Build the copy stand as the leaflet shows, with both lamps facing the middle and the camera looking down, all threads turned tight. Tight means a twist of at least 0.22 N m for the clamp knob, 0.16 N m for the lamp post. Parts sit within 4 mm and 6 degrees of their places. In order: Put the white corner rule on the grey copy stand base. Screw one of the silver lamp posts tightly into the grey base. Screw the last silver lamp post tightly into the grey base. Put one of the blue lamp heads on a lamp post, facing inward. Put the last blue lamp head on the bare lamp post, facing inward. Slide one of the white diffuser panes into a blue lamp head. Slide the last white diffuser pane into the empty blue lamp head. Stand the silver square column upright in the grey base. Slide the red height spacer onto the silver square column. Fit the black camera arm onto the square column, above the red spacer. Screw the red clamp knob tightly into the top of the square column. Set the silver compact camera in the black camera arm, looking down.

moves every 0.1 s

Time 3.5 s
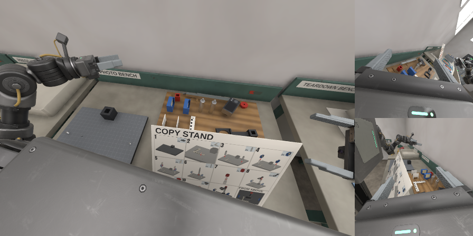C556 R585571281409507541538470588110e644597194 L447566359589507545545468417110e365600283

hold
R500499500 L500498500
R500495500e500495500 L500495500e500495500
R500490500e500490500 L500490500e500490500
R500484500e500484500 L500485500e500485499
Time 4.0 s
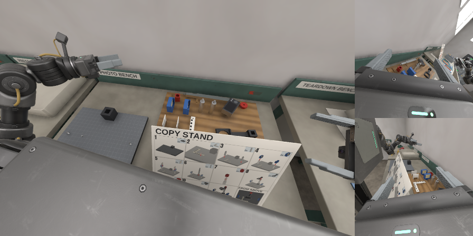C556 R585571281409507541538470588110e644597194 L447565359589507545545468417110e365599283

R500480500e500480500 L500480500e500481500
R500475500e501477501 L500475500e500476501
R500471500e501475501 L500471500e499473502
R500472500e501475501 L500472499e499474501
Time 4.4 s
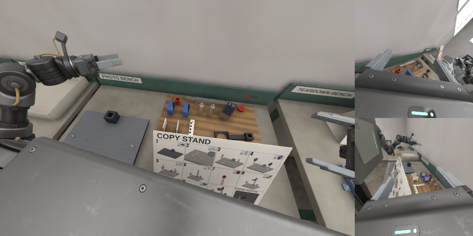C556 R585570281409507541538470588110e645597194 L447564359589507545545468417110e365599284

R500475500e500476500 L500475499e500475500
R500476500e500476500 L500476500e500476500
R500476500e500476500 L500476500e500476500
R500476500e500476500 L500476500e500476500
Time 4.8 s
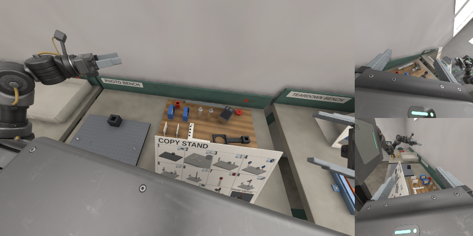C556 R585569281409507541538470588110e645597194 L447564359589507545545468417110e365598284

R500476500e500476500 L500476500e500476500
R500478499e499477499 L500477500e500477500
R500477499e500477499 L500477500e500477500
R500478500e500478500 L500478500e500478499
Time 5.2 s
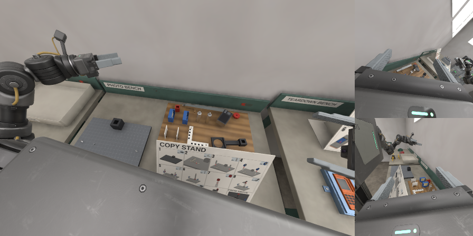C556 R585569281409507541538470588110e645597194 L447564359589507545545468417110e365599284

R500476500e500477501 L500477500e500477500
R500478500e500477500 L500478500e500478500
R500477500e500477500 L500477500e500477500
R500477500e500477500 L500477500e500477500
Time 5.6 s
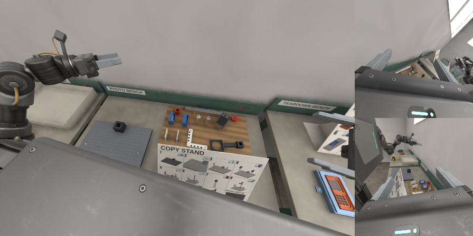C556 R585569281409507541538470588110e645596194 L447564359589507545545468417110e365597284

R500476500e500477500 L500476500e500476500
R500478500e500477500 L500478500e500478500
R500479500e500478500 L500478500e500478500
R500478500e500478500 L500478500e500478500
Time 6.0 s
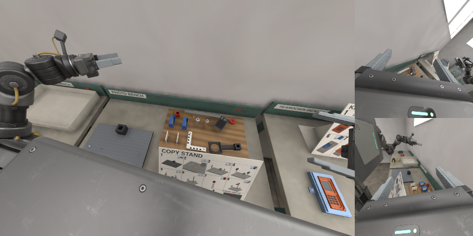C556 R585569281409507541538470588110e645597194 L447564359589507545545468417110e365598284

R500478500e500478500 L500478500e500478500
R500478500e500478500 L500478500e500479500
R500479500e500479500 L500479500e500479499
R500480500e499479499 L500480500e501479499
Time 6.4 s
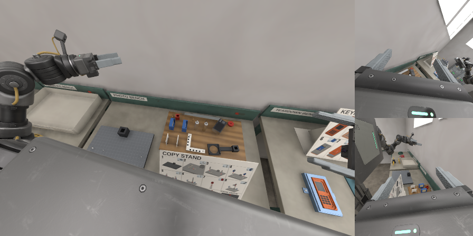C556 R585569281409507541538470588110e645597194 L447564359589507545545468417110e365598284

R500483500e498479498 L500483499e502481497
R500487500e498483498 L500487499e502486497
L500492500
R500497500
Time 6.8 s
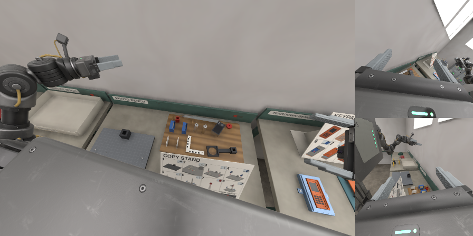C556 R585571281409507541538470588110e644597194 L447566359589507545545468417110e365600283

R500499500
L500499500
hold
hold
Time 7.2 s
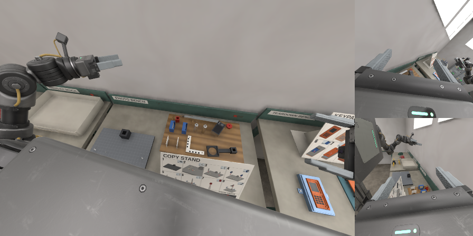C556 R585571281409507541538470588110e644597194 L447566359589507545545468417110e365600283

L504495499499499501496
L511495499497499504479
L521510499493498507500
L529531498490497510470
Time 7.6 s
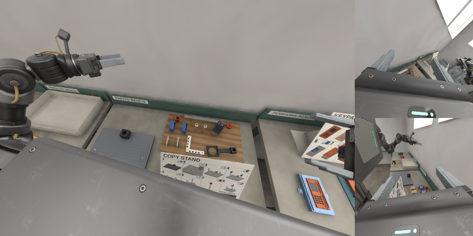C556 R585571281409507541538470588110e645597194 L451565359588513546548467419089e364596286

L534546497489496511500
L535549496489496512482
L534550496488496512500
L534550495488496512487
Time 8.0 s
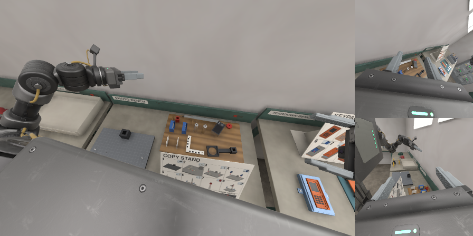C556 R585571281409507541538470588110e644597194 L464584358582533547557463427057e366594294

L534550494489495511500e527511531
L533549492490495511500e533516531
L533549490490495512500e536515533
L532549489490495512500e533506533
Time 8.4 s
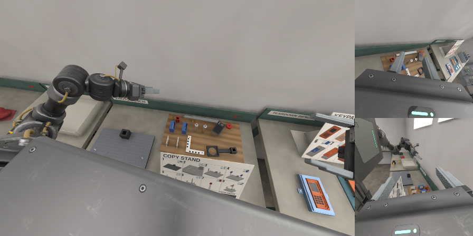C556 R585571281409507541538470588110e644597194 L478604355572552546567462436046e378599306

L531549488490494511500e530497533
L530550487491494511500e530492534
L529550485491494511500e535491535
L529550485491494512500e542491537
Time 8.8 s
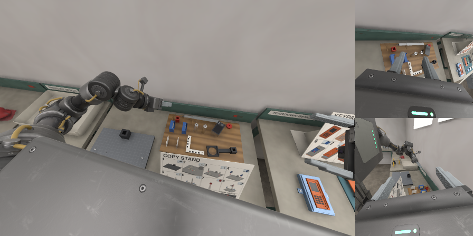C556 R585571281409507541538470588110e644597194 L490623350560567544577466447046e390598319

L529551484491494512500e547491536
L528551483492494511500e551489533
L526552482492493511500e555490530
L524551482492493511500e558490527
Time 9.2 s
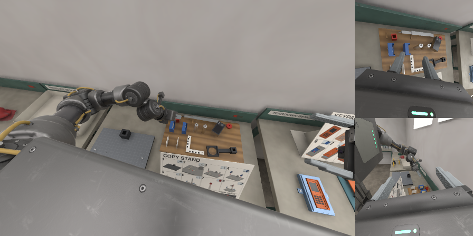C556 R585571281409507541538470588110e644597194 L501642344545579541586473458046e409594331

L522552481493493512500e562491523
L521552481493493511500e564493516
L521552480494493511500e565498510
L519551480494493511500e562506501
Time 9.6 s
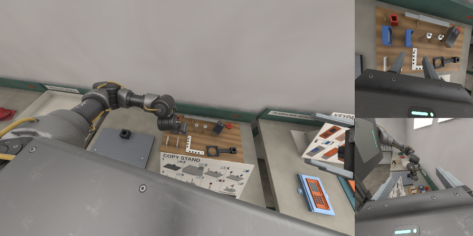C556 R585571281409507541538470588110e644597194 L510663337529588537593482469046e433592338

L519551480494493511500e558515491
L519550481494493511500
L519550481494493510500
L517547482495494509500
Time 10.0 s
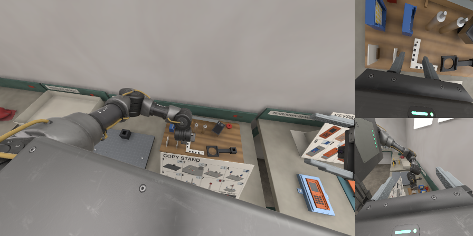C556 R585571281409507541538470588110e644597194 L516680331514593533597493477046e454600333

L512538487497496506500
L506527493498498504500
L501515498
hold
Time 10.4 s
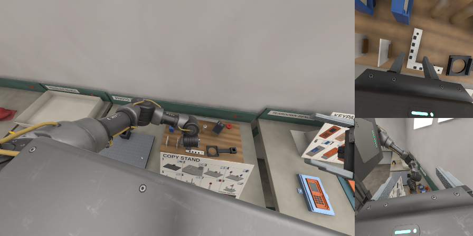C556 R585571281409507541538470588110e644597194 L520695326505596529598501482046e462606327

hold
L500499500
hold
hold
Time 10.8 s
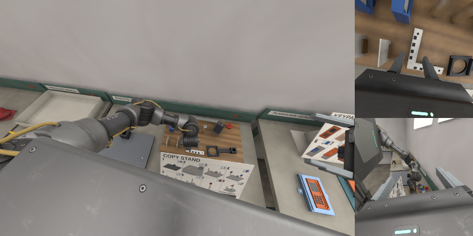C556 R585571281409507541538470588110e644597194 L520695326505596529598500482046e462606327

hold
hold
L499508500
L500517500500499500500
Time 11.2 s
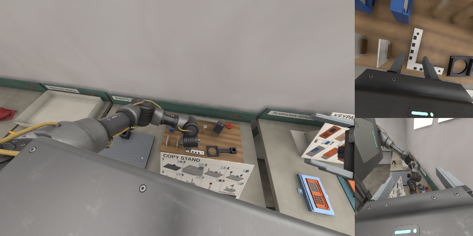C556 R585571281409507541538470588110e644597194 L520697327505596529598500482046e462606327

L500521499
L500516499
L500509500
hold
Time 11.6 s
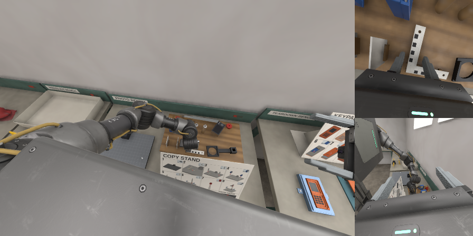C556 R585571281409507541538470588110e644597194 L520702326505596529599500483046e463609325

hold
hold
L500500500500500499460
L500500500500500499460
L499500500500500500460
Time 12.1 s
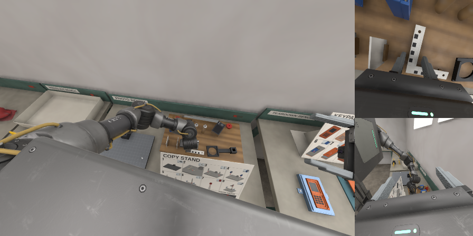C556 R585571281409507541538470588110e644597194 L520702326505596529599499483041e462609325

L499500500500500500460
hold
hold
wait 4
L500489500
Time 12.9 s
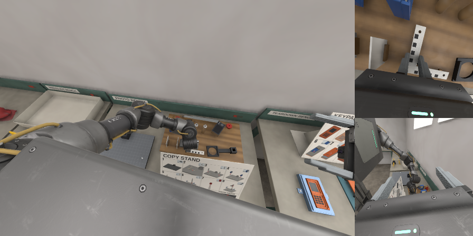C556 R585571281409507541538470588110e644597194 L520702326505596529599500483023e462609325

L498477499
L491462499500500498500
L482455499500500496500e479482519
L474452499500499494500e474470526
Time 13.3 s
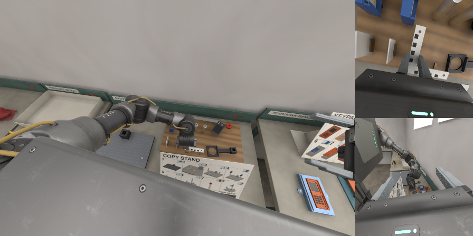C556 R585571281409507541538470588110e644597194 L516687326509595529598496483023e457604330

L469453499500499493500e474457531
L463455498500499493500e473448532
L459459498500498493500e471446528
L453468499502498494500e461460519
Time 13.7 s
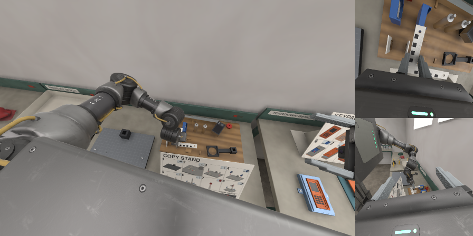C556 R585571281409507541538470588110e644597194 L502670325518593531598486485023e446586341

L448479501503497495500e450479507
L442495502505497497500e440498497
L442507504506496499500e433512487
L442514504506497502500e429518478
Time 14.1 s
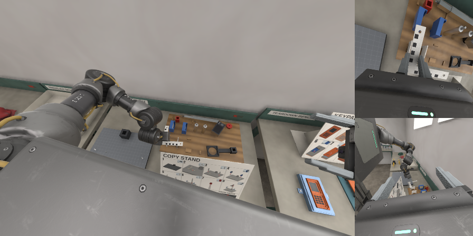C556 R585571281409507541538470588110e644597194 L483668326520591537598483488023e425583341

L442516502506497504500e428515472
L441515500505497506500e430508470
L440514497504497507500e431502466
L441512496502497507500
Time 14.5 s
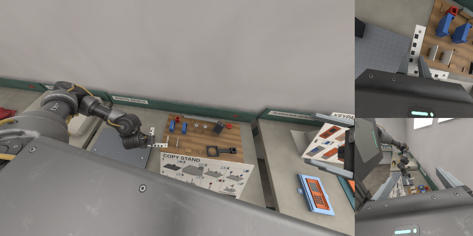C556 R585571281409507541538470588110e644597194 L460674326512589543599491491023e398587330

L440512494501497508500
L441511492500498508500
L443510489499498507500
L443510487498499507500
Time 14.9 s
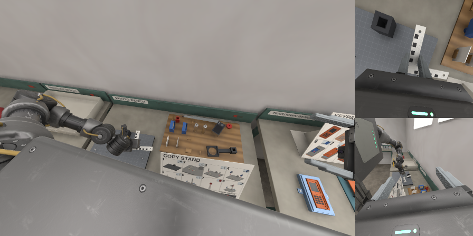C556 R585571281409507541538470588110e644597194 L434680322500590543600503495023e376584315

L445511485496499506500e468484471
L445512483495500505500e473482475
L446512481494500504500e475482474
L445513478494501503500e474484468
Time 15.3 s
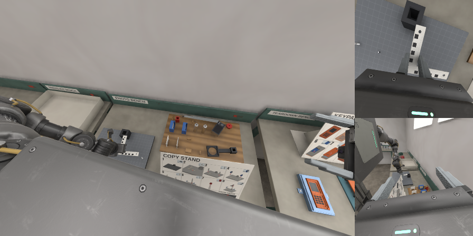C556 R585571281409507541538470588110e644597194 L412684316493593536599509495023e365577304

L446513476494502502500e476484467
L449514475495503499500
L450515474496504497500
L454515474497506494500
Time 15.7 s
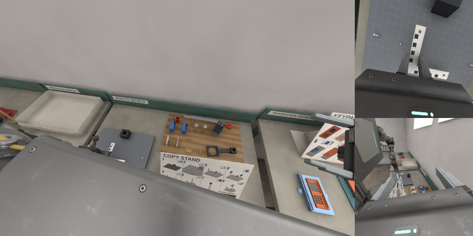C556 R585571281409507541538470588110e644597194 L393690306496595531599507490023e356571292

L459514475498506493500
L468513480499505494500
L478512486500503496500
L490508493500502498500
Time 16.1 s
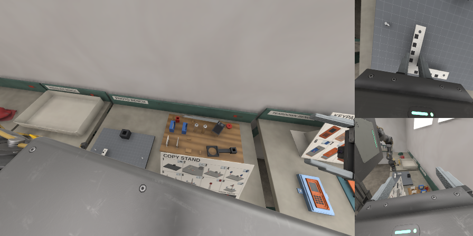C556 R585571281409507541538470588110e644597194 L381695299505595530599500484023e354570287

hold
hold
hold
hold
hold
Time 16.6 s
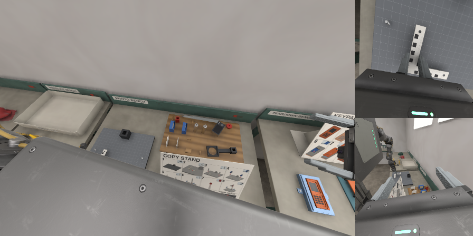C556 R585571281409507541538470588110e644597194 L381696299505595529599500483023e354570287

hold
L500504501
L500508502
L500510502
L500509501
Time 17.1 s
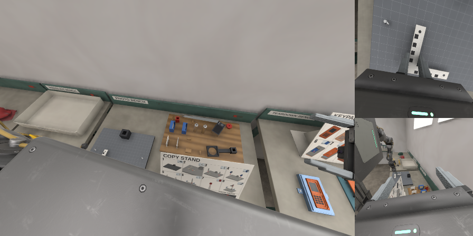C556 R585571281409507541538470588110e644597194 L381698299505595529599500483023e355572288

L500508500
L500507499
L500505500500500501500
hold
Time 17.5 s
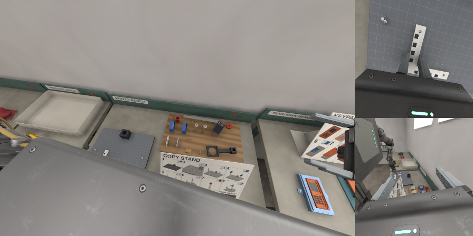C556 R585571281409507541538470588110e644597194 L381701299505595529599500483023e356575289

hold
hold
L500501500500500500515
hold
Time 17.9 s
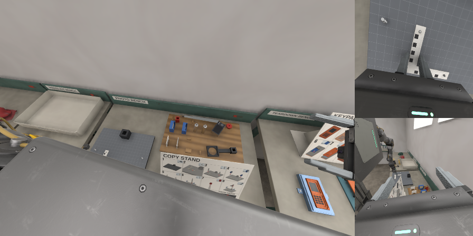C556 R585571281409507541538470588110e644597194 L380701299504596529599501483033e356575289

hold
hold
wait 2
L500491500
L500482500
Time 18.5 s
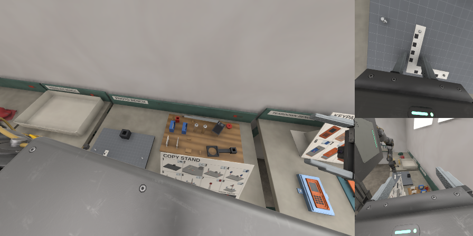C556 R585571281409507541538470588110e644597194 L381700299505596529599500483038e356574289

L500477500
L500480500
L500487500
hold
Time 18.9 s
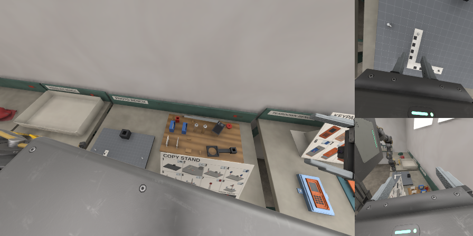C556 R585571281409507541538470588110e644597194 L380692299504596529599501483038e353567286

hold
hold
L500500500
B500500499
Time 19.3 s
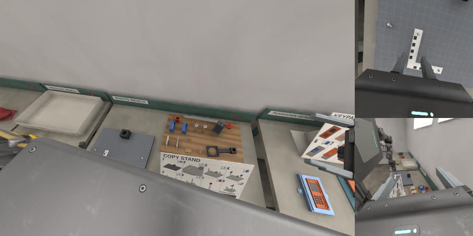C556 R585571281409507541538470588110e644597194 L381692299505596529599500483038e353567286

B500500489
B500500472
L501500501 B500500453
R502500499 B500500441
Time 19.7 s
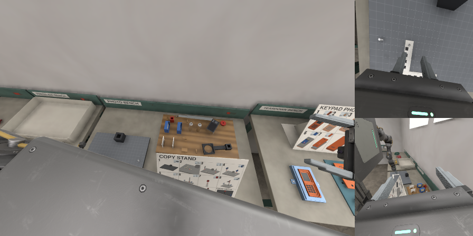C556 R585571281409507541538470588110e645597194 L381693299505596529599500483038e353567286

L502499501 B500500438
B500500444
B500500459
B500500480
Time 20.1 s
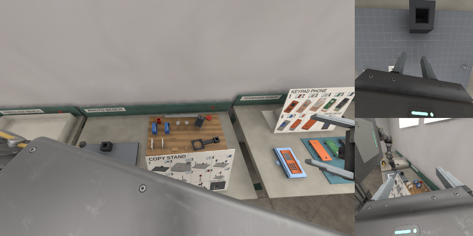C556 R585571281409507541538470588110e644597195 L381692299504596529599501483038e352567285

R498500501 L498501499
L498501499
R499500501
hold
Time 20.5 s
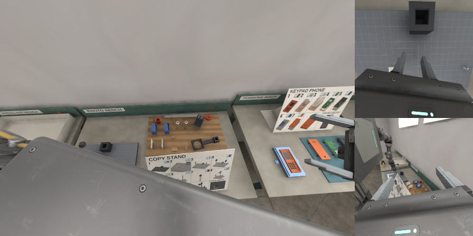C556 R585571281409507541538470588110e645597193 L381692299505596529599500483038e353567286

hold
L502490503500499500500
L504480508501496500500
L509476521502490500500
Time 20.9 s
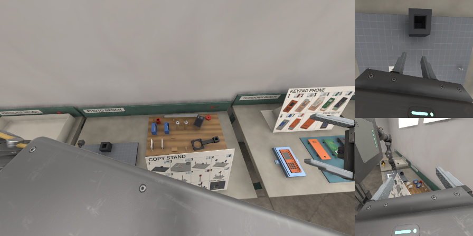C556 R585571281409507541538470588110e644597194 L382688301504595530599501486038e352564284

L516479532502485500500
L521482540502481500500
L522484543503480500500
L524487543503480499500
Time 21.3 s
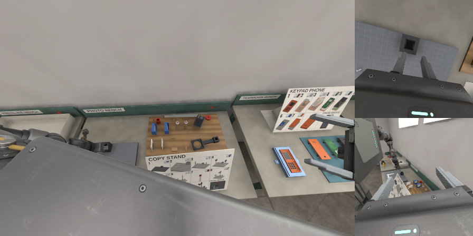C556 R585571281409507541538470588110e644597194 L389681316496594533599500511038e352562286

L526490540504481498503
L530492539504481496500
L533493537505481495504
L537495537506481493500e520517531
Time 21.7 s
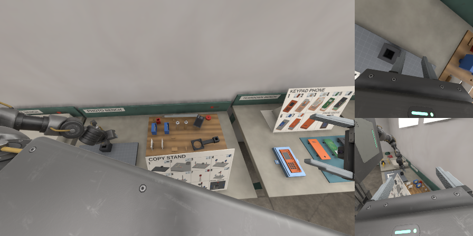C556 R585571281409507541538470588110e644597194 L401678331492592537593493536042e357567295

L539498534507482492503
L541499533507483491500
L541500528506483491500
L543499525506483490500
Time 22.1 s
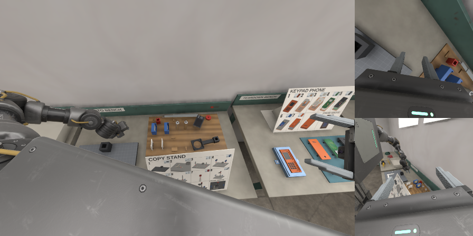C556 R585571281409507541538470588110e644597194 L417677343494590544581479555045e366574306

L543498521505484489500
L543497517504484488500
L543497513502484487503
L543497507501485486500e525511519
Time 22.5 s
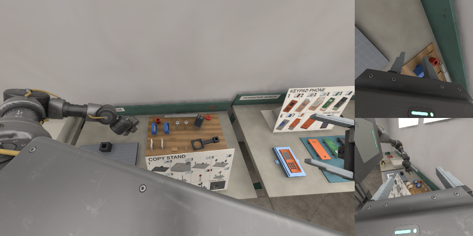C556 R585571281409507541538470588110e644597194 L432676349498588547565466568045e375581315

L542497504500485486500
L541496502499485486500
L541496501498485487500
L539496500497485488500
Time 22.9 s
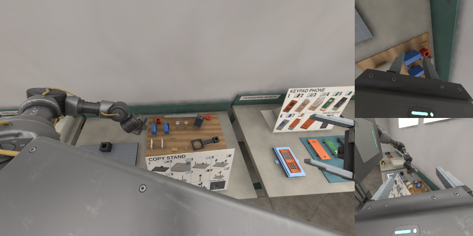C556 R585571281409507541538470588110e644597194 L448675351505588546542456579048e384586321

L538497501496485488500
L536498501494484489500
L535499500492484489500
L532499500492484491500
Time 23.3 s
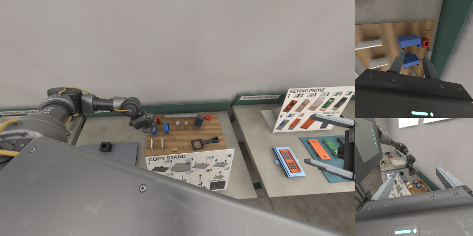C556 R585571281409507541538470588110e644597194 L464674351510591540515459590048e395590327

L531499500491484492500e530504515
L531499501490484493500e532502515
L531500502490483494500e533502514
L531501505490483495500
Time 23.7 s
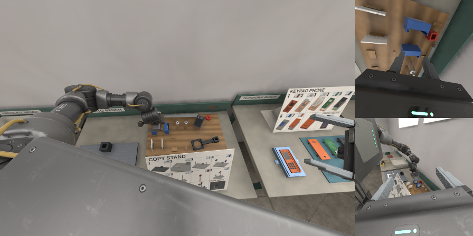C556 R585571281409507541538470588110e644597194 L476674351510595531491470595048e407591332

L531501507489483497500
L530501509489483499500e542498514
L530500511489483500500e546489517
L529501512489483502500e548483517
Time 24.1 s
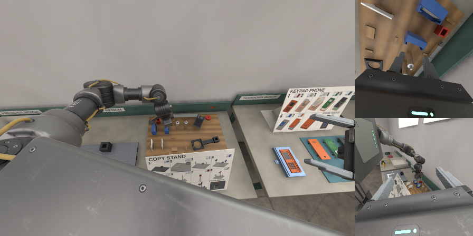C556 R585571281409507541538470588110e644597194 L487675354507598519471483594048e423590338

L529501513489484502500e550483514
L529501513489484502500e550485510
L526501512489485502500e547487506
L521500510491488502500
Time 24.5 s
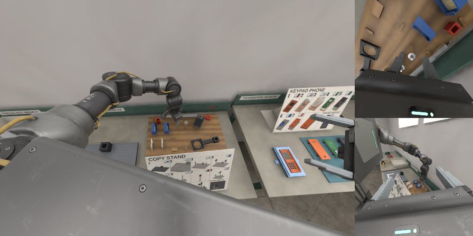C556 R585571281409507541538470588110e644597194 L499675360501600503449498586048e442584342

L514500506494492501500
L507500503
L502499502500498500500
L500500500
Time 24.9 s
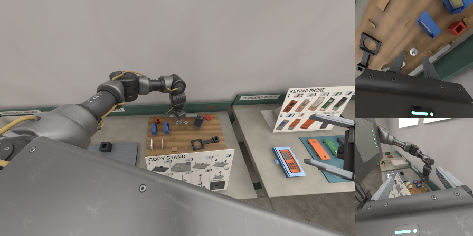C556 R585571281409507541538470588110e644597194 L502675361500600500445500583048e449584342

L500500500500500500500
hold
hold
hold
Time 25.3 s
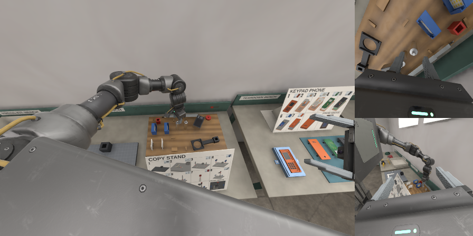C556 R585571281409507541538470588110e644597194 L502675361500600500445500583048e449584342

hold
L499508499
L500517499
L500528498
L500532500
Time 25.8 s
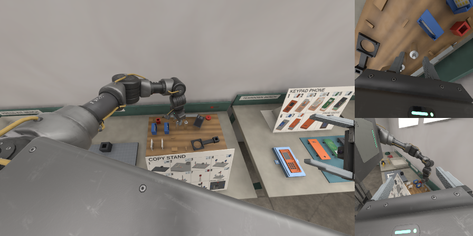C556 R585571281409507541538470588110e644597194 L502681361500600500445500584048e451587340

L499532500
L500527500
L500520500
L500515500
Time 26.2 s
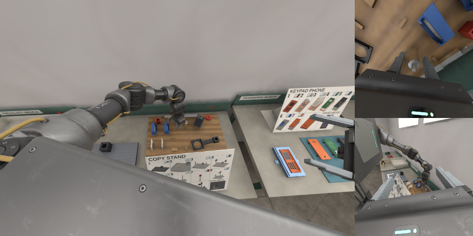C556 R585571281409507541538470588110e644597194 L502692361500600500445500583048e455593337

L500508500
hold
hold
L499500500500500500460
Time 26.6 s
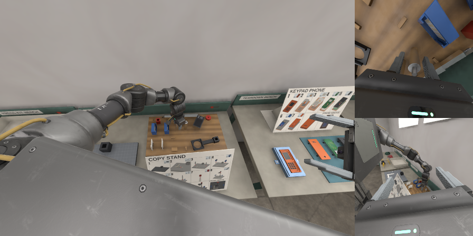C556 R585571281409507541538470588110e644597194 L502694361500600500445500584048e456594336

L499500500500500500460
L499500500500500500460
L500500500500500500463
hold
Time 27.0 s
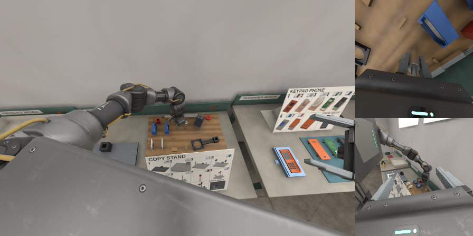C556 R585571281409507541538470588110e644597194 L502694361500600500445500584024e455594336

hold
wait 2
L500489500
L498476499501499500500
L493460498502497499500e472479514
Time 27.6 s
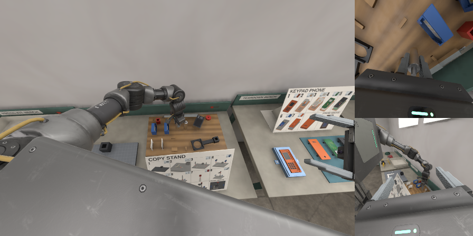C556 R585571281409507541538470588110e644597193 L501689360500600501444499583024e453592337

L485453496503495497500e459476515
L474451494505492496500e446476512
L465455492507489495500e439475508
L459462489509486494500e436476503
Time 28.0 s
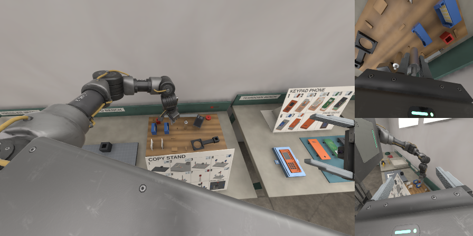C556 R585571281409507541538470588110e644597194 L491670358505599510435496576024e434583342

L455470488509485493500
L452481488510484494500
L450492489510484495500
L449505490510483496500
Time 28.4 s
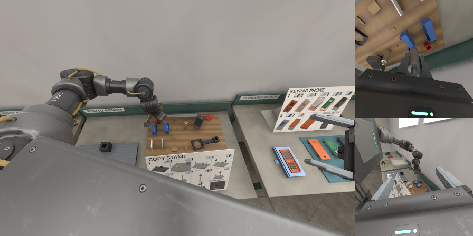C556 R585571281409507541538470588110e644597194 L473664354509596525420493559024e410579339

L447513490510483496500
L444516490510483497500
L443514490509483498500
L440509490508482499500
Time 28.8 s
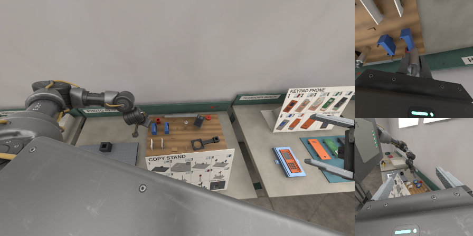C556 R585571281409507541538470588110e644597194 L451669350505592539408490537024e390582327

L441505489507482500500
L441502488506483501500
L440501486504483502500
L441500484502484502500
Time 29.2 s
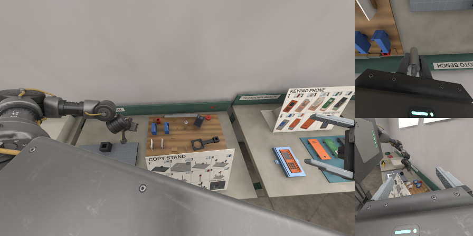C556 R585571281409507541538470588110e644597194 L428670345494589545402486514024e374580314

L441501481501484502500
L442501478500484502500
L443501476499484502500
L444501474497485501500
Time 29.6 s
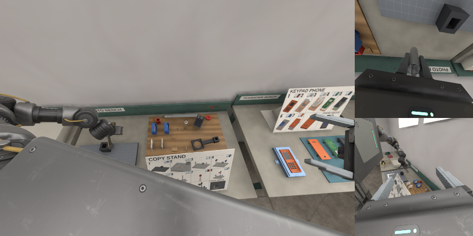C556 R585571281409507541538470588110e644597194 L405671337483589542402484493024e362573302

L446501471496485500500
L446501468495485499500
L448502466494485498500
L451503464494485497500
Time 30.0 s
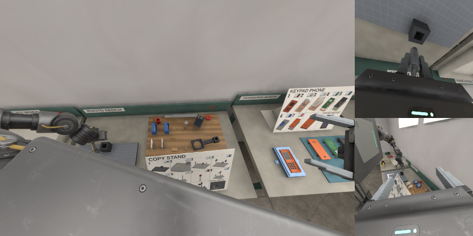C556 R585571281409507541538470588110e644597194 L387671326477592533404484477024e354564291

L453504463493484497500
L454507460492484495500
L457509459492484493500
L458510458492484492500
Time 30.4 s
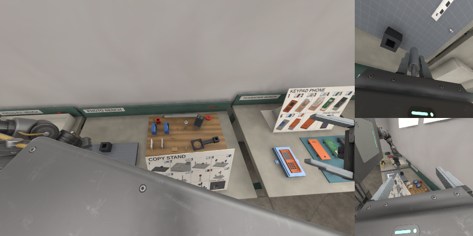C556 R585571281409507541538470588110e644597194 L367675309479596517411488456024e350555282

L461511458493484491500
L463512460494484490500
L466512462494484489500
L468511464494484489500e497496492
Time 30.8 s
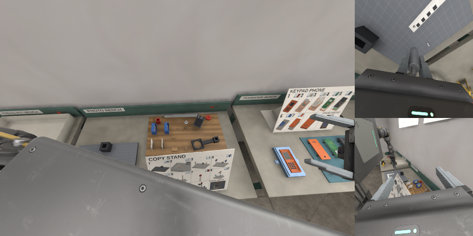C556 R585571281409507541538470588110e644597194 L353679294490599505422495438024e349549278

L472510468495486490500
L478510476497489492500
L485509484498493494500
L493506492499496497500
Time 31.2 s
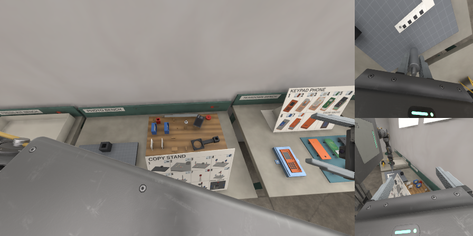C556 R585570281409507541538470588110e645597194 L345683285500600500430500428024e349550277

hold
hold
hold
hold
hold
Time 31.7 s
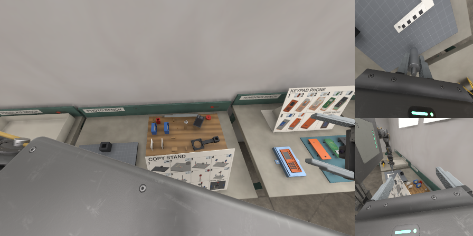C556 R585571281409507541538470588110e645597194 L344683285500600500431500428024e349551277

L500500500
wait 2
L500504500
L499509501
L499511501
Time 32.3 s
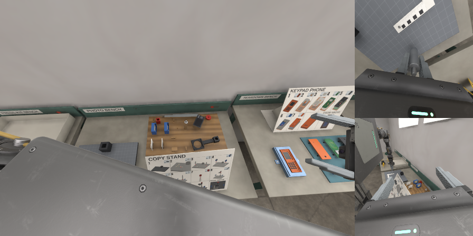C556 R585571281409507541538470588110e644597194 L344684285500600500431500428024e349552278

L499511501
L500510500
L500509500
L501505500
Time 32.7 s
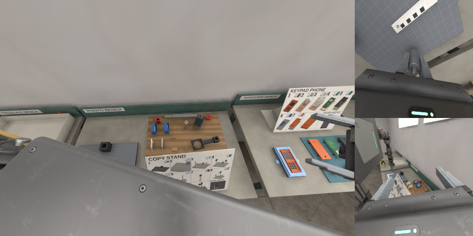C556 R585571281409507541538470588110e645597194 L344688285500600500431500428024e350556280

hold
hold
hold
L500502500500518500500
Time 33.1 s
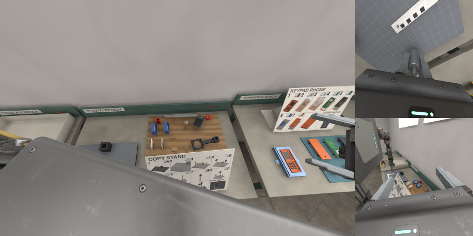C556 R585571281409507541538470588110e644597194 L344689285500600500431500428024e349557280

L500502500500537500500
L500502500500553500500
L500502500500559500500
L500502500500561500500
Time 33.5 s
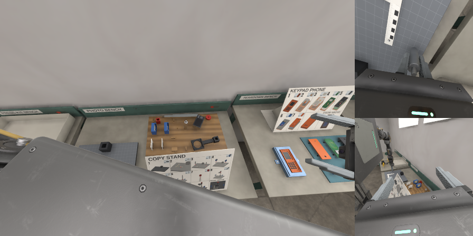C556 R585571281409507541538470588110e644597194 L344689285500600500401500489024e349557280

L500501500500561500500
L500501500500562500500
L500501500500562500500
L500501500500562500500
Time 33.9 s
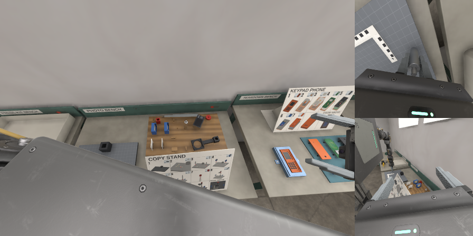C556 R585571281409507541538470588110e644597194 L344689285500600500424500565024e349556280

L500501500500562500500
L500501500500562500500
L500501500500562500500
L500501500500562500500
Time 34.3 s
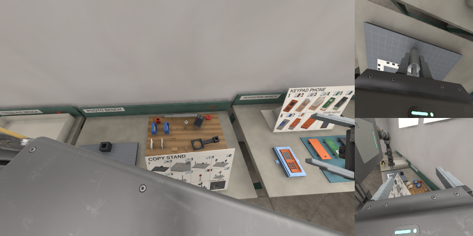C556 R585571281409507541538470588110e644597194 L344689285500600500496500600024e349557280

L500501500500562500500
L500501500500561500500
L500501500500562500500
L500501500500562500500
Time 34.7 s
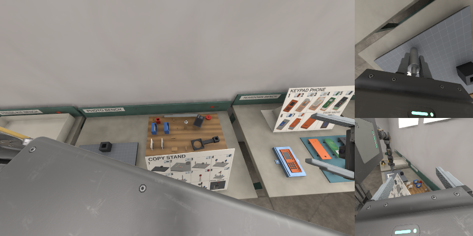C556 R585571281409507541538470588110e644597194 L344689285500600500571500571024e349557280

L500501500500562500500
L500501500500561500500
L500501500500562500500
L500501500500562500500
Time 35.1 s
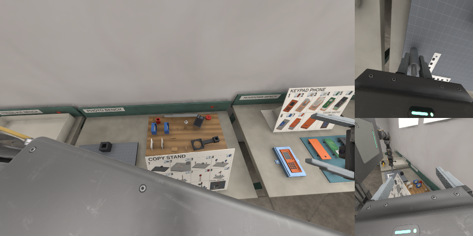C556 R585571281409507541538470588110e644597194 L344689285500600500600500507024e349557280

L500501500500562500500
L500501500500562500500
L500501500500561500500
L500501500500562500500
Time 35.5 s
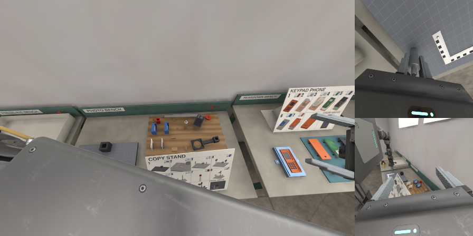C556 R585571281409507541538470588110e644597194 L344689285500600500566500425024e350557280

L500501500500560500500
L500501500500555500500
L500501500500546500511
L500501500500529500500
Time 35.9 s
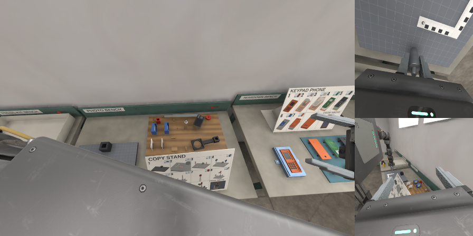C556 R585571281409507541538470588110e644597194 L344689285500600500504500400024e350557280

hold
hold
hold
hold
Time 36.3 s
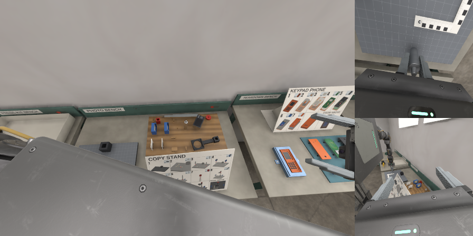C556 R585571281409507541538470588110e644597194 L344689285500600500499500400031e350557280

hold
hold
L500499500500497500500
L500499500500482500500
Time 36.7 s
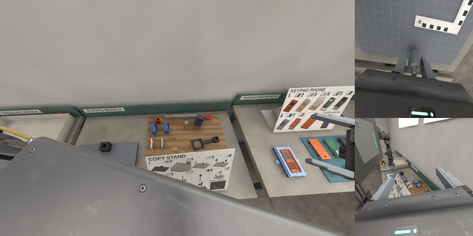C556 R585571281409507541538470588110e645597194 L344689285500600500502500400035e350557280

L500500500500464500500
L500500500500449500500
L500500500500442500500
L500500500500439500500
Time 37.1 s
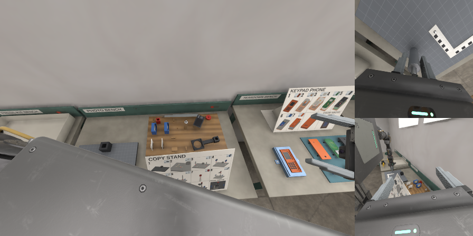C556 R585571281409507541538470588110e645597194 L344689285500600500565500424035e350557280

L500500500500438500500
L500500500500438500500
L500500500500439500500
L500500500500438500500
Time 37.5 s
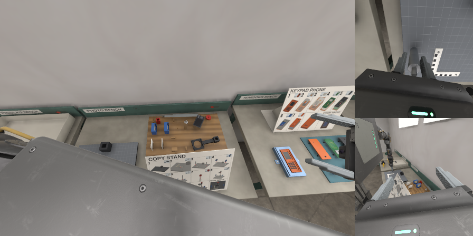C556 R585571281409507541538470588110e644597194 L344689285500600500599500486035e350557280

L500500500500438500500
L500500500500438500500
L500500500499438500500
L500500500499438500500
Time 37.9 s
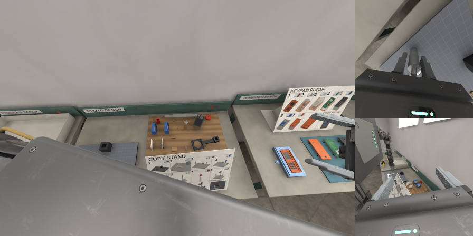C556 R585571281409507541538470588110e645597194 L344689285500600500570500572035e350557280

L500500500500438500500
L500500500500439501500
L500500500500438500500
L500500500500438500500
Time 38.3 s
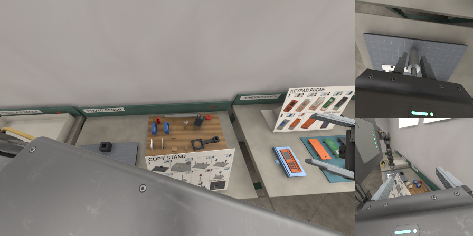C556 R585571281409507541538470588110e645597194 L344689285500600500506500600035e350557280

L500500499500437500500
L501500500500437500500
L500499500500438500500
L500499500500439500500
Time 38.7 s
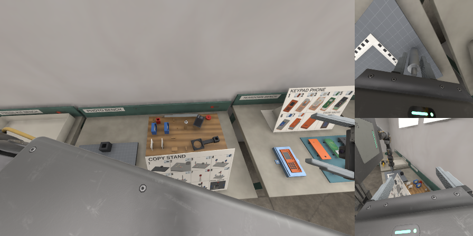C556 R585571281409507541538470588110e645597194 L344689285500600500422500563035e350557280

L500500499499438500500
L500500500500438500500
L500500500500438500500
L500500500500438500500
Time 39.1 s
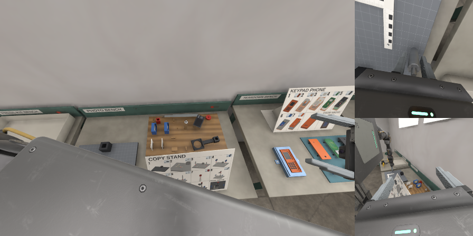C556 R585571281409507541538470588110e645597194 L344689285500600500401500485035e350557280

L500500500500440500500
L500500500500445500500
L500500500500454500500
L500500500500472500500
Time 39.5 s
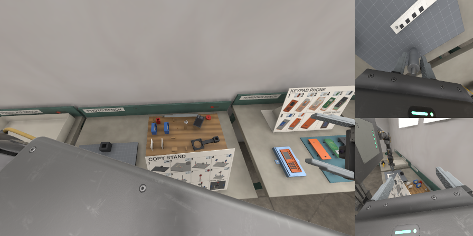C556 R585571281409507541538470588110e644597194 L344689285500600500434500425035e350557280

L500500500500488500500
hold
L500500500500500500465
hold
hold
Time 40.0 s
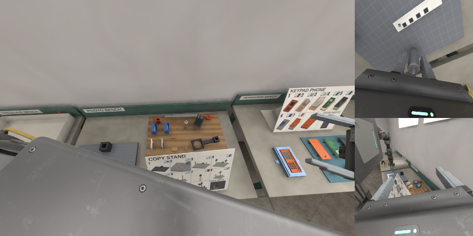C556 R585571281409507541538470588110e645597194 L344689285500600500437500422033e350557280

hold
hold
hold
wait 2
L500500500500519500500
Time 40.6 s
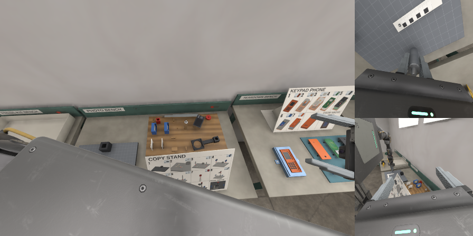C556 R585571281409507541538470588110e644597194 L344689285500600500437500423024e350557280

L500500500500538500500
L500500500500553500500
L500500500500558500500
L500500500500562500500
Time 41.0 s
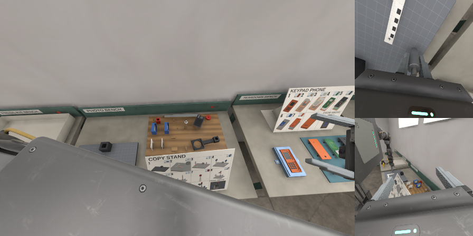C556 R585571281409507541538470588110e644597194 L344689285500600500401500483024e350557280

L500500500500562500500
L500500500500562500500
L500500500500562500500
L500500500500562500500
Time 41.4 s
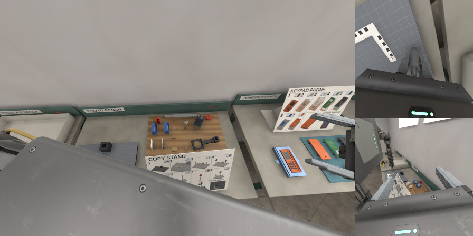C556 R585571281409507541538470588110e644597194 L344689285500600500415500553024e350557280

L500500500500562500500
L500500500500562500500
L500500500500562500500
L500500500500562500500
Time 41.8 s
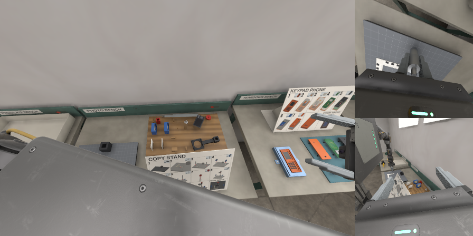C556 R585571281409507541538470588110e644597194 L344689285500600500492500600024e350557280

L500500500500562500500
L500500500500562500500
L500500500500562500500
L500500500500562500500
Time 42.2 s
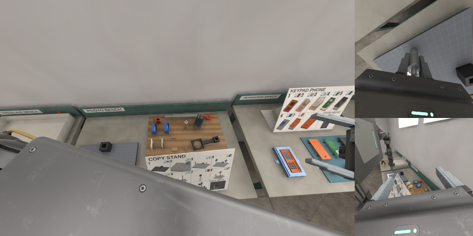C556 R585571281409507541538470588110e644597194 L344690285500600500568500573024e350557280

L500500500500562500500
L500500500500563500500
L500500500500562500500
L500500500500561500500
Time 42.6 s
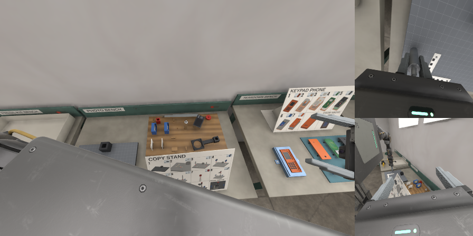C556 R585571281409507541538470588110e644597194 L344690285500600500600500509024e350557280

L500500500500562500500
L500500500500562500500
L500500500500562500500
L500500500500563500500
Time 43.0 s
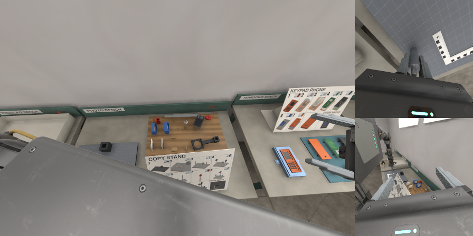C556 R585571281409507541538470588110e645597194 L344690285500600500573500432024e350557280

L500500500500561500500
L500500500500555500500
L500500500500546500511
L500500500500528500500
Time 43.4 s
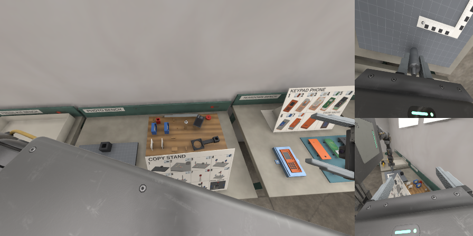C556 R585571281409507541538470588110e644597194 L344690285500600500503500400024e350557280

L500500500500513500500
hold
L500500500500497500500
L500500500500482500500
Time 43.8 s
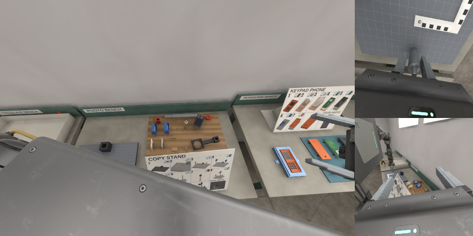C556 R585571281409507541538470588110e645597194 L344690285500600500500500400035e350557280

L500500500500465500500
L500500500500452500500
L500500500500446500500
L500500499500443500500
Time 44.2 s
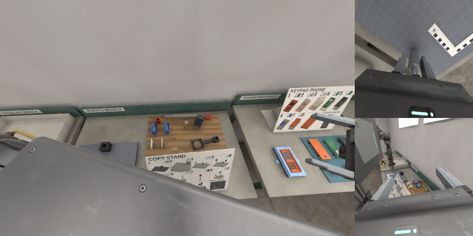C556 R585571281409507541538470588110e645597194 L344690285500600500552500414035e350557280

L500500499500442500500
L500500500500442500500
L500500500500442500500
L500500500500442500500
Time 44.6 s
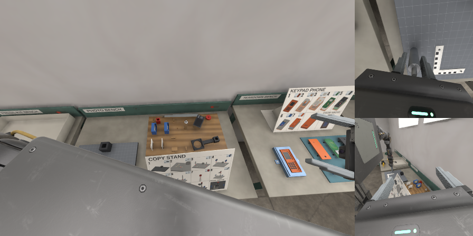C556 R585571281409507541538470588110e644597194 L344690285500600500599500485035e350557280

L500500500500442500500
L501499500500442500500
L500499500500442500500
L500500500500442500500
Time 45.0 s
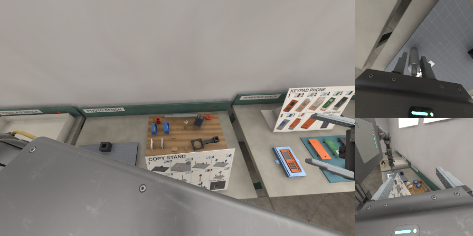C556 R585571281409507541538470588110e644597194 L344690285500600500581500559035e350557280

L500500500499442500500
L500500500499443500500
L500500500500443500500
L500500500500442501500
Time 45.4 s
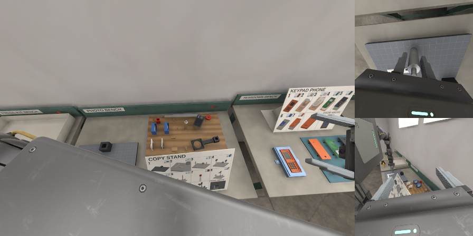C556 R585571281409507541538470588110e645597194 L344690285500600500517500599035e350557280

L500500500500442500500
L500500500500442500500
L500500500500442500500
L500500500499443500500
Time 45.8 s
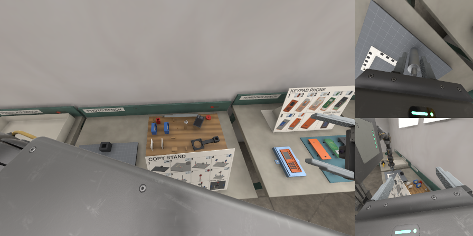C556 R585571281409507541538470588110e645597194 L344690285500600500442500582035e350557280

L500500500499442500500
L500500500500443500500
L500500500500442500500
L500499500500442500500
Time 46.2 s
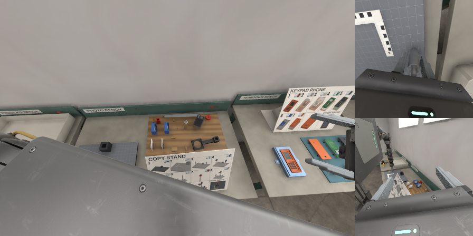C556 R585571281409507541538470588110e644597194 L344690285500600500402500517035e350557281

L500499500500443500500
L501500500500443500500
L500500500500443500500
L500500500500448500500
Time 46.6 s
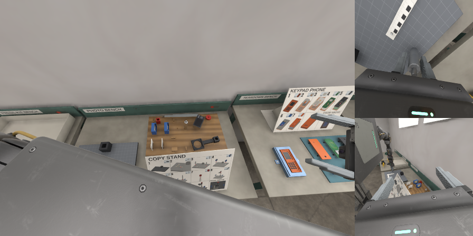C556 R585571281409507541538470588110e644597194 L344690285500600500417500445035e350557280

L500500500500457500500
L500500500500474500500
L500500499500489500500
hold
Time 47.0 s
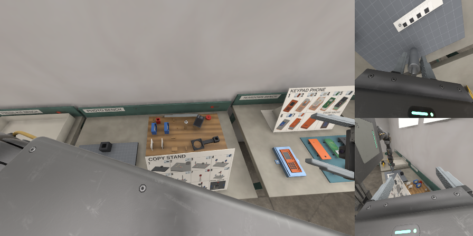C556 R585571281409507541538470588110e645597194 L344690285500600500438500421035e350557280

L500500500500500500465
L500500500
hold
hold
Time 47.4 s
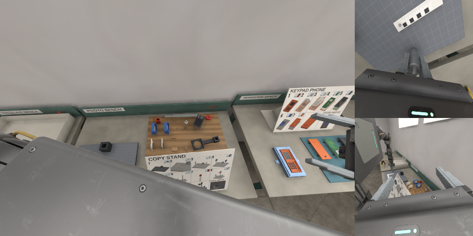C556 R585571281409507541538470588110e644597194 L344690285500600500438500421024e350557280

hold
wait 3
L500500500500517500500
L500500500500535500500
L500500500500550500500
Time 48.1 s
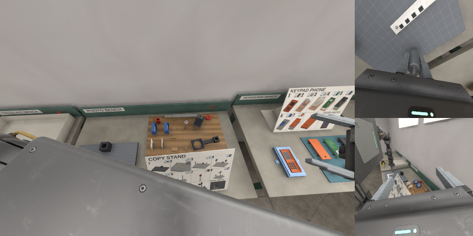C556 R585571281409507541538470588110e644597194 L344690285500600500423500436024e350557280

L500500500500555500500
L500500500500557500500
L500500500500557500500
L500500500500557500500
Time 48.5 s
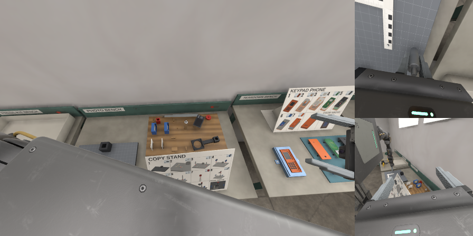C556 R585571281409507541538470588110e644597194 L344690285500600500400500506024e350557280

L500500500500558500500
L500500500500559500500
L500500500500558500500
L500500500500558500500
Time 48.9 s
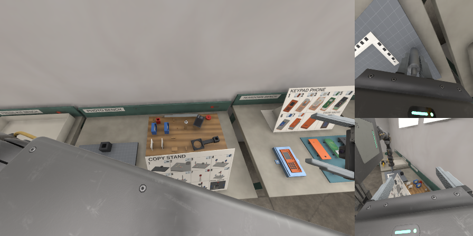C556 R585571281409507541538470588110e644597194 L344690285500600500433500574024e350557281

L500500500500558500500
L500500500500558500500
L500500500500558500500
L500500500500557500500
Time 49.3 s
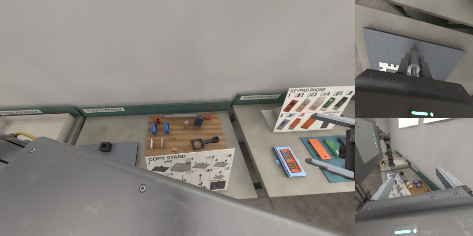C556 R585571281409507541538470588110e644597194 L344690285500600500504500600024e350557281

L500500500500558500500
L500500500500557500500
L500500500500558500500
L500500500500558500500
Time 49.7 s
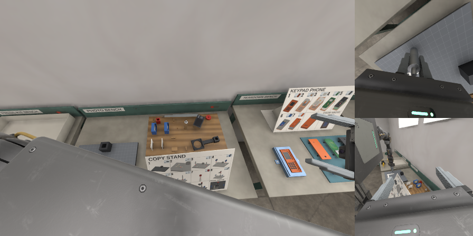C556 R585571281409507541538470588110e645597194 L344690285500600500573500569024e350557281

L500500500500559500500
L500500500500558500500
L500500500500558500500
L500500500500557500500
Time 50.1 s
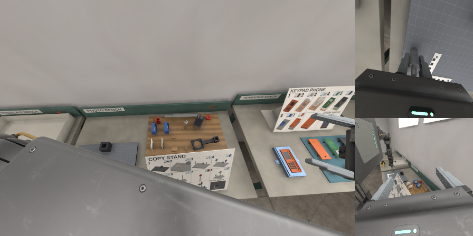C556 R585571281409507541538470588110e645597194 L344690285500600500600500497024e350557281

L500500500500557500500
L500500500500558500500
L500500500500559500500
L500500500500558500500
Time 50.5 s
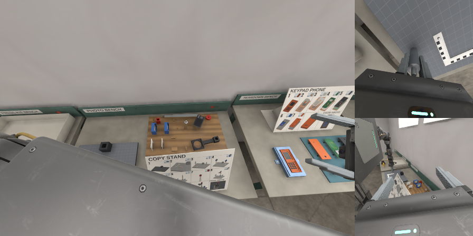C556 R585571281409507541538470588110e644597194 L344690285500600501569500428024e350557280

L500500500500556500500
L500500500500551500500
L500500500500542500511
L500500500500526500500
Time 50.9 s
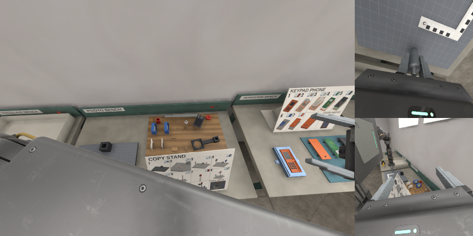C556 R585571281409507541538470588110e644597194 L344690285500600500507500400024e350558280

L500500500500511500500
hold
L500500499500497500500
L500500499500483500500
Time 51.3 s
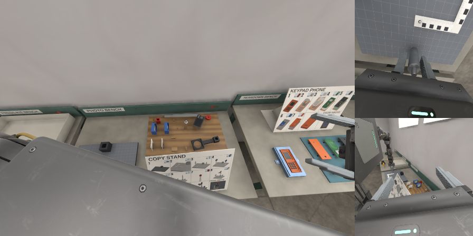C556 R585571281409507541538470588110e645597194 L344690285500600500499500400035e350558280

L500500500500466500500
L501500500500452500500
L500500500500445500500
L500500500500443500500
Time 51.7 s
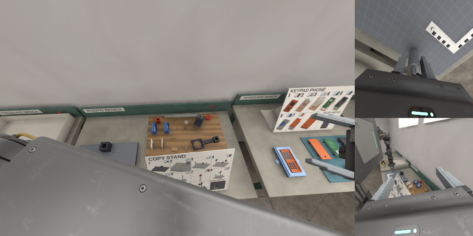C556 R585571281409507541538470588110e645597194 L344690285500600500552500414035e350558280

L500500500500442500500
L500500500500442500500
L500500500500442500500
L500500500500442500500
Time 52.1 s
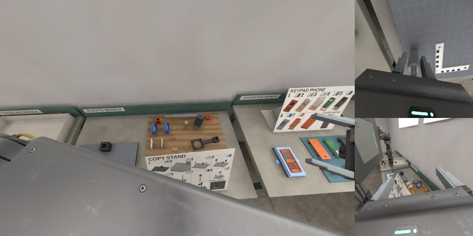C556 R585571281409507541538470588110e645597194 L344690285500600501597500475035e350558280

L500500500500442500500
L500500500500442500500
L500500500500442500500
L500500500500442500500
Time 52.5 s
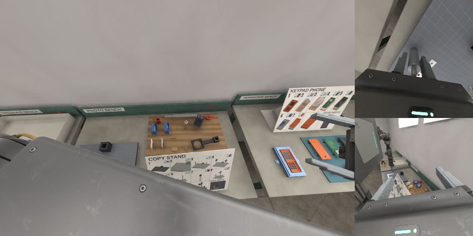C556 R585571281409507541538470588110e645597194 L344690285500600500586500551035e350558280

L500500500500443500500
L500499500500442500500
L500499500500441500500
L500500500500442500500
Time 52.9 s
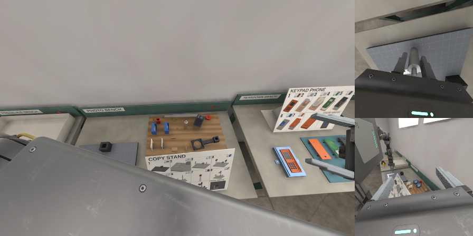C556 R585571281409507541538470588110e645597194 L344690285500600500526500597035e350557281

L500500500499442500500
L500500500499442500500
L500500500500442500500
L500500500500443500500
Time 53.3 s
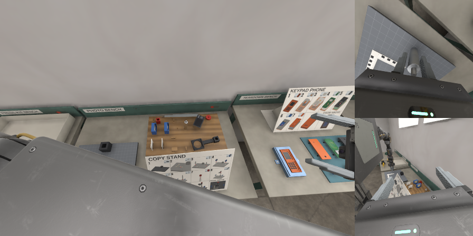C556 R585571281409507541538470588110e645597194 L344690285500600499459501591035e350558281

L500500500500442500500
L500500500500442500500
L500500500500442500500
L500500500500442500500
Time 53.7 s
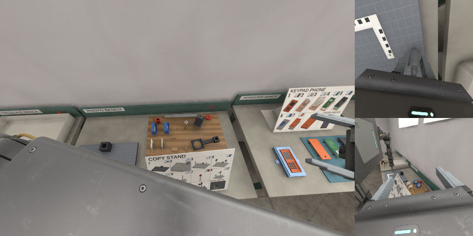C556 R585571281409507541538470588110e644597194 L344690285500600500404500527035e350558281

L500500500500442500500
L500500500500442500500
L501500500500443500500
L501500500500449500500
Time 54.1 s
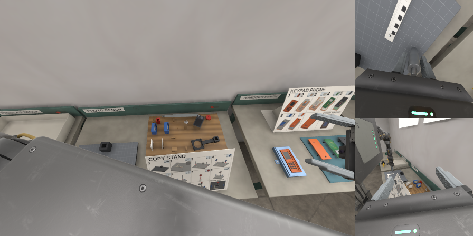C556 R585571281409507541538470588110e645597194 L344690285500600500412500452035e350558280

L500500499500457500500
L500499500500474500500
hold
L500500500
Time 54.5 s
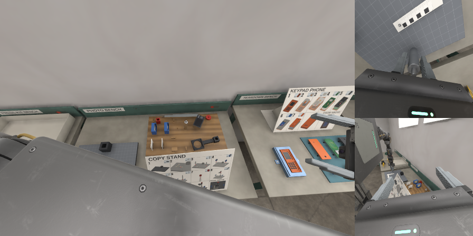C556 R585571281409507541538470588110e645597194 L344690285500600500438500422035e350557281

L500500500500500500465
hold
L500500500
hold
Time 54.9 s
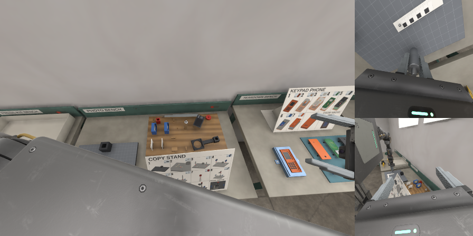C556 R585571281409507541538470588110e645597194 L344690285500600500438500421024e350558281

hold
hold
L500500500500518500500
L500500500500537500500
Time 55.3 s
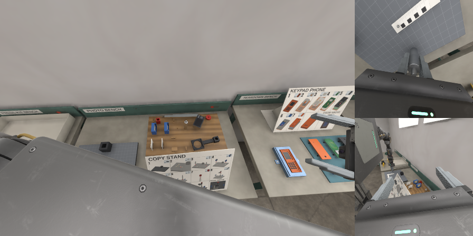C556 R585571281409507541538470588110e644597194 L344690285500600500428500431024e350558281

L500500500500552500500
L500500500500558500500
L500500500500560500500
L500500500500560500500
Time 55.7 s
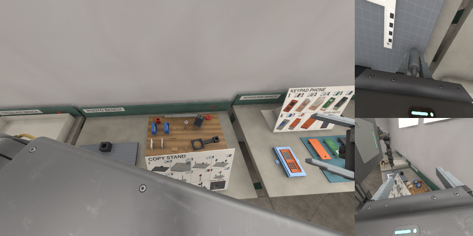C556 R585571281409507541538470588110e644597194 L344690285500600500400500500024e350558281

L500500500500560500500
L500500500500560500500
L500500500500561500500
L500500500500561500500
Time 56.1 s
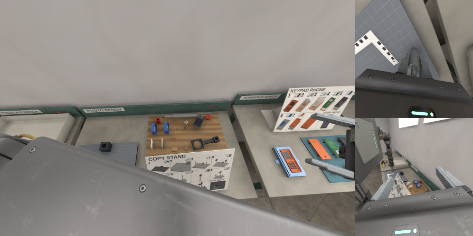C556 R585571281409507541538470588110e645597194 L344690285500600500431500573024e350558281

L500500500500561500500
L500500500500559500500
L500500500500552500500
L500500500500543500500
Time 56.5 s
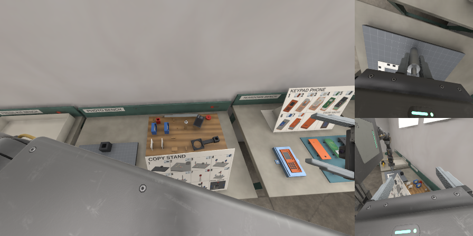C556 R585571281409507541538470588110e644597194 L344690285499600500490500600024e350558281

L500500500500533500500
L500500500500525500500
L500500500500515500500
hold
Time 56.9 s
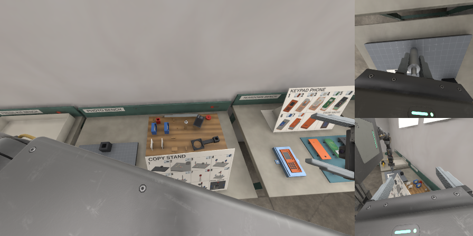C556 R585571281409507541538470588110e644597194 L344690285500600500525500597025e350558281

hold
hold
L500500500500501500515
hold
hold
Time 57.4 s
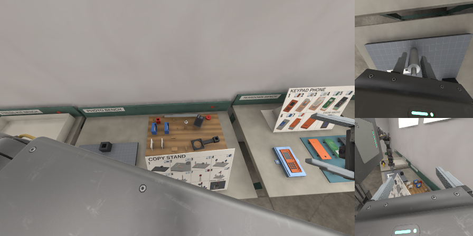C556 R585571281409507541538470588110e644597194 L344690285500600500527500596039e350558281

hold
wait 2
L500489500
L500475499
L499459495500499500500
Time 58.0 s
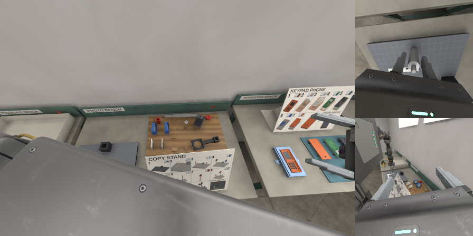C556 R585571281409507541538470588110e645597194 L344686285499600500527500596039e350553281

L499452489500497500500
L495452475500492500500
L493461461500488499500
L491470451500486499500
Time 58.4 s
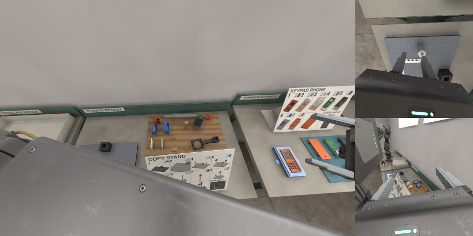C556 R585571281409507541538470588110e644597194 L342669276499600500518500598039e351537285

L490475450500486499500
L492481460500489500500
L495488472500492500500
L498494485
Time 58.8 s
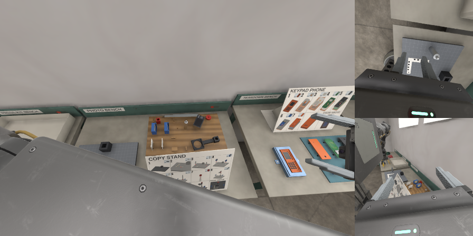C556 R585571281409507541538470588110e645597194 L340661261499600500503500600039e352534285

hold
hold
hold
hold
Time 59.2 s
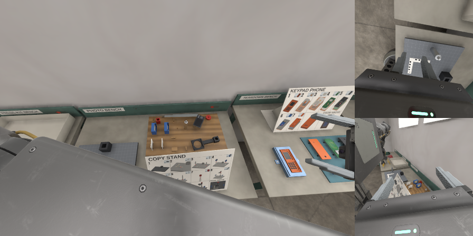C556 R585571281409507541538470588110e644597194 L339660259500600500501500600039e352535284

hold
B500500502
B500500507
B500500515
B500500523
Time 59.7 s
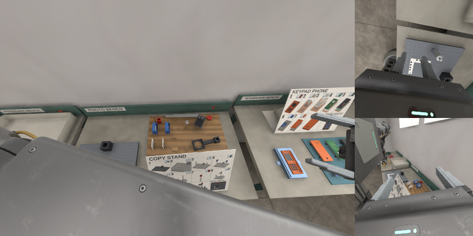C556 R585571281409507541538470588110e644597194 L339660259500600500501500600039e352535284

L499500499500499500500 B500500531
R499500500 B500500539
B500500547
R499500501 L500500499 B500500554
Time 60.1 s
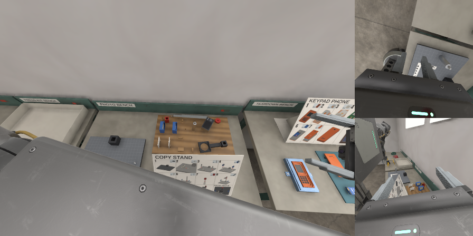C556 R585571281409507541538470588110e644597194 L339660259500600500501500600039e352535284

B500500559
B500500565
B500500571
B500500575
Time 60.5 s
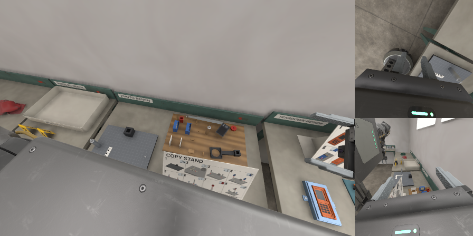C556 R585571282409507541538470588110e645597194 L339660258500600500501500600039e352535284

L500500499 B500500579
B500500582
B500500586
B500500587
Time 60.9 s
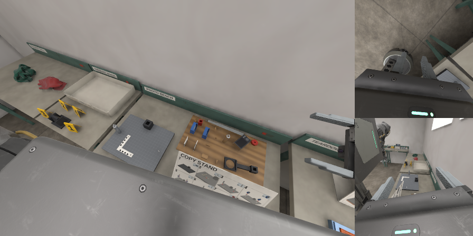C556 R585571282409507541538470588110e645597194 L339660258500600500501500600039e352535284

B500500590
B500500590
B500500589
B500500587
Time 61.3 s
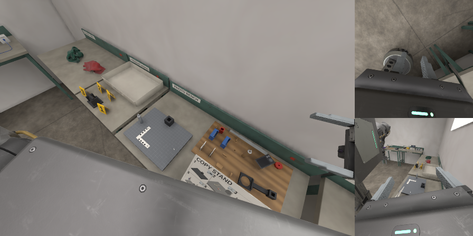C556 R585571282409507541538470588110e645597194 L339660258500600500501500600039e352535284

B500500585
B500500582
B500500579
B500500575
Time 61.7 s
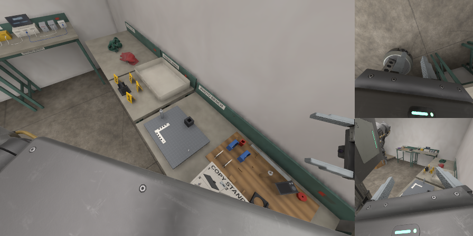C556 R585571282409507541538470588110e645597194 L339660258500600500501500600039e352535284

B500500570
B500500566
B500500559
B500500552
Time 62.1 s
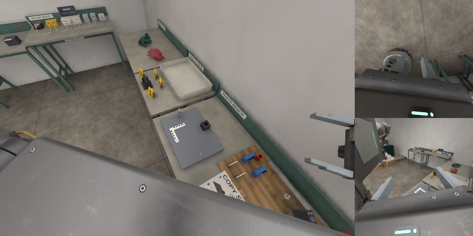C556 R585571282409507541538470588110e645597194 L339660258500600500501500600039e352535284

L500500501 B500500546
B500500538
B500500530
R501500499 B500500522
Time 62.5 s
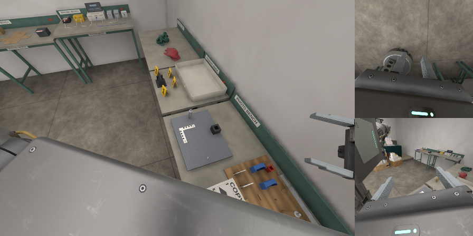C556 R585571282409507541538470588110e645597194 L339660259500600500501500600039e352535284

L501499501 B500500515
R501500499
hold
hold
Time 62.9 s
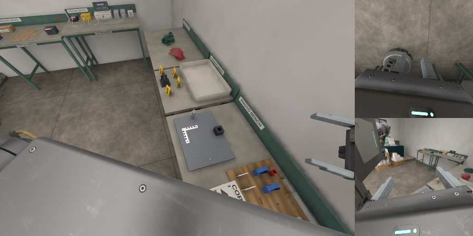C556 R585571281409507541538470588110e645597194 L339660259500600500501500600039e352534284

R504509501497502498490 B500500500
R509519501493504497471
R515531501489506494500
R518539501486507493464
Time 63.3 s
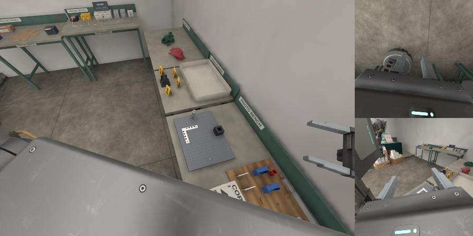C556 R588577282411513545541476588082e645595191 L339660259500600500501500600039e352534284

R522545500485508491500
R523547499484509490479
R523548496484509489500
R523547492484508489500
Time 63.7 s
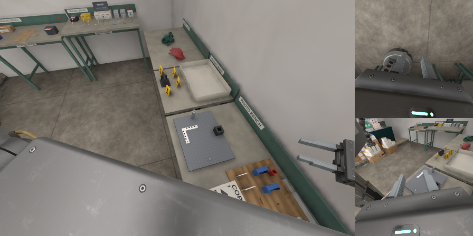C556 R597595281420534549549488587047e646590186 L339660259500600500501500600039e352534284

R524547487484508488500
R524547484485507487500
R524547481485507486500e502483487
R525546479486506486500e503479487
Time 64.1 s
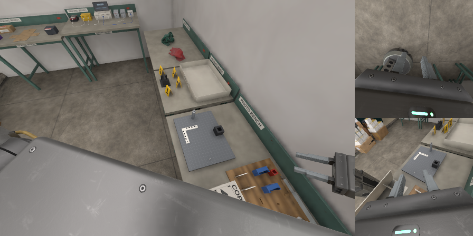C556 R606613276432556548556497583047e646586182 L339660259500600500501500600039e352534284

R526546476485506486500e503479487
R525546474486506486500e503479490
R525545473486506485500e502482491
R525545471486505485500
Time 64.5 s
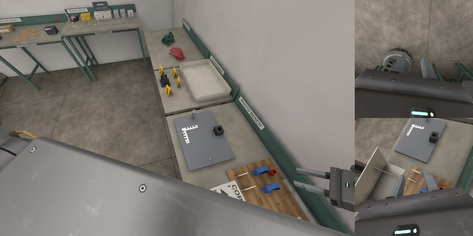C556 R616631266448575540562502578047e647578177 L339660259500600500501500600039e352534284

R526545468486504484500
R526544466486504484500
R526544464486503484500
R526543463487503484500
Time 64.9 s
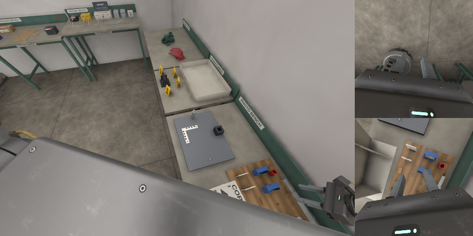C556 R626649253467590527567502574047e646576175 L339660259500600500501500600039e352535284

R527543462487502484500
R526541462487502484500
R526540463487502485500
R525537465488502485500
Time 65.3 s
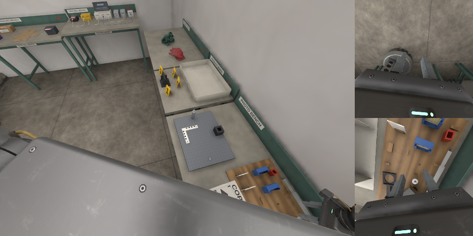C556 R636665238487599511569501572047e645577174 L339660259500600500501500600039e352535284

R520530472490502488500
R514521480493501491500
R507511490496501495500
hold
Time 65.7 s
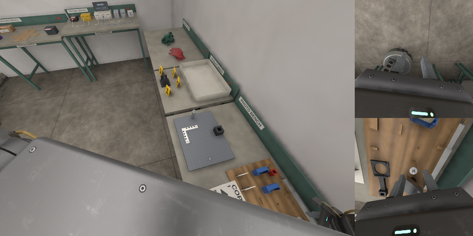C556 R642674230499600501570500571047e645579174 L339660259500600500501500600039e352535284

hold
hold
hold
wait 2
R500508499
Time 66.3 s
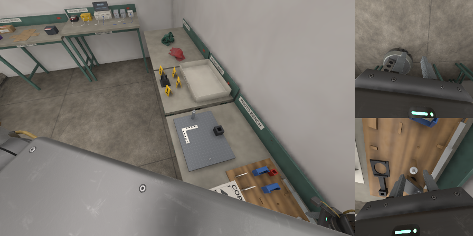C556 R642675230500600500571500571047e645579175 L339660259500600500501500600039e352535284

R500517499500500501500
R499527499
R500531501
R500532500
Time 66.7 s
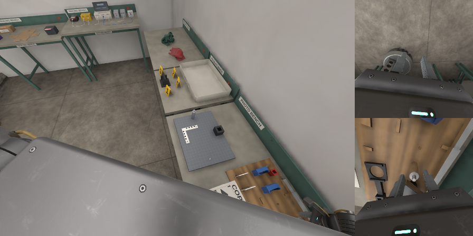C556 R642685229499600500571501571047e643585175 L339660259500600500501500600039e352535284

R501527500
R500521500
R499515500
R500508500
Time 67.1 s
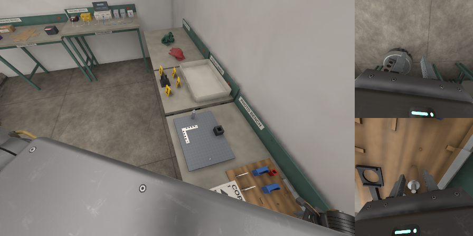C556 R642693229499600500571501571047e640592176 L339660259500600500501500600039e352534284

hold
R500500500
hold
R500500500500500500460
R500500500500500500460
R500500500500500500460
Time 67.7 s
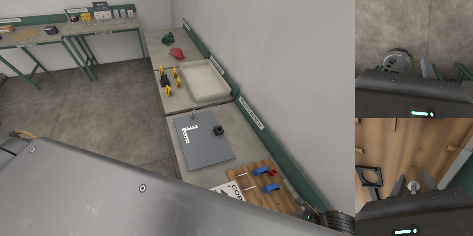C556 R642693229499600500571500571037e640593176 L339660259500600500501500600039e352535284

R500500500500500500463
hold
hold
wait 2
R500488500
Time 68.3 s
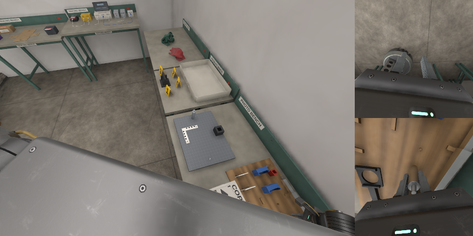C556 R642693229499600500571500571024e640593176 L339660259500600500501500600039e352535284

R500476503500499499500
R499467513501494495500
R497465525503490491500
R496467534504487488500e510495516
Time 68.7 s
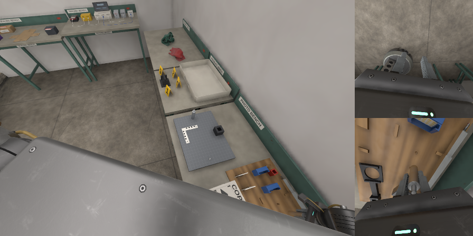C556 R641681235507600503564493577024e644586178 L339660259500600500501500600039e352535284

R495472538504486487500e509503521
R492477542505485487500e509506528
R489480544505484487500e510507534
R484484546506484488500e507512538
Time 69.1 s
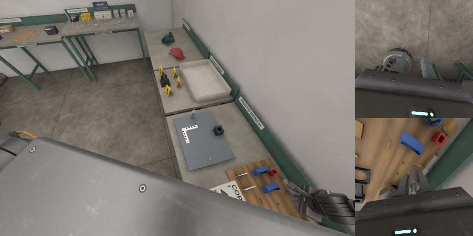C556 R638672252524596512544478587024e647588188 L339660259500600500501500600039e352534284

R479488548506484490500e504518541
R473493552507483492500e500522544
R469496553507482493500e496523544
R463500551506482495500e494522546
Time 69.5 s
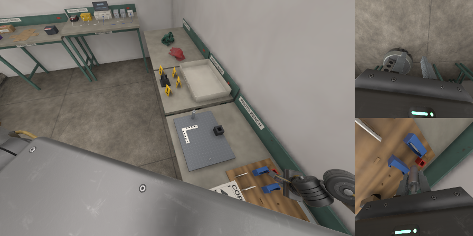C556 R627669271530592527520466592024e648595204 L339660259500600500501500600039e352534284

R459502548505482497500e493518547
R455504545504483499500e493515548
R452505541503483500500e491511547
R449506537501483502500e490508550
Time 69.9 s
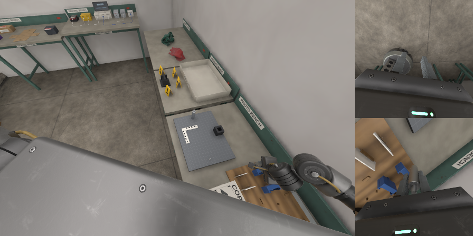C556 R610671289524589538498462592024e645602223 L339660259500600500501500600039e352534284

R447507533499482503500e488504553
R445508528496482503500e485502559
R443509524494482503500e480498564
R444509519492482503500e477493566
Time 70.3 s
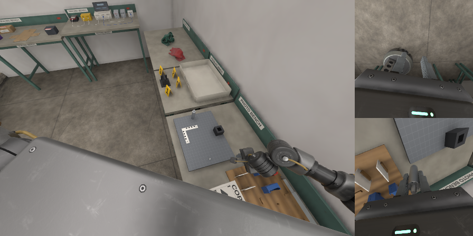C556 R588675299511592537477466591024e639603245 L339660259499600500501500600039e352534284

R446509514489482503500e475488566
R450509510488483503500e471485562
R454509507487484502500e469484558
R460508503486485501500e467483552
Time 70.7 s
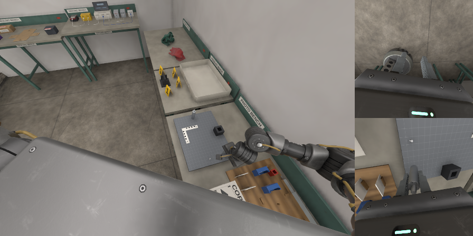C556 R569678303501597523457479588024e628598269 L339660259500600500501500600039e352534284

R462507501485484500500e464482549
R466507499486485500500e464484542
R469507498487486500500e465487535
R476507498489490500500e470491526
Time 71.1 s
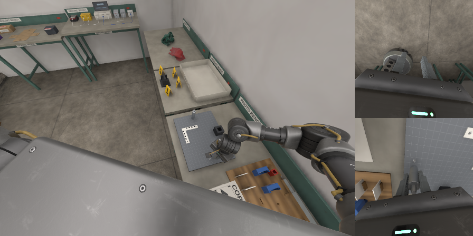C556 R556682303499600505440496580024e614592287 L339660259500600500501500600039e352535284

R484506499492493500500e478495517
R493504499e488497509
R498502499e496499503
Re499500500
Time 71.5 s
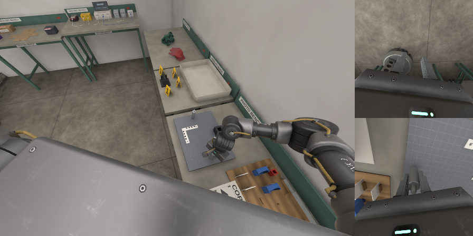C556 R553683303499600500437500578024e609590291 L339660259500600500501500600039e352534284

hold
hold
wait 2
R500504500500500499500
R500508501e495500503
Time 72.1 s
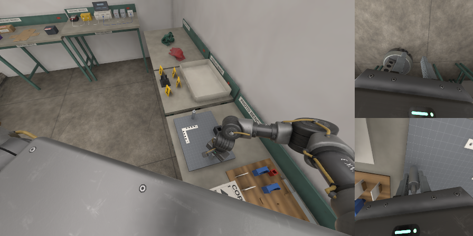C556 R553684303500600500437500578024e608591291 L339660259500600500501500600039e352534284

R500510500e495498504
R500509501e496498503
R500509500e497501501
R500508500
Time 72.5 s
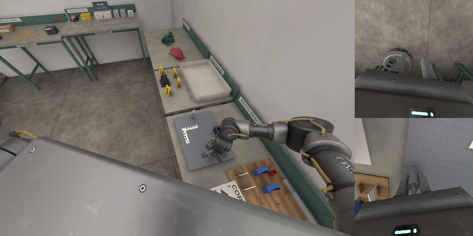C556 R553687303500600500437500578024e607591292 L339660259500600500501500600039e352534284

R500505500
hold
R500501500500499500500
hold
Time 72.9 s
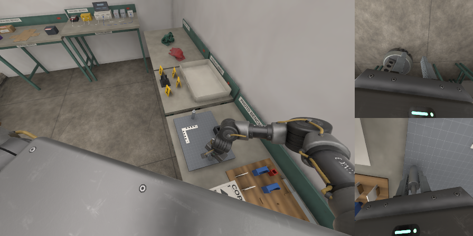C556 R553689303500600500437500577024e606591292 L339660259500600500501500600039e352534284

hold
hold
R500501500500519500500
R500501500500538500500
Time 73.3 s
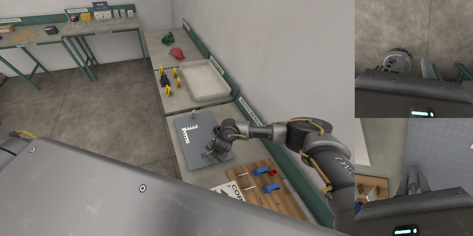C556 R553689303500600500441500581024e607592292 L339660259500600500501500600039e352535284

R500501500500554500500
R500501500500558500500
R500501500499561500500
R500501500499562500500e500506496
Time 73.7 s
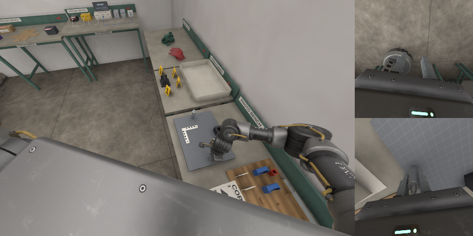C556 R553689303500600500512500599024e608596288 L339660259500600500501500600039e352534284

R500501500499562500500
R500501500499562500500e499498502
R500501500499561500500
R500501500499561500500e499499501
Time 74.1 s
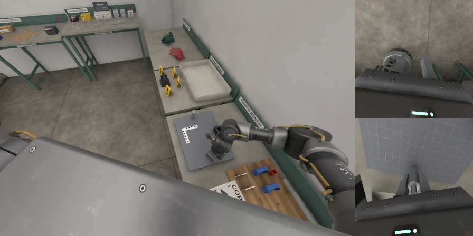C556 R553689303500600500581500558024e608597288 L339660259500600500501500600039e352534284

R500501500499562500500e500501499
R500501500499562500500e500501499
R500501500499562500500e500501499
R500501500499562500500
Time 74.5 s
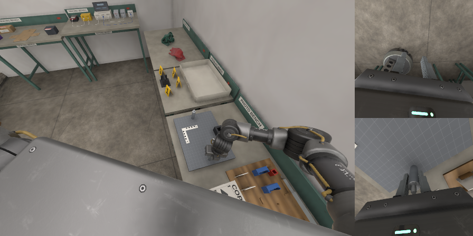C556 R553689303500600500598500479024e608598288 L339660259500600500501500600039e352535284

R500501500499561500500e501500500
R500501500499562501500e501501499
R500501500500562501500e500497502
R500501501500562500500
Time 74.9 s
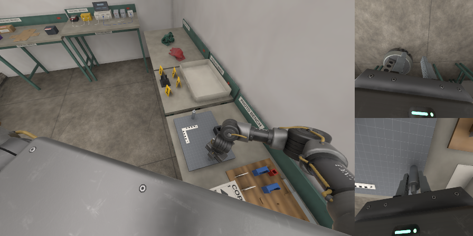C556 R553689303499600500550500414024e608598287 L339660259500600500501500600039e352535284

R500501501500561500500e500499501
R500501500500562500500e501501499
R500500500500561500500e500499501
R500500500500562500500e501501499
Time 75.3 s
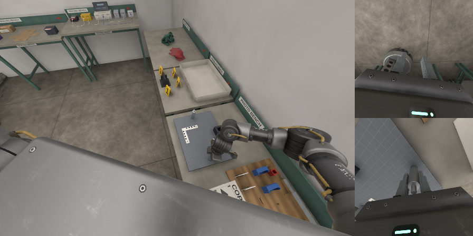C556 R553689303500600500471500404024e608598287 L339660259500600500501500600039e352534284

R500500500500562500500e500499501
R500500500500562500500e500500500
R500500500500561500500e499499501
R500500500500560500500e500499500
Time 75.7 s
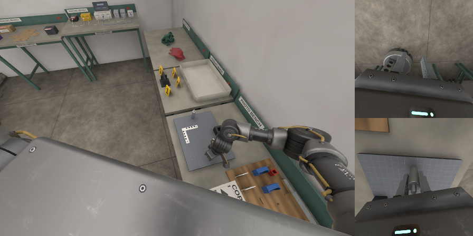C556 R553689303500600501410500456024e608597288 L339660259500600500501500600039e352534284

R500500500500555500500
R500501500499546500511
R500500500500528500500
hold
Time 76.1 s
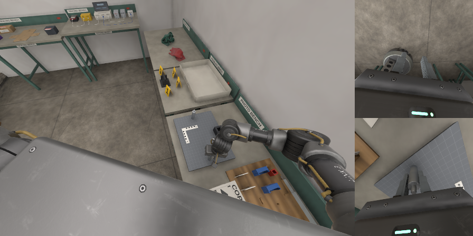C556 R553689303500600500401500516029e608599286 L339660259500600500501500600039e352535284

R500500500500502500500
R500501500499497500500
R500500500500482500500
R500500500500463500500e500490507
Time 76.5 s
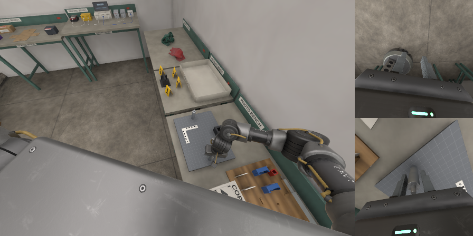C556 R553689303500600500401500511035e607599286 L339660259500600500501500600039e352535284

R501499500500448501500
R500500500500441501500
R500500500500439500500e499486510
R500500500500439500500
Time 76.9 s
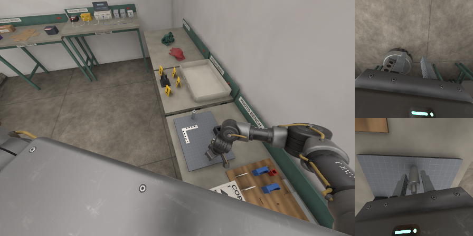C556 R553689303499600500420500440035e607594290 L339660259500600500501500600039e352535284

R500500500500439500500
R500500500500437501500e496486510
R500500499500438501500
R501499500501439500500
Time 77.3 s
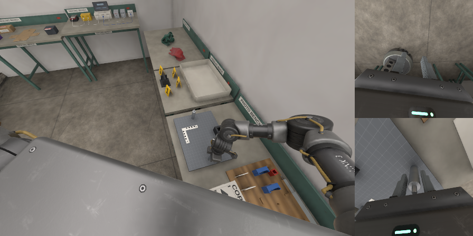C556 R553689303499600500490500400035e606588294 L339660259500600500501500600039e352534284

R500500500501439500500e493485510
R500500500500438500500
R500500500500438500500
R500500499500438500500
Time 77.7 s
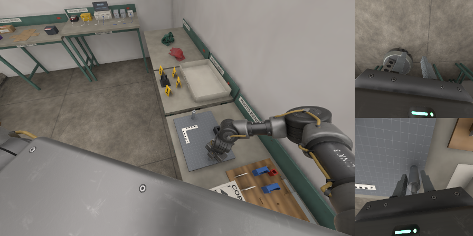C556 R553689303499600500566500425035e603583298 L339660259500600500501500600039e352535284

R500499500500438501500e496492505
R500499500500439501500e500498501
R501500500500438501500e500500500
R501500500500438500500e499499501
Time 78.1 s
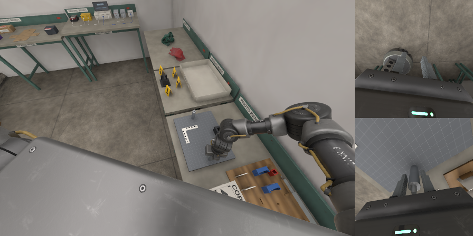C556 R553689303499600499599501489035e602581299 L339660259500600500501500600039e352534284

R500500500501438500500e498498502
R500500500501438500500e500502499
R500500500500439500500e500500500
R500500500500438500500e501501499
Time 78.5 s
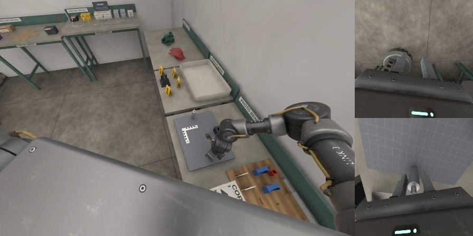C556 R553689303500600499568500573035e602581299 L339660259500600500501500600039e352534284

R500500500500437501500e500498501
R500500500500437501500e500500500
R500500500500439500500e500501500
R500500499500440500500e499501500
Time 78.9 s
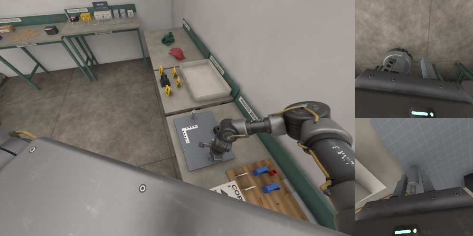C556 R553689303500600499491501600035e601581299 L339660259500600500501500600039e352534284

R500500500500446500500
R500500500500454500500
R501500500500471500500
hold
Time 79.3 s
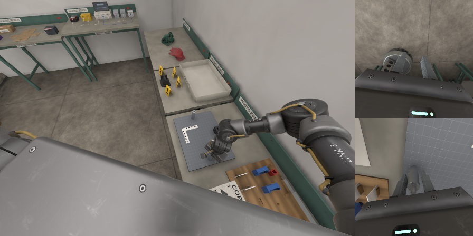C556 R553689303500600500435501576035e600579301 L339660259500600500501500600039e352534284

hold
R500500500500500500465
hold
hold
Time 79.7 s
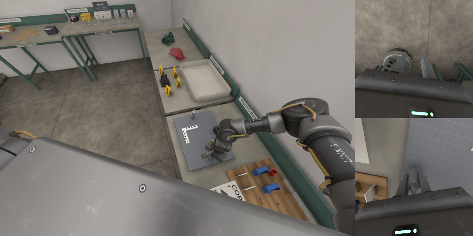C556 R553689303500600500434501575024e599579301 L339660259500600500501500600039e352534284

hold
hold
hold
R500500500500518500500
R500500500500537500500
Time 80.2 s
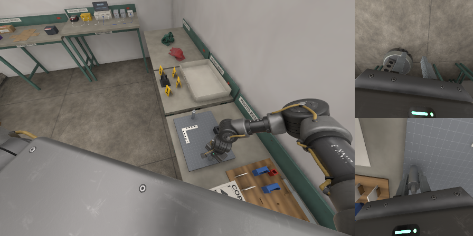C556 R553689303500600500445500583024e600579300 L339660259500600500501500600039e352534284

R500500500500552500500
R499500500500558500500
R499500500500560500500
R499500500499561500500
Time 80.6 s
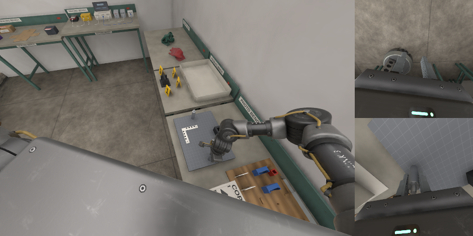C556 R553689303500600500518500598024e603585297 L339660259500600500501500600039e352534284

R499500500499561500500
R499500500499561500500
R499500501499561500500
R499500501499561500500e504512492
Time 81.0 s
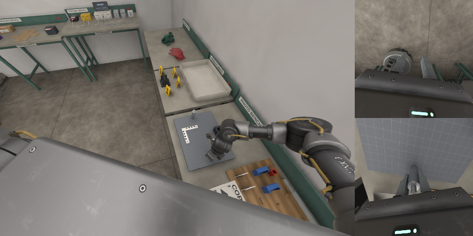C556 R553689303500600500578500562024e606591292 L339660259500600500501500600039e352534284

R500500501499560500500
R500500501499561500500
R500500501499561500500
R500500501500561500500
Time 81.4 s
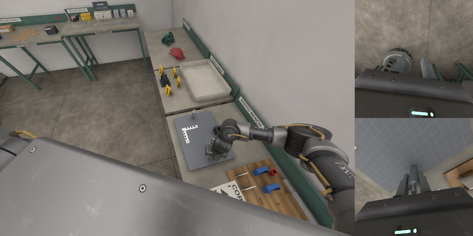C556 R553689303500600500597500477024e608596289 L339660259500600500501500600039e352534284

R500500501500560500500e502509492
R500500501500561500500e501502497
R500500501500560500500e501499500
R501500501500561500500e501497502
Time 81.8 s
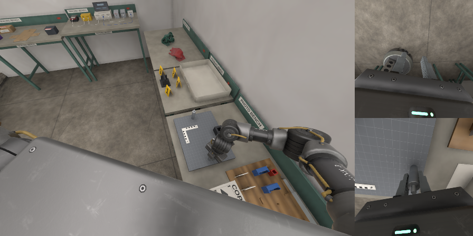C556 R553689303499600500550500413024e608598287 L339660259500600500501500600039e352534284

R501500501500561500500
R501500501500561500500e500499500
R501500501500562500500e500501499
R501500500500561500500e499496503
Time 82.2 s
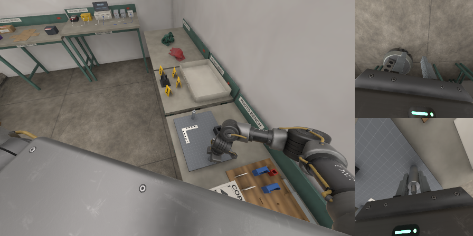C556 R553689303499600500471500404024e608598287 L339660259500600500501500600039e352534284

R501500500500561500500
R501500500499560500500e499497503
R501500500499561500500
R501500500499560500500e498498503
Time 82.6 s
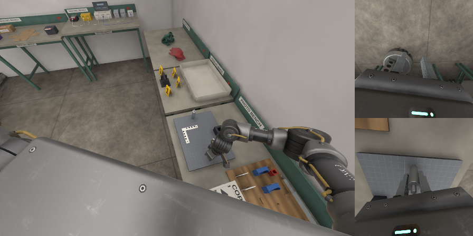C556 R553689303500600501410500456024e608598287 L339660259500600500501500600039e352534284

R501500500499554500500e499498502
R500500500499544500511
R500500500499528500500
hold
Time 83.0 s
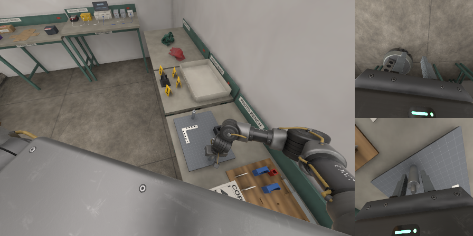C556 R553689303500600500400500506035e608598287 L339660259500600500501500600039e352534284

R500501499
R500501499500497500500
R500500499500482500500
R500500500500465500500
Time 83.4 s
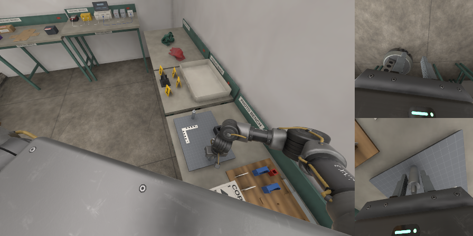C556 R553689303500600500400500492035e608598287 L339660259500600500501500600039e352534284

R500500500500451500500e499487509
R500500500500445500500
R500499500501443501500
R500499500500442501500
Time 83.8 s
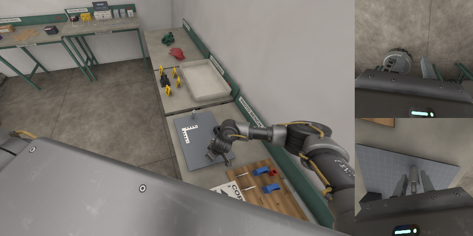C556 R553689303499600500431500428035e607594290 L339660259500600500501500600039e352534284

R501500500500442500500e497485510
R500500500500442500500
R499500500500441500500
R500499500500442501500
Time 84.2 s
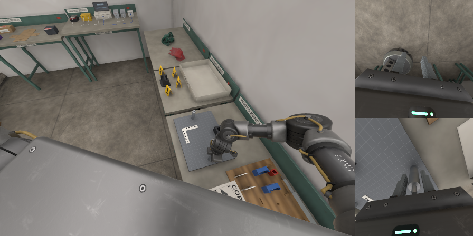C556 R553690303500600500502500400035e605589294 L339660259500600500501500600039e352534284

R500499500500442501500e494485510
R501500499501442501500
R500500500501441500500
R500500500500441500500
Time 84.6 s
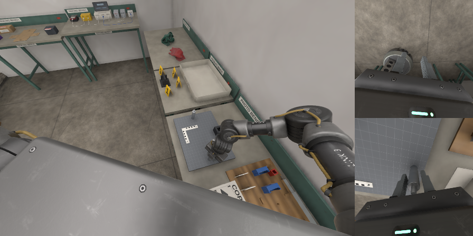C556 R553690303499600500565501424035e603583297 L339660259500600500501500600039e352535284

R500499500500442500500e494494505
R500500500500443500500e500500500
R501500500501442501500
R501500500500441501500e500500500
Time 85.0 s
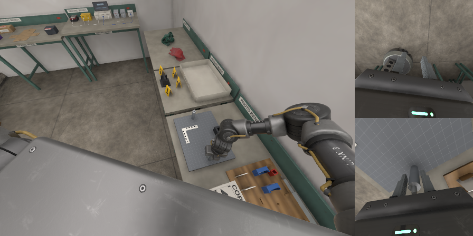C556 R553690303499600499600501501035e602582299 L339660259500600500501500600039e352535284

R501500500500441500500
R500500499500442500500e499501500
R500499500501442500500e499500500
R500500499500442501500e503504497
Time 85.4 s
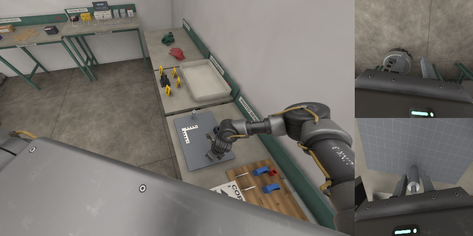C556 R553690303500600499570501571035e602582299 L339660259500600500501500600039e352535284

R500500500500442501500
R501500500500442500500e500501500
R500500501501442500500
R500501500500442500500e501502499
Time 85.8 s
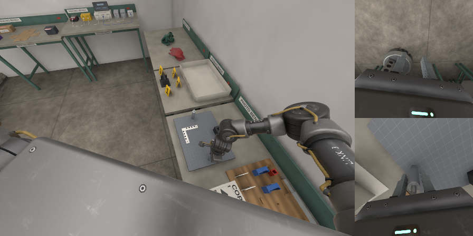C556 R553690303500600500500500600035e601581299 L339660259500600500501500600039e352534284

R499500501500442501500
R500500499500443500500
R501499500500448500500
R500500500500457500500
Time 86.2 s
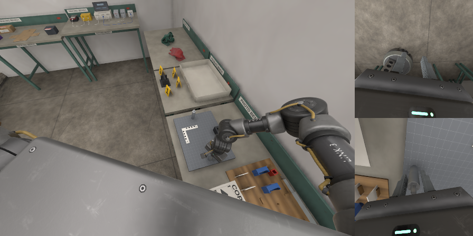C556 R553689303501600500433501574035e599579301 L339660259500600500501500600039e352534284

R500500500500474501500
R500500499
R501499500500498500500
R501500500500500500465
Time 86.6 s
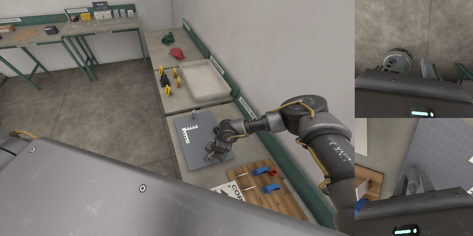C556 R553689303500600500422500562035e598577302 L339660259500600500501500600039e352534284

R500500500
hold
hold
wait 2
R500500500500518500500
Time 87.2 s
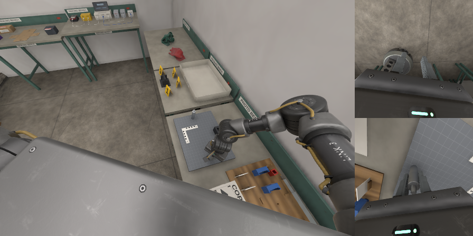C556 R553690303500600500422500562024e598577302 L339660259500600500501500600039e352534284

R500500500500536500500
R500500500500550500500
R500500500500554500500
R499500500500557500500
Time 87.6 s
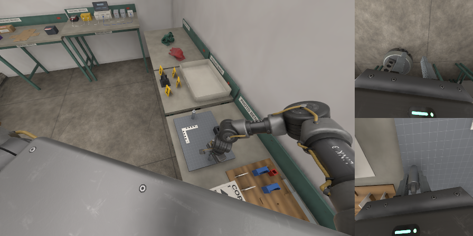C556 R553690303500600500469500595024e602582299 L339660259500600500501500600039e352534284

R499500500499557499500
R499500500499557500500
R499500500499558500500
R499500500499559500500
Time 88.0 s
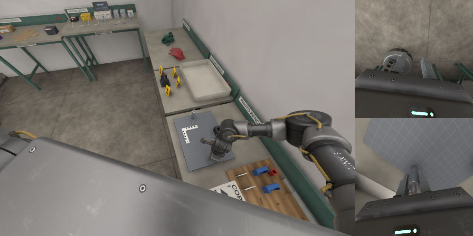C556 R553690303500600500544500590024e605587295 L339660259500600500501500600039e352534284

R499500501499558500500
R499500501499558500500
R500500501499559500500
R500500501499558500500e504511492
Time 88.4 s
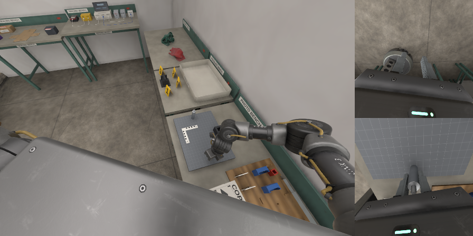C556 R553690303500600500595500533024e607593291 L339660259500600500501500600039e352534284

R500500501499558500500
R500500501499558500500
R500500501500558500500
R500500501500558500500e502508493
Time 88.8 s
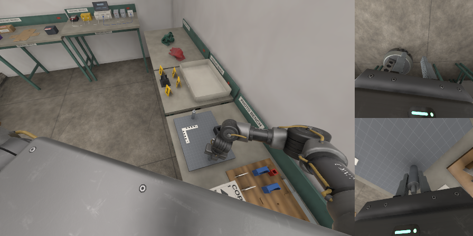C556 R553689303499600500590500457024e608598287 L339660259500600500501500600039e352534284

R500500501500558500500e501501498
R500500501500558500500e501499500
R501500501500558500500e501498501
R501500501500558500500
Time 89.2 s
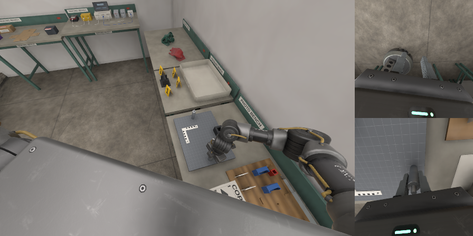C556 R553690303499600500533500406024e608598287 L339660259500600500501500600039e352534284

R501500501500558500500e500498501
R501500501500558500500
R501500500500558500500e499497502
R501500500500558500500e500499501
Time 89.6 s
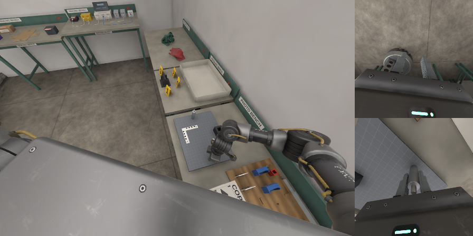C556 R553690303499600501458500409024e608599286 L339660259500600500501500600039e352535284

R501500500499558500500e499496503
R501500500499558500500e499499501
R501500500499557500500
R501500500499552500500
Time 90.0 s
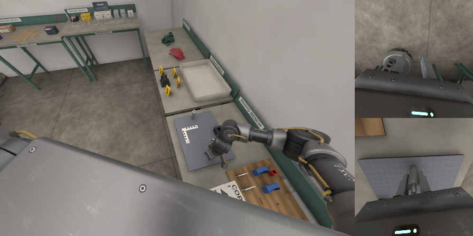C556 R553690303500600501406500465024e608599287 L339660259500600500501500600039e352535284

R501500500499543500511
R500500500500527500500
hold
hold
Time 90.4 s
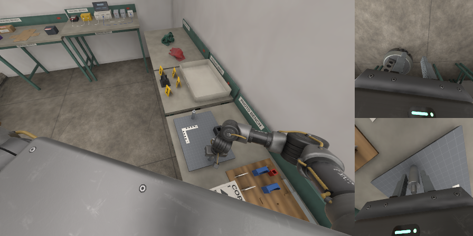C556 R553690303500600501400500505035e608602284 L339660259500600500501500600039e352535284

R500500499499497500500
R500500499499482500500e500494505
R500500500500465500500
R500500500500451500500
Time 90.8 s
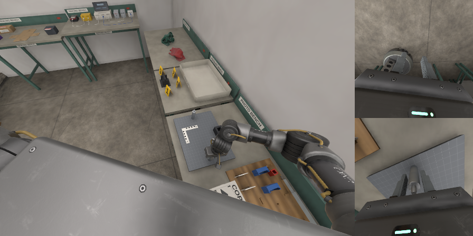C556 R553690303500600500401500484035e608600286 L339660259500600500501500600039e352535284

R500500500500445500500
R500500500500442501500e500486510
R500500499500442501500
R500499500500441501500
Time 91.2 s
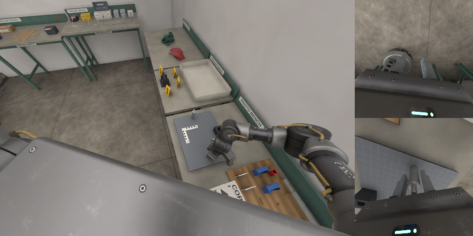C556 R553690303499600500440500420035e607595289 L339660259500600500501500600039e352534284

R500499500500442500500
R500500500501442500500e496485510
R500500500501442500500
R500500500500442501500
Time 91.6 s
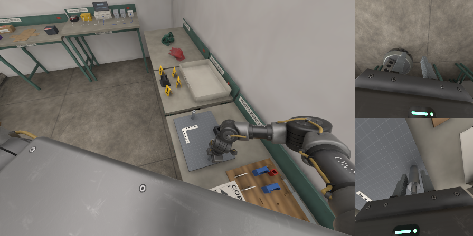C556 R553690303499600500513500401035e606590293 L339660259500600500501500600039e352535284

R500500500500441500500
R500500500500442500500e493485511
R500499500500441500500
R501499500500442500500
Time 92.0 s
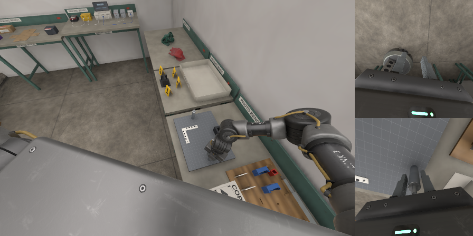C556 R553690303499600500580500440035e603584297 L339660259500600500501500600039e352534284

R500500499500443501500e496492505
R501500499500442501500e497495503
R501500500500442501500e499498501
R501500501501442500500e499499501
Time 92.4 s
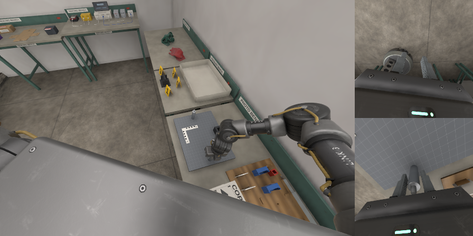C556 R553690303499600499599501514035e602582299 L339660259500600500501500600039e352535284

R500500500501442500500e500502499
R500500500500441500500
R500500500500442500500e500500500
R500500500500442501500
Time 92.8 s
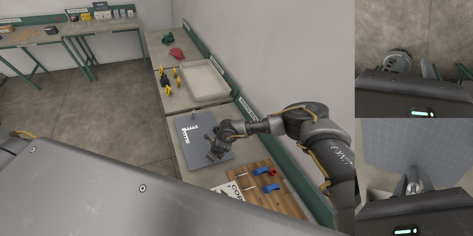C556 R553690303500600499560501580035e601582299 L339660259500600500501500600039e352535284

R500500499500442501500e502502499
R500499500500441500500e500500500
R500500500500442500500e501504498
R500500500500442500500
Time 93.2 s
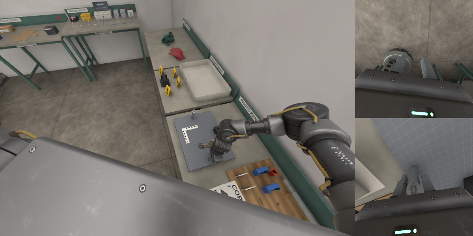C556 R553690303500600499487501599035e601582299 L339660259500600500501500600039e352534284

R500500500500443501500
R500499500500448501500
R501500500500457500500
R500500500500473500500
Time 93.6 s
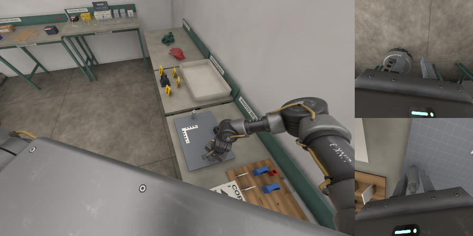C556 R553690303500600500426500567035e599578301 L339660259500600500501500600039e352534284

hold
hold
R501500500500500500465
hold
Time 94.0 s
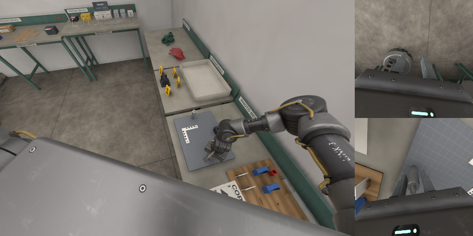C556 R553690303500600499420501560035e598578302 L339660259500600500501500600039e352534284

hold
R500500500
hold
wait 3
R500500500500519500500
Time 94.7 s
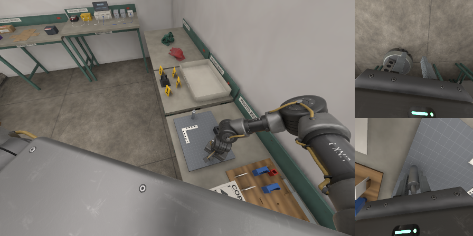C556 R553690303500600500420500560024e598578302 L339660259500600500501500600039e352534284

R500500500500538500500
R500500500500553500500
R500500500500557500500
R499500500500561500500
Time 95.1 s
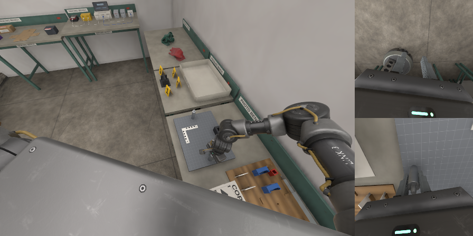C556 R553690303500600500469500595024e602582299 L339660259500600500501500600039e352534284

R499500500500562499500
R499500500499562500500
R499500500499562500500
R499500500499562500500
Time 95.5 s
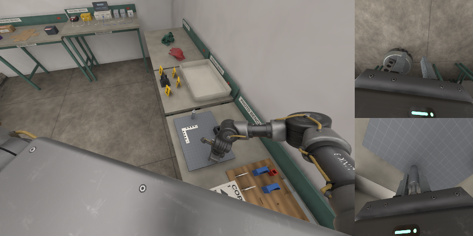C556 R553690303500600500549500587024e605588294 L339660259500600500501500600039e352534284

R499500501499562500500e504512492
R499500501499562500500
R500500501499561500500
R500500501499554500500
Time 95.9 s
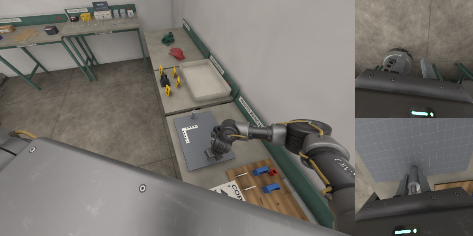C556 R553690303500600500597500523024e607593291 L339660259500600500501500600039e352534284

R500500500499543501500
R500500500500533501500
R500500500500526500500
R500500499500515501500
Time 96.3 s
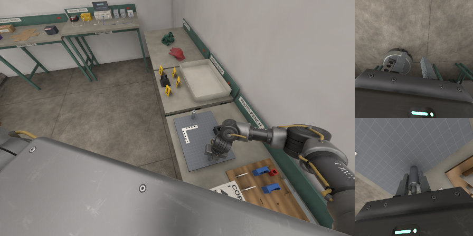C556 R553690303500600500597500475025e607597288 L339660259500600500501500600039e352534284

hold
hold
R500500500500501500500
hold
hold
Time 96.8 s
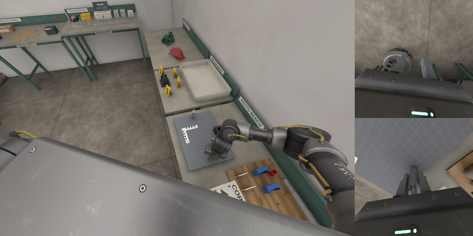C556 R553690303500600500595500470024e608597288 L339660259500600500501500600039e352534284

hold
R500500500500520501500
R500500500500536500500
R500500499500532500500
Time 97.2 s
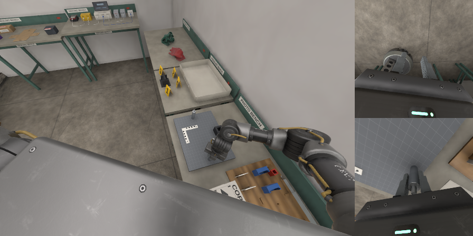C556 R553690303500600500583500444025e608598287 L339660259500600500501500600039e352534284

hold
hold
hold
R500501500500501501514
hold
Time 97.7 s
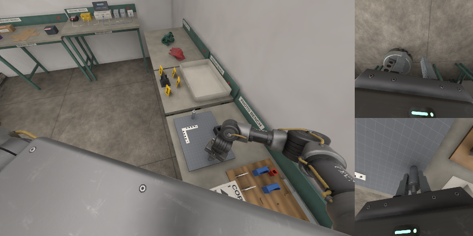C556 R553690303500600500579500439024e608599286 L339660259500600500501500600039e352534284

hold
R499500500500500500500
hold
hold
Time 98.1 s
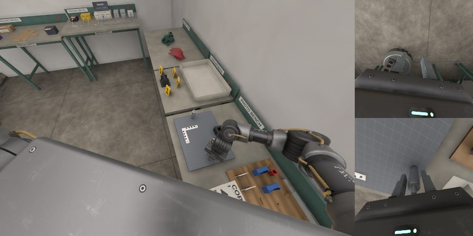C556 R553690303499600500579501439038e608600286 L339660259500600500501500600039e352534284

hold
R501488500e502486508
R501476500500500500503e504473515
R504460501502499500500e507455522
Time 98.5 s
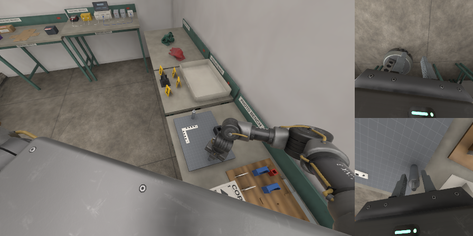C556 R553686303499600500579501439038e608595289 L339660259500600500501500600039e352534284

R508454501504497499517e509447522
R519460502509494498500e516454511
R527475503513491497514
R533488503515489496500
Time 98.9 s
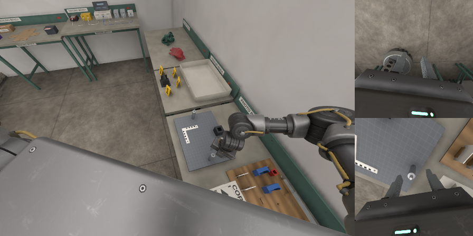C556 R560671304501599511583505445068e615579293 L340660259500600500501500600039e353534284

R534493504516488496515
R536496503516488495500
R537497502515488495508
R541500499513487493500
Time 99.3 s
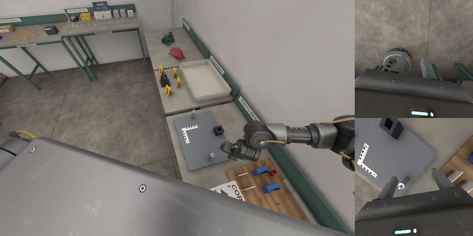C556 R573669305504595532592510461090e628578282 L339660259500600500501500600039e352534284

R545503495511485492500
R551507490507484489500e545501440
R555510486504484488500e540497438
R554513483502483490500e534495435
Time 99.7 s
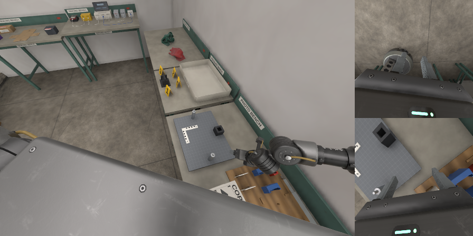C556 R589671303507590542598502478090e644579261 L339660259500600500501500600039e352534284

R552516479502482493500e532495428
R549516477503481497500e527492428
R546515475504480500500e520490433
R541514476505481504500e513489444
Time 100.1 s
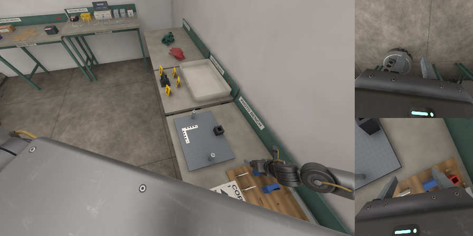C556 R609677295505589546600494502090e655575234 L339660259500600500501500600039e352534284

R535513478505482506500e509488457
R526510482505485505500
R518506487503489504500
R508503492
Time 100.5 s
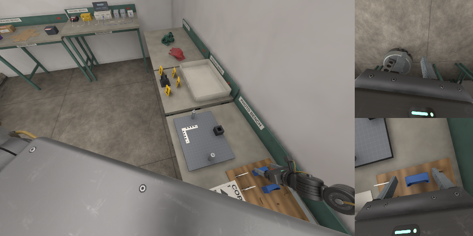C556 R622682286487585551597499525090e657572222 L339660259500600500501500600039e352534284

R503501498
hold
hold
R500500500
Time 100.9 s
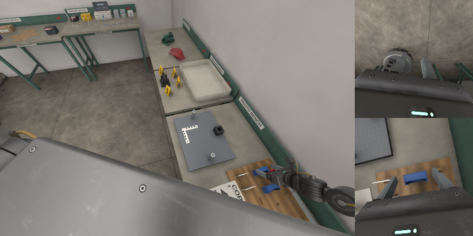C556 R623682286486585551596500526090e658572221 L339660259500600500501500600039e352534284

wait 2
R500509500501500500500
R500519500
R500527500
R500527501
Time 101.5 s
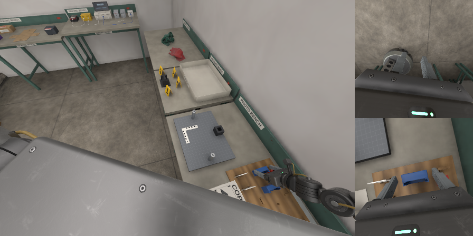C556 R623688286486585551596500526090e656576223 L339660259500600500501500600039e352534284

R500523500
R500517499
R500509499
R500503500
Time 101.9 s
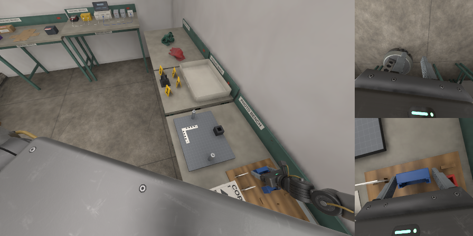C556 R623695286486585551596500526090e654581226 L339660259500600500501500600039e352534284

hold
hold
R500500500500500500460
R500500500500500500460
R500500500500500500460
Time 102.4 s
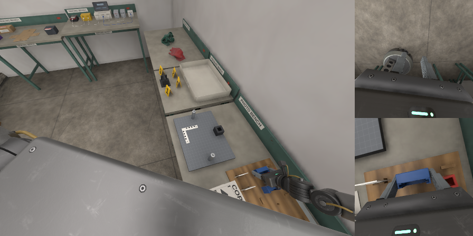C556 R623695286486585551596500526071e654581226 L339660259500600500501500600039e352534284

R500500500500500500460
R500500500500500500490
R500500500500500500490
R500500500500500500490
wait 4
R500489500
R498478503500501499500
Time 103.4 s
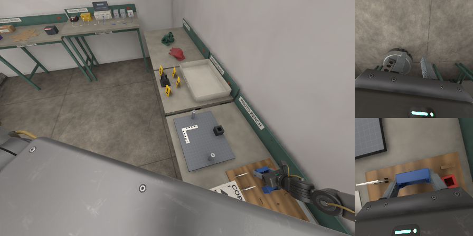C556 R623693286486585551597500526070e655581226 L339660259500600500501500600039e352534284

R493472517500501497500
R485473532499502494500e501490520
R480478545499502491500e496497537
R477482551499503490500
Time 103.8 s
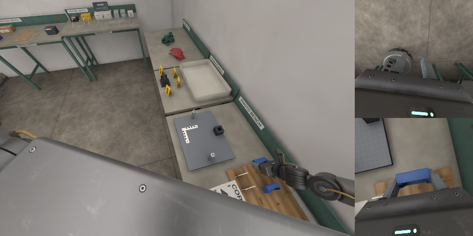C556 R617683298495586551597491524070e655577232 L339660259500600500501500600039e352534285

R474485552500502491500
R473485550500502492500
R470485548501502493500
R469484547502502495500
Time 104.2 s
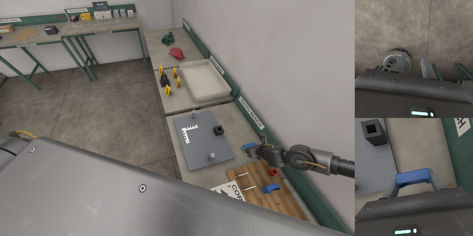C556 R606677318506586552596481521070e649578251 L339660259500600500501500600039e352534284

R466484546503501497500
R464484545503500498500e474500545
R461484544504500500500e471500544
R460484543504499501500
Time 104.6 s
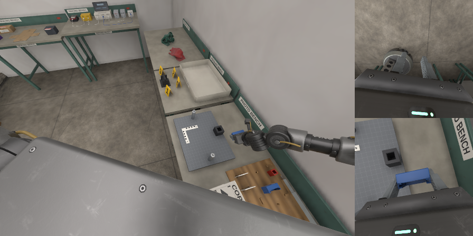C556 R592672335507583555596479519070e639579269 L339660259499600500501500600039e352534284

R459486541503499502500
R457486541503499503500
R455487540502499505500
R455486539502498506500
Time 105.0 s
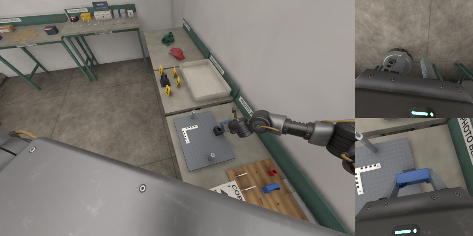C556 R577667349503581558596482520070e627580282 L339660259500600500501500600039e352534284

R455486537501498506500
R455487536500498505500
R453487536499498506500
R452488536498498506500
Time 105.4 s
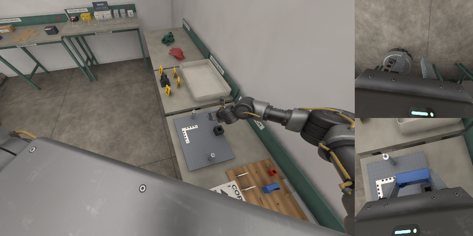C556 R557661366494582558597490523070e614580293 L339660259500600500501500600039e352534284

R452490535497498505500
R452493535497498505500
R453496533497499504500
R457499530497499503500
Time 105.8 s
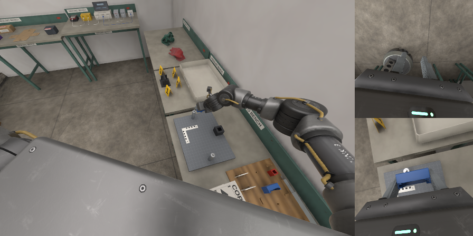C556 R539659379488584554597498525070e595580302 L339660259500600500501500600039e352534284

R467504523498499502500
R481508514
R492507506500500501500
hold
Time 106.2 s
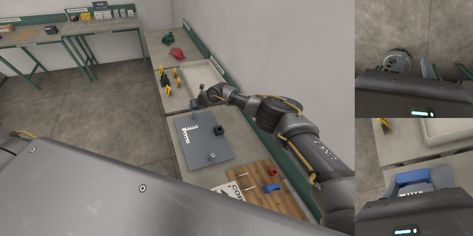C556 R531662384486584552597500526070e582581305 L340660259500600500501500600039e352534284

hold
hold
hold
hold
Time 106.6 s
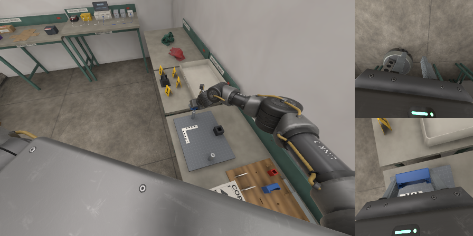C556 R531662384486584552597500526070e581581305 L339660259500600500501500600039e352534284

hold
hold
R501504500
R500509500
R499512500
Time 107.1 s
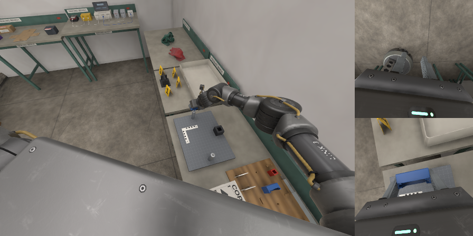C556 R531663384486584552597500526070e581582305 L339660259500600500501500600039e352534284

R499510500
R500509500
R500511499
R500515499
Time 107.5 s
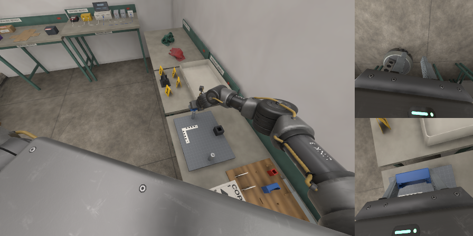C556 R531665385486584553597500526070e580583305 L339660259500600500501500600039e352535285

R500518499
hold
hold
hold
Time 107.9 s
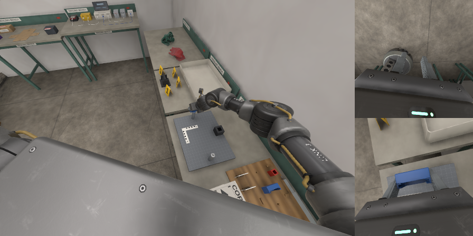C556 R531670384486584552597500526070e578585304 L339660259500600500501500600039e352534284

hold
R501501500500500500500
R500504500
hold
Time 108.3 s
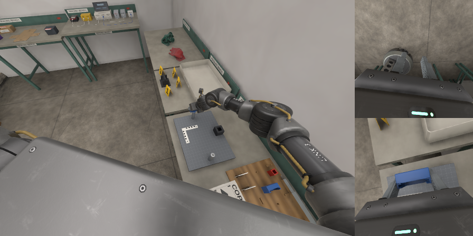C556 R531670385486584552597500526070e578586304 L339660259500600500501500600039e352534285

R500503500
hold
hold
R500503500500500500514
hold
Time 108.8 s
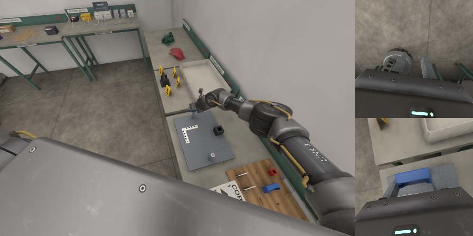C556 R531670385486584552597500526076e578586304 L339660259500600500501500600039e352534284

hold
hold
hold
hold
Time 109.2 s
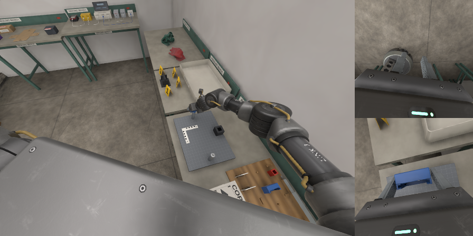C556 R531671384486584552597500526084e577586304 L339660259500600500501500600039e352534284

hold
R501489500
R502478499
R509465494500503501500
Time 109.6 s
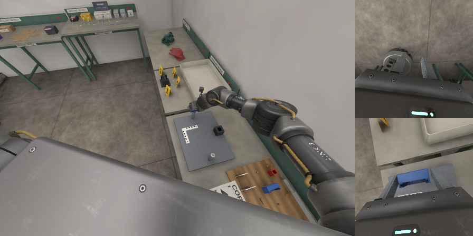C556 R532665384486584552597500526084e580584304 L339660259500600500501500600039e352534284

R517461486499506502500e535477501
R530468476499511503500
R539481468499514504496
R545495462499516504500
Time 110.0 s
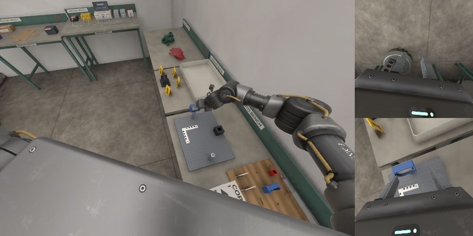C556 R543654374490584553599504511083e596578302 L339660259500600500501500600039e352534284

R546501461499517504478
R545507460500517504500
R543510460500517504477
R543512459500516504500
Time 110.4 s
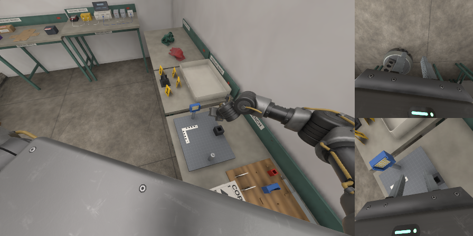C556 R560657359498584554599510489043e614582292 L339660259500600500501500600039e352534284

R542512459501516504493
R541511459501516504500
R541511457500516504500
R540508457500516504500e531503466
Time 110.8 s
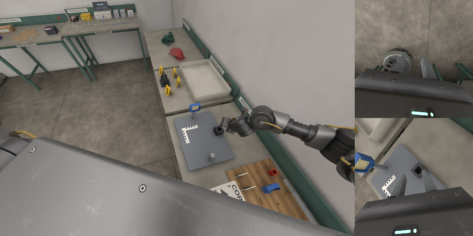C556 R576661343505583555594515468041e627586279 L339660259500600500501500600039e352534284

R540508456499516503500
R540508456499516503500
R540509456498516503500
R540510455497516503500
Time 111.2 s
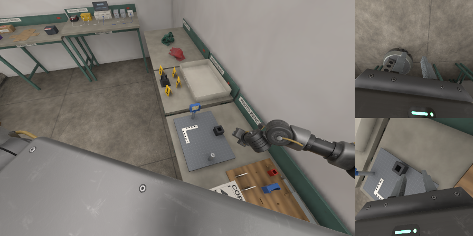C556 R590664328512584552585518451041e639587265 L339660259500600500501500600039e352534284

R539509455496517502500
R540511454495517502500
R539511455494517502500e517493472
R539513455493517502500e516491473
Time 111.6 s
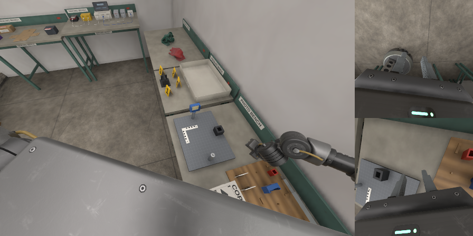C556 R605668310520588543571517432041e646586252 L339660259500600500501500600039e352534284

R538513455492517503500
R536514453492517503500
R533514450491518503500
R527514448491517503500
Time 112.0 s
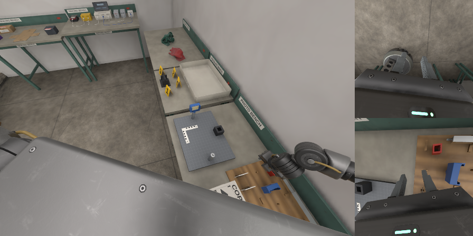C556 R619673292525592529552512416041e651583241 L339660259500600500501500600039e352535284

R524515446491516503500
R521514446492515503500
R517513450492514503500
R513510459494512502500
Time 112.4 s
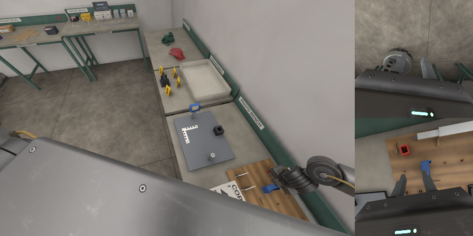C556 R628679269525596511531503405041e654580229 L339660259500600500501500600039e352535284

R509507471495508501500
R504503485497504501500
hold
R500500500
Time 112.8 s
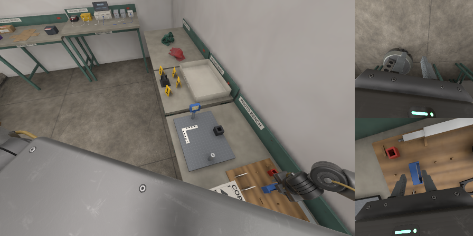C556 R630680263525597506526500403041e655580226 L339660259500600500501500600039e352535284

hold
hold
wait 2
R500510500501500500500
R499519501
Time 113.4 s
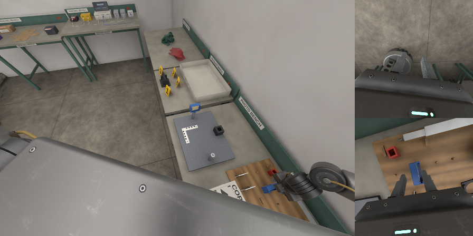C556 R630681264525597507526500403041e655580226 L339660259500600500501500600039e352534284

R500527499
R500527500e495512505
R500523499
R499517501
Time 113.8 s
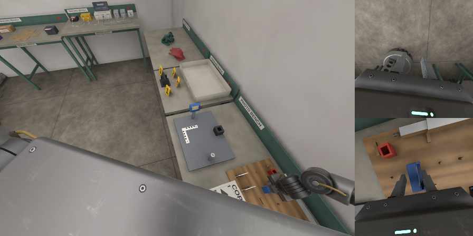C556 R630692264525597507526500403041e653585227 L339660259500600500501500600039e352534284

R500509500
hold
R500500499
hold
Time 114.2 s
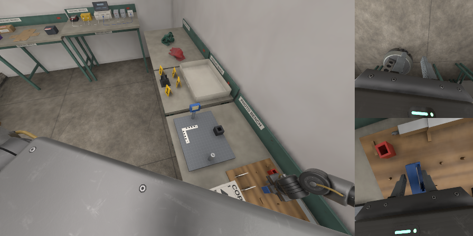C556 R630694264525597507526500403041e653586227 L339660259500600500501500600039e352534284

R500500500500500500460
hold
hold
hold
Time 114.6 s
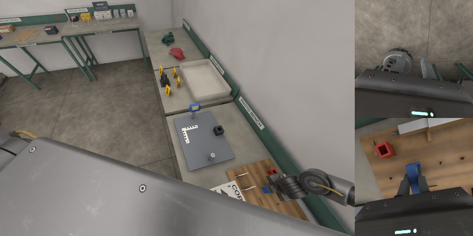C556 R630694264525597507526500403020e653586227 L339660259500600500501500600039e352534284

hold
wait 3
R500489500
R499478501500499499500
R496473506501493498500
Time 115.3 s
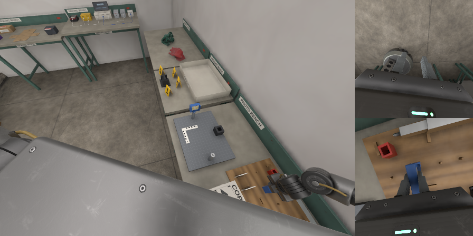C556 R630690264525597507526500404020e653584227 L339660259500600500501500600039e352534284

R493476511501487497500
R490483515501482497500
R490488517501481497500
R489491517501480497500
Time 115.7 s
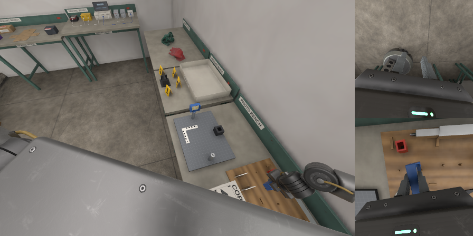C556 R627682269526595514546500411020e654582228 L339660259500600500501500600039e352534284

R489492517501480496500
R488492516501480496500
R488491516501480496500
R487491516501480496500
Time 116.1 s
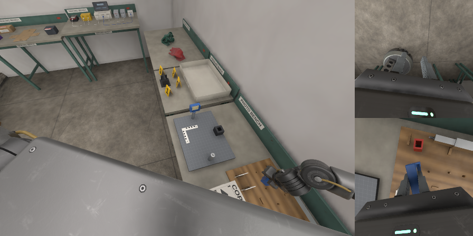C556 R622679275526594522568498427020e653583231 L339660259500600500501500600039e352534284

R487491516501480496500
R486491516501480495500
R485490515501480495500e497499511
R484490515501480494500
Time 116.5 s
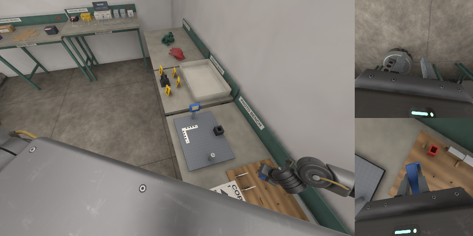C556 R617676281525592530585494448020e653583234 L339660259500600500501500600039e352534284

R483490515500480494500
R483490515500481494500
R483490515500481494500
R483491514500481494500
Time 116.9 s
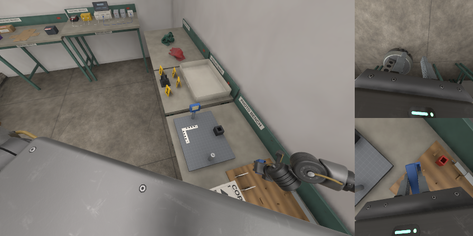C556 R610672287524590537595487472020e651584240 L339660259500600500501500600039e352534284

R482491514500481494500
R481491513499480495500
R481492512499480495500
R480493512498480495500
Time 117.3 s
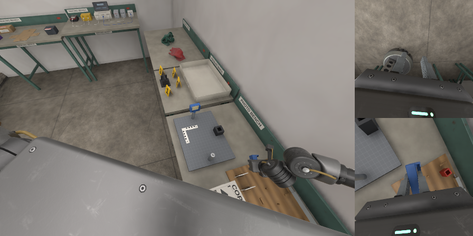C556 R603669292520589542598479498020e649585245 L339660259500600500501500600039e352534284

R480493511498481494500
R479492511498481494500
R479493510498480495500e490497523
R479494510498480495500e491496521
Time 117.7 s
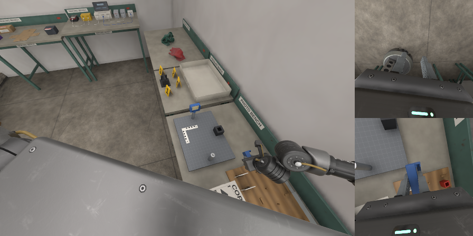C556 R595666297515588545593472524020e645585254 L339660259500600500501500600039e352534284

R479494509497481495500e491498521
R479494508497481496500e490498519
R479494508496480496500
R479496507496480497500
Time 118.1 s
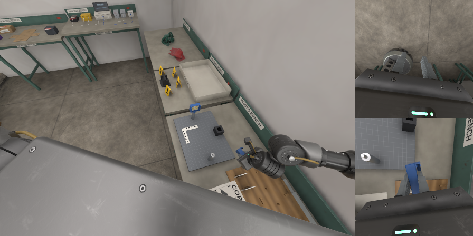C556 R587664300509589544581468548020e642584262 L339660259500600500501500600039e352535284

R478496506496480497500
R480496504496481498500
R479496504495480498500
R480497503495481498500
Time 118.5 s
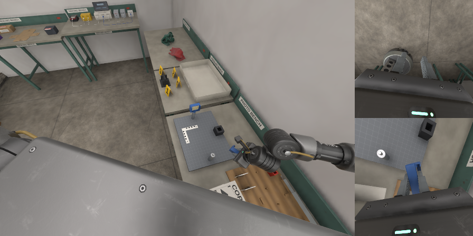C556 R580662302502591541567469567020e639583267 L339660259500600500501500600039e352534284

R479497503494480498500
R480497503494480499500
R480497502494480500500
R481497501494481500500
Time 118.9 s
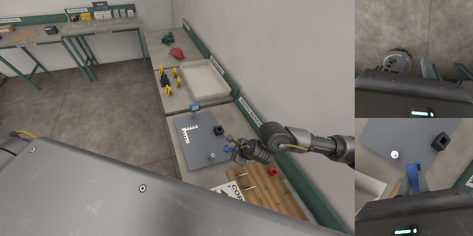C556 R571661303493595531542474587020e636582272 L339660259500600500501500600039e352534284

R482497501494481501500
R482498500494481501500
R483498499493481502500
R483498498493481503500
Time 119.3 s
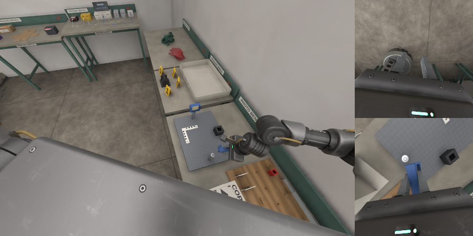C556 R563661303485597521519482597020e633580277 L339660259500600500501500600039e352534284

R484498499493481503500
R484498498493481503500e491494512
R484498498493481503500e488493515
R485498498493482503500
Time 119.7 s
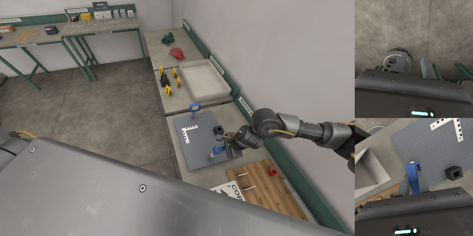C556 R557660302477597506493492599020e629578281 L339660259500600500501500600039e352535284

R486499498493484502500
R489500499494487502500
R493503499496491501500
R496503499498495501500
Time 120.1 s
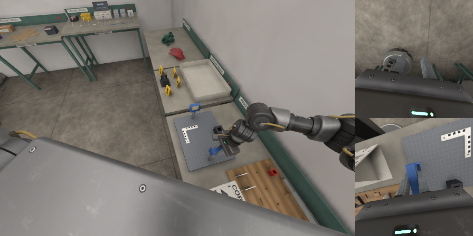C556 R553660302475597494475500597020e625578285 L339660259500600500501500600039e352534284

hold
hold
hold
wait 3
R501504499
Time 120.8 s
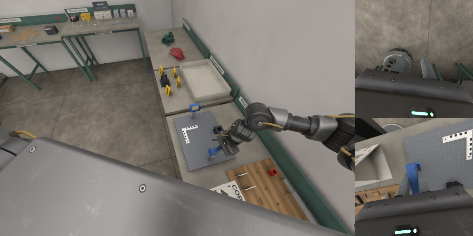C556 R552660302475596493474500597020e625578286 L339660259500600500501500600039e352534284

R501508499
R501511499500500501500
R501510500
R501509500
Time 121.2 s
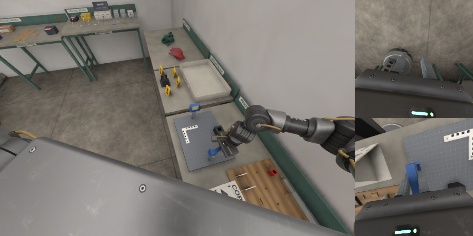C556 R553664302474596493474500597020e625581285 L339660259500600500501500600039e352534284

R500509499
R500509500
R500508500
R500505500
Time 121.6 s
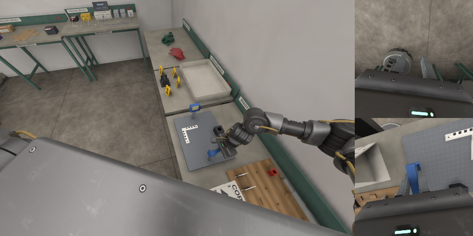C556 R552667302474596493474500597020e624583284 L339660259500600500501500600039e352534284

hold
hold
hold
R500503499500500500514
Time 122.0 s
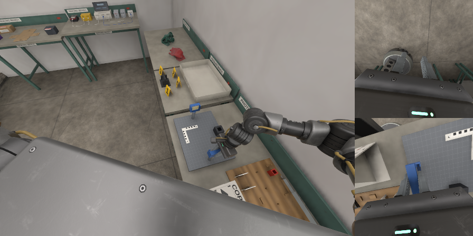C556 R553668302474596493474500597020e624583284 L339660259500600500501500600039e352534284

hold
hold
hold
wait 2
R501489500
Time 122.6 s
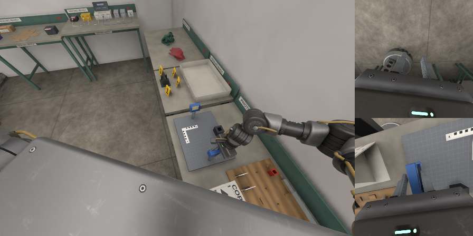C556 R552668301474596493474500597034e624583284 L339660259500600500501500600039e352534284

R501477500500501500504
R504464499501504500500
R507460497501509500513
R513470495501514500500
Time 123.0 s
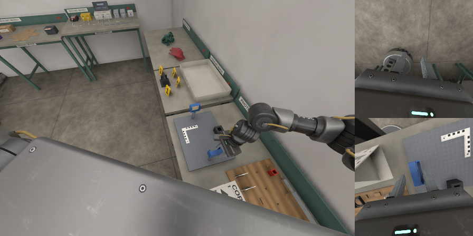C556 R554656301474596496479499598047e628576284 L339660259500600500501500600039e352534284

R517487494502517500508
R519501493502519500500
R519505493502520500507
R518506494502520500500
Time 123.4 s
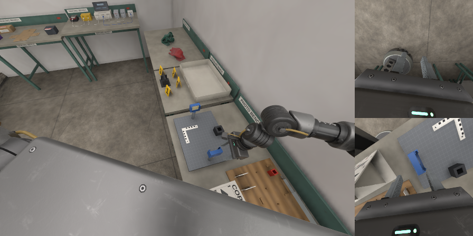C556 R560654299474596505504496600062e635575276 L339660259500600500501500600039e352534284

R518506494503520500509
R519506493503520500500
R519506493502519500507
R519508493502519501500
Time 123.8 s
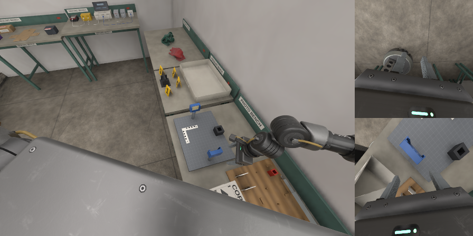C556 R568656296476596515530493595078e641578267 L339660259500600500501500600039e352534284

R519510492503519502503
R519512491503520502500
R519514490503520503500
R518516490503519504500
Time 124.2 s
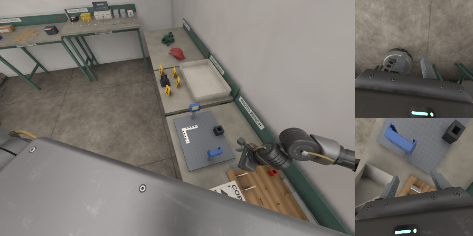C556 R574660293479595523552491585081e647581255 L339660259500600500501500600039e352534284

R518518488503519504500e513509459
R518520488504519505500e511508456
R518521488504519505500
R519522488504519506500
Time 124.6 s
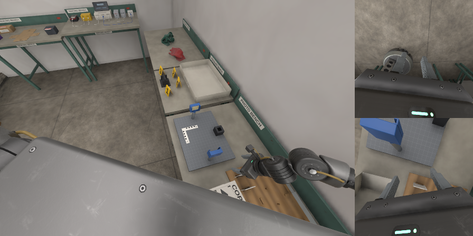C556 R582669288480592533575492566081e651585238 L339660259500600500501500600039e352534284

R518521488504518506500
R518521487504518506500
R518521487504518506500
R518521488504518505500
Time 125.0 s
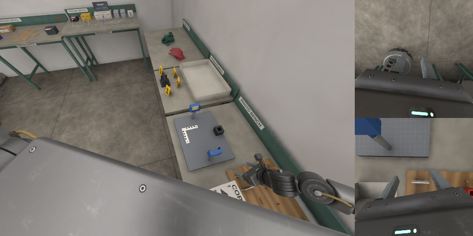C556 R589677284482589542589496545081e652587223 L339660259500600500501500600039e352535284

R517520489504517505500
R513516491503514504500
R510510494503510503500
R505505497
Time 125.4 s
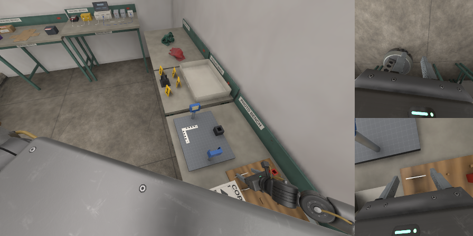C556 R594683280486587548596499529081e652589215 L339660259500600500501500600039e352535284

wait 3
R500500500
hold
hold
R500508500
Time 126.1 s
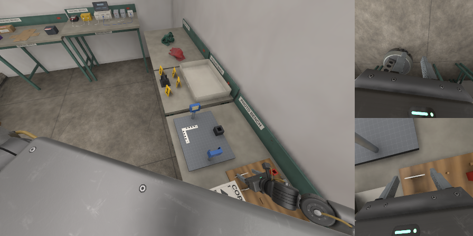C556 R595684280487586550597500526081e652590214 L339660259500600500501500600039e352535284

R499516500
R499519500
R500516500
R500509500
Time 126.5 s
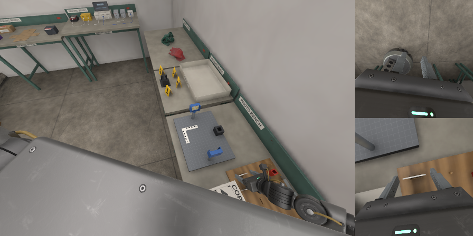C556 R595690280487586550597500526081e650593215 L339660259500600500501500600039e352534284

hold
hold
R500500499500500500460
R500500500500500500460
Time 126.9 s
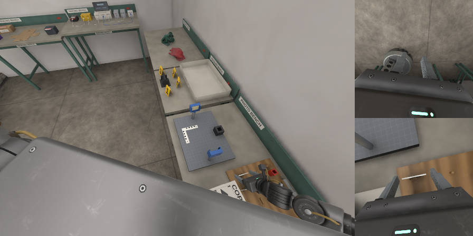C556 R595691280487586550597500526081e650594215 L339660259500600500501500600039e352535284

R500500500500500500460
R500500500500500500460
R500500500500500500460
R500500500500500500490
R500500500500500500490
R500500500500500500490
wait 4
R500489500
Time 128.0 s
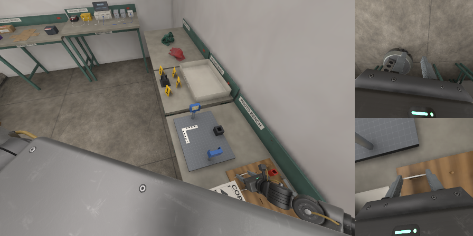C556 R595691280487586550597500526060e649594215 L339660259500600500501500600039e352534284

R499477502
R494465512
R488462524499500500500
R483462536
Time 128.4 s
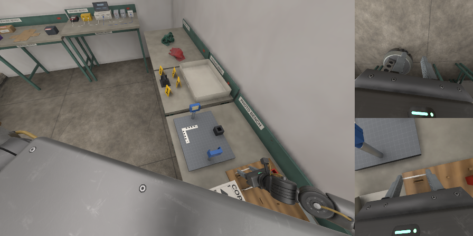C556 R593680284487586550597500526060e652590218 L339660259500600500501500600039e352535285

R480465543e499495547
R478469545499500500500e495496556
R477469546
R475470545498500500500
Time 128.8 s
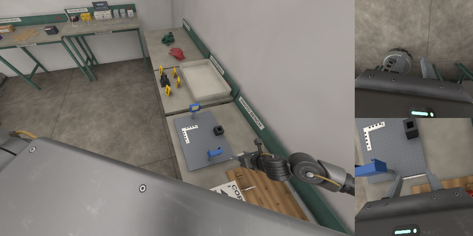C556 R584667300487586549597500526060e650588236 L339660259500600500501500600039e352534284

R473470544
R471472544
R470475543
R468477544
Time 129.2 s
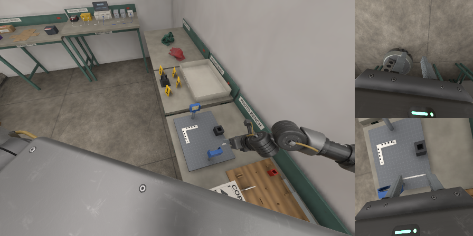C556 R572654320487587548597500526060e642584262 L339660259500600500501500600039e352534284

R467480544499500499500
R466484546
R466488548
R467492549
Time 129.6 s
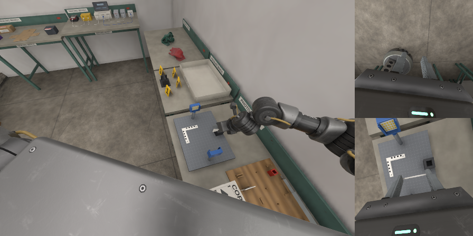C556 R559649338487587547597500526060e627580282 L339660259500600500501500600039e352534284

R468495549
R469496550501500501500e462494530
R469495551
R470493550502500500500
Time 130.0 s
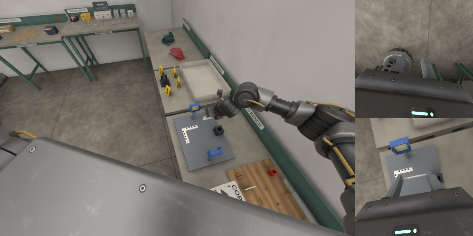C556 R546647358487587547597501526060e612578295 L339660259499600500501500600039e352535284

R469493550502500500500
R470493548
R473492546502500501500
R479496535
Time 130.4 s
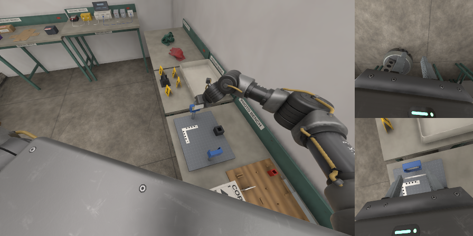C556 R535644376487586548597500526060e595575304 L339660259500600500501500600039e352535284

R486499524
R494501512
hold
hold
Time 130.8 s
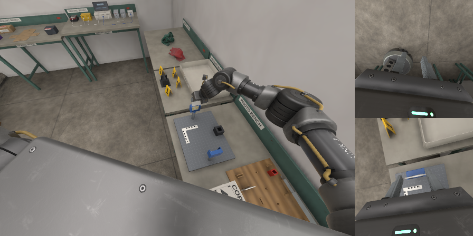C556 R532644381486586549597500526060e588574306 L339660259500600500501500600039e352535284

hold
hold
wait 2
R499505500501500500500
R499509500
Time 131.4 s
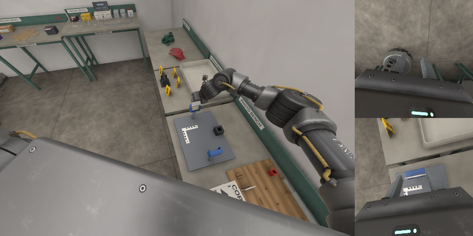C556 R532645381486586550597500526060e588574306 L339660259500600500501500600039e352535284

R499512500
R500511500
R500516500
R501521499
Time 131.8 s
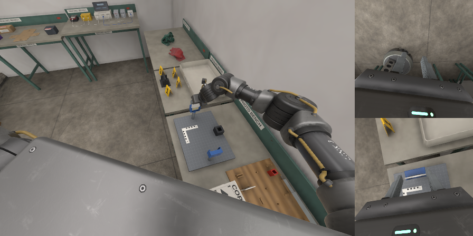C556 R532650381486586550597500526060e587577305 L339660259500600500501500600039e352535284

R500522500
R500521500
R500517499
R500512499
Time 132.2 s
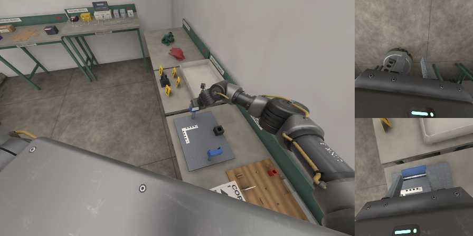C556 R532659381486586550597500526060e585582304 L339660259500600500501500600039e352535284

R501507499
R500503500
hold
hold
hold
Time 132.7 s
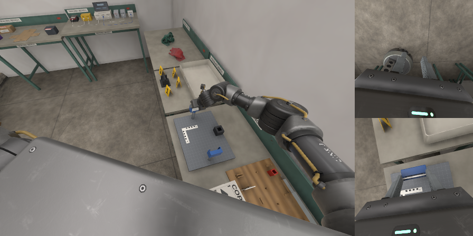C556 R532659381487585550597500526060e585583304 L339660259500600500501500600039e352535284

R500501500
R500501500499499500515
hold
hold
hold
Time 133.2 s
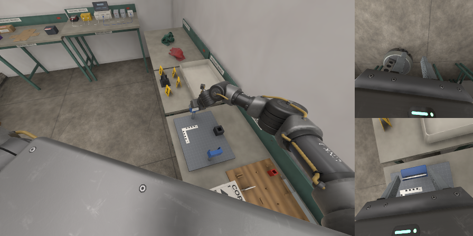C556 R532660381486586549596500527075e585582304 L339660259500600500501500600039e352535284

hold
R501499499
hold
hold
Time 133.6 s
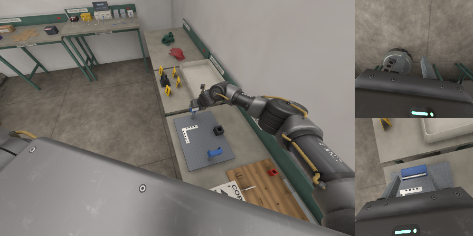C556 R532659381486586549596500527075e585582304 L339660259500600500501500600039e352535284

hold
R501489499
R503479496501499499500
R513480486502494495500
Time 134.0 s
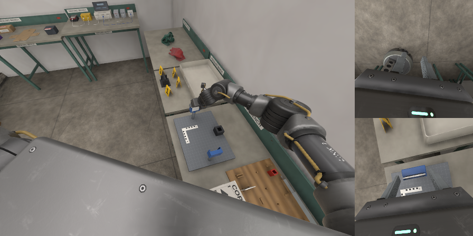C556 R533656380486586550596500527075e587580304 L339660259500600500501500600039e352535284

R524491473503489491500
R533501465504486488500
R534506462504486487491
R534508461504485486500
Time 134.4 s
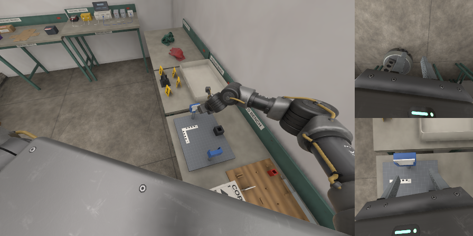C556 R543654368490585552589484542075e602578300 L339660259500600500501500600039e352535284

R532507460503485486470
R532506459503485486500
R532505458502485486472
R532506457501485486500
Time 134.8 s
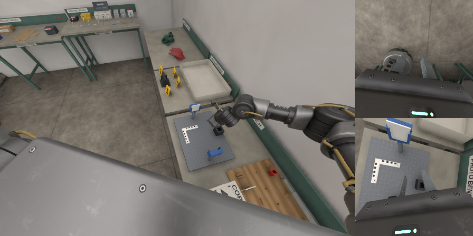C556 R556657352496584555574466558031e616577293 L339660259500600500501500600039e352535284

R532507457500485486491
R531508456499486486500
R531509455498485486500
R530510454497485486500
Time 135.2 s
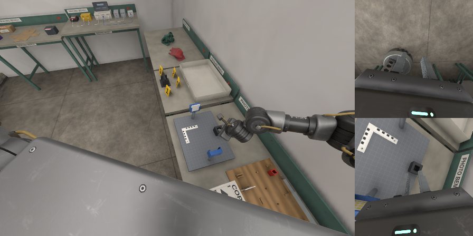C556 R568659335500584554554454571022e626575285 L339660259500600500501500600039e352535284

R530512454496485486500
R529514453494485487500e519497482
R528516453492486488500
R528518452490486489500
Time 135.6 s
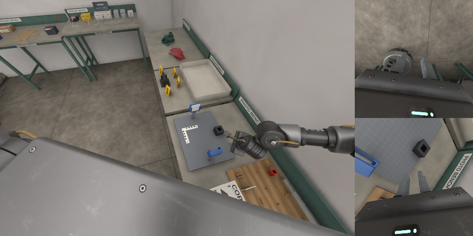C556 R579664317505587548529452583022e634574278 L339660259500600500501500600039e352534284

R526519453489486491500
R524520451488485492500
R522520450487485494500
R520520449486486496500
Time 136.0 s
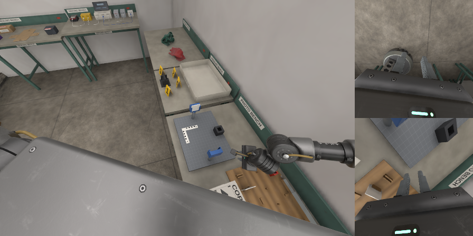C556 R589672298507593536507464593022e641576268 L339660259500600500501500600039e352534284

R519519450485486498500
R516519450485486500500e514498476
R514518449485486501500e512500476
R513517451485487502500e510506472
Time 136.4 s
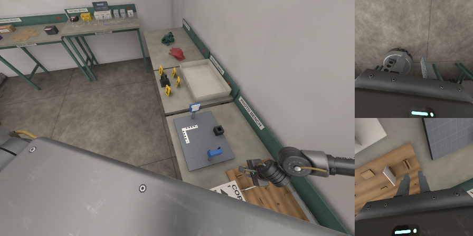C556 R595679281504598520490480598022e647576258 L339660259500600500501500600039e352534284

R512516453485488502500e510509472
R510512463488491502500
R507508474492493501500
R503504487
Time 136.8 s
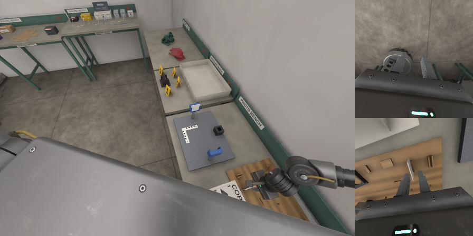C556 R599684263500600502475498597022e650578250 L339660259500600500501500600039e352534285

R501502495498499500500
hold
hold
hold
hold
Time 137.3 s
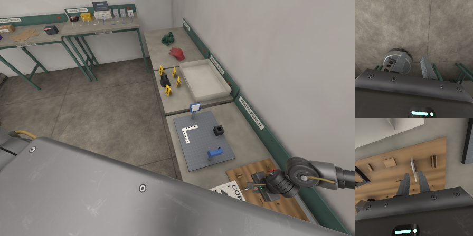C556 R600685262500600500474500597022e650578249 L339660259500600500501500600039e352534284

hold
R500508500
R500516501
R501519500
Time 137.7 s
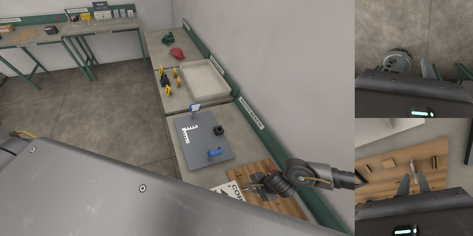C556 R600689262500600500474500597022e650580249 L339660259500600500501500600039e352534284

R501515501
R500509499
R499503500500500500500
hold
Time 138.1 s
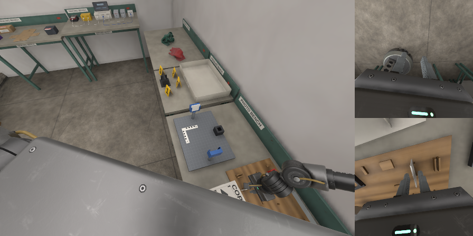C556 R600692262500600500474500597022e648583249 L339660259500600500501500600039e352534284

R500500500500500500477
hold
hold
hold
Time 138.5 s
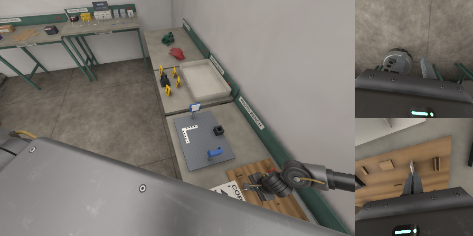C556 R600692262500600500474500597002e648583249 L339660259500600500501500600039e352534284

hold
hold
R500488500
R499476502
R492463509500500501500
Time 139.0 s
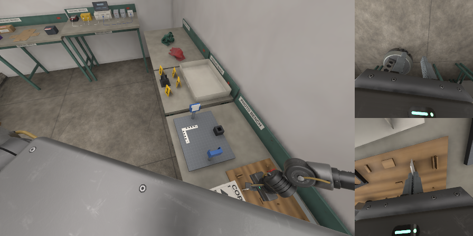C556 R599686262500600500474500597002e649580249 L339660259500600500501500600039e352534284

R484458517500500502500
R476455526500500503500e492475534
R472457530500500503500e487474541
R470459533500500503500e484473543
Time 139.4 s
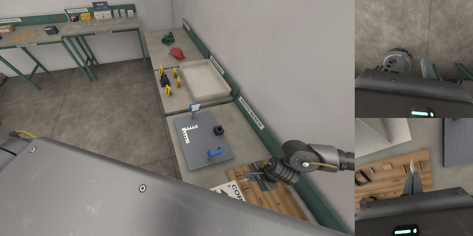C556 R590669272496600501474498597002e647571260 L339660259500600500501500600039e352534284

R470459532500500504500e483472538
R470459532501499504500
R470460532501499503500
R468462533500500503500
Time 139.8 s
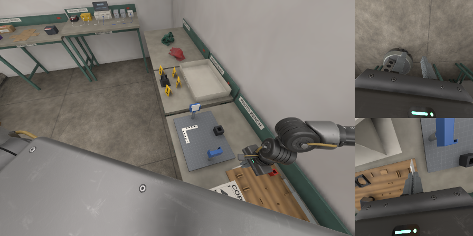C556 R578653285491600502474496596002e640560274 L339660259500600500501500600039e352534284

R465465534500500502500
R462472534500500500500
R458478534500500497500
R457488532499500495500e444483545
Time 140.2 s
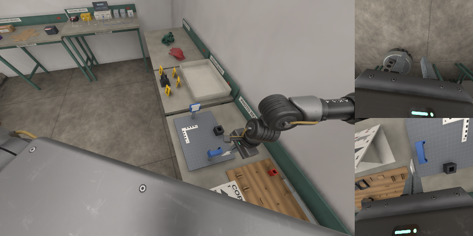C556 R563643298492600501474497597002e627550289 L339660259499600500501500600039e352534284

R458497530499500493500
R469507521499500494500
R481511512
R494510504500500499500
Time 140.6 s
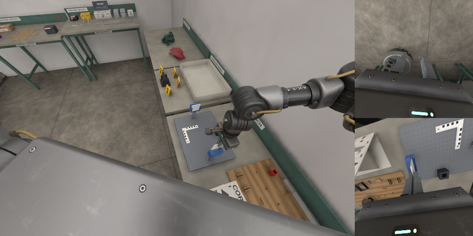C556 R553645305499600500474500597002e609549301 L340660259500600500501500600039e353534284

hold
hold
hold
hold
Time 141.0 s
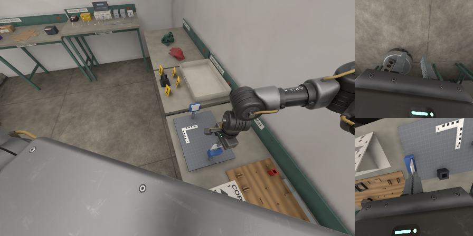C556 R552645306499600500474500597002e607550302 L339659259499600500501500600039e352534284

hold
hold
hold
hold
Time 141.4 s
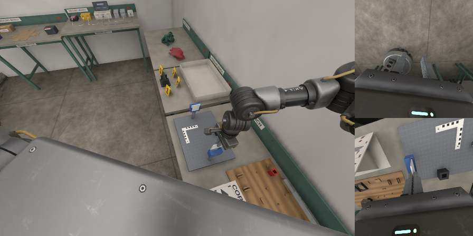C556 R552645306499600500474500597002e607550302 L339659259500600500501500600039e352534284

hold
R500505500
R500509500
R501512500
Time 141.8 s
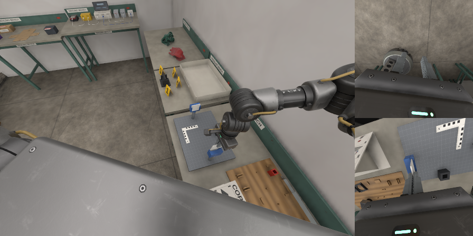C556 R552647306499600500474500597002e607551302 L339660259500600500501500600039e352534284

R501511500
R501515499
R500520499
R500523500
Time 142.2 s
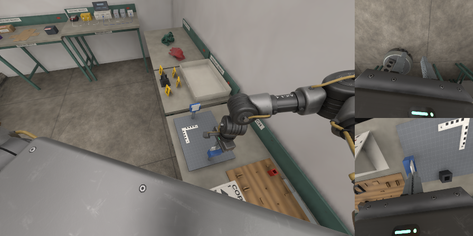C556 R552654306499600500474500597002e607556302 L339659259500600500501500600039e352534284

R500521500
R500517500
R500512500
R500506500
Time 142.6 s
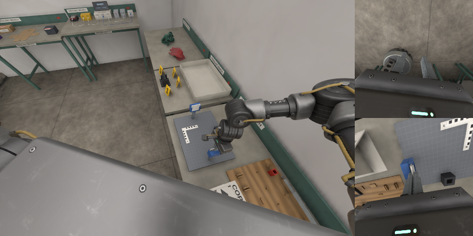C556 R552660306499600500474500597002e606562302 L339659259500600500501500600039e352534284

hold
hold
R501502500500500500500
hold
hold
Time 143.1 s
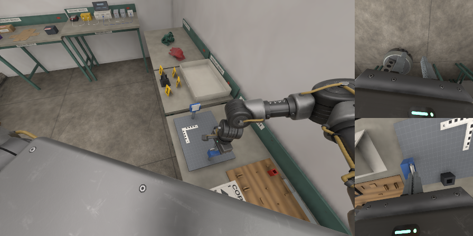C556 R552660306499600500474500597002e606562302 L339660259500600500501500600039e352534284

R501501499
R501500500500500500515
hold
R500500500
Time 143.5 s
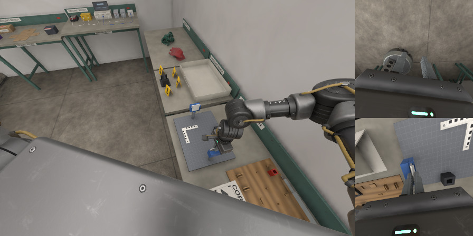C556 R552660306499600500474500597013e606562302 L339660259500600500501500600039e352534284

hold
hold
hold
R501489500
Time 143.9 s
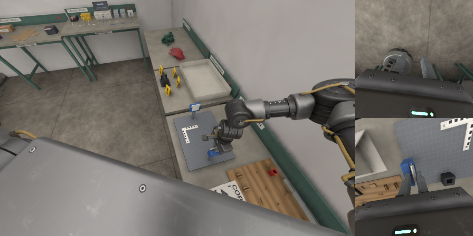C556 R552660306499600500474500597017e606562302 L339659259500600500501500600039e352534284

R504479500501502500500
R513478502506507500500
R523487503510511501500
R531496505512514501500
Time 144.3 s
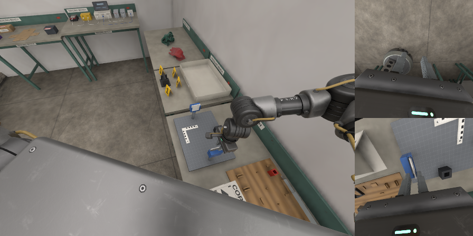C556 R557653306499600507481493598017e612557300 L340660259500600500501500600039e353534284

R535501505513515501500
R536504504513516501500e531504478
R537506502512516501509e531504476
R540507500512517500500e531508473
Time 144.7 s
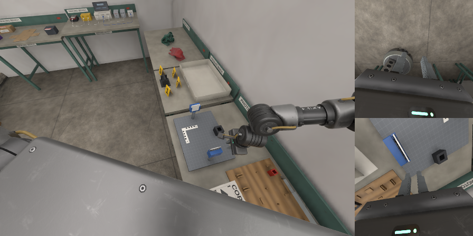C556 R570655308501597524502476597017e624559291 L339660259499600500501500600039e352534284

R542509497512517499521e530513471
R546510494511518499500e532514466
R549512491510518498514e533514464
R552514487509518498500e532514458
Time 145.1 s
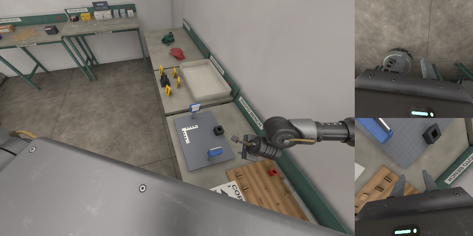C556 R588659306510593536524462589049e637564278 L339660259500600500501500600039e352535284

R553515483508518498500
R553514478506519498500
R554514474503519498500
R552514470501519499500
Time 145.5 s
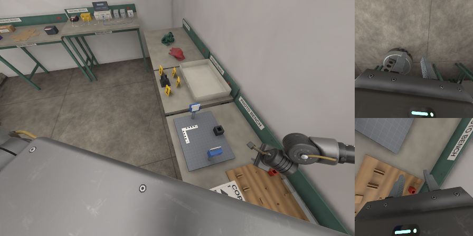C556 R608664298522589540544455577049e648568260 L339660259500600500501500600039e352534284

R551515467499519499500e521500455
R548515464498518500500e515497459
R546516463496518500500e512497464
R544518459494519501500e510502462
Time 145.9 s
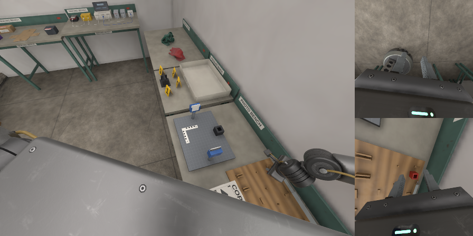C556 R628670285531590531562456565049e655568243 L339660259500600500501500600039e352534284

R542519458492519502500e508504464
R540519456491518502500e506502470
R538519456490518502500
R536519457490517502500
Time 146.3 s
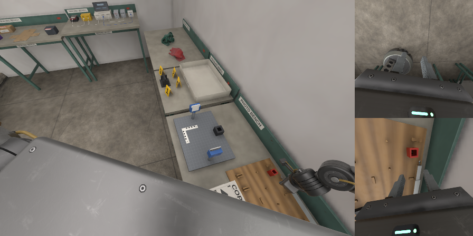C556 R643678268534593512578465552049e657569231 L339660259500600500501500600039e352535284

R534519458489517502500
R533518458488517501500
R532519458488517501500
R530518461488516501500
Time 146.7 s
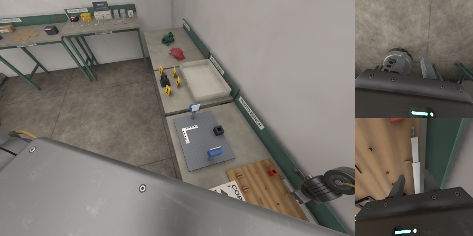C556 R657685252532594490589473537049e658570228 L339660259500600500501500600039e352535284

R528517463489515501500
R522513471491512501500
R515509479493508500500
R507504490496504500500
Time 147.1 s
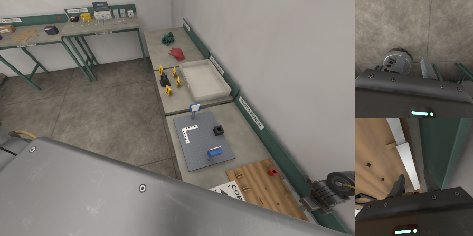C556 R665691240528592473594479525049e656573229 L339660259500600500501500600039e352535284

R502501496
hold
R500500500
hold
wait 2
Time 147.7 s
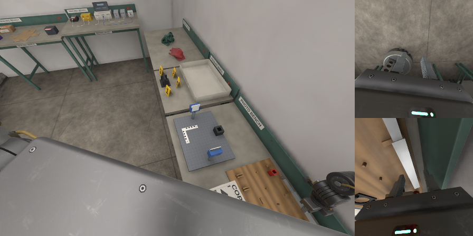C556 R666691239528592471595479524049e656574229 L339660259500600500501500600039e352535284

R498507501501500501500
R497514501502499501500
R498519500
R500519499e496510508
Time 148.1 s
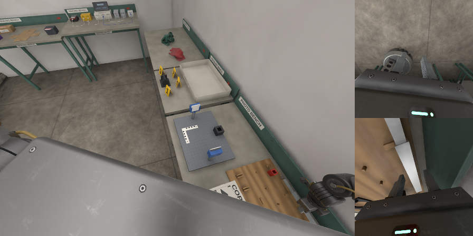C556 R666697239527592473595479524049e656577230 L339660259500600500501500600039e352535284

R500517500e496509509
R500513501
R500507500
R500503500
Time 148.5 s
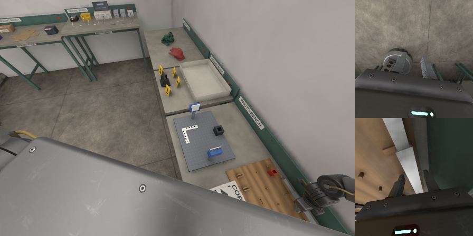C556 R666701239527592473595479524049e654580233 L339660259500600500501500600039e352534284

hold
hold
R500500500500500500460
R500500500500500500460
R500500500500500500460
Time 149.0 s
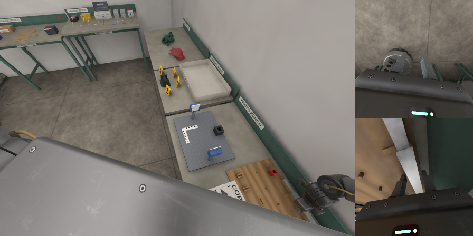C556 R666701239527592473595479524032e654580233 L339660259500600500501500600039e352534284

R500500500500500500468
hold
hold
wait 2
R500489501501500500500
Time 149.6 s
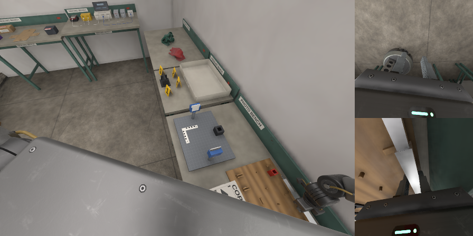C556 R665701239527592473595480524024e654580233 L339660259500600500501500600039e352534284

R499476503
R494461510503500501500
R487453519506499503500
R478455531511499504500
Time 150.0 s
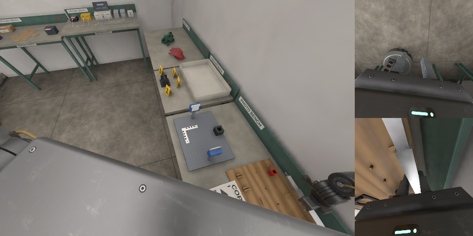C556 R664691241526593476595480524024e657571227 L339660259499600500501500600039e352534284

R472464541514498505500
R468475548516498506500
R466481552517498507500
R464486553517498507500e501494504
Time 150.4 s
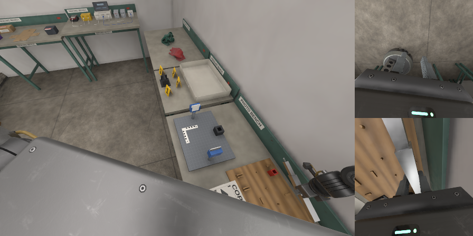C556 R651677260518598498596482522024e659565222 L339660259500600500501500600039e352534284

R463489553518498507500
R461491553518498507500
R460492552518498507500
R458492551518498507500
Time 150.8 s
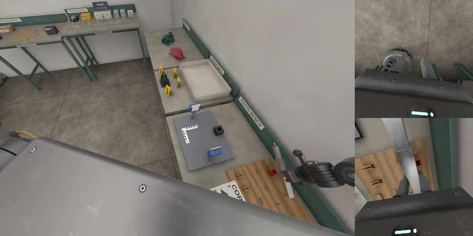C556 R637674281509597522597486521024e659566226 L339660259500600500501500600039e352534284

R458490550519498507500
R455487548519497507500
R455485546518497507500e496511513
R455484546518498507500e495512516
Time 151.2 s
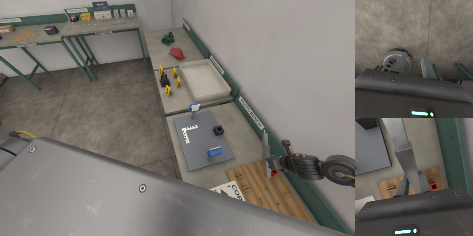C556 R620669300499589545597490522024e657570230 L339660259500600500501500600039e352534284

R456484546518498508500e493515518
R457484548519498508500
R458484549519498507500
R460484550519498507500
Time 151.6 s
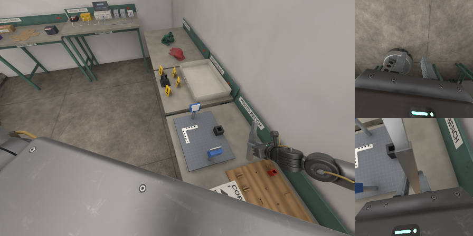C556 R603663318490575565597494522024e654577237 L339660259500600500501500600039e352534284

R460485549519498507500
R460486549519498507500
R459486549519498507500e477530529
R461487548518498507500
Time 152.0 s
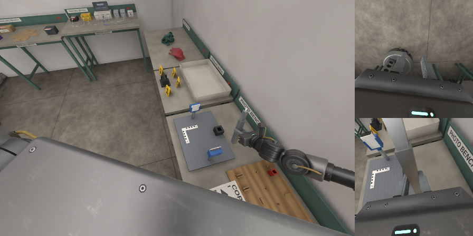C556 R588657337481556581597498524024e647588247 L339660259500600500501500600039e352534284

R463488545517498506500
R471493535514499505500
R480497524510499503500
R490500511505499502500
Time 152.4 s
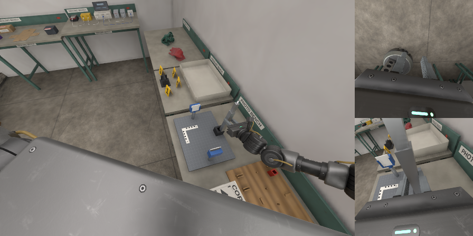C556 R576655351476539589597500525024e638597256 L339660259500600500501500600039e352535284

hold
hold
R501499500501500500500
hold
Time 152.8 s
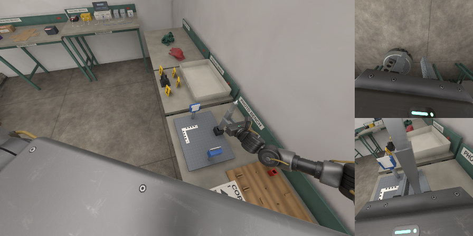C556 R575655353476537590597500526024e637598256 L339660259500600500501500600039e352535284

hold
hold
hold
R499504500
R498508502500500499500
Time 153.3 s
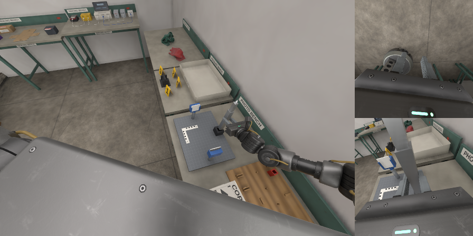C556 R575655353476537590597500526024e637599257 L339660259500600500501500600039e352535284

R498510502
R499508501
R500510499
R500512499
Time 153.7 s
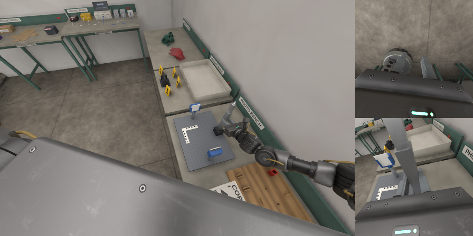C556 R574659353476537590597500526025e635601257 L339660259500600500501500600039e352535284

R500518499
R500521500
R500521499
R500518499
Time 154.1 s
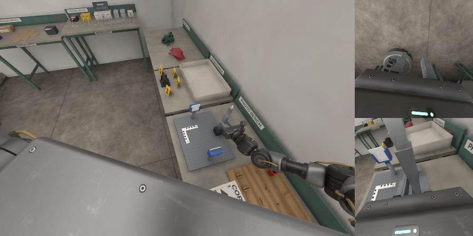C556 R574667353476537590597499526024e631605257 L339660259500600500501500600039e352535284

R500513499
R500509499
R500505500
R500502500
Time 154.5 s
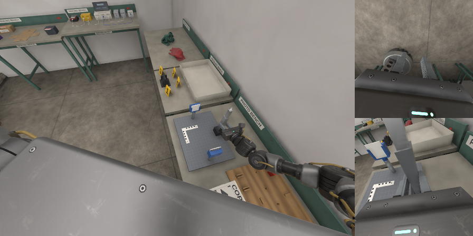C556 R574670353476537590597500526024e629608257 L339660259500600500501500600039e352535284

hold
hold
R500502500500500500520
hold
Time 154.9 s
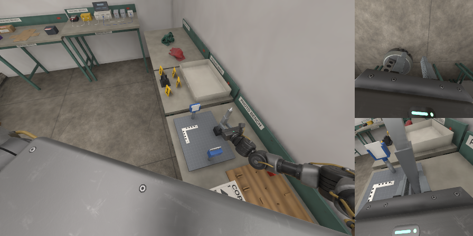C556 R574670353476537590597500526024e629608257 L339660259500600500501500600039e352535284

hold
hold
R500501500
hold
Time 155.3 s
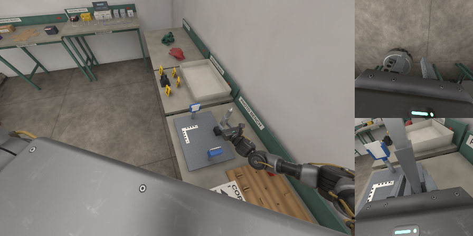C556 R574671353476537590597500526044e629608257 L339660259500600500501500600039e352535284

hold
hold
hold
hold
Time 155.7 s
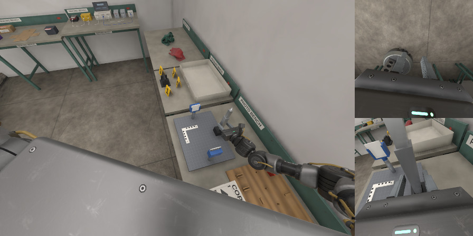C556 R574671353476537590597499526044e629608257 L339660259500600500501500600039e352535284

hold
hold
hold
hold
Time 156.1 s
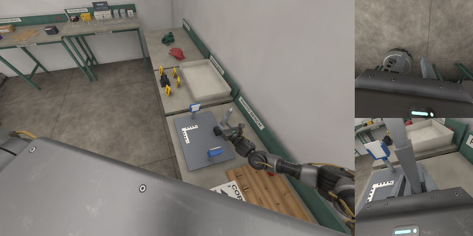C556 R574671353476537590597499526044e629608257 L339660259500600500501500600039e352535284

hold
hold
hold
R503498489e507495496
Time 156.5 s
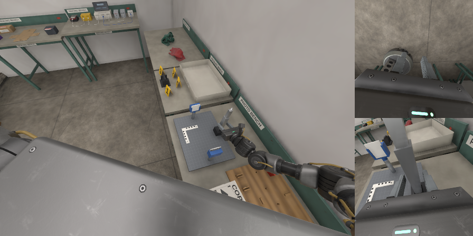C556 R574671353476537590597500526044e629608257 L339660259500600500501500600039e352535284

R507496478
R513495469498500499500
R518496465497500497504
R529498462493501495500
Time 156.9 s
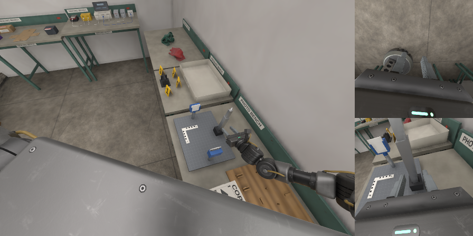C556 R580669341477540589597498526045e636604251 L339660259500600500501500600039e352534284

R539501461489501493507
R547501461487501491500
R547503461487501491500
R548506459486501492500e525465474
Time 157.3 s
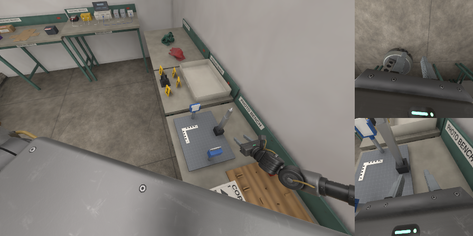C556 R597670326484556581596491525051e647593239 L339660259500600500501500600039e352534284

R548508459486500493500
R548511460487499495500
R546513461488498497500
R545516461488497498500
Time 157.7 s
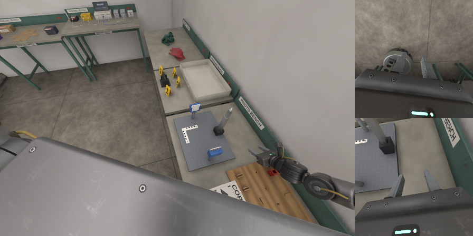C556 R616675310487570570595490528051e654581229 L339660259500600500501500600039e352534284

R544518461489497499500
R544520461490497500500
R543521462490497502500
R541522464491497502500e503491491
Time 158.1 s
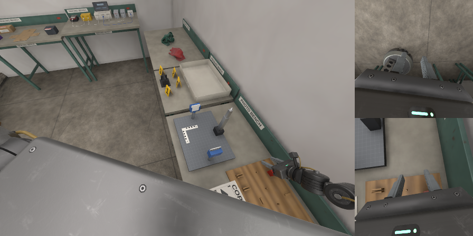C556 R633683295483579559594495533051e657576221 L339660259500600500501500600039e352534284

R538521466492497502500
R530517473494497502500
R522512480496498502500
R512507490498499501500
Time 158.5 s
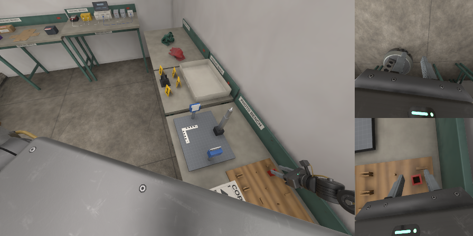C556 R644689285479583552593500537051e657575219 L339660259500600500501500600039e352534284

hold
R500500500
hold
hold
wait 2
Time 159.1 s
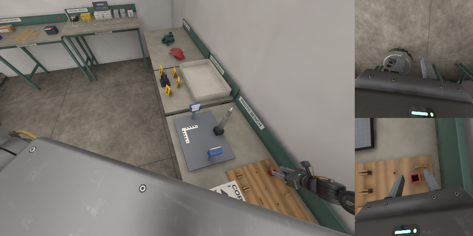C556 R644689285479583552593500537051e657575219 L339660259500600500501500600039e352534284

R500508501
R499516501
R499523501
R500523500
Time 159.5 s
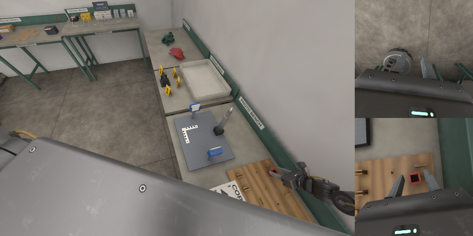C556 R644695285479583552593500537051e656579221 L339660259500600500501500600039e352534284

R500520500
R500515500
R500508500
hold
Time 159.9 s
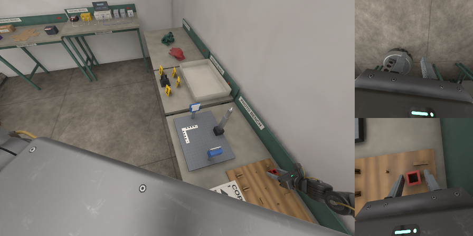C556 R644700285479583552593500537051e654584224 L339660259500600500501500600039e352534284

R500500500
R500500500499500500460
R500500500499500500460
R500500500500500500460
R500500499500500500460
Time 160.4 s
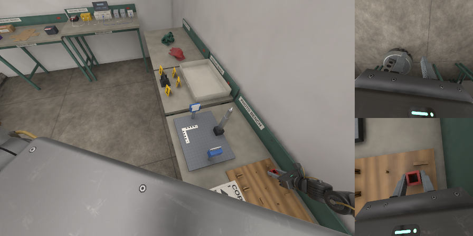C556 R644700285479583552593500537029e654584224 L339660259500600500501500600039e352534284

R500500500500500500465
hold
R500500500
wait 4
R500489501500500499500
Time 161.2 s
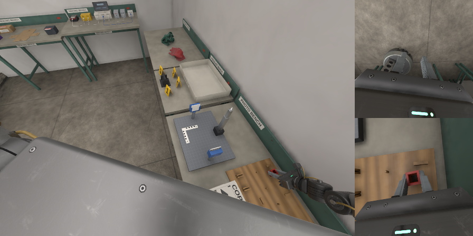C556 R644700285479583552593500537029e654584224 L339660259500600500501500600039e352534284

R498478504500500498500
R494468515499502494500
R488464525498504490500
R484462534497505486500
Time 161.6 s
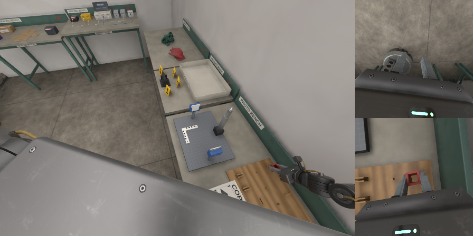C556 R641688292489585551594492534029e656576223 L339660259499600500501500600039e352534285

R483463538497505484500
R481465539498505484500e499491528
R480465539499505486500e497492534
R477464538499504489500
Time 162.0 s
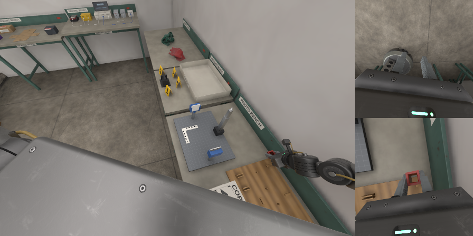C556 R635676304508587549593475528029e657572231 L339660259500600500501500600039e352534284

R475463537500504491500
R473464536502503494500
R471464536503502497500
R469464534503501499500
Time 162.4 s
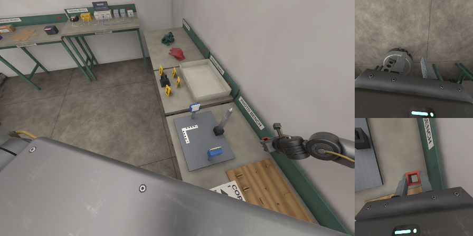C556 R623660320518584551591466524029e654569245 L339660259500600500501500600039e352535284

R468463533502501501500
R467464531502501503500e485483540
R465463531502500505500
R464464529502500506500
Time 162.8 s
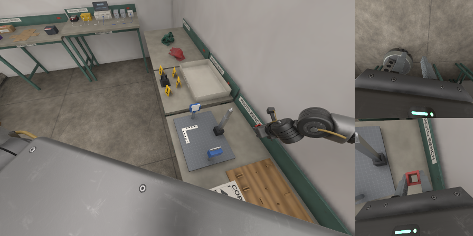C556 R610645332514583553593470522029e649563260 L339660259500600500501500600039e352534284

R462463528502499508500
R461464527501499509500
R460466526501498510500
R458467526500498512500
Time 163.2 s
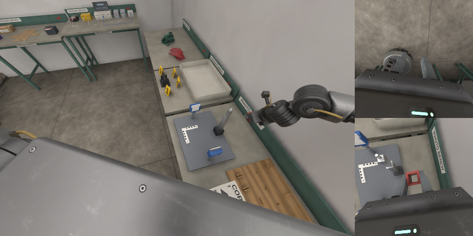C556 R594632343503584555595481523029e643557271 L339660259500600500501500600039e352534284

R456468526500498513500e485483522
R456471524500498512500
R458475522500498511500
R469488516500499509500
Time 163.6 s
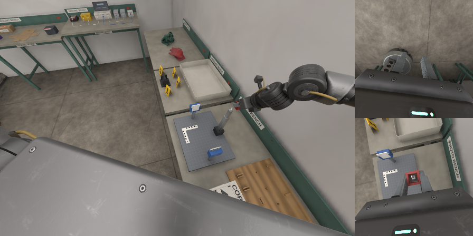C556 R578621352489583554597496526029e637551280 L339660259500600500501500600039e352534284

R481500510500499506500
R493506504
R499503501500500501500
hold
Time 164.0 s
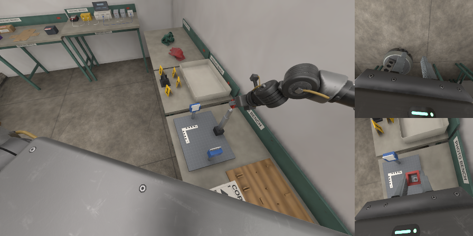C556 R574622354485583554597500526029e634553282 L339660259500600500501500600039e352534284

hold
hold
hold
hold
hold
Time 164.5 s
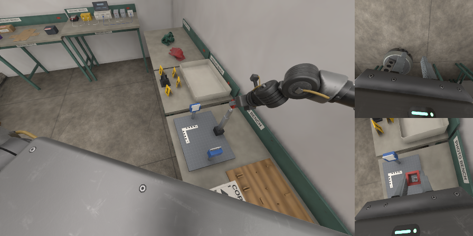C556 R575622354486583554597500526029e635553282 L339660259500600500501500600039e352534284

R501507499
R500513499
R500518499
R500516500
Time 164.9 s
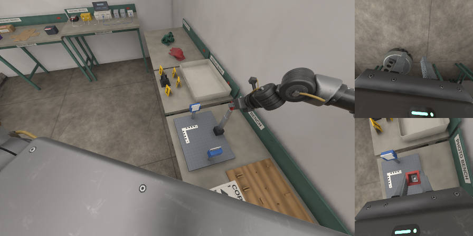C556 R574626354486583554597500526029e635555282 L339660259500600500501500600039e352534284

R500515500
R500513500
R500515500
R500520499
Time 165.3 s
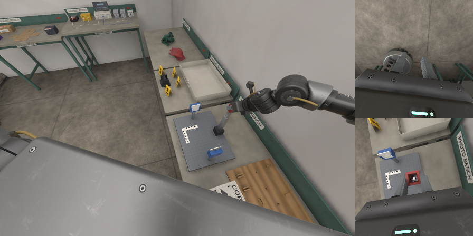C556 R574632354486583554597500526029e634560282 L339660259500600500501500600039e352534284

R500526499
R501528500
R501526500
R500522500
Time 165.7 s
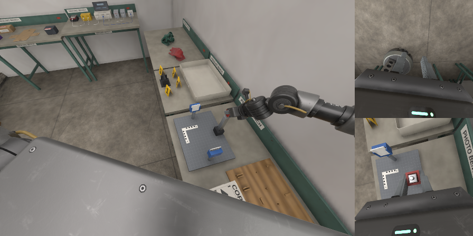C556 R575641354486583554597500526029e634566281 L339660259500600500501500600039e352534284

R499517499
R500511500
R500506500
hold
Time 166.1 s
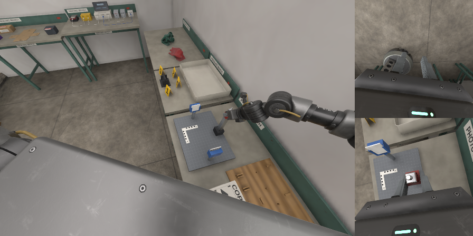C556 R574647354485583554597500526029e633570281 L339660259500600500501500600039e352534284

hold
hold
R501502500499500500515
hold
hold
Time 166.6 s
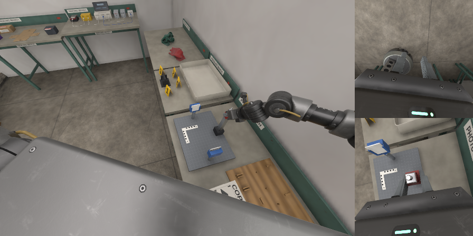C556 R575647354485583554597500526029e633570281 L339660259500600500501500600039e352534284

hold
R500500500
hold
hold
hold
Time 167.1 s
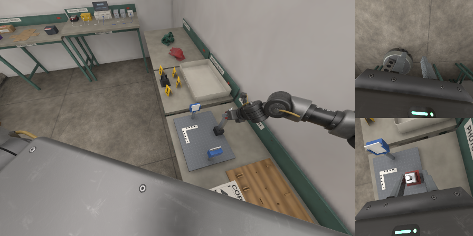C556 R575647354486583553597500526044e633570281 L339660259500600500501500600039e352534284

R500488500e501489502
R500475500e503481502
R501458499e505470502
R504452496500500498500
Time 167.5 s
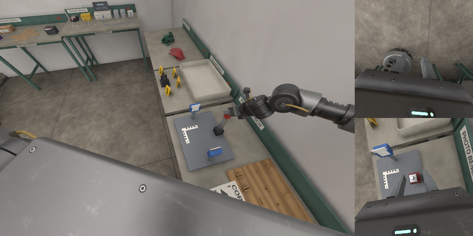C556 R575637353485583554597500526044e634564281 L339660259500600500501500600039e352534284

R514455489500501492500
R526468480499502486500
R537492471498503483500
R542513467498503484500
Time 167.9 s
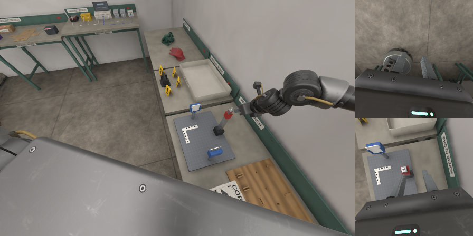C556 R585627345502585553596483524044e636552280 L339660259500600500501500600039e352534284

R544529465498502486500
R544532466498501488508
R544531465497501490500e517512475
R544528464497501491514
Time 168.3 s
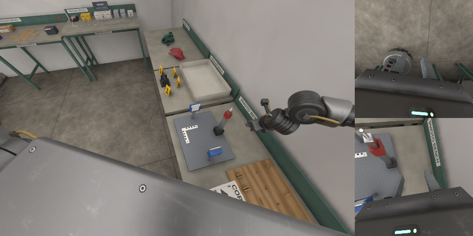C556 R602639332516585550592469523058e642557272 L339660259500600500501500600039e352534284

R544524462497501491500
R544522460497501492500
R543519459497501492500
R543518459496501493500
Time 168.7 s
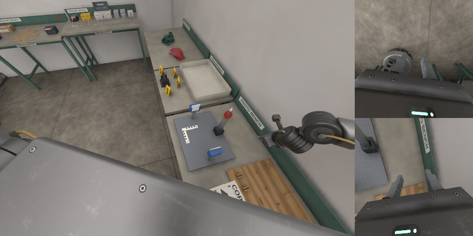C556 R617646318524585547589461523058e650561258 L339660259500600500501500600039e352534284

R543517456495501493500
R541516455494501493500e516501457
R538515453494501494500e513498457
R536514452494502494500
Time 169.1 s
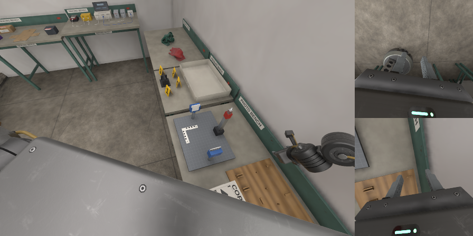C556 R635653299534585540585455525058e657562241 L339660259500600500501500600039e352534284

R534513449493502495500
R532513447492502495500
R531513445492501496500
R528513444492501497500
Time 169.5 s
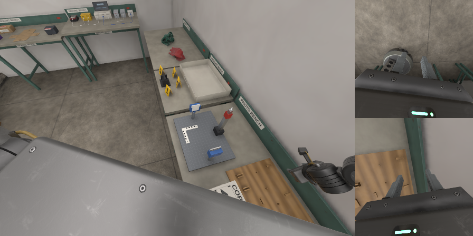C556 R646658281539586531583452528058e659561223 L339660259500600500501500600039e352534284

R525512443492501497500
R521512442491502498500
R518513441491502499500
R514513440491501500500
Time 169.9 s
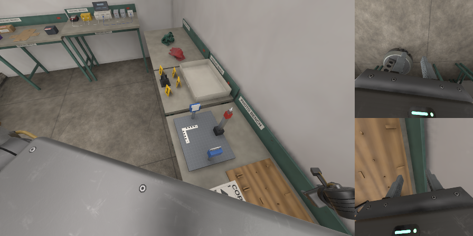C556 R655663256542589519583454532058e659559205 L339660259500600500501500600039e352534284

R510513440492501501500
R507513438491501501500
R503513439492501502500
R500514439492500503500
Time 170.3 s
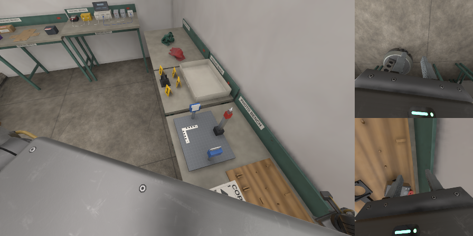C556 R657669232541591508584459536058e657556192 L339660259500600500501500600039e352534284

R497514439492501504500
R493515439492500505500
R488516442494500506500e498493492
R483517442495500508500e501495498
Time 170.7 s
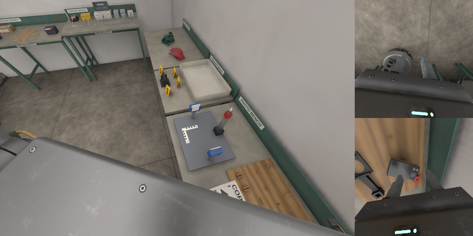C556 R654675208534594499586469539058e655552185 L339660259500600500501500600039e352535284

R478519445496500509500e502501504
R473520448496499511500e502508506
R468522451498499512500e503514508
R466523454500499513500
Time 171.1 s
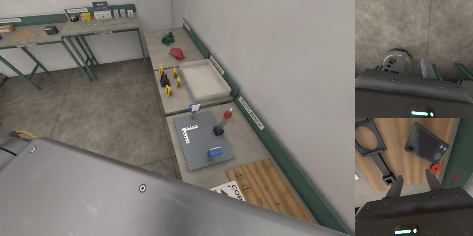C556 R643683188520598496590483541058e656554187 L339660259500600500501500600039e352534284

R463524458502499514500
R464524463502499515500e498530505
R469520472502499512500e497526501
R477514480502499509500e496520498
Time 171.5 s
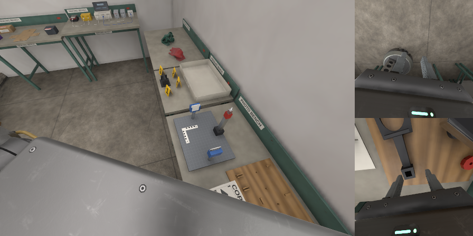C556 R630692175503600499591498542058e655565190 L339660259500600500501500600039e352534284

R487507490502499505500e497512498
hold
hold
hold
hold
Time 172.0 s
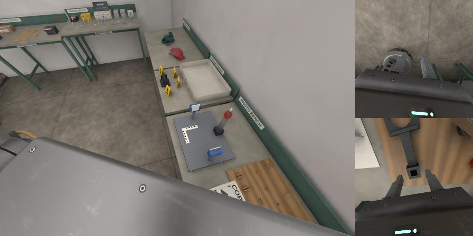C556 R628693173500600500590500543058e654568189 L339660259500600500501500600039e352534284

R500500500
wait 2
R500507500
R499515501500501500500
R499522501
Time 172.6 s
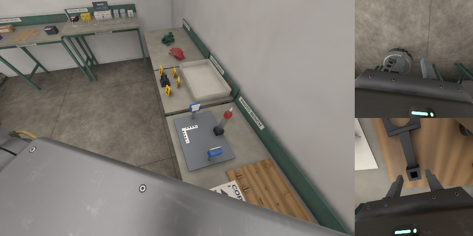C556 R628697173500600500591500542058e654570190 L339660259500600500501500600039e352534284

R500522500
R500519500
R500514500
hold
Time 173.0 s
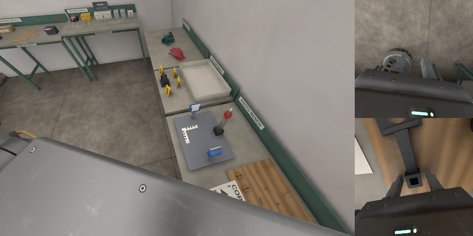C556 R628703173500600500591500542058e652577191 L339660259500600500501500600039e352534284

R500503500
hold
R500500500500500500460
R500500500500500500460
R500500500500500500460
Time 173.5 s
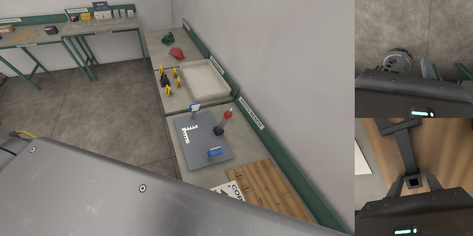C556 R628704173500600500591500542050e652578191 L339660259500600500501500600039e352534284

R500500500500500500460
R500499500500500500464
hold
hold
R500500500
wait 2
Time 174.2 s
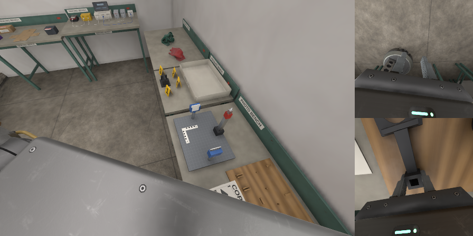C556 R628704174500600500591500542035e652578191 L339660259500600500501500600039e352534284

R500488502500499500500
R500476506500498499500
R502465519499496498500
R503463534499494496500
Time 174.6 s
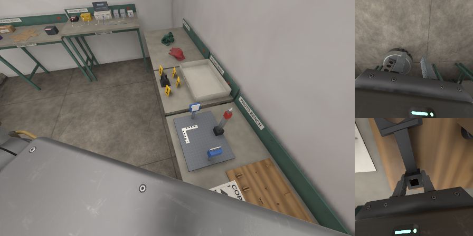C556 R628696176501600499590499544035e654570191 L339660259499600500501500600039e352534284

R504463546500492495500
R504466552500490495500
R504469555501489495500
R503473556502490494500
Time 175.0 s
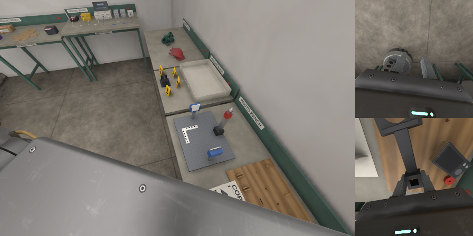C556 R630684193508600499584494554035e656557189 L339660259500600500501500600039e352534284

R502475557503490492500
R501477559504490492500
R501478560505490492500
R499480561506490492500
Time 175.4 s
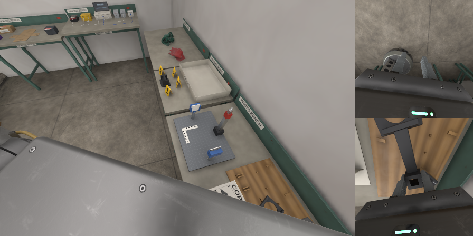C556 R631673218519598506573482566035e656555191 L339660259500600500501500600039e352534284

R496481560506490493500
R492481560506490494500
R489480560506490495500
R486480560506490496500
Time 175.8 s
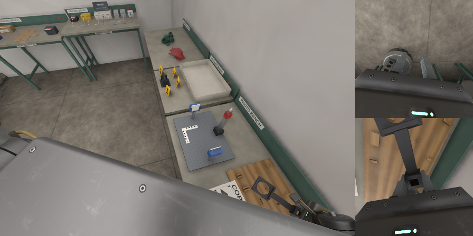C556 R628666241525595517562470573035e658562199 L339660259500600500501500600039e352534284

R483481558506490497500e502528551
R481481557506489497500
R479481557506489497500e497519570
R477481556506488498500e492507574
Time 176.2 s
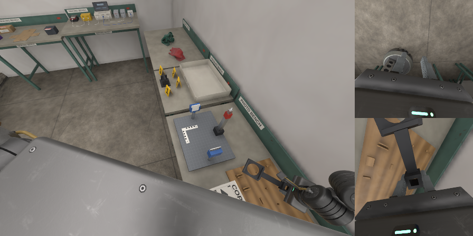C556 R622659261526593528551463577035e657572220 L339660259500600500501500600039e352534284

R475481555505488499500e490494576
R473480554504487499500e488483575
R470480552503487500500e485475569
R468480551503486501500e483468558
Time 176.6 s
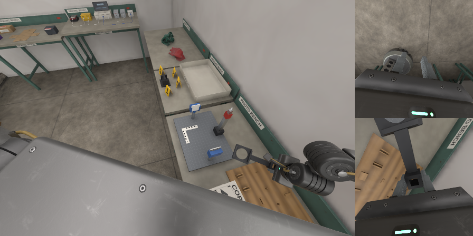C556 R610650285521590538535456583035e653567249 L339660259500600500501500600039e352534284

R466480550502486502500e483469549
R465479548501485503500e486476535
R464479547499483504500e486482526
R464479546497482504500e487486522
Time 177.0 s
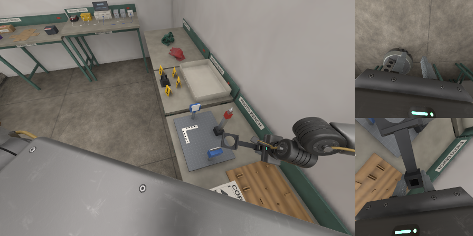C556 R597642304510590542519456588035e647557266 L339660259500600500501500600039e352534284

R465478546495482504500e485485523
R467477547493482504500e484481525
R472478547490483503500
R476475549488484502500
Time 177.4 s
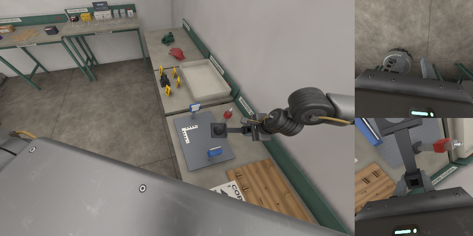C556 R584634323497594534498466594035e640550276 L339660259500600500501500600039e352534284

R480475550485486500500
R482478549484488498500
R484482547484490496500e439467547
R486487542485492494500e431464544
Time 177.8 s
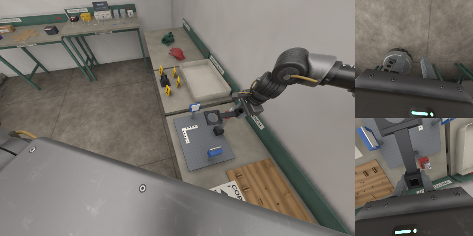C556 R577626341494599513481486597035e622540292 L339660259499600500501500600039e352534284

R491493534489494494500e439474534
R494500522493496496500
R499503510497498498500
hold
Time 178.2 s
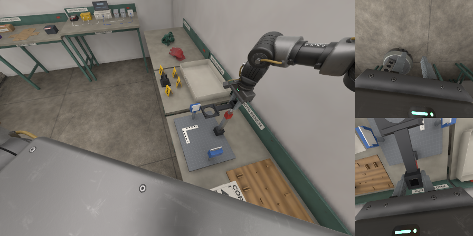C556 R574625351500600501474499597035e605534302 L340660259500600500501500600039e353534284

hold
hold
hold
R498499500
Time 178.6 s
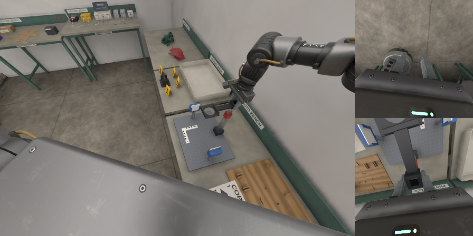C556 R574625352500600501474499597035e604534302 L339660259499600500501500600039e352534284

R499499500499500500500
hold
hold
hold
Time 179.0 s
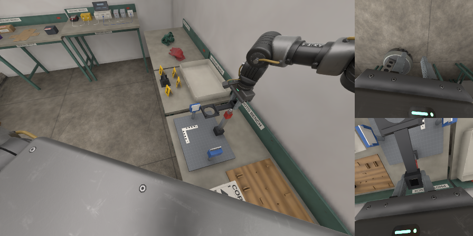C556 R574625352500600500474500597035e604534302 L339660259500600500501500600039e352534284

hold
R501505499
R502511498500501501500
R502516498
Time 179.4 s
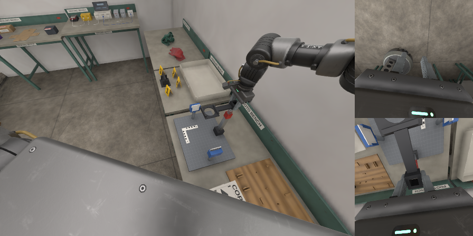C556 R575627351500600500474500597035e605535302 L339660259500600500501500600039e352534284

R501517499
R500515500
R500512500
R499510500
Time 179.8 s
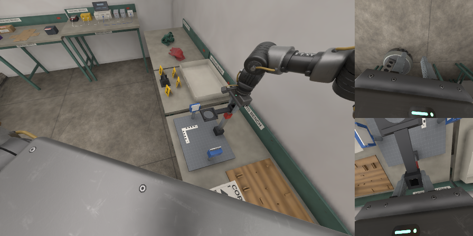C556 R575633351500600500475500597035e604540303 L339660259500600500501500600039e352534284

R500511500
R500513500
R501515500
R501513499
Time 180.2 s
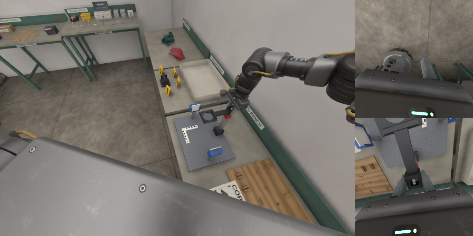C556 R575638351500600500475500597035e604543303 L339660259500600500501500600039e352534284

R501510499
hold
R500502499
hold
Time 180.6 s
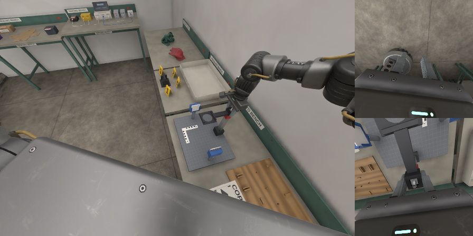C556 R575640351500600500475500597035e604544304 L339660259500600500501500600039e352534284

R500502500499500500500
hold
hold
R501502499
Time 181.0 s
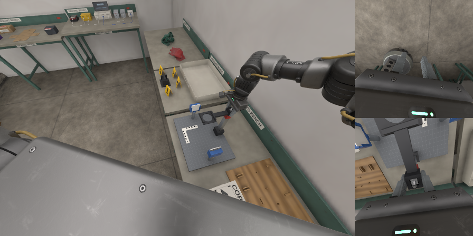C556 R575640351500600500475500597035e603544304 L339660259500600500501500600039e352534284

R501502499500500500514
hold
hold
hold
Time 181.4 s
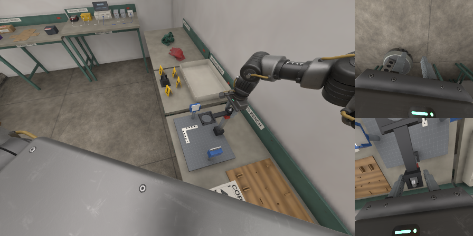C556 R575640351500600500475500597049e603545304 L339660259500600500501500600039e352534284

hold
hold
hold
hold
hold
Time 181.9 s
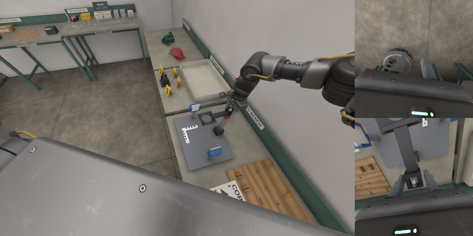C556 R575640351500600500475500597049e604545304 L339660259500600500501500600039e352534284

R500489500
R502477500
R509466498504502500500
R517466494509505499500
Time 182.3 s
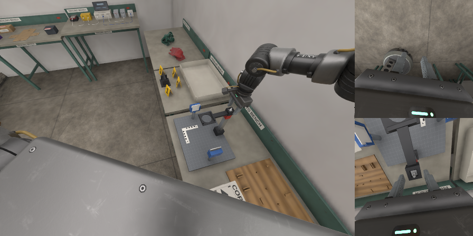C556 R577631351500600503476497597049e606540302 L340660259500600500501500600039e353534284

R528479490513508498500
R536497487516509497500
R544512484517510497500
R547519481517510496500
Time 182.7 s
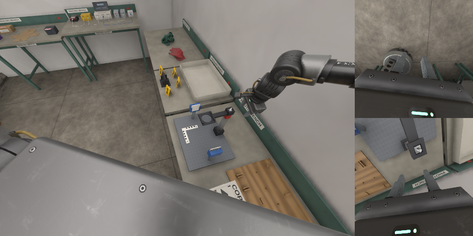C556 R591631346506597524488477597049e623537291 L339660259500600500501500600039e352534284

R548522478515510496500
R548523475513510495505
R548522471510510495500
R548520469508509494508
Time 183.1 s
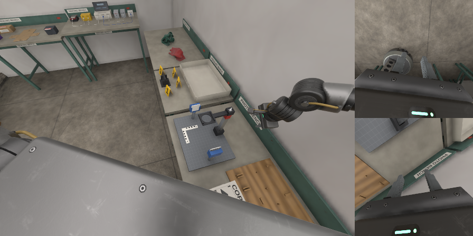C556 R610639336516591538499462592057e639545277 L339660259500600500501500600039e352534284

R549518466507509494500e528512464
R548517464505509494500
R546516461503508495500
R544515459502508495500
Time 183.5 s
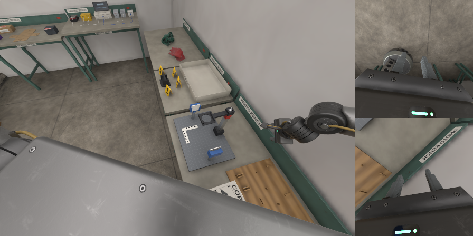C556 R628646321528587541506456589057e649549262 L339660259500600500501500600039e352534284

R542514457501508495500
R540513455500508495500e519516453
R539513452498507496500
R537514450497507496500
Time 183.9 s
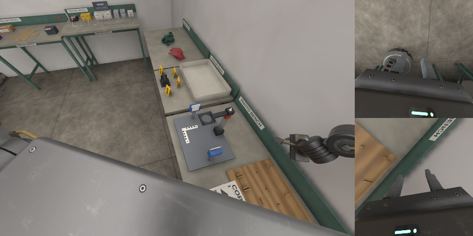C556 R644651303537585537512456589057e656555244 L339660259500600500501500600039e352534284

R534513450497507497500
R531514448497508498500
R528513446496507499500
R526513444495507499500
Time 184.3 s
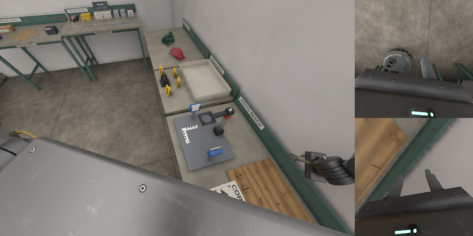C556 R656656283542586529520460589057e660557225 L339660259500600500501500600039e352534284

R524512444495507500500
R522513444495507501500
R521513443495507502500
R518513443495507502500
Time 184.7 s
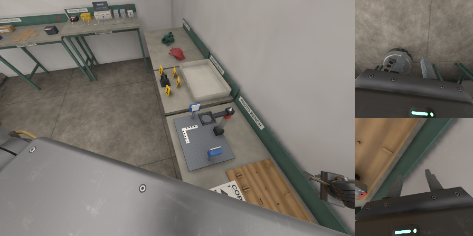C556 R664661261543588519529466590057e659557207 L339660259500600500501500600039e352534284

R517514441495507503500
R515514441495507504500
R514514441495507506500
R512514441496508507500e493491470
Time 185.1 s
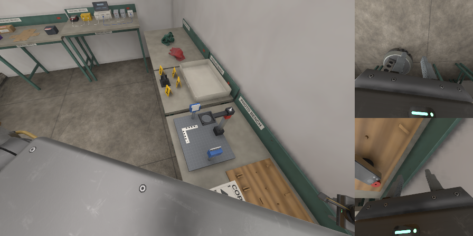C556 R670667238539592509539474588057e657555192 L339660259500600500501500600039e352534284

R511515440496508508500e493489475
R510515440496508509500
R508517443497508511500
R506521443498509513500e498494494
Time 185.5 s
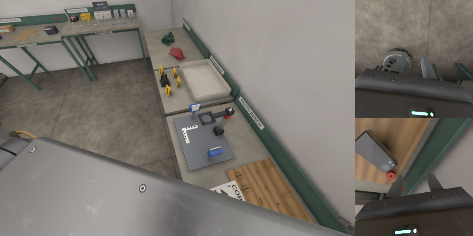C556 R674673215527596501552484584057e654551183 L339660259500600500501500600039e352534284

R503528447499509514500e504500508
R501533450500508514500e507508517
R499537456501508513500
R498537461501508513500
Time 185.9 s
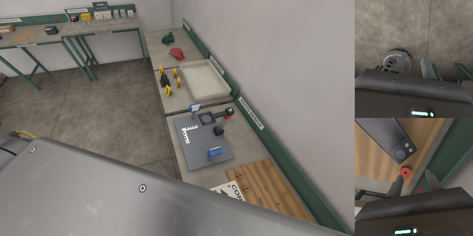C556 R674687196509600499563495577057e656554188 L339660259500600500501500600039e352535284

R498531470501506510500
R498523478501504508500e500525512
R498512488
hold
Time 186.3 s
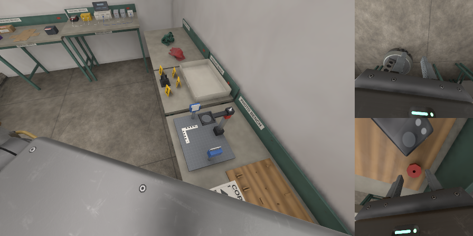C556 R673695188499600500567500574057e656564194 L339660259500600500501500600039e352534284

hold
hold
hold
hold
hold
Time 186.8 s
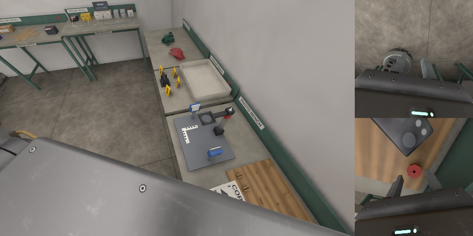C556 R673694188500600500567500574057e656564194 L339660259500600500501500600039e352534284

R501510501
R501519502
R500523502
R501519500
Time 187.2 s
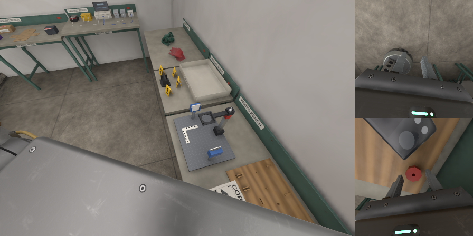C556 R674700189500600500567500574057e656570197 L339660259500600500501500600039e352534284

R500511499
R500504500
hold
R499500500500500500460
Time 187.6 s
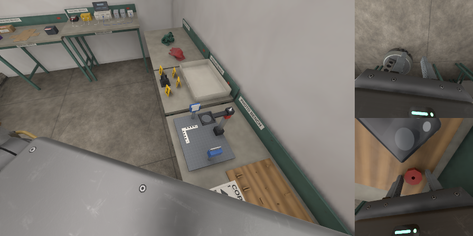C556 R674703189500600500567500574057e656573198 L339660259500600500501500600039e352534284

R500500500500500500460
R500500500500500500460
R500500500500500500460
R500500500
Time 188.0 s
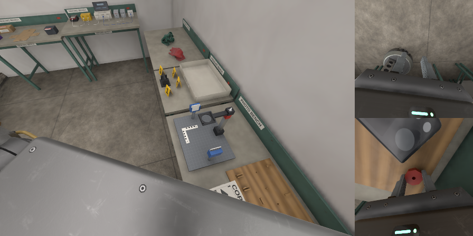C556 R673703189500600500567500574040e655573198 L339660259500600500501500600039e352534284

hold
hold
R500489501
R499476502
R497460507501500499500
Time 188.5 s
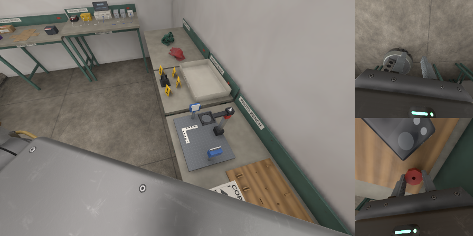C556 R673697189500600500567500574040e656568196 L339660259499600500501500600039e352534284

R492452514501500498500
R487451525501500497500
R483456534501499496500
R480465543501499495500
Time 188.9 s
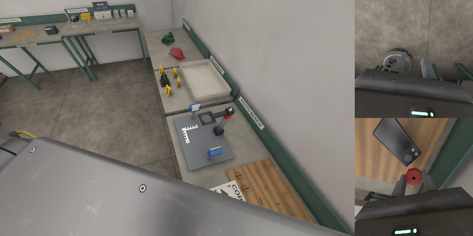C556 R669679200505600501566495575040e655550186 L339660259500600500501500600039e352534285

R479472548502499494500
R478477552503499494500
R479481552503498493500
R480484555504497492500
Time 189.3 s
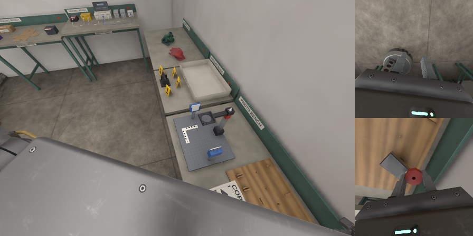C556 R660670219514599505564487576040e654546184 L339660259500600500501500600039e352534284

R482488556504497492500
R483490557505497492500
R483491558506497492500
R482490558507496492500
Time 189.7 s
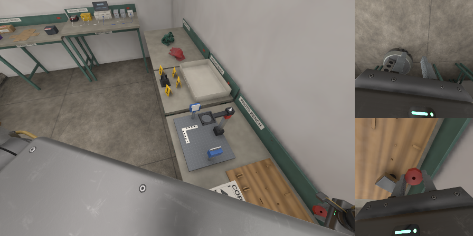C556 R653666241525596513559474577040e657552191 L339660259500600500501500600039e352534284

R481489558507495493500
R479487557507495494500
R477486556507495496500
R476485555507494497500e502517540
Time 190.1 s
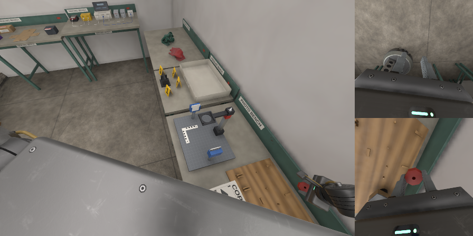C556 R645661264530592524551463578040e659561203 L339660259500600500501500600039e352534284

R474484554506494497500e503516544
R473483553506494498500e500516546
R470483551505493500500e497515547
R469483550505493501500e496512547
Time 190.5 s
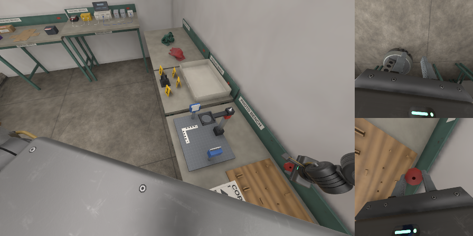C556 R634654284529590534543456579040e659567220 L339660259500600500501500600039e352535284

R467482549505493502500e494507548
R465483547504492503500
R463482546502491504500
R460481545501491505500e487495551
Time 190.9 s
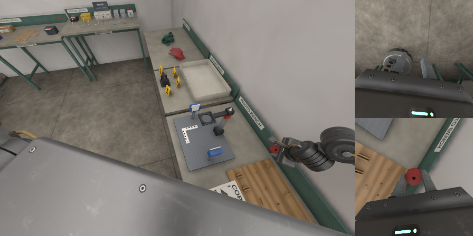C556 R620648303521589541537454581040e656569239 L339660259500600500501500600039e352535284

R460481542499492506500e487487550
R458480540498491507500e484480549
R458479539496490508500e482477546
R459478538494490508500e480473545
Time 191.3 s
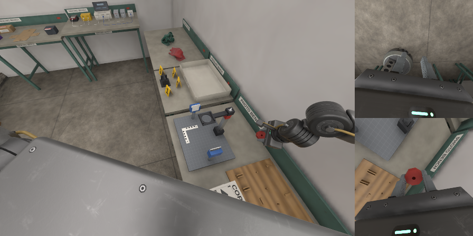C556 R606641316510591540531459586040e650563258 L339660259500600500501500600039e352535284

R461476539492491507500e478469546
R463475540490491506500e472471547
R465476540489492505500e467469547
R465476541487492503500e457467550
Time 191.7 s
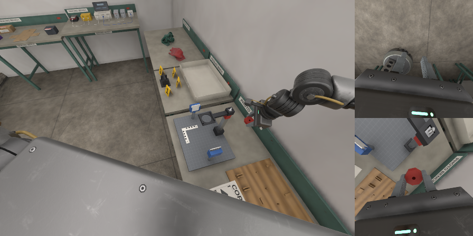C556 R591632332498596528523473593040e639552276 L339660259500600500501500600039e352535284

R466478540485492501500e447460552
R467482538484493498500e434459553
R470484535484494496500e427460548
R477494526488496496500e438478536
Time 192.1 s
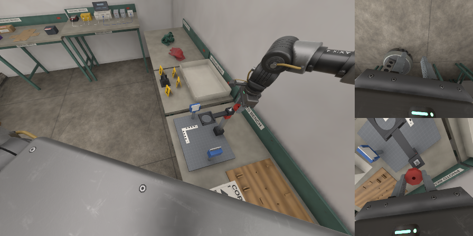C556 R577624348498600504513496599040e616536296 L339660259500600500501500600039e352534284

R485500518493497497500
R494505507497499499500
hold
hold
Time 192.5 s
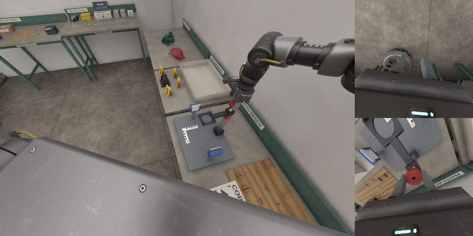C556 R575625351500600500511500599040e605535302 L339660259500600500501500600039e352535284

hold
hold
hold
hold
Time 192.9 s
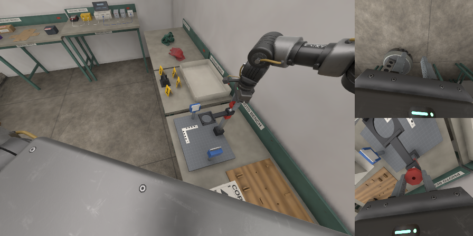C556 R575625351500600500511500599040e605535302 L339660259500600500501500600039e352535284

hold
hold
hold
R500504500499500500500
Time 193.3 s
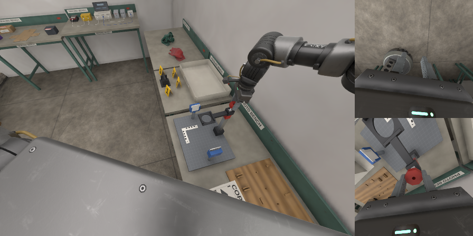C556 R575625351500600500511500599040e605535302 L339660259500600500501500600039e352535284

R499509500499499499500
R499511499
R500511499
R501510500
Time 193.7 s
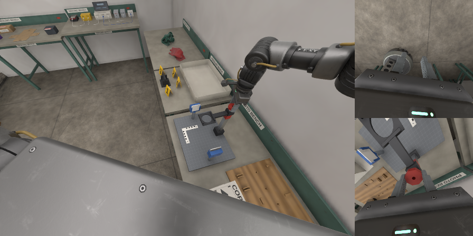C556 R575629351501600499511501599040e604537303 L339660259500600500501500600039e352535284

R501509500
R501506500
hold
hold
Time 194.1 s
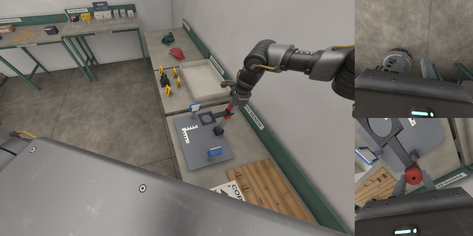C556 R575631351501600499511500599040e604539303 L339660259500600500501500600039e352535284

R500502499500518500500
R500502499500537500500
R501502500500552500500e501504500
R501502500500557500500
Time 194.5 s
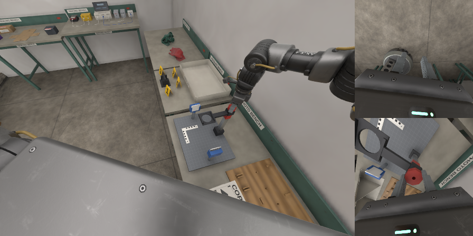C556 R575631351500600499557500582040e604540303 L339660259500600500501500600039e352535284

R500502499500560500500e500500500
R500501499500561500500e500500500
R500501500500561500500e500500500
R501501500500561500500e500500500
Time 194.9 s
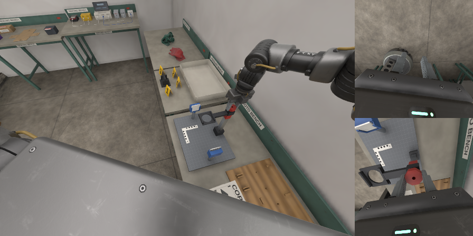C556 R575631351500600500599500516040e605540303 L339660259500600500501500600039e352535284

R501501499499560500500
R500501499499560500500e500500500
R500501499499561500500e500500500
R500501499499560500500e497497501
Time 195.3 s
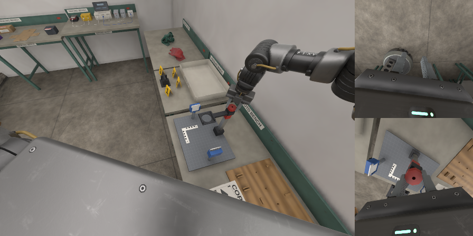C556 R575631351500600500580501440040e605540303 L339660259500600500501500600039e352535284

R500501499499560500500e500500500
R500501499499561500500e500500500
R501501499499561500500e498501501
R501501499499560500500e498501501
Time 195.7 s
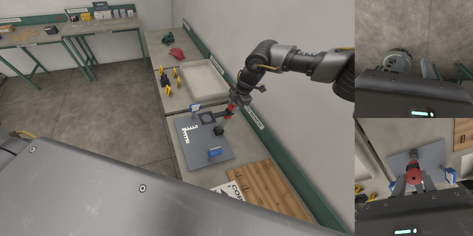C556 R575631351500600501511501401040e605540302 L339660259500600500501500600039e352534284

R500500499499560500500e498500501
R500500499499560500500e498500501
R500500499499561500500e498500501
R500500499499560501500e498501501
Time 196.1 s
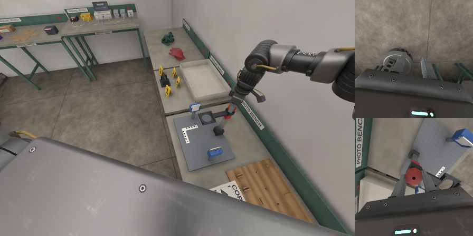C556 R575631351501600501436501423040e605540302 L339660259500600500501500600039e352535284

R500500499499560501500e498500501
R500500499499561501500e498500501
R500500499499561501500e498500501
R500500499499560501500
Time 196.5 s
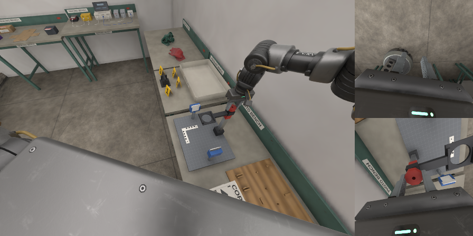C556 R575631351501600501400501494040e605540303 L339660259500600500501500600039e352535284

R500500499499553501500
R500500499500545501500
R500500499500527501500e500502500
R500500499500512501513
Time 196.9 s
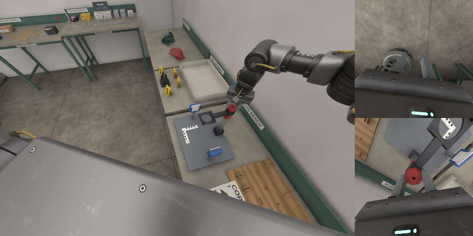C556 R575631351501600500410501544040e605543303 L339660259500600500501500600039e352535284

hold
hold
hold
R501500500499497500500
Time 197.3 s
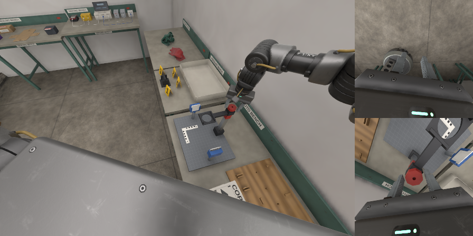C556 R575631351500600500410500544053e606542302 L339660259500600500501500600039e352534284

R500500500499482500500
R500499500500464500500
R500499500501449500500
R500500500500443500500
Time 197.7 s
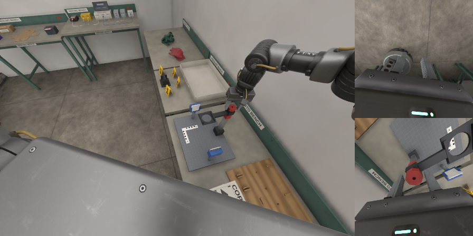C556 R575631351500600500400500505053e605540303 L339660259500600500501500600039e352534284

R500500500500441500500e496487500
R500500500500440500500
R500500500500439500500
R500500500500439501500e492485501
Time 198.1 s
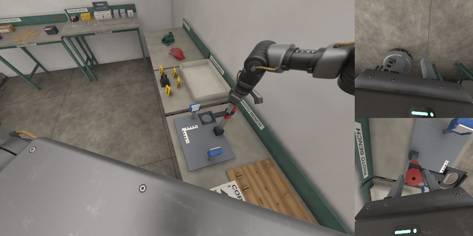C556 R574631351500600500434500425053e603535303 L339660259500600500501500600039e352535284

R500499500500440501500
R500499500500439500500e496491500
R500500499500440500500e500500500
R500500500500440500500
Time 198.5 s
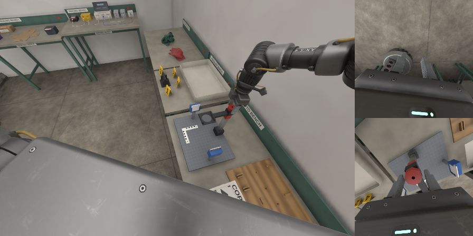C556 R575631351500600500509500400053e601532303 L339660259500600500501500600039e352535284

R501500500500440500500e501499499
R500500500500439500500e500500500
R500501499500439501500e501502500
R500500500500439501500e500500500
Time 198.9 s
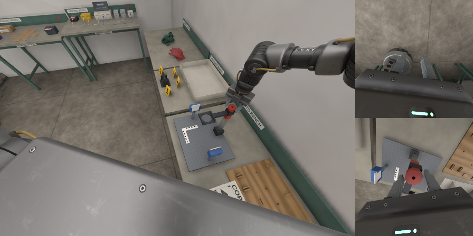C556 R574631351500600500579500439053e601532303 L339660259500600500501500600039e352534284

R501499500500439500500e500500500
R500499500500440500500e500500500
R500500500500440500500e500501500
R500500500500439500500
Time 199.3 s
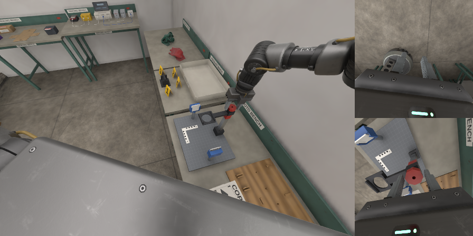C556 R574631351500600499600500505053e601532303 L339660259500600500501500600039e352535284

R501500500500439500500e500500500
R501500500500439501500
R500501499500439501500e502503500
R500500500500439500500e501502500
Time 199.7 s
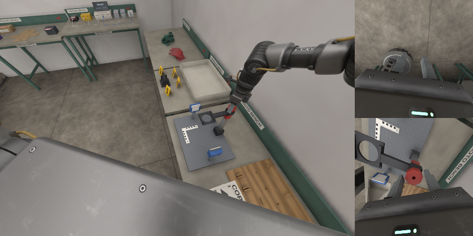C556 R575631351500600499556501583053e601531303 L339660259500600500501500600039e352535284

R500500499500439500500
R501499500500441500500e500499500
R500499500500446500500
R500500500500455501500
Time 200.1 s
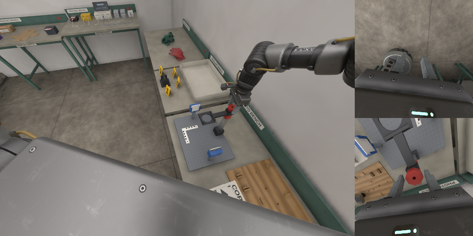C556 R575631351501600500484501599053e601531303 L339660259500600500501500600039e352535284

R500500500500472500500
R501500500500488500500
R500500500
hold
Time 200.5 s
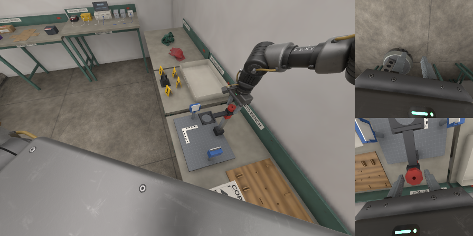C556 R575631351500600500468500595053e600530303 L339660259500600500501500600039e352535284

hold
R500500500500500500460
R500500500500500500460
R500500500500500500460
R500500499500500500460
R500500499500500500490
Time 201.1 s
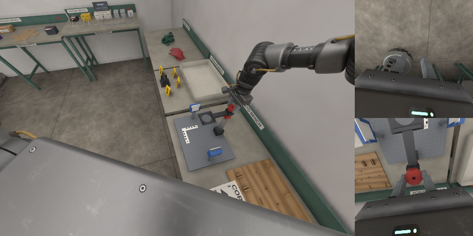C556 R575631351501600500468500595040e600530303 L339660259500600500501500600039e352535284

R500500499500500500490
R500500500500500500490
hold
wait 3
R500500500500518500500
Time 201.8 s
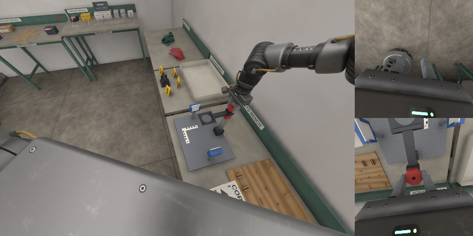C556 R575631351501600500468500595040e600530303 L339660259500600500501500600039e352535284

R500500500500537500500
R501500500500551500500
R501500499500555500500
R501500499500558500500
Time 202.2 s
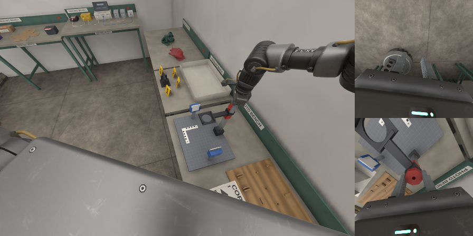C556 R575631351500600500535500594040e602534303 L339660259500600500501500600039e352535284

R500500499499560500500
R500500499499559500500
R500500499499559500500
R500500499499559500500e502507500
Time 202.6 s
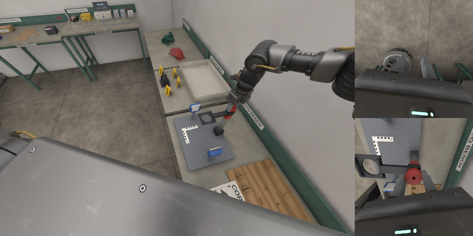C556 R575631351500600500591500541040e605540302 L339660259500600500501500600039e352535284

R500500499499559500500
R499500499499559500500e500501500
R500500499499559500500e500501500
R500500499499559500500e497497501
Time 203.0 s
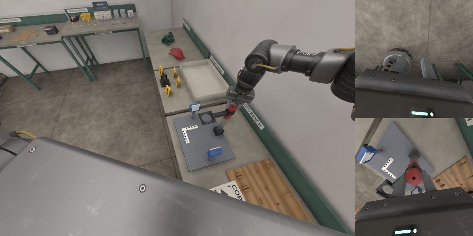C556 R575631351500600500593500464040e605540303 L339660259500600500501500600039e352535284

R500500499499560500500e500500500
R499500499499559500500e499497500
R500500499499559500500e500500500
R500500499499559500500e498500501
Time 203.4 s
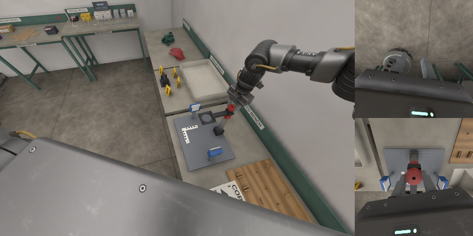C556 R575631351500600501539501408040e605540302 L339660259500600500501500600039e352535284

R500500499499559500500e501503500
R500500499499559500500e500500500
R500500499499560500500e498501501
R500500499499560500500e497498501
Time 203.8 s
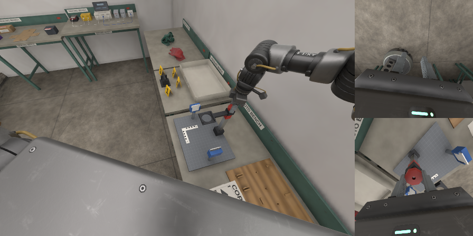C556 R575631351500600501461501408040e605540303 L339660259500600500501500600039e352535284

R500500499499559500500e498500501
R500500499499558501500e500500500
R500500499499559501500e500500500
R500500499499559501500e498501501
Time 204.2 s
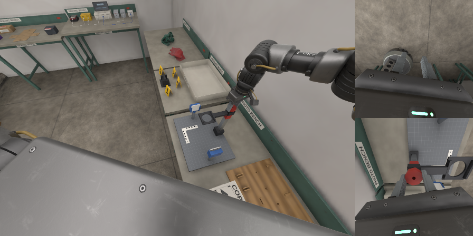C556 R575631351501600501407501463040e605540303 L339660259500600500501500600039e352535284

R499500499499558500500e498501501
R499500499499553500500e498501501
R500500499500544501500
R500500499500527501500
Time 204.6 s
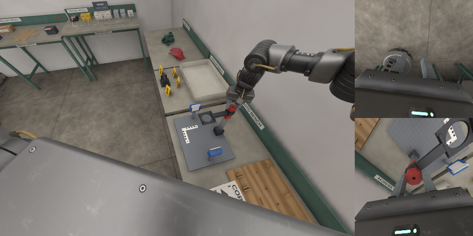C556 R575631351501600500404501528040e605541303 L339660259500600500501500600039e352534284

R500500499499512501513
hold
hold
R500500500
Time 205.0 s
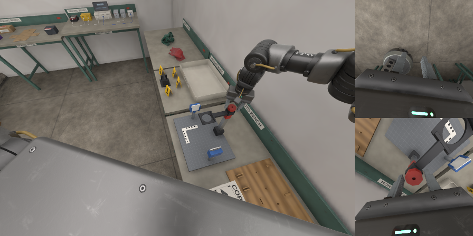C556 R575631351500600499406501533053e605542303 L339660259500600500501500600039e352534284

R500500500500497500500
R501500500500482500500
R500500500500464500500e498491500
R500500500500449500500
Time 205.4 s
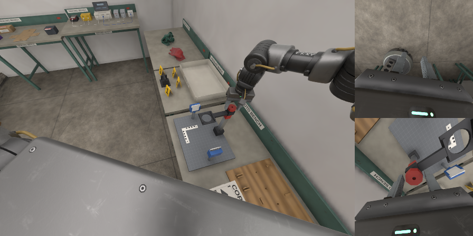C556 R574631351500600499400500502053e604541303 L339660259500600500501500600039e352535284

R499500500500443501500
R500499500500440501500e495485500
R500499500500440501500
R501499500501440500500
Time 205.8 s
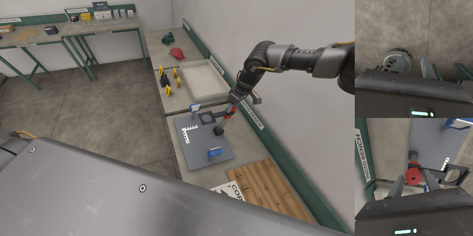C556 R575631351500600500428500430053e603535303 L339660259500600500501500600039e352535284

R501500499500439500500
R501500500500439500500e496492500
R500500500500440500500e499499500
R500500500500440501500
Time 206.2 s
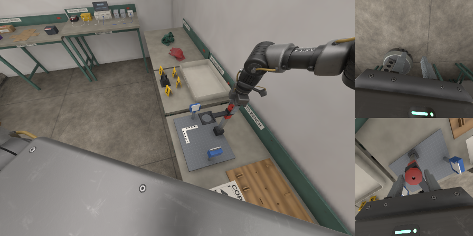C556 R575631351500600500502500400053e601532303 L339660259500600500501500600039e352534284

R500500499500440501500e502500499
R501500500500440500500e502500499
R500500500500440500500
R500500500500439500500e499499500
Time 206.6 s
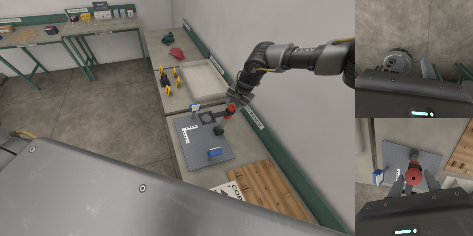C556 R575631351500600499574500432053e601532303 L339660259500600500501500600039e352535284

R500499500500439500500e501502500
R500500499500439501500
R501500500500440501500e502500499
R501500500500439501500
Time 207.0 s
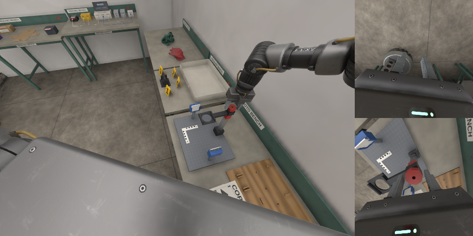C556 R575631351499600499600501508053e601532303 L339660259500600500501500600039e352535284

R500500500500439500500e500501500
R500499500501440500500e501502500
R499501499500440500500
R501500500500440500500e500500500
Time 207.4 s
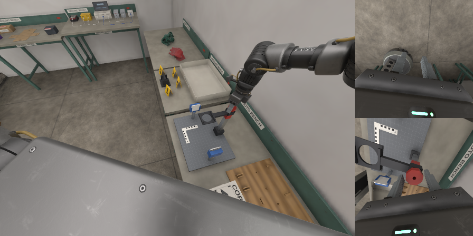C556 R575631351500600499571500571053e601532303 L339660259500600500501500600039e352534284

R501500500500439500500e500500500
R500500500500440501500e501500500
R500500500500440501500e500500500
R500499500500445500500
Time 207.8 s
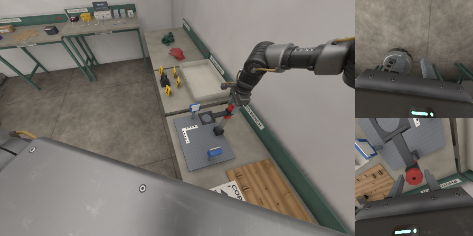C556 R575631351500600500488500599053e601531303 L339660259500600500501500600039e352534284

R500500500500455500500
R500499500500472500500
hold
hold
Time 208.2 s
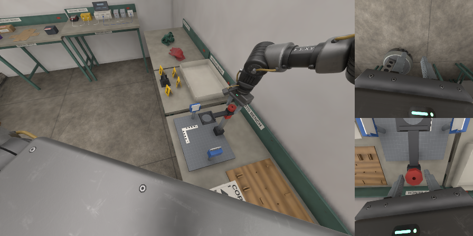C556 R575631351500600500456500590053e600530303 L339660259500600500501500600039e352534284

hold
R501500500500500500460
R500500500500500500460
R500500500500500500460
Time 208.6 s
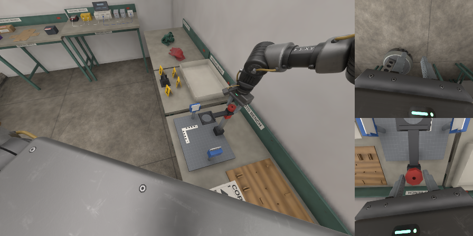C556 R575631351500600500456501590041e599530303 L339660259500600500501500600039e352534284

R500500500500500500460
R500500499500500500490
R500500499500500500490
R500500499500500500490
hold
R500500500
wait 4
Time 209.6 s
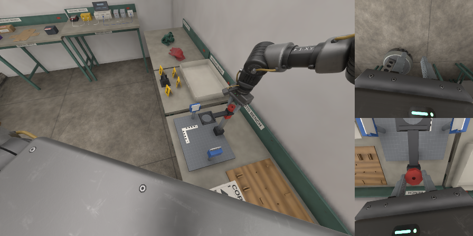C556 R575631351500600500456501590040e599530303 L339660259500600500501500600039e352534284

R500500500500519500500
R500500500500537500500
R501500500500552500500
R501500499500557500500
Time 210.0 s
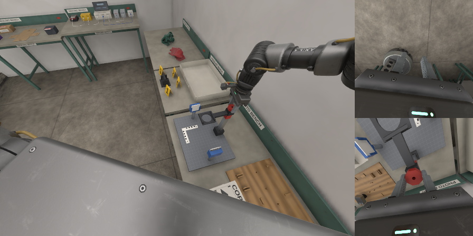C556 R575631351500600500504500600040e601532303 L339660259500600500501500600039e352534284

R501500499500560500500
R500500499499560500500
R500500499499561500500
R500500499499561500500
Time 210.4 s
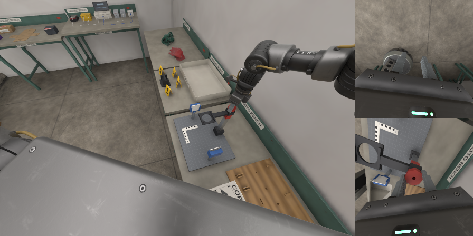C556 R575631351500600500575500566040e604538303 L339660259500600500501500600039e352534284

R500500499499561500500e500507501
R500500499499560500500e499503501
R500500499499561500500e498500501
R499500499499561500500e498501501
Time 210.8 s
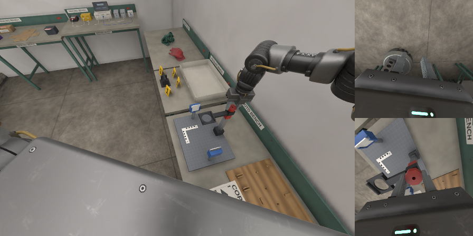C556 R575631351500600500600500490040e605540303 L339660259500600500501500600039e352535284

R499500499499560500500e498501501
R499500499499561500500e500500500
R500500499499561500500e500501500
R500500499499561501500e500500500
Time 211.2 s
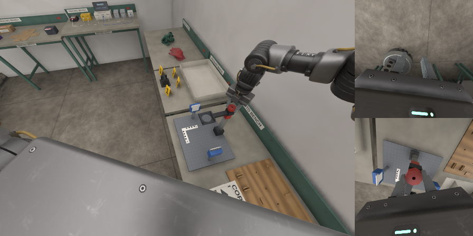C556 R575631351500600500569500427040e605540303 L339660259500600500501500600039e352535284

R500500499499561501500e500500500
R500500499499561500500e500499500
R500500499499561500500e500501500
R500500499499560500500e500500500
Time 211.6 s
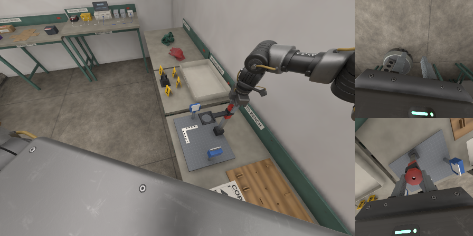C556 R575631351500600501485501401040e605540303 L339660259500600500501500600039e352534284

R500500499499561500500e500500500
R500500499499561500500e498500501
R500500499499560500500e498501501
R500500499499560500500e498501501
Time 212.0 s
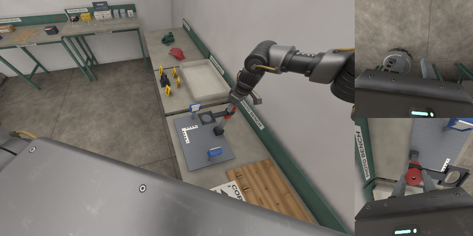C556 R575631351501600501418501443040e605541303 L339660259500600500501500600039e352535284

R500500499499561500500e498501501
R500500499499559500500e500500500
R500500499499554500500
R500500499499545500500
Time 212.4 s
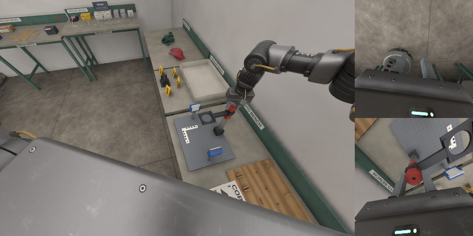C556 R575631351501600500401501515040e605541303 L339660259500600500501500600039e352535284

R500500499499528501500
R500500499500512501513
hold
hold
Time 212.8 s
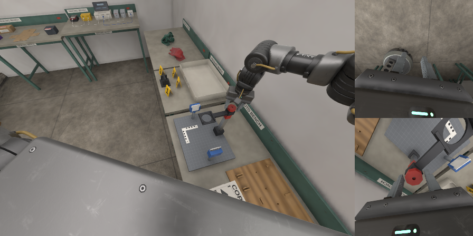C556 R575631351500600500405500532053e606543303 L339660259500600500501500600039e352535284

R500500500499500500500
R500500500499497500500
R500501500500482500500e499493500
R501500500500464500500
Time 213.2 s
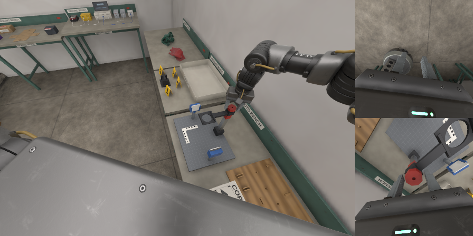C556 R575632351500600500403500525053e605543303 L339660259500600500501500600039e352535284

R500500500500449500500
R500499500500443500500
R500500499500440501500e496487500
R501499500500440501500
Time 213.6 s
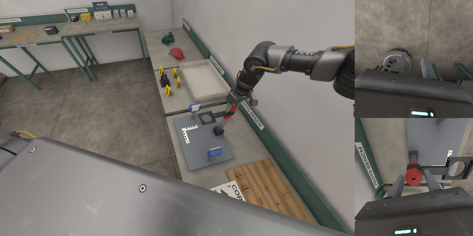C556 R575632351500600500416500445053e604538303 L339660259500600500501500600039e352535284

R500500500500439500500
R500499500500440500500e493485500
R500500500500440500500
R500499500500440501500e497493500
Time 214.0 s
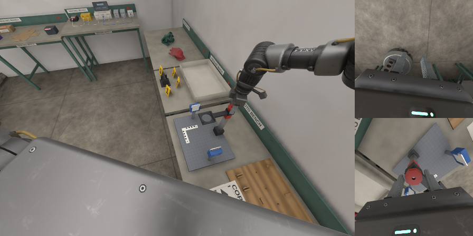C556 R575631351500600500482500402053e601532303 L339660259500600500501500600039e352534284

R500500500500440501500e501500500
R501500500500439500500
R501501499500439500500e500500500
R500500499500439500500e503503499
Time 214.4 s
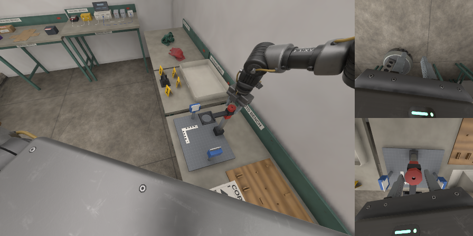C556 R575632351500600500550500414053e600532303 L339660259500600500501500600039e352535284

R500500499500439501500
R500499500500440500500e499499500
R500499500500440500500e500500500
R500500500500439501500e501502500
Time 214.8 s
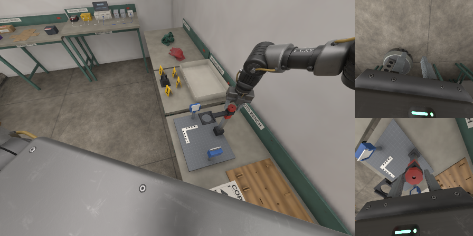C556 R574631351500600499599500488053e601532303 L339660259500600500501500600039e352535284

R501500500500439501500e501501500
R501500500500440500500e500500500
R500500500500440500500
R500500500500440500500e499500500
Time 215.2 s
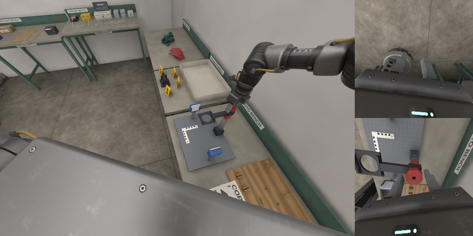C556 R575632351500600499577500564053e600532303 L339660259500600500501500600039e352535284

R500500500500440501500
R500500500500440501500e502500499
R501499500500439501500e501501500
R500500499500440500500
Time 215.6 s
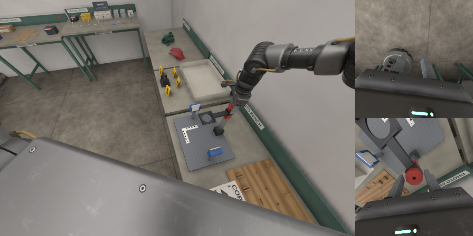C556 R575631351500600499506501600053e601532303 L339660259500600500501500600039e352534284

R500501500500447500500
R500500500500455500500
R500500500500473500500
R500499500500488500500
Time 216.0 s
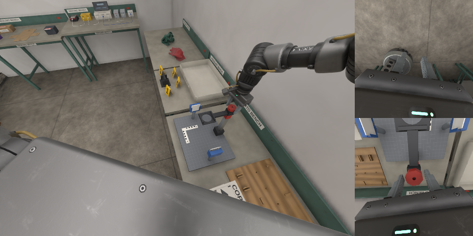C556 R575631351501600500456501590053e599529303 L339660259500600500501500600039e352534284

hold
hold
hold
R500500500500501500460
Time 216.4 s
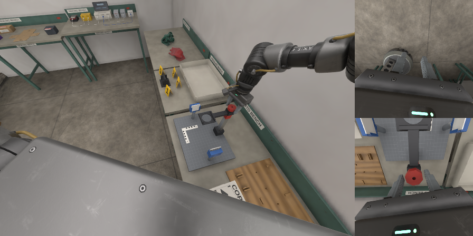C556 R575631351501600499456501590053e598529303 L339660259500600500501500600039e352534284

R500500500500500500460
R500500499500500500460
R500500499500500500460
R501500500500500500490
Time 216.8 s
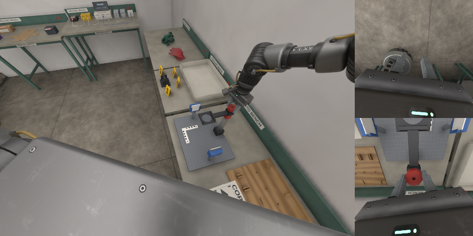C556 R575631351501600499456501590040e599529303 L339660259500600500501500600039e352534284

R501500500500500500490
R501500500500500500490
hold
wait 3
R500500499500518500500
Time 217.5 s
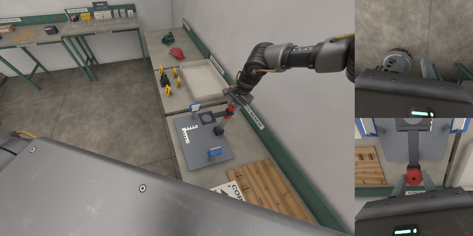C556 R575631351500600499456501590040e599529303 L339660259500600500501500600039e352534284

R500500499500537500500
R500500500500552500500
R500500500500557500500
R500500499500560500500
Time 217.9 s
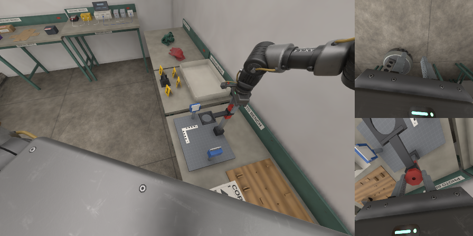C556 R574631351500600500514500599040e601533303 L339660259500600500501500600039e352534284

R500500499500560500500
R500500499499560500500
R500500499499561500500
R500500499499560500500
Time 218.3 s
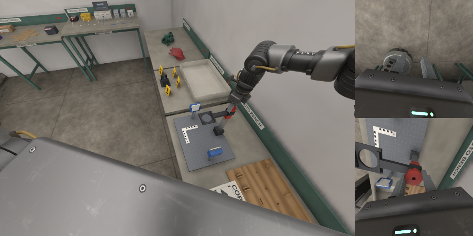C556 R575631351500600500582500558040e604539303 L339660259500600500501500600039e352534284

R500500499499560500500e502506500
R500500499499560500500e498501501
R500500499499561500500e498500501
R499500499499560500500e498501501
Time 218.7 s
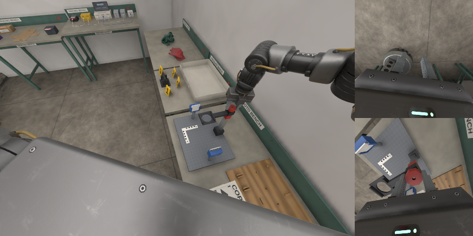C556 R575632351500600500598500481040e605541303 L339660259500600500501500600039e352535284

R500500499499561500500e500500500
R500500499499560500500e500500500
R500500499499561500500e500500500
R500500499499560500500e498500501
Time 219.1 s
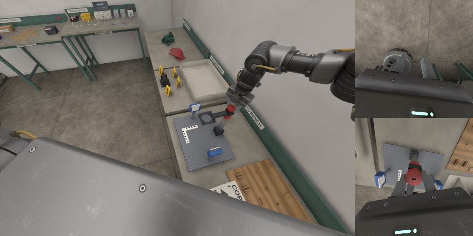C556 R575632351500600501554500416040e605541303 L339660259500600500501500600039e352535284

R500500499499561500500e498501501
R500500499499561500500e500500500
R500500499499560500500e500500500
R500500499499561500500e498500501
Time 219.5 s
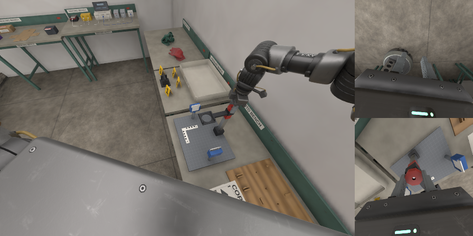C556 R575632351500600501476501403040e605541303 L339660259500600500501500600039e352535284

R500500499499561500500e498501501
R500500499499561500500e498500501
R500500499499561501500e497498501
R500500499499560501500
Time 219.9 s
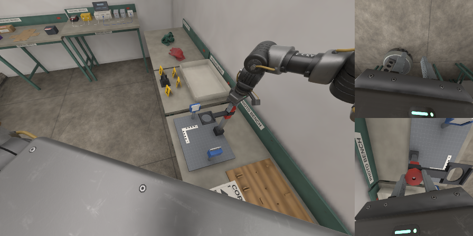C556 R575632351501600501418501442040e605541303 L339660259500600500501500600039e352535284

R500500499499560501500e498501501
R500500499499553500500e498500501
R500500499499545500500
R499500499500528500500
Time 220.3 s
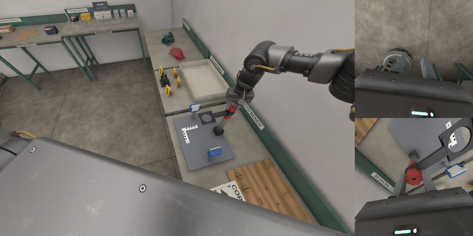C556 R575632351501600500402501521040e605541303 L339660259500600500501500600039e352535284

R500500499500512501513
hold
hold
hold
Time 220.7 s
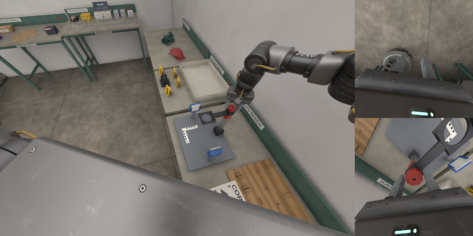C556 R575632351500600500405500531049e605542303 L339660259500600500501500600039e352535284

R500500500500497500500
R500500500500482500500
R500500500500464500500e496491501
R500500500500450500500
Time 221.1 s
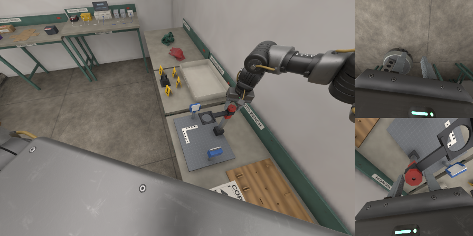C556 R575632351500600500400500510053e605541303 L339660259500600500501500600039e352535284

R500500500500442500500
R500500500500440500500e493486501
R500499500500439500500
R500499500500440500500
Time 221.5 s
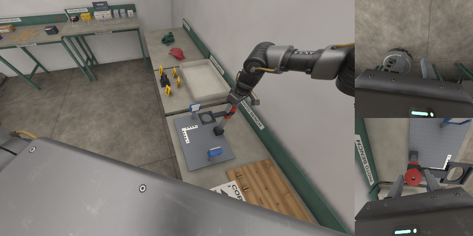C556 R575632351500600500423500436053e603535303 L339660259500600500501500600039e352535284

R500500500500439500500
R501500500500439500500
R501500499500439500500e500499500
R501499500500439501500
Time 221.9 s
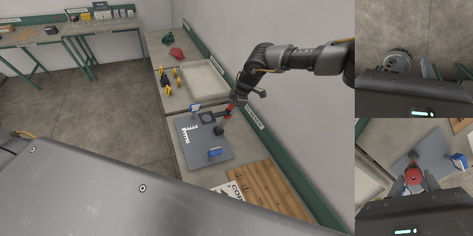C556 R575632351500600500494500400053e601532303 L339660259500600500501500600039e352535284

R500500500500440501500e501502500
R501500500500439500500e498500501
R500500499500440500500
R500500500500440500500e500500500
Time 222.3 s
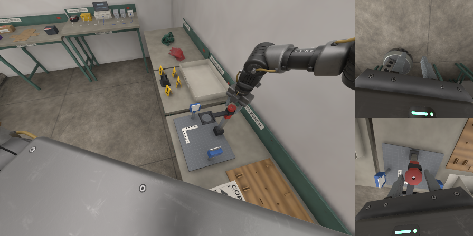C556 R575632351500600500569500427053e601532303 L339660259500600500501500600039e352535284

R500500500500440500500e502504500
R500500500500439500500
R501500500500439501500e500500500
R500500500500439501500e499499500
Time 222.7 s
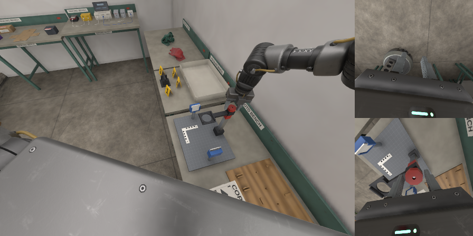C556 R575632351500600500599500489053e601532303 L339660259500600500501500600039e352535284

R500500499500440501500e501502500
R500499500500440500500e500501500
R500500500500439500500
R501500500500439500500e499499500
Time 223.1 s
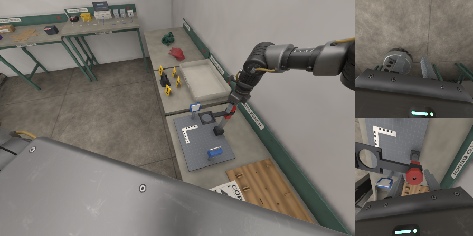C556 R574632351500600499569501572053e600532303 L339660259500600500501500600039e352534284

R501499500500440500500e501501500
R500500499500440501500e502502500
R500500500500440501500e501501500
R501500500500446500500
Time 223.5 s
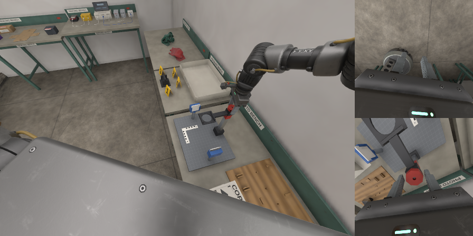C556 R575632351500600499495501600053e601533303 L339660259500600500501500600039e352535284

R500500500500455500500
R500500500500473500500
hold
hold
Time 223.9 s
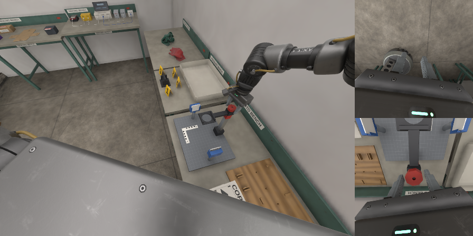C556 R575632351501600499455501589053e600531303 L339660259500600500501500600039e352535284

R500500499500500500500
R500500499500500500460
R500500500500500500460
R500499500500500500460
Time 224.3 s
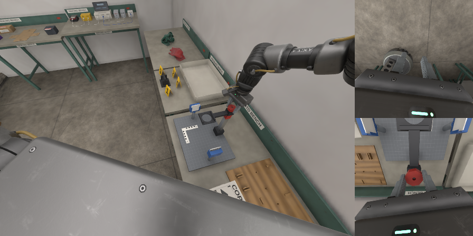C556 R575632351501600499455501589040e599531303 L339660259500600500501500600039e352535284

R500500500500500500490
R500500500500500500490
R501500500500500500490
hold
hold
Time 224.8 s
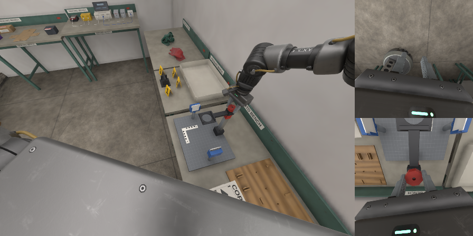C556 R575632351500600499454501589040e599531303 L339660259500600500501500600039e352535284

hold
hold
R500500500500518500500
R500500500500537500500
R500500500500552500500
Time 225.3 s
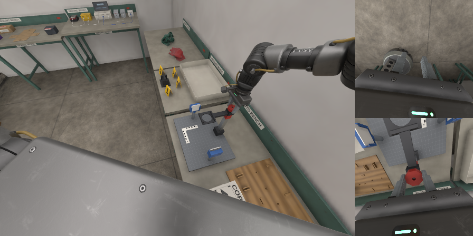C556 R575632351500600499475501597040e600532303 L339660259500600500501500600039e352535284

R500500499500557500500
R501500499500560500500
R501500499500560499500
R500500499500561499500
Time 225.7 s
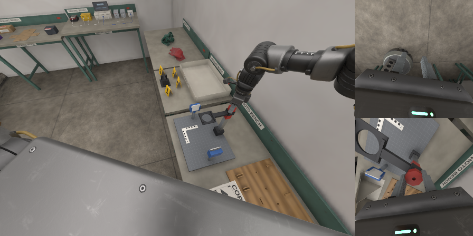C556 R575632351500600500559500581040e604538303 L339660259500600500501500600039e352535284

R500500499499560499500
R500500499499560500500e501504500
R500500499499560500500
R500500499499560500500e500500500
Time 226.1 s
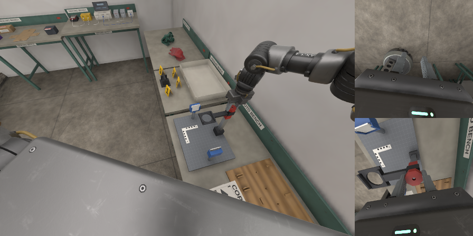C556 R575632351500600500597500523040e605541303 L339660259500600500501500600039e352535284

R500500499499560500500e498501501
R500500499499561500500e500498500
R499500499499560500500
R500500499499560500500e500500500
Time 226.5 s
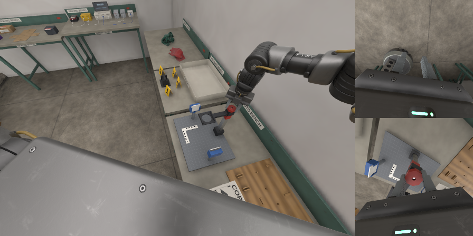C556 R575632351500600500584501446040e605542303 L339660259500600500501500600039e352535284

R500500499499561500500e497498501
R500500499499560500500e499497500
R500500499499560500500e498501501
R500500499499561500500e498501501
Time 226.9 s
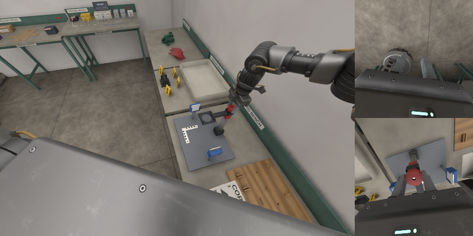C556 R575632351500600501509501400040e605541302 L339660259500600500501500600039e352535284

R500500499499560500500e498499501
R500500499499560500500
R500500499499559500500e498500501
R500500499499552500500
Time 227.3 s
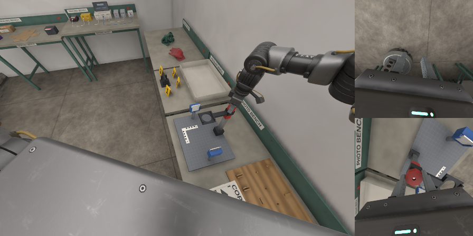C556 R575632351501600501435501424040e605542303 L339660259500600500501500600039e352535284

R500500499499542501500e497497501
R500500499499532501500e497496501
R500500499499524501500
R499500499499514500500
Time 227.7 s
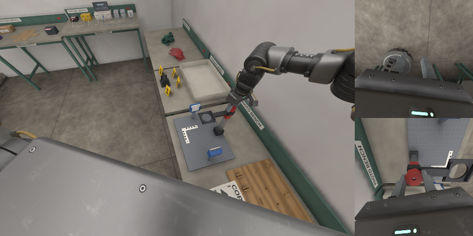C556 R575632351500600501412501453040e605541303 L339660259500600500501500600039e352535284

R499500499499507500500
hold
hold
R499500500500501500515
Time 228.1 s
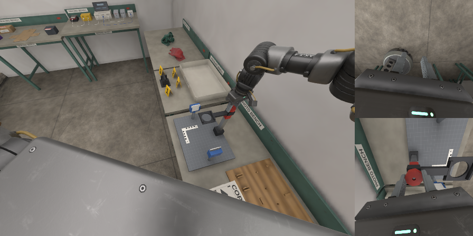C556 R575632351501600500410501457040e605541303 L339660259500600500501500600039e352535284

hold
hold
hold
hold
hold
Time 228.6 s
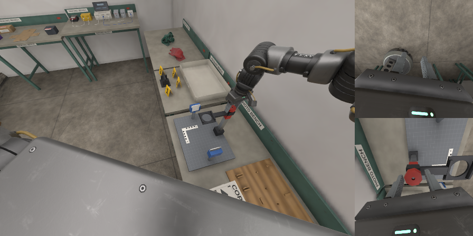C556 R575632351501600500409501458055e605541303 L339660259500600500501500600039e352535284

L507500500501504499500
L515501500502508497500
L525502501503512494500
L531502501504515493500
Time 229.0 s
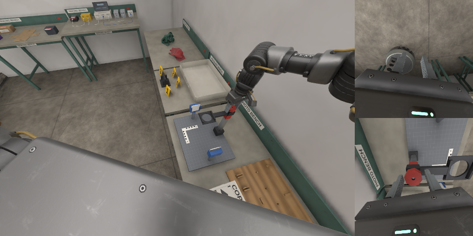C556 R575632351501600500409501458055e605541303 L344661259503600502510498600039e352535284

L537503502506518492500
L538503503506519493500
L540503505506519492500
L542503506506519492500
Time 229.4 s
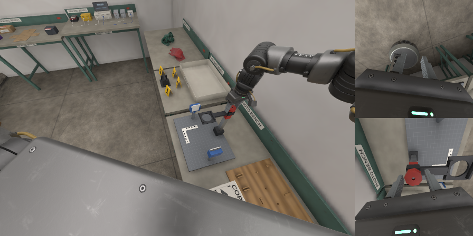C556 R575632351501600500409501458055e605541303 L361662261516598508536487593039e351538284

L543503506507519492500
L544503507508518493503
L544503509508518494500
L546504510509518494507
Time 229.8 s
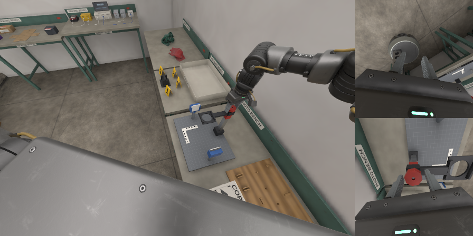C556 R575632351501600500409501458055e605541303 L378663264527595512556474579046e351541283

L546504510509518494500
L547504511509518494504
L549505512510518494500
L549505513510517494500
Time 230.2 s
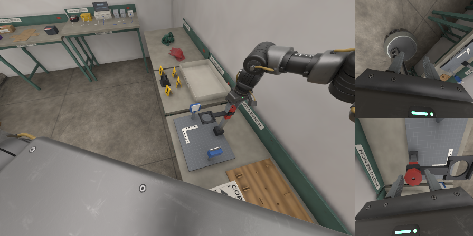C556 R575632351501600500409501458055e605541303 L397665268538591516570460559050e350547281

L550505513511517494500
L550505514511517495500
L551505513511517495500
L550505514512517495500
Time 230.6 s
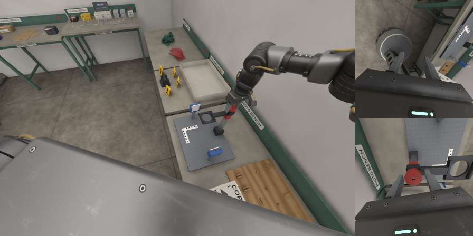C556 R575632351501600500409501458055e605541303 L416667273548585519578448535050e349557279

L551506514512517496500
L552507515513517496500
L552507515513516496500
L552506515513515496500
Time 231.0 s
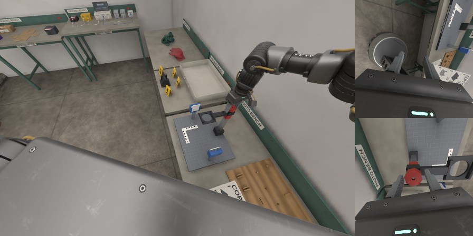C556 R575632351501600500409501458055e605541303 L436670279557579522580440507050e351571276

L553506515514515496500
L552507515514515496500
L552508514514515496500
L551508514514515497500e521543505
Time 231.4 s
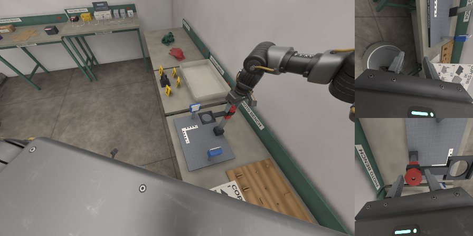C556 R575632351501600500409501458055e605541303 L457673285566571524575437480050e356588275

L552508513515514497500e524543506
L551508513515514497500
L552508513515514497500
L551509513516514497500
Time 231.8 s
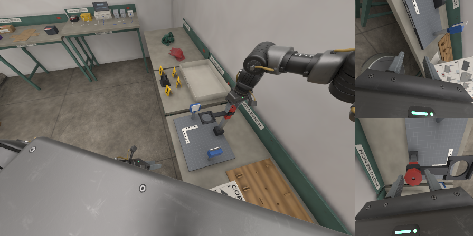C556 R575632351501600500409501458055e605541303 L477676290573564524566441453050e366604278

L550509511516513497500
L550509511516513497500
L550508510516513497500
L550509510517512497500
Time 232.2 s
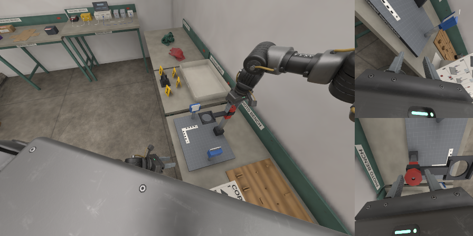C556 R575632351501600500409501458055e605541303 L496680294580555524554452431050e380618280

L549510509517512497500
L549510509517512497500
L548509508517512497500
L547509507517511498500
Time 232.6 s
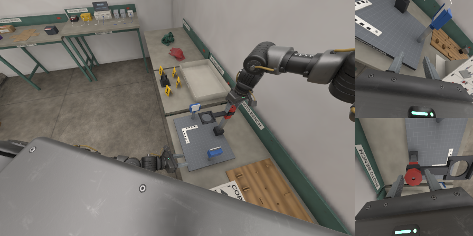C556 R575632351501600500409501458055e604541303 L516684298586546522539468414050e395628283

L546509505518511498500
L545510504518510497500e542515510
L544510504517510497500e542513511
L541509504516509497500
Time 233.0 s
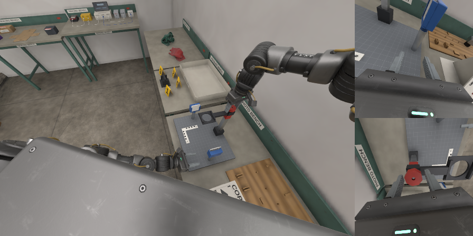C556 R575632351501600500409501458055e604541303 L533687300590538520526489404050e411634287

L533507503513508498500
L524505502510506499500
L512503501
hold
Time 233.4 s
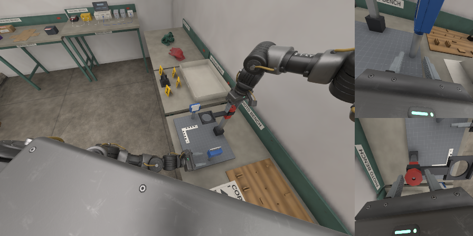C556 R574632351501600500409501458055e604541303 L541689301592534518519500402050e421636289

L500500500500500500500
hold
hold
hold
L508501501
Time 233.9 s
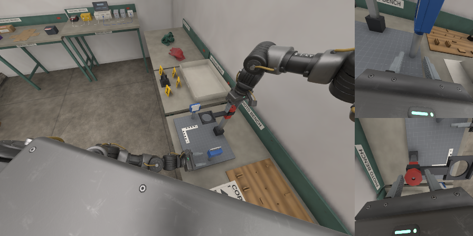C556 R575632351501600500409501458055e604541303 L542689301592534518519500402050e422636289

L516503503
L524504505
L526505505
L525504505
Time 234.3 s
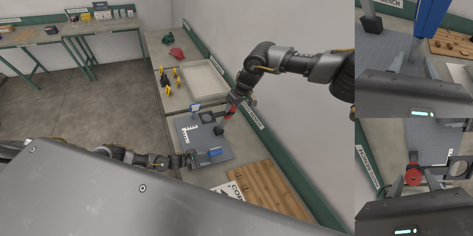C556 R575632351501600500409501458055e605541303 L548691302592534518519500402050e430637289

L521503504
L516502504
L513501502
L508500501
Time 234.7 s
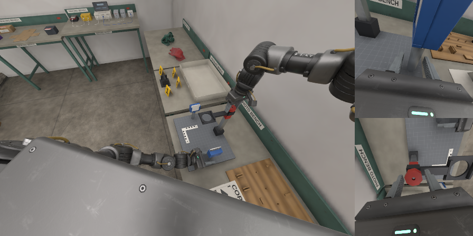C556 R575632351501600500409501458055e604541303 L557692304592534518519500402050e437638289

hold
hold
L499499500500500500460
L499500500500500500460
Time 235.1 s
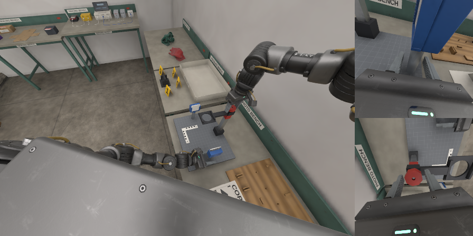C556 R574632351501600500409501458055e604541303 L557692304592534518519500402050e438638289

L500500500500500500460
L500500500500500500465
hold
hold
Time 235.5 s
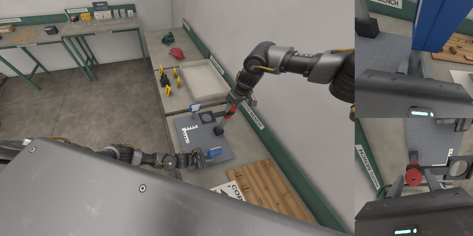C556 R575632351501600500409501458055e604541303 L557692304592534518519500402024e437638289

hold
hold
L500500500500502500500
L500500499500504500500
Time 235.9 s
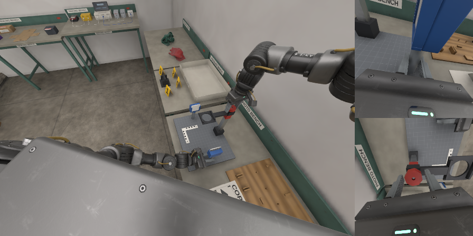C556 R575632351501600500409501458055e604541303 L557692304592534518519500402024e437638289

L501500499500507500500
L501500499500510500500
L500500498500512500500
L500500498500512500500
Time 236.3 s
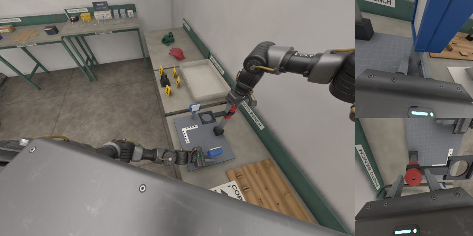C556 R575632351501600500409501458055e605541303 L558692303594534507507500400024e438636295

L500500498500512500500
L500500498500511500500
L499500498500510500500
L499500499500509500500
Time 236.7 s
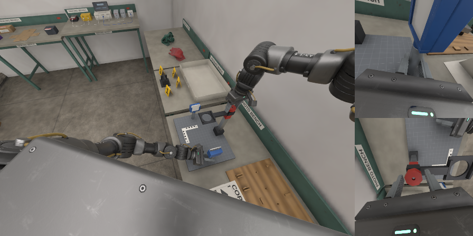C556 R575632351501600500409501458055e604541303 L558692303594534494493500400024e440632301

hold
hold
hold
L500500500500501500526
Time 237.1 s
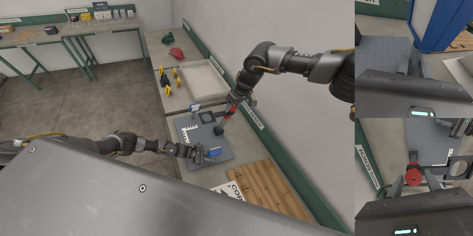C556 R575632351501600500409501458055e604541303 L557692303594534489489500401024e441631303

hold
hold
hold
hold
hold
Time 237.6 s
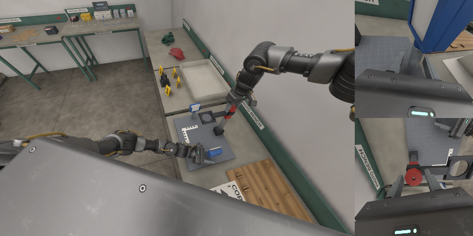C556 R575632351501600500409501458055e604541303 L557692302593534489488500401050e441631303

L494499500
L483498502
L472497503500500501500
L464496504
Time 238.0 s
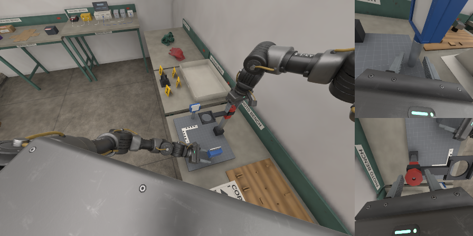C556 R574632351501600500409500458055e604541303 L550691303593535489488500401050e435630304

L459493505500498502500
L455490505500496505500
L451485506500494509500
L447481506500493512500
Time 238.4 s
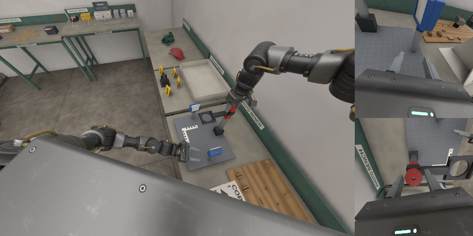C556 R575632351501600500409501458055e604541303 L532686305590543494494499400050e417626306

L445479506500492513500
L444478506500492514500
L444479506500491513500
L446479506500492513500
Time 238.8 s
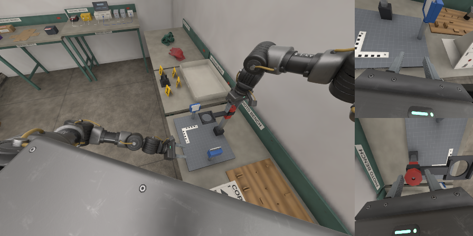C556 R575632351501600500409501458055e605541303 L510678308581558504506499400050e397616307

L452483504500493511500
L464486504500495509500
L478492502500497506500
hold
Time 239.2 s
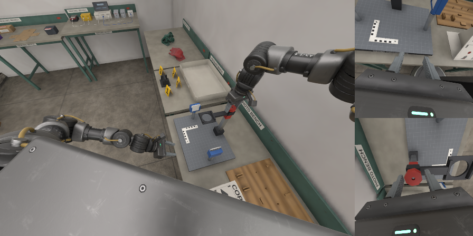C556 R575632351501600500409501458055e605541303 L497673309574567509512500401050e386607306

hold
hold
L500500500
R500498499
R501488498
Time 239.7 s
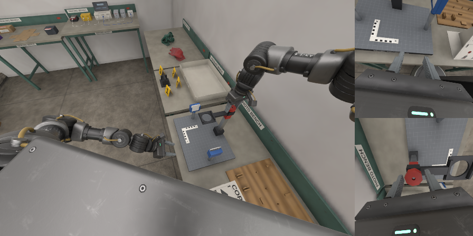C556 R575632351501600500409501458055e605541303 L497673309574567509512500401050e385606306

R503480495502499500500
R512485482507497499500
R522498466512494497500
R529509454515492496500e555500464
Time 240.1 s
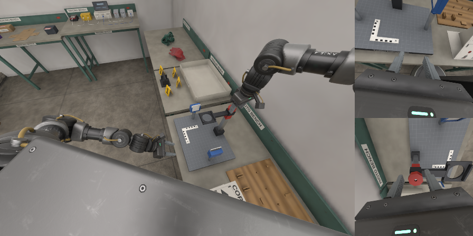C556 R579628345503600508411506455055e616537296 L497673309574567509512500401050e386606306

R531514451515491495500
R529515450514491494500
R528515451512491493500
R530514452510491492500
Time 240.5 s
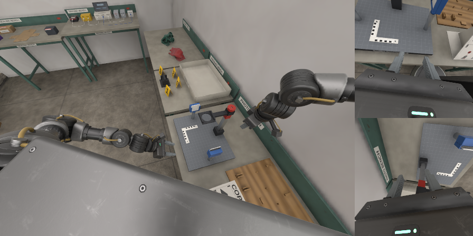C556 R590633326508596528418523447055e633540282 L497673309574567509512500401050e385606306

R534515453508491490514
R540516456507491488500e527514467
R545517460505491487523
R548518464502492487500
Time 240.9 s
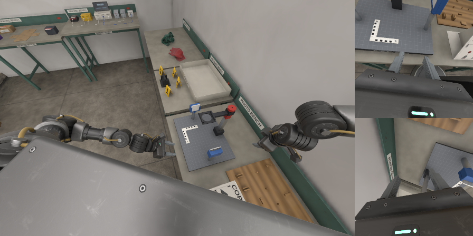C556 R605639309518590539430540441080e645546268 L497673309574567509512500401050e385606306

R549519465499493487500
R549519465496494488500
R548519464494494489500e523520443
R547519461493495491500
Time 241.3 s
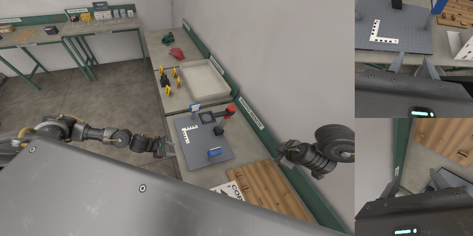C556 R624647295528588538442547433080e655554248 L497673309574567509512500401050e385606306

R546519458492495492500
R543518456491495493500
R539518454489494495500
R535519451489495497500
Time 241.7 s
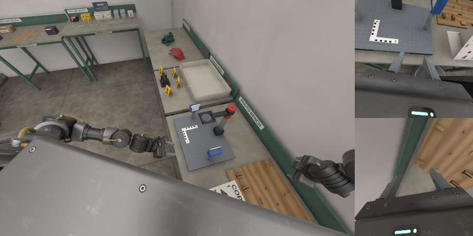C556 R639653281534589531451545425080e659557224 L497673309574567509512500401050e385606306

R532519450489495499500
R528520448489495500500
R526520446488494501500
R522521444489494503500
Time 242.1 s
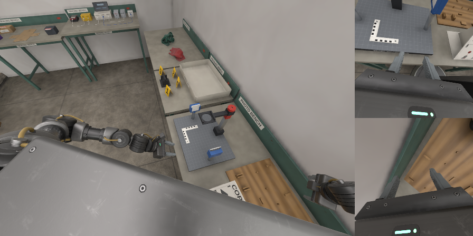C556 R653662258533593517457531415080e659557205 L497673309574567509512500401050e385606306

R519521444489494505500
R513523442490493508500
R507523442491493509500
R501524442493492511500
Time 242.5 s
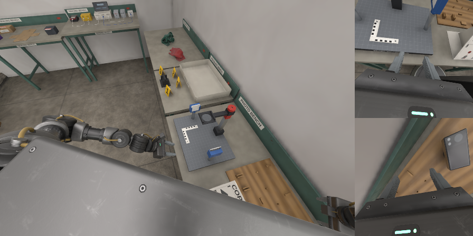C556 R658670239525596508463517409080e657555191 L497673309574567509512500401050e385606306

R496525443494492512500
R491525445495492512500
R487523450496493512500e500498500 Le499500500
R488519460497494510500
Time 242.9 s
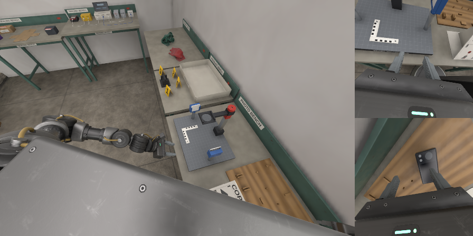C556 R656679217510600502471505405080e655554187 L497673309574567509512500401050e385606306

R490514471498495508500
R494507486
R497502494500499502500
hold
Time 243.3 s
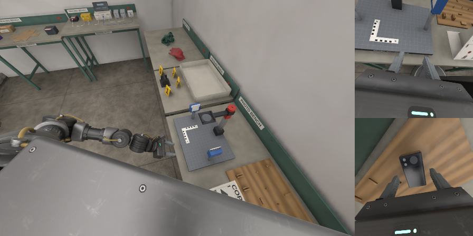C556 R653684207500600500476500403080e656554188 L497673309574567509512500401050e385606306

hold
hold
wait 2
R499511500
R499521501500501500500
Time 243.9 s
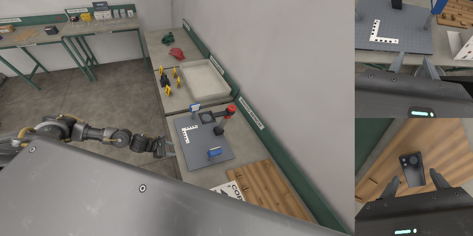C556 R653685207500600500476500403080e656555189 L497673309574567509512500401050e385606306

R499526501
R500521501
R499512499
R499504500
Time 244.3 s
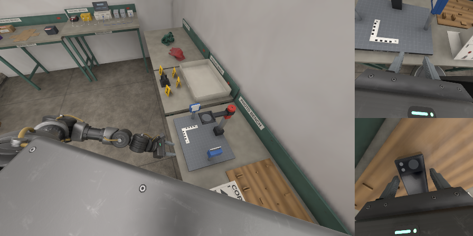C556 R652693207500600500475500403080e657561195 L497673309574567509512500401050e385606306

hold
hold
R500500500500500500460
R501500500500500500460
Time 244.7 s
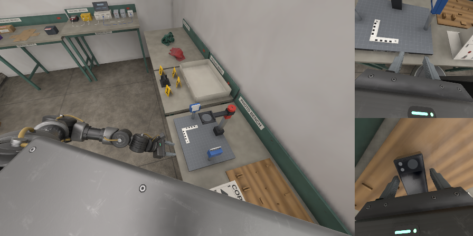C556 R653693207500600500475500403080e657561196 L497673309574567509512500401050e385606306

R501500500500500500460
hold
R500499500500500500460
R499500500500500500490
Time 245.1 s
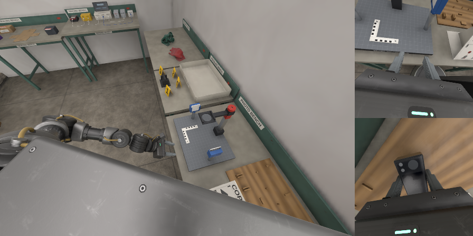C556 R653693207500600500475500403058e657562196 L497673309574567509512500401050e385606306

R499500500500500500490
R499500500500500500490
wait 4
R499489503
R499478508500501499500
R498470523502504497500
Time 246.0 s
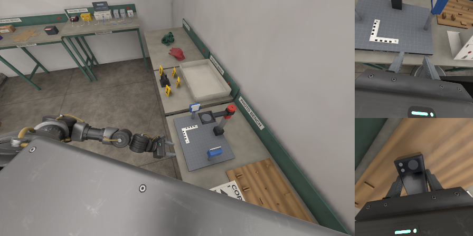C556 R652691208500600500475500403057e656559193 L497673309574567509512500401050e385606306

R495470539504507495500
R492473553505509494500
R491477558506509494500
R490480559507509494500
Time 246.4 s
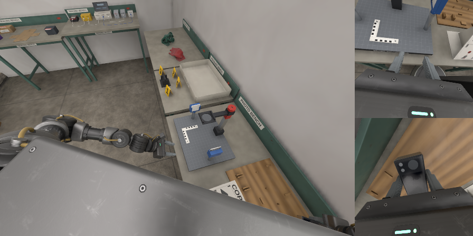C556 R650679226508600506465508407057e657556192 L497673309574567509512500401050e385606306

R488480558507508494500
R485479556508508494500
R482479556509507495500
R480478556509507496500
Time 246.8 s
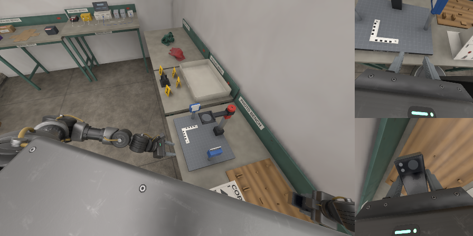C556 R645672248517597515456521413057e658559199 L497673309574567509512500401050e385606306

R478478556509507496500
R476478556510506497500
R474479553510506498500
R471479551510505500500
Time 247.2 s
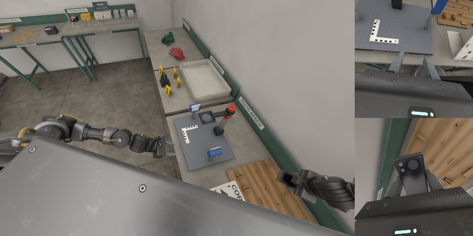C556 R637664267522594524451532419057e659563213 L497673309574567509512500401050e385606306

R468478551510505501500
R466478549510505502500
R464478548509505503500
R462479546508505504500
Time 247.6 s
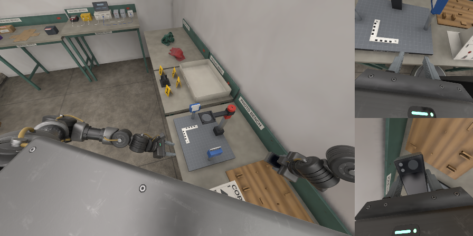C556 R623655289522591536444542429057e657567233 L497673309574567509512500401050e385606306

R460478544508505506500
R458477542507505507500
R456477538506505508500e480488557
R455476536505505510500e478476555
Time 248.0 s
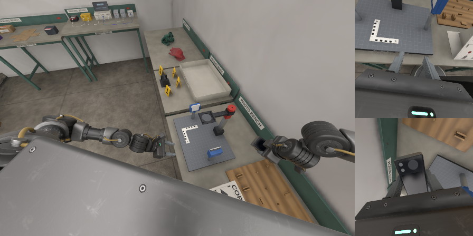C556 R607647305517589543436543437057e650566255 L497673309574567509512500401050e385606306

R453474534504505511500e475467553
R452473531502505512500e474468547
R451472529500506512500e472471543
R450471526497507513500e471468539
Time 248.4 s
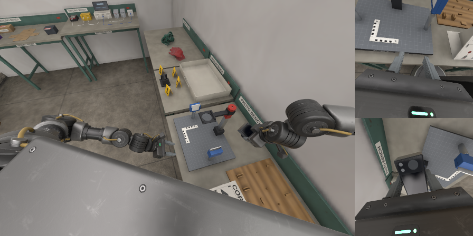C556 R589636318506589545425534443057e641554274 L497672309574567509512500401050e385606306

R450469524495507513500e470464534
R450471522492508513500e468469532
R451471522490509511500e466475530 L500500499
R452474524488511509500e461479531
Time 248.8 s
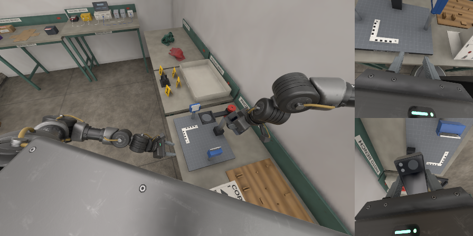C556 R570626327496594535415515450057e628543288 L497673309574567509512500401050e385606306

R454477524486511507500e455480531
R456485524485512504500e447475531
R459492523485513500500e441476530
R463499522486513497500e435480528
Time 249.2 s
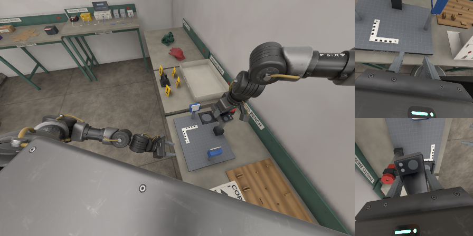C556 R552620336495598517407501463057e608534300 L497673309574567509512500401050e385606306

R467502520487512495500e435489524
R476505515490509496500e448496517
R484507509493506497500e465505511
R494505504e484504505
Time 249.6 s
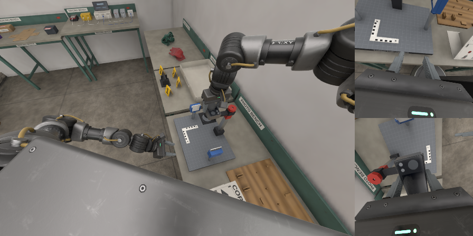C556 R542622342501600502403502475057e588532307 L498673309574567509512500401050e386606306

hold
hold
hold
hold
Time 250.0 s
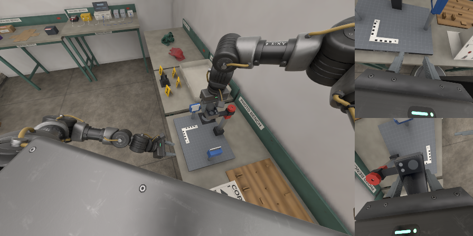C556 R541623343502600501403502476057e586532308 L497673309574567509512500401050e385606306

R499499500
hold
hold
R501499499500501500500
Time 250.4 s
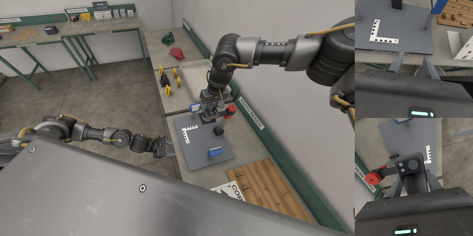C556 R541623343502600501403502476057e586532308 L497673309574567509512500401050e385606306

hold
hold
R501504500
R503509500501501501500
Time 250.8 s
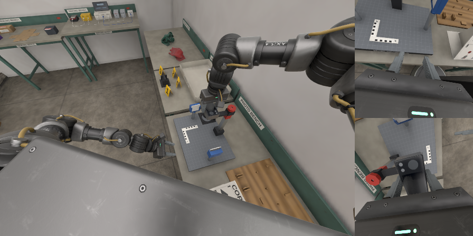C556 R542624343502600501403502476057e586533308 L497673309574567509512500401050e385606306

R503513500
R502512500
R500511499
R499510500
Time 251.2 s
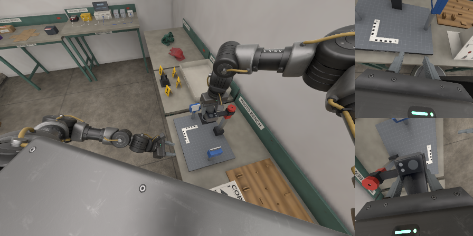C556 R542629343501600502403501477058e587537308 L497673309574567509512500401050e385606306

R499514500
R499518500
R500517499
R501512499
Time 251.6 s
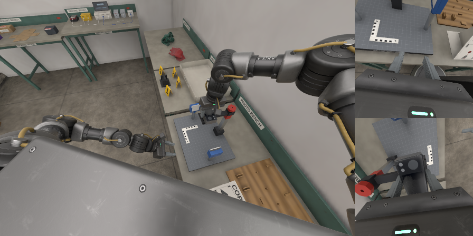C556 R542635343501600502403501477057e587542309 L497673309574567509512500401050e385606306

R501506499
hold
hold
hold
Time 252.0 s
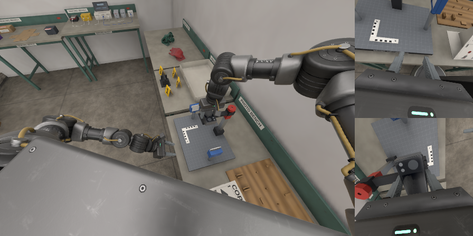C556 R542637343501600501403501477057e587543309 L497673309574567509512500401050e385606306

hold
R501501500501500499513
hold
hold
hold
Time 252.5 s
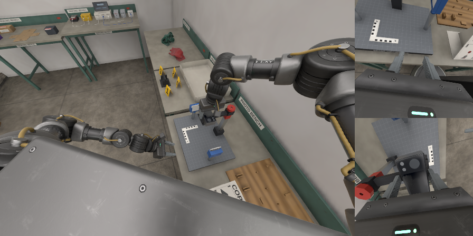C556 R542637343501600502403502477070e587543309 L497673309574567509512500401050e385606306

R500500500
hold
R499499500
hold
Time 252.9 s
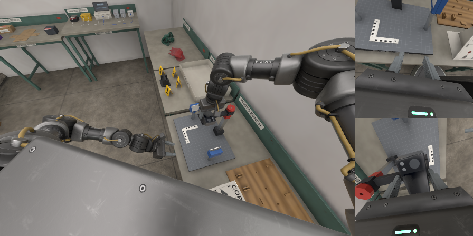C556 R542637343502600502403502477070e587543309 L497673309574567509512500401050e385606306

hold
hold
R500492500
R500481500
R500468501
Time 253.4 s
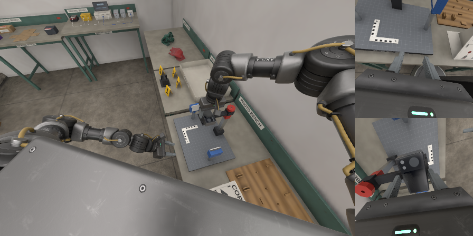C556 R542634343501600502403502477070e587541309 L497673309574567509512500401050e385606306

R500462504e500472496
R497464514e490474498
R496471523e482480500
R495480524e481488501
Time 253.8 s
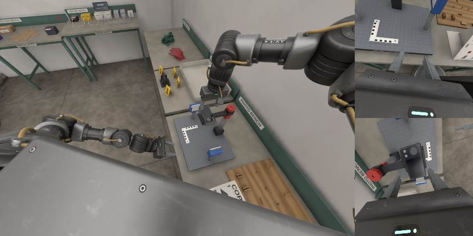C556 R541622347501600503403502477070e584532308 L497673309574567509512500401050e385606307

R496486520e482490501
R498493511e490493500
Re495496500
hold
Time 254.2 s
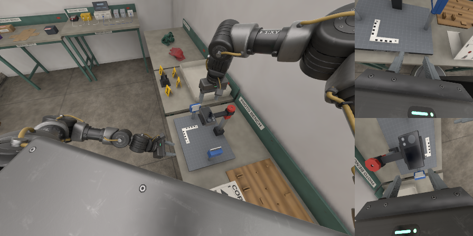C556 R541617353502600502403502477070e579529308 L497673309574567509512500401050e385606306

hold
hold
hold
hold
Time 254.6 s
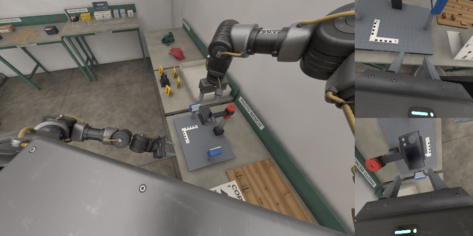C556 R540617353502600502403502477070e579529308 L497673309574567509512500401050e385606306

hold
hold
hold
hold
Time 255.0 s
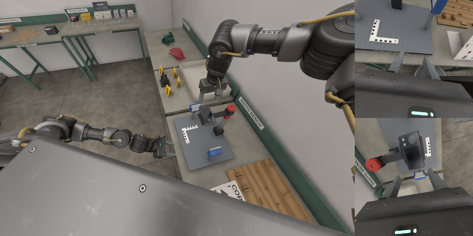C556 R540617353502600502403502477070e579529308 L497673309574567509512500401050e385606306

hold
hold
hold
hold
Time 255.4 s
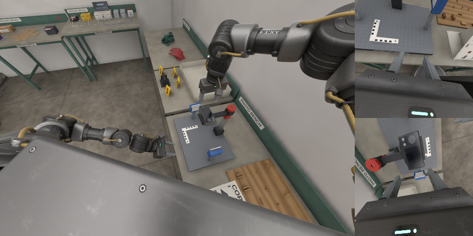C556 R540617353502600502403502477070e579529308 L497673309574567509512500401050e385606306

hold
hold
hold
hold
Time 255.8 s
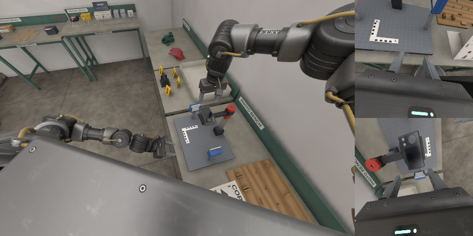C556 R540617353502600502403502477070e579529308 L497673309574567509512500401050e385606306

done
